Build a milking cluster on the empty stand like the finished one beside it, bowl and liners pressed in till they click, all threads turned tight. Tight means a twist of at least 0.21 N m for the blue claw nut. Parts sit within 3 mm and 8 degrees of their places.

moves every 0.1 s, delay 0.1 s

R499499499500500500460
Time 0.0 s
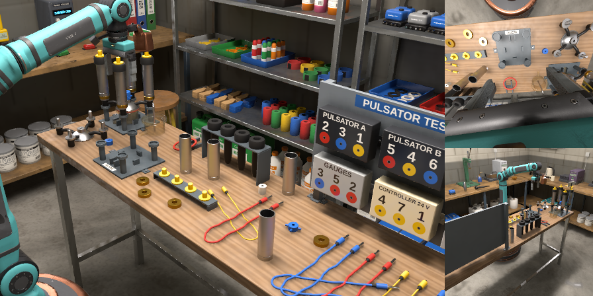C527 R415633651500600500421500561110

R500493501500500500460
R501485504500500500460
R505484514500500500460
R509493527500500500474
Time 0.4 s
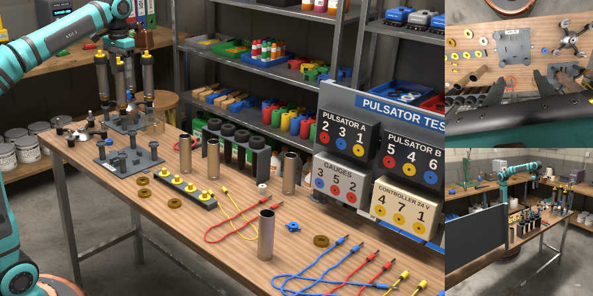C527 R415631651500600500421500561049

R515507541
R519519550500499500500
R520525555
R520527557
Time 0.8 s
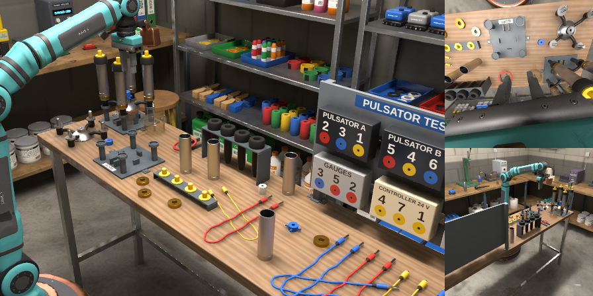C527 R420633666500600500421500561034

R521527557
R521527558501499500500
R521529556
R520533554
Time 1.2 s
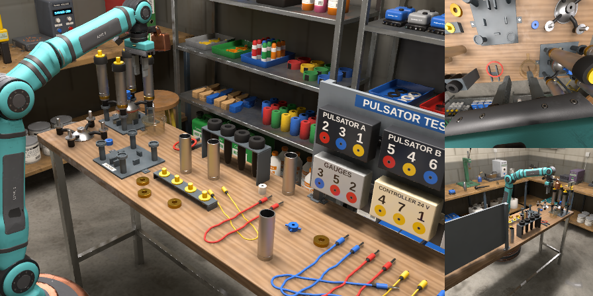C527 R427644688500600500420500560034

R517540547
R514546539
R509548527
R506544515
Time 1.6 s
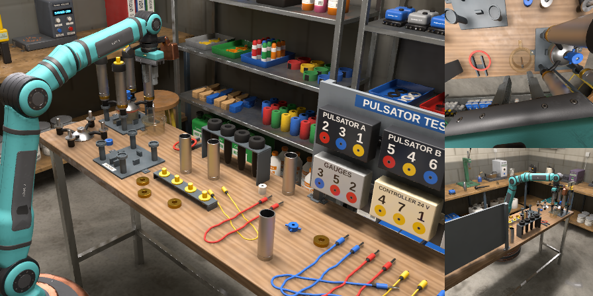C527 R433659705500600500420500560034

R503535506
R501523502
R500513500
hold
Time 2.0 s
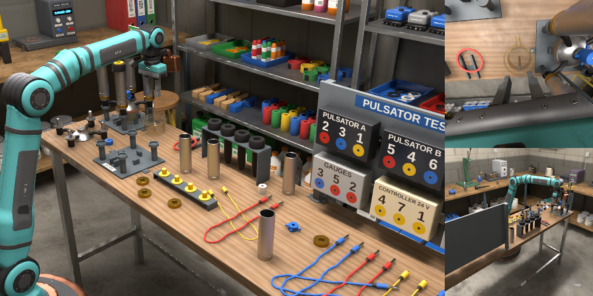C527 R434671708500600500420500560034

R500501499
R499499499500499500500
hold
hold
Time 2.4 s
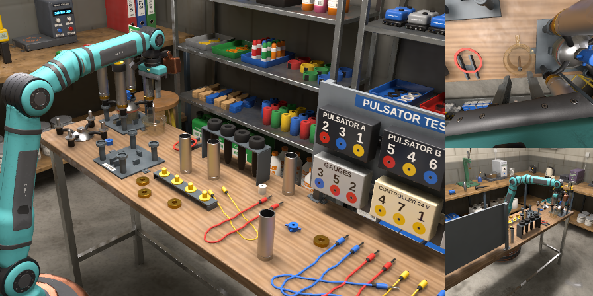C527 R434672708500600500419500559034

hold
hold
hold
R499498499
R499497498
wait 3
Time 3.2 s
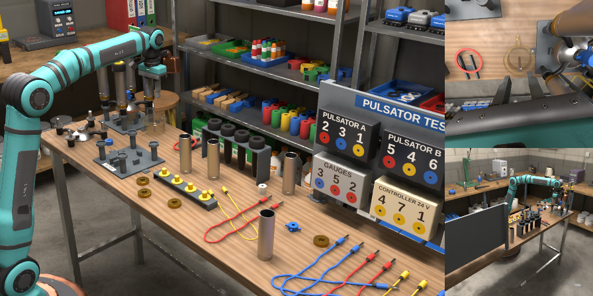C527 R434672708500600500419500559034

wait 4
R498510500
R497521500500501499500
R497534500
R498538499
R499539499
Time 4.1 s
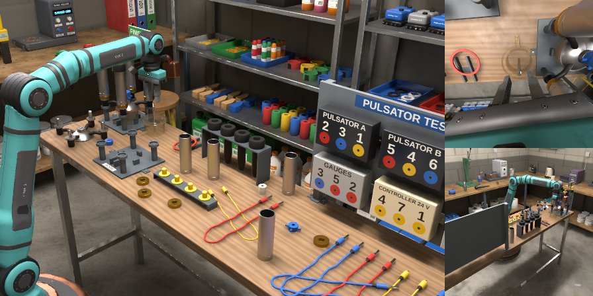C527 R433678708500600500420500560034

R499535499
R499525499
R499515499
R500506499
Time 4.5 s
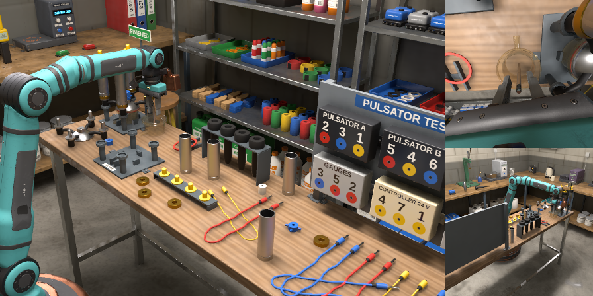C527 R433691708500600500420500560034

hold
hold
R499499499500500500466
hold
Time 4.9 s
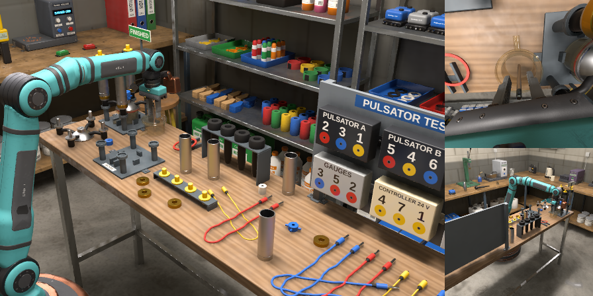C527 R433693708501600500420500560034

hold
hold
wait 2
R500487499
R500474499
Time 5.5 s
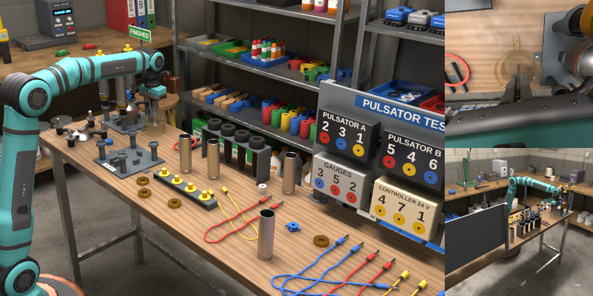C527 R433693708500600500420500560007

R499455499
R498445497
R496445488
R493453475
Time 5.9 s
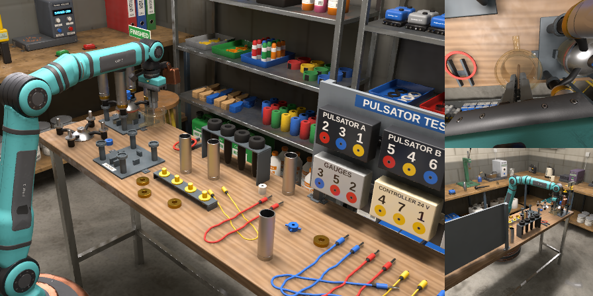C527 R433681707501600500420500560007

R488468457
R483481443500501500500
R480493435
R480498434
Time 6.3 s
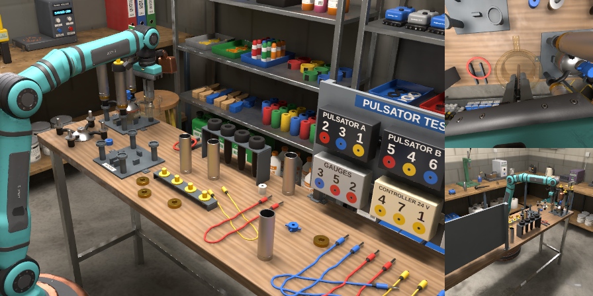C527 R430668695500600500420500560007

R481501434
R480501434500501500500
R480501433
R480502434
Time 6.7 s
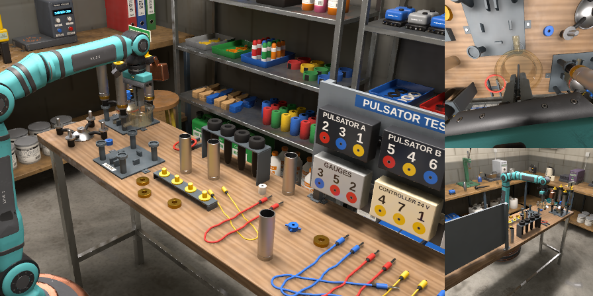C527 R424668671500600500420500561007

R482510440499501500500
R485518448
R489527463
R493529478
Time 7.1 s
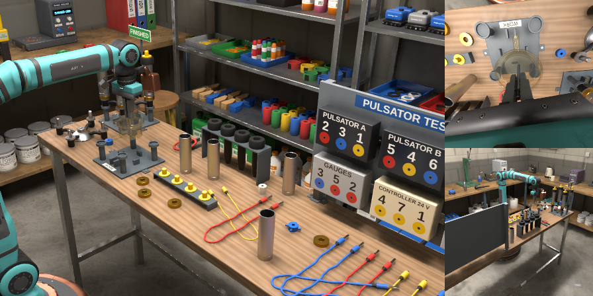C527 R419672649500600500421500562007

R497524490
R499516497
hold
hold
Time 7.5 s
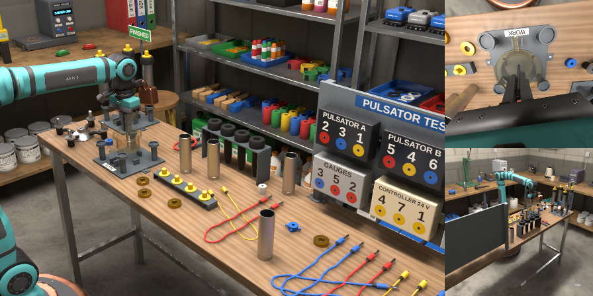C527 R418681643500600500421500562007

R499498499
hold
R499499499
hold
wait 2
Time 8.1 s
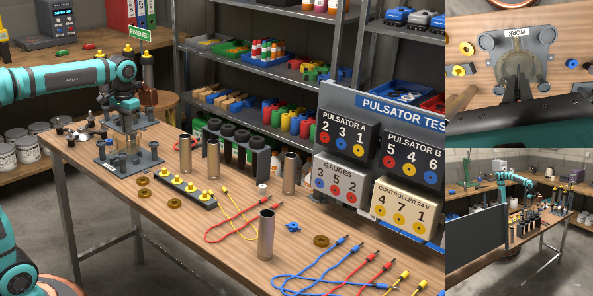C527 R417682643500600500421500562007

R499499500
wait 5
R499499499
R498501499501499500500
R497502498
R497504499
R498505499
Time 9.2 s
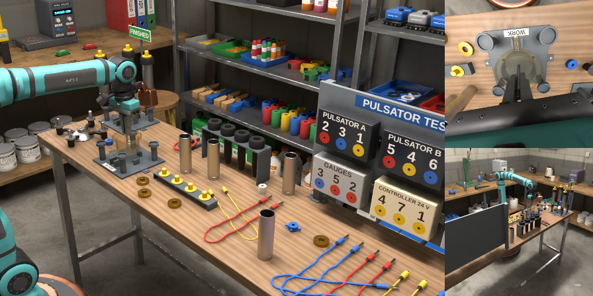C527 R417683643500600500421500561007

R499506500
R500506499
R499506499
R499506499
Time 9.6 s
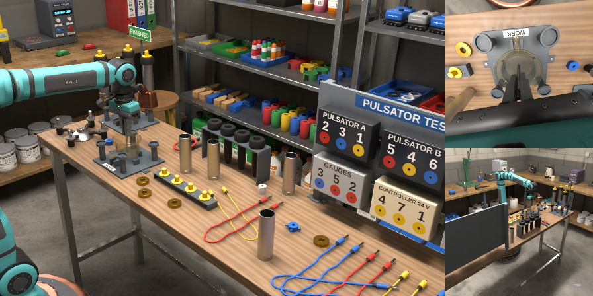C527 R417685643500600501421500561007

R499505500
R500505500
R500505499
R499506499
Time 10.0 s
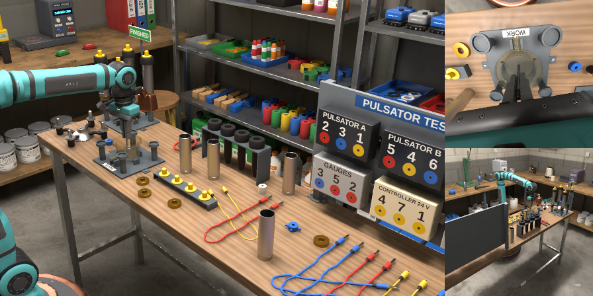C527 R417687643500600501421500561007

R499506499
R499506499
R499505499
R499505500
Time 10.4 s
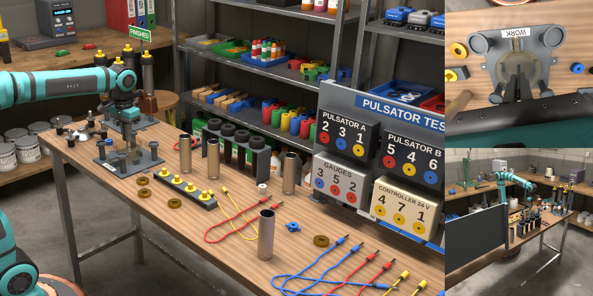C527 R417690643500600500421500561007

R499505500
R499507500
R499510499
R499512499
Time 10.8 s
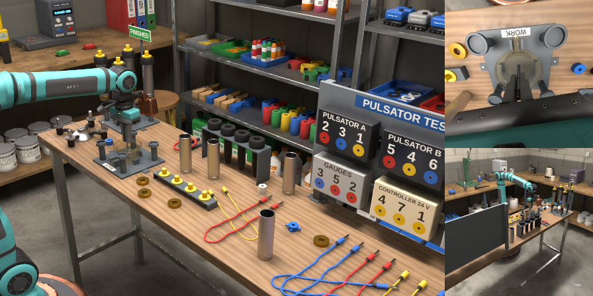C527 R417691643500600500421500561007

R499514499
R499516500
hold
R499498499
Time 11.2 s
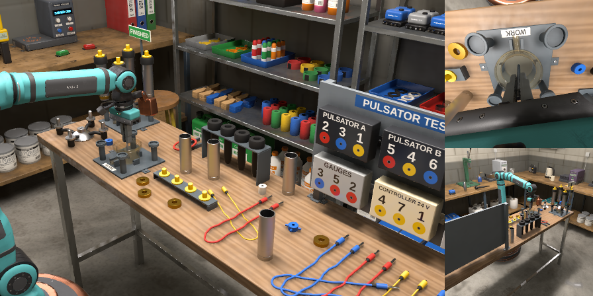C527 R417691643501600501421500561008

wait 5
R498497499499499501500
R498496498
hold
hold
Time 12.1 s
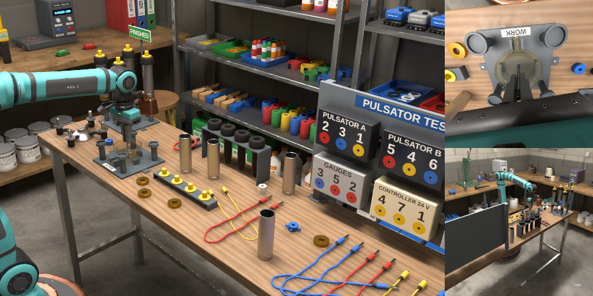C527 R417691643500600501421500561007

hold
hold
hold
R499498499500500500500
hold
hold
hold
R499499499
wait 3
R499499499500500500523
hold
hold
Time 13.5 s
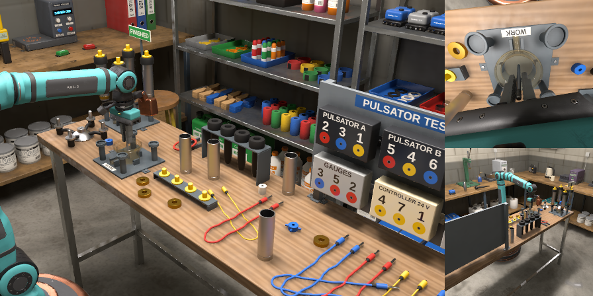C527 R417691643500600501420500561024

R500499500
R500496500
R499485499499500501500
R498470498
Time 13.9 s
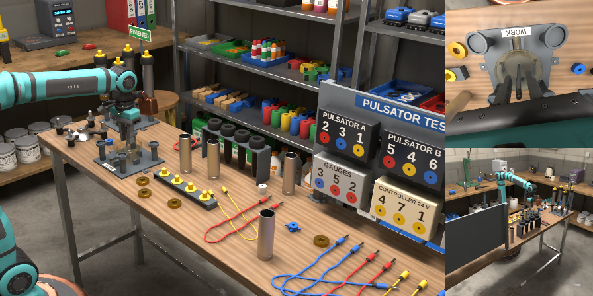C527 R417691643500600500420500561030

R498454499
R499446499
R500448498
R502458494500503500500
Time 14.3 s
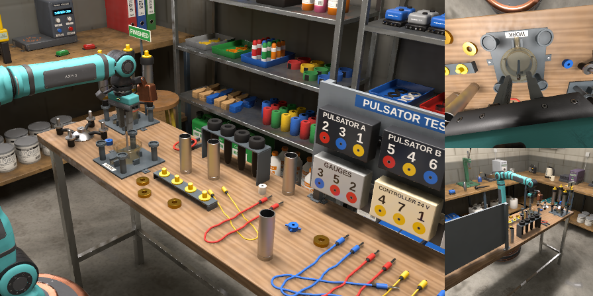C527 R417675643500600500420500561030

R507474486499508500500
R513488477499514501516
R518499468499519502500
R521505464499522502500
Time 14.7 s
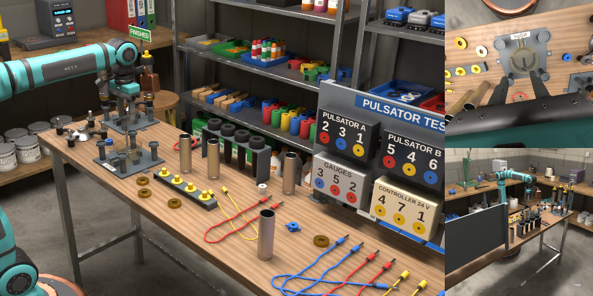C527 R420666638499600499428500569046

R522507461498523502500
R522507461498523502500
R522507461498523502500
R522507462498523502500
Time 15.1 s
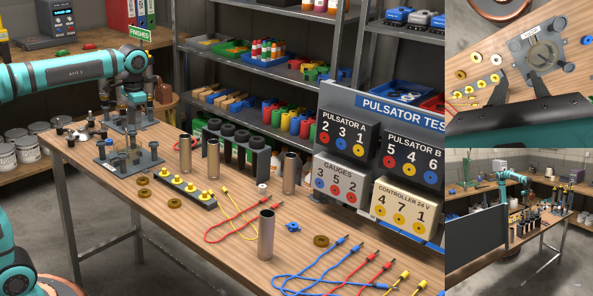C527 R429669625495600498450499587046

R522507462498523502500
R522507462498523502500
R522507462499524502500
R523506463499524502500
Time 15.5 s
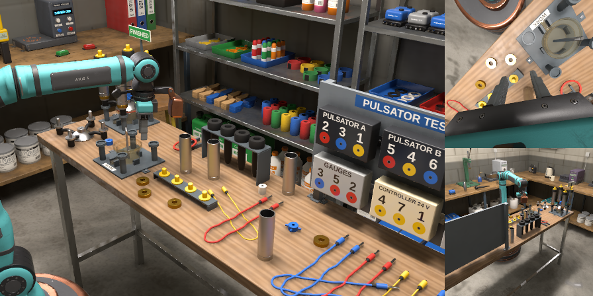C527 R438672612492600499477500597046

R523506464499523502500
R524506466499523502500
R525507469500523502500
R527507471500523502500
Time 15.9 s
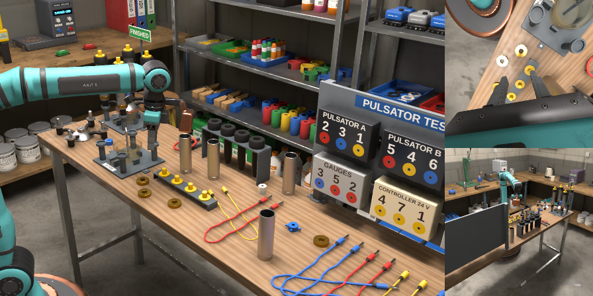C527 R447674600489599501506500600046

R528507473500523502500
R529507476500523502500
R530506479500523502500
R531506481500523502500
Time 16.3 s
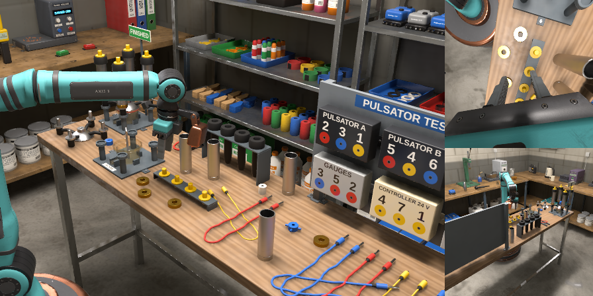C527 R458677591487599505535500594046

R533506483501523502500
R534507486501523502500
R536507489501523501500
R537506491501523501500
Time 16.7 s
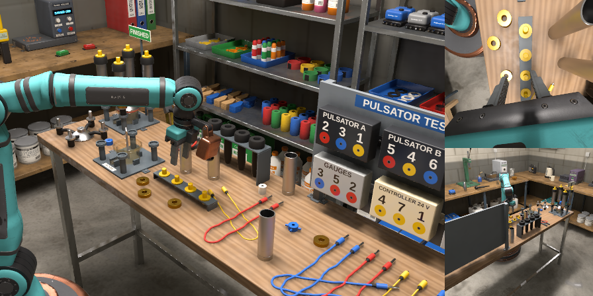C527 R470680586486598510560500580046

R538506494502523501500
R539506496502524501500
R541507498502524501500
R542507500502523501500
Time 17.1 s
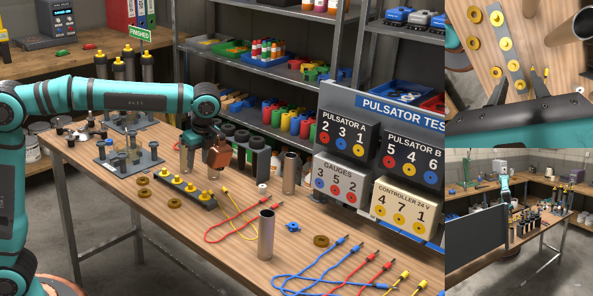C527 R485683584488598516581500559046

R543506501502523501500
R544506501502523500500
R544506502502523500500
R544506502502523500500
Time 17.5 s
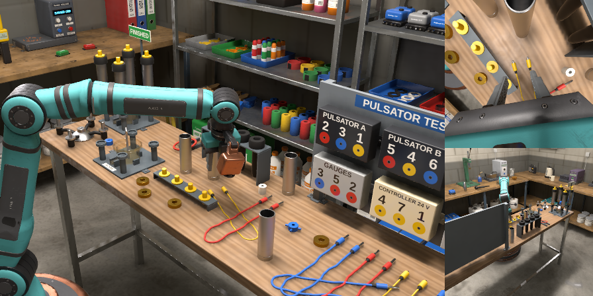C527 R501685585492597521594501534046

R545506502503523500500
R545507502503524500500
R544506502503524499500
R543506502502523499500
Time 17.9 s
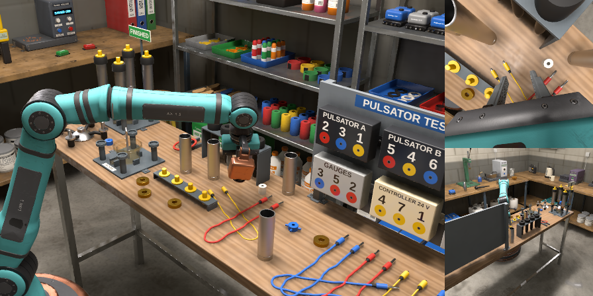C527 R517688587498597526600501505046

R541506501502521499500
R537509501502519499500
R528515501502515499500
R518520501501511499500
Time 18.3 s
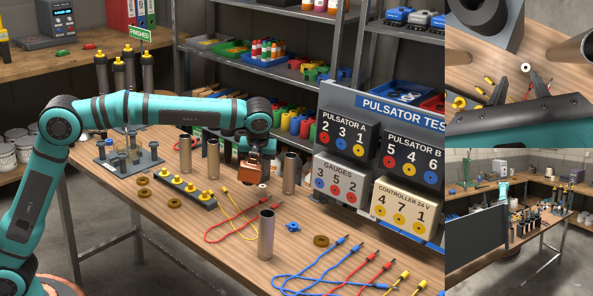C527 R532691588505596528598501479046

R509520500
R503515500
R500507500
hold
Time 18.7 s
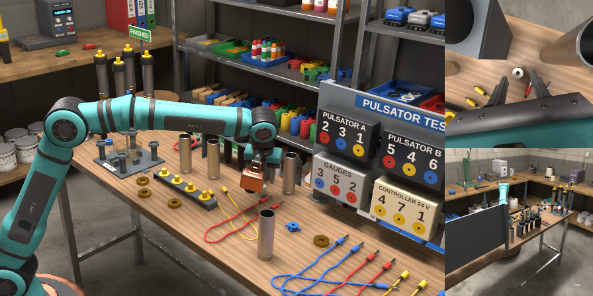C527 R536698588508596528596500472046

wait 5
R498497500
hold
hold
hold
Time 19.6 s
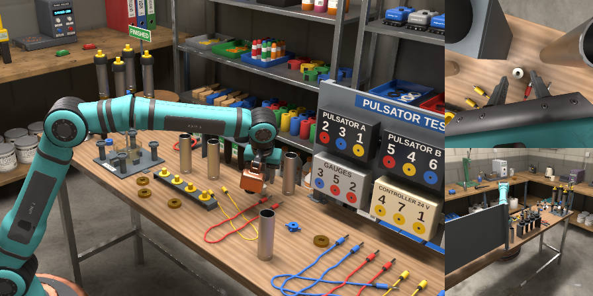C527 R536698588508596528596500473046

R499499500
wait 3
R498508500
R497516500501501500500
R497521501
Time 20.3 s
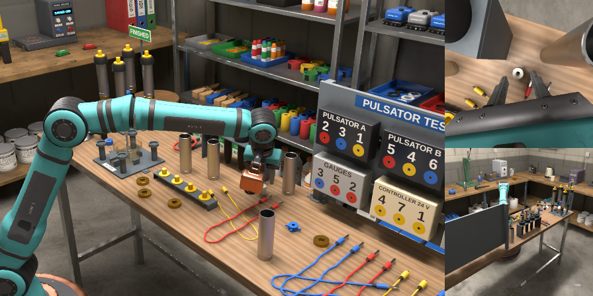C527 R535700588508596528596500473046

R497516501
R498509500
hold
hold
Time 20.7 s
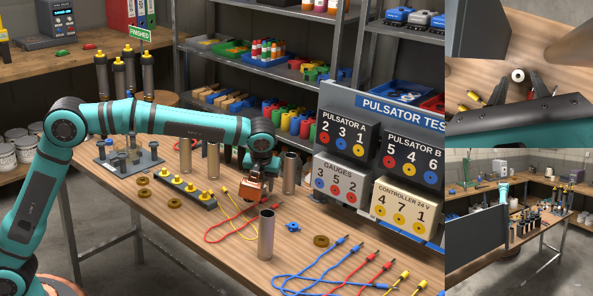C527 R535706589508596529596501472046

R498499500500500499474
hold
hold
R499498500
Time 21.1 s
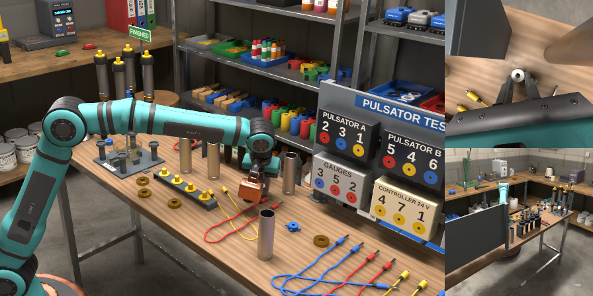C527 R535706589509595529596500472024

R499498500500500500495
R499498500
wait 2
R499487500
R499475500
R497463500
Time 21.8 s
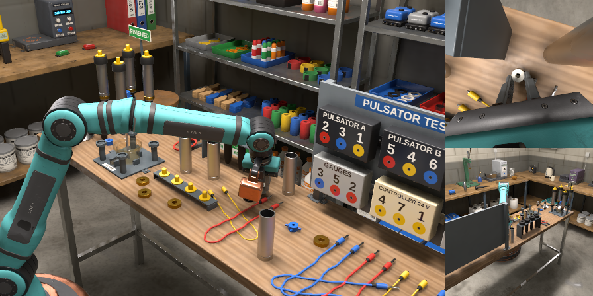C527 R535704589508595529596500472023

R493459501500499500500
R477464504500495500500
R460470509500491500500
R443477512500487500500
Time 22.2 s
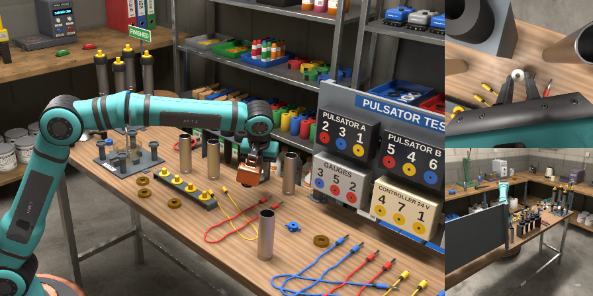C527 R531692589507596529597500475023

R435480514500486500500
R432483514500485500500
R432483515500485500500
R433483516500484500500
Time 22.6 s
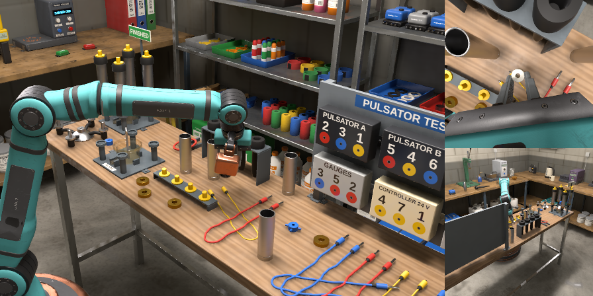C527 R508685593503595530600499492023

R434483517500484501500
R434484520500484501500
R435483522500484501500
R436483526500484500500
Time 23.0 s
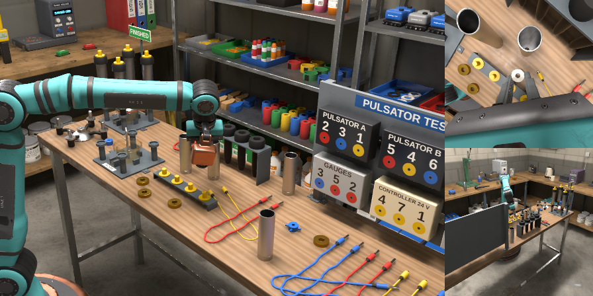C527 R485680599497596529599500511023

R438482529500484500500
R440483532500484500500
R441483535500484500500
R443483537500485501500
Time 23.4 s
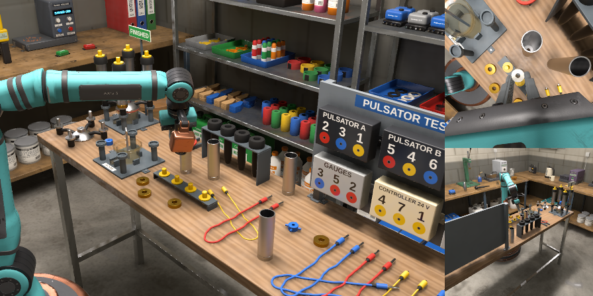C527 R463674608492596528595499531023

R445483540500485501500
R447483543501485501500
R448483545501484500500
R449484545501484500500
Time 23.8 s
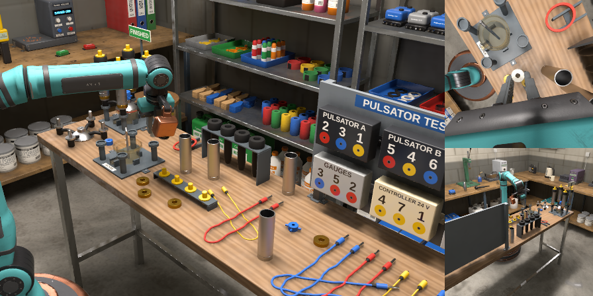C527 R443669622486596525588500548023

R450484545501485500500
R454487542501486500500
R459491538501488501500
R469502528500491501500
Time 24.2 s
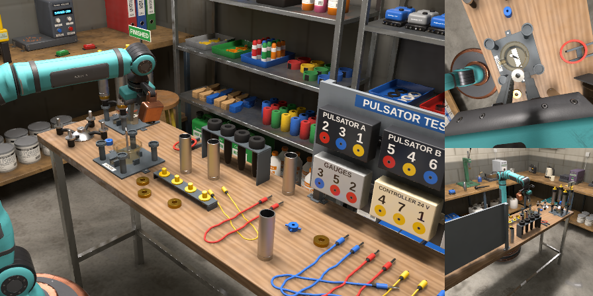C527 R425664636482596523577499563023

R480512519500494501500
R490515509
R496512503
hold
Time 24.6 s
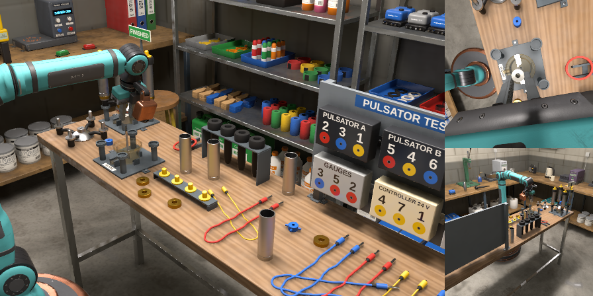C527 R418668642479596521573500569023

hold
R499499500
R499499500
hold
hold
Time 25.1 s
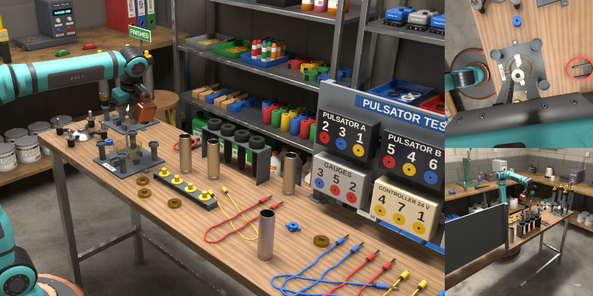C527 R418669642480596521573500569023

hold
hold
R500499499
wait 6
R498500498
R498501497
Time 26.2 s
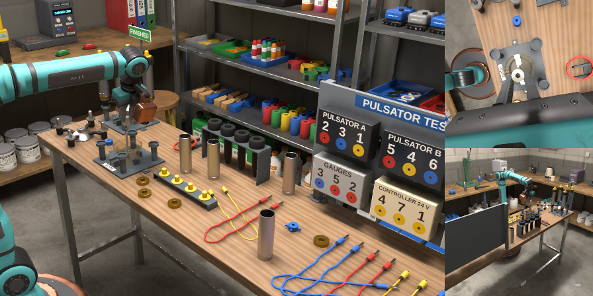C527 R418669642480596521573500569023

R498503496501500499500
R498505497
R498506499
R499506500
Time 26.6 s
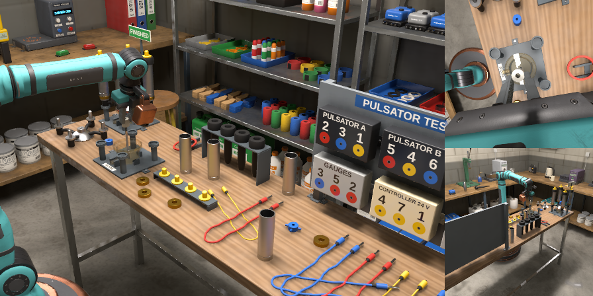C527 R418671641480596522573499569023

R499505500
R500505499
R499503499
hold
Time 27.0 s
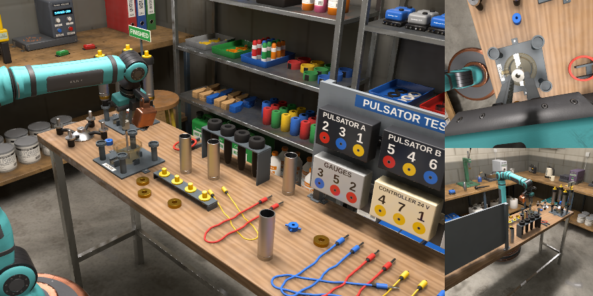C527 R418673642480595522573499569023

R499500499499500500500
hold
hold
R499508499
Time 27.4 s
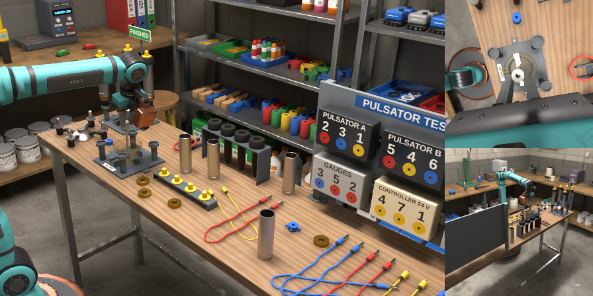C527 R418673642480596522573500569023

R499518499
R499528499
R499531499
R499532499
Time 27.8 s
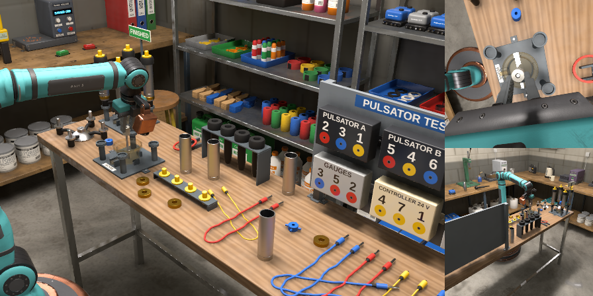C527 R418680642480596522573500569023

R499532499
R499533499
R500532499
R500528499
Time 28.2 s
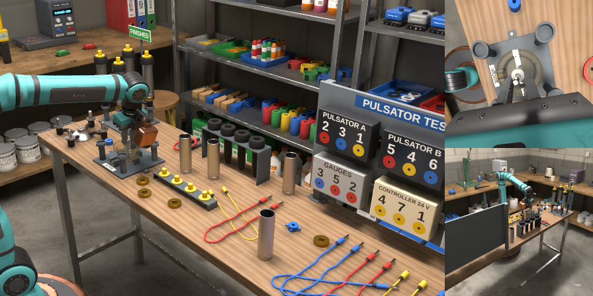C527 R418692642480596522573500569023

R500522499
R499514499
R499507499
hold
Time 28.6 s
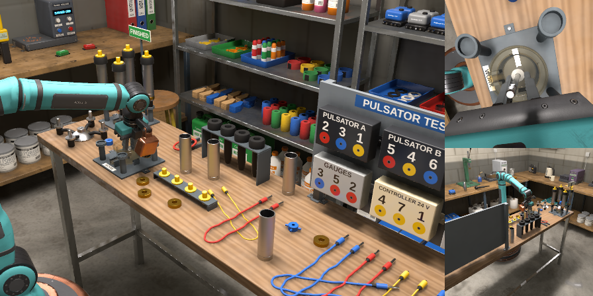C527 R418700642480596522573500569023

hold
hold
R499499499500500500511
hold
hold
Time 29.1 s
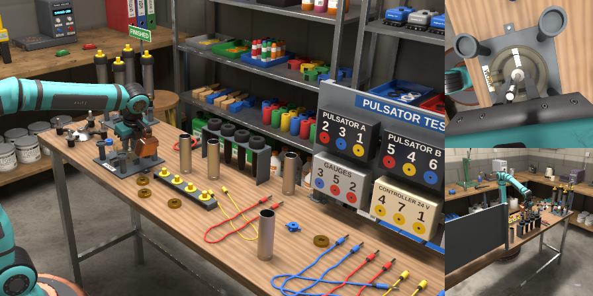C527 R418700642480596522573500569027

hold
R499497500
R499487500
R499474500
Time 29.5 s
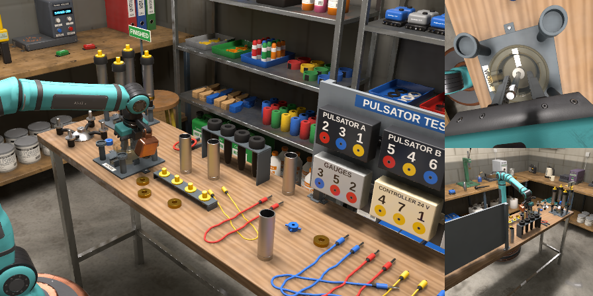C527 R418700641480596522573500569034

R499455499
R499442499
R499437499
R499440499
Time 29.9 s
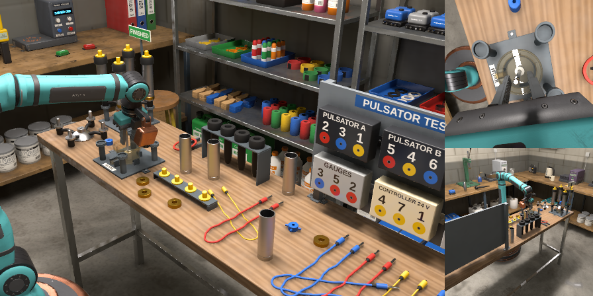C527 R418687641480596522573500569034

R500451500500499500500
R502462501500497500500
R508479505499492499500
R514493509498487498508
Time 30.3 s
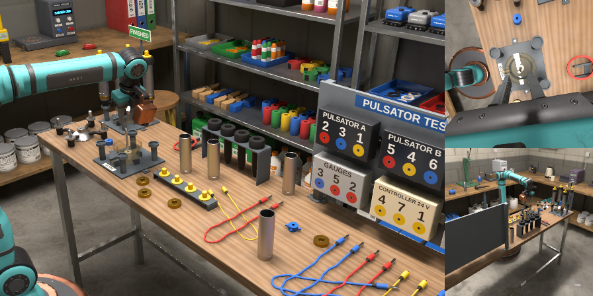C527 R418669641481596521572499569034

R521506513497482497500
R524512514497479497500
R526515515498477497500
R527515515498477496500
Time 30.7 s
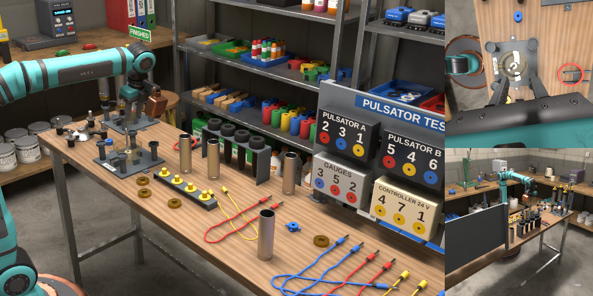C527 R424669646480597514557500582042

R527515515498477495500
R527515515498477495500
R527515515499477495500
R527515516499477495500
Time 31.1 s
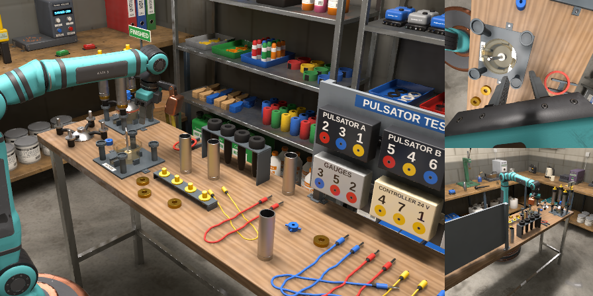C527 R434674652482598506531500595042

R527515516499478495500
R527514517499478495500
R528515516500478495500
R528515516500477494500
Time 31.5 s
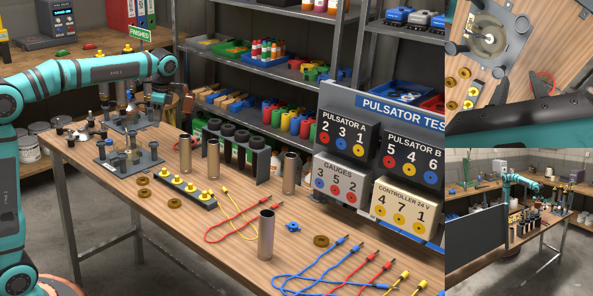C527 R444680658487599501503500600042

R527515516501477494500
R527515517501477495500
R527514517502477495500
R527514517502478495500
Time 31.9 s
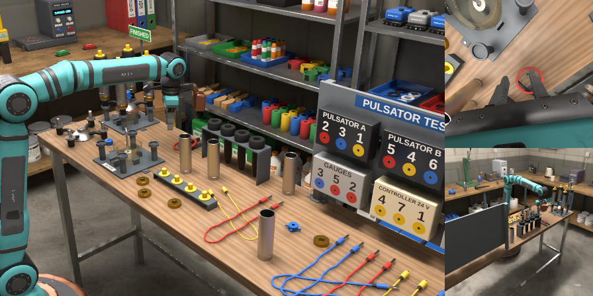C527 R454686665493600498475500597042

R524515516502480495500
R521517514501483496500
R515521510501487497500
R509524506501492498500
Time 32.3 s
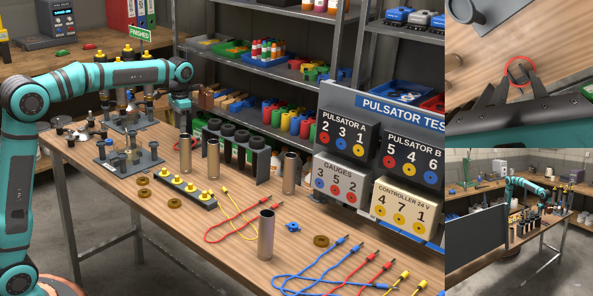C527 R463692671499600499451500587042

R504520502501496499500
R501513501
R499505500
hold
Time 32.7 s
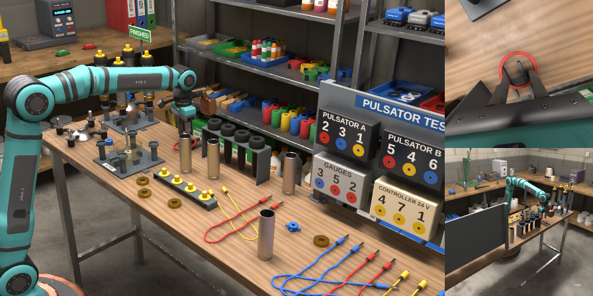C527 R466699673500600500444500583042

hold
hold
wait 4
R498508500499500497500
R497516501498500493500
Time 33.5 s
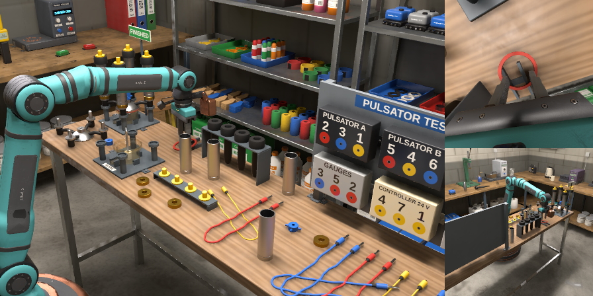C527 R466700673500600500444500583042

R497515501498500491500
R499507500498500490500
R501500499498500490500
R501499499498500490500
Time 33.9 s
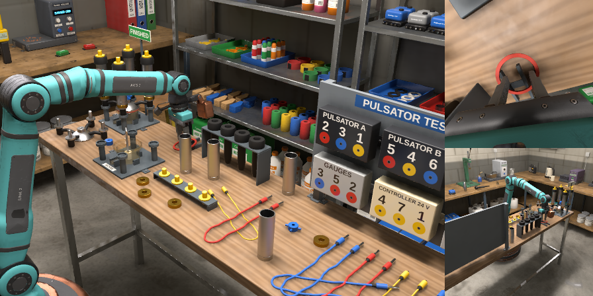C527 R465705673511599498445507583042

R501504499498500490500
R501508499498501491500
R501508499498500493500
R500505500499500497500
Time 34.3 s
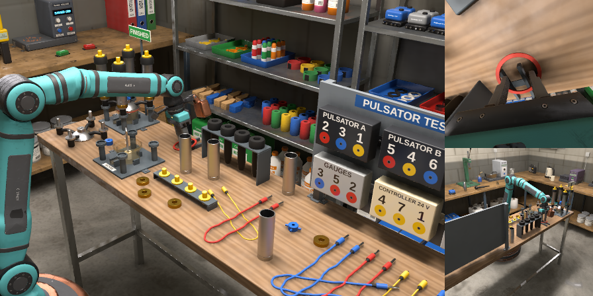C527 R466707673522597496447515583042

hold
R499499500500500500524
R500498499
hold
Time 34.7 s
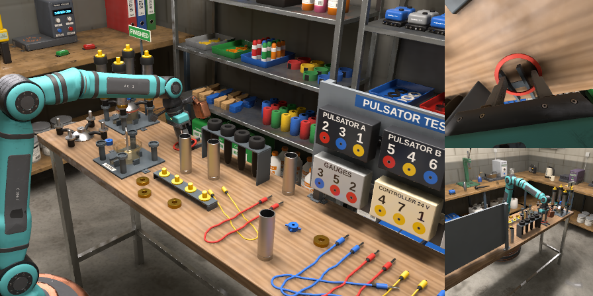C527 R466708673524597496446517583059

hold
R499499499
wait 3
R499487499
R499474499
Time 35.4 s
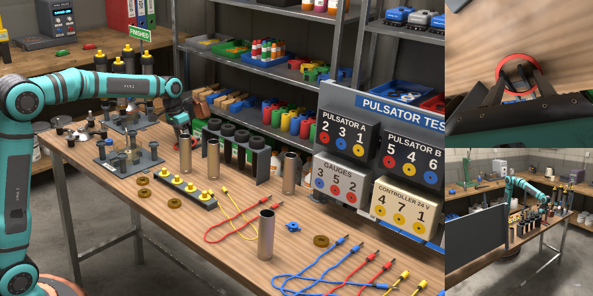C527 R466708673524597496446517583060

R497455499501500503500
R493446498502500507500
R482443492502500509500
R469448484502500510500
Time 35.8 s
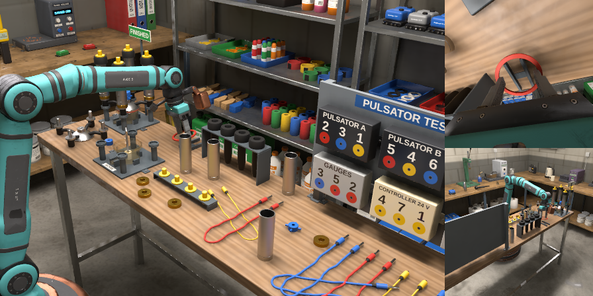C527 R466695672521598496446515583061

R454457476502500509500
R446465471502500510500
R442472469502500510500
R441476468502500510500
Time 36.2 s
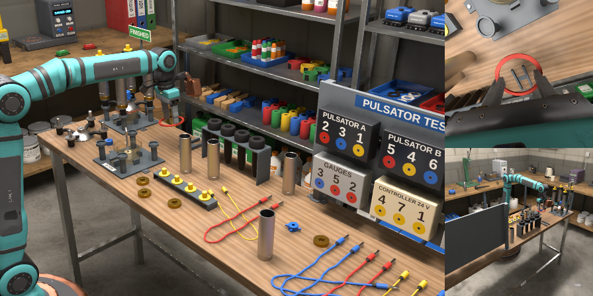C527 R452679665509600499445506583061

R441479468
R441483467
R444495469
R449511471
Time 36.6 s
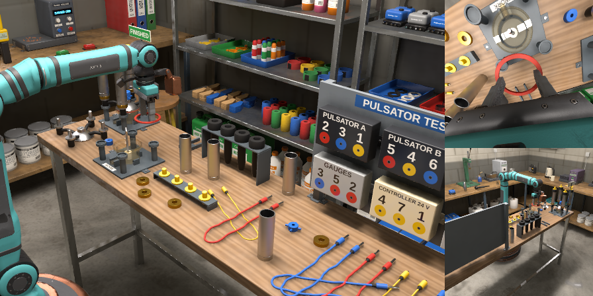C527 R432672653501600500444500583061

R462529479
R475540486
R488541493
R495534496
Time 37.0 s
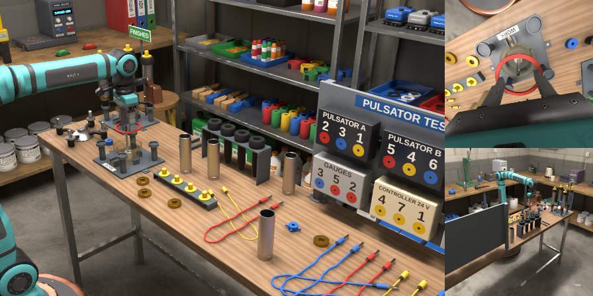C527 R418679644501600500444500583061

R498521498
R499511499
hold
hold
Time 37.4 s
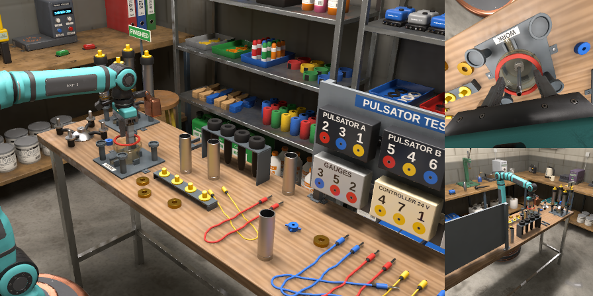C527 R417689643500600500444500583061

hold
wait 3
R500500500502500497500
R500501501504500494500
R500503501506500491500
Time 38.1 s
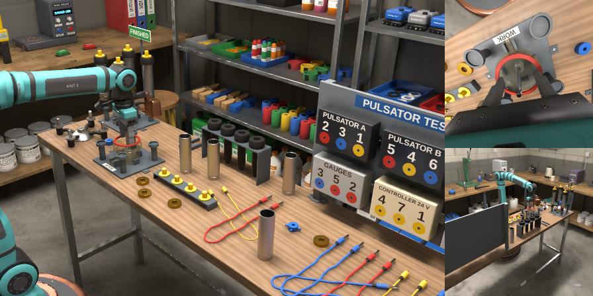C527 R417690643501600500444500583061

R500503501506500491500
R500504500
R500502499502501497500
R498502498
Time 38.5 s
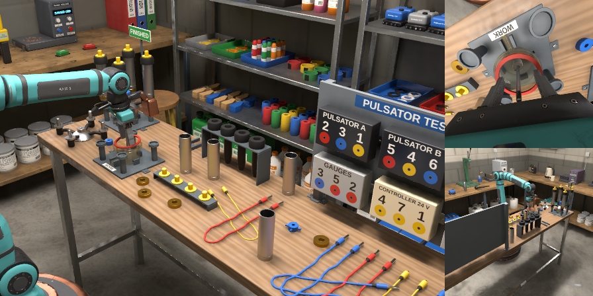C527 R417691643510599507444500583061

R495500497
R495499497
hold
R498501498
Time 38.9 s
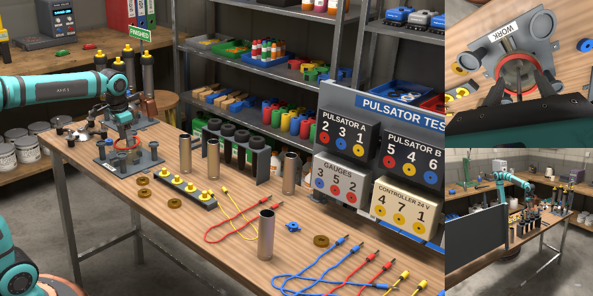C527 R417692643512599508445500584061

R498503498499499501500
R498505498497499504500
R498507499495499507500
R498510499495500509500
R499511500495500509500
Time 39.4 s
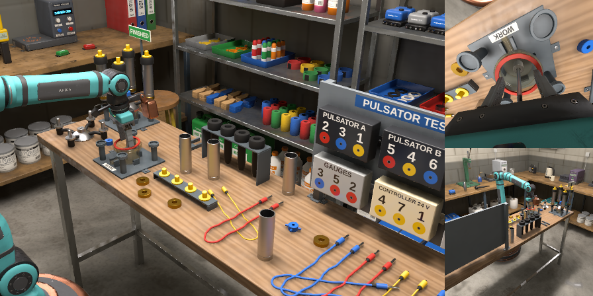C527 R417692643508600505445500583061

R500510500
R500510500498500503500
hold
R500507500
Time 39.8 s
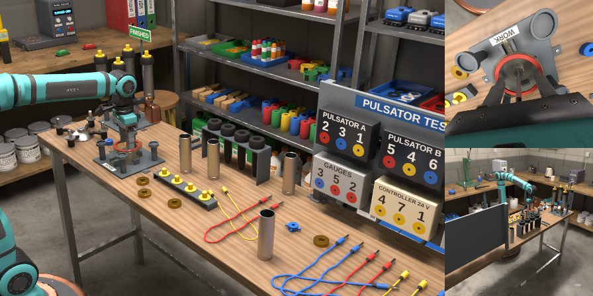C527 R417695643501600501445500583060

R500503500
R500499500
R500498500
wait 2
R500498500500500501490
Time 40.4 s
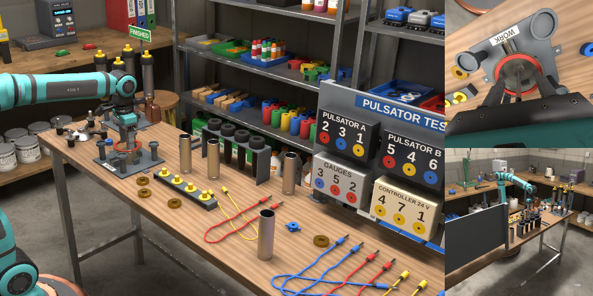C527 R417695643501600500445500583061

R500498500500500501490
R500498499500500501496
hold
R499497499
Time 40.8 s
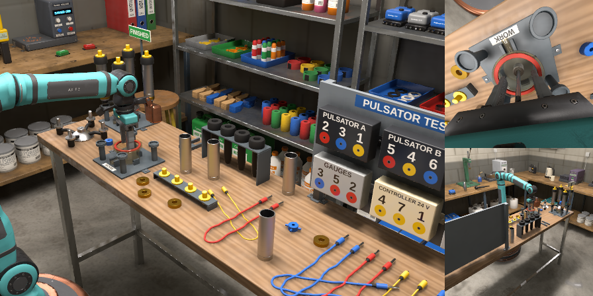C527 R417695643500600500445500583049

R499488500
R499475500
R499456500
R499444499
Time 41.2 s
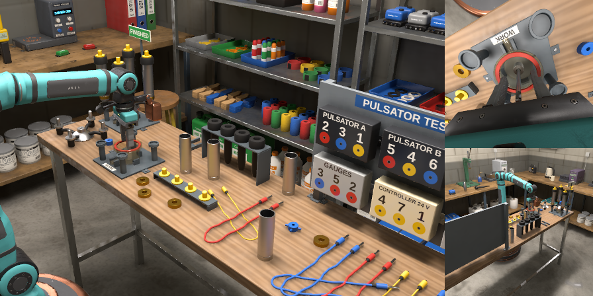C527 R417691643500600500445500583048

R499442499
R499449500
R495463505500504500500
R489476510500509500505
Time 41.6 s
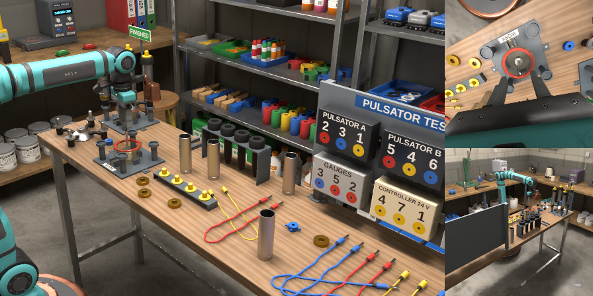C527 R417672643500600500445500583048

R481490518500515500500
R476499523500519500500
R472504528500522500500
R471506528500523500500
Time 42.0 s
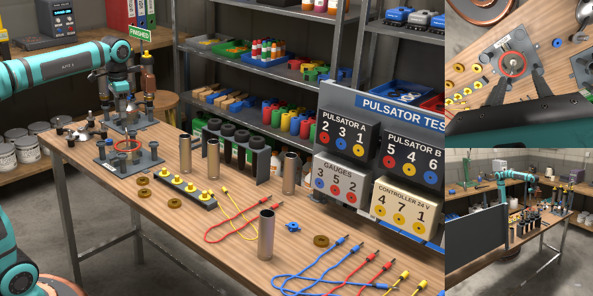C527 R411667648500600500458500591053

R471506528500524500500
R472506528500524500500
R472506529501524500500
R472506529501523500500
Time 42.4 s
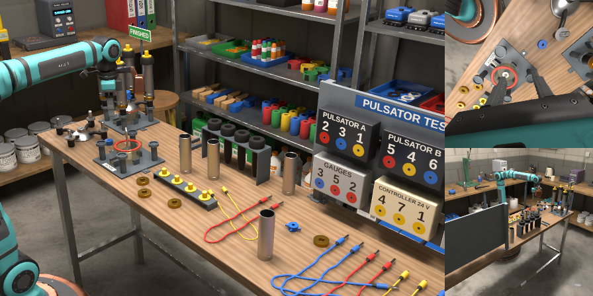C527 R401669658500600499486501599053

R471506528501523501500
R471506528500523501500
R472506528500524501500
R472506529500524500500
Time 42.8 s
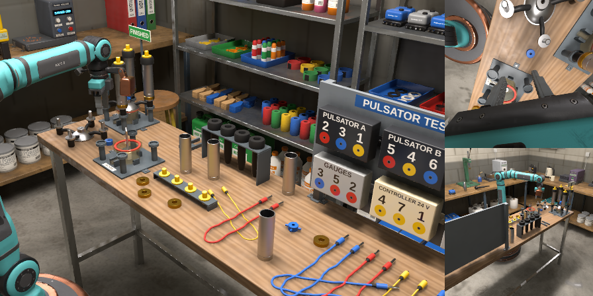C527 R390672668500600500515500599053

R472505528501523500500
R471505528501523500500
R471505528501523501500
R472506528500524501500
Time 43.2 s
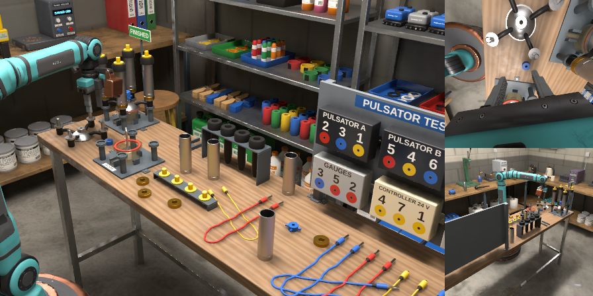C527 R380674678500600500543500590053

R472506528500523501500
R472506528500523500500
R474506526500521500500
R477508523500520500500
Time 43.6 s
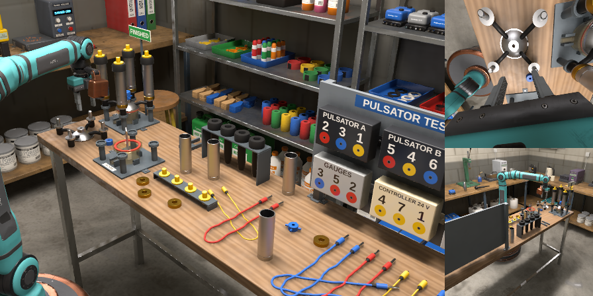C527 R370676688500600500567500574053

R482514517501515501500
R487521512501511501500
R492521506
R497516503500503500500
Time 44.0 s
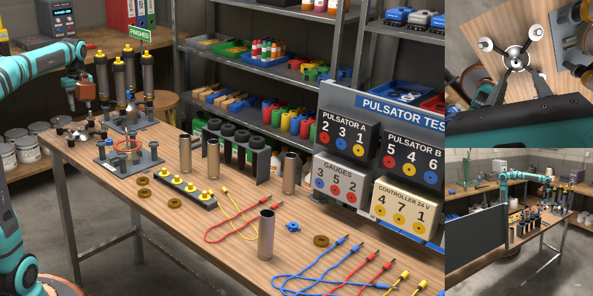C527 R362681695500600500581500558053

R499508499
R500502499
hold
hold
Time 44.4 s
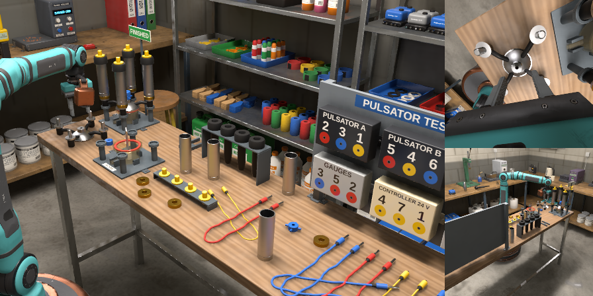C527 R361686696500600500583500556053

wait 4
R501499498
hold
hold
hold
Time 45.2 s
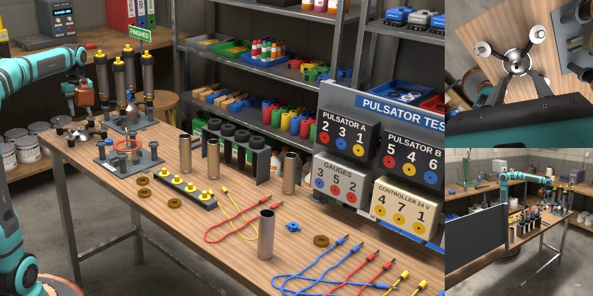C527 R362686696500600500583500556053

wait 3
R497508496
R495519494
R495531494
R497536496
R499534498
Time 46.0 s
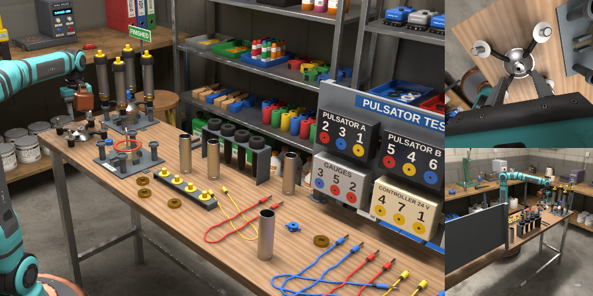C527 R360692694500600500583500556053

R500527499
R500515499
R500507499
hold
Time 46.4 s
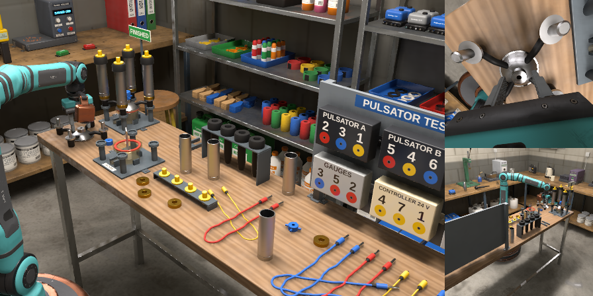C527 R360702694500600500583500556053

hold
R500498499500500500460
R500499499500500500460
R500499499500500500460
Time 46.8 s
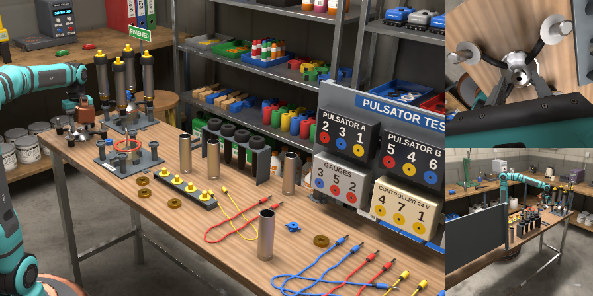C527 R360703694500600500583500556042

R500499499500500500490
R500499499500500500490
R500499499500500500490
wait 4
R500488499
R500475499
R500458498
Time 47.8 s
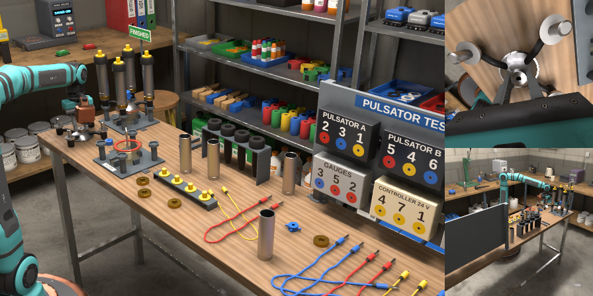C527 R360702694500600500583500556032

R502448495
R512448486501499500500
R525454475501498500500
R537464463500497500500
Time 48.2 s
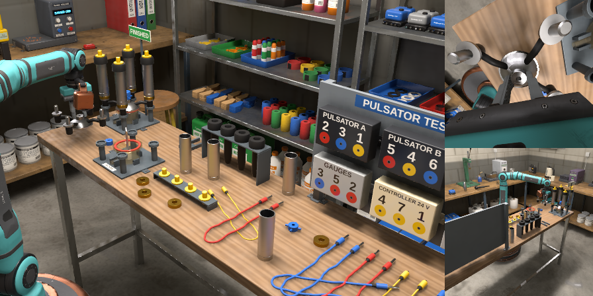C527 R361687693500600500583500556032

R543471456500496500500
R545476453500496500500
R546478452500496499500
R547478452500496499500
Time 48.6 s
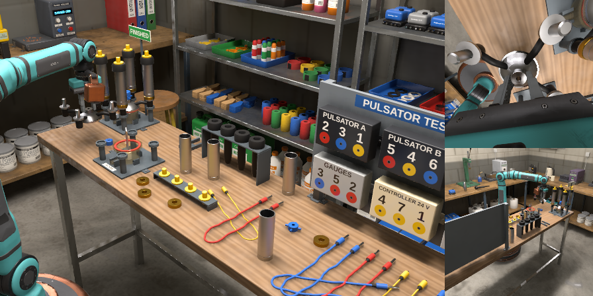C527 R376676680499600500580501560032

R547478453500496499500
R547477453500496499500
R546478453499496499500
R546478453499496499500
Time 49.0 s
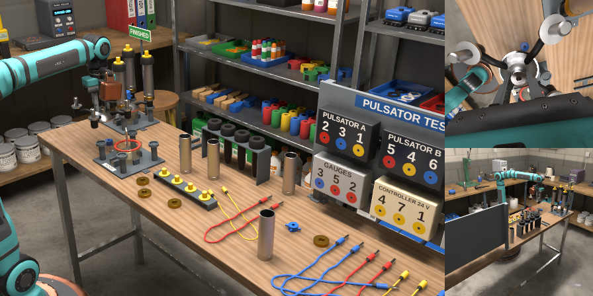C527 R393668664499600501577500564032

R545480454499496500500
R541484458500497500500
R534492464500497499500
R523504475500498499500
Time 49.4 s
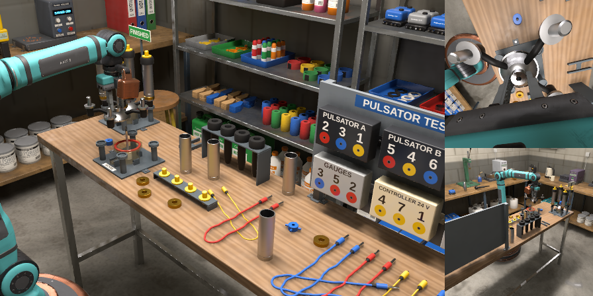C527 R410662649499600500573500568032

R514513485
R506514494
R502509498
hold
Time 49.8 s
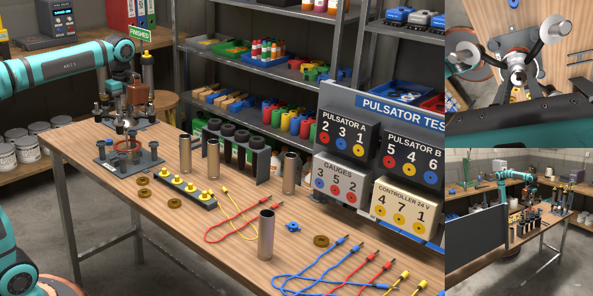C527 R417665643500600500572500569032

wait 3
R499498499
R498498499
hold
hold
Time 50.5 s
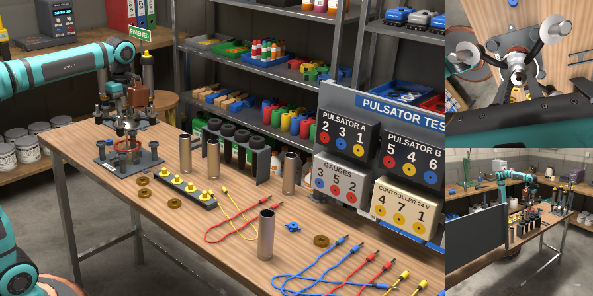C527 R417666643500600500572500569032

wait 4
R499499499
R499500498
R499502497
R499504497
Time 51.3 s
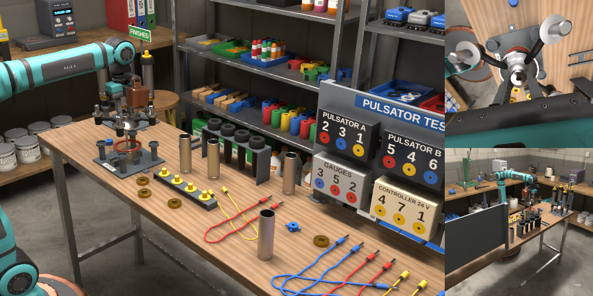C527 R417667643500600500572500569032

R499505498
R499505499
R499505499
R499506499499500500500
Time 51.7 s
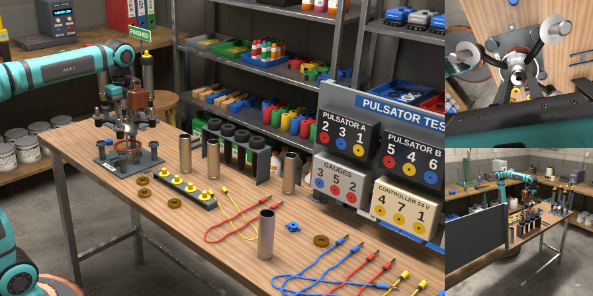C527 R417669642500600501572500569032

R499505499
R499505499
R499505499
R499505499
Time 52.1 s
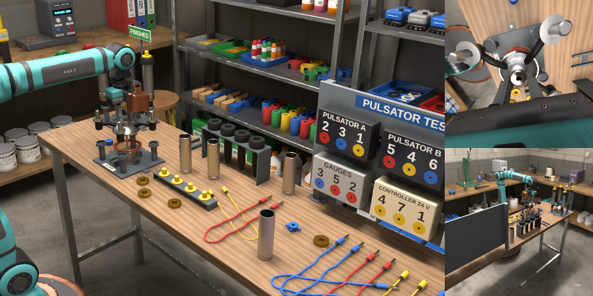C527 R417671642500600500572500569032

R499505499
R500505499
R500505499
R500505499
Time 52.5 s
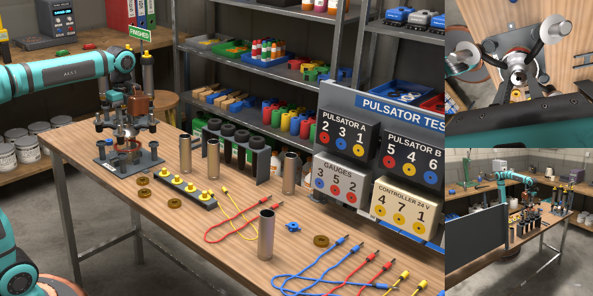C527 R417674642500600500572500569032

R499505499
R499504498
hold
hold
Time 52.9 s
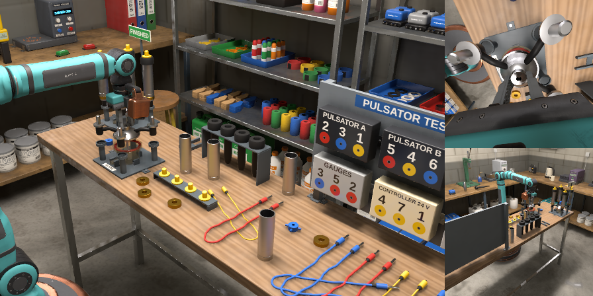C527 R417676642500600500572500569032

hold
R499505499
R499511499
R499516499
R499517499
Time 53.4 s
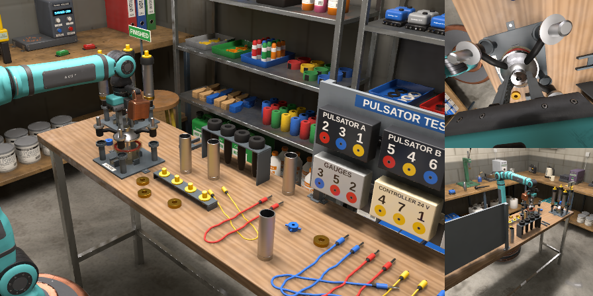C527 R417678642500600500572500569032

R499517498
R499515498
R499510498
hold
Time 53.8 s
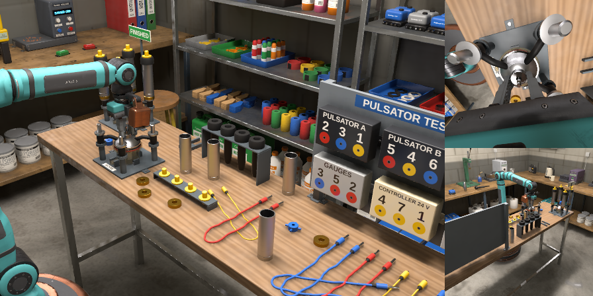C527 R417685642500600500572500569032

R500501498
hold
hold
R499498499500500500500
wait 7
R499499499500500500519
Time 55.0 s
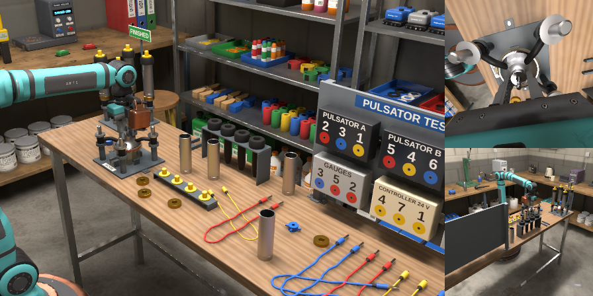C527 R417686642500600500572500569032

hold
hold
hold
R500497500
R500488499
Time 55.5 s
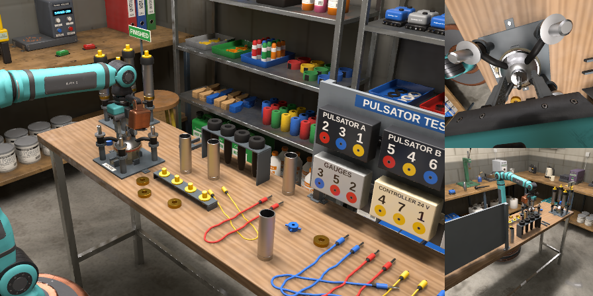C527 R417686642500600500572500569051

R500475499
R499458499
R499447499
R502447497
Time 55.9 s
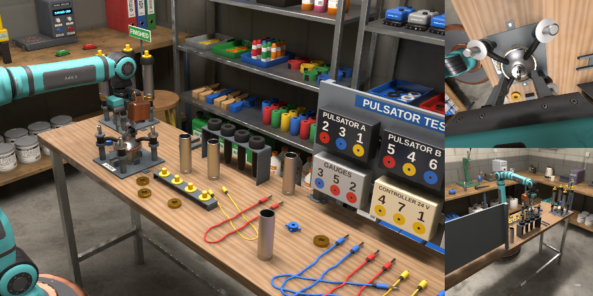C527 R417676642500600500572500569051

R508456492500501500500
R521473481500502500500
R534487470500504500500
R545501461500504500500
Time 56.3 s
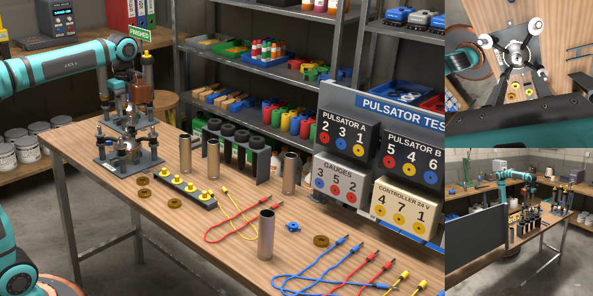C527 R422662639500600500573500568051

R550508458499505500500
R552512457499505500500
R552513456499505500500
R552513456500505499500
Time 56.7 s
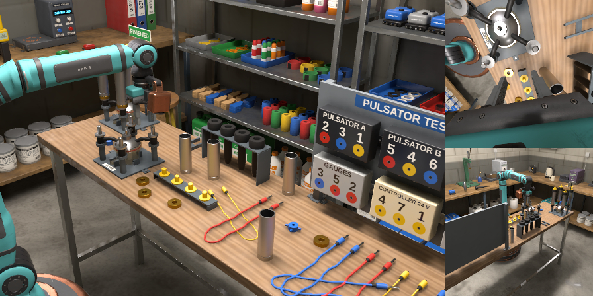C527 R440665625499600500577500563051

R551513456500505499500
R551513456500505499500
R551513457499505499500
R552514456499505499500
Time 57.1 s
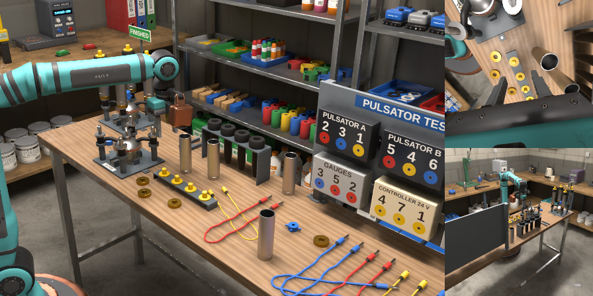C527 R459670611499600501581500559051

R552513457499505499500
R552513456499505500500
R551513457499505500500
R551513457499506499500
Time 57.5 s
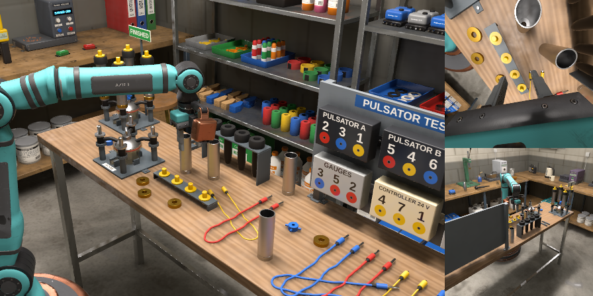C527 R479674596499600500584500554051

R551512457500506499500
R551512457500505499500
R551513457500505500500
R551513457499505499500
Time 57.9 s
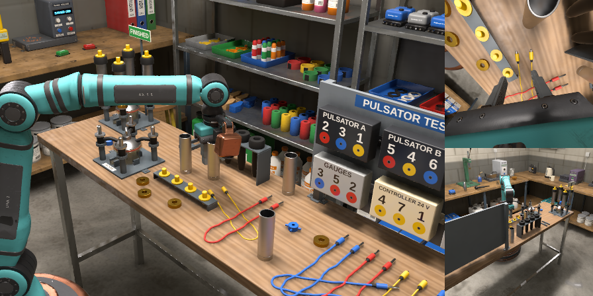C527 R498679582500600501588500548051

R551512457499505499500
R551512457499505499500
R551512457500505500500
R550512458500505500500
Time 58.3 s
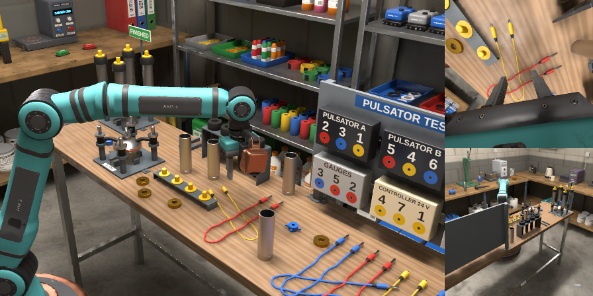C527 R518684567500600500591500542051

R550512458500505499500
R550512457499505499500
R550512458499505499500
R549513459500505500500
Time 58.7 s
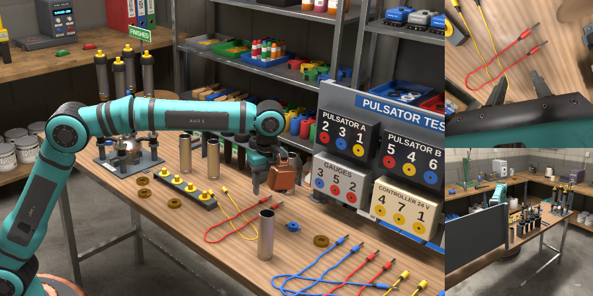C527 R537689553500600500593500537051

R544514463500505500500
R534519470
R522523480500502499500
R511521490500501499500
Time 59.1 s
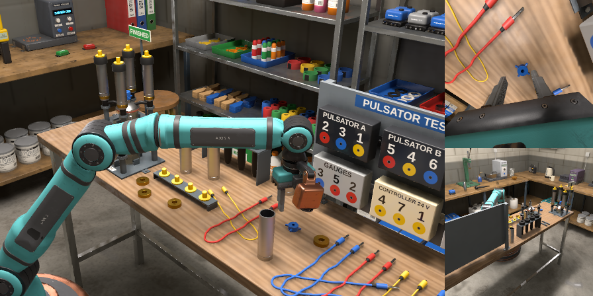C527 R553695541499600500595501532051

R504515496
hold
R498502500
R498499500
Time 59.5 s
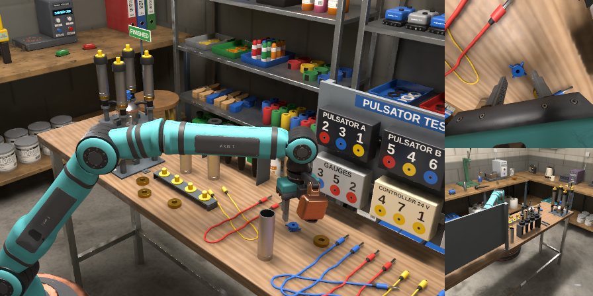C527 R555701540500600500595500531051

hold
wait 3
R499497501
hold
hold
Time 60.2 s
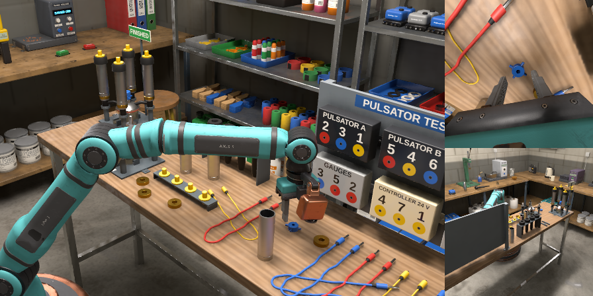C527 R555701540500600500595500531051

R498498500
hold
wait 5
R498508500
R498518500500499500500
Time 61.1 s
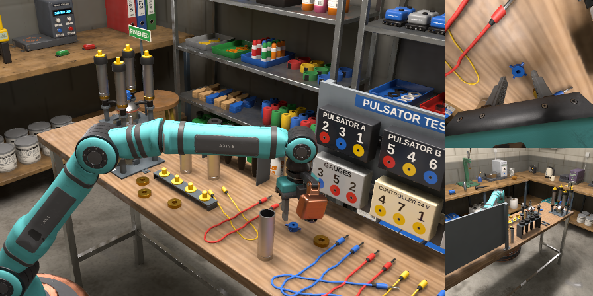C527 R555701540500600500595500531051

R498524500
R498521500
R498512500
hold
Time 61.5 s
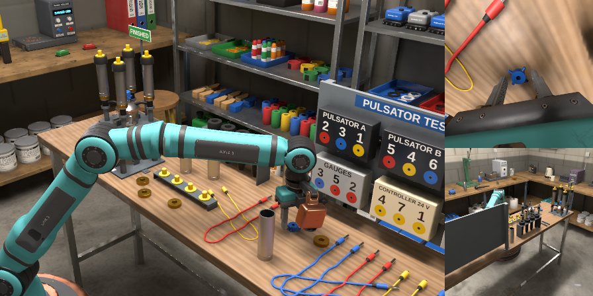C527 R554709540500600500595500532051

hold
R499499500
R499499500500500500473
hold
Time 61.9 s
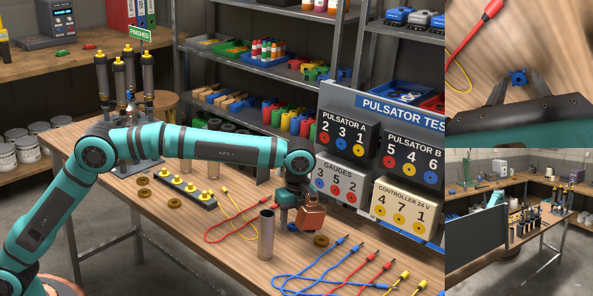C527 R554710540500600500595500532047

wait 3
R498498500500500500492
hold
hold
R499487500
R499475500
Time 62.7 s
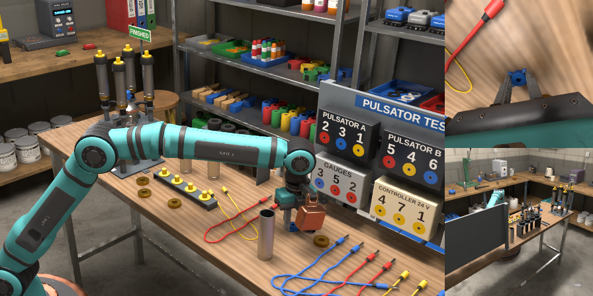C527 R554710540500600500595500532029

R498463501
R494460504
R482465514500501500500
R468472525500502500500
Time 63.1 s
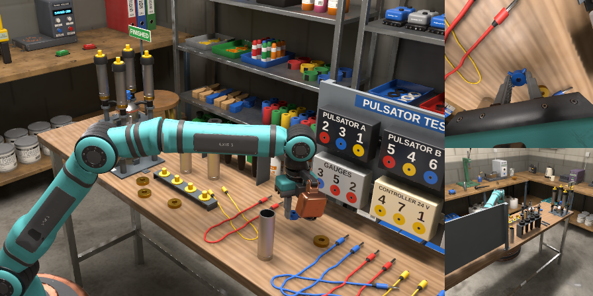C527 R553698541500600500595500532029

R455479535500503499500
R449483540500504499500
R447486543500504500500
R447488543500504501500
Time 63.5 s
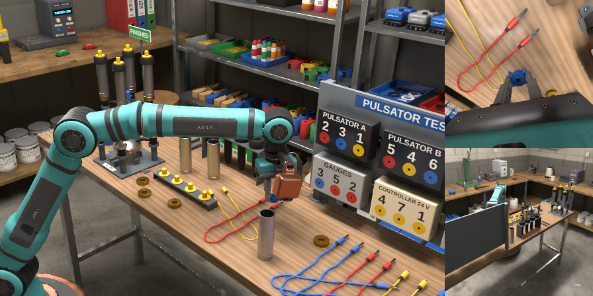C527 R538691552501600500596499528029

R447487543500504501500
R447487542500504500500
R446486543500504500500
R446487543500503500500
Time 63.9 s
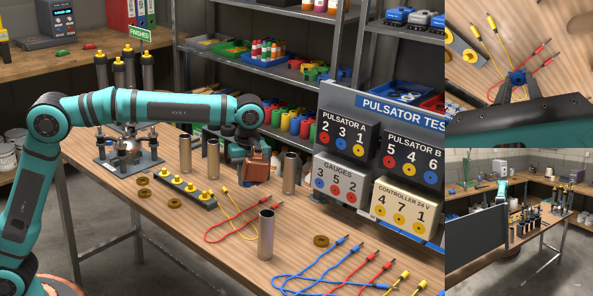C527 R519687567500600499597500523029

R446487543501503500500
R447487542501504500500
R447486542501504500500
R447486542500504501500
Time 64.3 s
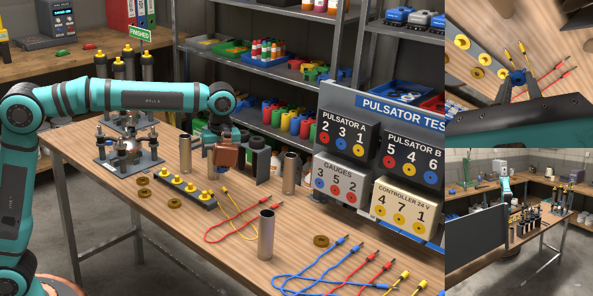C527 R499683581501600500598499518029

R447487543500504501500
R447487543500504501500
R447487543501504500500
R446487543501503500500
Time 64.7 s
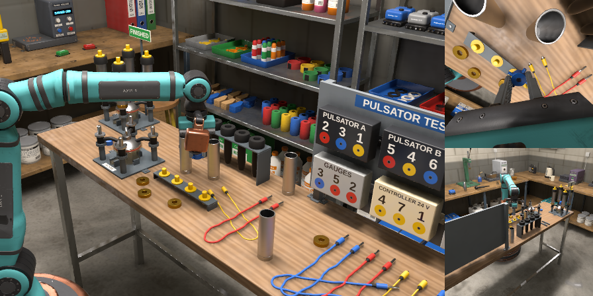C527 R480679596500600499599500513029

R446487543501504500500
R447487543500504500500
R447487543500504500500
R447486543500503500500
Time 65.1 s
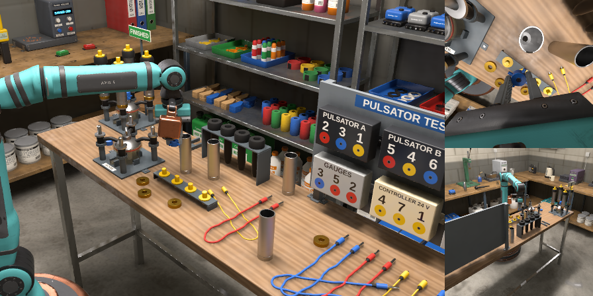C527 R461675610501600499600499508029

R447487543501503501500
R447487543501504501500
R447487543501504501500
R447487543501504500500
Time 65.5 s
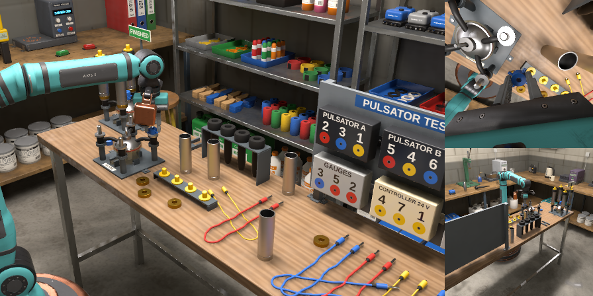C527 R441671625500600499600500504029

R449487542501503500500
R453490539501503501500
R461500532501503501500
R471510524
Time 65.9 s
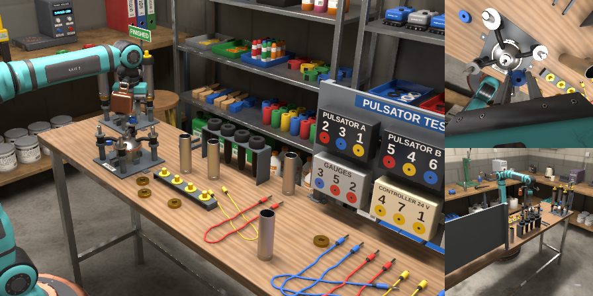C527 R423667638501600500600499499029

R483516514
R492514506
R498509501
hold
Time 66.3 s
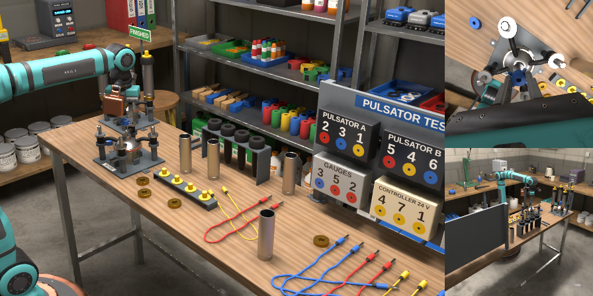C527 R417672643500600500600500498029

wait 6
R500499499
hold
hold
R499499499
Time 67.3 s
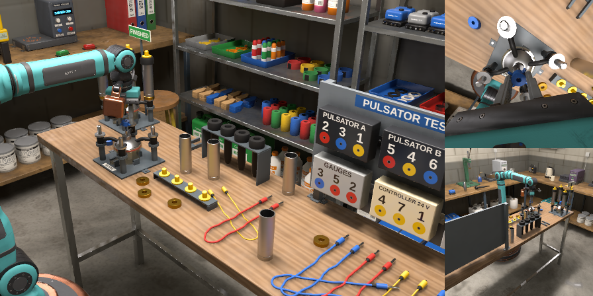C527 R417673643500600500600500498029

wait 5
R498500499
R497501498499501500500
R497503497
R498504498
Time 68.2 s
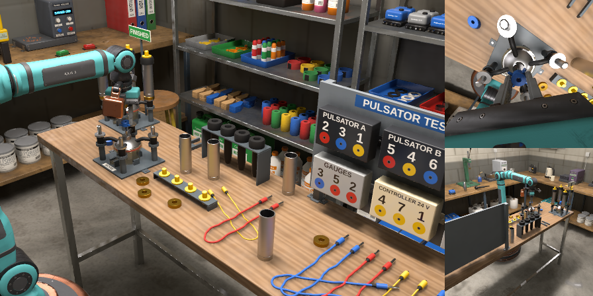C527 R417674642500600500600500497029

R499506499
R499506499
R499507499
R499509499500500500500
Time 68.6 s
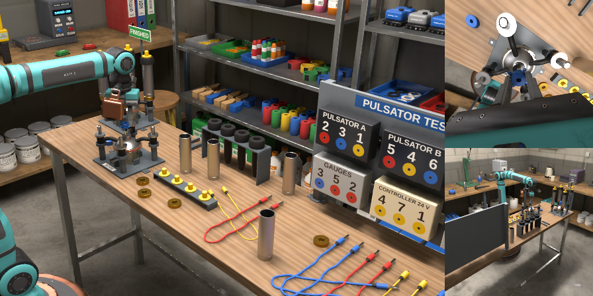C527 R417675642500600500600500497029

R499512499
R499499500
hold
hold
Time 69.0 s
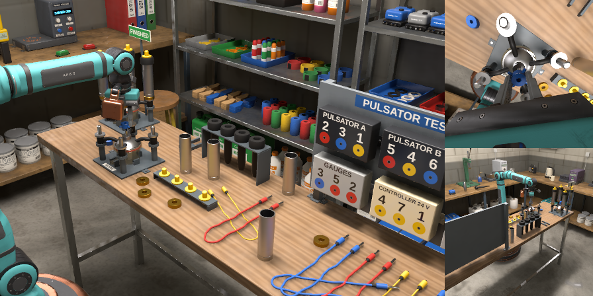C527 R417675642500600500600500497029

R499499498
hold
hold
R499499499
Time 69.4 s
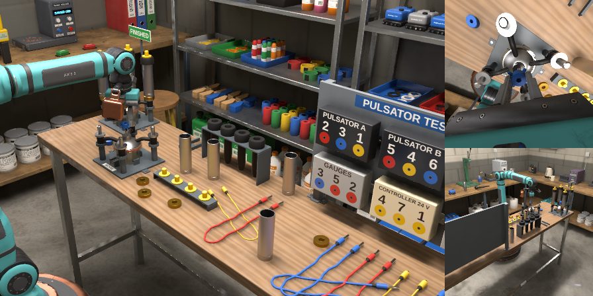C527 R417675642500600499600500497029

R499501499
R499502499
R499503499
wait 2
R499502500
hold
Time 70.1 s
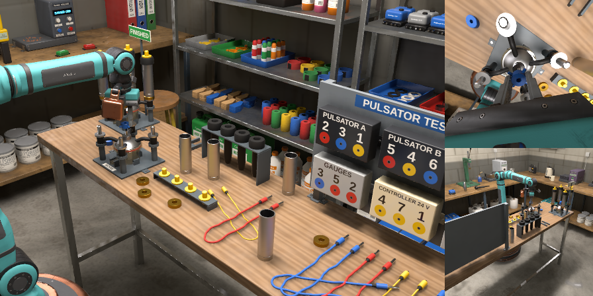C527 R417675642500600500600500497029

R499502499
R500502499
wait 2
R499502498
R498502498
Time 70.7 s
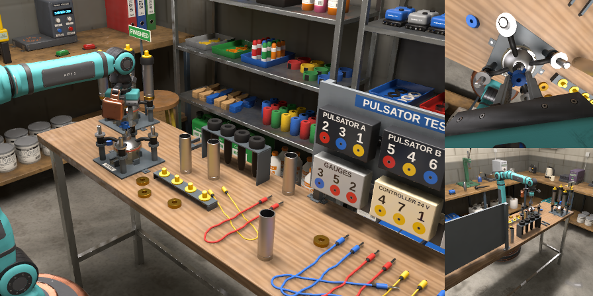C527 R417675642500600500600500497029

hold
R498502499
R498502500
R499502501
R499502502
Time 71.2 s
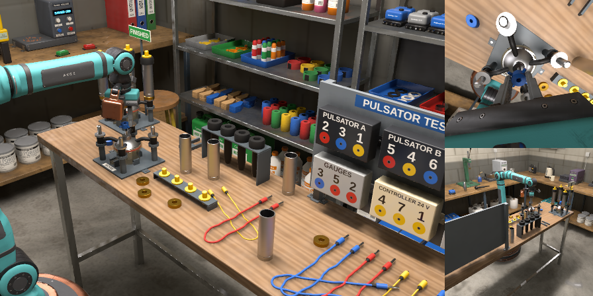C527 R416675642500600500600500497029

hold
R500502502
R501502501
hold
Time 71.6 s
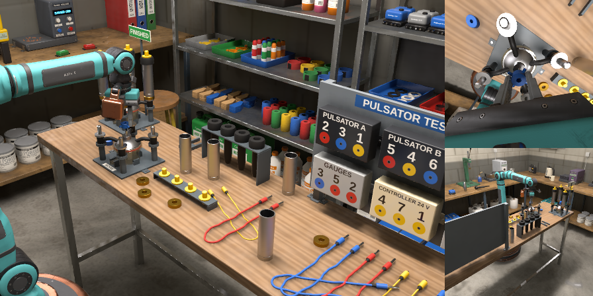C527 R416675642500600499600500497029

R500500498
R498500498
R498501498
R499502499
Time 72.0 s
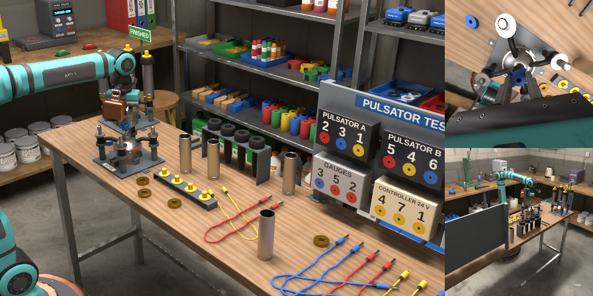C527 R417676643500600499600500497029

R500503500
R500503500
R499503500
R499503499499500500500
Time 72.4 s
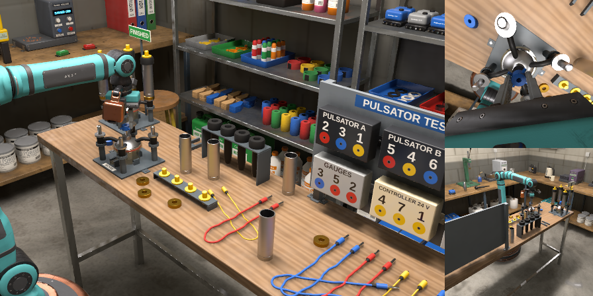C527 R417677643500600499600500497029

R499503499
R499503499
R499503499
R499503499
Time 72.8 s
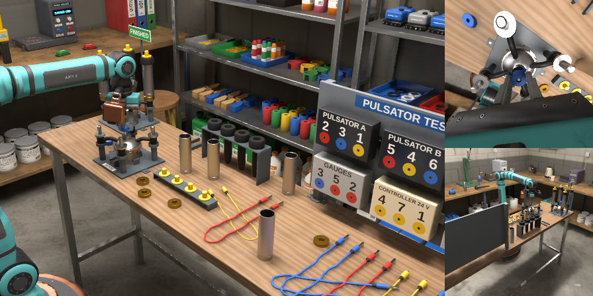C527 R417679643500600498600500497029

R499503499
R499503499
R499503499
R499503499499500500500
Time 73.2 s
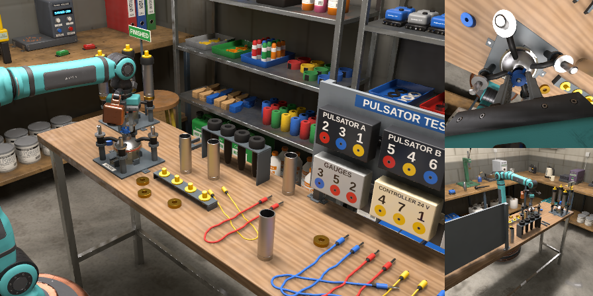C527 R417680643500600499600500497029

R499503499
R499503499
R500503499
R500503499
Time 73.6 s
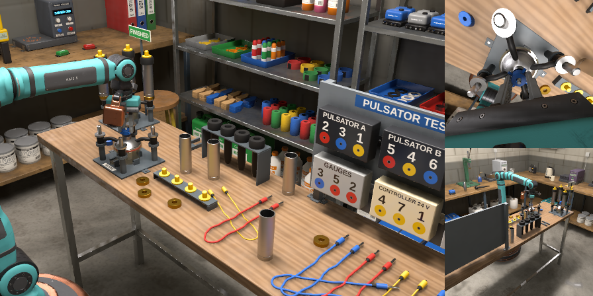C527 R417682643500600498600500497029

R499503499
R499503499
R499502499
R499503499
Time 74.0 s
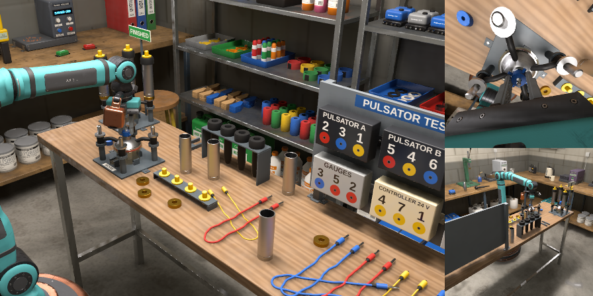C527 R417683642500600498600500497029

R499504499
hold
R500504499
R500503499
hold
R500502500499500500500
R499499499500500500500
hold
R499499499
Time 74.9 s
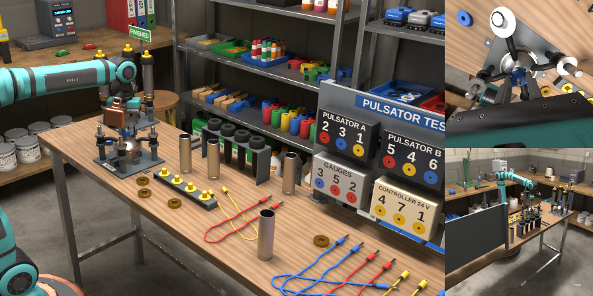C527 R417683643500600497600500497029

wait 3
R499499500501500500500
R500499500502499500500
hold
hold
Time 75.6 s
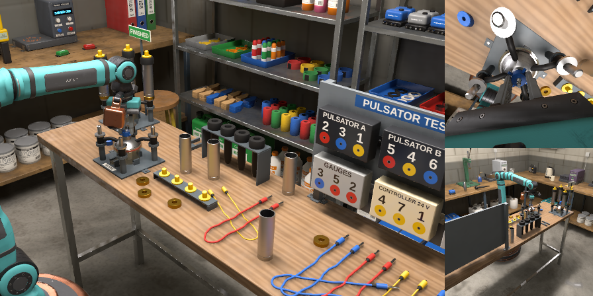C527 R417683643500600499600500497029

R499500500501500499500
hold
hold
R499500499500500500517
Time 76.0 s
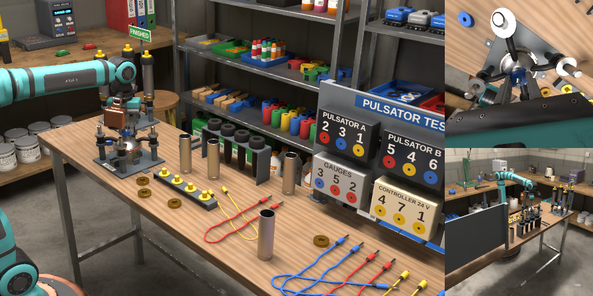C527 R417683643500600500600500498029

hold
hold
hold
R499497500
R499487500
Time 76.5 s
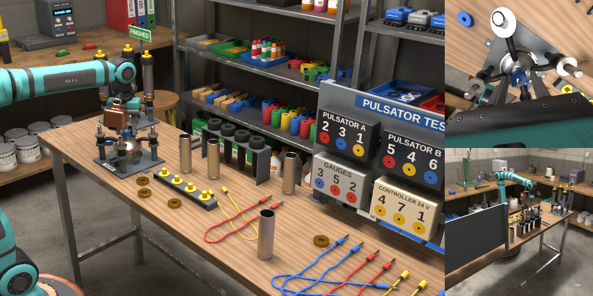C527 R417683643500600500600500498046

R499475500
R499463499
R499459499
R498464501500497500500
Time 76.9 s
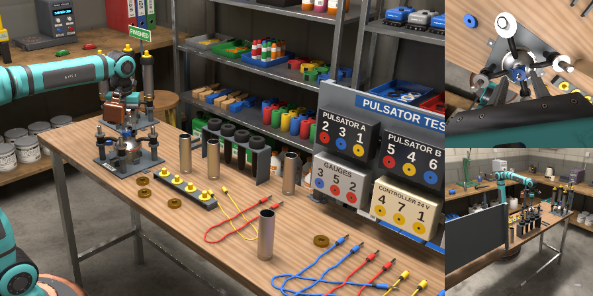C527 R417676643500600500600500498046

R497474504500493500506
R494486509500487500500
R492495512500481500500
R490501514500478500500
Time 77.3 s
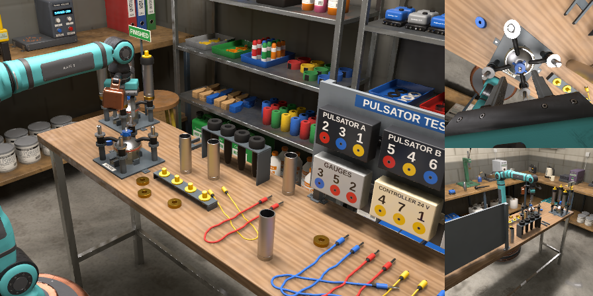C527 R416666644500600500600500505052

R489503514500477500500
R489504514500477500500
R489504514500476500500
R490504515500476500500
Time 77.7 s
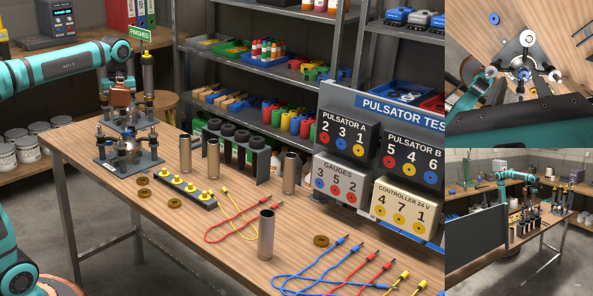C527 R412667649500600500595500533052

R490503515501477500500
R490503515501477500500
R490503514500477500500
R490503515500476500500
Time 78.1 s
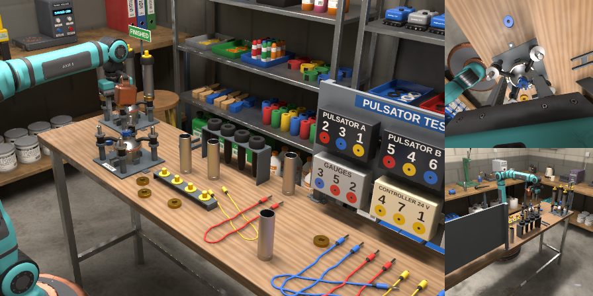C527 R409668654500600500581500559052

R490503515500476500500
R490503515500477500500
R489503514500477500500
R489503514500477500500
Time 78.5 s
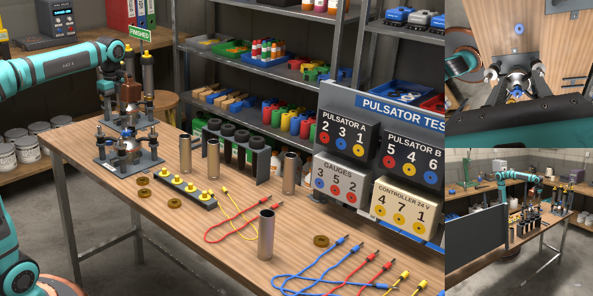C527 R405670660500600500560500580052

R489503514501477501500
R490503514501477501500
R490504514501477500500
R490504515500476500500
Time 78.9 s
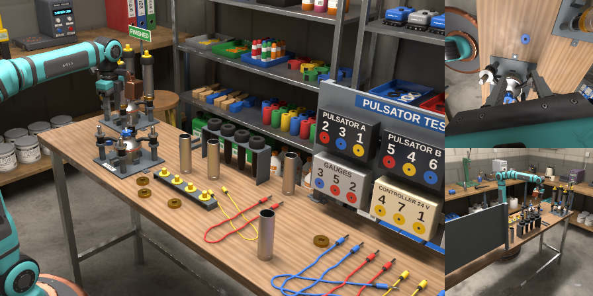C527 R401671665500600500535500594052

R489503515500476500500
R490503515500477500500
R490503514501477500500
R490504514501477500500
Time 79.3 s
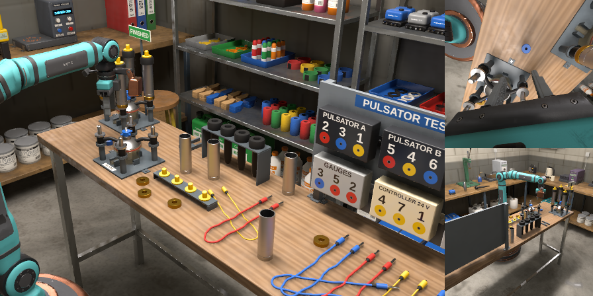C527 R397673670500600500506500600052

R490506514500477500500
R490515514500478500500
R491525513500479500500
R493540510500483500500
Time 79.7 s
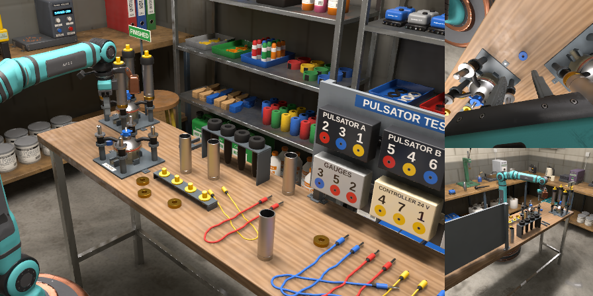C527 R394676676500600500477500597052

R494549507500488500500
R497549504501493500500
R498542501
R499529500
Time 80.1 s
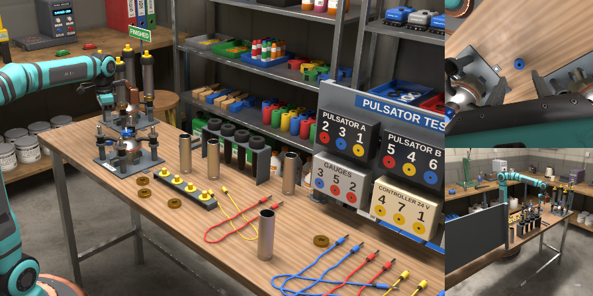C527 R392692679500600499461501592052

R499518499500500500500
hold
R500502499
hold
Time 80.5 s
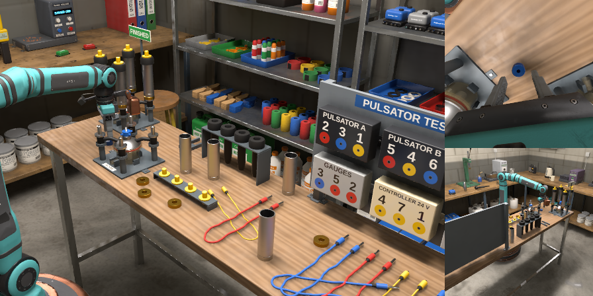C527 R391700679500600500460500592052

hold
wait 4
R499509499
R498518498
R498524498
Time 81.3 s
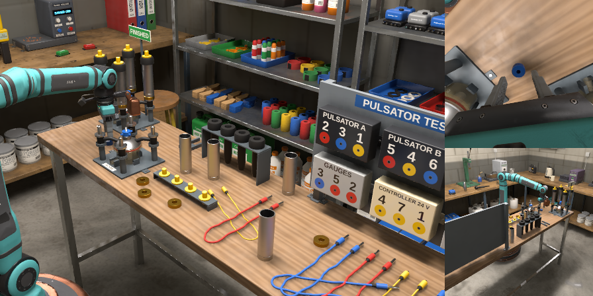C527 R391702679500600500460500592052

R498520499501500500500
R498513499
R499506499
hold
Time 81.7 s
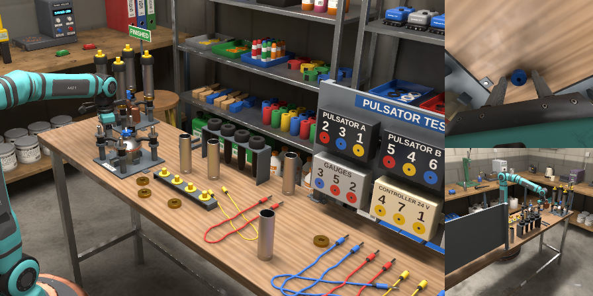C527 R391709679500600500460500592052

hold
R500499499500500500475
hold
hold
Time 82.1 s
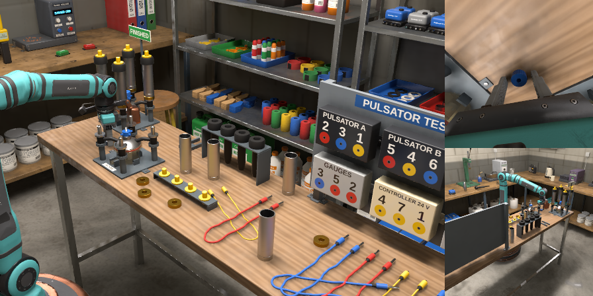C527 R391709679500600500460500592039

hold
R499499499500500500493
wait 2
R500487499
R500474499
R500457499
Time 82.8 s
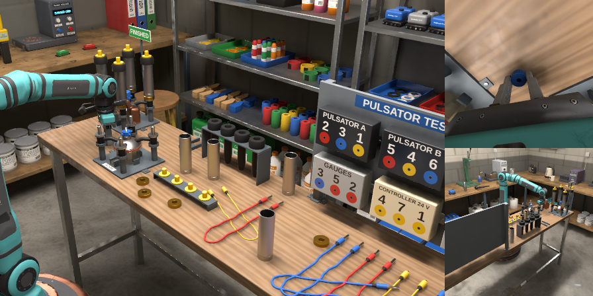C527 R391709679500600500460500592031

R502449496500499500500
R509447484500494500500
R518450471500489500500
R526456458500484500500
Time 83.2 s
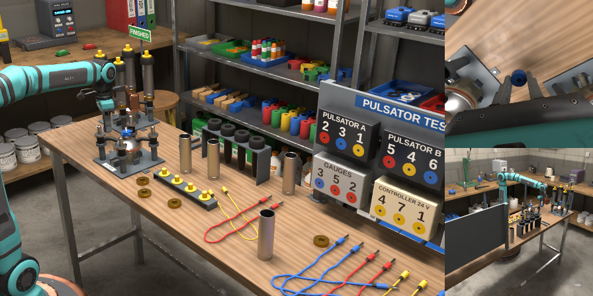C527 R392693677500600500458500591031

R530461452500481500500
R532465449500480499500
R532467449500480499500
R530469452499481499500
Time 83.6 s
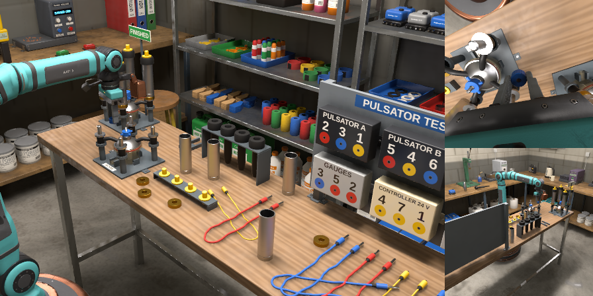C527 R403678662499600501439499580031

R528473456499482500500
R523485464499485500500
R518497471499489500500
R511508482500493499500
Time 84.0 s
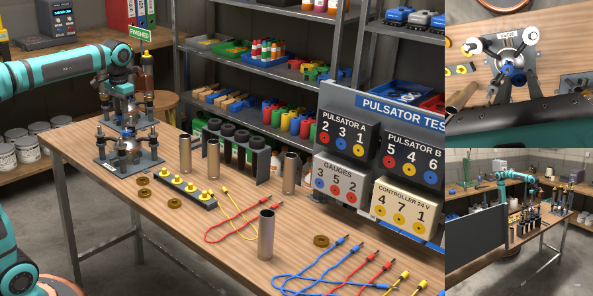C527 R414669647499600501423499564031

R505512490
R501510497
R499505499
hold
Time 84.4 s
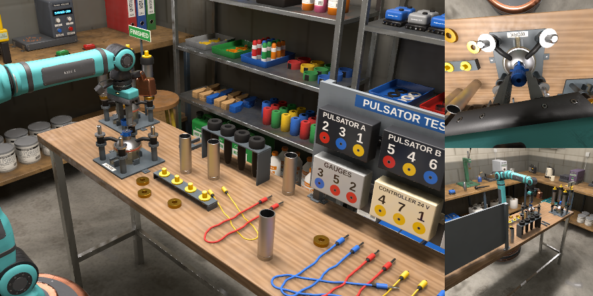C527 R417672642500600501419500559031

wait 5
R499500500
R500501501499500500500
R500503501
R500504501
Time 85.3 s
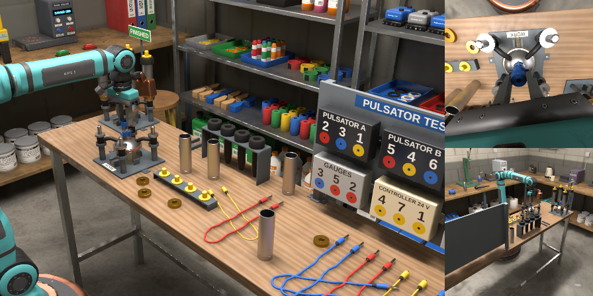C527 R417673643500600500420500559031

R499505499
R499505499
R499506499
R500507499
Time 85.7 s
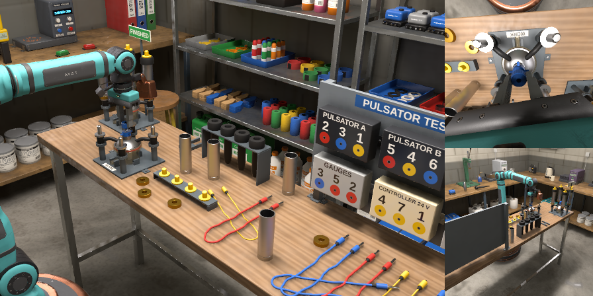C527 R417675643500600500420500559031

R500506499
hold
R500501499500500500504
R500500499
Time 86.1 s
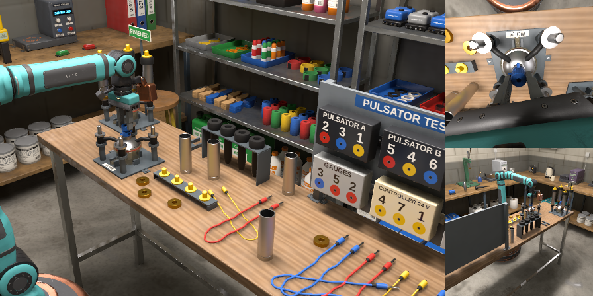C527 R417677643500600500420500559031

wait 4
R500500499500521499500
R500500499500543499500
R500500499500559499500
R500500499500562500500
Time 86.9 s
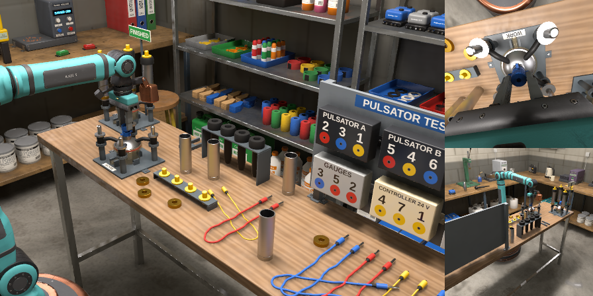C527 R417677643500600500434500575031

R500500499500562500500
R500500499500563500500
R500500499499563499500
R500500500499563499500
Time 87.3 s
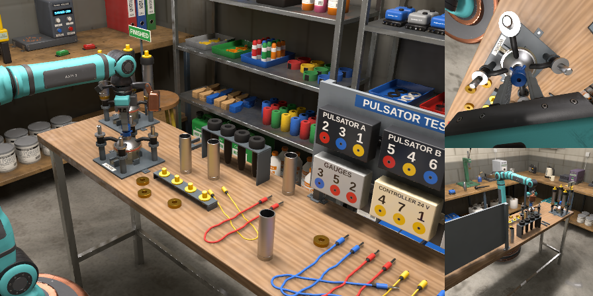C527 R417677643500600500504500600031

R500500500500563500500
R500500500500563500500
R500499500500563500500
R500499500500562500500
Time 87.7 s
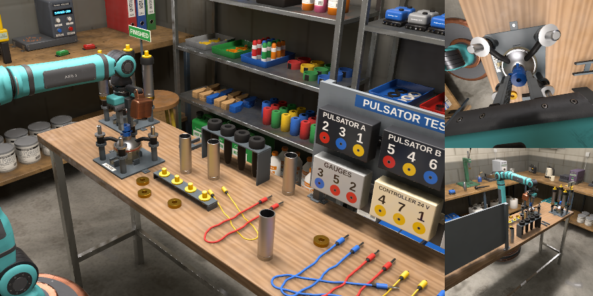C527 R417677643500600500573500569031

R500499500500563500500
R500499500500563500500
R500499500500563500500
R500499500500559500500
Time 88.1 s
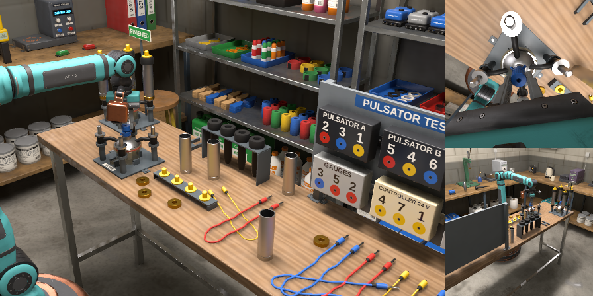C527 R417677643500600500600500499031

R501499500500541500500
R501499500500521500500
hold
hold
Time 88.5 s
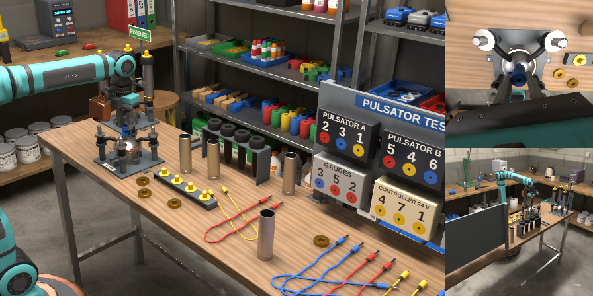C527 R417677643500600500585500447031

hold
R500499499
hold
hold
hold
R499499499
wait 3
R500499499500492500511
R501499500500481500500
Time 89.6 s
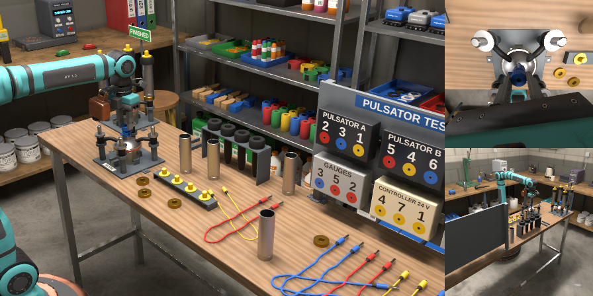C527 R417677643500600500584500446031

R501499500500463500500
R500499500500449500500
R499499499500439500500
R499498499500436500500
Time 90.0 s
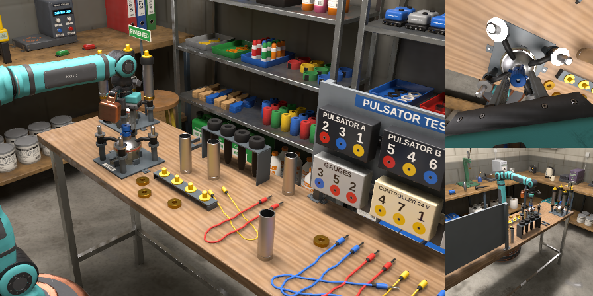C527 R417677643500600500600500490042

R499499499500435500500
R499499500500435500500
R499499499500435500500
R499499499501435500500
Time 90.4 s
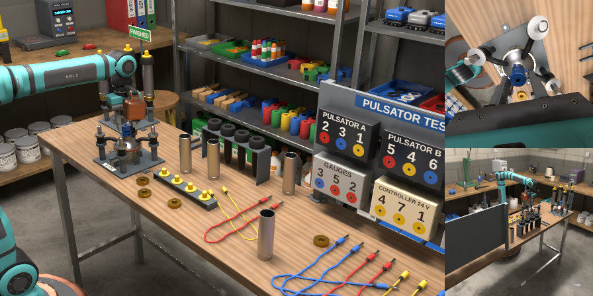C527 R417677643499600499576501565042

R499499499501435500500
R499499499501435500500
R499499500500435500500
R499498500500435500500
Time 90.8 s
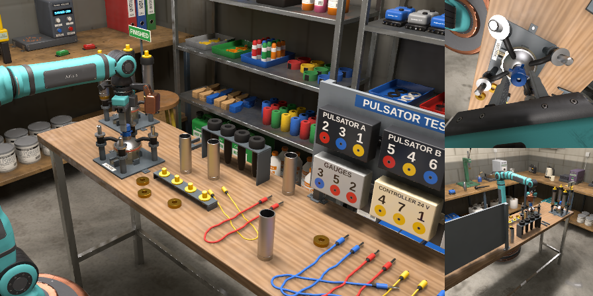C527 R417677643499600500506500600042

R499499500500435500500
R499499499501435500500
R499499499501435500500
R499499499501435500500
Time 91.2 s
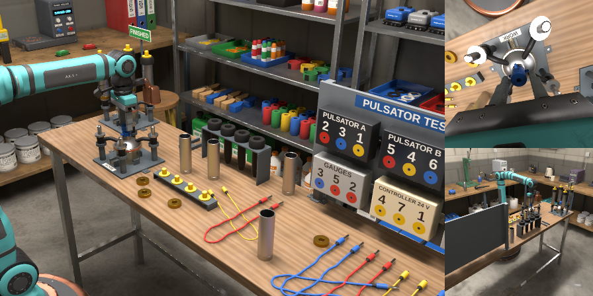C527 R417677643500600499432500573042

R499499499500435500500
R500499499500435500500
R500499499500435500500
R500499499500435501500
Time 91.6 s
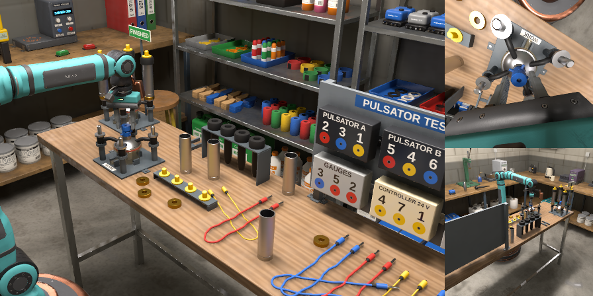C527 R417677643500600500400500501042

R499499499500435501500
R499499500500435501500
R499499500500435500500
R499499500500435500500
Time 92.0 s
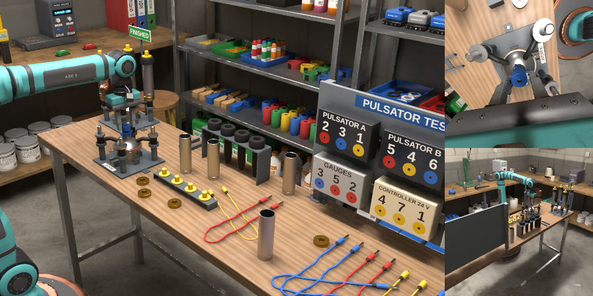C527 R417677643500600500430500429042

R499499499500435500500
R499498499500435501500
R500499499500435501500
R500499500500439500500
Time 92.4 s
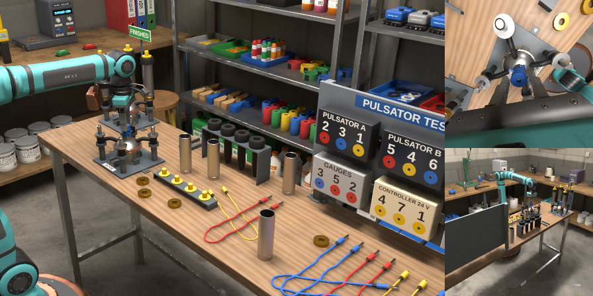C527 R417677643500600500503500400042

R500499500500458500500
R499498499500483500487
R499499499500518500500
R499499499500544500500
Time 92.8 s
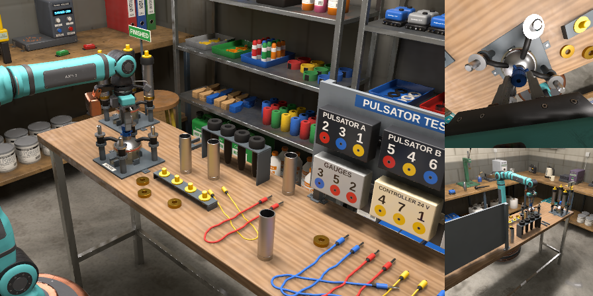C527 R417677643500600500547500411031

R499499499500562500500
R499499499500567500500
R499499499500568500496
R499499499500567500500
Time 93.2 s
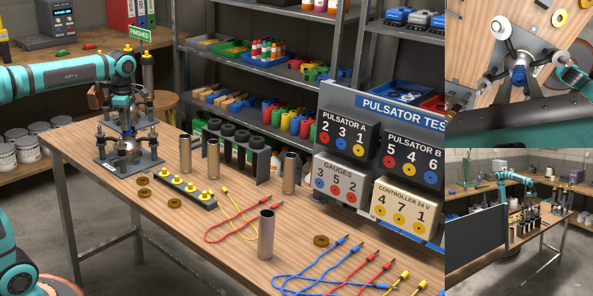C527 R417677643500600500476500403031

R499499500500567500500
R499499500500566500500
R499499500500566500500
R500499500500567500500
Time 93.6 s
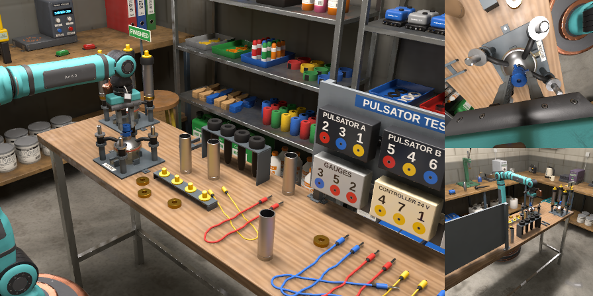C527 R417677643500600500412500452031

R500499500500567500500
R500499500500567500500
R500499500500567499500
R500499500500567499500
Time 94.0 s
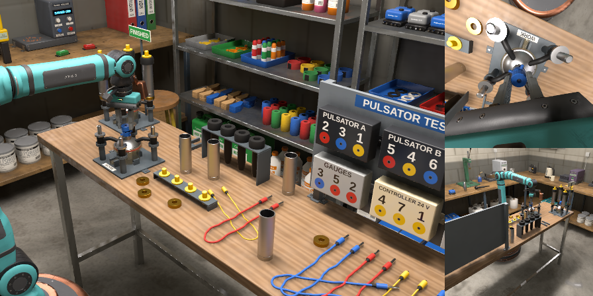C527 R417677643499600500405500532031

R500499500500567499500
R501499500500567499500
R501499500499567499500
R501499500499566499500
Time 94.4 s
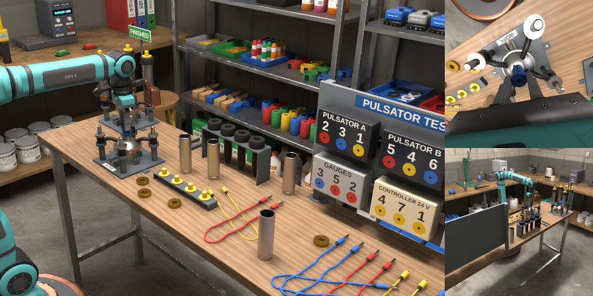C527 R416677643500600500460500592031

R501499500499566499500
R501499499500567499500
R501499499500567499500
R501498499500567500500
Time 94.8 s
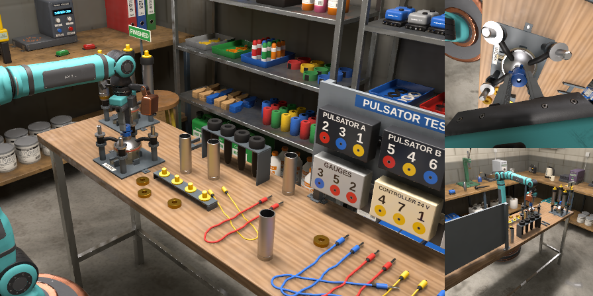C527 R416677643500600500540500592031

R501498499499567500500
R501498499499567500500
R501498498499567500500
R501498498500567500500
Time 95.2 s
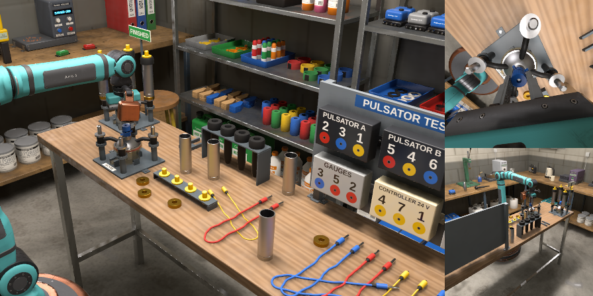C527 R417678643500600500595500533031

R500498498500567500500
R500498498499563500500
R500498498499543500500
R500498498499521500500
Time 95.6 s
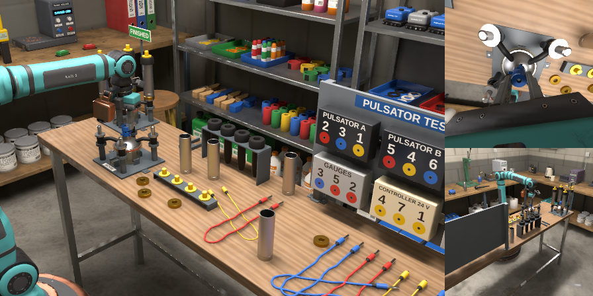C527 R417678643500600500589500455031

hold
R500498498500501500500
hold
hold
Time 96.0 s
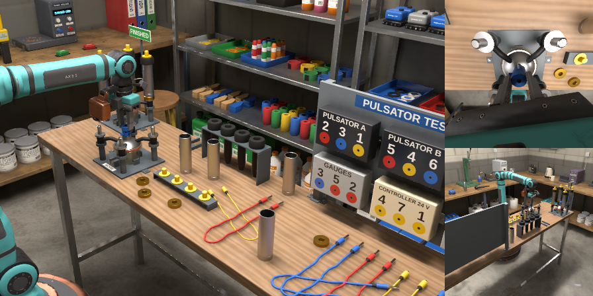C527 R417678643500600500584500445031

R499499499500500500500
hold
hold
hold
R499499499500500500500
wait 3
R499499499500496500511
R499499499500479500500
R499498499500460500500
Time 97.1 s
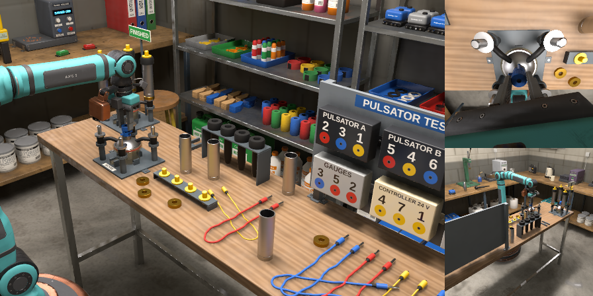C527 R417678643500600500584500445035

R500498499500444500500
R500498499500437500500
R500499499500434500500
R499499499500433500500
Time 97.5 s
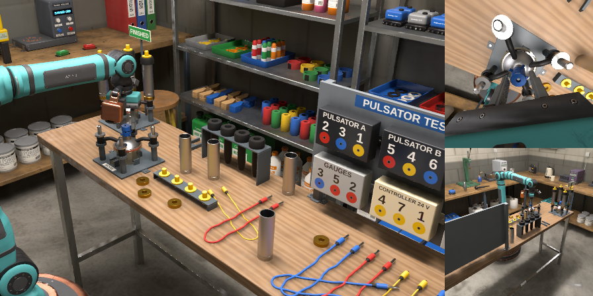C527 R417677643499600500600501501042

R499499499500433500500
R499499499500433499500
R499499499500433500500
R499499499501433500500
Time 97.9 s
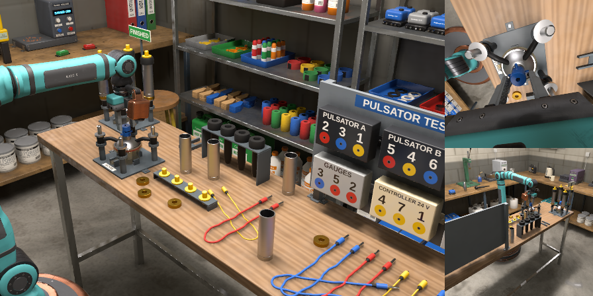C527 R417677643500600499567501575042

R499499500501434500500
R499499500501434500500
R499499499500434500500
R499499499500433500500
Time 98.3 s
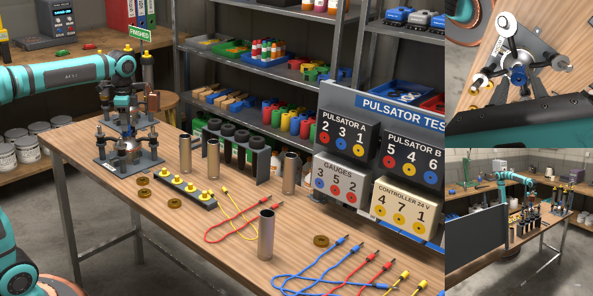C527 R417677643500600500491500600042

R499499499500433500500
R499499499501433500500
R499499499501433500500
R500499499500433500500
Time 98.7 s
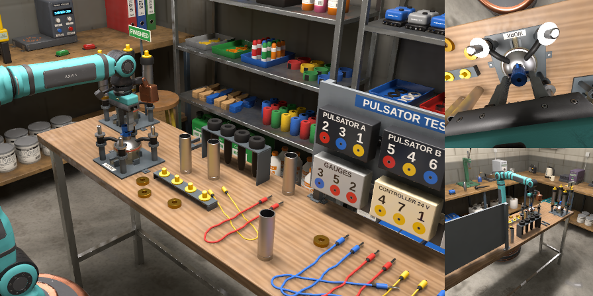C527 R417677643500600499420500560042

R499498500500433500500
R500499500500433500500
R499499500500434501500
R499499499500434501500
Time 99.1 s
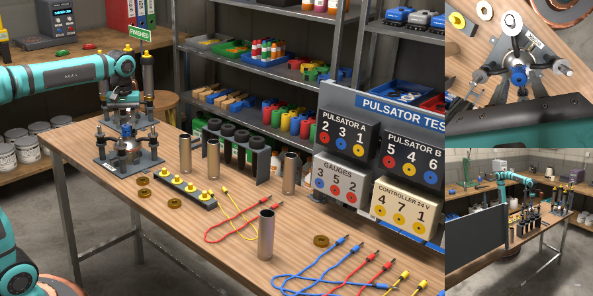C527 R417677643500600500402500481042

R499499499500433501500
R500499499500433500500
R500499499500433500500
R499499500500433500500
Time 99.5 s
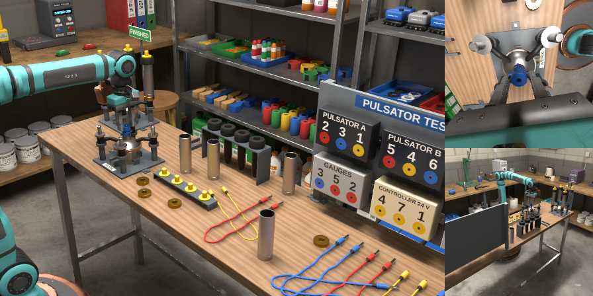C527 R417677643500600500447500415042

R499499500500433500500
R499499500500434500500
R499499499500450500500
R499499499499473500487
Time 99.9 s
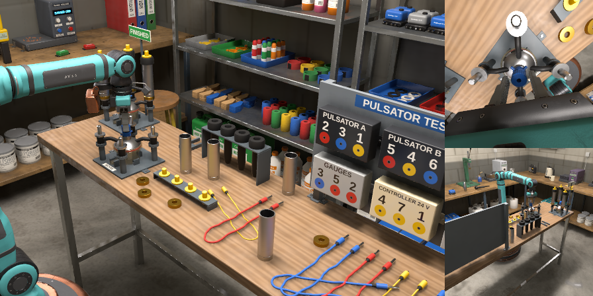C527 R417677643500600500527500404042

R499499499499508500500
R500499500500538500500
R500499499500558500497
R500499499500566500500
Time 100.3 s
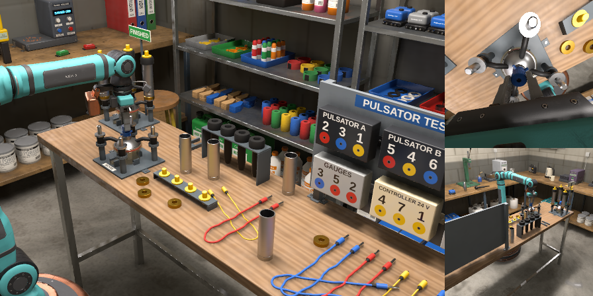C527 R417677643500600500533500406031

R500499499500567500500
R500499499500568499500
R500499499500567499500
R500499500500567499500
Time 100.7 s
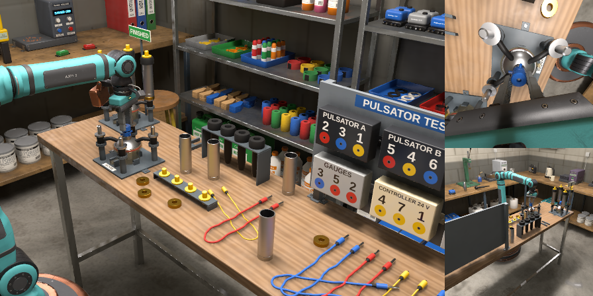C527 R417677643500600499454499411031

R500499500500567499500
R500498500500568499500
R500498500501568499500
R500498500501567499500
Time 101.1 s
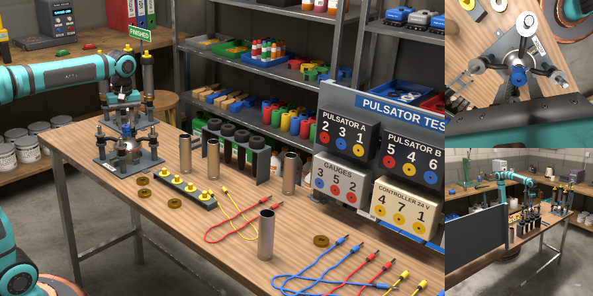C527 R417678643499600499403499474031

R500498500500567499500
R500498500500567499500
R500498500500567499500
R500498499500567498500
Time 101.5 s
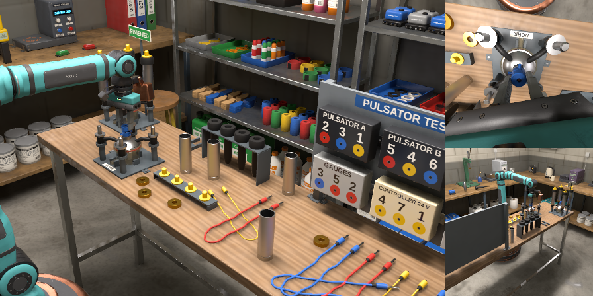C527 R417678643499600499416499553031

R500498499500567499500
R500498499500568499500
R500498499500567499500
R500498499499567499500
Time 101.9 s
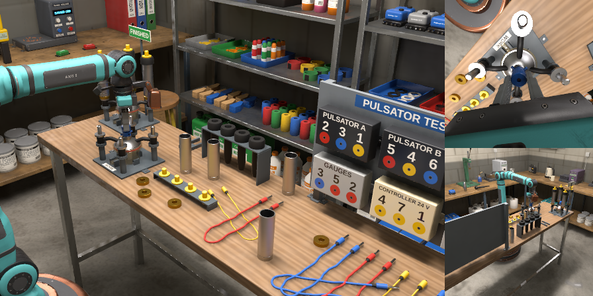C527 R417678643499600500482500598031

R500498499499567499500
R500498499499568499500
R500498499499567499500
R500498499500567500500
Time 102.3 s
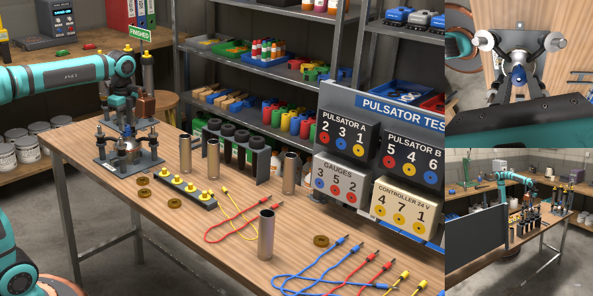C527 R417678643500600500561500580031

R500498499500567500500
R500498499500567500500
R500498499499567500500
R500498499500567500500
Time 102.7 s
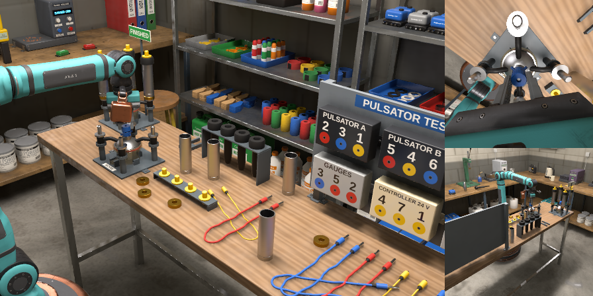C527 R417678643500600500600500509031

R500498499500551500500
R500498499500529500500
hold
hold
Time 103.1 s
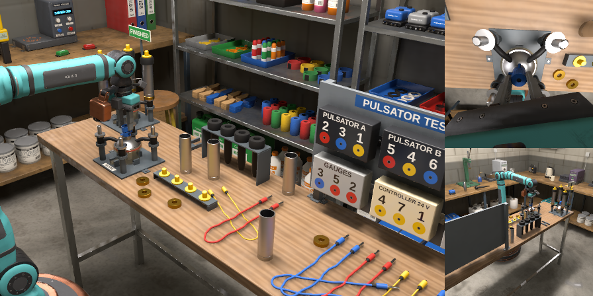C527 R417678643500600500585500447031

hold
R500499499500491500511
R500500499500481500500
R500500499500463500500
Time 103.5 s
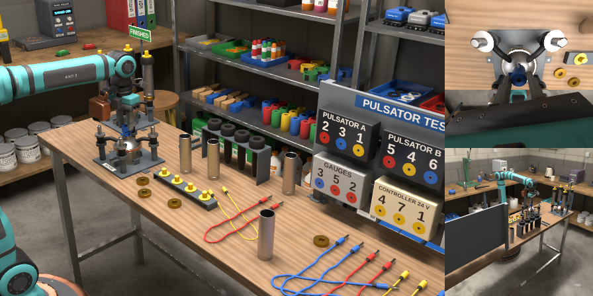C527 R417678643500600500585500447042

R499500500500448500500
R499499500500438500500
R499499500500435500500
R499499499500435500500
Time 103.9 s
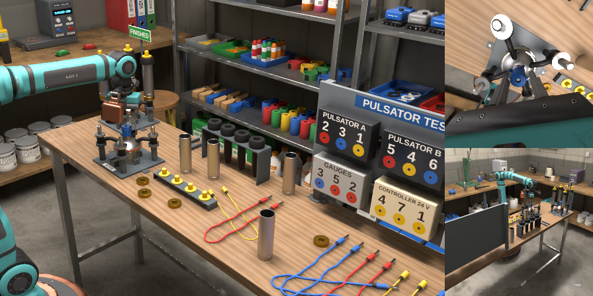C527 R417678643499600500600501501042

R499499499500435500500
R499499499501435500500
R499499499501435500500
R499499499501435500500
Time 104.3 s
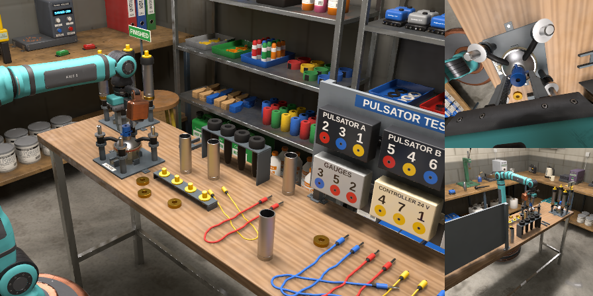C527 R417678643499600499569501573042

R499499499500435499500
R499499499500435499500
R499499499500435500500
R499499499500435500500
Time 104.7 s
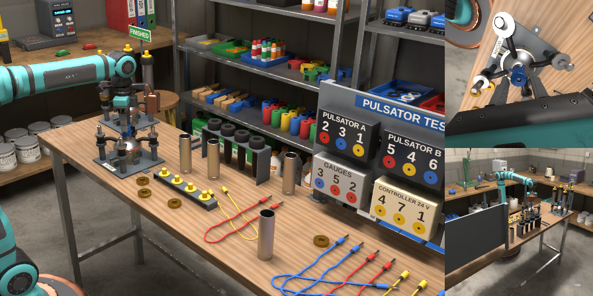C527 R417678643500600499495501600042

R500499500500435501500
R499499500501435500500
R499499499501435501500
R499499499501435500500
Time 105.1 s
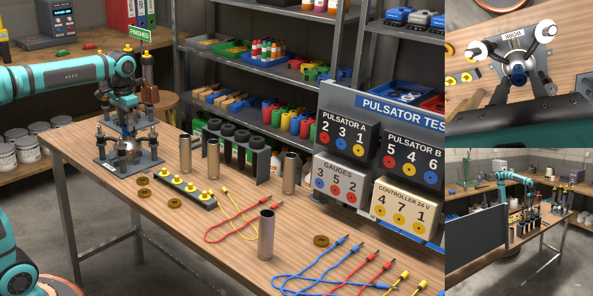C527 R417678643500600499424501565042

R500498499500435500500
R500499500500435500500
R499499499500435500500
R499499499500435501500
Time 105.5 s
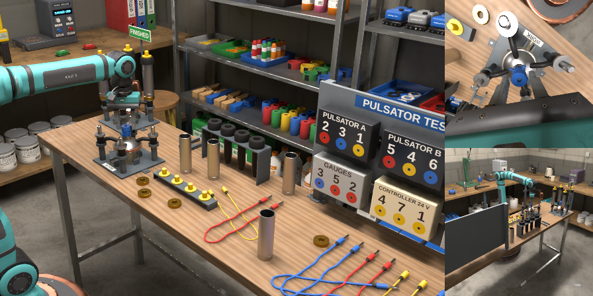C527 R417678643500600500400500491042

R499499499500435501500
R500499500500435501500
R499499500500435500500
R499498499500435500500
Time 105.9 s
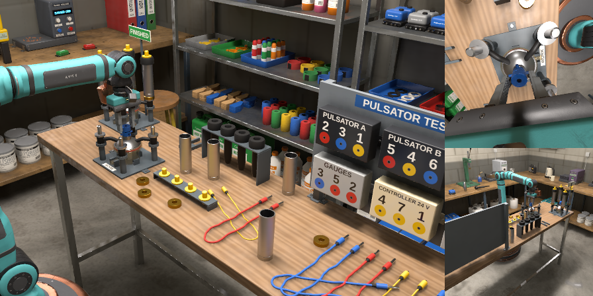C527 R417678643500600500438500422042

R499499499500435500500
R500499499500435500500
R500499500500439500500
R499499500500457500500
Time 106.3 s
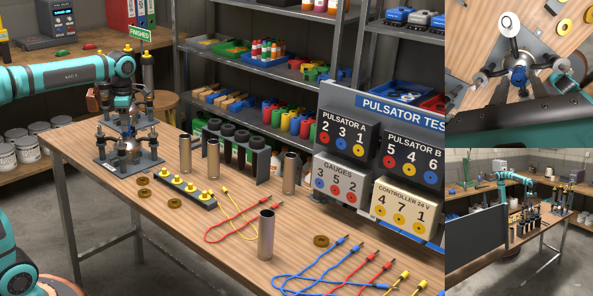C527 R417678643500600500514500401042

R499499500500483500487
R499499499499518500500
R499499499499545500500
R499499499500561500500
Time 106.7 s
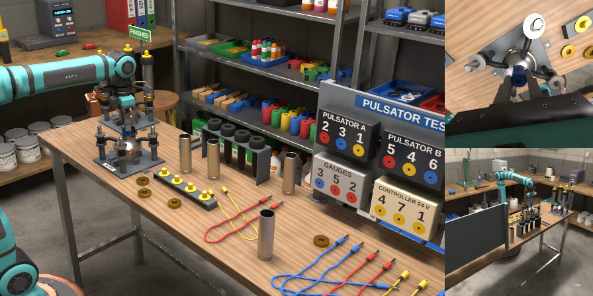C527 R417678643500600500543500410031

R499499499500566500500
R499499499500567500497
R499499499500567499500
R499499500500567499500
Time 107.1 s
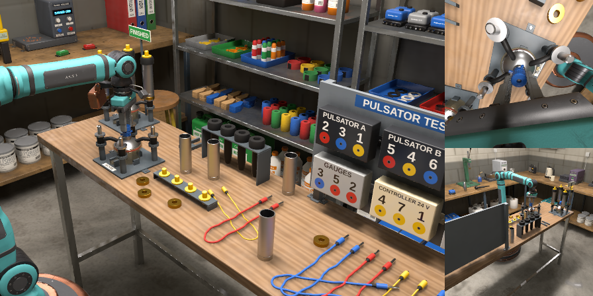C527 R417678643500600500467499405031

R499499500500567499500
R499499500500567500500
R499499500501567499500
R500498500501567499500
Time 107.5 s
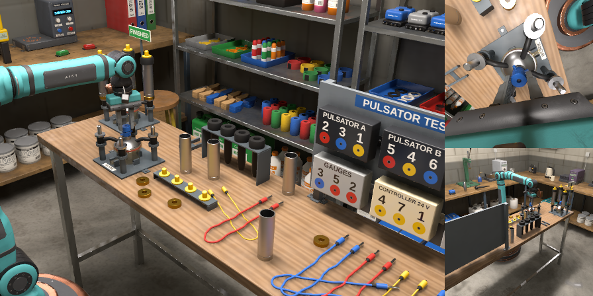C527 R417678643500600499408499460031

R500498500500567499500
R500498500500567499500
R500498500500567499500
R500498500500567499500
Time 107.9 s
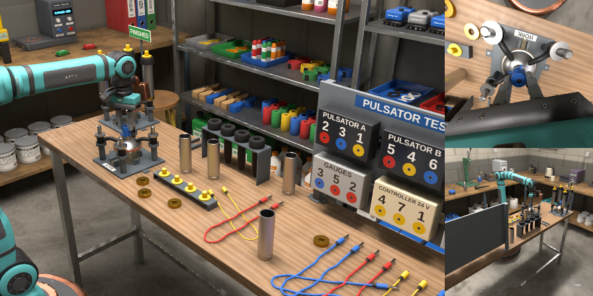C527 R417678643499600499409500541031

R500498500500567499500
R501498500500566499500
R501498500500566499500
R501498500500567499500
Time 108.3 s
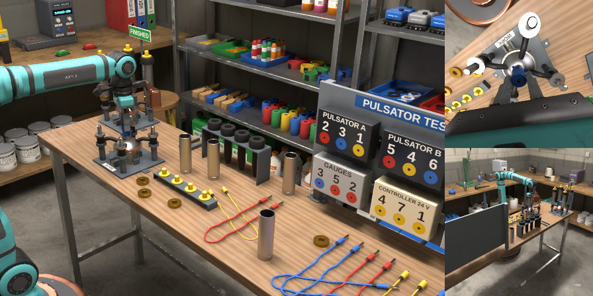C527 R417678643499600500468500595031

R501498499499567499500
R501498499499567499500
R501498499499567499500
R501498499499567499500
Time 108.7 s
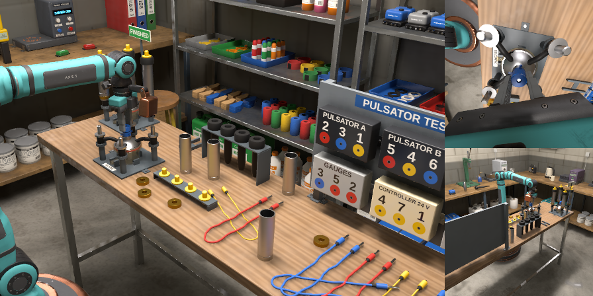C527 R417678643499600500548500588031

R501498499499567499500
R500498499499567499500
R500498499500567499500
R500498499500566499500
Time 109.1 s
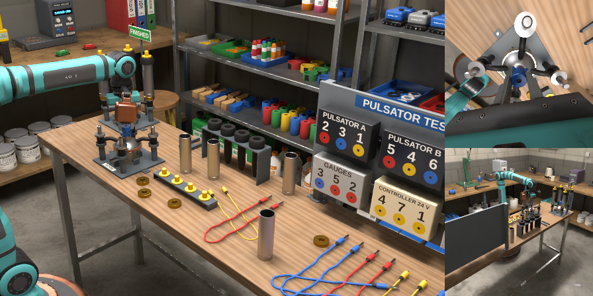C527 R417678643500600500597500523031

R500498498500563500500
R500498498500544500500
hold
hold
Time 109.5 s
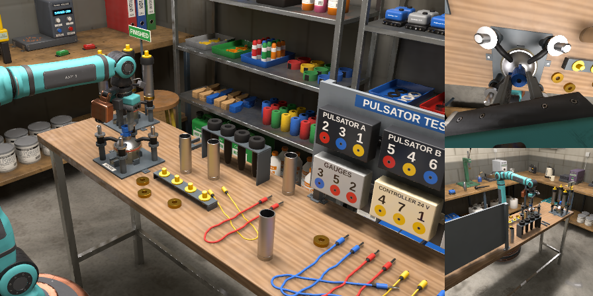C527 R417678643500600500587500450031

hold
hold
R500498499500477500512
R500498499500454500500
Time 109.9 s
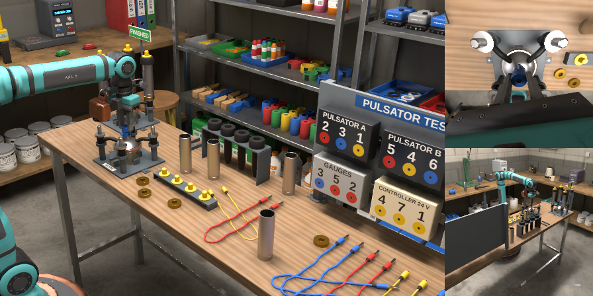C527 R417678643500600500584500446031

R500498499500436500500
R499499499500432500500
R499499499500432500500
R499499499500433500500
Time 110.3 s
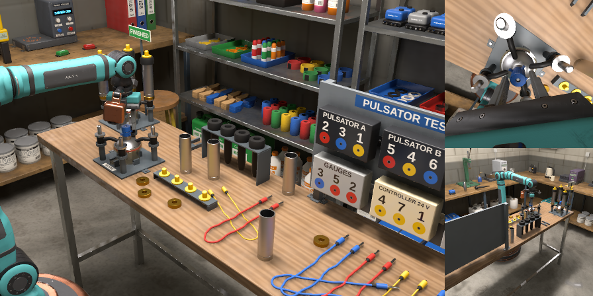C527 R417678643500600500600500508043

R499499499500434500500
R499499500500434499500
R499499500500433499500
R499499499500433500500
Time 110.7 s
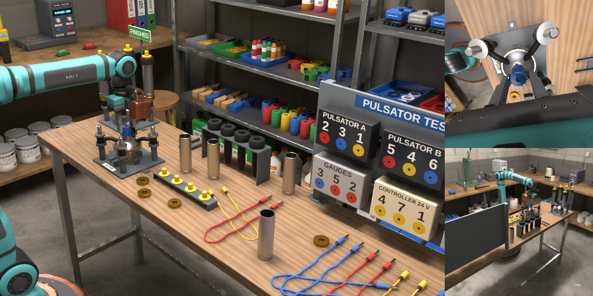C527 R417678643500600499562501579043

R499499499500433500500
R499499499500433500500
R499498499501433500500
R499499499501434500500
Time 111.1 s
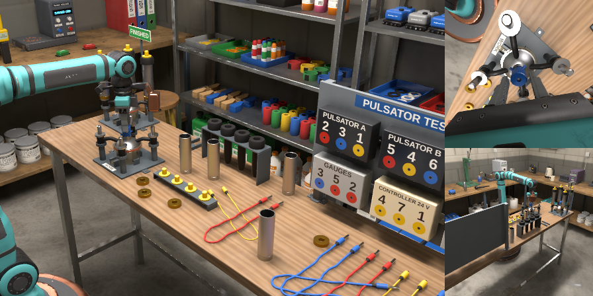C527 R417678643500600499483501599043

R500499499500434501500
R499499500500434500500
R499499500500433500500
R499499499501433500500
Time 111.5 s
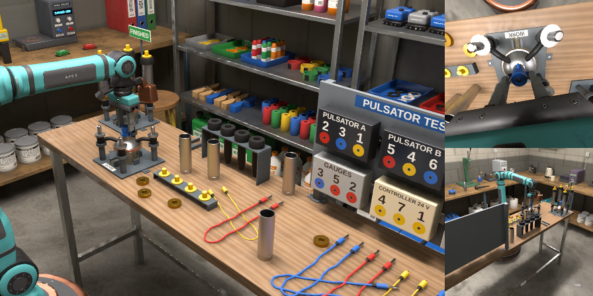C527 R417678643500600499416500555043

R499499499500433501500
R500499499500433501500
R500499500500433500500
R500499499500434500500
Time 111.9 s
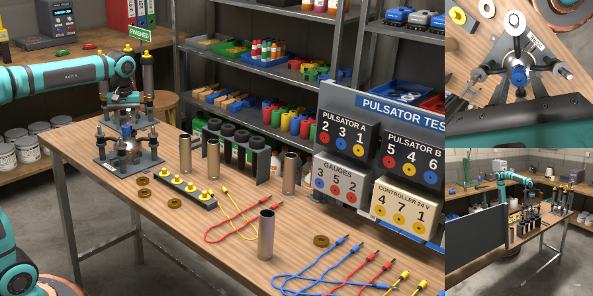C527 R417678643500600500403500475043

R499499499500434500500
R499499499500433501500
R499499500500433501500
R499499500500433500500
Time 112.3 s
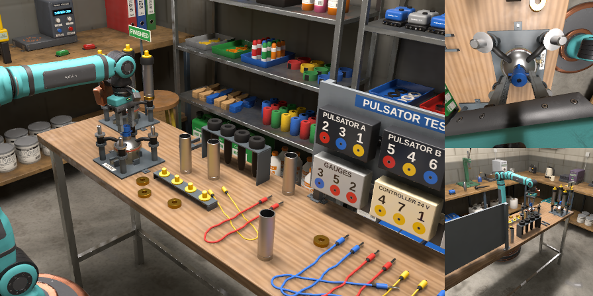C527 R417678643500600500453500412043

R499499500500434500500
R499499499500437500500
R499499499499456500500
R500499499500482500486
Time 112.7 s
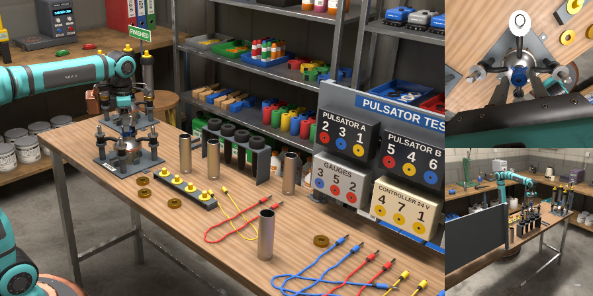C527 R417678643500600500532500405043

R499499500500517500500
R499499499500544500500
R499499499500561500500
R499498499500565500500
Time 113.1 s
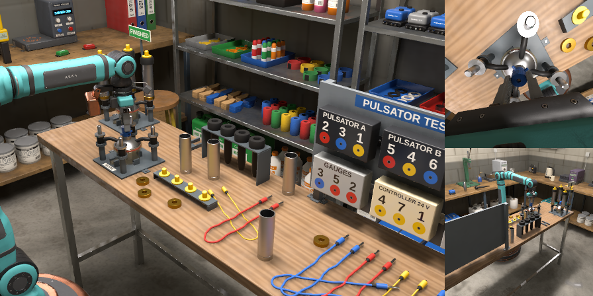C527 R417678643500600500528500404031

R499498499500566500497
R499498499500565500500
R499498500500566500500
R499498500500565500500
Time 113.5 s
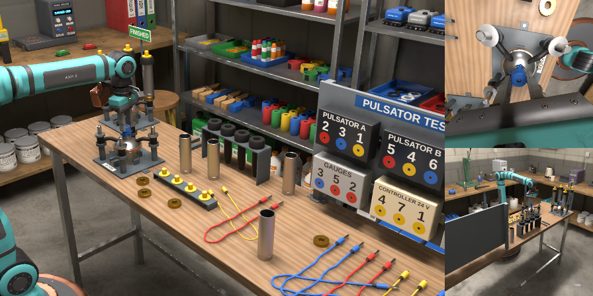C527 R417678643500600500450500413031

R499498500500566500500
R500498500500565499500
R500498500500566499500
R500498500500565499500
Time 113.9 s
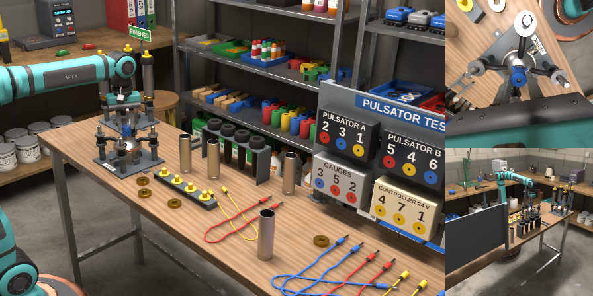C527 R417678643500600500403500477031

R500498500500566500500
R500498500500565499500
R500498500500565499500
R500498500500565499500
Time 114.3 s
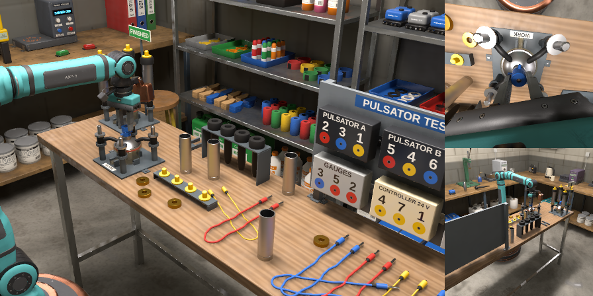C527 R417678643499600499416500554031

R500498500500566499500
R501498500500566499500
R501498500500566499500
R501498499500565499500
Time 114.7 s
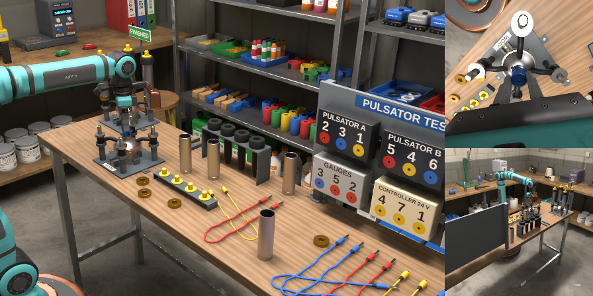C527 R417678643499600500482500598031

R501498499500565499500
R501498499499565499500
R501498499499566499500
R500498499499566499500
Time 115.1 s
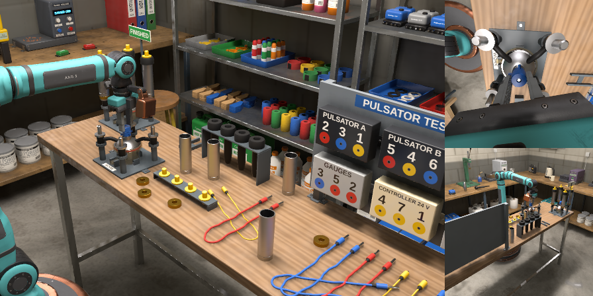C527 R417678643500600500558500581031

R500498499500566499500
R500498499500562500500
R500498500500543500505
R500498499500522500500
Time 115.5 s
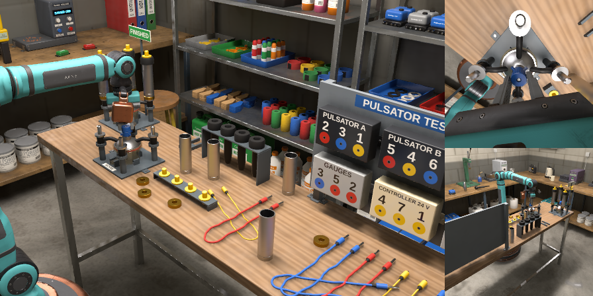C527 R417678643500600500599500515032

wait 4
R500498499500500500507
hold
hold
R500498499500503500490
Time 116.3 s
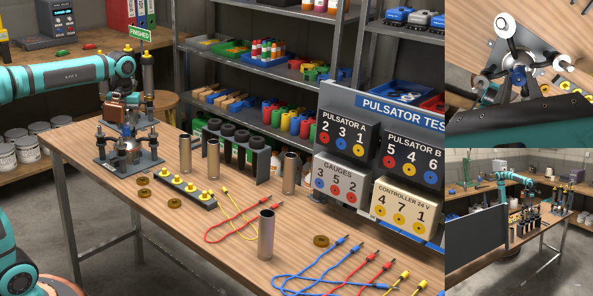C527 R417678643500600499600500496031

R500498499500506500500
hold
hold
hold
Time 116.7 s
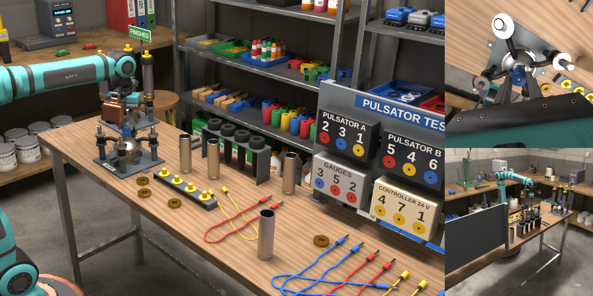C527 R417678643500600499600500492030

hold
hold
R500498499500501500512
hold
hold
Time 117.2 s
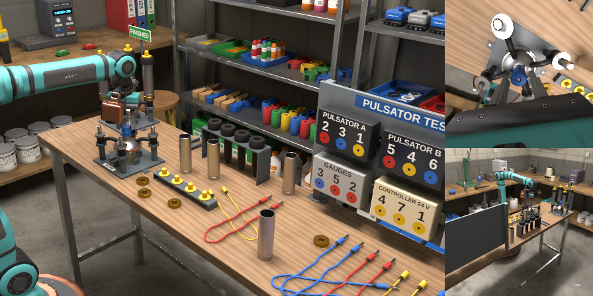C527 R417678643500600499600500491042

hold
R499493500
R499482500
R499469499
R500460497
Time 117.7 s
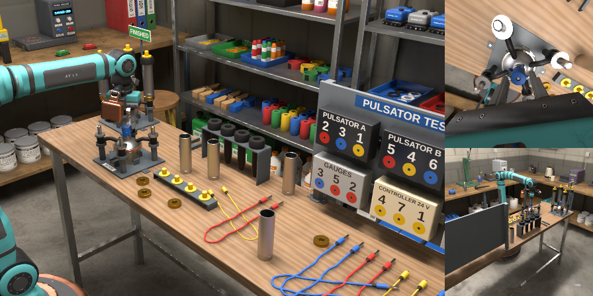C527 R417676643500600499600500491042

R503463488500498500500
R508474474500494500500
R513490458500489500522
R518503445501486500500
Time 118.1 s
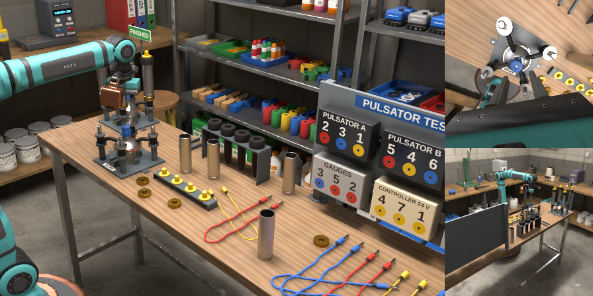C527 R418664640500600499600500493042

R520512439500485500500
R521516436500485499500
R521517436499484499500
R521518436499484499500
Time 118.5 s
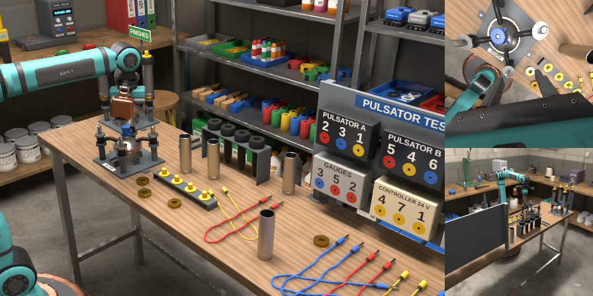C527 R426666620499600500599501511064

R521523438499485500500
R519530441499486500500
R517539449499487499500
R513548458499489499500
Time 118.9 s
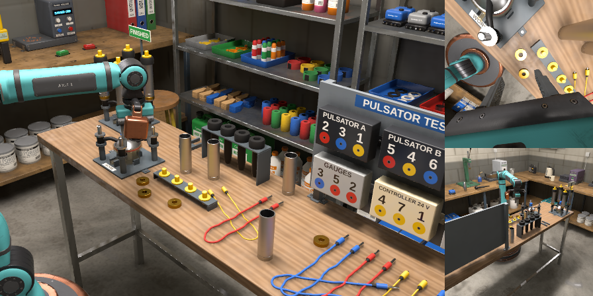C527 R435674598499600500595501530064

R509552470499493499500
R505551481499496500500
R502542491
R500531496
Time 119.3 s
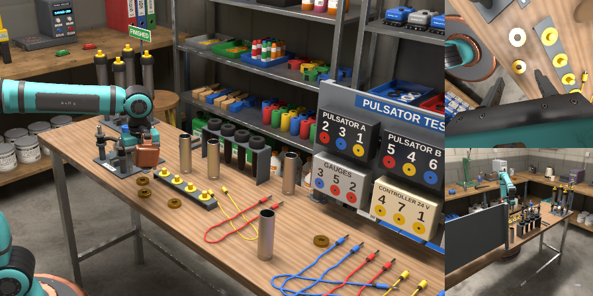C527 R439692587500600500592500540064

R499519499
R499510499500500499500
hold
hold
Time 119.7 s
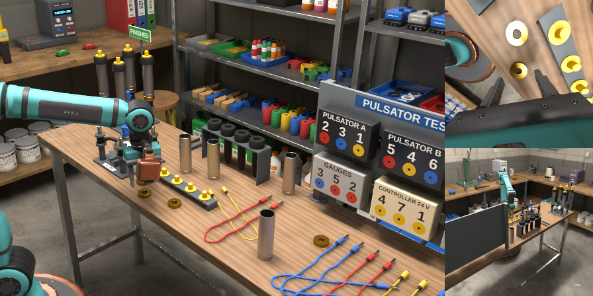C527 R440701586500600499592501540064

R499499500
hold
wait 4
R498509499
R498519499
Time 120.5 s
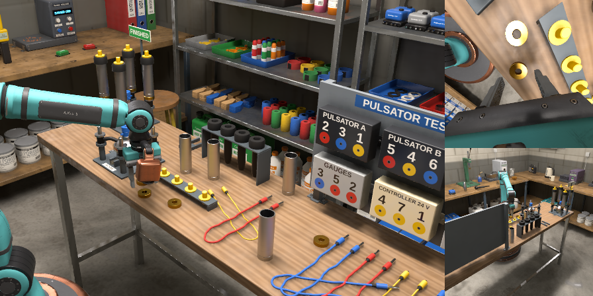C527 R440701586500600500592500540064

R498524499
R499521499
R498513499
R499506499501500500500
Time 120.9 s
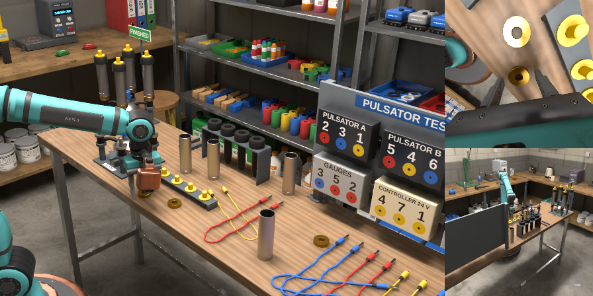C527 R439709585500600500592500540064

hold
hold
hold
R498499500500500500474
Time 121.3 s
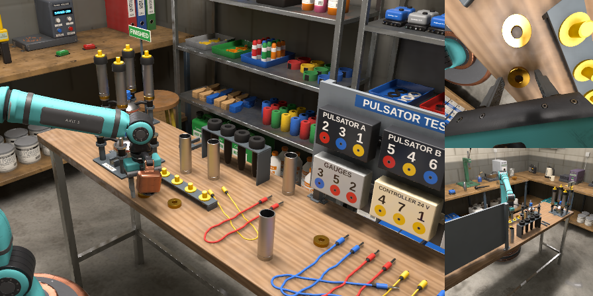C527 R440710585500600500592500540064

hold
hold
hold
hold
R499499500500500500493
R499499500500500500504
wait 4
R499488499
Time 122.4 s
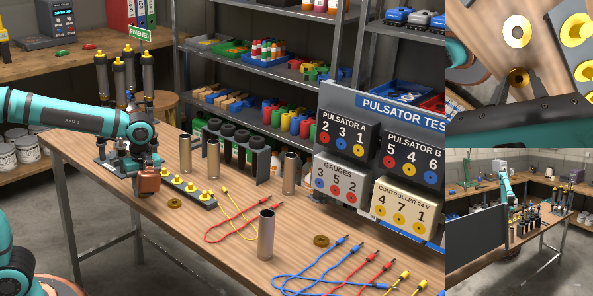C527 R439710585500600500592500540042

R499474499
R500454500
R499441501500499499500
R498435507500497500500
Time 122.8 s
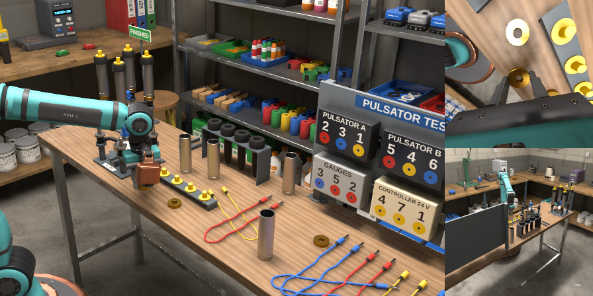C527 R439700585500600500592500540042

R495436516500495500500
R492446532500490500500
R488457547500486500500
R486469558500482500500
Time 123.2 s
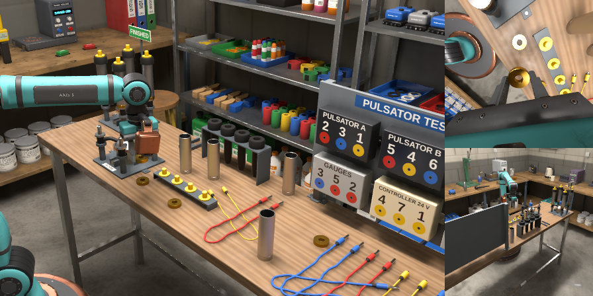C527 R437679593500600500588500547042

R485477563501481500500
R485483564501480500500
R484485565501480501500
R484485565501480501500
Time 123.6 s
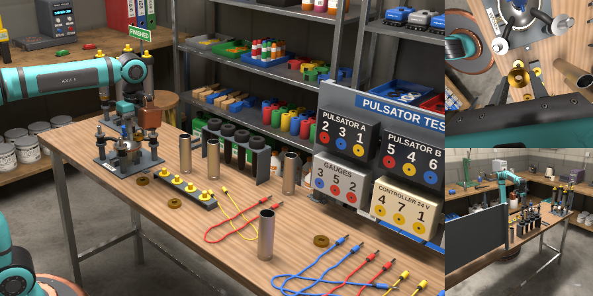C527 R432671614501600499575500567042

R484485566501480501500
R484485566501480500500
R484486566501480500500
R484486566501480500500
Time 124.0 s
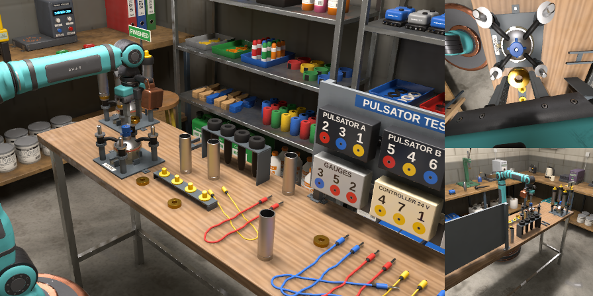C527 R425666637500600499556501583042

R484488564501480500500
R486497559501482500500
R488509549501484501500
R492521534501489501500
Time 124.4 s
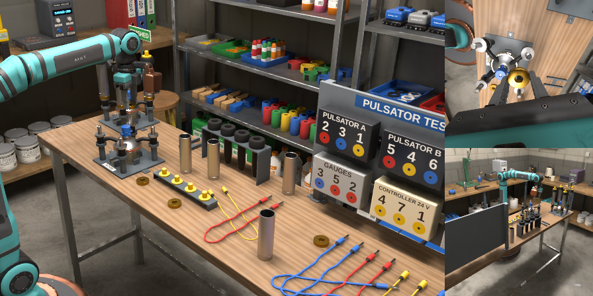C527 R419663659501600500535500594042

R495526519
R498522507501498500500
R499514502
hold
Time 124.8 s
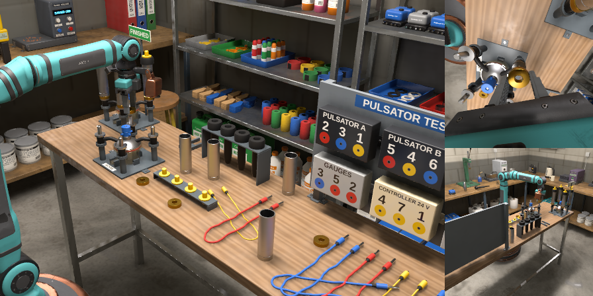C527 R417671666500600500528500596042

hold
R499499499
R499499499
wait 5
R500499499
R500501499
R501503499
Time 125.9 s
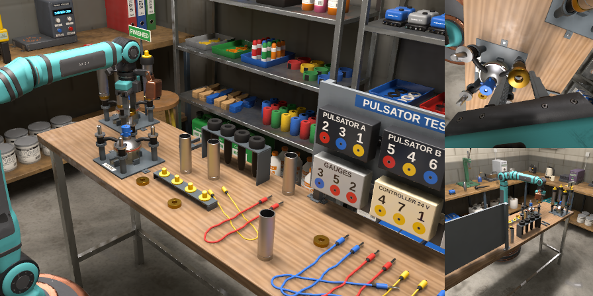C527 R417672666500600500528500596042

R500504499
R500505499499500499500
R499505499
R499505499
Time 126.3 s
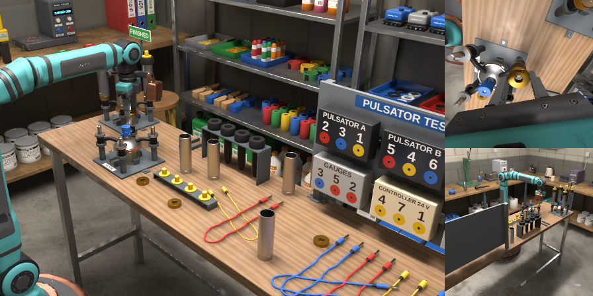C527 R417674666500600500528500596042

R499505499
R499506499
R499506499
R500506499
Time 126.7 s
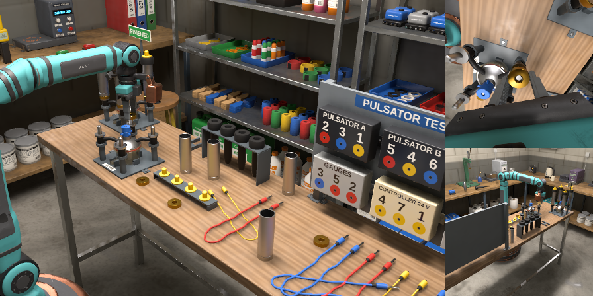C527 R417676666500600499528500596042

R500505499
R500505499
R499505499
R499506499
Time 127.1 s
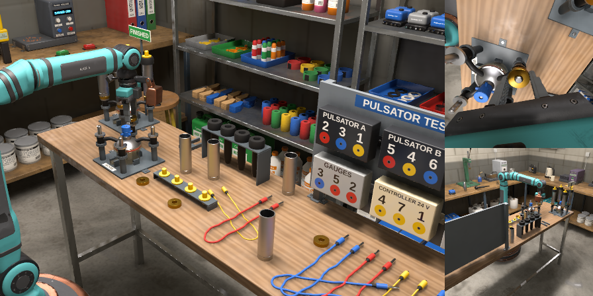C527 R417679666500600500528500596042

R500506499
R500506499
R500505499
hold
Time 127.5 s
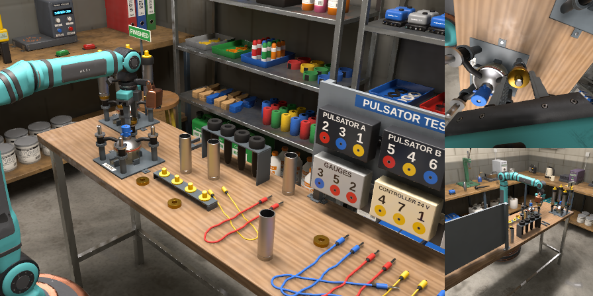C527 R417681666500600500528500596042

hold
R499499499
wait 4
R500499499500500500518
hold
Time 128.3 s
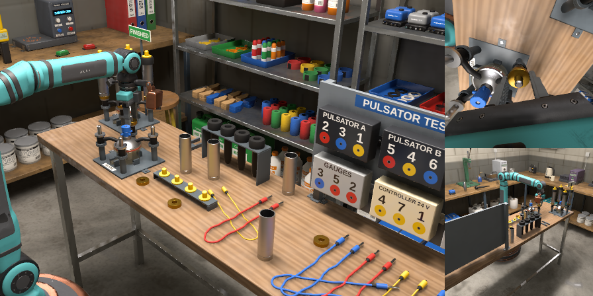C527 R417682666500600500528500596042

hold
hold
R499493500
R499482500
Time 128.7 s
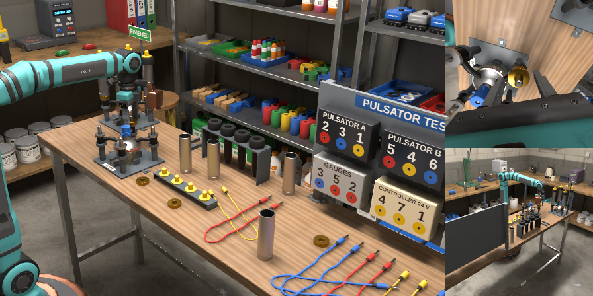C527 R417682666500600499528500596060

R499468499
R499455499
R501451495500499500500
R505457488500496500500
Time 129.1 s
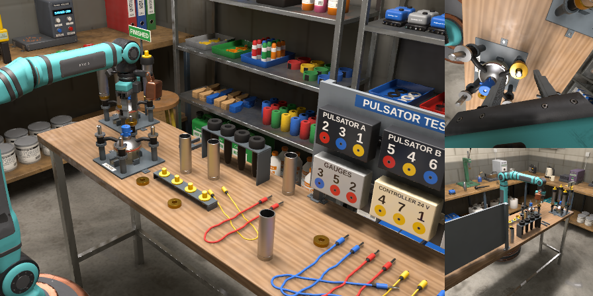C527 R417671666501600500528500596060

R511473474500492500504
R518490457500487500500
R523502445500484500500
R526509439500482500500
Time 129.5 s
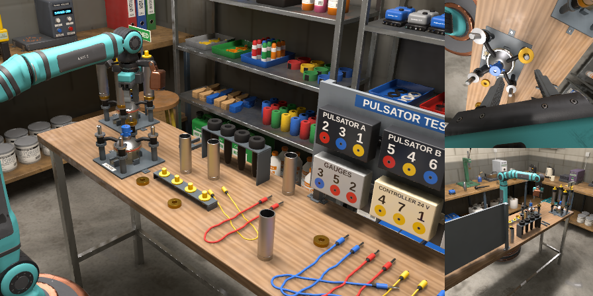C527 R422662656500600500517500599064

R526512438500481500500
R527514438500481500500
R527514437500481500500
R527514437499481499500
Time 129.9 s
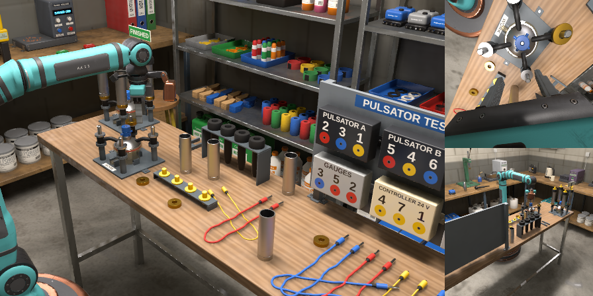C527 R433667635500600500494500600064

R527514438499481499500
R527514438499481499500
R527514438500481500500
R527514437500481500500
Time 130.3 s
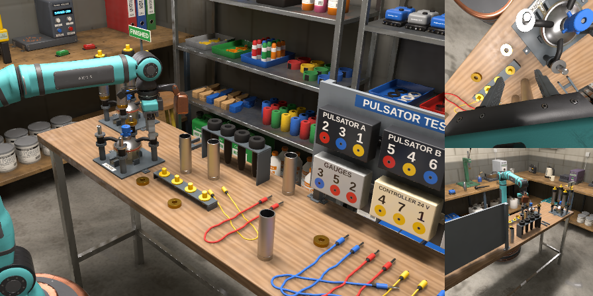C527 R444672614500600500471500596064

R527514438499481499500
R527513438499481499500
R526516439499482499500
R526520440499482500500
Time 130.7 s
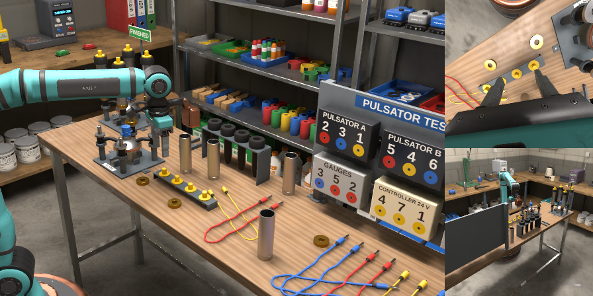C527 R455677592500600500449499586064

R523529446499484499500
R519538455499486500500
R513544468499490499500
R508542480499494500500
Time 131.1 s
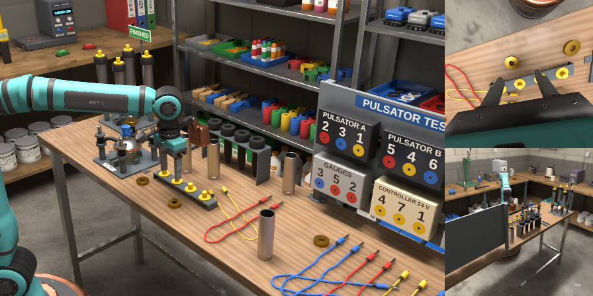C527 R464688575500600500434500575064

R503534490500497499500
R500524496
R499513498
R499505499
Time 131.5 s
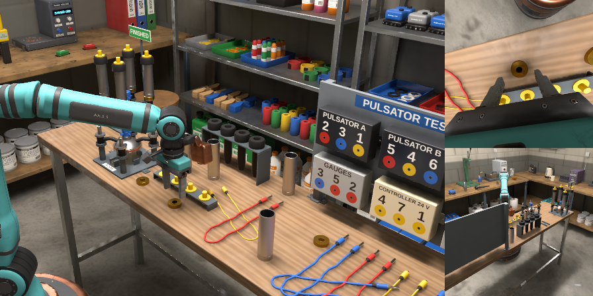C527 R466700571500600500431500572064

hold
R499499500
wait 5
R498499501
hold
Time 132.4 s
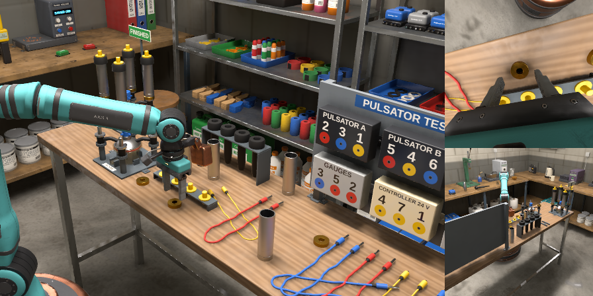C527 R466701571500600500431500572064

hold
R499498500
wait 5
R498509500
R498519500
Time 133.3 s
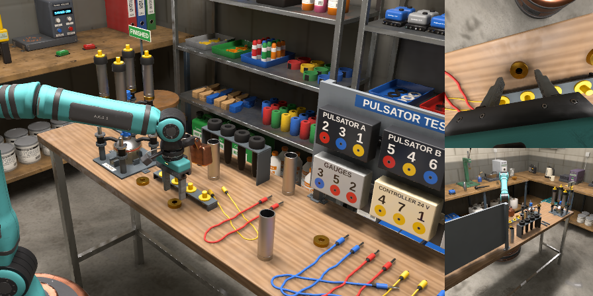C527 R466701571500600500431500572064

R498524500
R498521500
R499512500500500500500
R498506500
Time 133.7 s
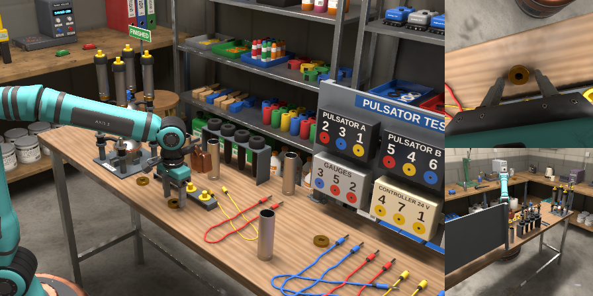C527 R465708571500600500431500572064

hold
hold
hold
R499498499500500500474
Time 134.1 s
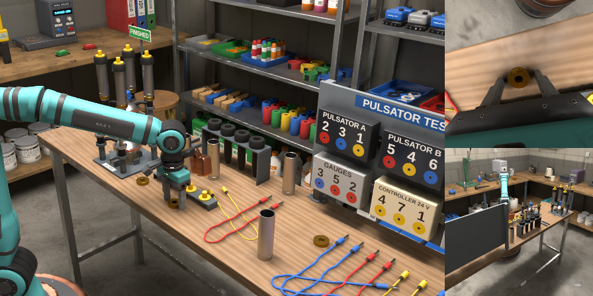C527 R465710571500600500431500572064

hold
R499499500
R499499500
R499499500500500500492
hold
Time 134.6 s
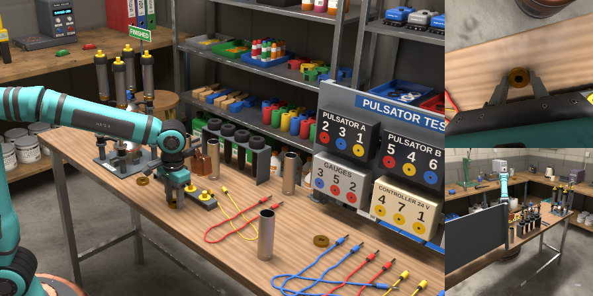C527 R465710571500600500431500572043

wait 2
R499488500
R499474500
R498454500
R497441501
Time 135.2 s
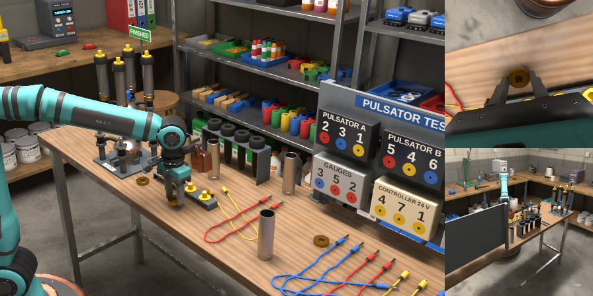C527 R465705571500600500431500572043

R493435506
R488438513
R476449525
R466461537
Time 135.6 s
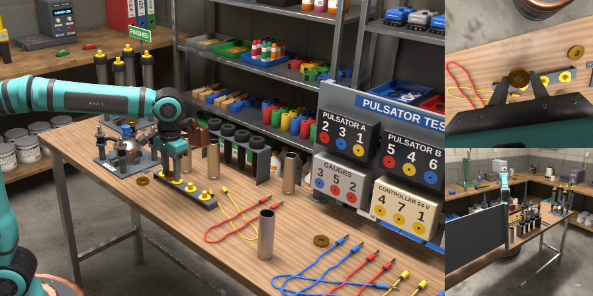C527 R463684574500600500431500572043

R457474545
R454482549500500500500
R453488549
R453490550
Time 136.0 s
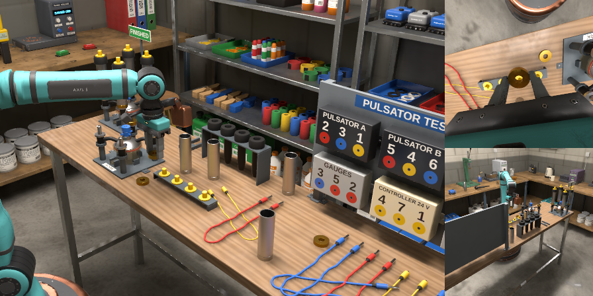C527 R448674589500600499431501572043

R453490550
R453491551
R453491551
R453491551
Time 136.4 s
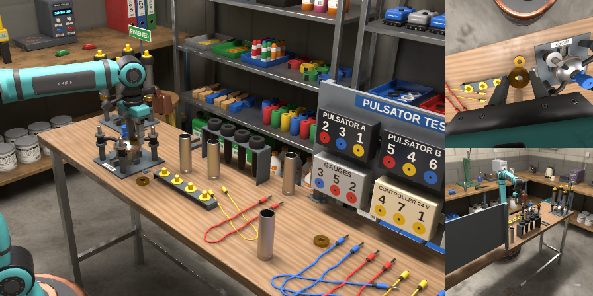C527 R431671606500600499431501572043

R453491550
R453491550
R453491550
R453491550
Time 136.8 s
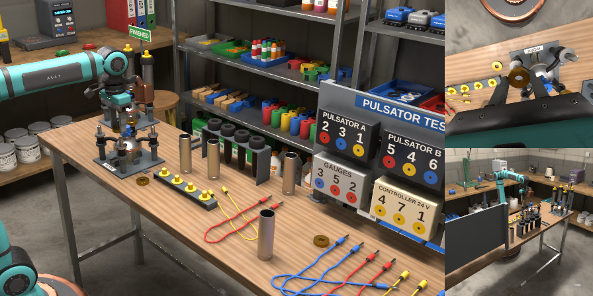C527 R413668623501600499431501572043

R456493548
R459496544
R468506534
R478515523
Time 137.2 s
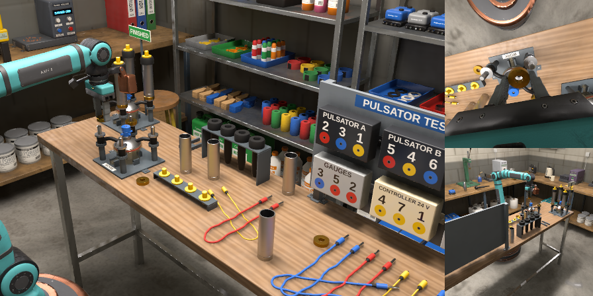C527 R397666639501600499431501572043

R489518512
R495514505
R498507501
hold
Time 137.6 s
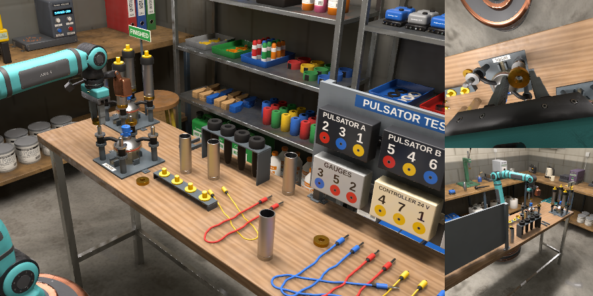C527 R393672643500600500431500572043

hold
hold
hold
hold
R500499499
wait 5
R500499499
R500501498
R500503498
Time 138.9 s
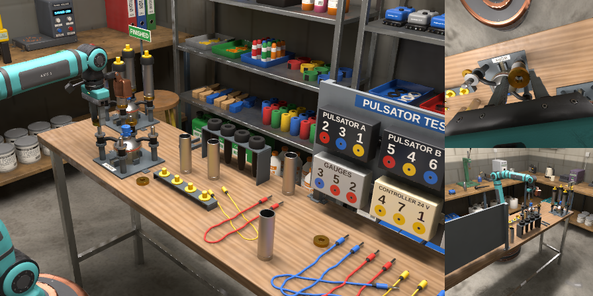C527 R393672643500600500431500572043

R499505499
R499505499
R499505499
R500505499
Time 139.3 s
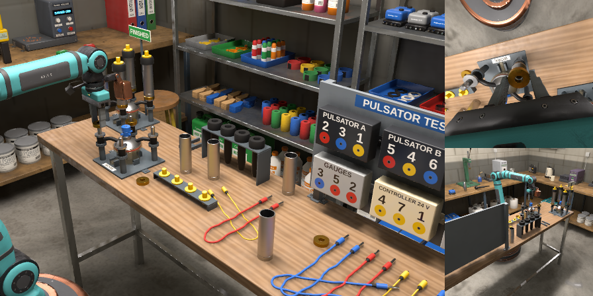C527 R393674643500600500431500572043

R500506499
R500506500
R500506499
R500506499
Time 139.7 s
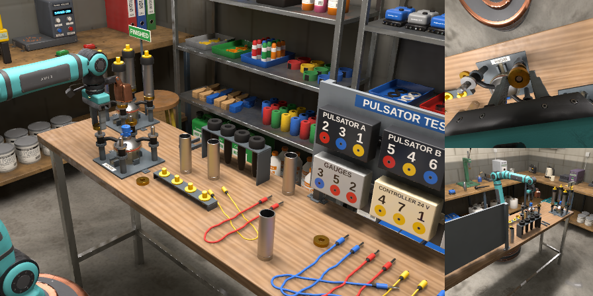C527 R393677643500600500431500572043

R500506499
R500505499
R500505499
R500505499
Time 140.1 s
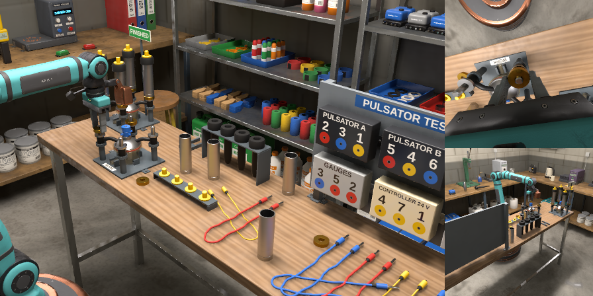C527 R393679643500600500431500572043

R500506499
R500506499
hold
hold
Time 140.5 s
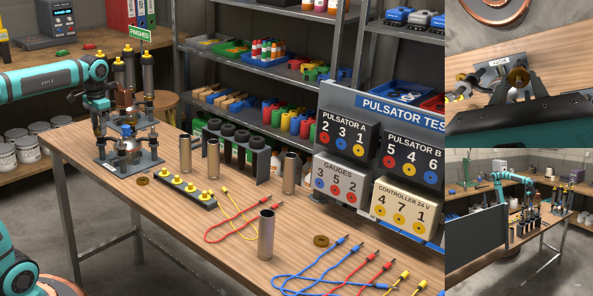C527 R393682643500600500431500572043

hold
R500499499
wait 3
R500499499500500500517
hold
hold
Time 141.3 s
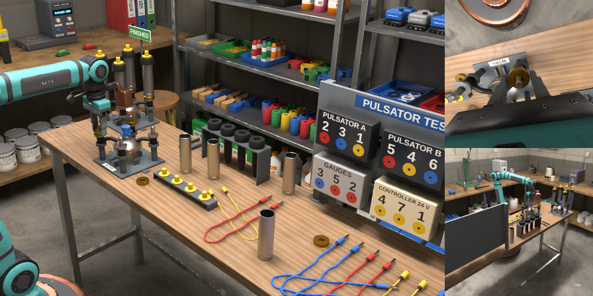C527 R393682643500600500431500572056

hold
R499495499
R499485500
R499472500
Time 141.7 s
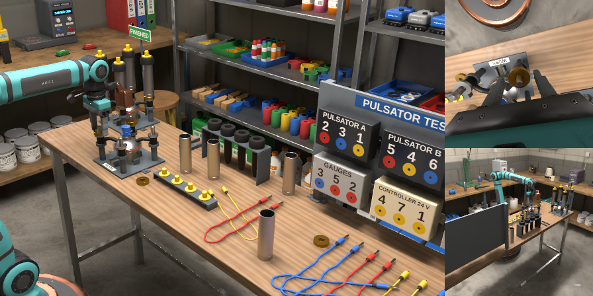C527 R393681643500600500431500572060

R499462500
R503459497500501500500
R511467490500503500500
R523480482500505500504
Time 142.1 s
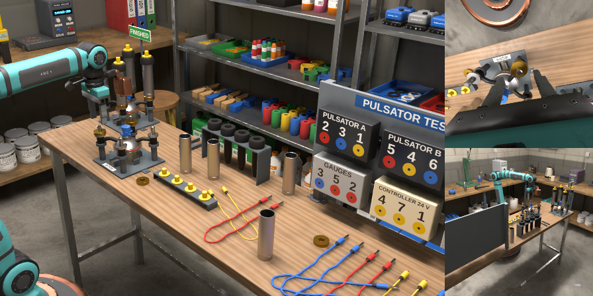C527 R394669643500600500431500573060

R537494471500508500500
R547502464500511500500
R553507459500513499500
R554509458500513499500
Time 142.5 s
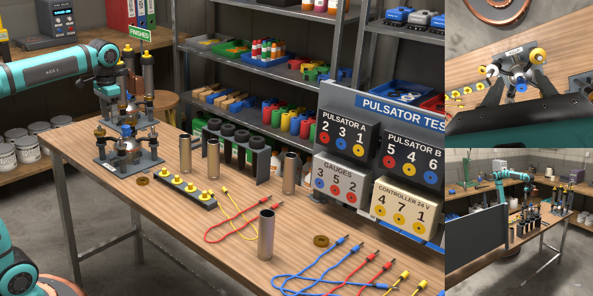C527 R408666633499600500439499580064

R554509458499513499500
R554509459499512500500
R554509459499512499500
R555509458499513499500
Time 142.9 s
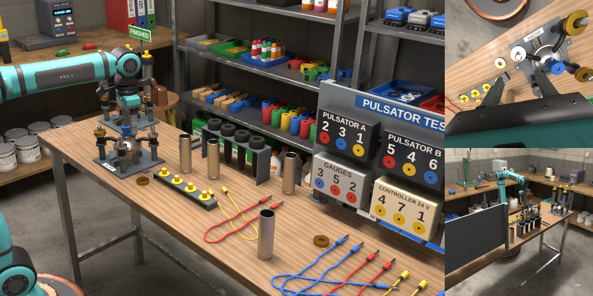C527 R428670620499600500453499588064

R555509458499513499500
R555509458499513499500
R554509459500512499500
R554508459500512499500
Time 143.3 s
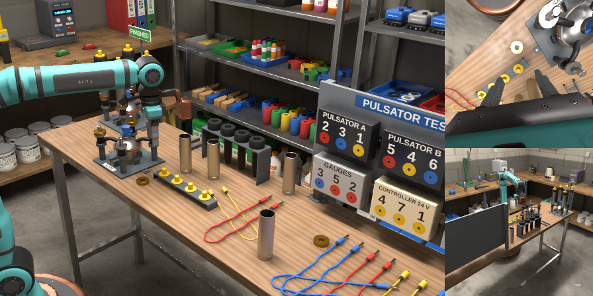C527 R448673606499600500467500595064

R554509459499513500500
R555509459499513500500
R554509459499513500500
R554509459499512499500
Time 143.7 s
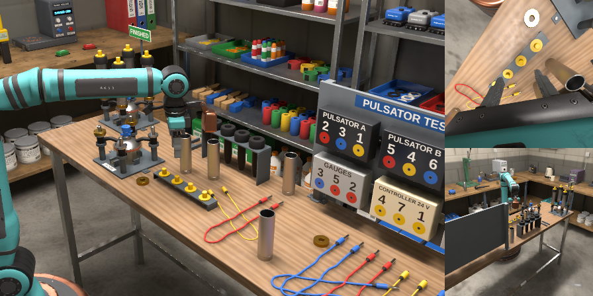C527 R468677593499600501483499598064

R554509459499513499500
R554509459499513499500
R554509459500513499500
R554508459500512499500
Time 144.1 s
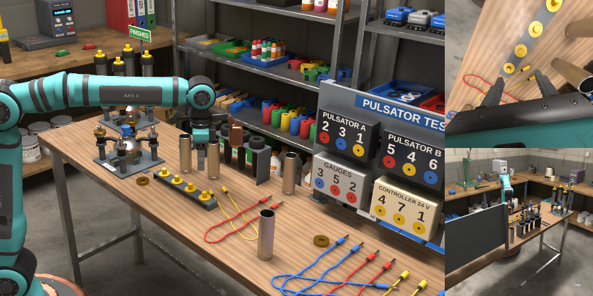C527 R489680579499600500499500600064

R554508460500512499500
R554508460499512500500
R553509460499513500500
R553509459499513500500
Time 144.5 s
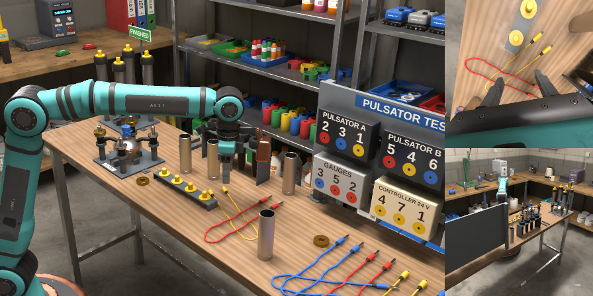C527 R509683566499600500514500599064

R553508460500513499500
R553508460500512499500
R553508460500512499500
R553508460499512500500
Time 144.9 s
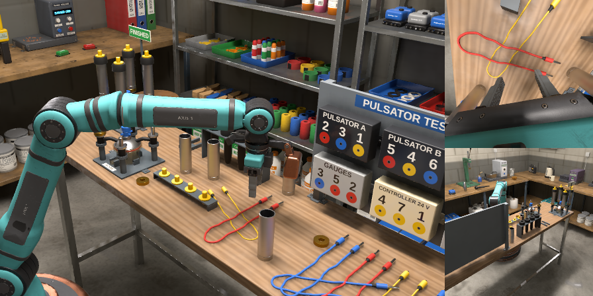C527 R529687552500600501529499596064

R553508459499513500500
R553508460499513500500
R553508459500513499500
R552508460500512499500
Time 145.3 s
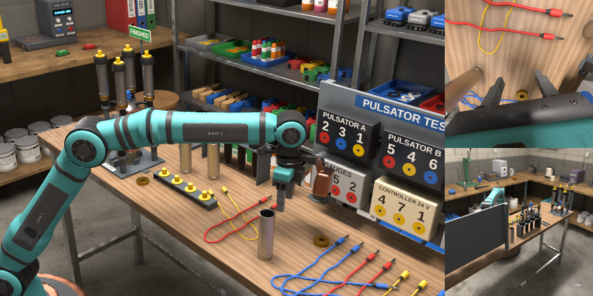C527 R549690539499600500544500590064

R551509462500512500500
R545512466500511500500
R534518474500508500500
R521521483500505500500
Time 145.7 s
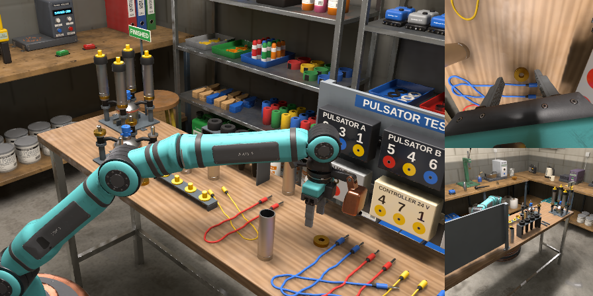C527 R568694526500600500557500582064

R509518492
R503513497
hold
R499501500
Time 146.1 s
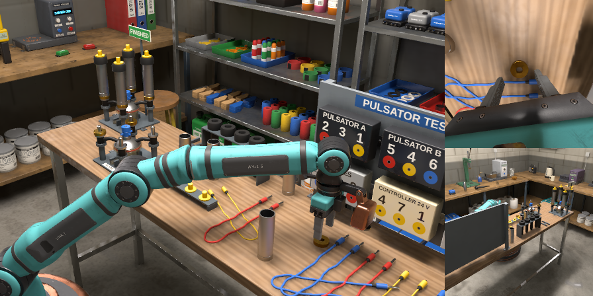C527 R572701523499600500559500581064

hold
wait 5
R497498501
hold
hold
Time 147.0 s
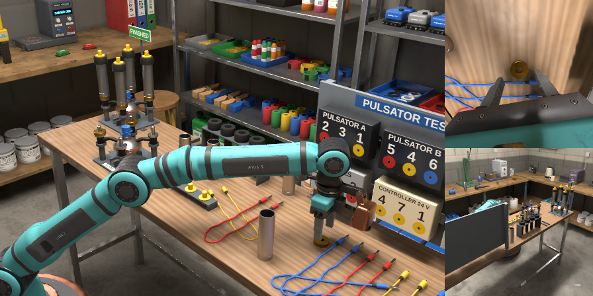C527 R572701523499600500559500581064

hold
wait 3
R498508500500500499500
R498517501
R498522501499501499500
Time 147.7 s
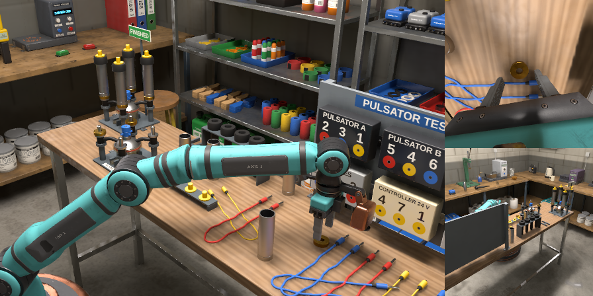C527 R572702524500600500559500581064

R499519501
R499512501
hold
hold
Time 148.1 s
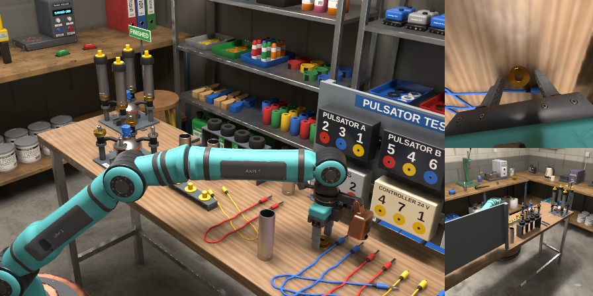C527 R572710524500600500560500580064

hold
R499499500500500500474
hold
hold
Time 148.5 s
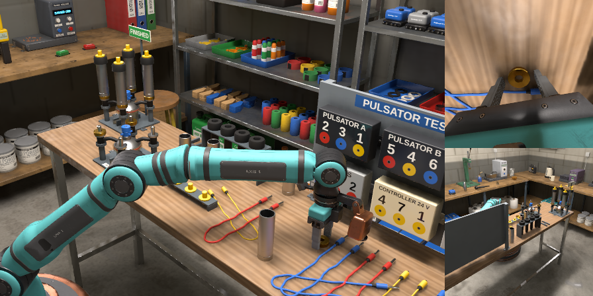C527 R572710524500600499560500580052

R498499500500500500492
hold
R498499500500500500492
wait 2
R499487500
R499475500
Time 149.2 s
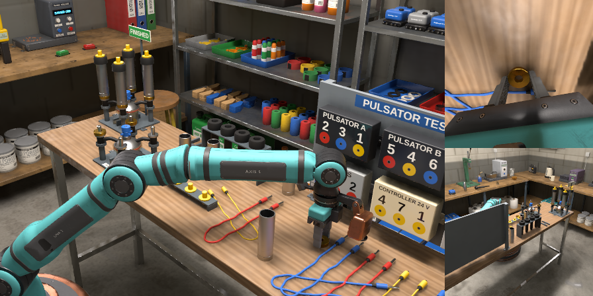C527 R572710524500600500560500580043

R497462500
R493459503500499499500
R480464512500498500500
R466472523500496500500
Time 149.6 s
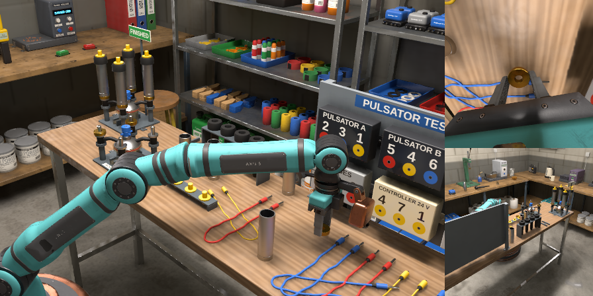C527 R571698525501600500559500581043

R452479532500495500500
R445483536500495499500
R443486537500495500500
R443487538500495500500
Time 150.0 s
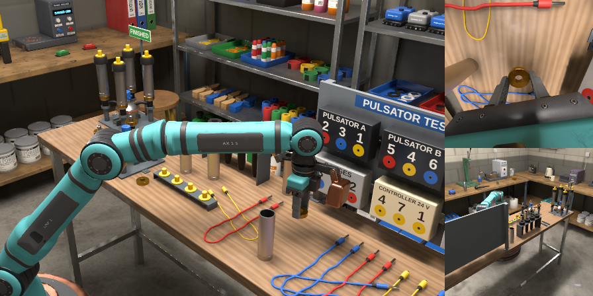C527 R554692535501600499555500584043

R443487537500494500500
R443487538501494500500
R442486538501494500500
R443487538500495500500
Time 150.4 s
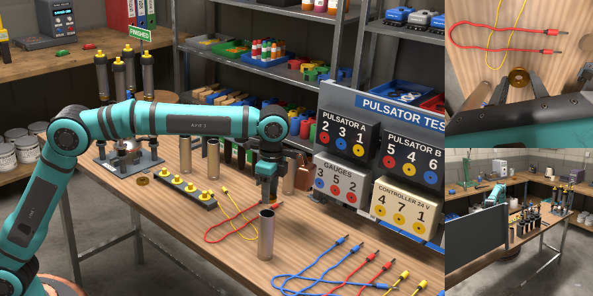C527 R534688547501600500549500587043

R443487538500495500500
R443487538500495500500
R443487538500494500500
R443487538500494500500
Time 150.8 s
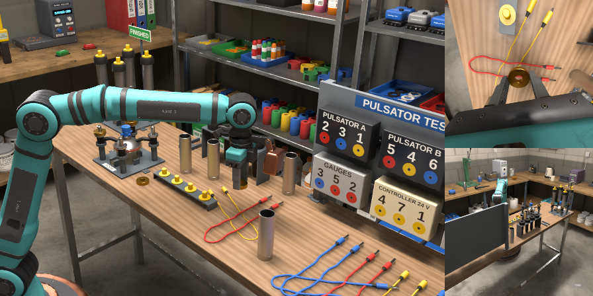C527 R513684560501600499543500590043

R442487538500494500500
R443487537501495501500
R443487537501495501500
R443487538501494501500
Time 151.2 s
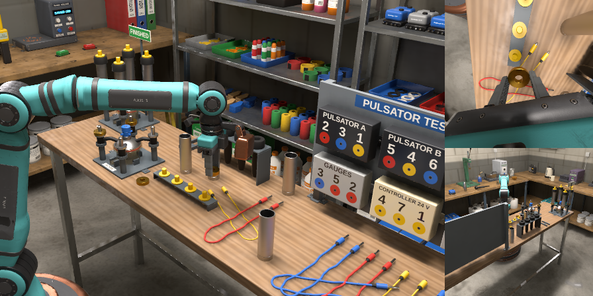C527 R493680573501600499536500593043

R443487538500494500500
R442487538500494500500
R443487538500495500500
R443487538501495500500
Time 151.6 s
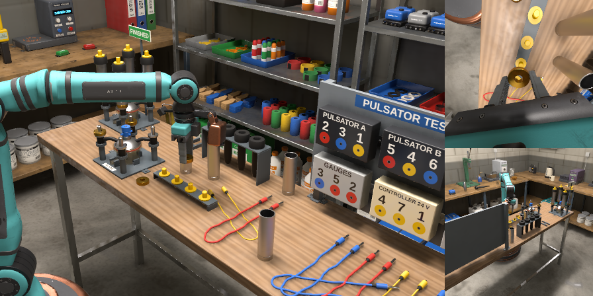C527 R472676585501600499529501596043

R443487538501495500500
R443487538501494500500
R443487538500494501500
R443487538500494501500
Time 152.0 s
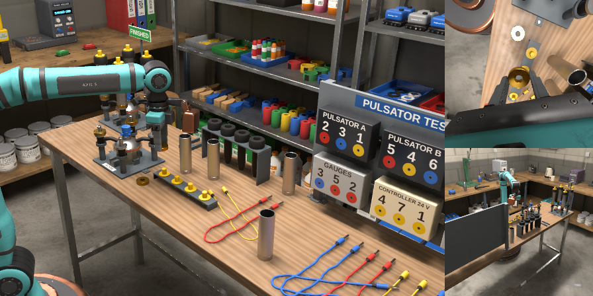C527 R451672598501600500523500597043

R443487538500495501500
R443487538501495500500
R446488536501495500500
R451491533501495500500
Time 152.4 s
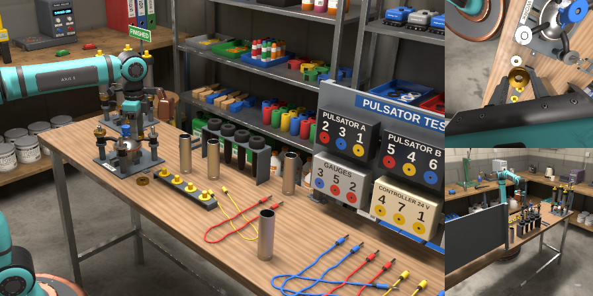C527 R431668611501600499516501599043

R461502526500496501500
R473512519
R485516510
R494513504501499500500
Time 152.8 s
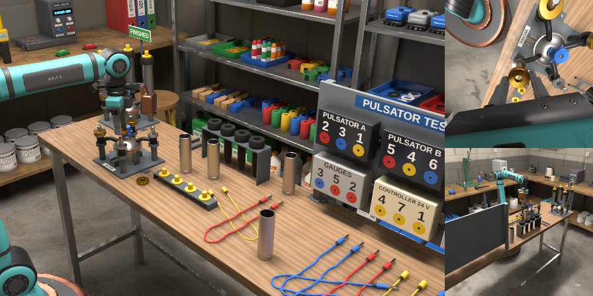C527 R417670619500600499512501599043

R498507500
hold
hold
hold
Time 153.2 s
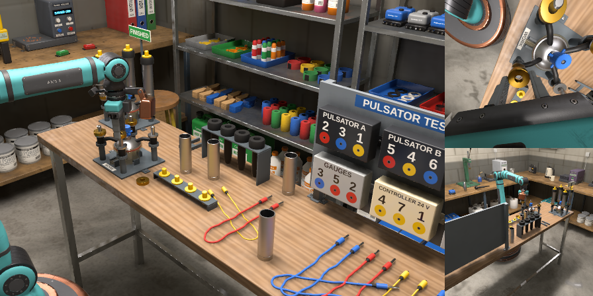C527 R416673619501600500511500599043

hold
hold
hold
R500499499
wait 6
R500499499
R500501498
R500503497
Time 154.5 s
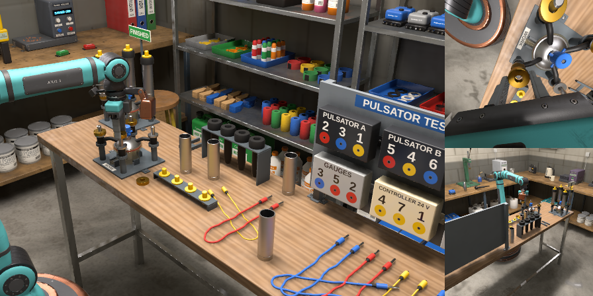C527 R417673619501600500511500599043

R500504498500500501500
R500505499
R500506500
R499506499
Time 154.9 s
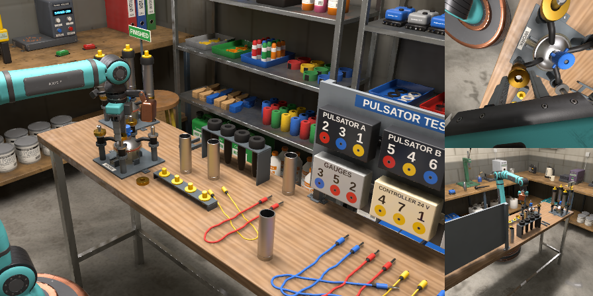C527 R417675619499600500511500599043

R499505499
R499505499
R500506499
R500506499
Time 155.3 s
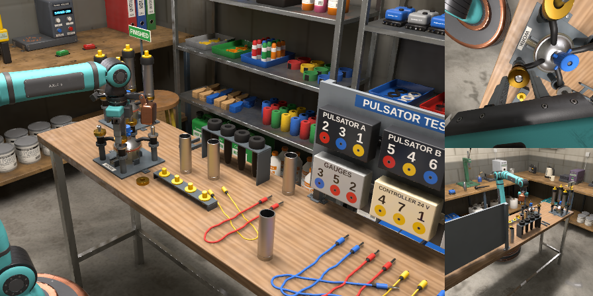C527 R417678619500600500511500599043

R500506499
R500506499
R500506499
R500506499
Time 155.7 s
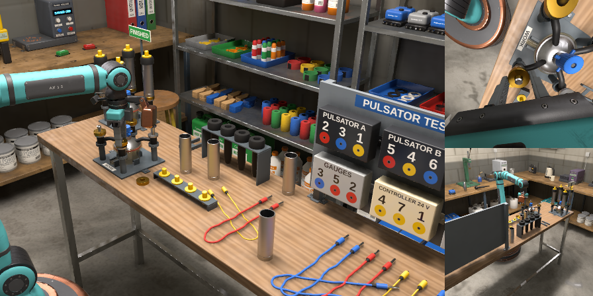C527 R417680619499600500511500599043

R500505499
hold
hold
R499499499
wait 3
R500499499500500500517
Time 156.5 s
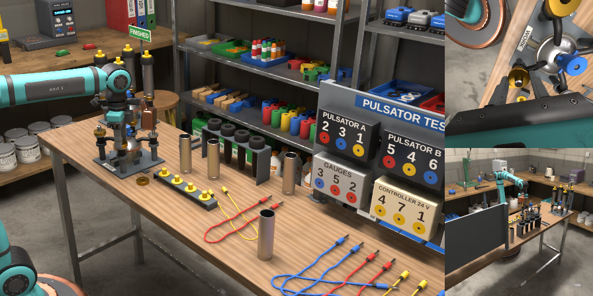C527 R417682619500600500511500599043

hold
hold
R499499500
R499498500
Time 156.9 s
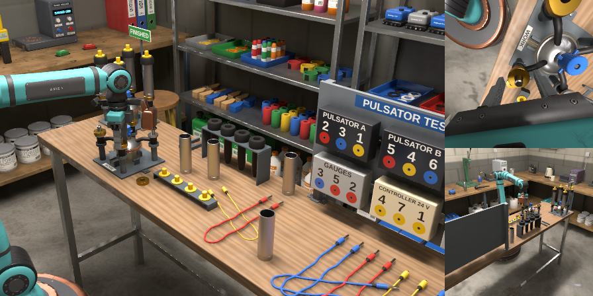C527 R417682619499600500511500599060

R499489500
R499478499
R499466499
R500461499
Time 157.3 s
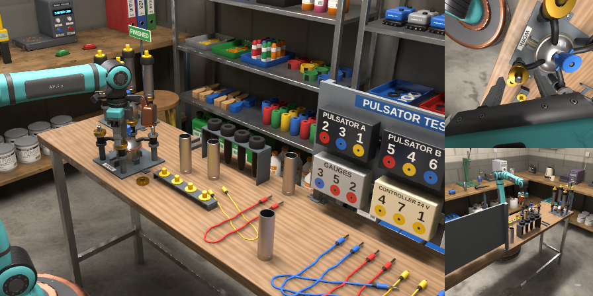C527 R417677619500600500511500599060

R504467495501500501500
R511478490501500503504
R522497480501500508500
R532514473501500511500
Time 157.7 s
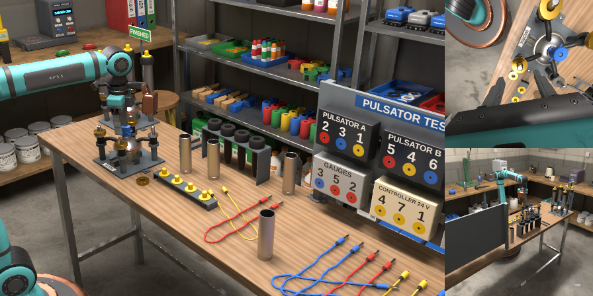C527 R419667617497600501511500599064

R535533470502500513500
R531545472502500511500
R522553479501500508500
R514556486500500505500
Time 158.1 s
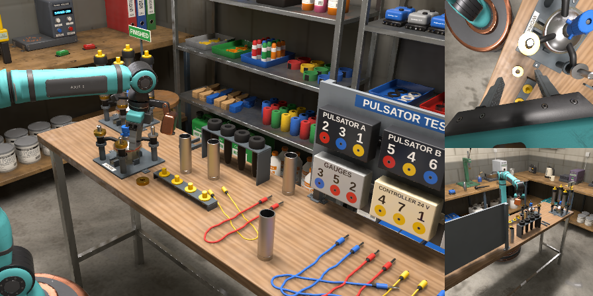C527 R432679608483598502511500599064

R506551493
R502543496
R500530498
R499519499
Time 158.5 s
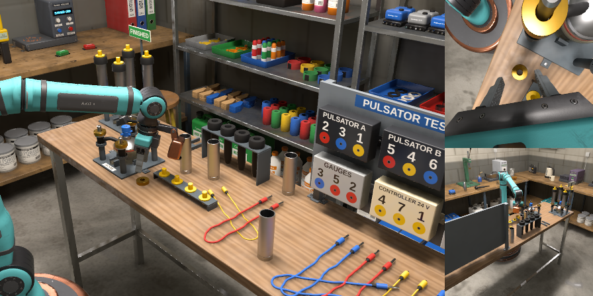C527 R435697605479598502511500599064

R499509500
hold
hold
hold
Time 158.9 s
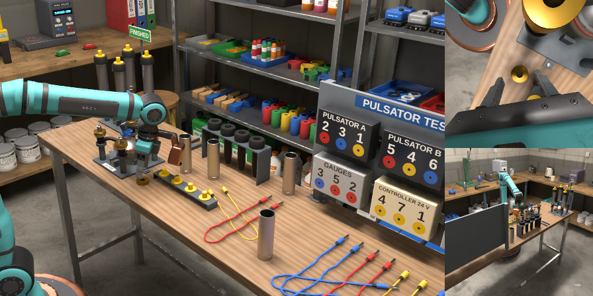C527 R435701605480598502511500599064

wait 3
R499509499
R499518499
R499524499
R499520500
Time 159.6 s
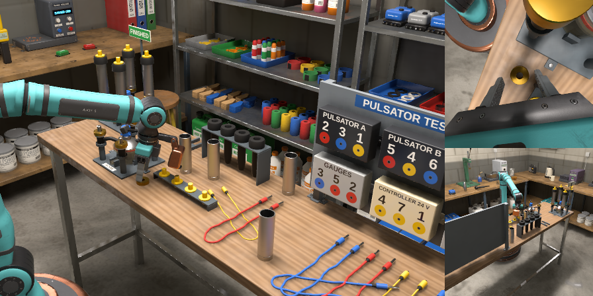C527 R435705605480598502511500599064

R498513500501500500500
hold
hold
hold
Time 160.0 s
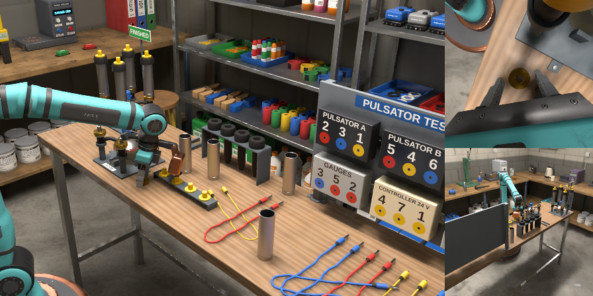C527 R434709605479598503511499599064

R499499500500500500474
hold
hold
R499499499500500500492
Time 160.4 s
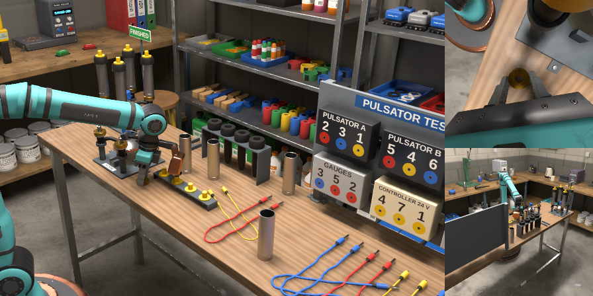C527 R434709605479598503511499599043

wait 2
R499488500
R499474500
R499454500
R500441501
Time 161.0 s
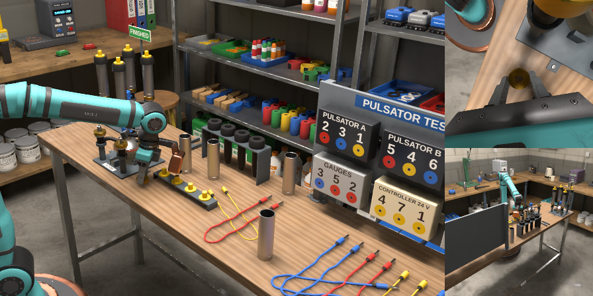C527 R435706605479598503511500599043

R501434506
R502435514
R505443529
R507452543
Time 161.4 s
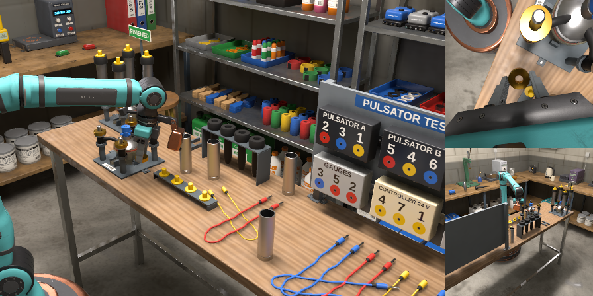C527 R435685607480598503511500599043

R510463555
R511471559
R510477558
R509483553
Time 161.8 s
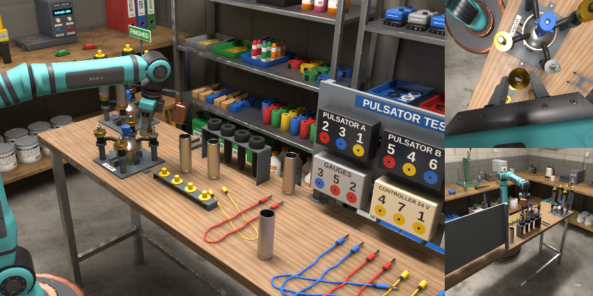C527 R438670624479598502511500599043

R506496541
R504509529
R502514515
R500512507
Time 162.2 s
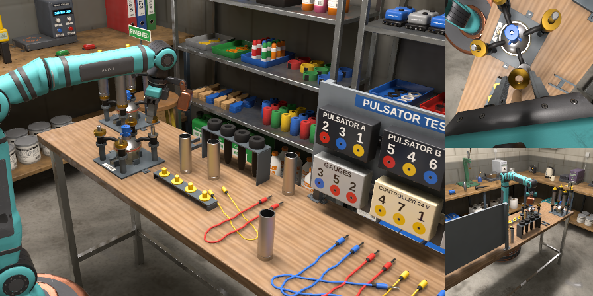C527 R440668640479598502511500599043

R500506501
hold
hold
hold
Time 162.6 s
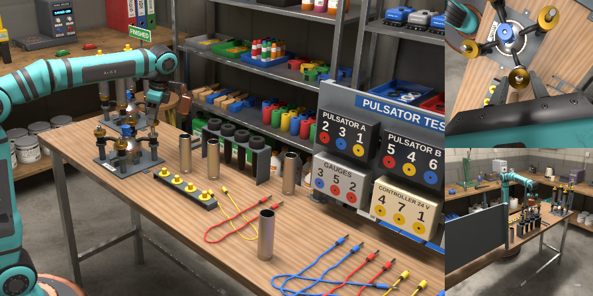C527 R440671642479598503511499599043

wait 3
R498500500
R498501500499500500500
R498503500
R498504500
R498505500
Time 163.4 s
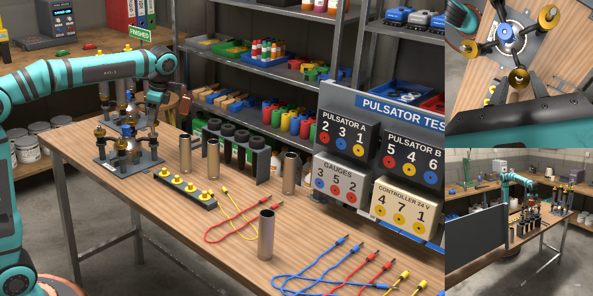C527 R440672642479598502511500599043

R498505500
R499505500
R499505500
R499505499
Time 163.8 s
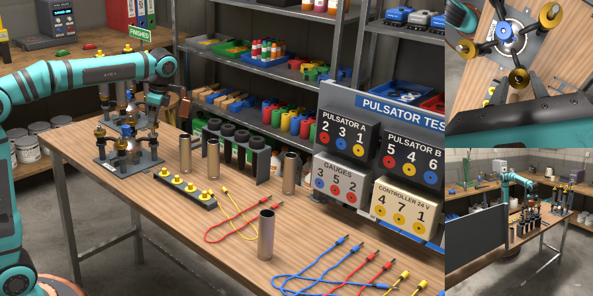C527 R440675642479598502511500599043

R499505499
R499505499
R499506500
R499506500
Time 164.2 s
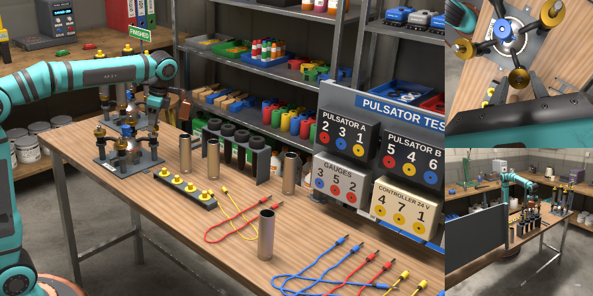C527 R440677642479598502511500599043

R499506500
R499505499
R499505499
R499505499
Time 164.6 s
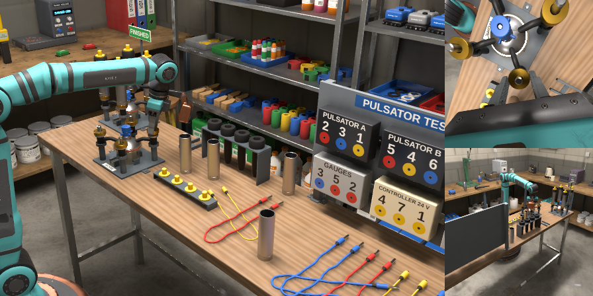C527 R440680642479598502511500599043

R499505500
hold
hold
R499498500
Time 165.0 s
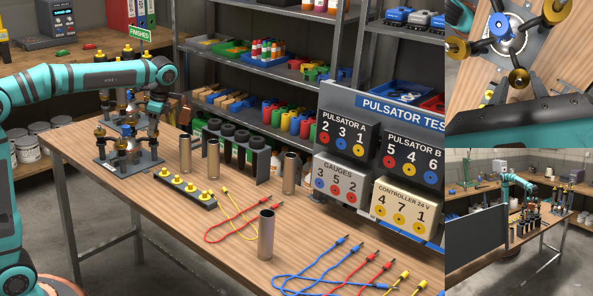C527 R440681642479598502511500599043

hold
hold
hold
R499499499500500500517
hold
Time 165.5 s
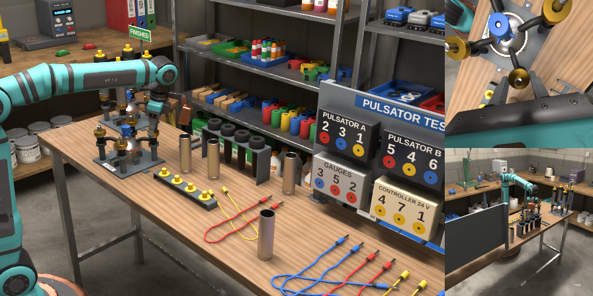C527 R440681642479598502511500599043

hold
hold
R499497500
R499488500
R499477500
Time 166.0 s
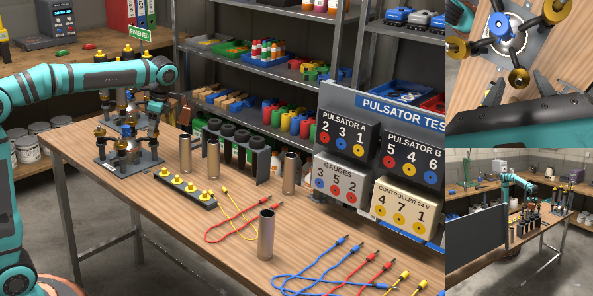C527 R440681642479598502511501599060

R498464500
R500458498500500499500
R509461492500498497500
R522471484500496495500
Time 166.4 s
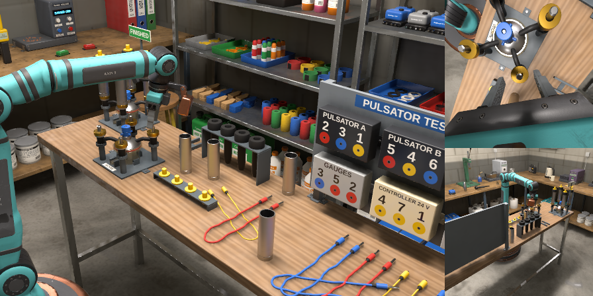C527 R440671642479598502511500599060

R538483475499494493500
R550491467499492490500
R555496463499491489500
R552500464499491489500
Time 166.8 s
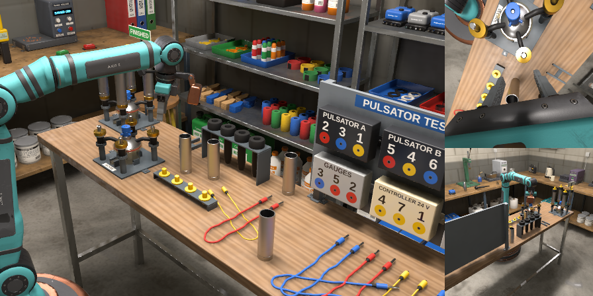C527 R452663636487599501505500600060

R541509472499493491500
R529517480499495493500
R515519489500497496500
R506515495
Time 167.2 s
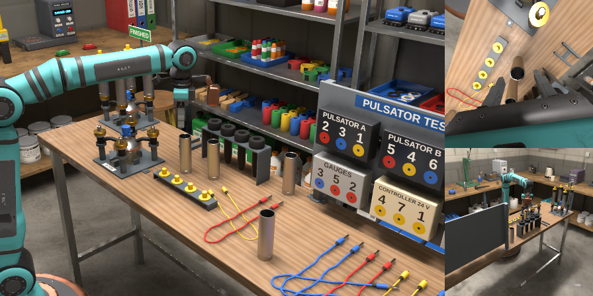C527 R469666626498600500495500600060

R500507499500499499500
hold
hold
R499499500
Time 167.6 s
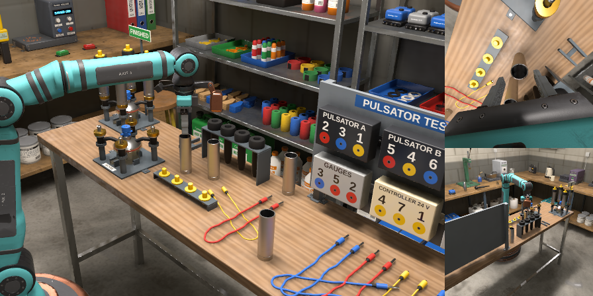C527 R471670624499600500494500600060

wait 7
R498498500
hold
hold
R498510501
R498521501
R498533501500500499500
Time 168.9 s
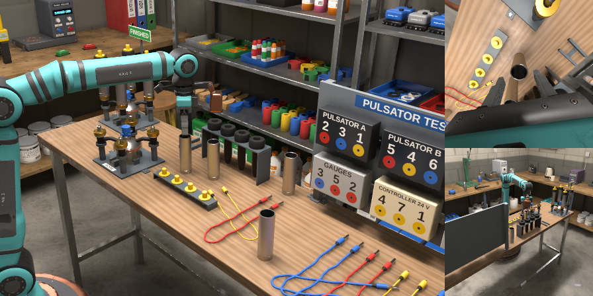C527 R471672625500600500494500600060

R498536500
R498531500
R498523500
R498512500
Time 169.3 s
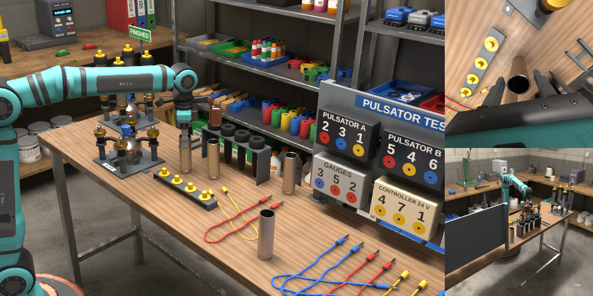C527 R470684625500600500494500600060

R498505500
hold
hold
R499498500500500500475
hold
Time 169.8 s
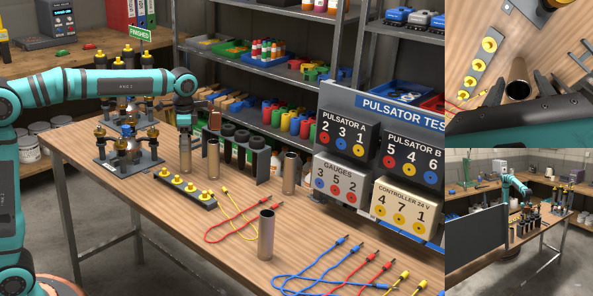C527 R470687625500600500494500600060

R499499500
hold
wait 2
R498487500500500500490
R498474500
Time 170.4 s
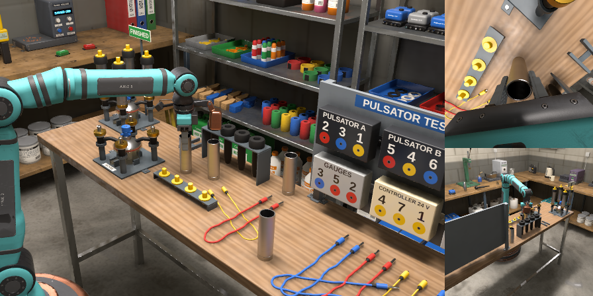C527 R470687625500600500494500600041

R498454500
R498440500
R496432500
R492431501
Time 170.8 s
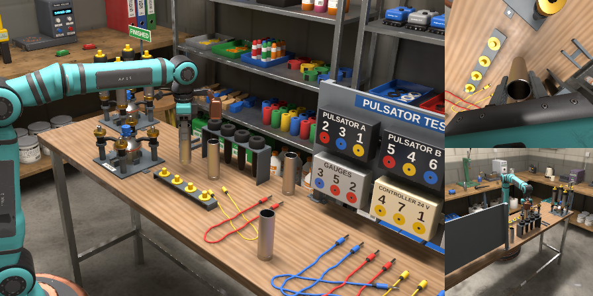C527 R470674625500600500494500600041

R479438505
R465447510
R449461515
R440473517
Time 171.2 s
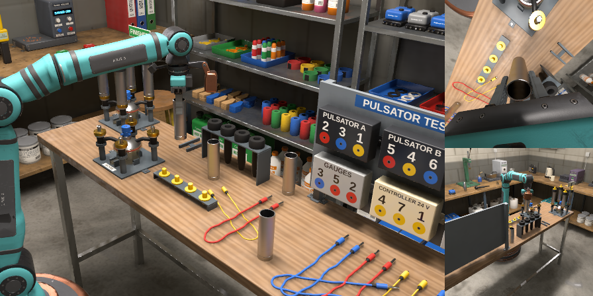C527 R464652626500600500494500600041

R435485518
R434491518
R433494518
R433494519
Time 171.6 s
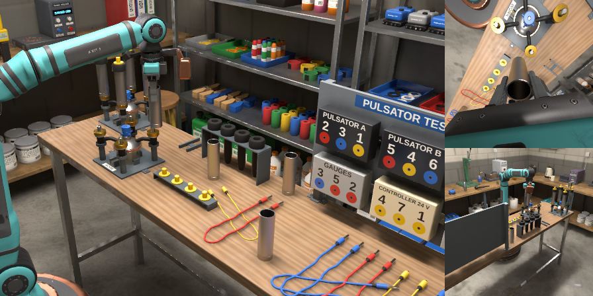C527 R443645631501600500494500600041

R433494519
R433495519
R433495519
R435496518
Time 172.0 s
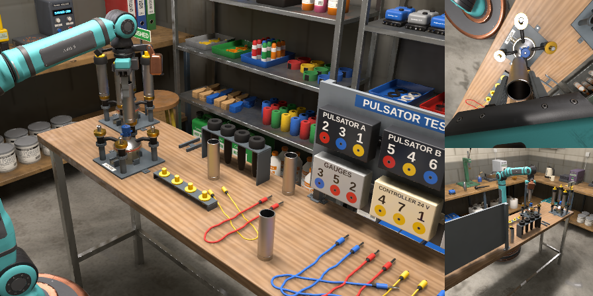C527 R419643637501600499494501600041

R441501516
R451507514
R467514509
R482518505
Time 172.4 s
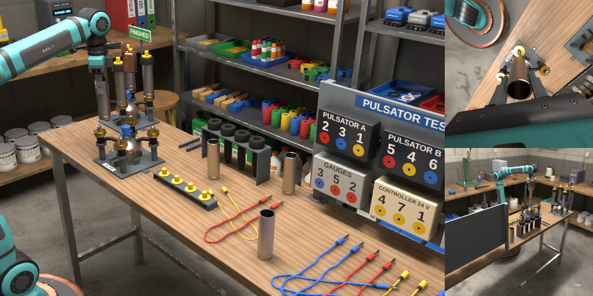C527 R397643642501600500494500600041

R493515502
R498509500
hold
R499500499
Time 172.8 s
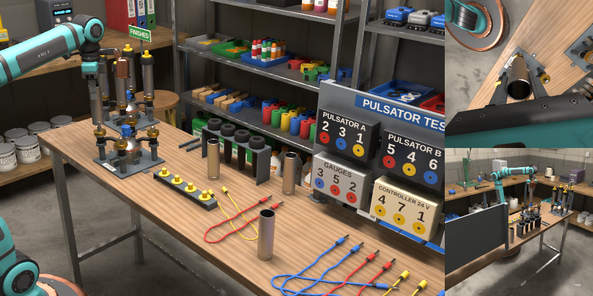C527 R393649644500600500494500600041

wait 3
R500499499
hold
R500499498
hold
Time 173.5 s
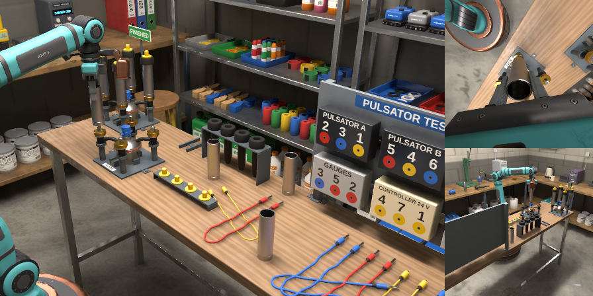C527 R393649643500600500494500600041

hold
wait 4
R500499499
R501501498
R501503498
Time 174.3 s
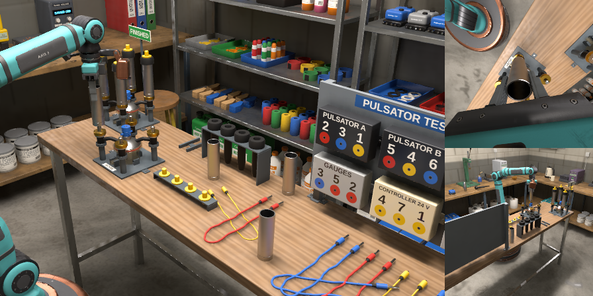C527 R393649643500600500494500600041

R500504498
R499504499
R499505499
R500506499
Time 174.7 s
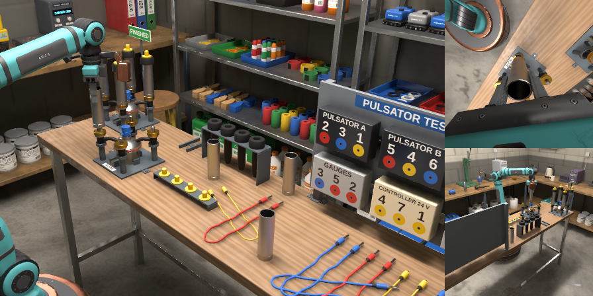C527 R393651643500600500494500600041

R500506499501500499500
R500505499
R499505499
R500505499
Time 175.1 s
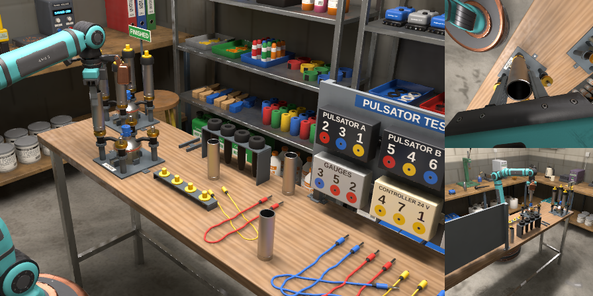C527 R393654643500600500494500600041

R500505500
R500504499
hold
R500502499
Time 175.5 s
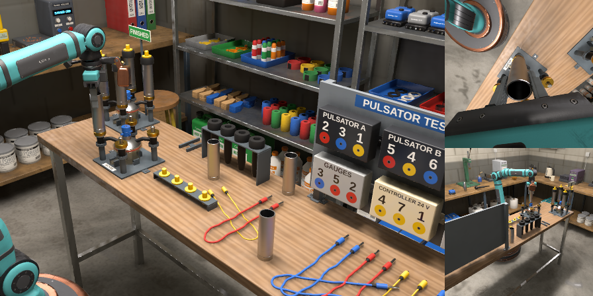C527 R393656643500600500494500600041

hold
hold
R500499499
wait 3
R499498499500500500500
hold
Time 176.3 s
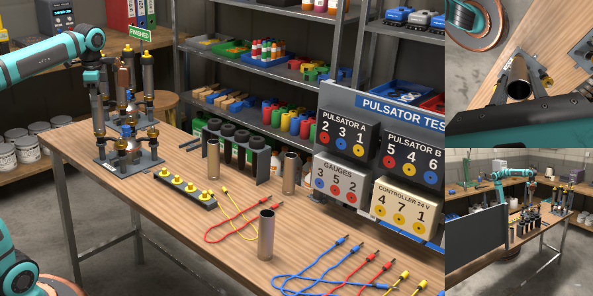C527 R393656643500600501494499600041

hold
hold
R499499499500500500519
hold
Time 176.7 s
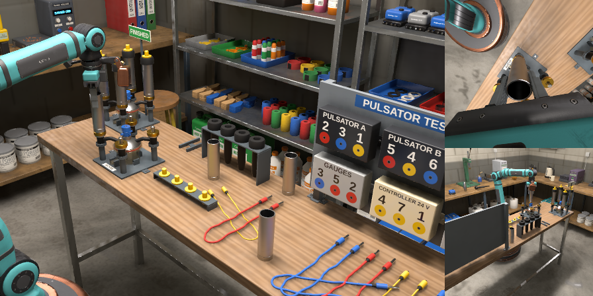C527 R393655643500600500494500600043

hold
hold
R500497499
R500489499500500499500
R500478499
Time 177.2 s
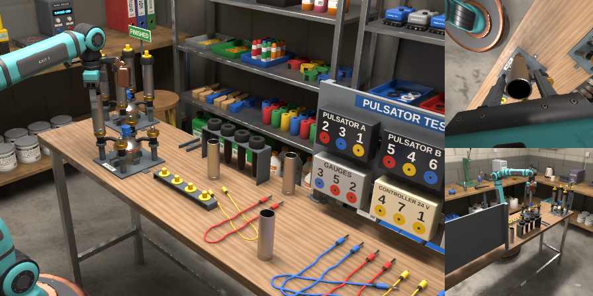C527 R393655643500600500494500600060

R499464500
R500455499
R503456498
R510466496500499500503
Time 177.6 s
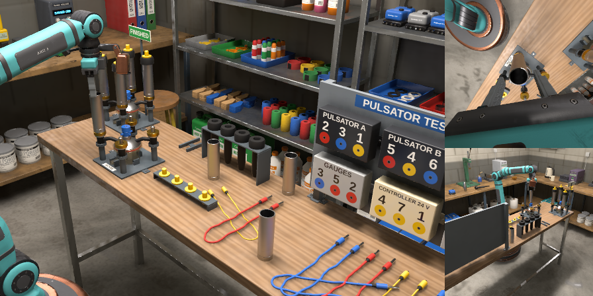C527 R393643643501600500494500600060

R525484491500498500500
R541499485500496500500
R554510480500495500500
R560515479500494500500
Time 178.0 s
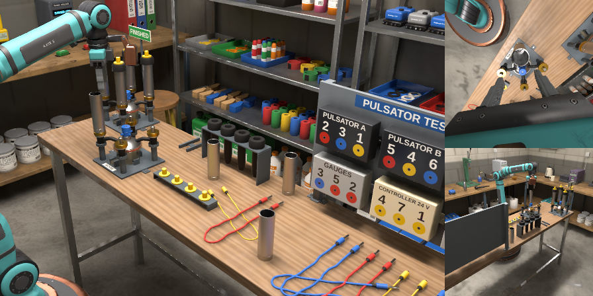C527 R403637640501600501490499600063

R562516478500494500500
R563517478500493500500
R563517478499493499500
R563517478499493499500
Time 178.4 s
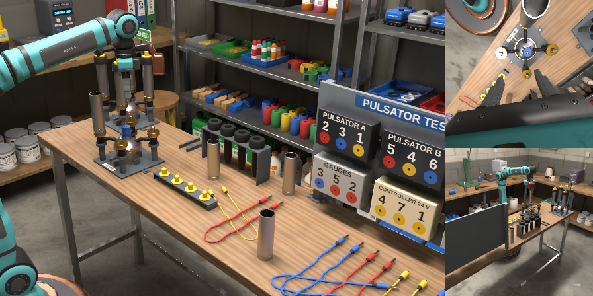C527 R426643634499600501483499598063

R563517478499494499500
R562517478500494499500
R563517478500494499500
R562517478500494499500
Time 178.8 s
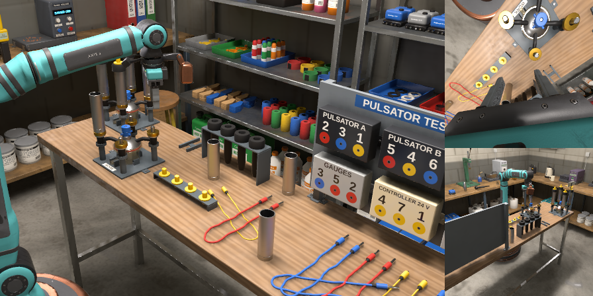C527 R449650627500600501475499597063

R563517478500494499500
R562517479500494499500
R561516479500493500500
R560517479499494500500
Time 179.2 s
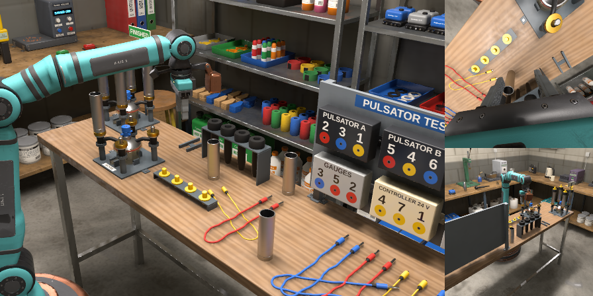C527 R472656621500600501468499595063

R556518481499494499500
R548521484499495499500
R532523489
R518523493500498499500
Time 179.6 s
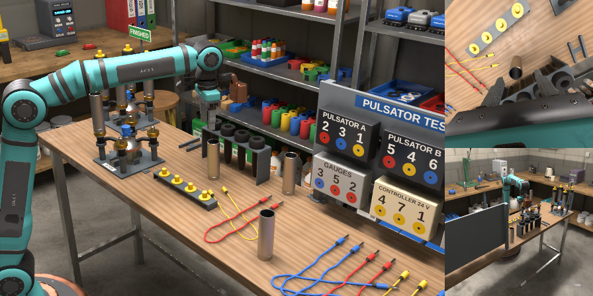C527 R492663615500600500461500592063

R506518497
R501510499
R499504500
hold
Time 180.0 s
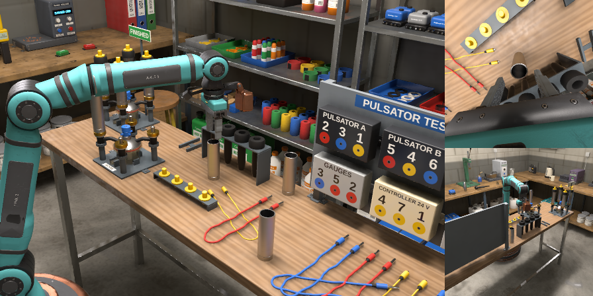C527 R495670614501600500460500592063

hold
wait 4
R498498501
hold
hold
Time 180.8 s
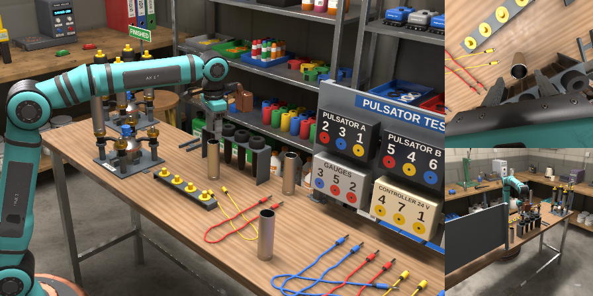C527 R495670614501600500460500592063

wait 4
R498509500
R498521499
R498533499500500501500
R498536499
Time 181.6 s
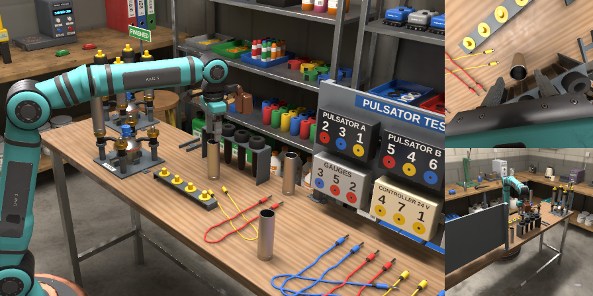C527 R495673614501600500460500592063

R498532500
R498524500
R498513500
hold
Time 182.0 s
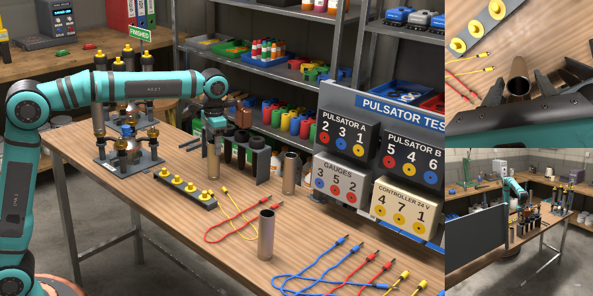C527 R495685614500600500460500592063

R499500500
hold
R499499500500500500472
hold
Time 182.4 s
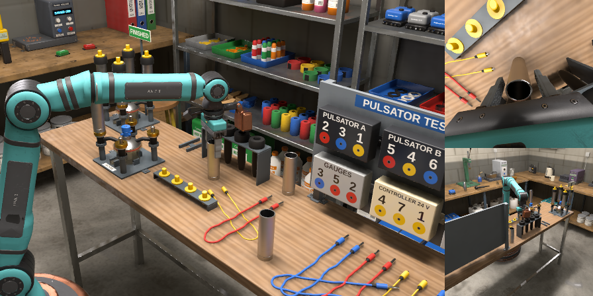C527 R495687614500600500460500592063

hold
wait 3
R499499499500500500490
hold
hold
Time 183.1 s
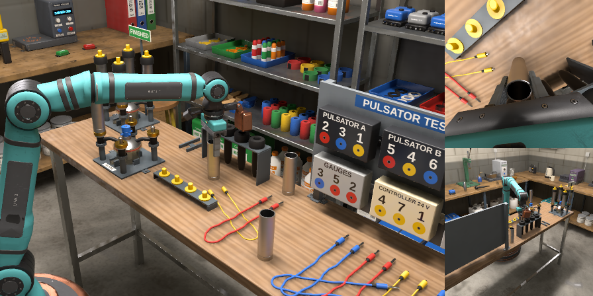C527 R495687614499600500460499592042

hold
R498499500
hold
hold
R499487500
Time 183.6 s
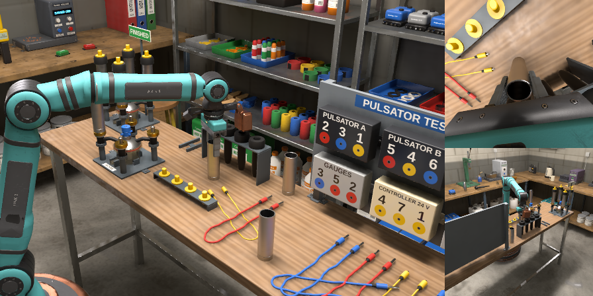C527 R495687614500600500460500592042

R499473500
R499454500
R496442501
R488440507
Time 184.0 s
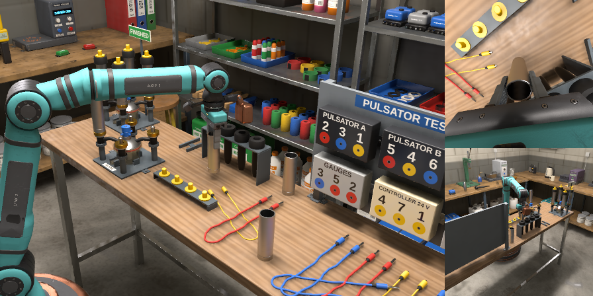C527 R495677614499600500460500592042

R477445516
R464456526
R454465533
R448474537
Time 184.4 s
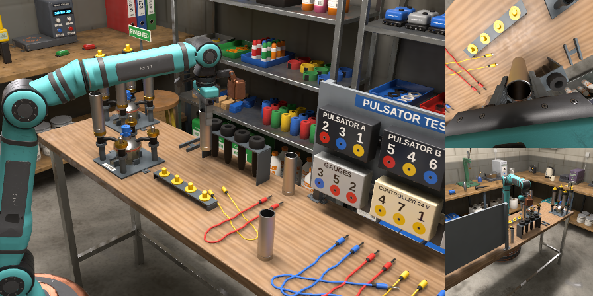C527 R486659620499600500460500592042

R446479539
R445481539
R445481540
R445481539
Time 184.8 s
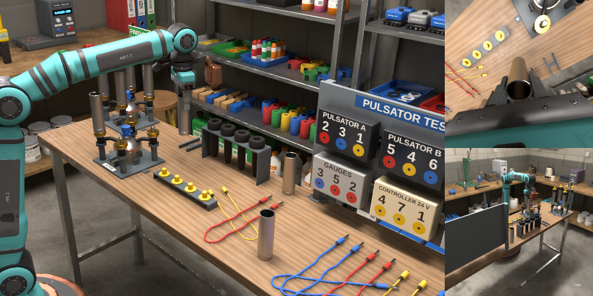C527 R467652633500600500460500592042

R445481539
R446481539
R445481540
R446482540
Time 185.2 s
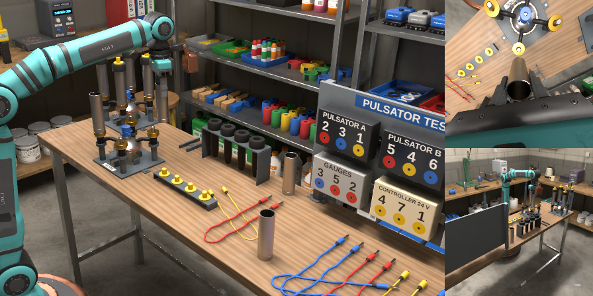C527 R447646646500600500460500592042

R446482540
R447484539
R449490537
R458504530
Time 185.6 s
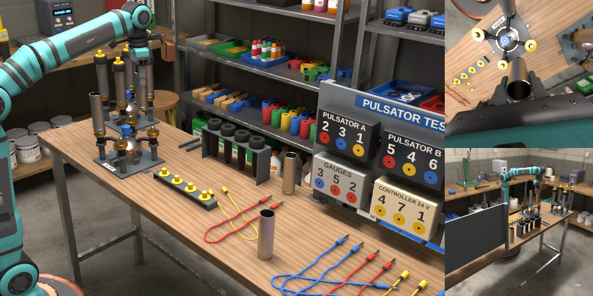C527 R428640659500600500460500592042

R470517522
R483523512
R492522505
R497514501
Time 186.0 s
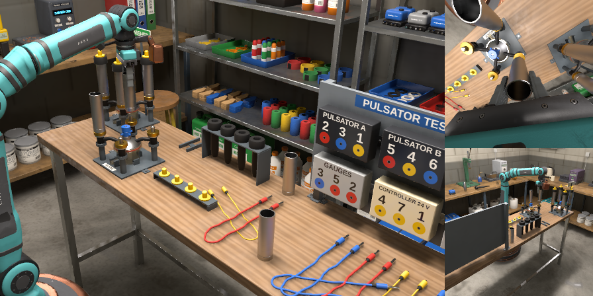C527 R417646666500600500460500592042

hold
R499501500
hold
hold
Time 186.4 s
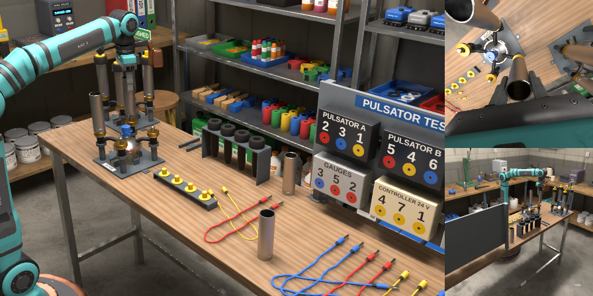C527 R417649667499600500460500592042

hold
hold
hold
R500498498
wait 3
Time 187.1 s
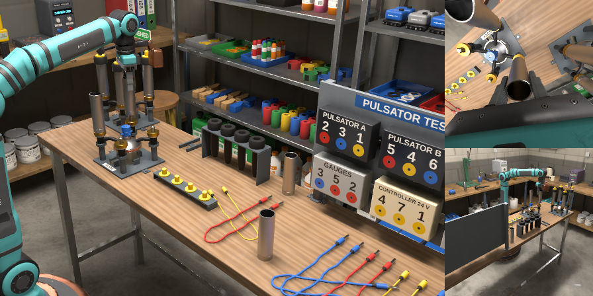C527 R417649666499600500460500592042

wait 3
R499499499
R498501499500500499500
R498503500
R498504500
R499505500
R500505499
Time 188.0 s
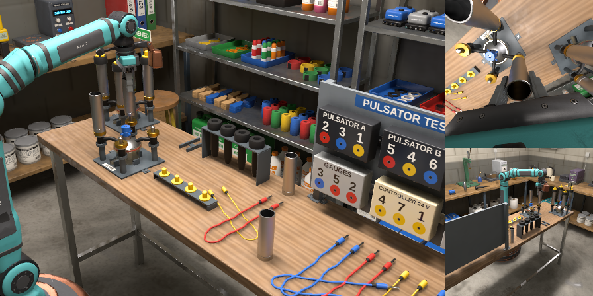C527 R417650666500600500460500592042

R499505499
R499505499
R499505499
R500505499
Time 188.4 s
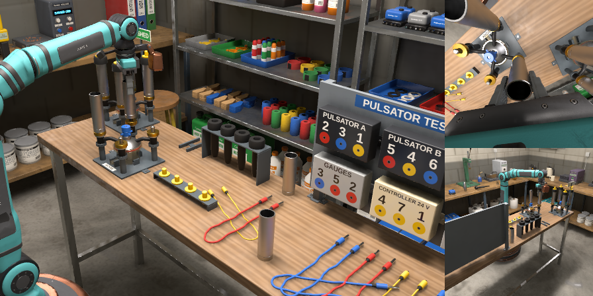C527 R417653666500600500460500592042

R500505499
R500506499
R499506499
R499504499500500499500
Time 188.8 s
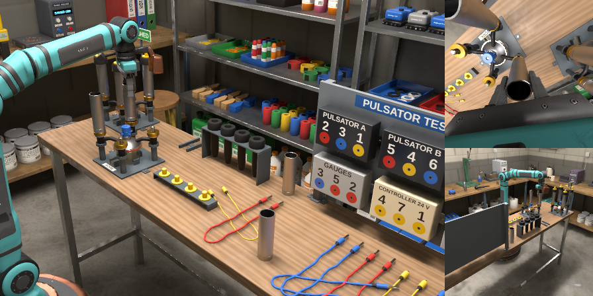C527 R417655666500600500460500592042

hold
hold
R499498499
hold
hold
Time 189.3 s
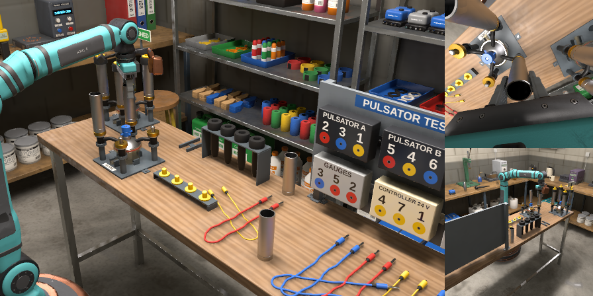C527 R417656666500600500460500592042

hold
hold
R500499499500500500518
hold
hold
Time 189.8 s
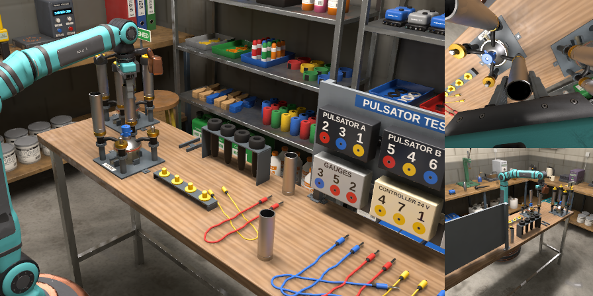C527 R417656666500600500460500592043

R499499500
R499494500
R499484500
R500471499
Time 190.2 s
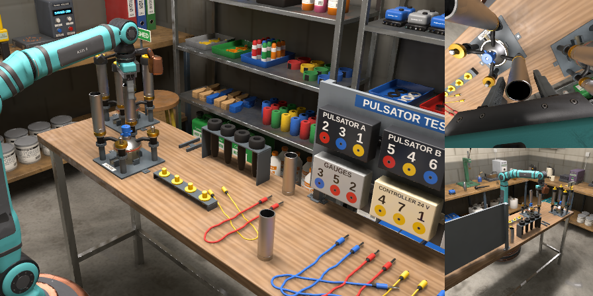C527 R417656666500600500460500592060

R499458499
R500453497
R503458493
R510471483500500500503
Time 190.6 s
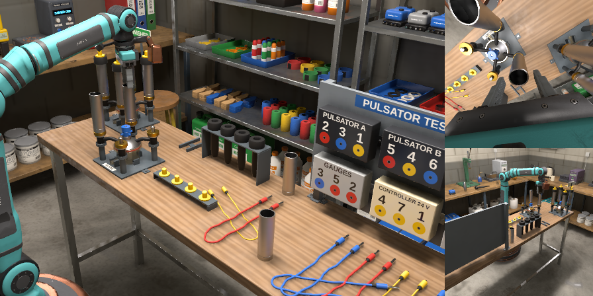C527 R417643666501600500460500592060

R520487468
R529498454
R534506446
R536508444
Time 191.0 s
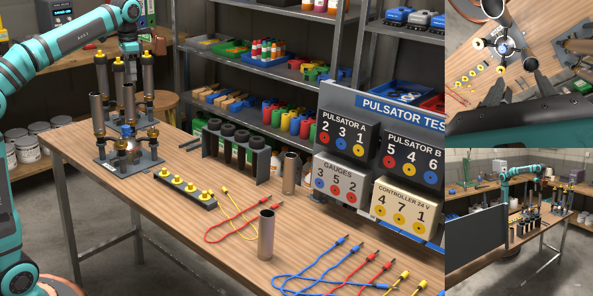C527 R423636657500600500460500592063

R537509443
R537509442
R537509442
R536509442
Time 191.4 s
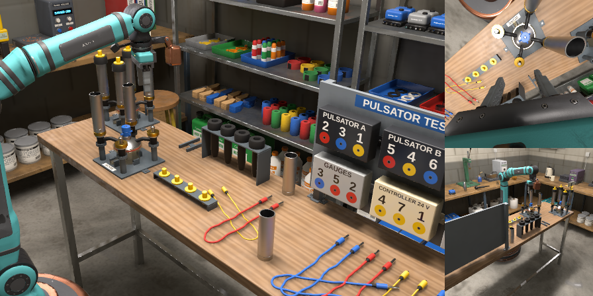C527 R438640638500600501460499592063

R536509442
R537509442
R537509442
R537509442
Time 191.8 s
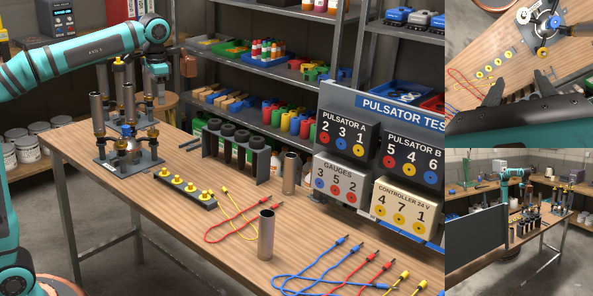C527 R452643619500600501460499592063

R537509443
R537509443
R537509443
R537509442
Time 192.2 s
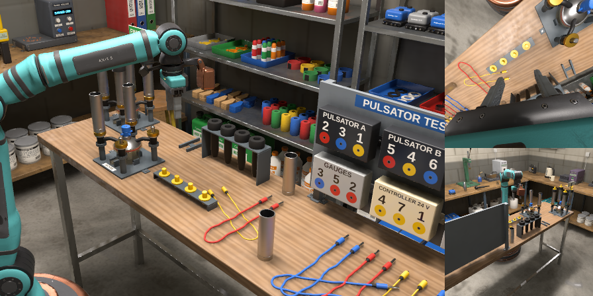C527 R466646599500600501460499592063

R537509442
R536509442
R536509443
R536508443
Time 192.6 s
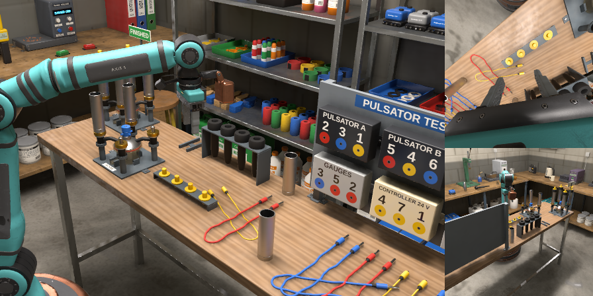C527 R481650579500600501460499592063

R537509443
R537509443
R536509443499500500500
R536508443
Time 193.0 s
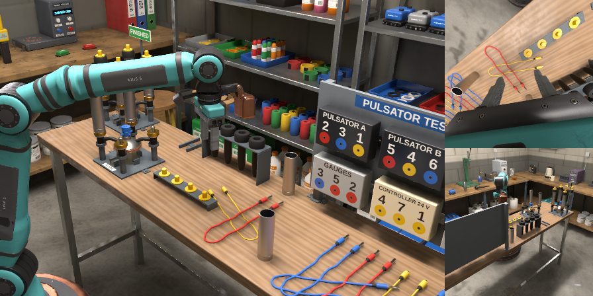C527 R495653560500600501460499592063

R536508443
R536508443
R536509444
R536509444
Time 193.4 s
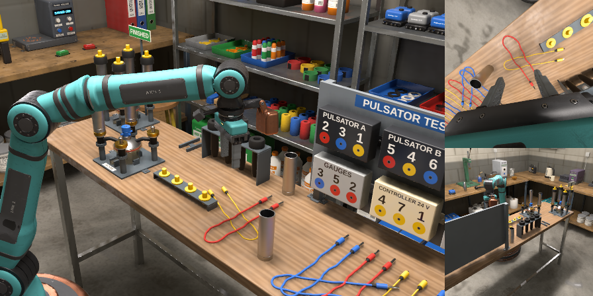C527 R509657540500600500460500592063

R536509444
R534509445
R531512449
R524516460
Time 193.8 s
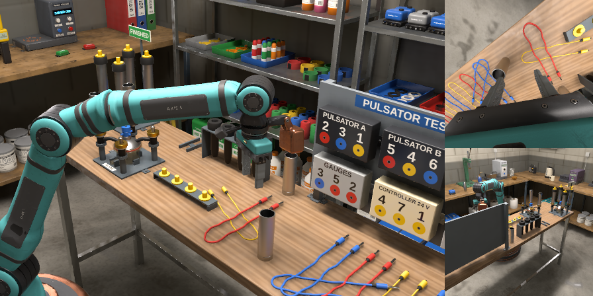C527 R524660520500600500460500592063

R516521474
R507520486
R502514494
R499507498
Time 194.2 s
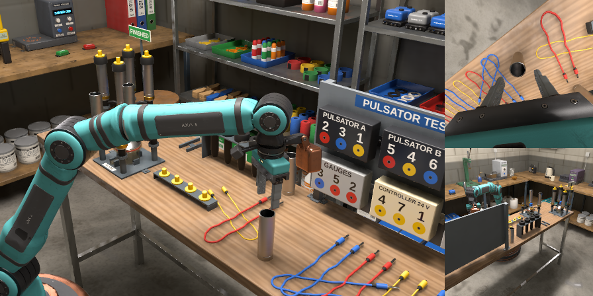C527 R532668510500600500460500592063

R499502500
hold
hold
hold
hold
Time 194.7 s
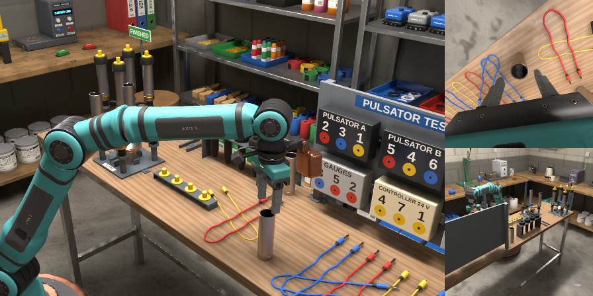C527 R532670509500600500460500592063

R498498501
hold
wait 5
R498509500
R498521500
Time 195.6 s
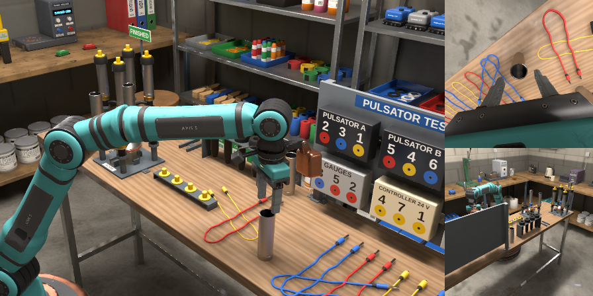C527 R532670509500600500460500592063

R498533500
R497536500
R498532500
R498524499
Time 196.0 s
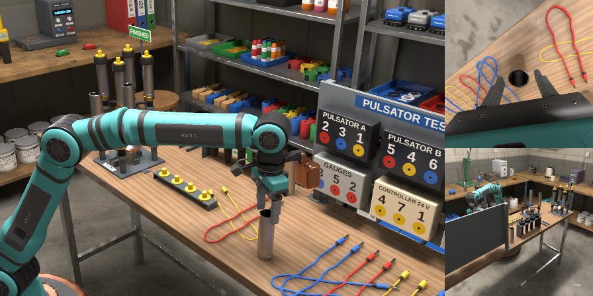C527 R532680509500600500460500592063

R499514499
hold
hold
hold
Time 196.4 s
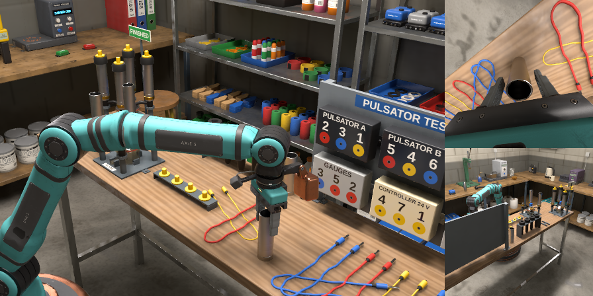C527 R531687509500600500460500592063

R498498500500500500472
R498499500
hold
hold
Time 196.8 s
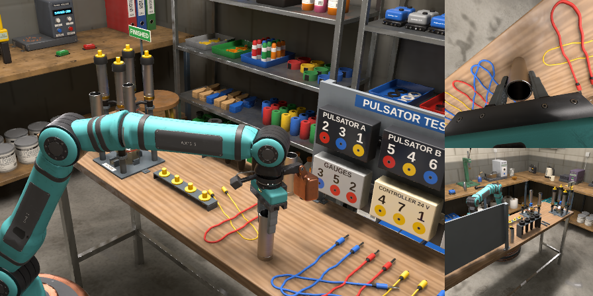C527 R531687509500600500460500592041

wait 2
R499487500500500500490
R499475500
R498463501
R495459505
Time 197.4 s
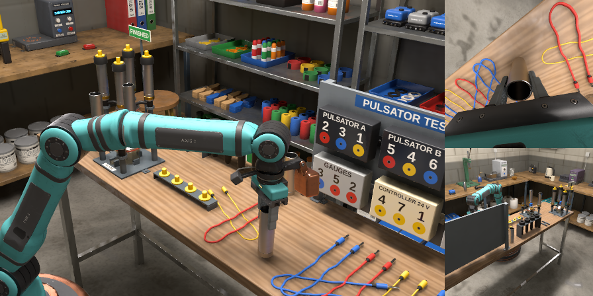C527 R531682509500600500460500592041

R487464519
R478471534
R469478548
R464481554
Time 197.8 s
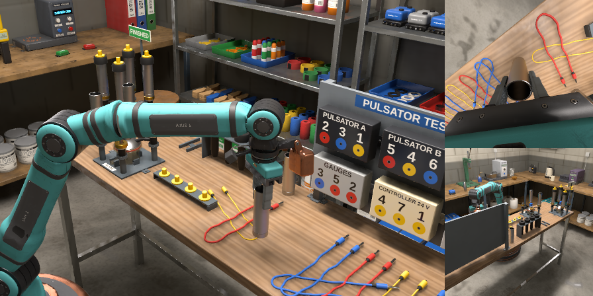C527 R526671517500600500460500592041

R463484556
R463485557
R464486557
R463485557
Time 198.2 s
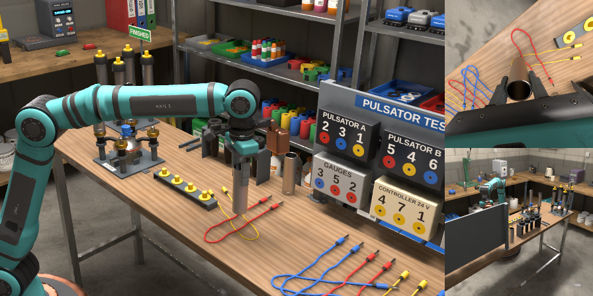C527 R513666536500600499460501592041

R463485557
R463485557
R463485557
R464485557
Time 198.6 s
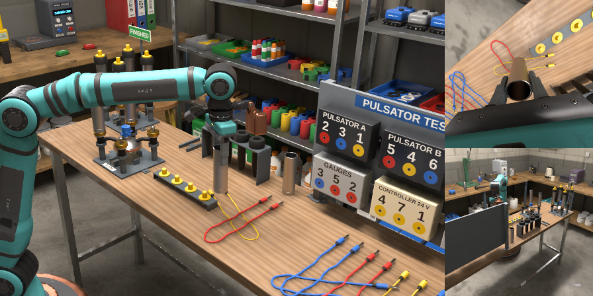C527 R499661556500600499460501592041

R463485557
R463485557
R463486557
R464485557
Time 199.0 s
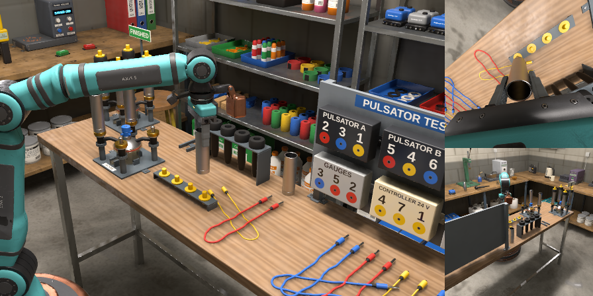C527 R486657576500600499460501592041

R464485557
R464485557
R463485557
R463486557
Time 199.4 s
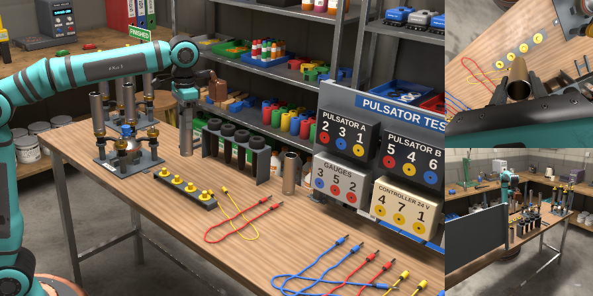C527 R472652596500600499460501592041

R464485557
R464485557
R464485558
R463485558
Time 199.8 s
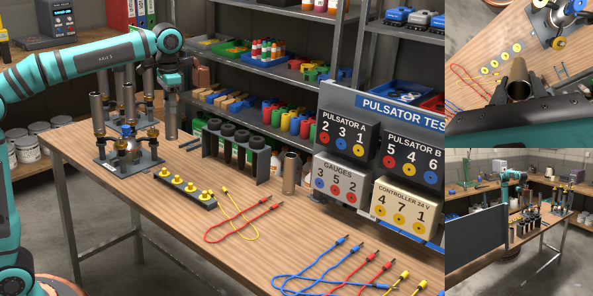C527 R459648615500600499460501592041

R464485557
R466487554
R471496546
R477505536
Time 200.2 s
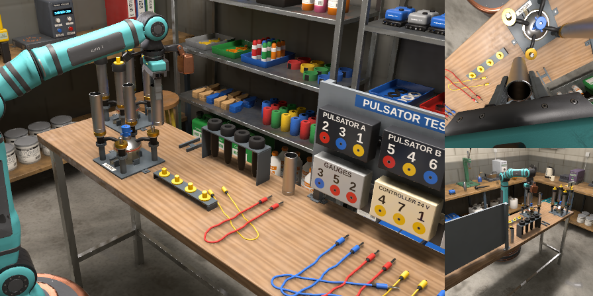C527 R445644634500600499460501592041

R486513523
R493514512
R497511504
hold
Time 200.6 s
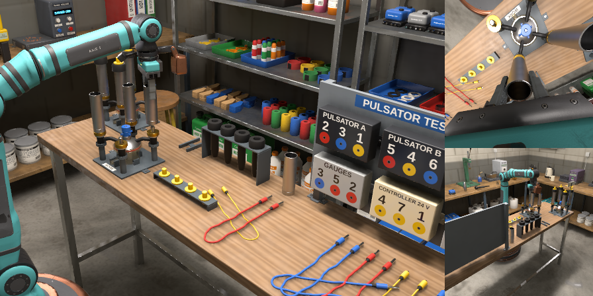C527 R440648642500600500460500592041

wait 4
R499499499
hold
hold
R499498499
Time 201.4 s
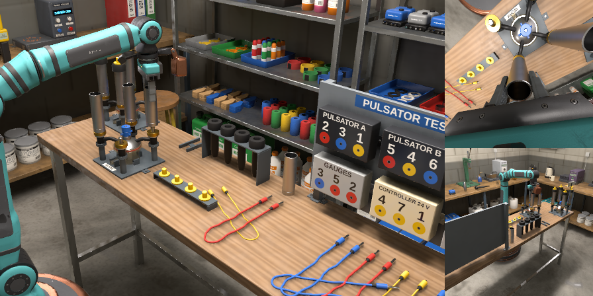C527 R440649642500600500460500592041

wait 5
R499499500
R500501500
R500502500
R500504499
R499505499
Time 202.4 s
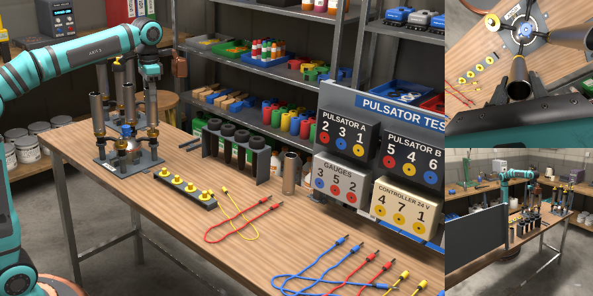C527 R441650642500600500460500592041

R499505499
R499505500
R499505500
R499505499
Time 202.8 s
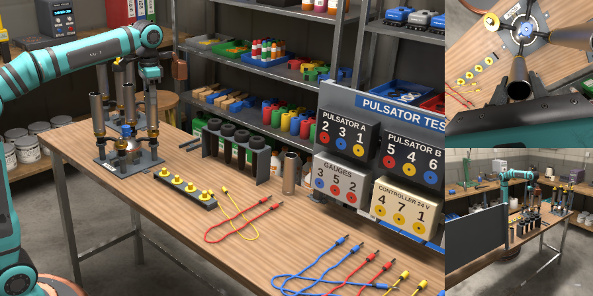C527 R441653642500600500460500592041

R499505499
R499505499
R499506500
R499504500500500499500
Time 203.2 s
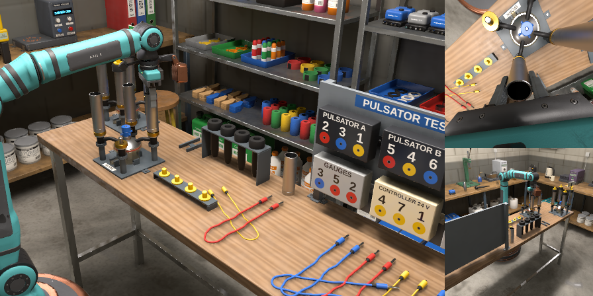C527 R441655642500600500460500592041

R499502499
R499500499
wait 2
R499498499
hold
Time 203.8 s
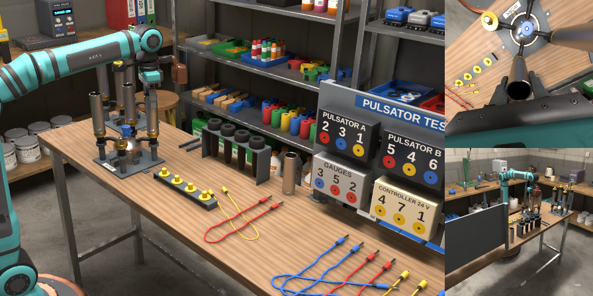C527 R441656642500600500460500592041

hold
hold
R499499500500500500519
hold
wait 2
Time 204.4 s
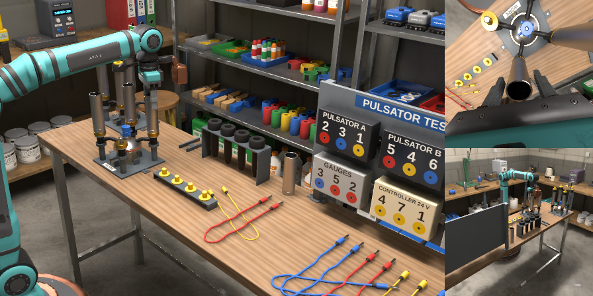C527 R441656642500600500460500592060

R499495499
R499485499
R499472499
R499459499
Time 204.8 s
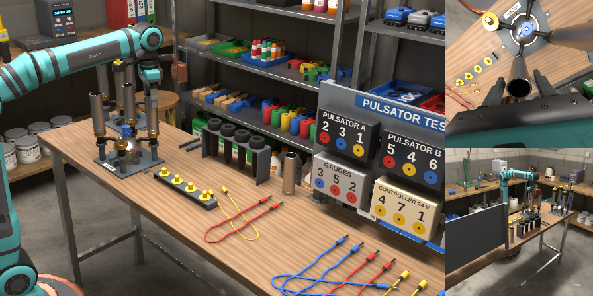C527 R441653642500600500460500592060

R500454499
R504458497
R513471493500499499500
R529487484501498498500
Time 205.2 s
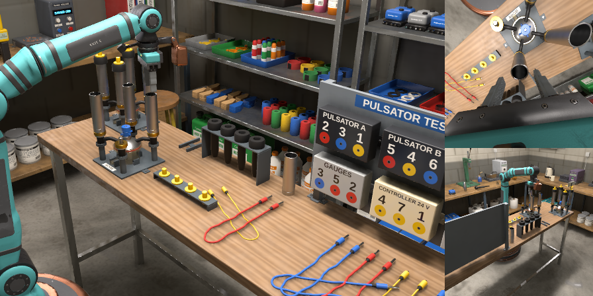C527 R442638642500600500460500592060

R544501477501498498500
R556510471501498498500
R559513470501498497500
R560513469501497496500
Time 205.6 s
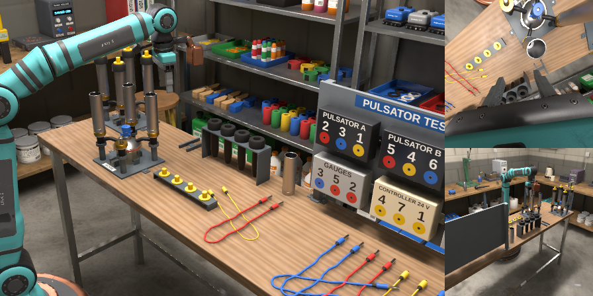C527 R458639635502600502458500591060

R559513469501497496500
R559514470501497497500
R559514470501497497500
R559513470501497497500
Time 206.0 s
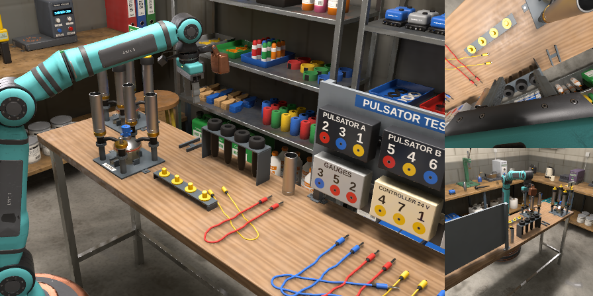C527 R480644625506600504454499589060

R559513470501498496500
R559513470501498496500
R559513470501497496500
R559513470501497496500
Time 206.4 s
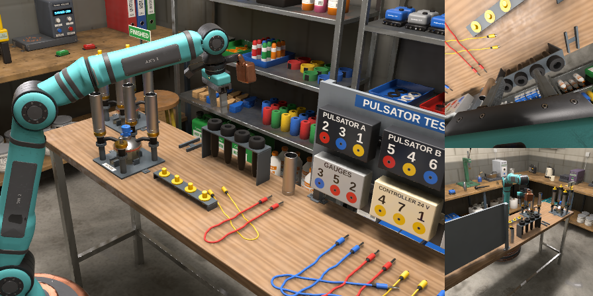C527 R502649615509599506452499587060

R559513470501497497500
R558513471501498497500
R559513471501497497500
R559513470501498496500
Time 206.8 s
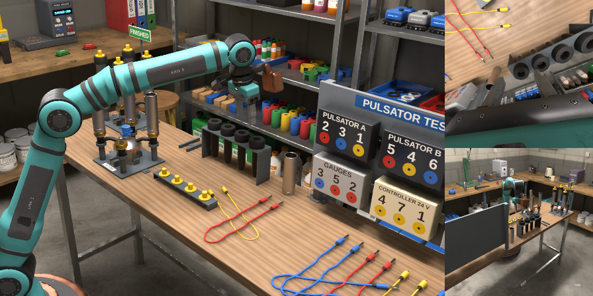C527 R524654606512599508449500586060

R558513470502497496500
R557513470
R553515473501498497500
R544520478501498498500
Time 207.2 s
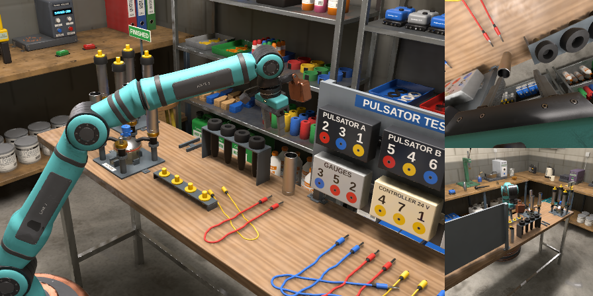C527 R546659596515598511446499584060

R531522484501498498500
R516521491
R506516496
R501510499
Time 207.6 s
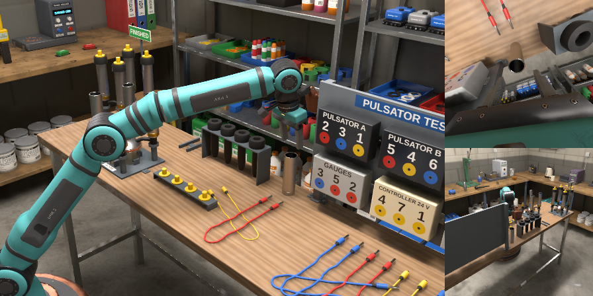C527 R557667591517598512444499583060

hold
hold
hold
R498499500
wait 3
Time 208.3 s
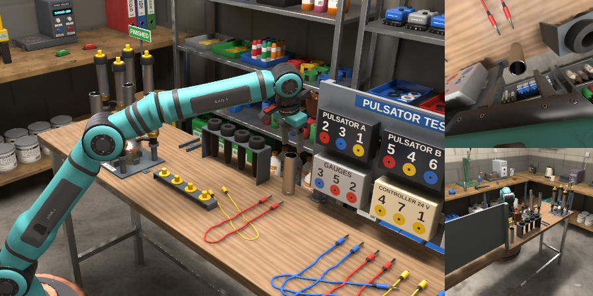C527 R558670591517598512444500583060

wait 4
R498498500
hold
hold
R497509499500500499500
R496520498500501499500
R496531498
R498534499
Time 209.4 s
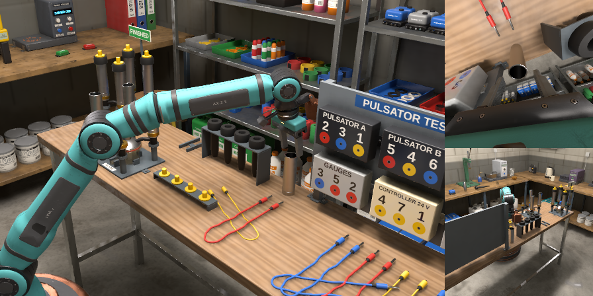C527 R557674591518598512445500583060

R499532500
R499524500
R498512500
hold
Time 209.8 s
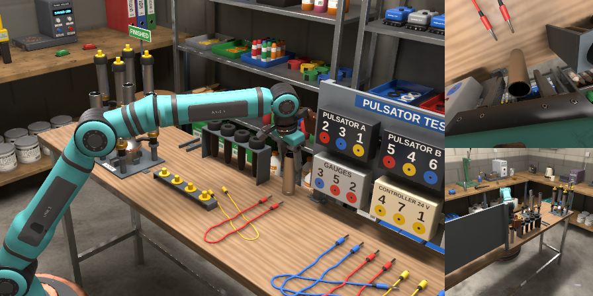C527 R557685591518598512445500583060

hold
hold
R499498499500500500475
hold
hold
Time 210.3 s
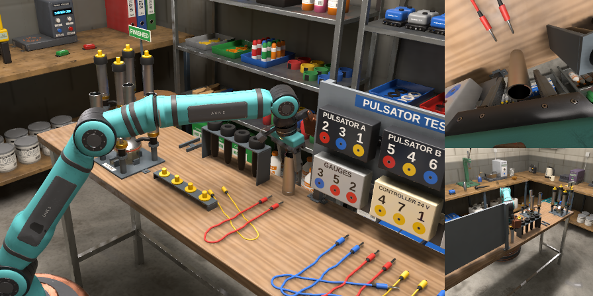C527 R557686591518598512445500583052

R498499500
hold
hold
R499499500500500500490
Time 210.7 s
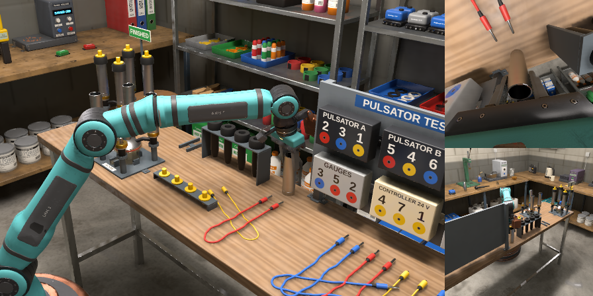C527 R557686591518598512445500583041

hold
hold
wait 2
R498487500
R498474500
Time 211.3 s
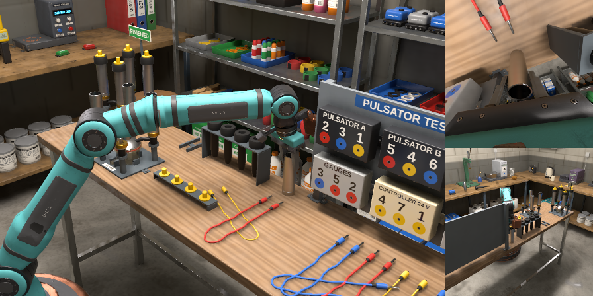C527 R557686591518598512445500583041

R497458500
R494449500
R481452500
R464460500
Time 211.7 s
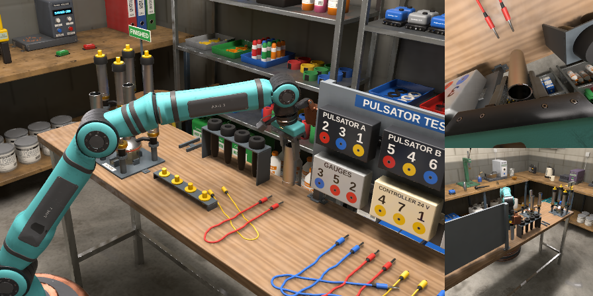C527 R557675591518598512445500583041

R446471500
R436478500
R432484500
R431486501
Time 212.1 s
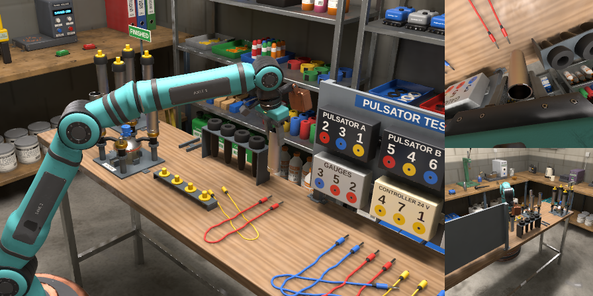C527 R541664590518598512445500583041

R431487501
R431486502
R431486503
R431486506
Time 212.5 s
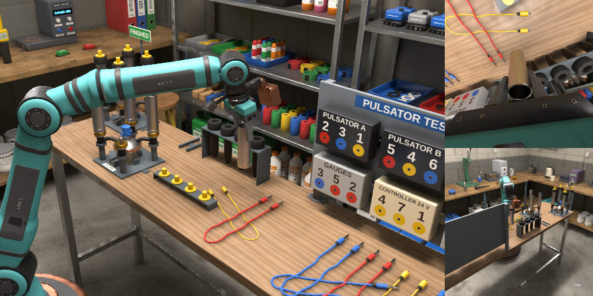C527 R517660589518598512445500583041

R432486509
R432486511
R433486513
R433486516
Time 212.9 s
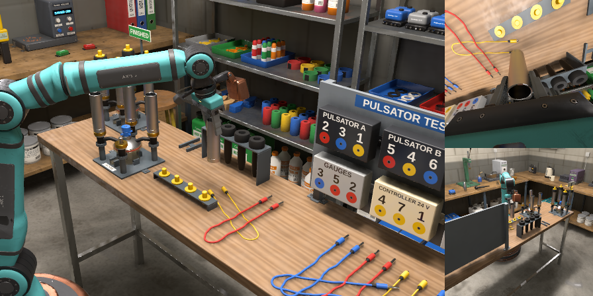C527 R493656591518598512445500583041

R434486519
R435487521
R436487524
R437487527
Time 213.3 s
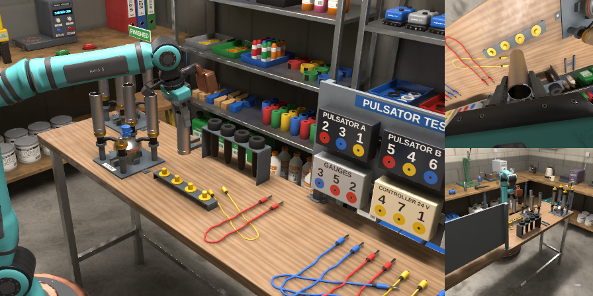C527 R469651596518598512445500583041

R438486529
R438486530
R439486531
R439487531
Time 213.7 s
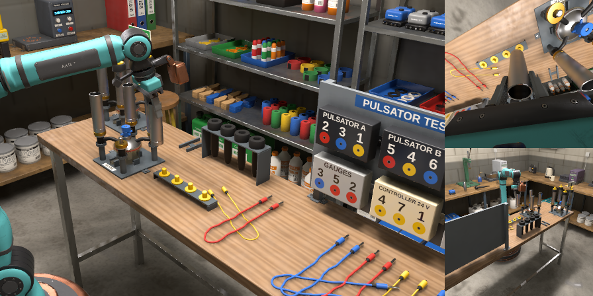C527 R447647605518598511445500583041

R441488531
R445490529
R456500523
R468510517
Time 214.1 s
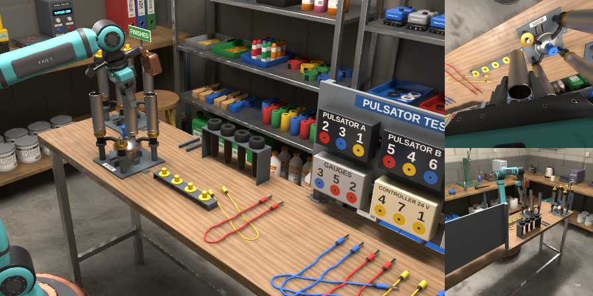C527 R426644615518598511445501583041

R482516509
R491514505
R497508501
hold
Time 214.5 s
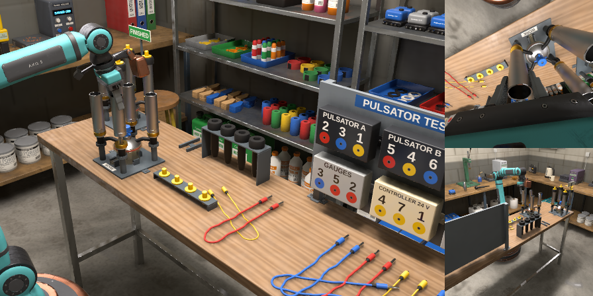C527 R417648619518598512445500583041

hold
hold
hold
hold
R500499499
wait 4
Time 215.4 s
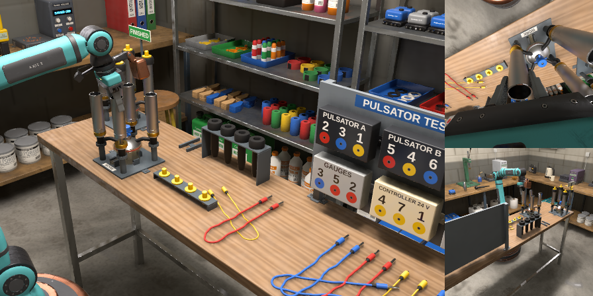C527 R417649620518598512445500583041

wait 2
R500499498
R500501498499500500500
R500503498
R499504499
R499505499
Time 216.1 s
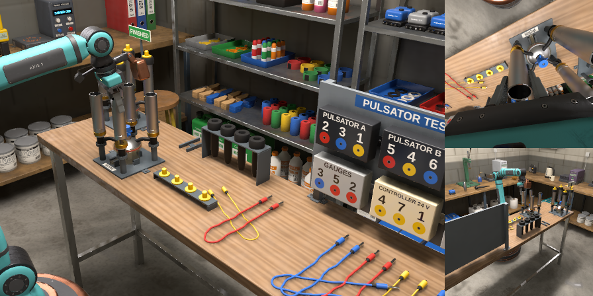C527 R417650619518598511445501583041

R499505498
R500506499
R500505499
R500506499
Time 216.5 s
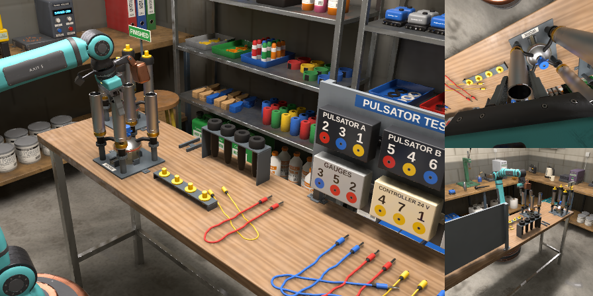C527 R417653619517598511445500583041

R500506499
R499505498
R499504498
hold
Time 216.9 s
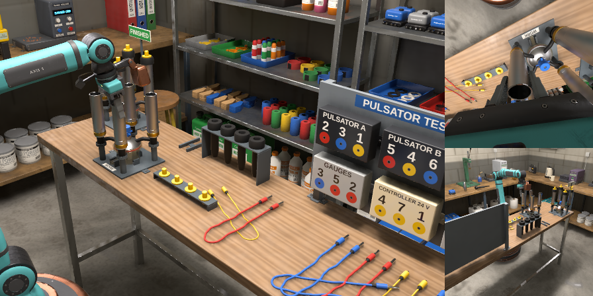C527 R417655619517598511445500583041

hold
hold
R499499499500500500500
hold
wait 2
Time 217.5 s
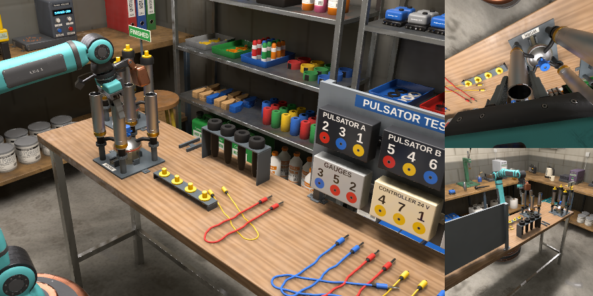C527 R417655619518598512445500583041

R499498499
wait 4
R499499499500500500519
hold
hold
hold
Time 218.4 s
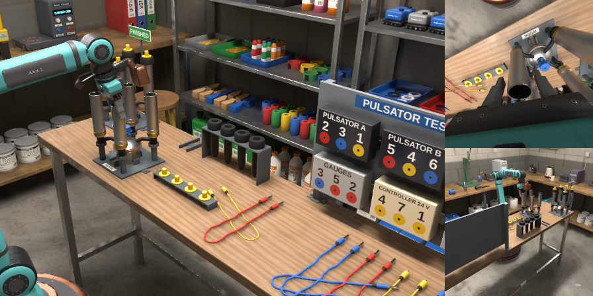C527 R417655619518598512445500583060

R500494499
R500484500499500500500
R500468500
R500453500
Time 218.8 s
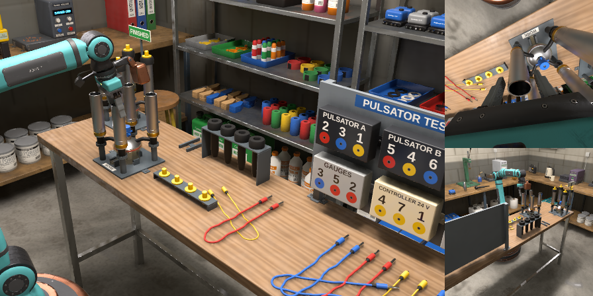C527 R417652619517598511445500583060

R501447500
R504451501500502500500
R516466505500506499508
R532482510501512498500
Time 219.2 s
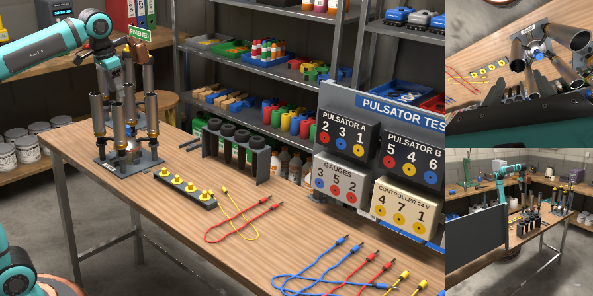C527 R418635620518598511446501584060

R548499515501518498500
R558510519501521497500
R562516520501523497500
R563517520501523496500
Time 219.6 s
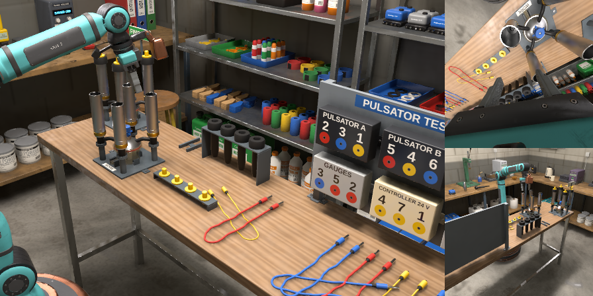C527 R435634626522597508465501594068

R562518519501524496500
R562518519500523496500
R561518519500523496500
R561518519500523496500
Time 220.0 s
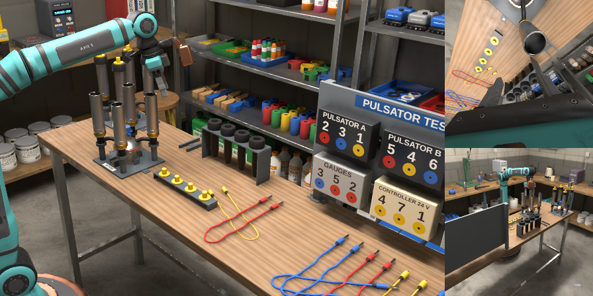C527 R457641634527596501494501600068

R561518519500523496500
R561518519499523496500
R559520519499523497500
R557524518499522497500
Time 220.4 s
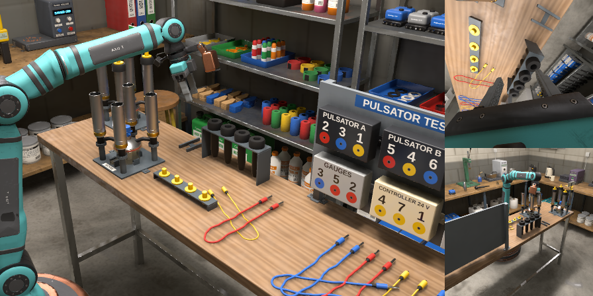C527 R479648642530595493522501597068

R547529515499518497500
R533534511499513498500
R518532506500507498500
R507527502500503499500
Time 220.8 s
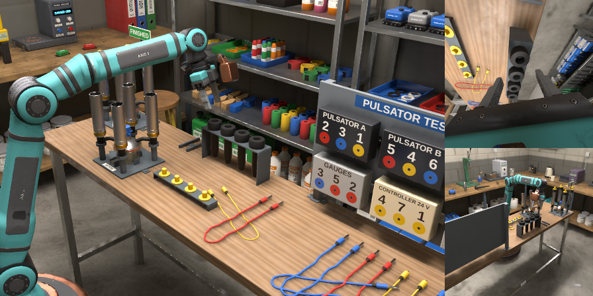C527 R495659648530594485543501590068

R502517500500501499500
R499509500
hold
hold
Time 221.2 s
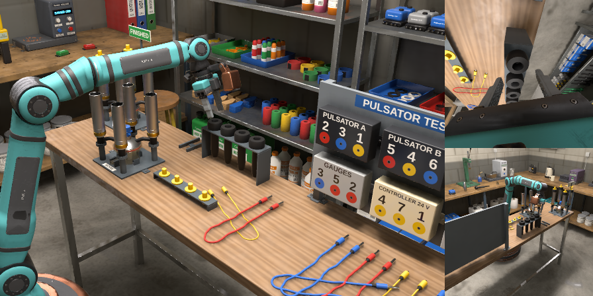C527 R497666649531594485544500590068

R499499500
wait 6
R498498500
hold
hold
R497509500
R497520501
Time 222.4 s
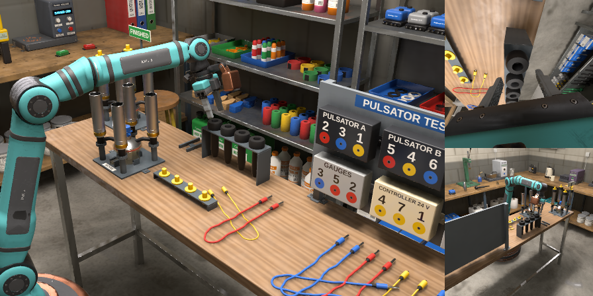C527 R497666649531594485544500590068

R497528501
R498526501
R497518500
R497509500
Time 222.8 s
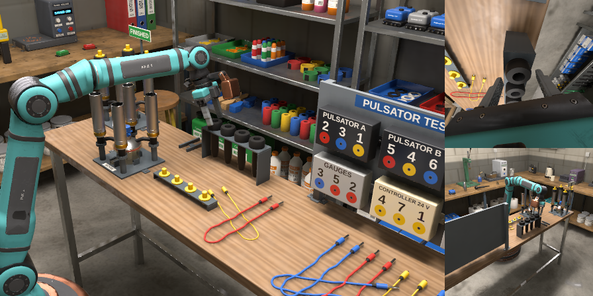C527 R496674649531594484544500590068

R498502500
hold
hold
R499498500501500500460
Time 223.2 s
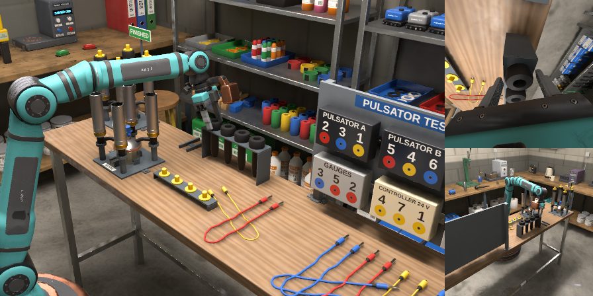C527 R496677649531594485544500590068

R498498500501500500460
R498499500500500500460
R498499500500500500490
R499499500500500500490
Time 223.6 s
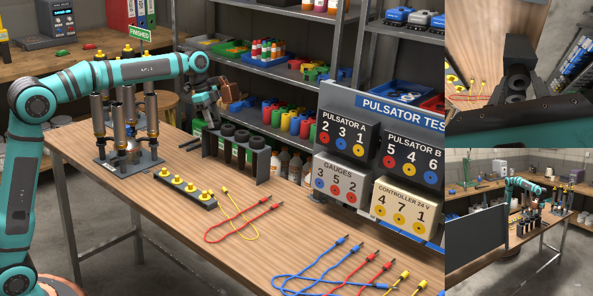C527 R496677649531594485544500590042

R499499500500500500490
R499499500500500500490
R499499500500500500490
R499499500500500500490
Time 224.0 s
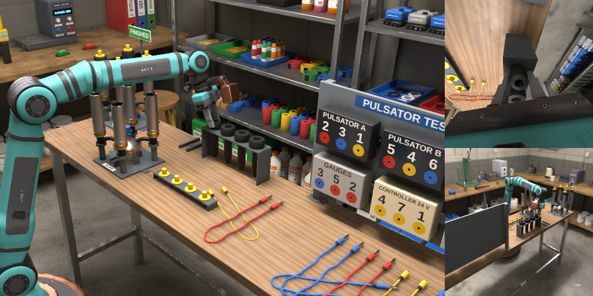C527 R496677649530594485544500590036

R499499500500500499490
hold
hold
hold
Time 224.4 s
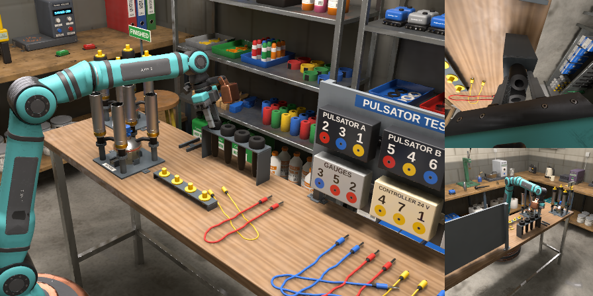C527 R496677649531594485544500590034

R499488500
R499474500500500500500
R498454500
R498440499
R498432499
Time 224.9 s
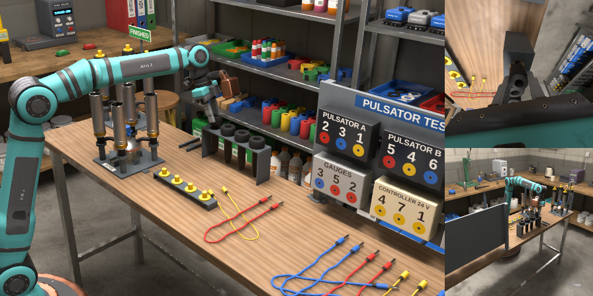C527 R496670649531594485544500590034

R499430499
R499431500
R498430500
R496430500
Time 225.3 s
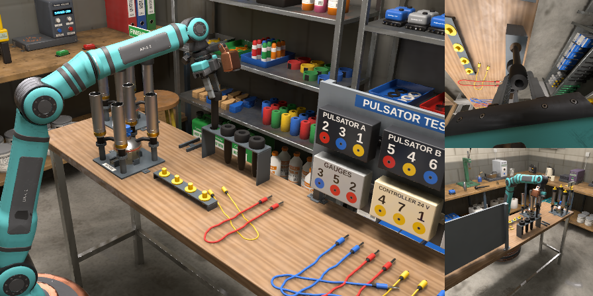C527 R496646649531594485544500590034

R491432500
R478438499500497500500
R463447499500495500500
R446460498500492500500
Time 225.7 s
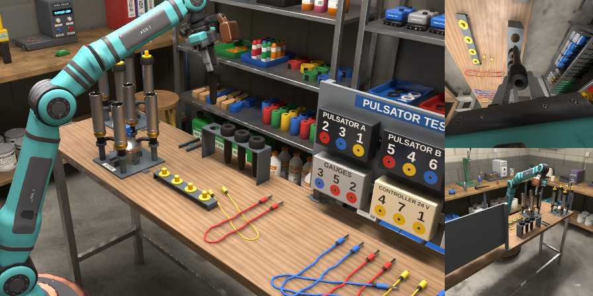C527 R494622649531594486544500590034

R437472499500491500500
R432483499500490500500
R432489499500490500500
R431492499500490500500
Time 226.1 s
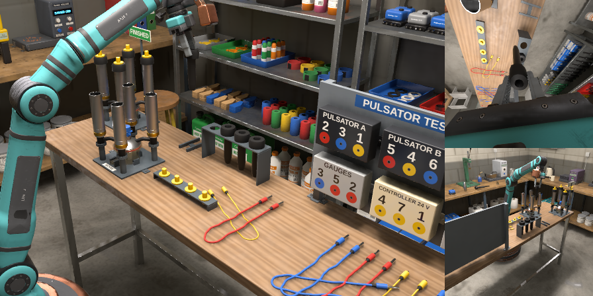C527 R473611648532594489534500594034

R431493499500490500500
R430493499500490500500
R431493499500490500500
R431492499500490500500
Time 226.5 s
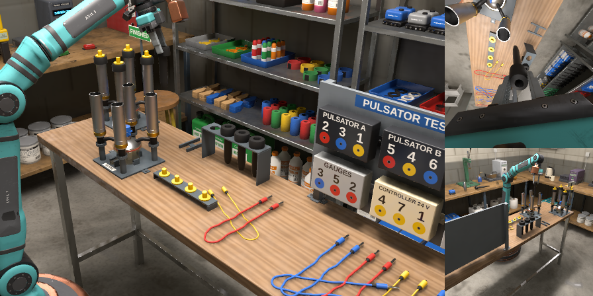C527 R449609646534594492522500598034

R431492499501490501500
R431492498501490501500
R431493498501490501500
R431493498500490500500
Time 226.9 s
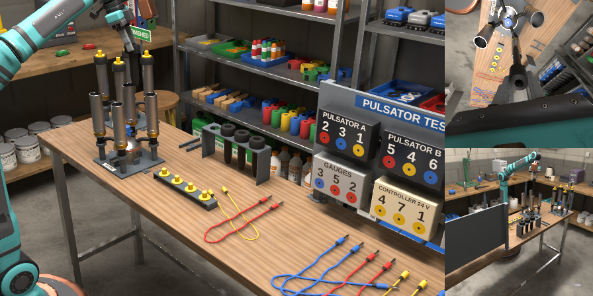C527 R425606645535594497509500600034

R434494499500491500500
R442500499500492501500
R453507499500493501500
R469514499
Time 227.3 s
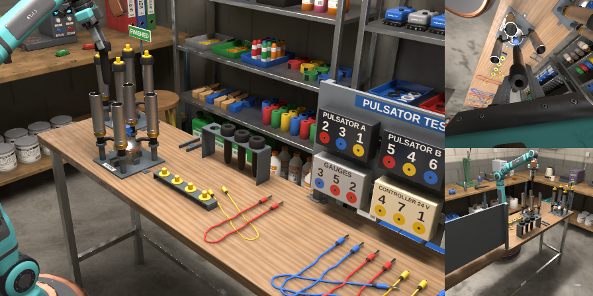C527 R402605644535594501498500600034

R483516499
R494513500501499501500
R498507500
hold
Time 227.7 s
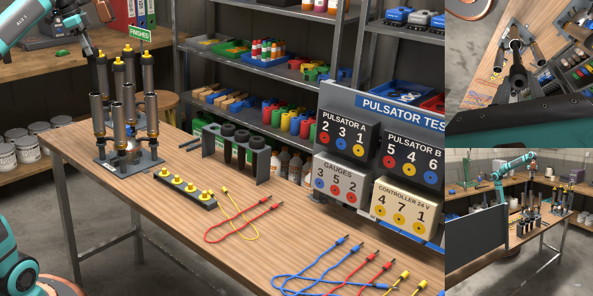C527 R394610643534594502494500600034

R499499498
hold
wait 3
R500500499
hold
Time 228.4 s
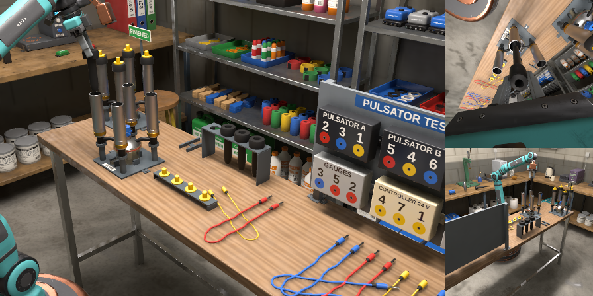C527 R394611643534594503493500600034

hold
hold
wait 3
R500510498
R500523498
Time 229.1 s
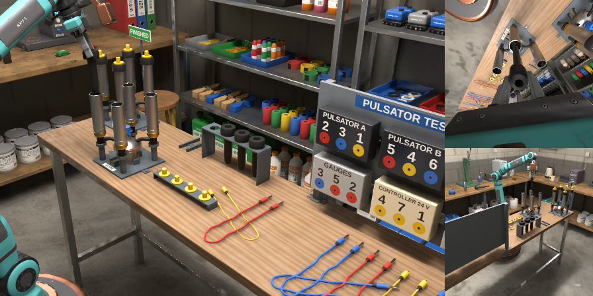C527 R394611643534594503493500600034

R500539498499500500500
R500547498
R500551499
R499550498
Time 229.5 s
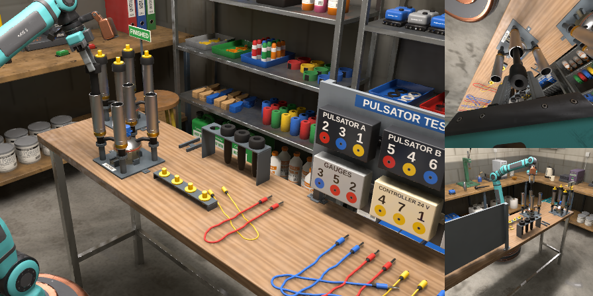C527 R394625643534594501493501600034

R499541499
R499531499
R499521499
R499517499
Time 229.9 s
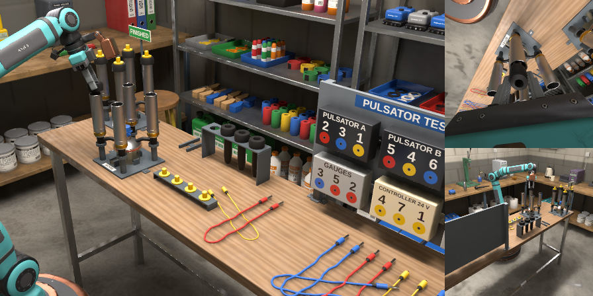C527 R394640643534594502493501600034

R499513499
R499512499500500499490
R501513499500500500490
R501513499499500500490
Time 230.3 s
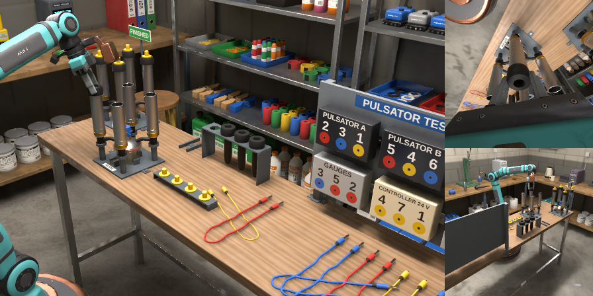C527 R394642643535594502494500600043

R501513499499500501490
R501512499499500501490
R501507499499500501490
R501501499499500501490
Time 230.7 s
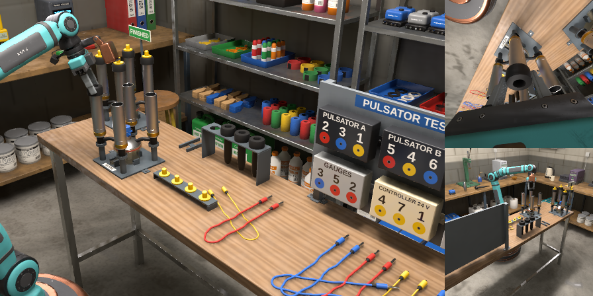C527 R394642643535594502494500600049

R501499499499500501490
R501497499499500501490
hold
hold
hold
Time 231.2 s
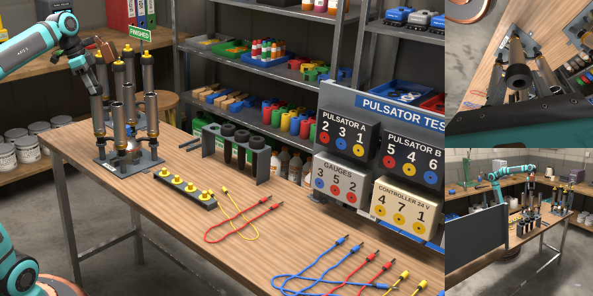C527 R394642643535594502494500600051

hold
hold
R500499499500500500500
hold
hold
hold
R500499499
hold
hold
hold
R499499499
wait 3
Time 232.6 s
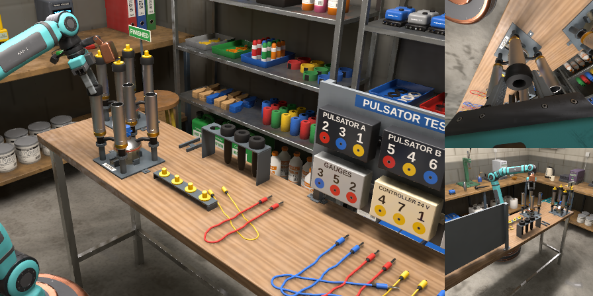C527 R394642643535594502494500600052

R499499499500500500517
hold
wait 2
R500497499
R501488499
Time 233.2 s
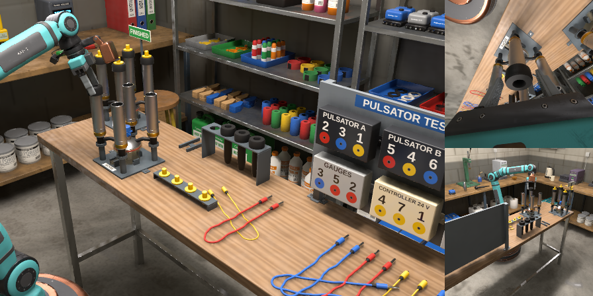C527 R393642643535594502494500600069

R502476498
R502465498
R503462498
R514471498499502500500
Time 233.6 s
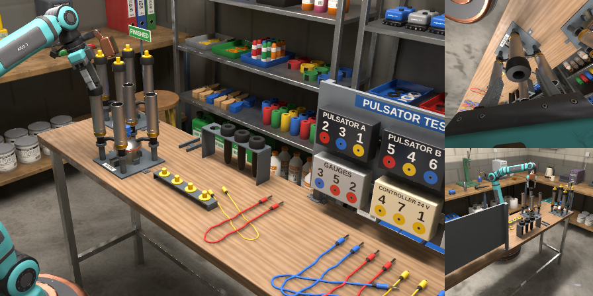C527 R394636643535594502494500600069

R529485497499504500500
R547500495500506500500
R558508493500507500500
R564513491500508500500
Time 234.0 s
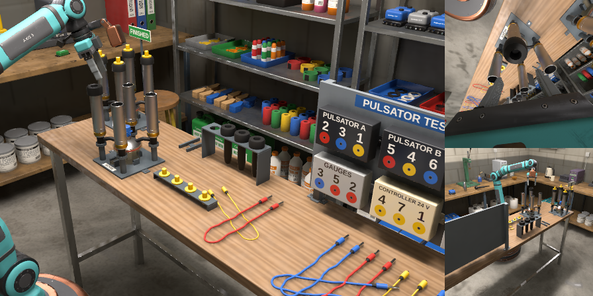C527 R403629643534594500498500600069

R566514492500509500500
R566515492500509499500
R566514492500509499500
R566515492500509499500
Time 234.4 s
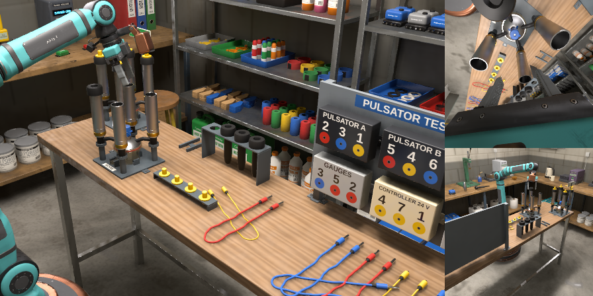C527 R426634641534594497508500600069

R566515492500509499500
R566515492500509499500
R566515492499509499500
R566514492500509499500
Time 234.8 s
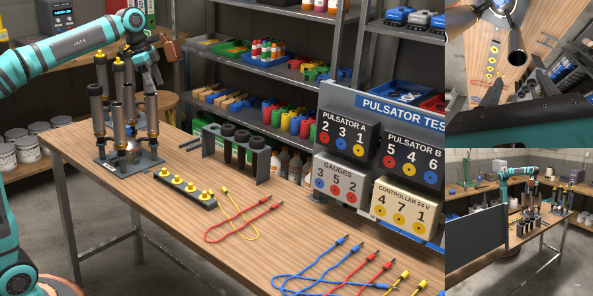C527 R450639640533594494519500598069

R566514493500509499500
R565514492500509499500
R565514493499509499500
R565515493499509499500
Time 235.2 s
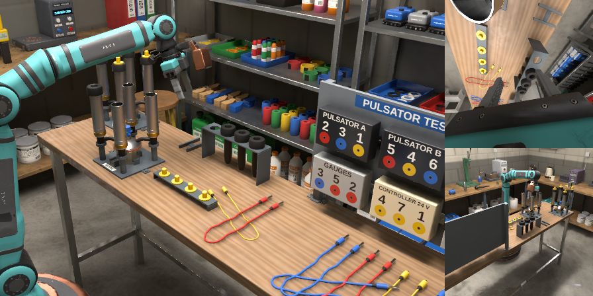C527 R474645638532594490530500595069

R564515493500508499500
R559520493500508500500
R552526494500507500500
R537532496500505499500
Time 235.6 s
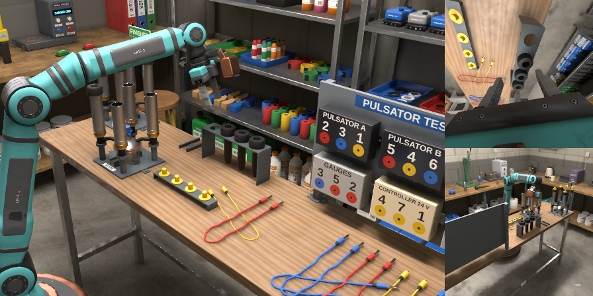C527 R498651637531594486540500592069

R522533498500503499500
R508526498
R502519499
R500510500
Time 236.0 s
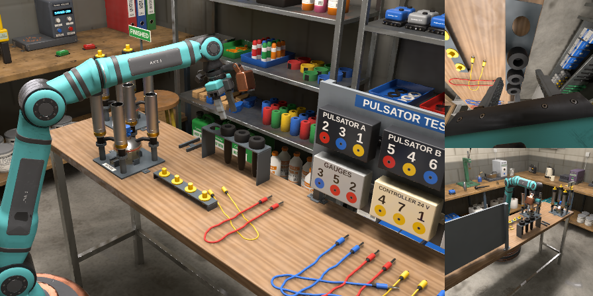C527 R508663636531594485544500590069

hold
hold
hold
hold
hold
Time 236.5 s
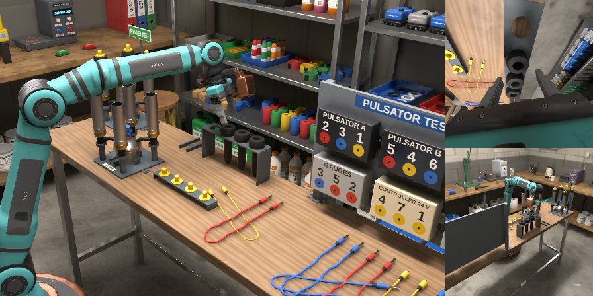C527 R509665636531594485544500590069

R498498500
hold
hold
hold
R499498500
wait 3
R498509501
R498520501
R497528502
R497527501
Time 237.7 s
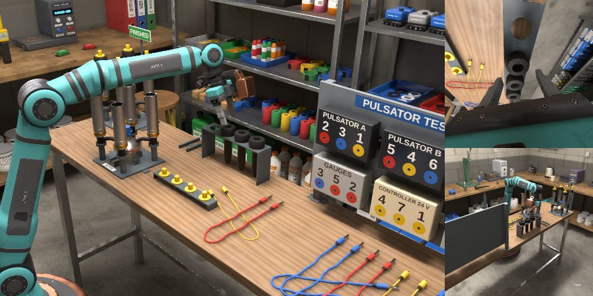C527 R509668637531594485544500590069

R497519501
R498510500
R498503500
hold
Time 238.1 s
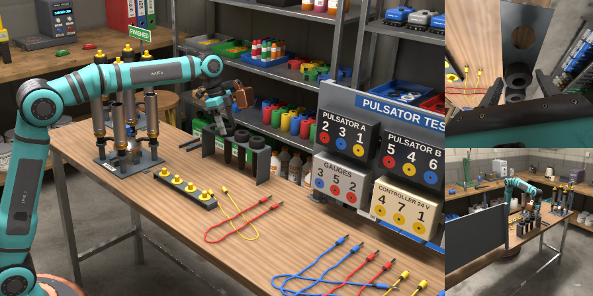C527 R508677637531594485544500590069

R499499500
R499499500500500500460
R499499500500500500460
R498498500500500500460
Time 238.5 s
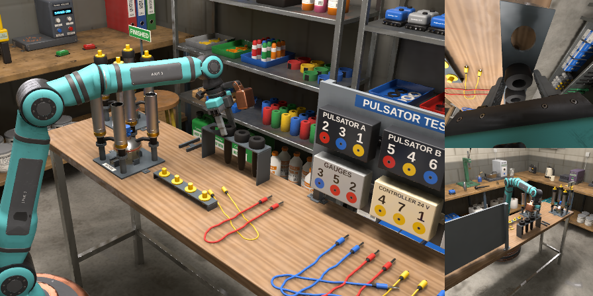C527 R508677637531594485544500590053

R498498500500500500490
R499498500500500500490
R499499500500500500490
R499498500500500500490
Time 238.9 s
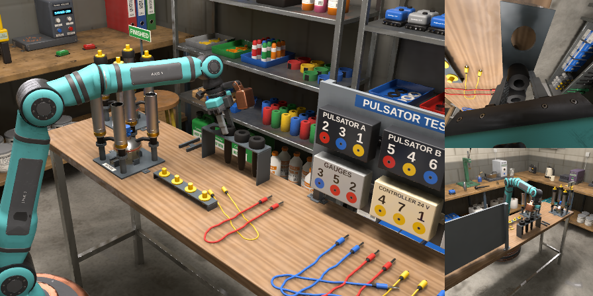C527 R508677637531594485544500590040

R498498500500500500490
R498498500500500500490
R498498500500500499490
R499498500500500499490
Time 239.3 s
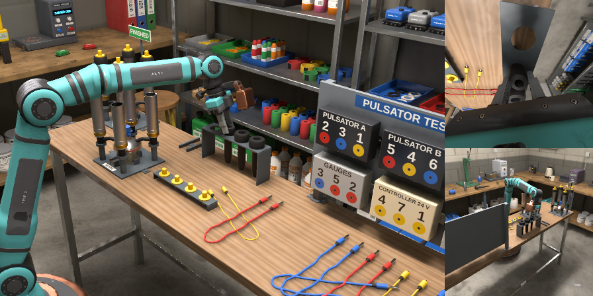C527 R508677637530594485544500590035

hold
hold
R498487499
R498473499
R498454500
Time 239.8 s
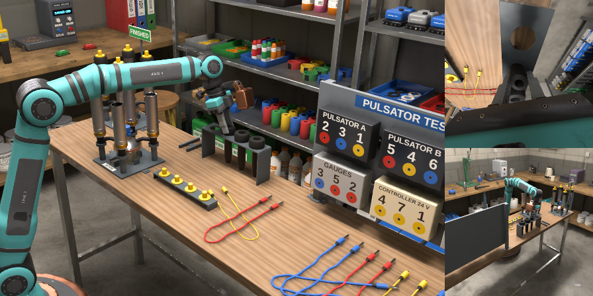C527 R508677637531594485544500590034

R499441500
R499434500
R498434500
R497441501
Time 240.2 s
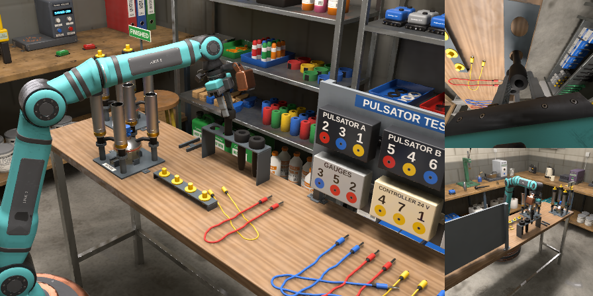C527 R508658637531594485544500590034

R493449502500499500500
R479458507500497500500
R462465513500494500500
R447470520500491500500
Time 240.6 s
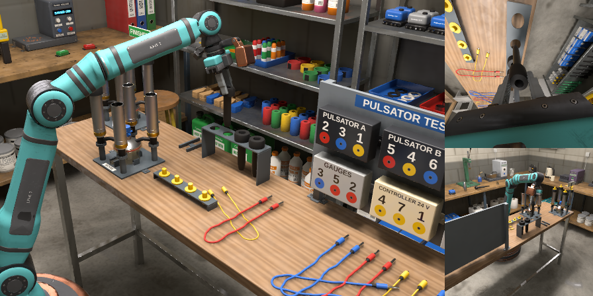C527 R506639638531594485543500590034

R440473522500490500500
R439476523500490500500
R439476522500490500500
R438475523500490500500
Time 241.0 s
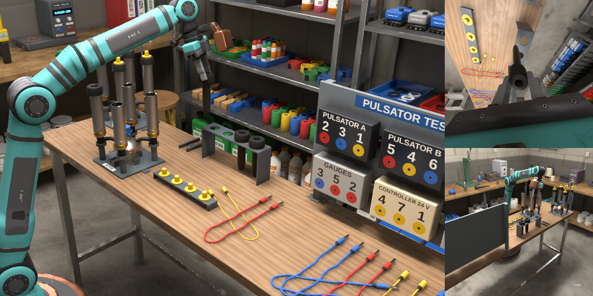C527 R486630644533594488533500594034

R438475523501490501500
R438475523501490501500
R439475522501489501500
R438475522500489500500
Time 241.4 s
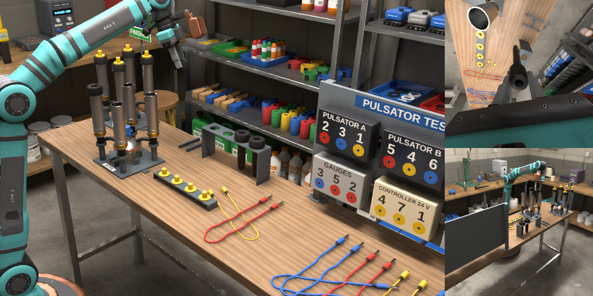C527 R465621651534594493521500598034

R439476523500490500500
R438476523500490500500
R439476523500490501500
R442477521501490501500
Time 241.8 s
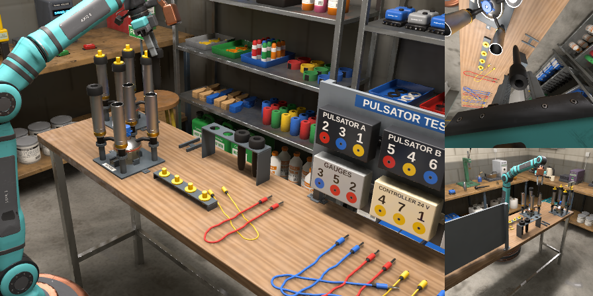C527 R443613659535594497508500600034

R447480520501491501500
R456491516501493500500
R466503512500494500500
R480512506
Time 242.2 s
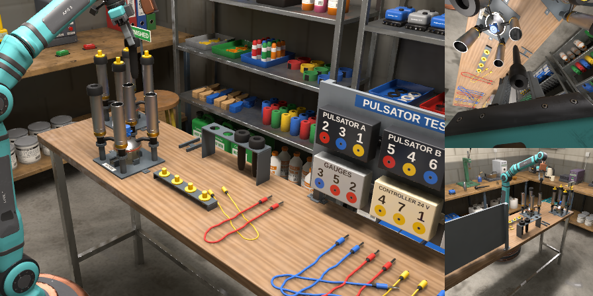C527 R423606665535594501497500600034

R491513503
R497508500
R499504499
hold
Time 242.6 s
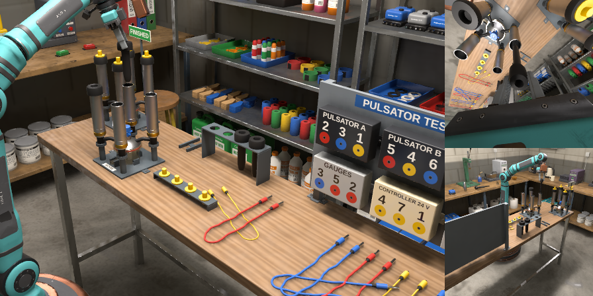C527 R418611667534594502494500600034

hold
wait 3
R500499498
hold
hold
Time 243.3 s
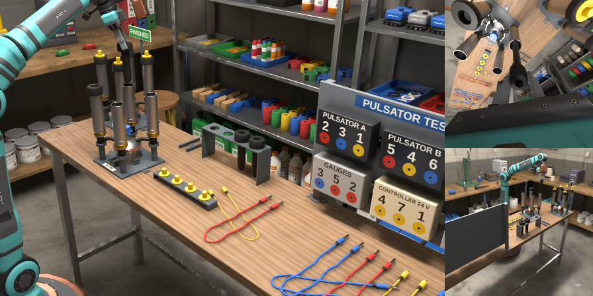C527 R418611667534594502494500600034

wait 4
R500511499
R500523499
R500539499
R499547498
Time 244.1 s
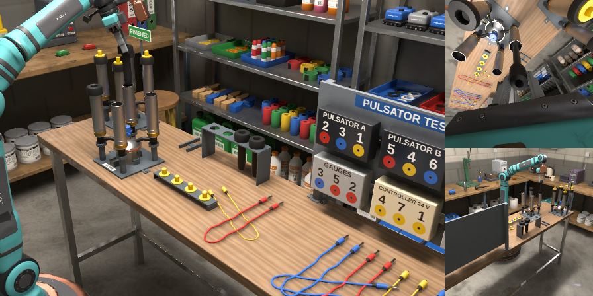C527 R418615667534594502494500600034

R498551498
R499550499
R499540499501500500490
R499531500501500500490
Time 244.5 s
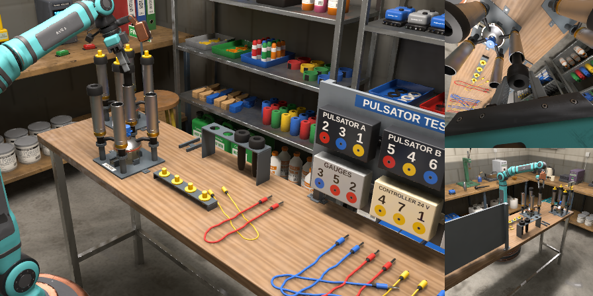C527 R418633666534594502494500600040

R499521499501500500490
R499516499500500500490
R499513499500500500490
R500512499500500500490
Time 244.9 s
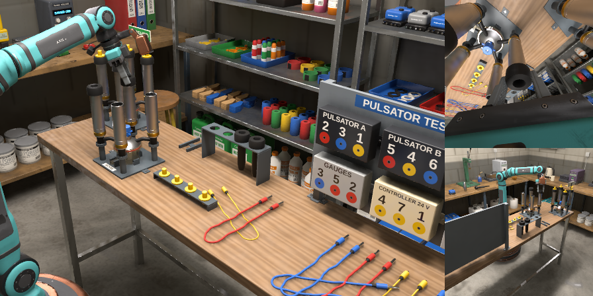C527 R418642666534594503494500600048

R501513499500500501490
R501513499499500501490
R501513499499500501490
R501512499
R501507499
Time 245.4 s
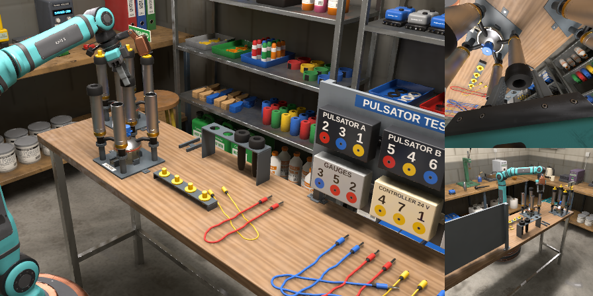C527 R418643666535594503494499600051

R501501499
R501498499
R501497499
hold
hold
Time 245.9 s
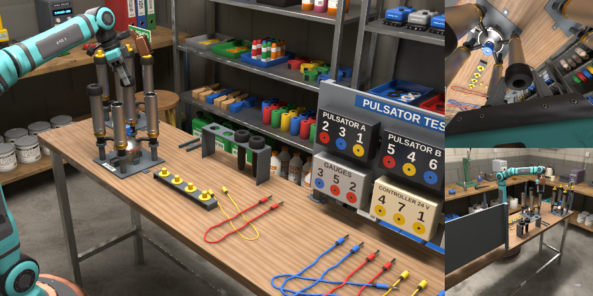C527 R418643666534594502494500600051

hold
hold
hold
R500499499
hold
hold
hold
R500499499
hold
hold
hold
R500499499500500500517
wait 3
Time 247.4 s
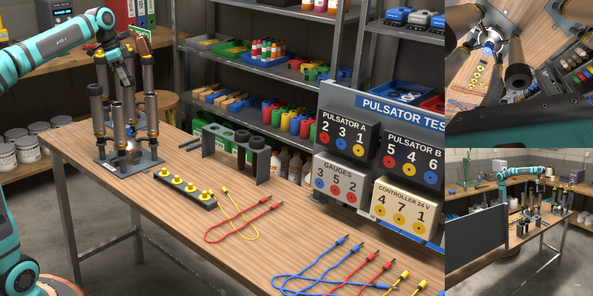C527 R418643667534594502494500600068

R499495499
R499484499
R500473499
R501464498
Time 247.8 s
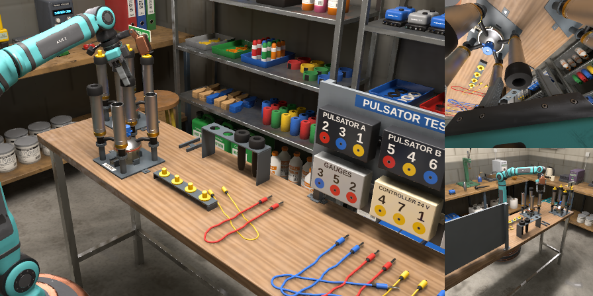C527 R418641666534594502494500600068

R504464497
R516474492500503500500
R529489486500506500500
R545504478500509500500
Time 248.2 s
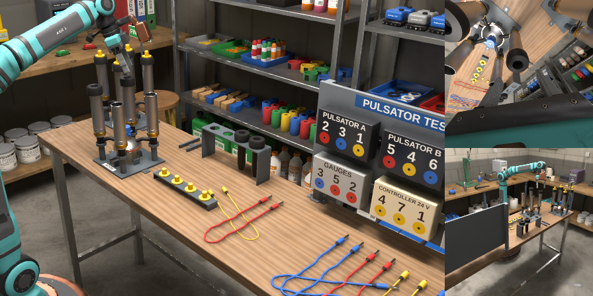C527 R420629666534594502495500600068

R553512473500511500500
R558517471500512500500
R560518471500512499500
R560518471500512499500
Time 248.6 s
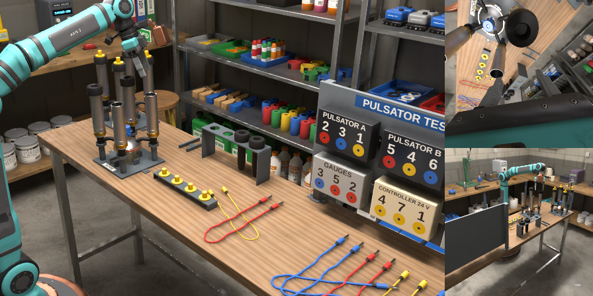C527 R438633658533594498507500600068

R559518471500512499500
R559518471500512499500
R559518471499512499500
R559518471499512499500
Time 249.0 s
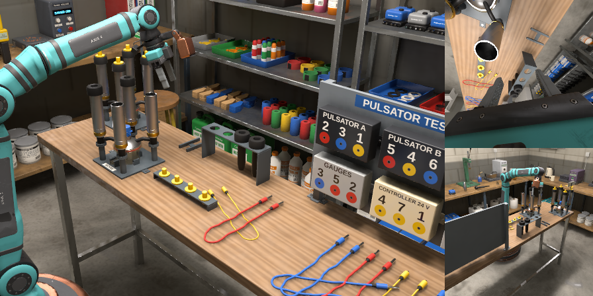C527 R460640649533594493522499598068

R560518472499512500500
R559518472500512500500
R559518471500512500500
R558518471500512499500
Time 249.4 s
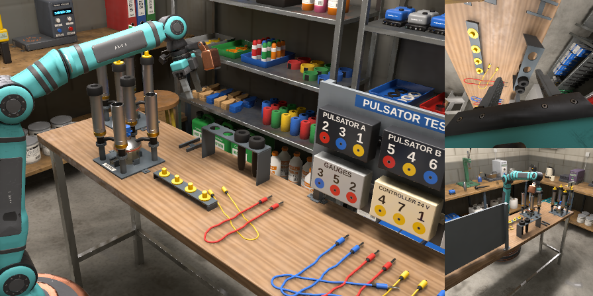C527 R482646640531594488536500593068

R558518471499512499500
R558518473499512499500
R556518474499512499500
R549521477500510499500
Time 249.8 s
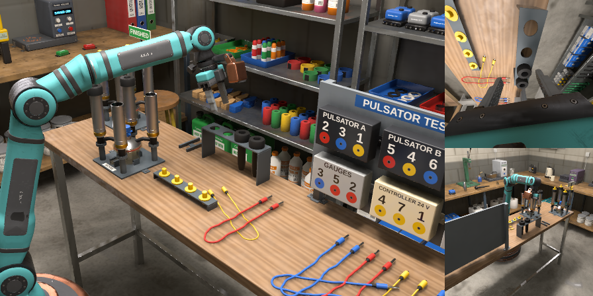C527 R503653631529594484549500587068

R538523481500508499500
R523524488
R511521494499503500500
R503514498
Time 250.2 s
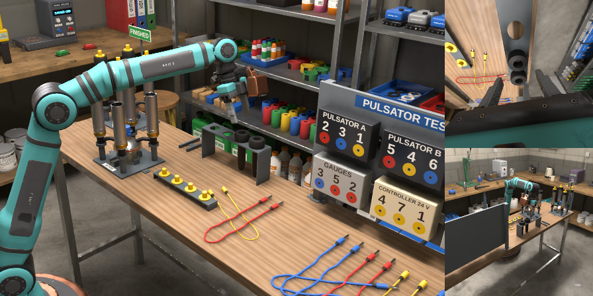C527 R519662625528594481558500581068

R500507500
hold
hold
hold
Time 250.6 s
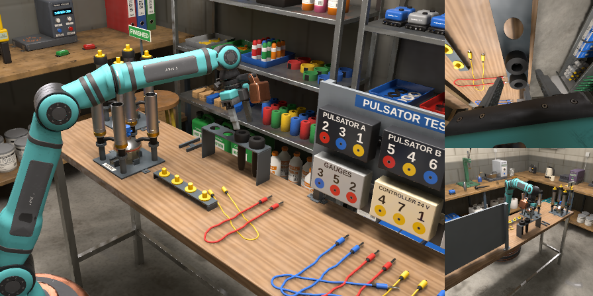C527 R520666624527594480559500580068

hold
hold
R498498500
R497498500
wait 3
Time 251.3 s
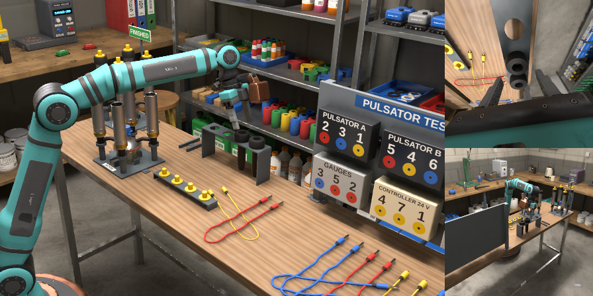C527 R520666625527594480559500581068

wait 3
R498509500501500499500
R498520500
R498527500
R499525500
R499517501
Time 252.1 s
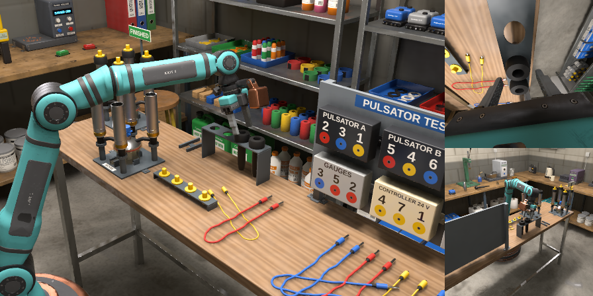C527 R520672625528594480559499581068

R498509500
R498502500
hold
hold
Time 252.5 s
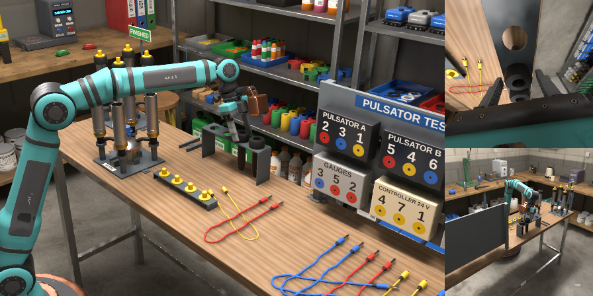C527 R520677625528594480559499581068

R499498500500500500460
R499498500500500500460
R498499500500500500460
R498499500500500500490
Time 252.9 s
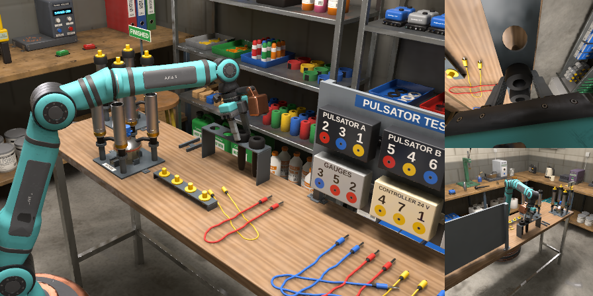C527 R520677625528594480559499581049

R498499500500500500490
R499499500500500500490
R499499500500500500490
R499499500500500500490
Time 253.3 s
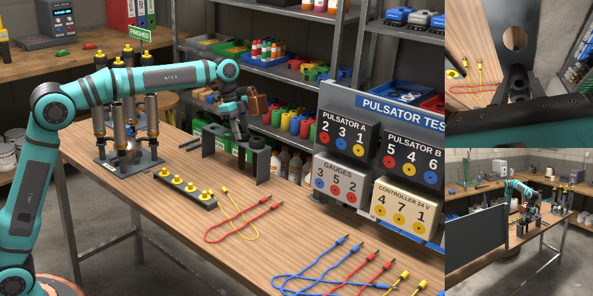C527 R520677625528594480559499581036

R499499500500500499490
R499499500500500499490
hold
hold
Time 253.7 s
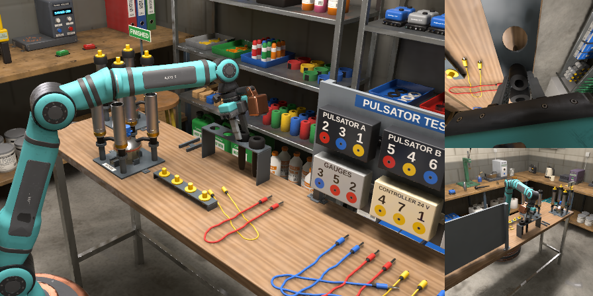C527 R520677625528594480559499581034

R498487499
R498474499
R498453499
R498440500
R499433500
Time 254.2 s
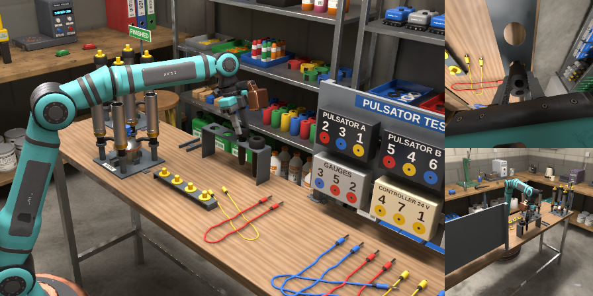C527 R520670625528594480559499581034

R498434500
R497441500
R493449499500499500500
R477459499500497500500
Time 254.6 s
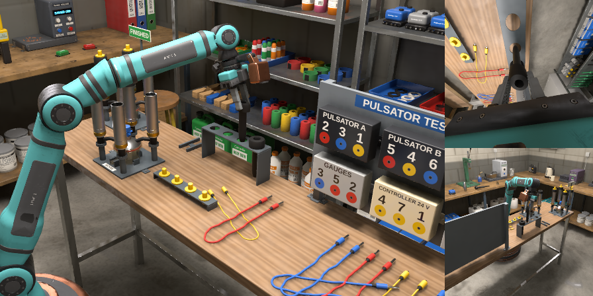C527 R520647625528594480559499581034

R460466499500494500500
R443471499499492500500
R436473499500491500500
R435477499500491500500
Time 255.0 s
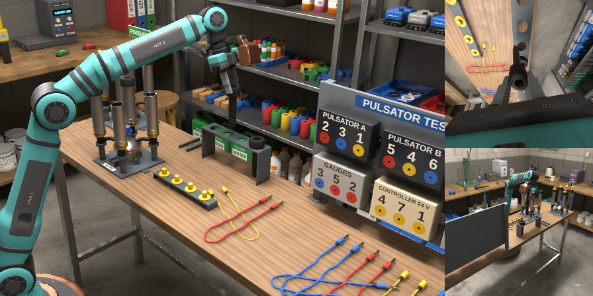C527 R508634624529594482554499584034

R435478499500491500500
R434478499500490500500
R433477499500490500500
R433477499500490500500
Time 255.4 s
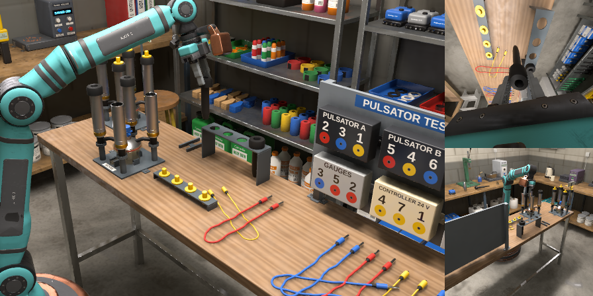C527 R486627622531594485544500590034

R434477499500491500500
R434477499500491501500
R434477499500491501500
R434477499500490501500
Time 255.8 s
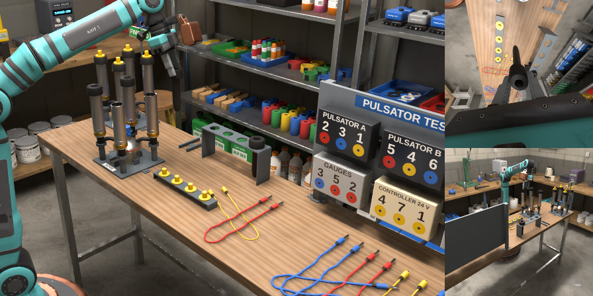C527 R462619621533594489533500594034

R434477499501490500500
R434477499501490500500
R435478498501491500500
R441481498500492500500
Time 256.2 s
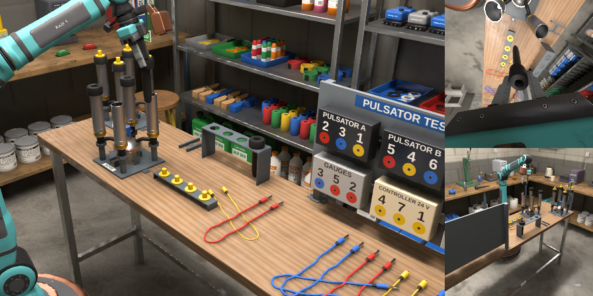C527 R439611620534594493522499598034

R448487499500493500500
R462500500500495501500
R475511499500496501500
R488515499
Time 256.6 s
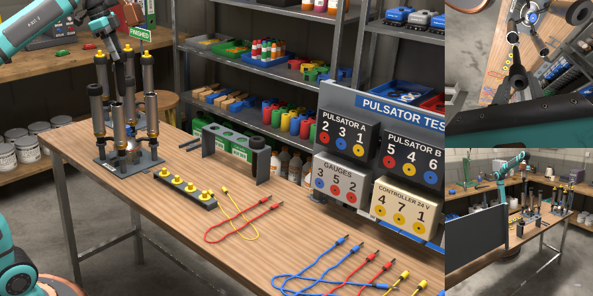C527 R420607619535594496512499599034

R494511499
hold
hold
hold
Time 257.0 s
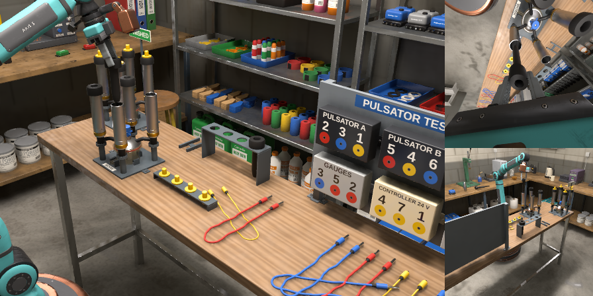C527 R417611619534594497511500599034

hold
hold
R500499499
hold
hold
R499499499
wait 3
R499499499
hold
hold
R499510499
R500523499
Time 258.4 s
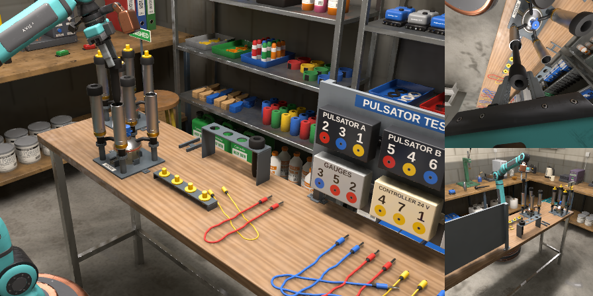C527 R417612618534594497511500599034

R500539499
R499547500
R498552500
R499550500
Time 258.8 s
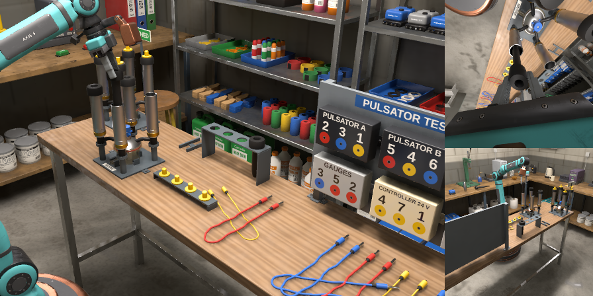C527 R418623618534594496511500599034

R499541499
R499530499
R499521499
R499516499
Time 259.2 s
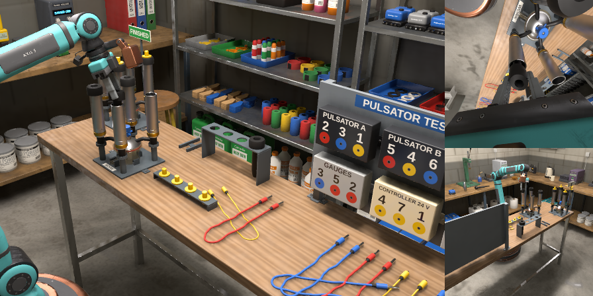C527 R418639619534594497511500599034

R499513499
R500513499499500500490
R500513499499500501490
R501513498499501501490
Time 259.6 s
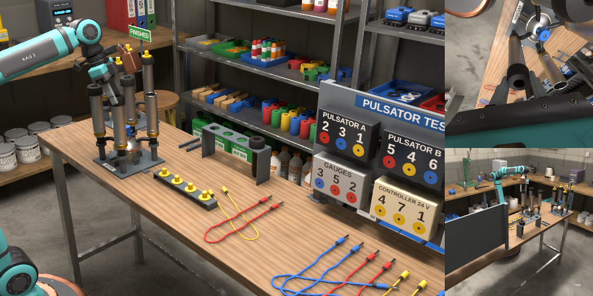C527 R417642619535594497510499599042

R501513498500501501490
R501512498500501501490
R501507498500501501490
R501501498500501501490
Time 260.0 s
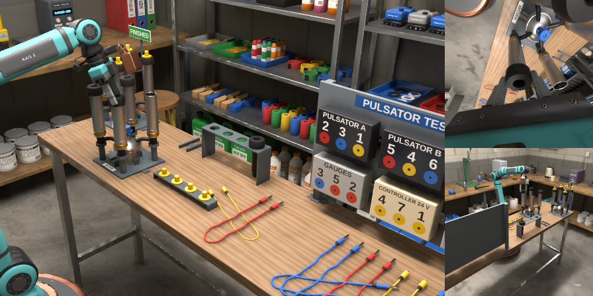C527 R417643619535594497510499599049

R501498498500501501490
R500497498500500501490
hold
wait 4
R500499499500500500500
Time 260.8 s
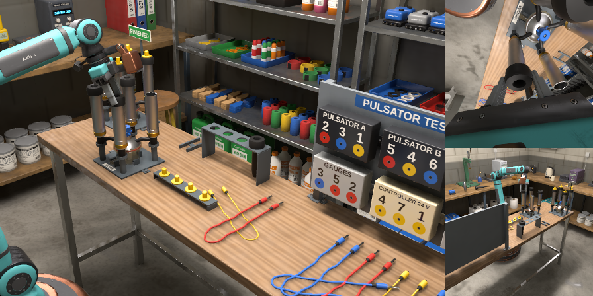C527 R417643619535594497510500599052

hold
hold
hold
R500499499
hold
hold
hold
R500499499500500500516
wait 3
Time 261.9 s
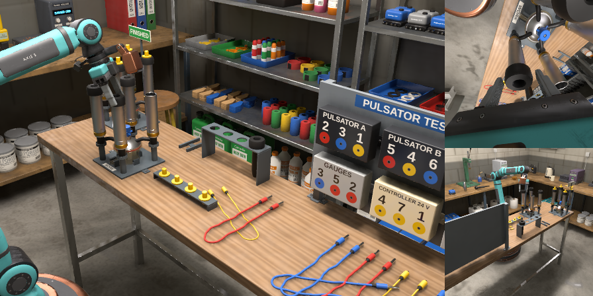C527 R418643619535594497510500599068

R499496499
R499485498
R499473498
R500464498
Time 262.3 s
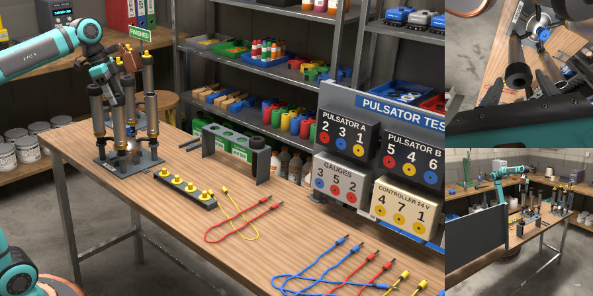C527 R418641619534594497510500599068

R504464499
R517474498
R532488497
R548503494
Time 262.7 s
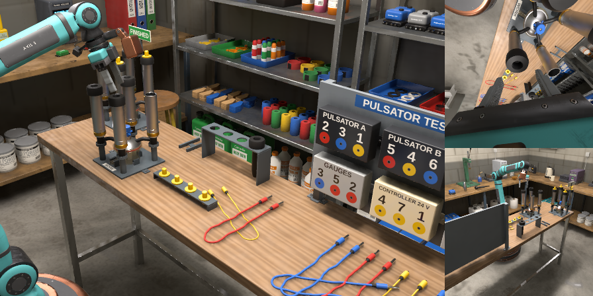C527 R419629619535594497510500599068

R558512493500501500500
R564517492
R565518492
R565517492
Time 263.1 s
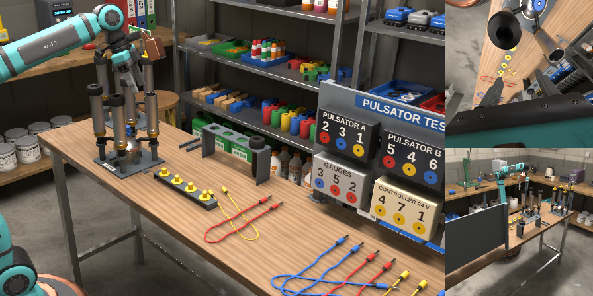C527 R439632618534594497511500599068

R565517492
R565517493
R565517493
R565517493
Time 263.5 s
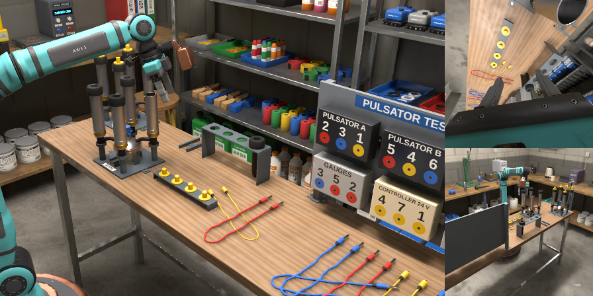C527 R462639616534594496511500599068

R565517492
R564517493
R564517493
R564517493
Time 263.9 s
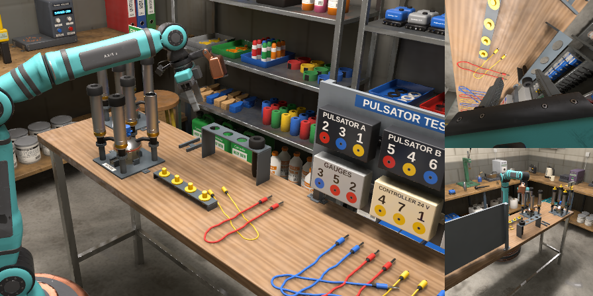C527 R486646615534594496511500599068

R564517493
R564517493
R563516494
R560518494
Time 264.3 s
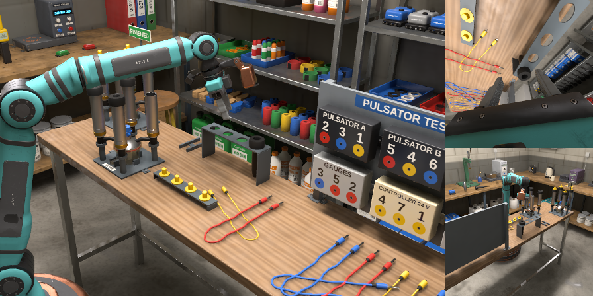C527 R510652614534594497511500599068

R553519494
R537523496
R522524497
R508519499
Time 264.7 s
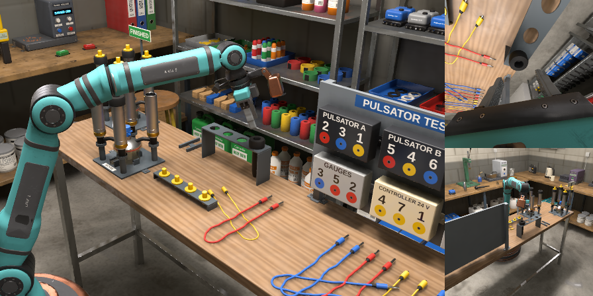C527 R530660613534594496511500599068

R502512500
R500505500
R499501500
hold
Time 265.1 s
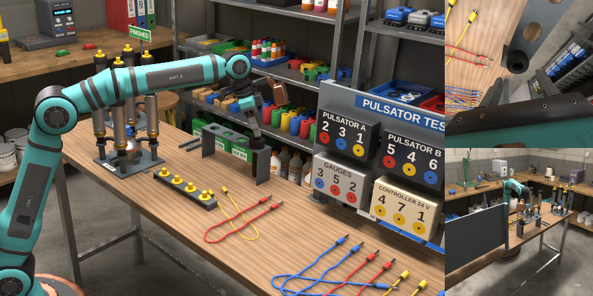C527 R532666612534594496511500599068

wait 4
R498498501
hold
hold
hold
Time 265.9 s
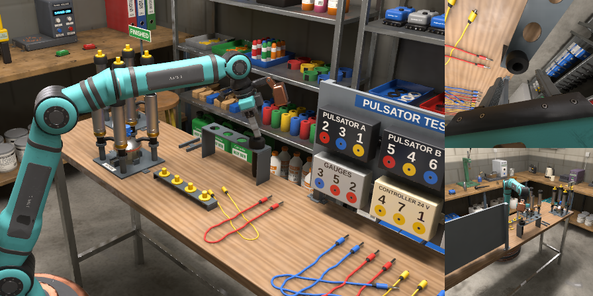C527 R532666613534594496511500599068

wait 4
R498509499
R498520499
R498528500
R498526500
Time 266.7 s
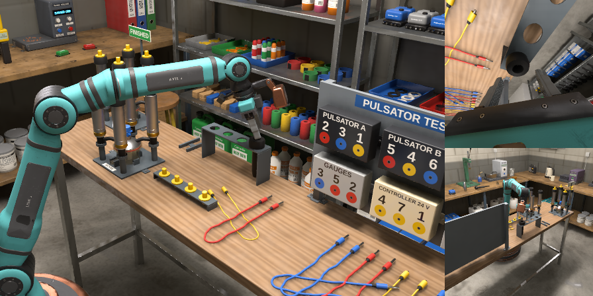C527 R532669613534594496511500599068

R497518500
R498509500
R498502500
hold
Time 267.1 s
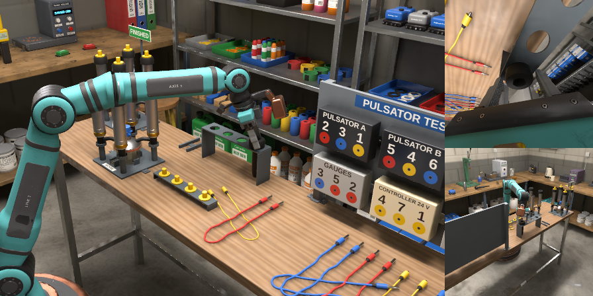C527 R532677613534594496511500599068

R498499500500500500460
R499498500500500500460
R499498500500500500463
hold
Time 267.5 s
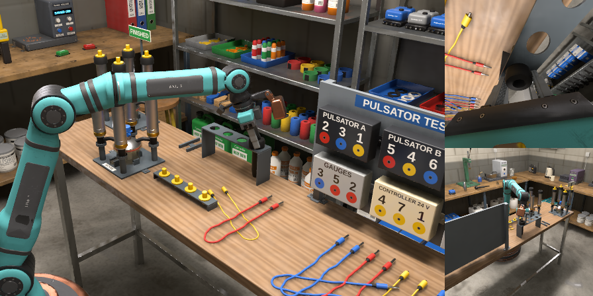C527 R532677613534594496511500599049

hold
hold
hold
hold
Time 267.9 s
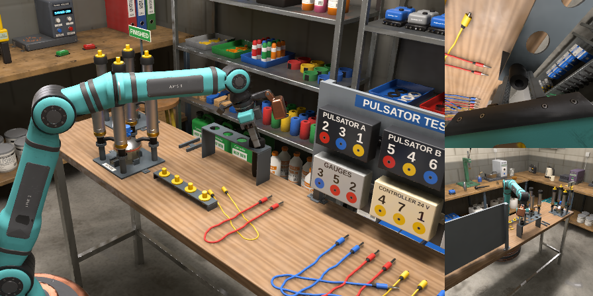C527 R532677613534594496511500599034

hold
R498487499
R498474499
R498454500
R499440500
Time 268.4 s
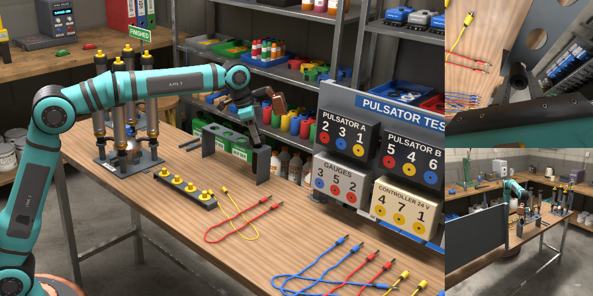C527 R532672612534594496511500599034

R499433500
R499434500
R497441501
R493448502
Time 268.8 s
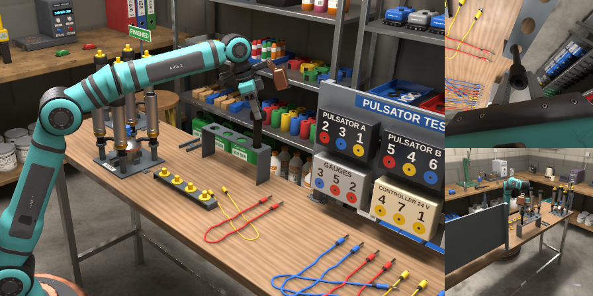C527 R532650613534594496511500599034

R478458508
R462465514
R447469519
R441472521
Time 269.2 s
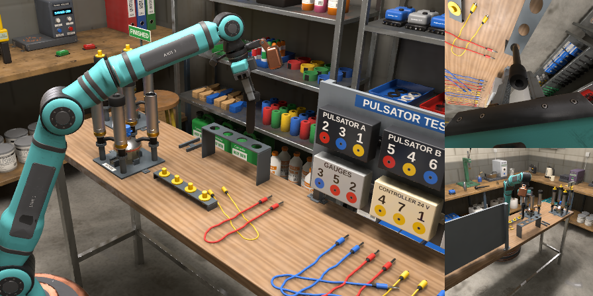C527 R524635616534594496511500599034

R439475522
R439476523
R438475523
R438475523
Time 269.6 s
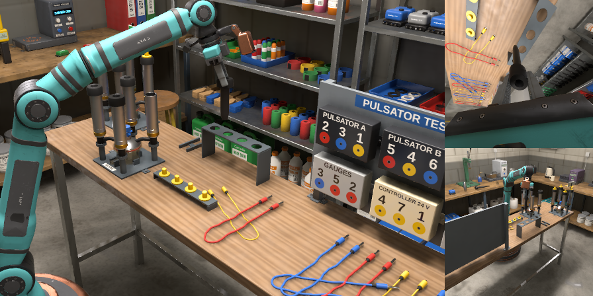C527 R502627622535594496511500599034

R438475523
R439475523
R438475523500500501500
R438475522
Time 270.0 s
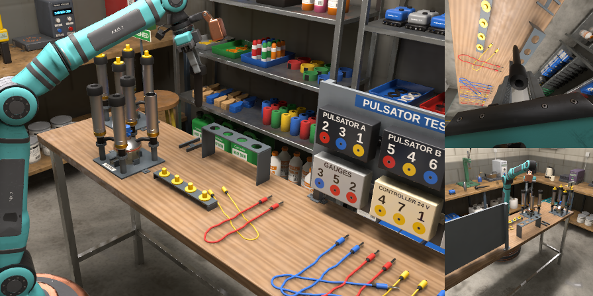C527 R480618630534594496511500599034

R438475522
R439476522
R442476522
R446480520
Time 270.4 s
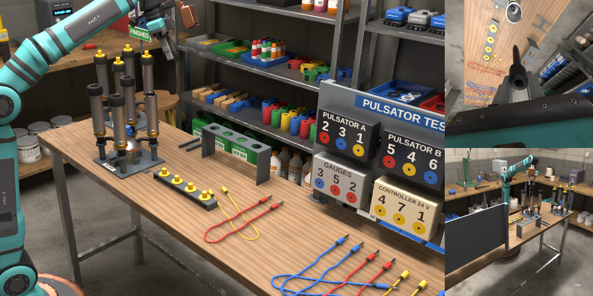C527 R458610637534594496511500599034

R455490516
R465503513
R478511507
R489513503
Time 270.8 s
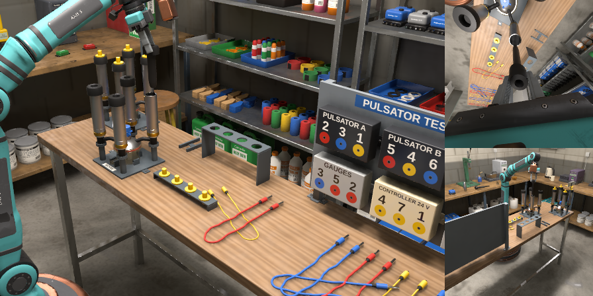C527 R443608642534594496511500599034

R497509500
hold
hold
hold
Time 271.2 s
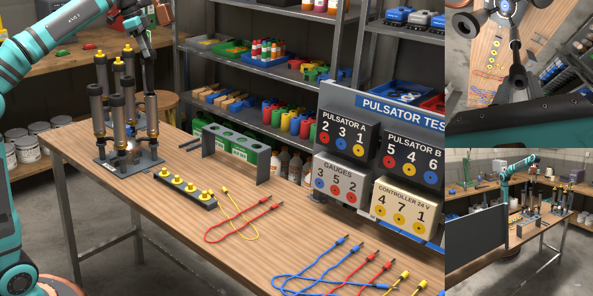C527 R442611642534594496511500599034

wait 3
R499499499
hold
hold
R499499499
hold
hold
R499510499
R499523499
R499539499
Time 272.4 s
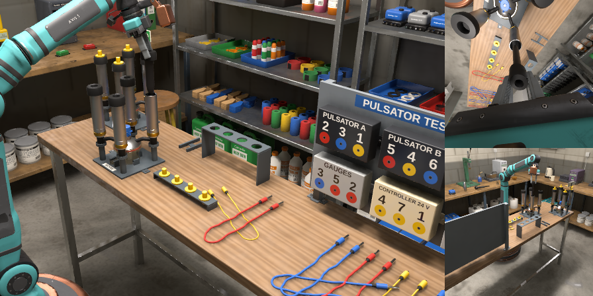C527 R442613642534594496511500599034

R499547499500500499500
R498551499
R498550499
R498541499
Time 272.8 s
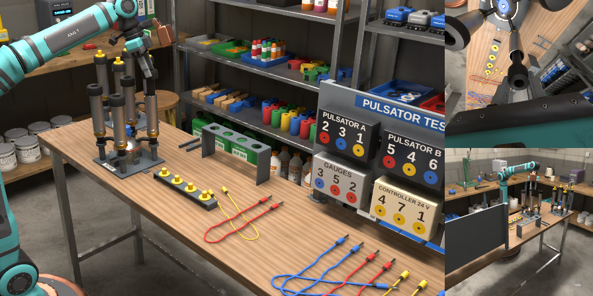C527 R442630642534594496511500599038

R499532500
R499522500
R499517499
R499513499
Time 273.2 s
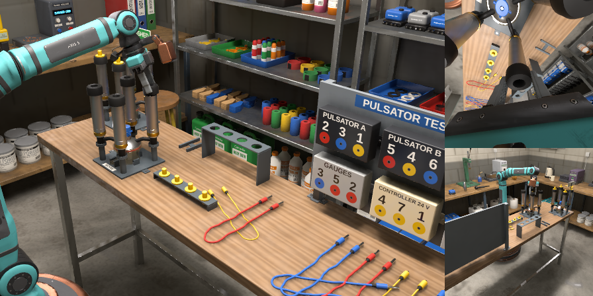C527 R442642642534594496511500599048

R499513499
R501514499
R501514499
hold
R501512498
R501507498
R501501498
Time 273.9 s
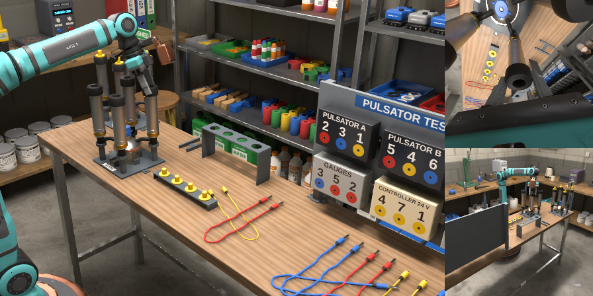C527 R441642642535593497511499599051

R501499498
R501497498
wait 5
R500499499500500500500
hold
hold
hold
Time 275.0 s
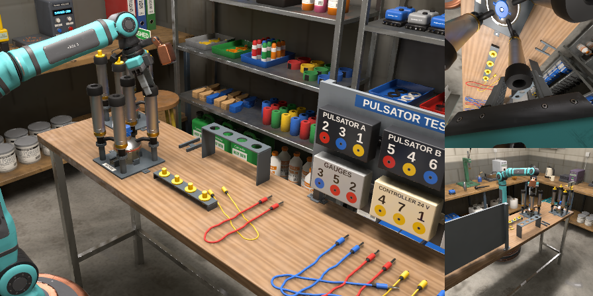C527 R441642642535594496511500599052

R499499499
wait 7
R499499499500500500516
hold
hold
hold
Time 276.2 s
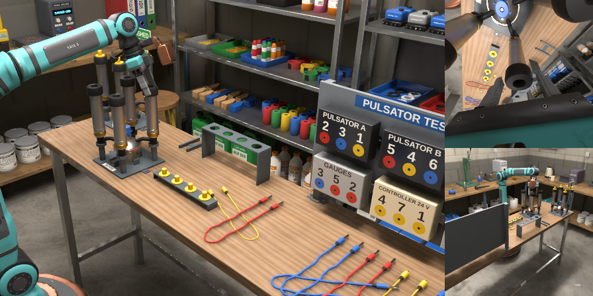C527 R441643642535594496511500599068

R499497500
R500488499
R500476498
R501465498
R501462496500500501500
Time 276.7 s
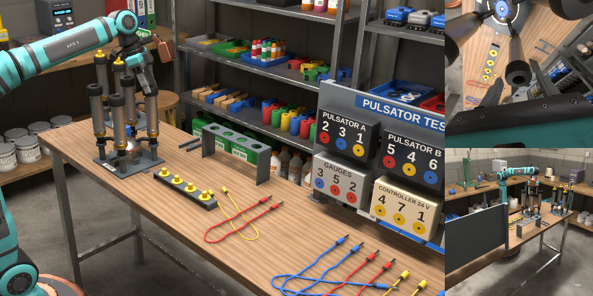C527 R442639642535594496511500599068

R505472487500500502500
R511486474500500503468
R518502459501500504500
R523512448501500505500
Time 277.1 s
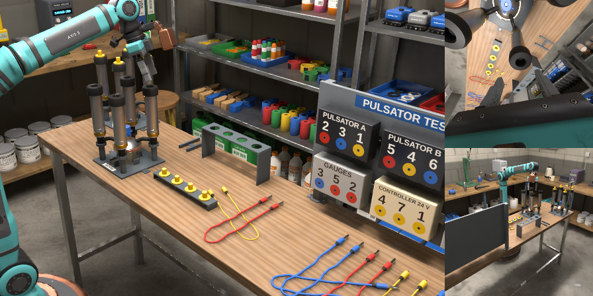C527 R444629639533594496511500599055

R526518442501500506500
R527519441501500506500
R526522442500500506500
R525527444500500505500
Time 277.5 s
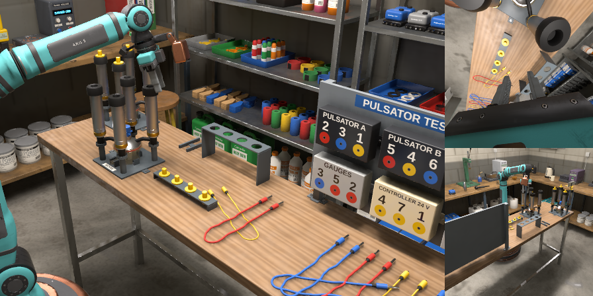C527 R453635620526597498511500599036

R522536450500500505500
R519545456500500504500
R513554468500500503500
R508561478
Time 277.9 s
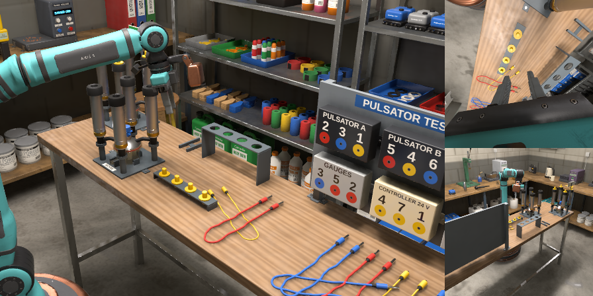C527 R463647602519598498510500599036

R503565489
R501566495
R499563499500500500500
R499558500
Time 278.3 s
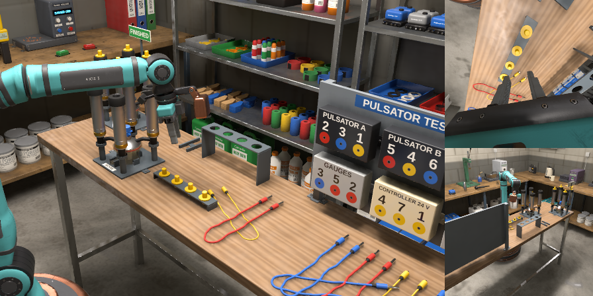C527 R466670596518598498510500599036

R498548500
R499538500
R498525500
R499515500
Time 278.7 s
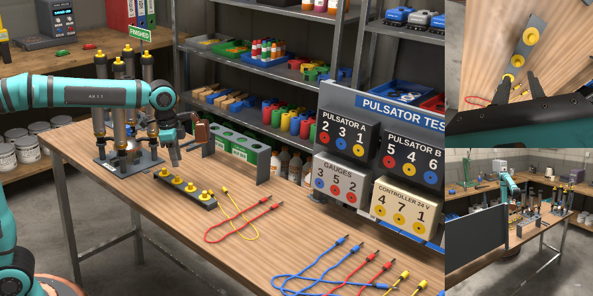C527 R466689596517598498511500599036

hold
R499501500
hold
hold
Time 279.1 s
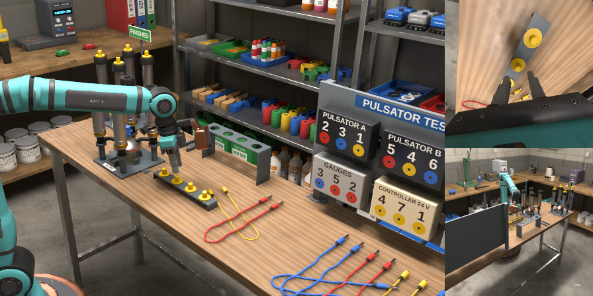C527 R466693596517598498511500599036

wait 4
R498509500
R498520500
R498527500500501500500
R498524499
R498516499
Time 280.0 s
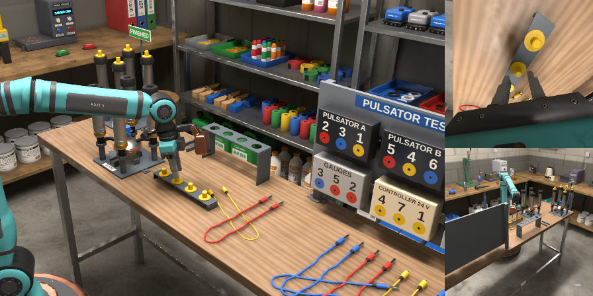C527 R466699596517598498511500599036

hold
R499501500
hold
R499499500500500500473
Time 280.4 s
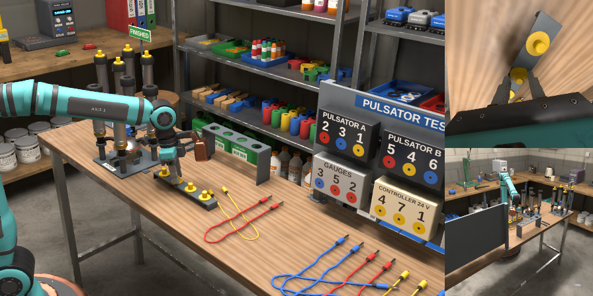C527 R466703596517598498511500599036

hold
R498499500
hold
hold
hold
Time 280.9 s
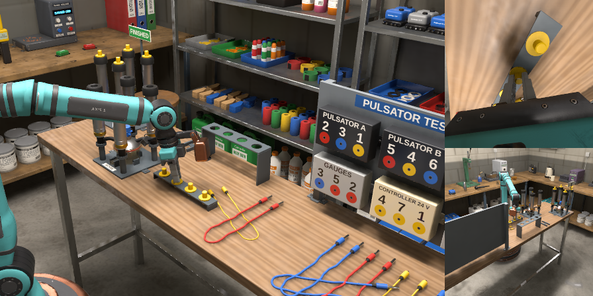C527 R466703596517598498511500599015

R499487500
R499474500
R499454500
R499442500
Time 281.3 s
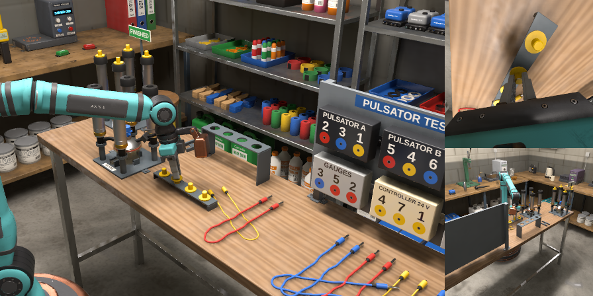C527 R466698596517598498511500599014

R499433500
R499431500
R498430500
R498430500
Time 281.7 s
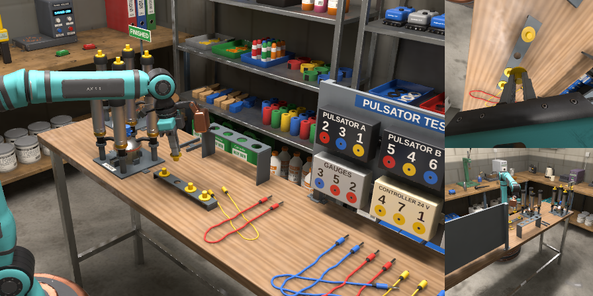C527 R466675596517598498511500599014

R496430501
R493431504
R485435510500499500500
R476440516500498500500
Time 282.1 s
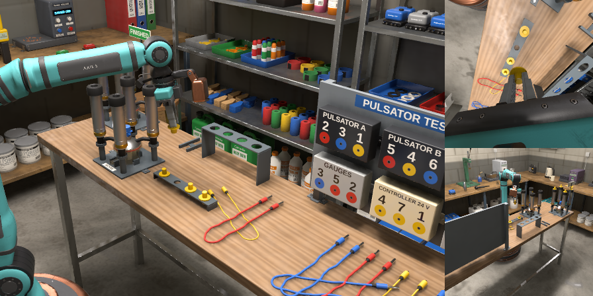C527 R464651597517598498511500599014

R465449524500497500500
R456459530500497500500
R449470535500497500500
R446478537500496500500
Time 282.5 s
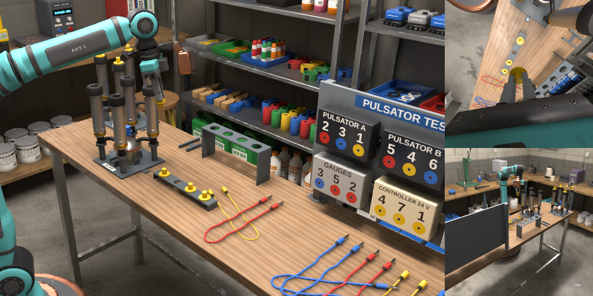C527 R452633605518598498508500600014

R444482539500496500500
R444484539501496501500
R444485539501496501500
R444485539501496501500
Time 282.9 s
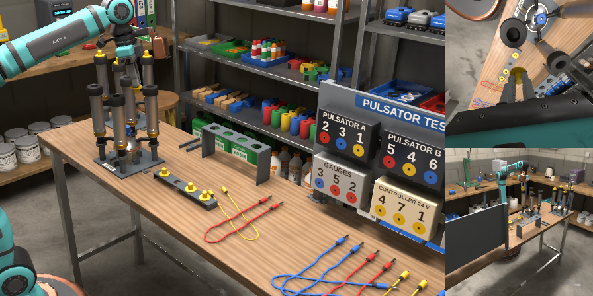C527 R432627618518598499503501600014

R444485539501496501500
R444485539501496501500
R445486538501496501500
R446489537500496500500
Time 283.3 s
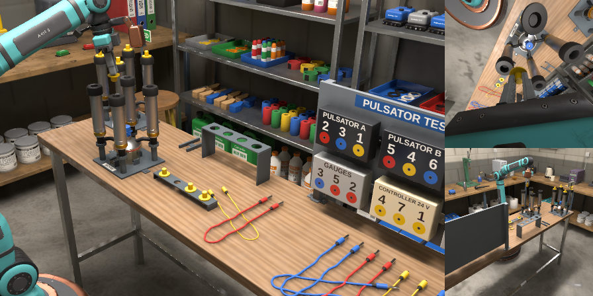C527 R412622631518598500498500600014

R453501533500497500500
R462514527501497501500
R476524517501498501500
R487525509
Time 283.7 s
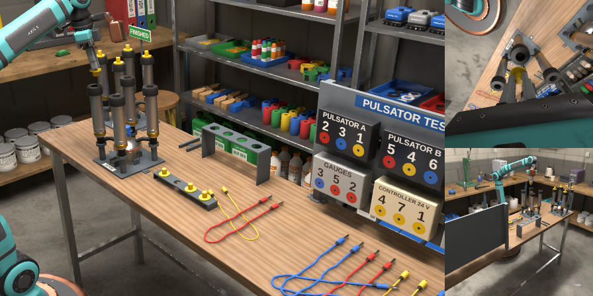C527 R395623642518598500494501600014

R495519503
R499511500
R500504499
hold
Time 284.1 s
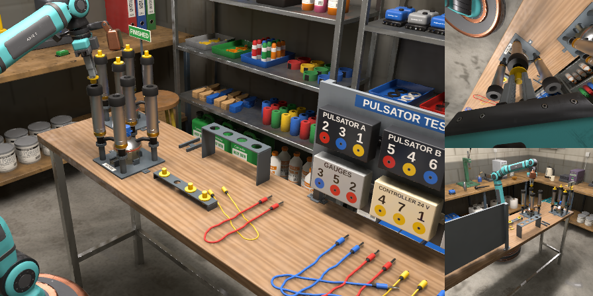C527 R393629643518598501494500600014

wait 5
R499505499
R499511499
R499515499
R499515499
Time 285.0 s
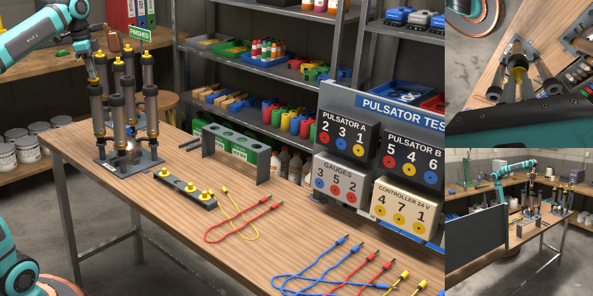C527 R394631643518598501494500600014

R499514499
R499515499
R500515500
R500513500
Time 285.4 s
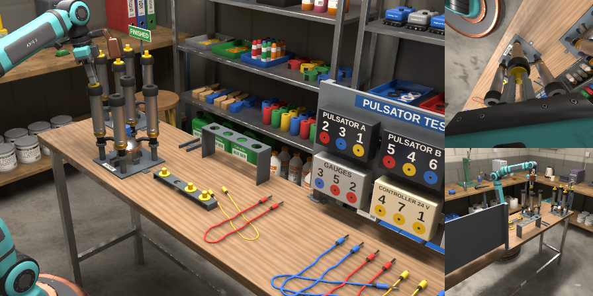C527 R393636643518598501494500600014

R500513500500500501500
hold
R500507500
R500501500
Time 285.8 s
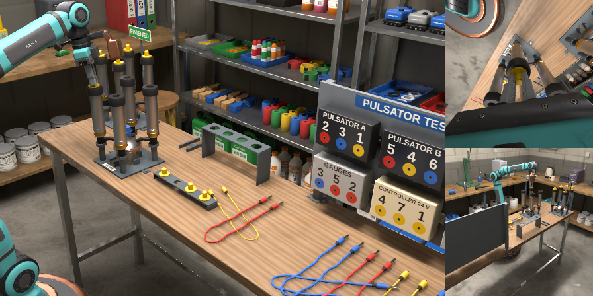C527 R393636643518598502494499600015

R500499500
R500498500
hold
hold
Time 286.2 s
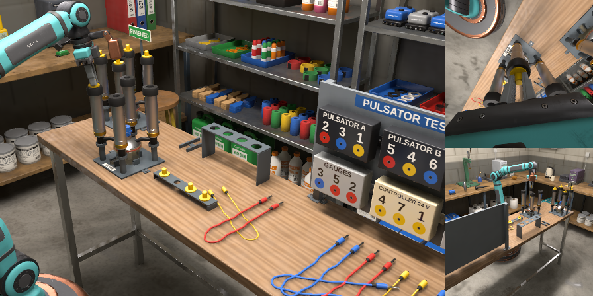C527 R393636643517599501494500600014

hold
R499498499500500500520
hold
hold
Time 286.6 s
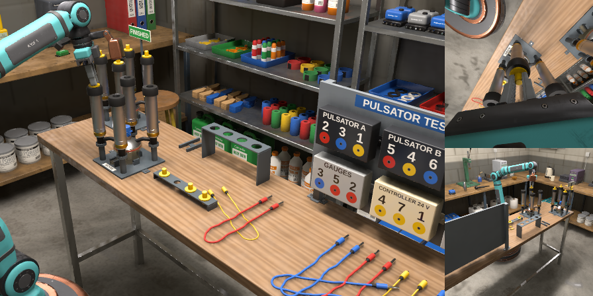C527 R394636643517599501494500600025

hold
R499497499
R499488499
R500476499
R500463499
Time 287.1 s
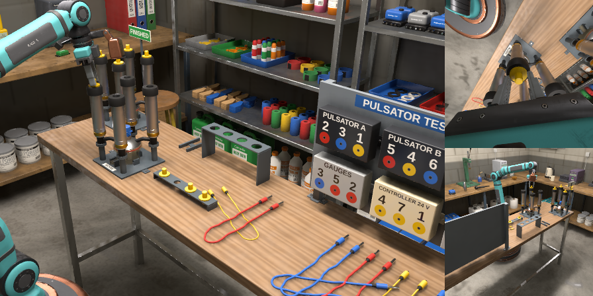C527 R393635643517599501494500600034

R502456498500499500500
R510463493500496499500
R521476485500493498500
R535496476500488497500
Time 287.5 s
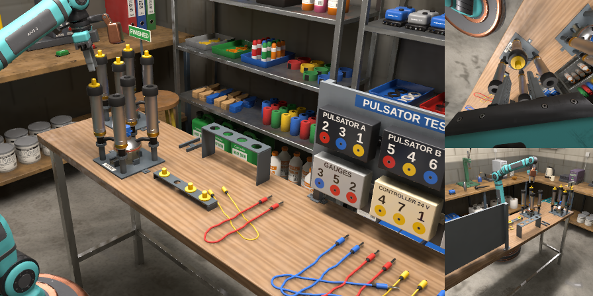C527 R395622643517599501492500600034

R546510469501484496500
R552520466501482495500
R554523465501482495500
R554524465501482495500
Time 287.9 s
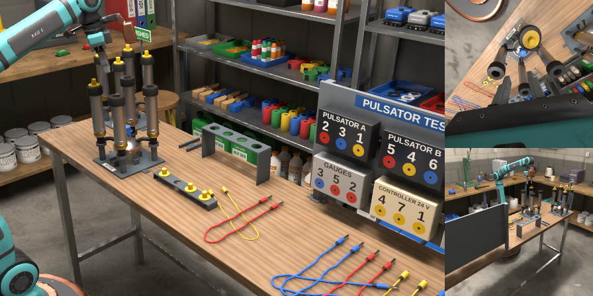C527 R410623634520598506475499597034

R554524466502481495500
R554524466502481494500
R552525466502482494500
R550530467502483495500
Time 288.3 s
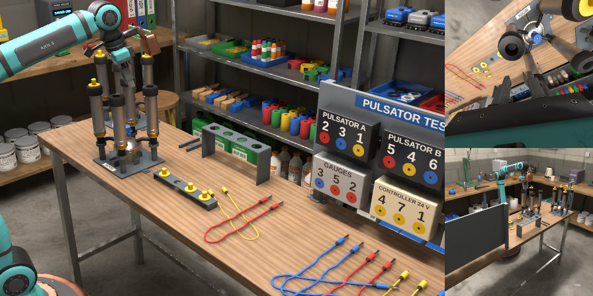C527 R430632623523596513454499589034

R547536469502484496500
R541545474502486497500
R533553479501489497500
R521560486501492498500
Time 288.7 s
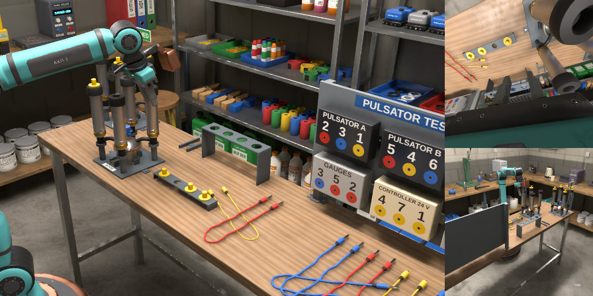C527 R448644613524595521437499577034

R511564491501495498500
R504566495
R501565498
R499561500
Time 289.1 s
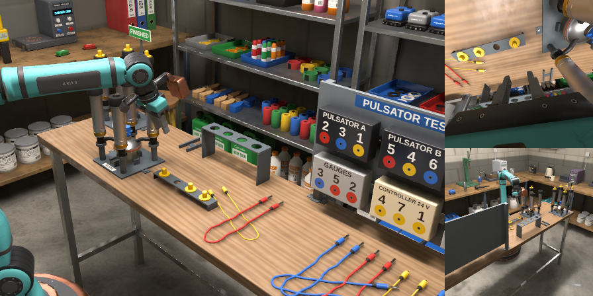C527 R454667609524594524431499572034

R499554500
R498543500
R498531499
R499518499
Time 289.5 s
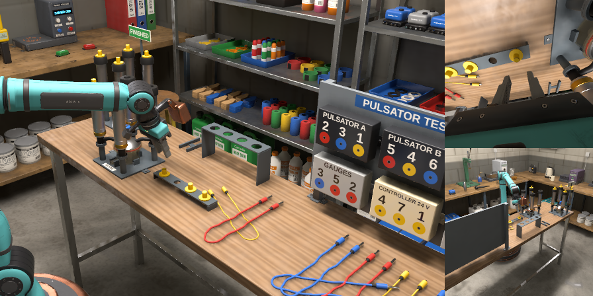C527 R454687610525594524431500572034

R499509499
hold
R499500500
hold
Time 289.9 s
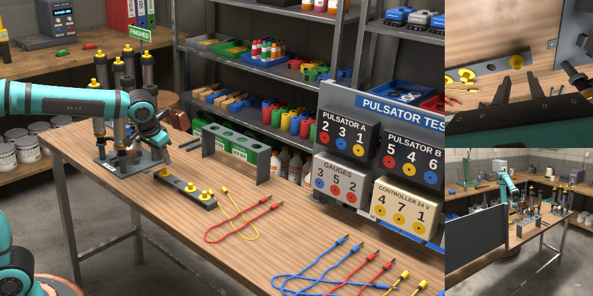C527 R454693609525594524431500572034

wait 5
R499509499
R499519499499500500500
R499526499
R499523500
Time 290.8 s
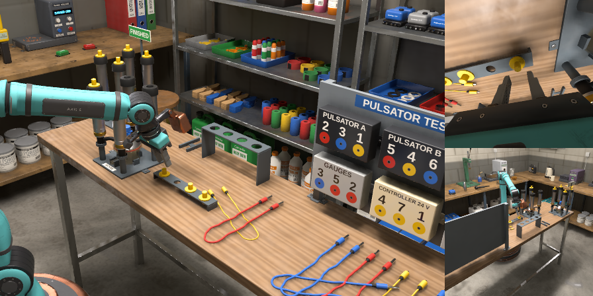C527 R454696609525594524431500572034

R499515500
hold
R499502499
hold
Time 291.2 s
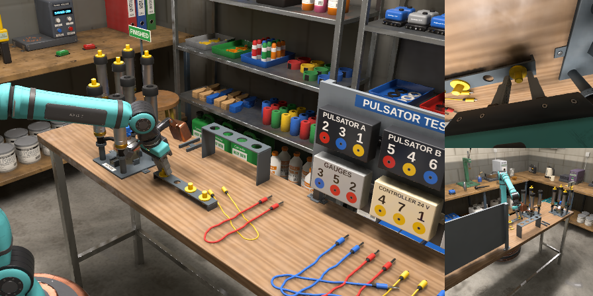C527 R454702609525594523431500572034

R499499499500500500474
hold
R499499500
hold
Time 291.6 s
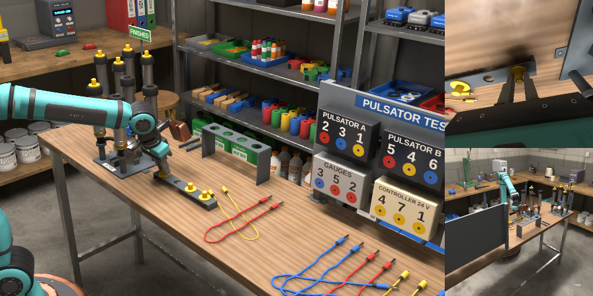C527 R454702609524594523431500572015

hold
hold
R499487500
R499474500
R499454500
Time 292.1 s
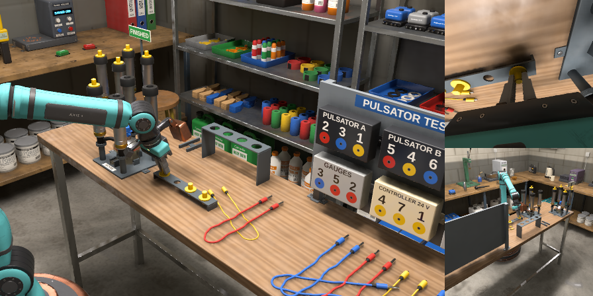C527 R454701609524594523431500572015

R498442499
R499433500
R499431500
R499430500
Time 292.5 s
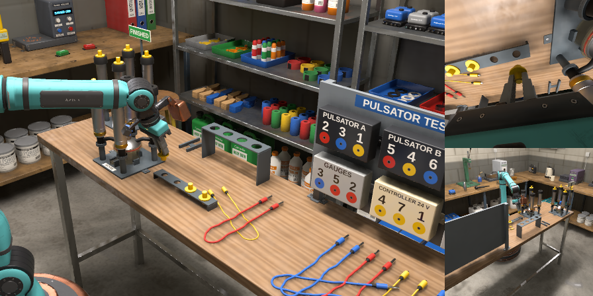C527 R454681609525594523431500572015

R499430500
R499430500
R499431501
R497432504
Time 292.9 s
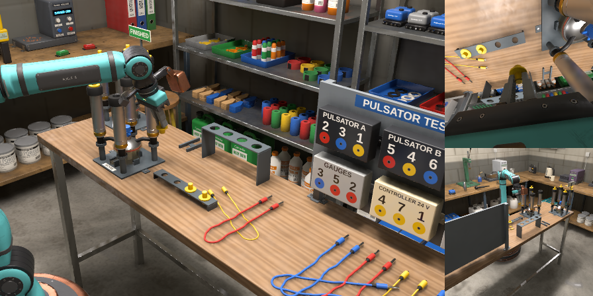C527 R454656609525594523431500572015

R494433509
R487439520
R481447532
R474461544
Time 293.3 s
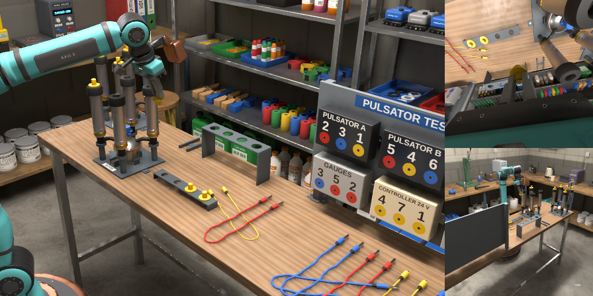C527 R451633614525594523431500572015

R469474553
R466485557
R465491559
R465495559
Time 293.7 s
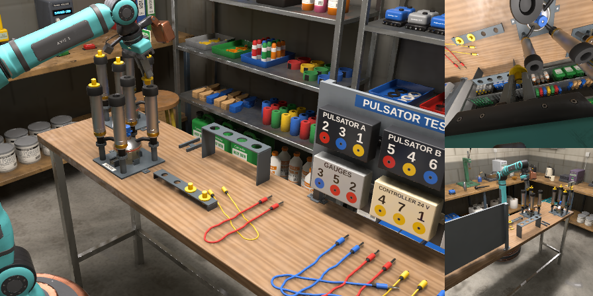C527 R440624632525594522431501573015

R465496560
R465496559
R466497558
R469502552
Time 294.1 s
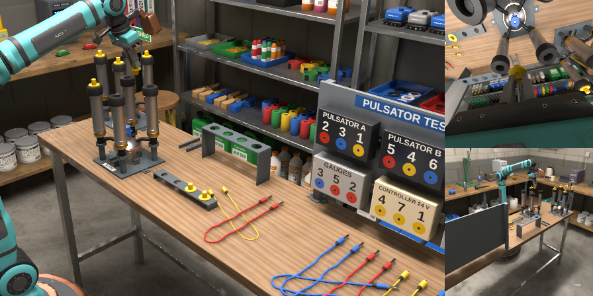C527 R427622652525594522431501573015

R474508543
R483515529
R490519515
R496515505
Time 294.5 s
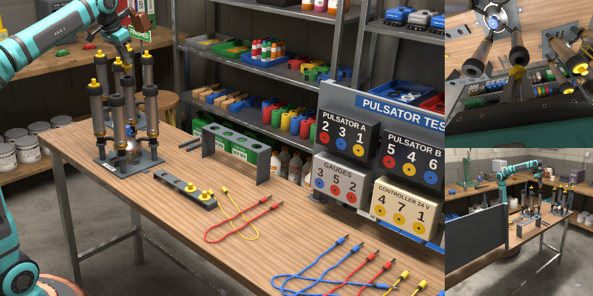C527 R418626666525594523431501572015

R498508500
hold
hold
hold
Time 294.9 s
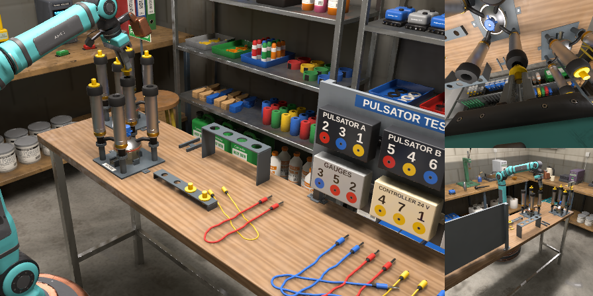C527 R417629667524594523431500572015

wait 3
R500505500501500499500
R500511500
R500515499
R499515499
R500515499
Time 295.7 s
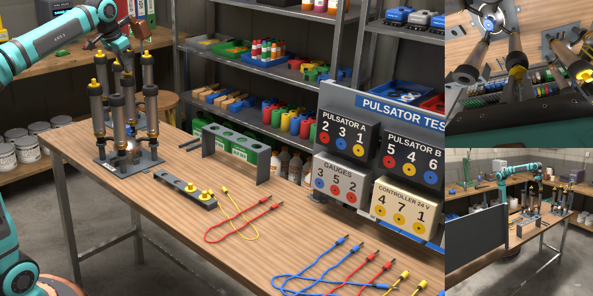C527 R418632667525594524431500572015

R499515499
R500515499
R499513500
hold
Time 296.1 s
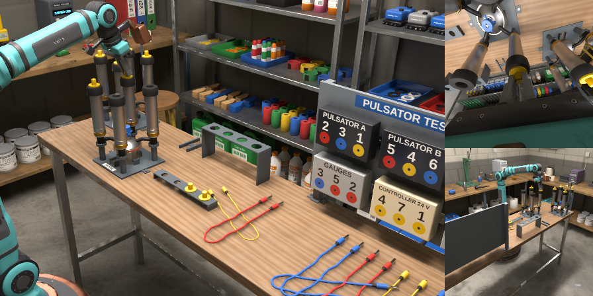C527 R418635667526593525431500572015

R500512500
R500506500
R500501500
R500499500
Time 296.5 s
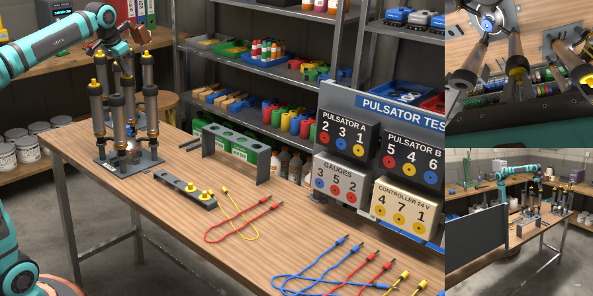C527 R418636667526593525431500572015

R500498500
hold
R499498499
hold
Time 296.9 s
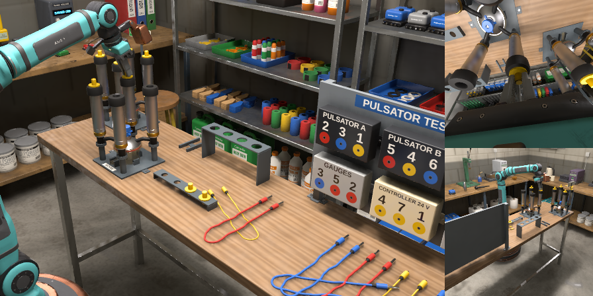C527 R418636667525594524431500572015

hold
hold
R499498499500500500520
hold
hold
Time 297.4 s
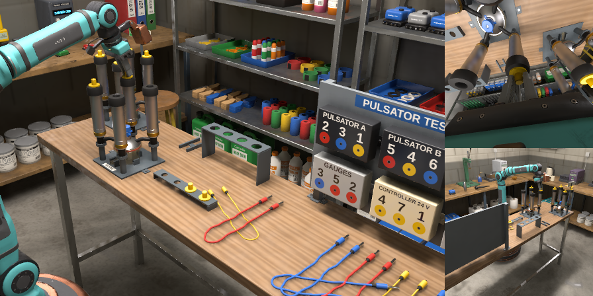C527 R418636667525594524431500572029

hold
R499497499
R499488499
R499476499
R500466499
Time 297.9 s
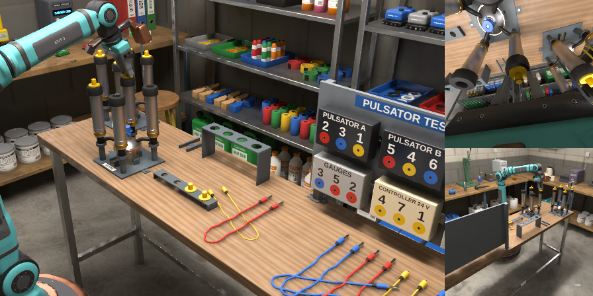C527 R418635667525594524431500572035

R502465496500501500500
R509474484500504501500
R518487470499508501500
R528500456499512502500
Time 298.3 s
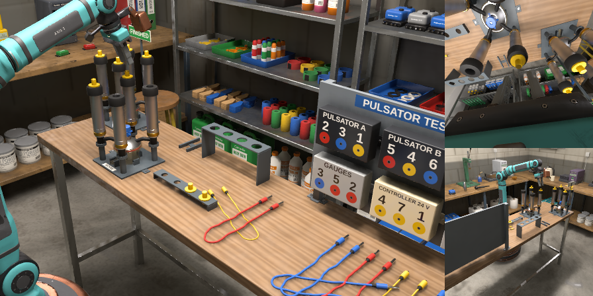C527 R419623666525594523432500573035

R533508448498515502500
R536513443498517503500
R537515442498517503500
R537515442498517503500
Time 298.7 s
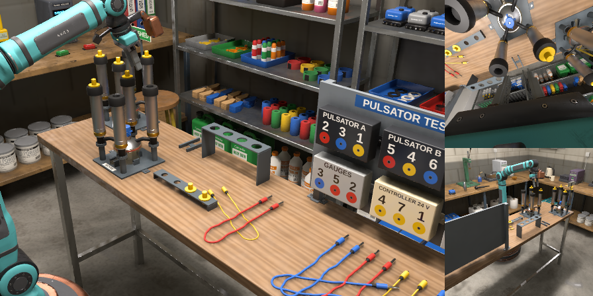C527 R430625650526595518445499584035

R537514442498517502500
R537514442498517503500
R537514442498517503500
R537515442498517503500
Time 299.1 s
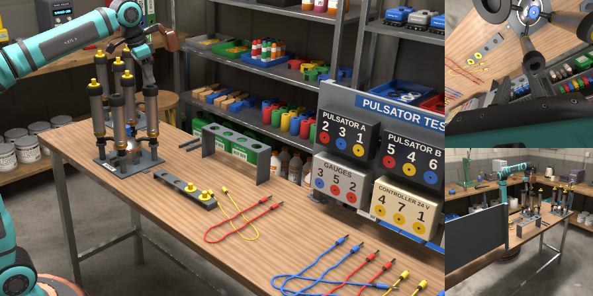C527 R445630630525596511464499593035

R537515442499517503500
R536514442499517502500
R536514443499517503500
R535519444499516503500
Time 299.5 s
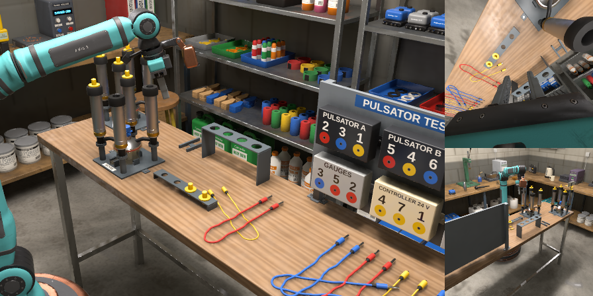C527 R459636610522597505484499599035

R534525447499515503500
R530536453499514502500
R525546461499512502500
R517556472499508501500
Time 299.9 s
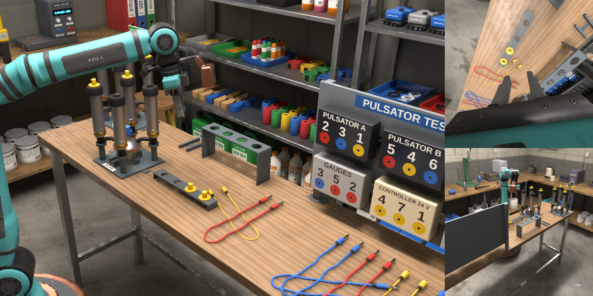C527 R472644592519598500503499600035

R510562483500505500500
R504565492
R500566497500501500500
R499562499
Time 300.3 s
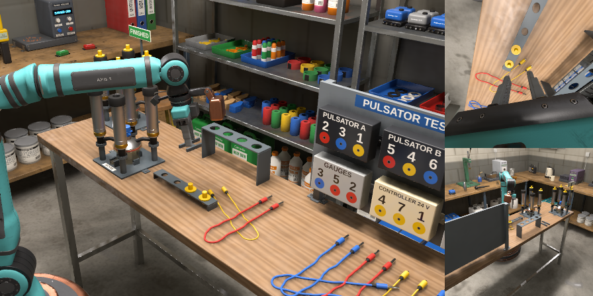C527 R478666584518598499511499599035

R499556500
R499544500
R498533500
R498520500
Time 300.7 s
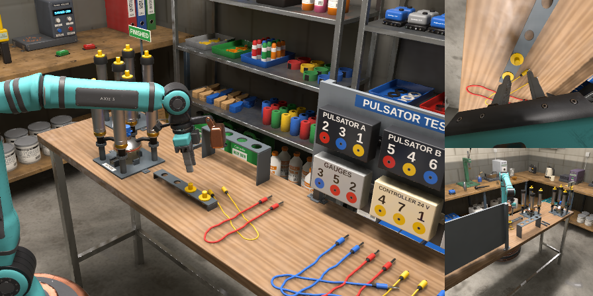C527 R478687584517599499511499599035

R498510500
R499503500
R499500500
hold
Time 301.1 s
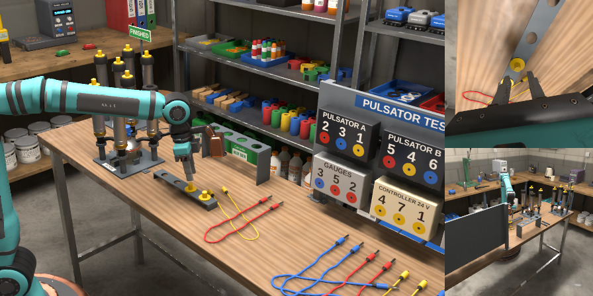C527 R478693584517598499511499599035

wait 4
R498498501
hold
hold
hold
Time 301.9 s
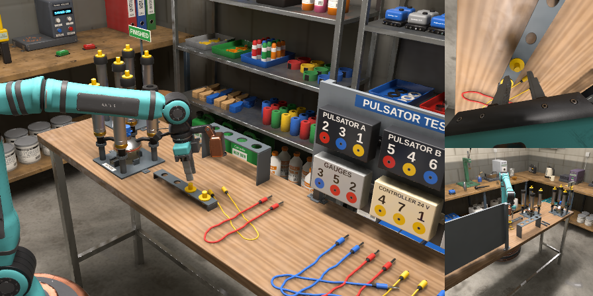C527 R478693585517598499511499599035

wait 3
R499509499
R498519498499500500500
R498526498
R498524499
R498516499
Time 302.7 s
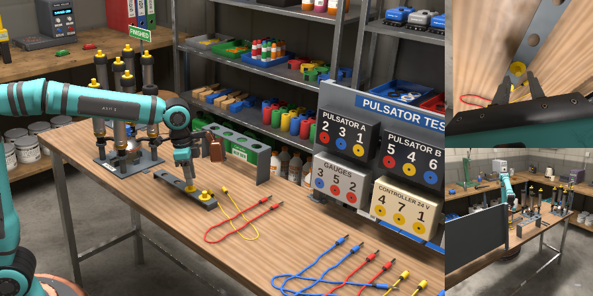C527 R478698584517598498511500599035

R498508499
hold
R498499500
hold
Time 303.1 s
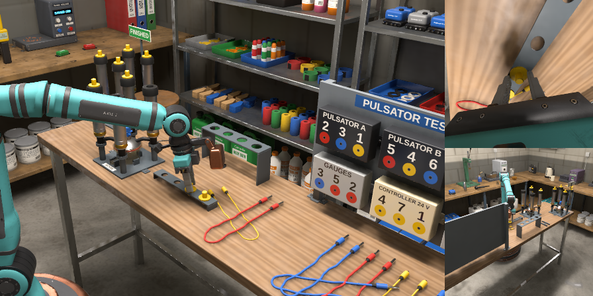C527 R478703584517598498511500599035

R499498500500500500474
R499499500
hold
hold
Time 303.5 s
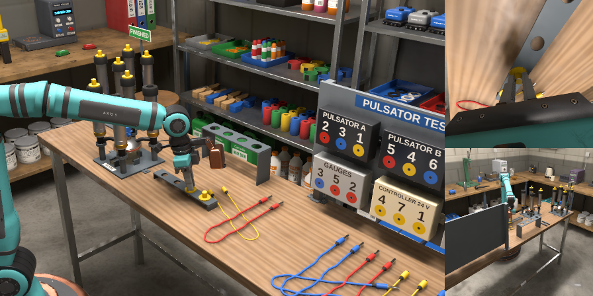C527 R478703584517598498511500599015

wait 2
R499488500
R499474500
R498454500
R497441501
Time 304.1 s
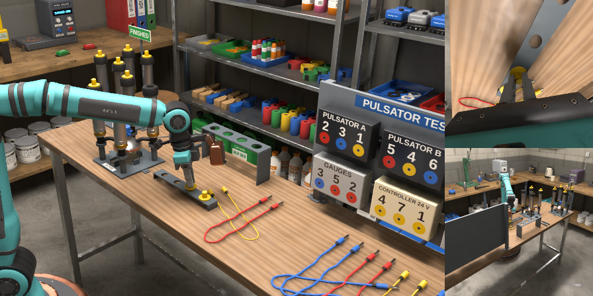C527 R478698584517598498511500599015

R494434503
R488433507
R478437513
R469441519
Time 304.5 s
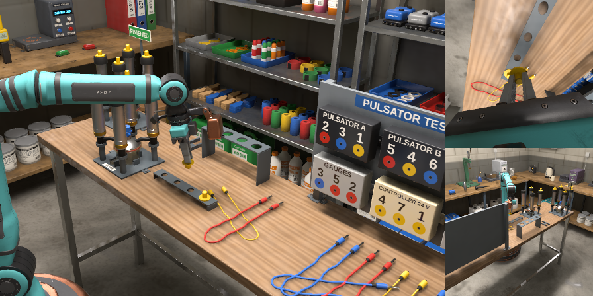C527 R475676585517598498511500599015

R462447523
R457452526
R454455528
R453457529
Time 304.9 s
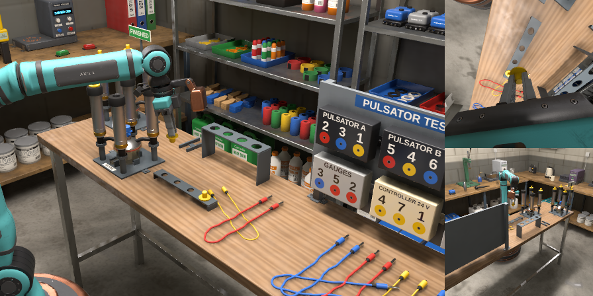C527 R462657593518598497511501599015

R453457529
R453458529
R453457529
R453457529
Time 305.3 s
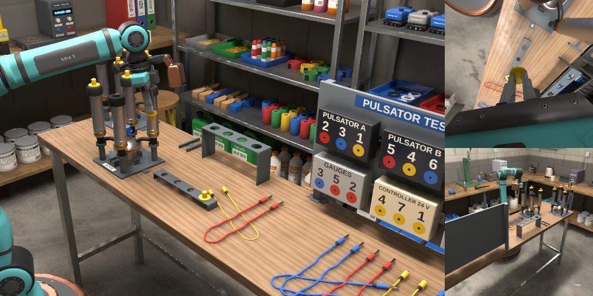C527 R445642603518598497511501599015

R454457529
R455459528
R457465526
R461474523
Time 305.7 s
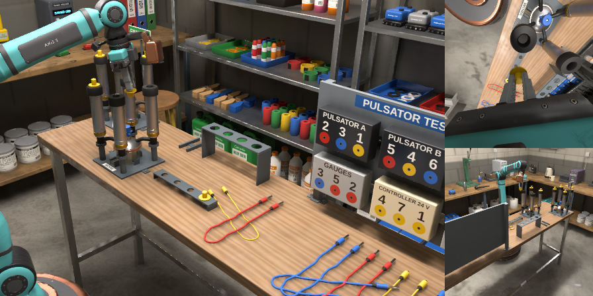C527 R428627612518598497511501599015

R469492519
R478509514
R487519508
R494518503
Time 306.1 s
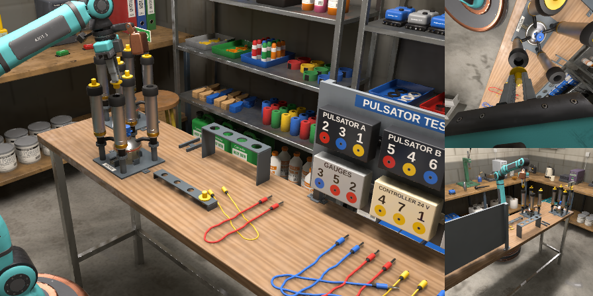C527 R418625618517598497511501599015

R497512501
hold
hold
R500499499
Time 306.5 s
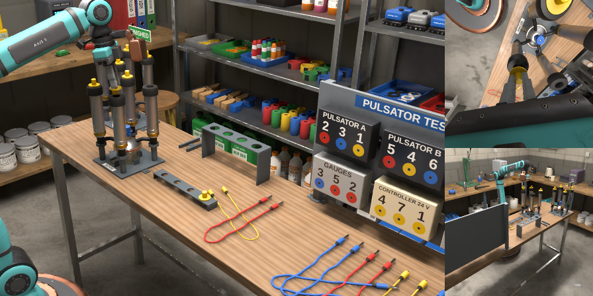C527 R417630619517598498511500599015

hold
hold
R499499499
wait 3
R499499498
hold
hold
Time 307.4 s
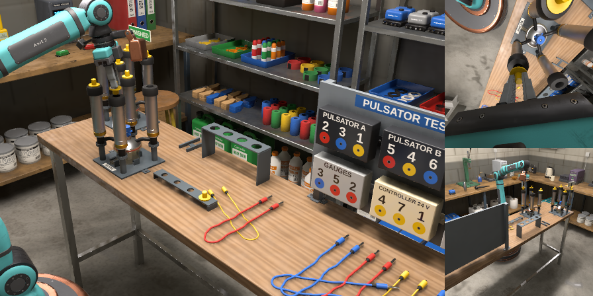C527 R417630619517598498511500599015

hold
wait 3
R499505500
R500511501501500500500
R500515501
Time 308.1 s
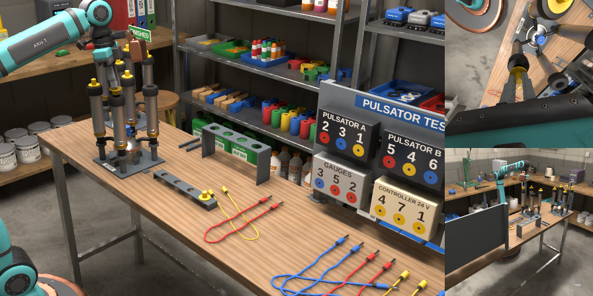C527 R417631619517598498511500599015

R500515500
R499514499
R499516499
R499516499
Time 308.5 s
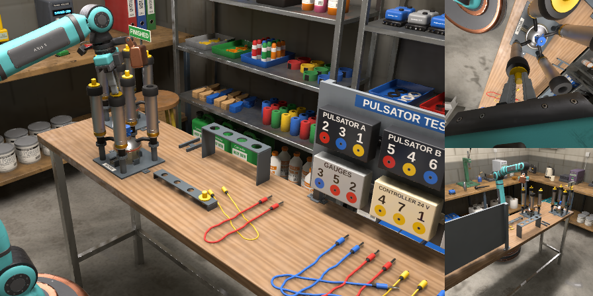C527 R417635619517598499511499599015

R500513500
R500513500
R500512500
R500506500
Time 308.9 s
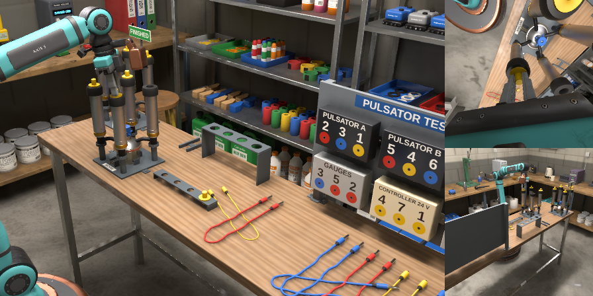C527 R417636619518598499511499599015

R500501500
R500499499
R500498499
R500498499500500500500
hold
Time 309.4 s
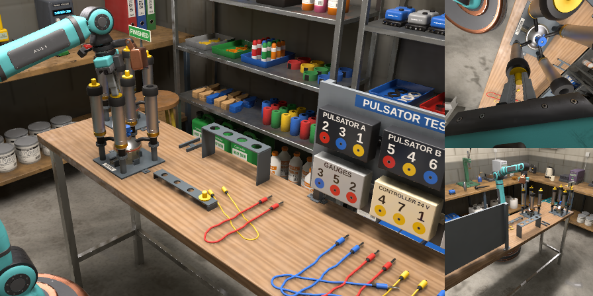C527 R417636619517599498511500599015

hold
R499498499500500499520
hold
hold
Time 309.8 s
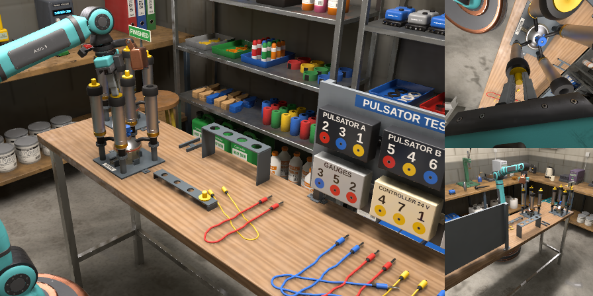C527 R417636619517598498511500599027

hold
R499497499
R499488499
R499477499
R499468499
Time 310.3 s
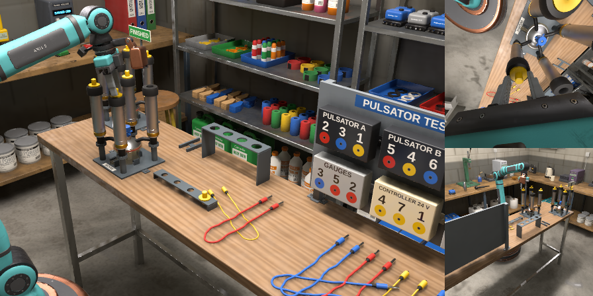C527 R417635619518598498511500599035

R501466498
R509477492
R519493485500500499500
R532513476500500498500
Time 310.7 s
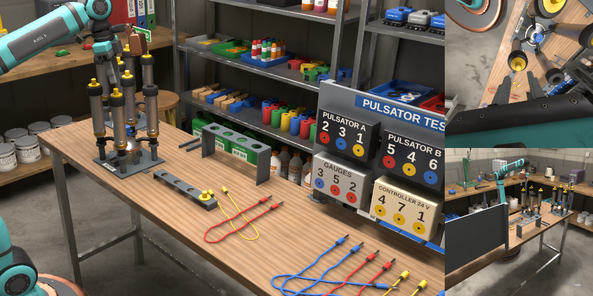C527 R418624618518598498511500599035

R540525470500500497500
R545533466499500496500
R547535465499500496500
R547536464499500496500
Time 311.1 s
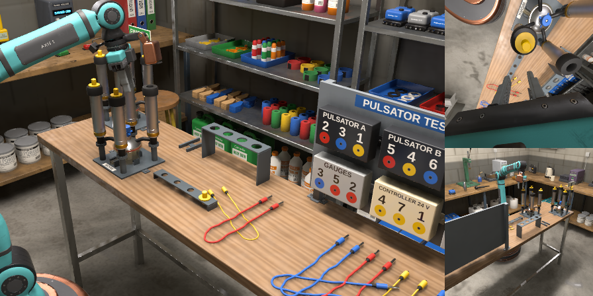C527 R432631610520598499511499599035

R548536464499501496500
R548536465499501496500
R548535465499500496500
R547535465499500496500
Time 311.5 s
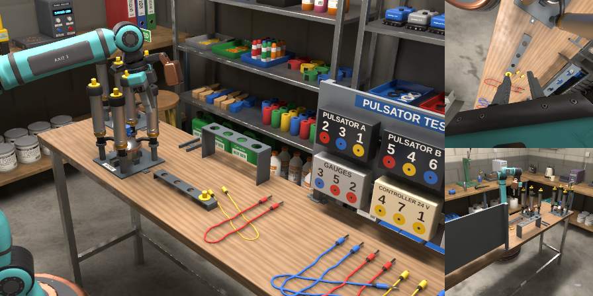C527 R449644598524597498511499599035

R547536464499500496500
R547535465499500495500
R547536465499500495500
R546537466499500496500
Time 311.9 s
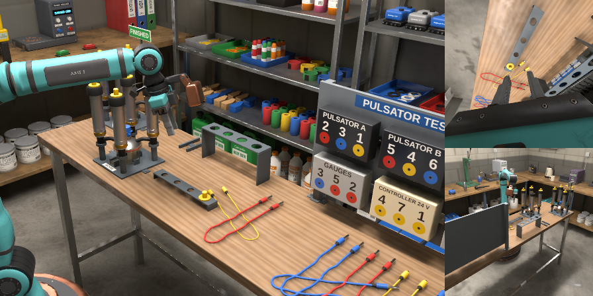C527 R467657587528596498511499599035

R544541468499500496500
R538546472
R531551477499500497500
R520550484
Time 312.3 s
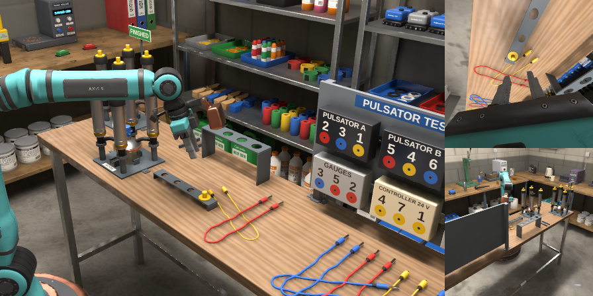C527 R484672576532595497511499599035

R512546491
R504535496
R501524498
R500513499500500499500
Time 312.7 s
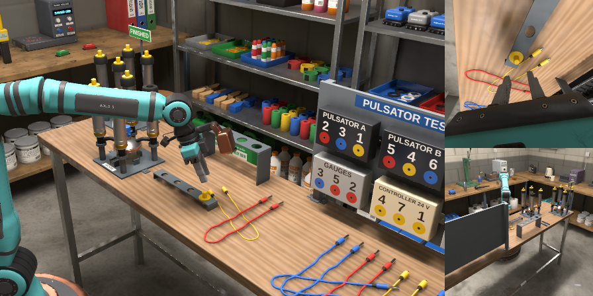C527 R490689572534594497511500599035

R499506500
hold
hold
hold
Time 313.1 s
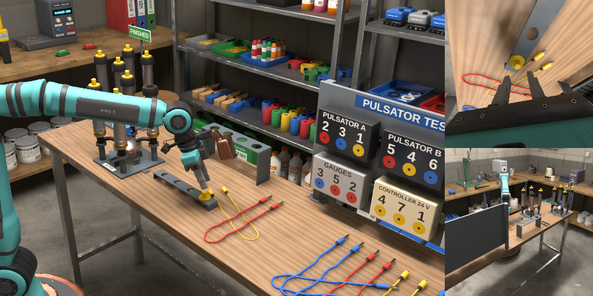C527 R490693572534594497511500599035

hold
hold
hold
R499498501
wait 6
R498509499
R498519499
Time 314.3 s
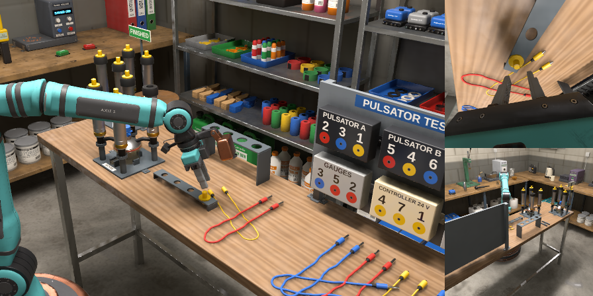C527 R490692572534594497511500599035

R498526498
R498524499
R498516499
R498508500
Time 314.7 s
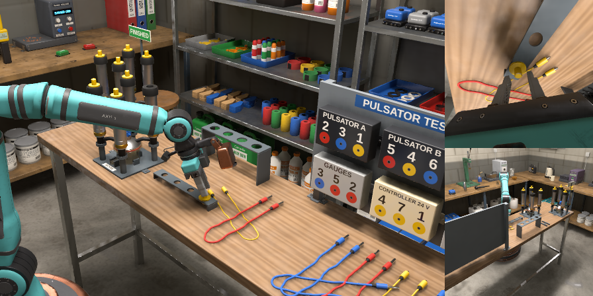C527 R490700572534594497511500599035

hold
hold
R499498500500500500474
hold
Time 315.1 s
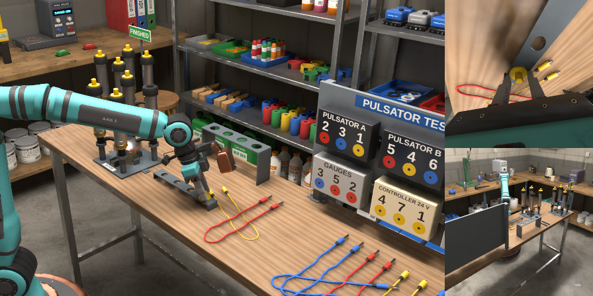C527 R490703572534594497511500599035

hold
R498499500
hold
hold
R499487500
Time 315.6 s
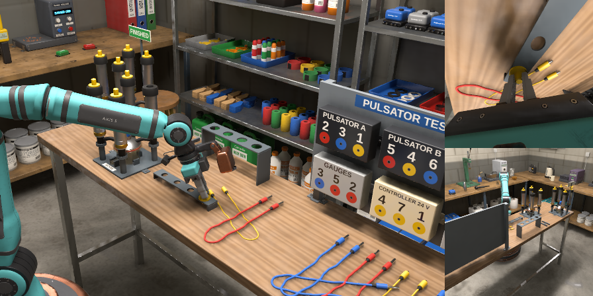C527 R490703572534594497511500599014

R499475500
R497460502
R494454506
R487450519
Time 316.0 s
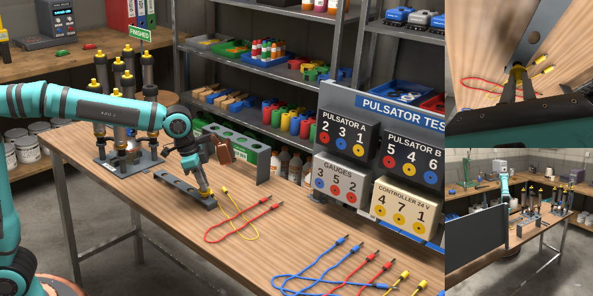C527 R489694572534594497511500599014

R480451531
R473452541
R471454544
R471455545500500500500
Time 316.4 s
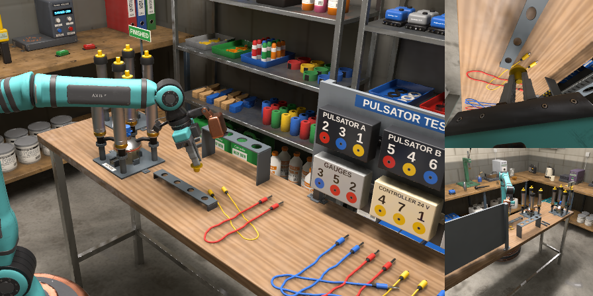C527 R482677583534594496511500599014

R471455545
R472455545
R471455544
R471455544
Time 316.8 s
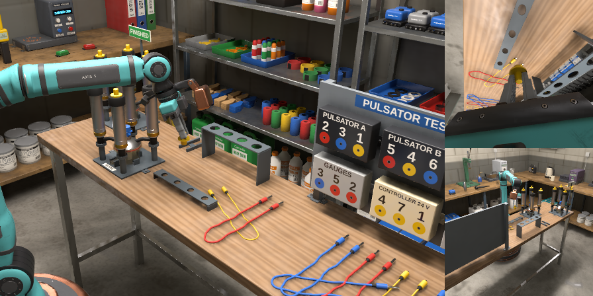C527 R472661598535594496511500599014

R471455545
R472455545
R472455545
R472456545
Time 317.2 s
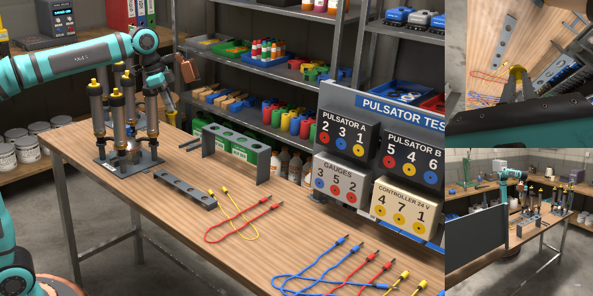C527 R461645614535594496511500599014

R472456544
R472456544
R472458542
R475466539
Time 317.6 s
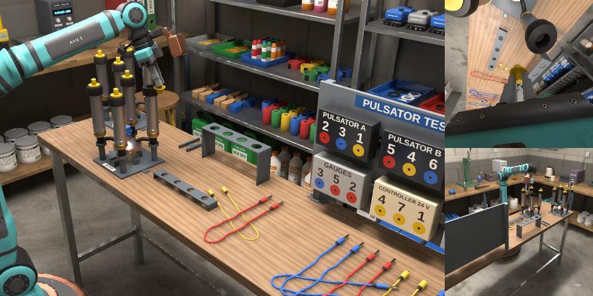C527 R450630629535594496511500599014

R478477534
R483496527
R488512518
R493519509
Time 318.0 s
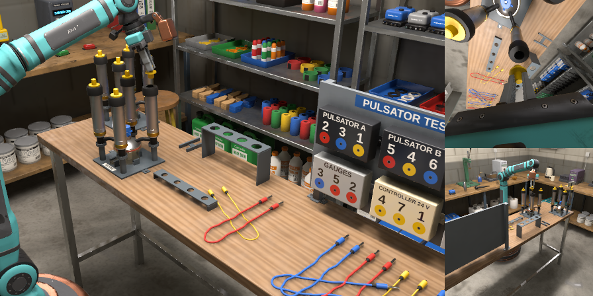C527 R443623641534594496511500599014

R497516503
R498509500
hold
hold
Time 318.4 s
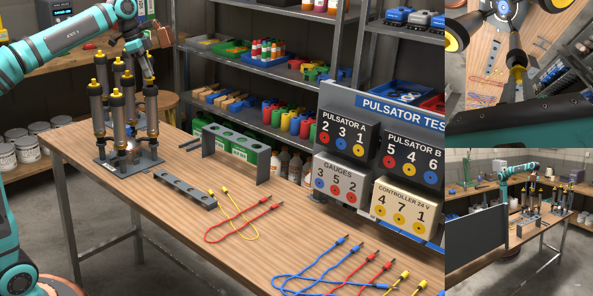C527 R441629642534594496511500599014

hold
hold
hold
R500499499
hold
hold
R499499499
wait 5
R499505499
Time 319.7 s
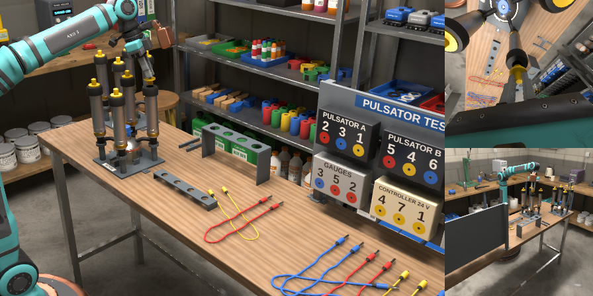C527 R442629642534594496511500599014

R498510499
R498515499
R498515500
R499515500
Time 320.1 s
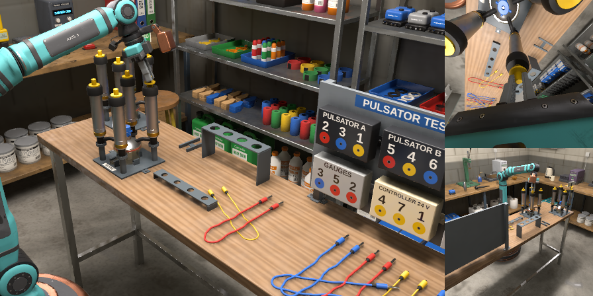C527 R441633642534594496511500599014

R499515500
R500515500
R500513499
R500513499
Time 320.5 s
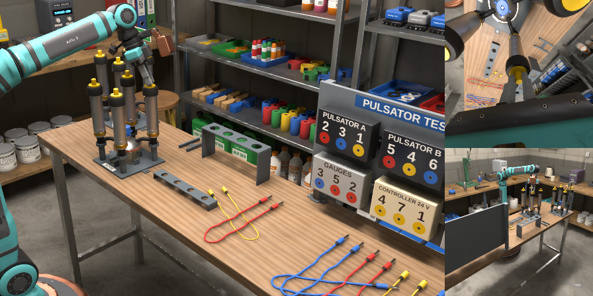C527 R441636642535593496511500599014

R500512499
R500506499
R500500499
R500498499
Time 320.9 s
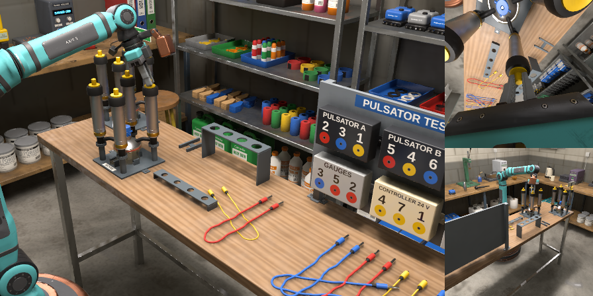C527 R441636642535593496511500599014

hold
hold
R499498499
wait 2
R499498499500500500520
hold
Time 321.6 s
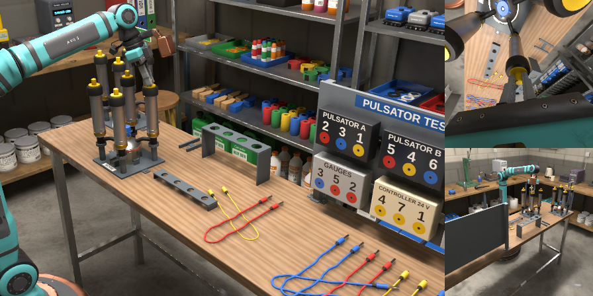C527 R441636642534594496511500599014

hold
hold
R499492500
R499481500
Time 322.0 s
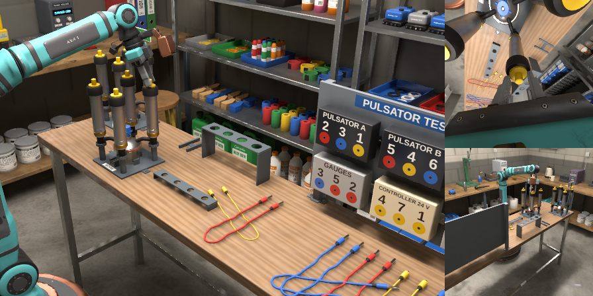C527 R441636642534594496511500599034

R499469499
R498462498
R489463491500500500540
R476468479500500500540
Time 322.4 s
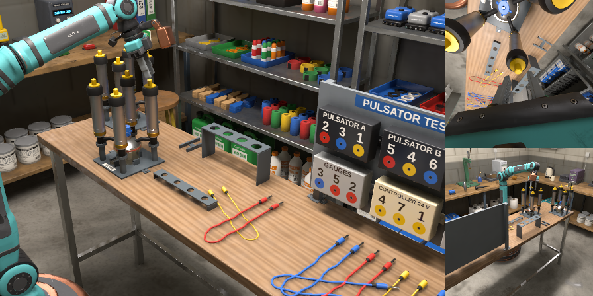C527 R441627642534594496511500599034

R462475467500500500539
R453479459
R450483457
R451486458
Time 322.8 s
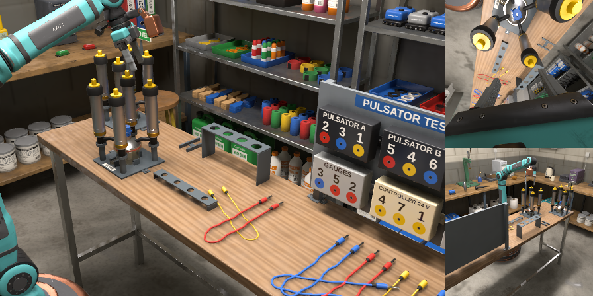C527 R431617632534594496511500599080

R456491462
R464501469
R475510478
R485515488
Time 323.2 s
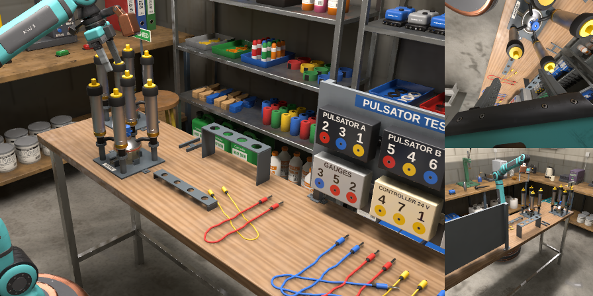C527 R416614618534594496511500599080

R493514495
hold
R499503499
hold
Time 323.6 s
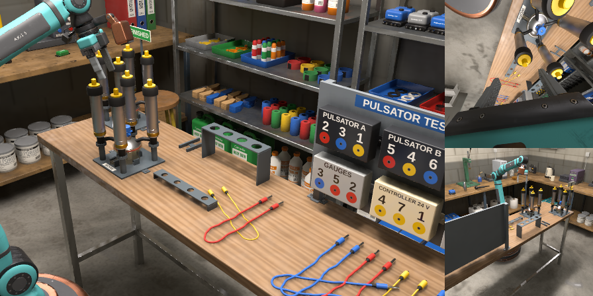C527 R412619615534594496511500599080

hold
hold
hold
hold
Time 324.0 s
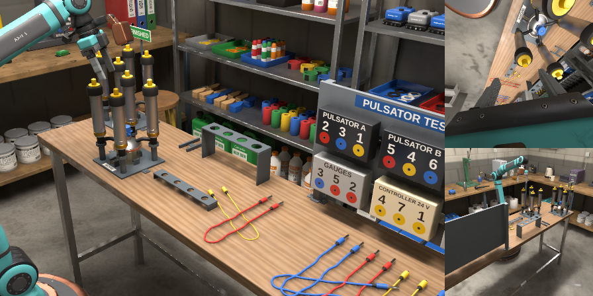C527 R412619615534594496511500599080

hold
hold
hold
hold
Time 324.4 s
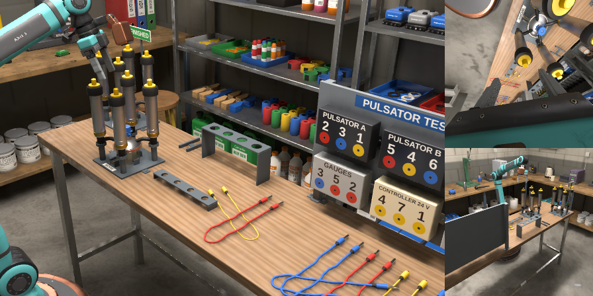C527 R412619615534594496511500599080

done
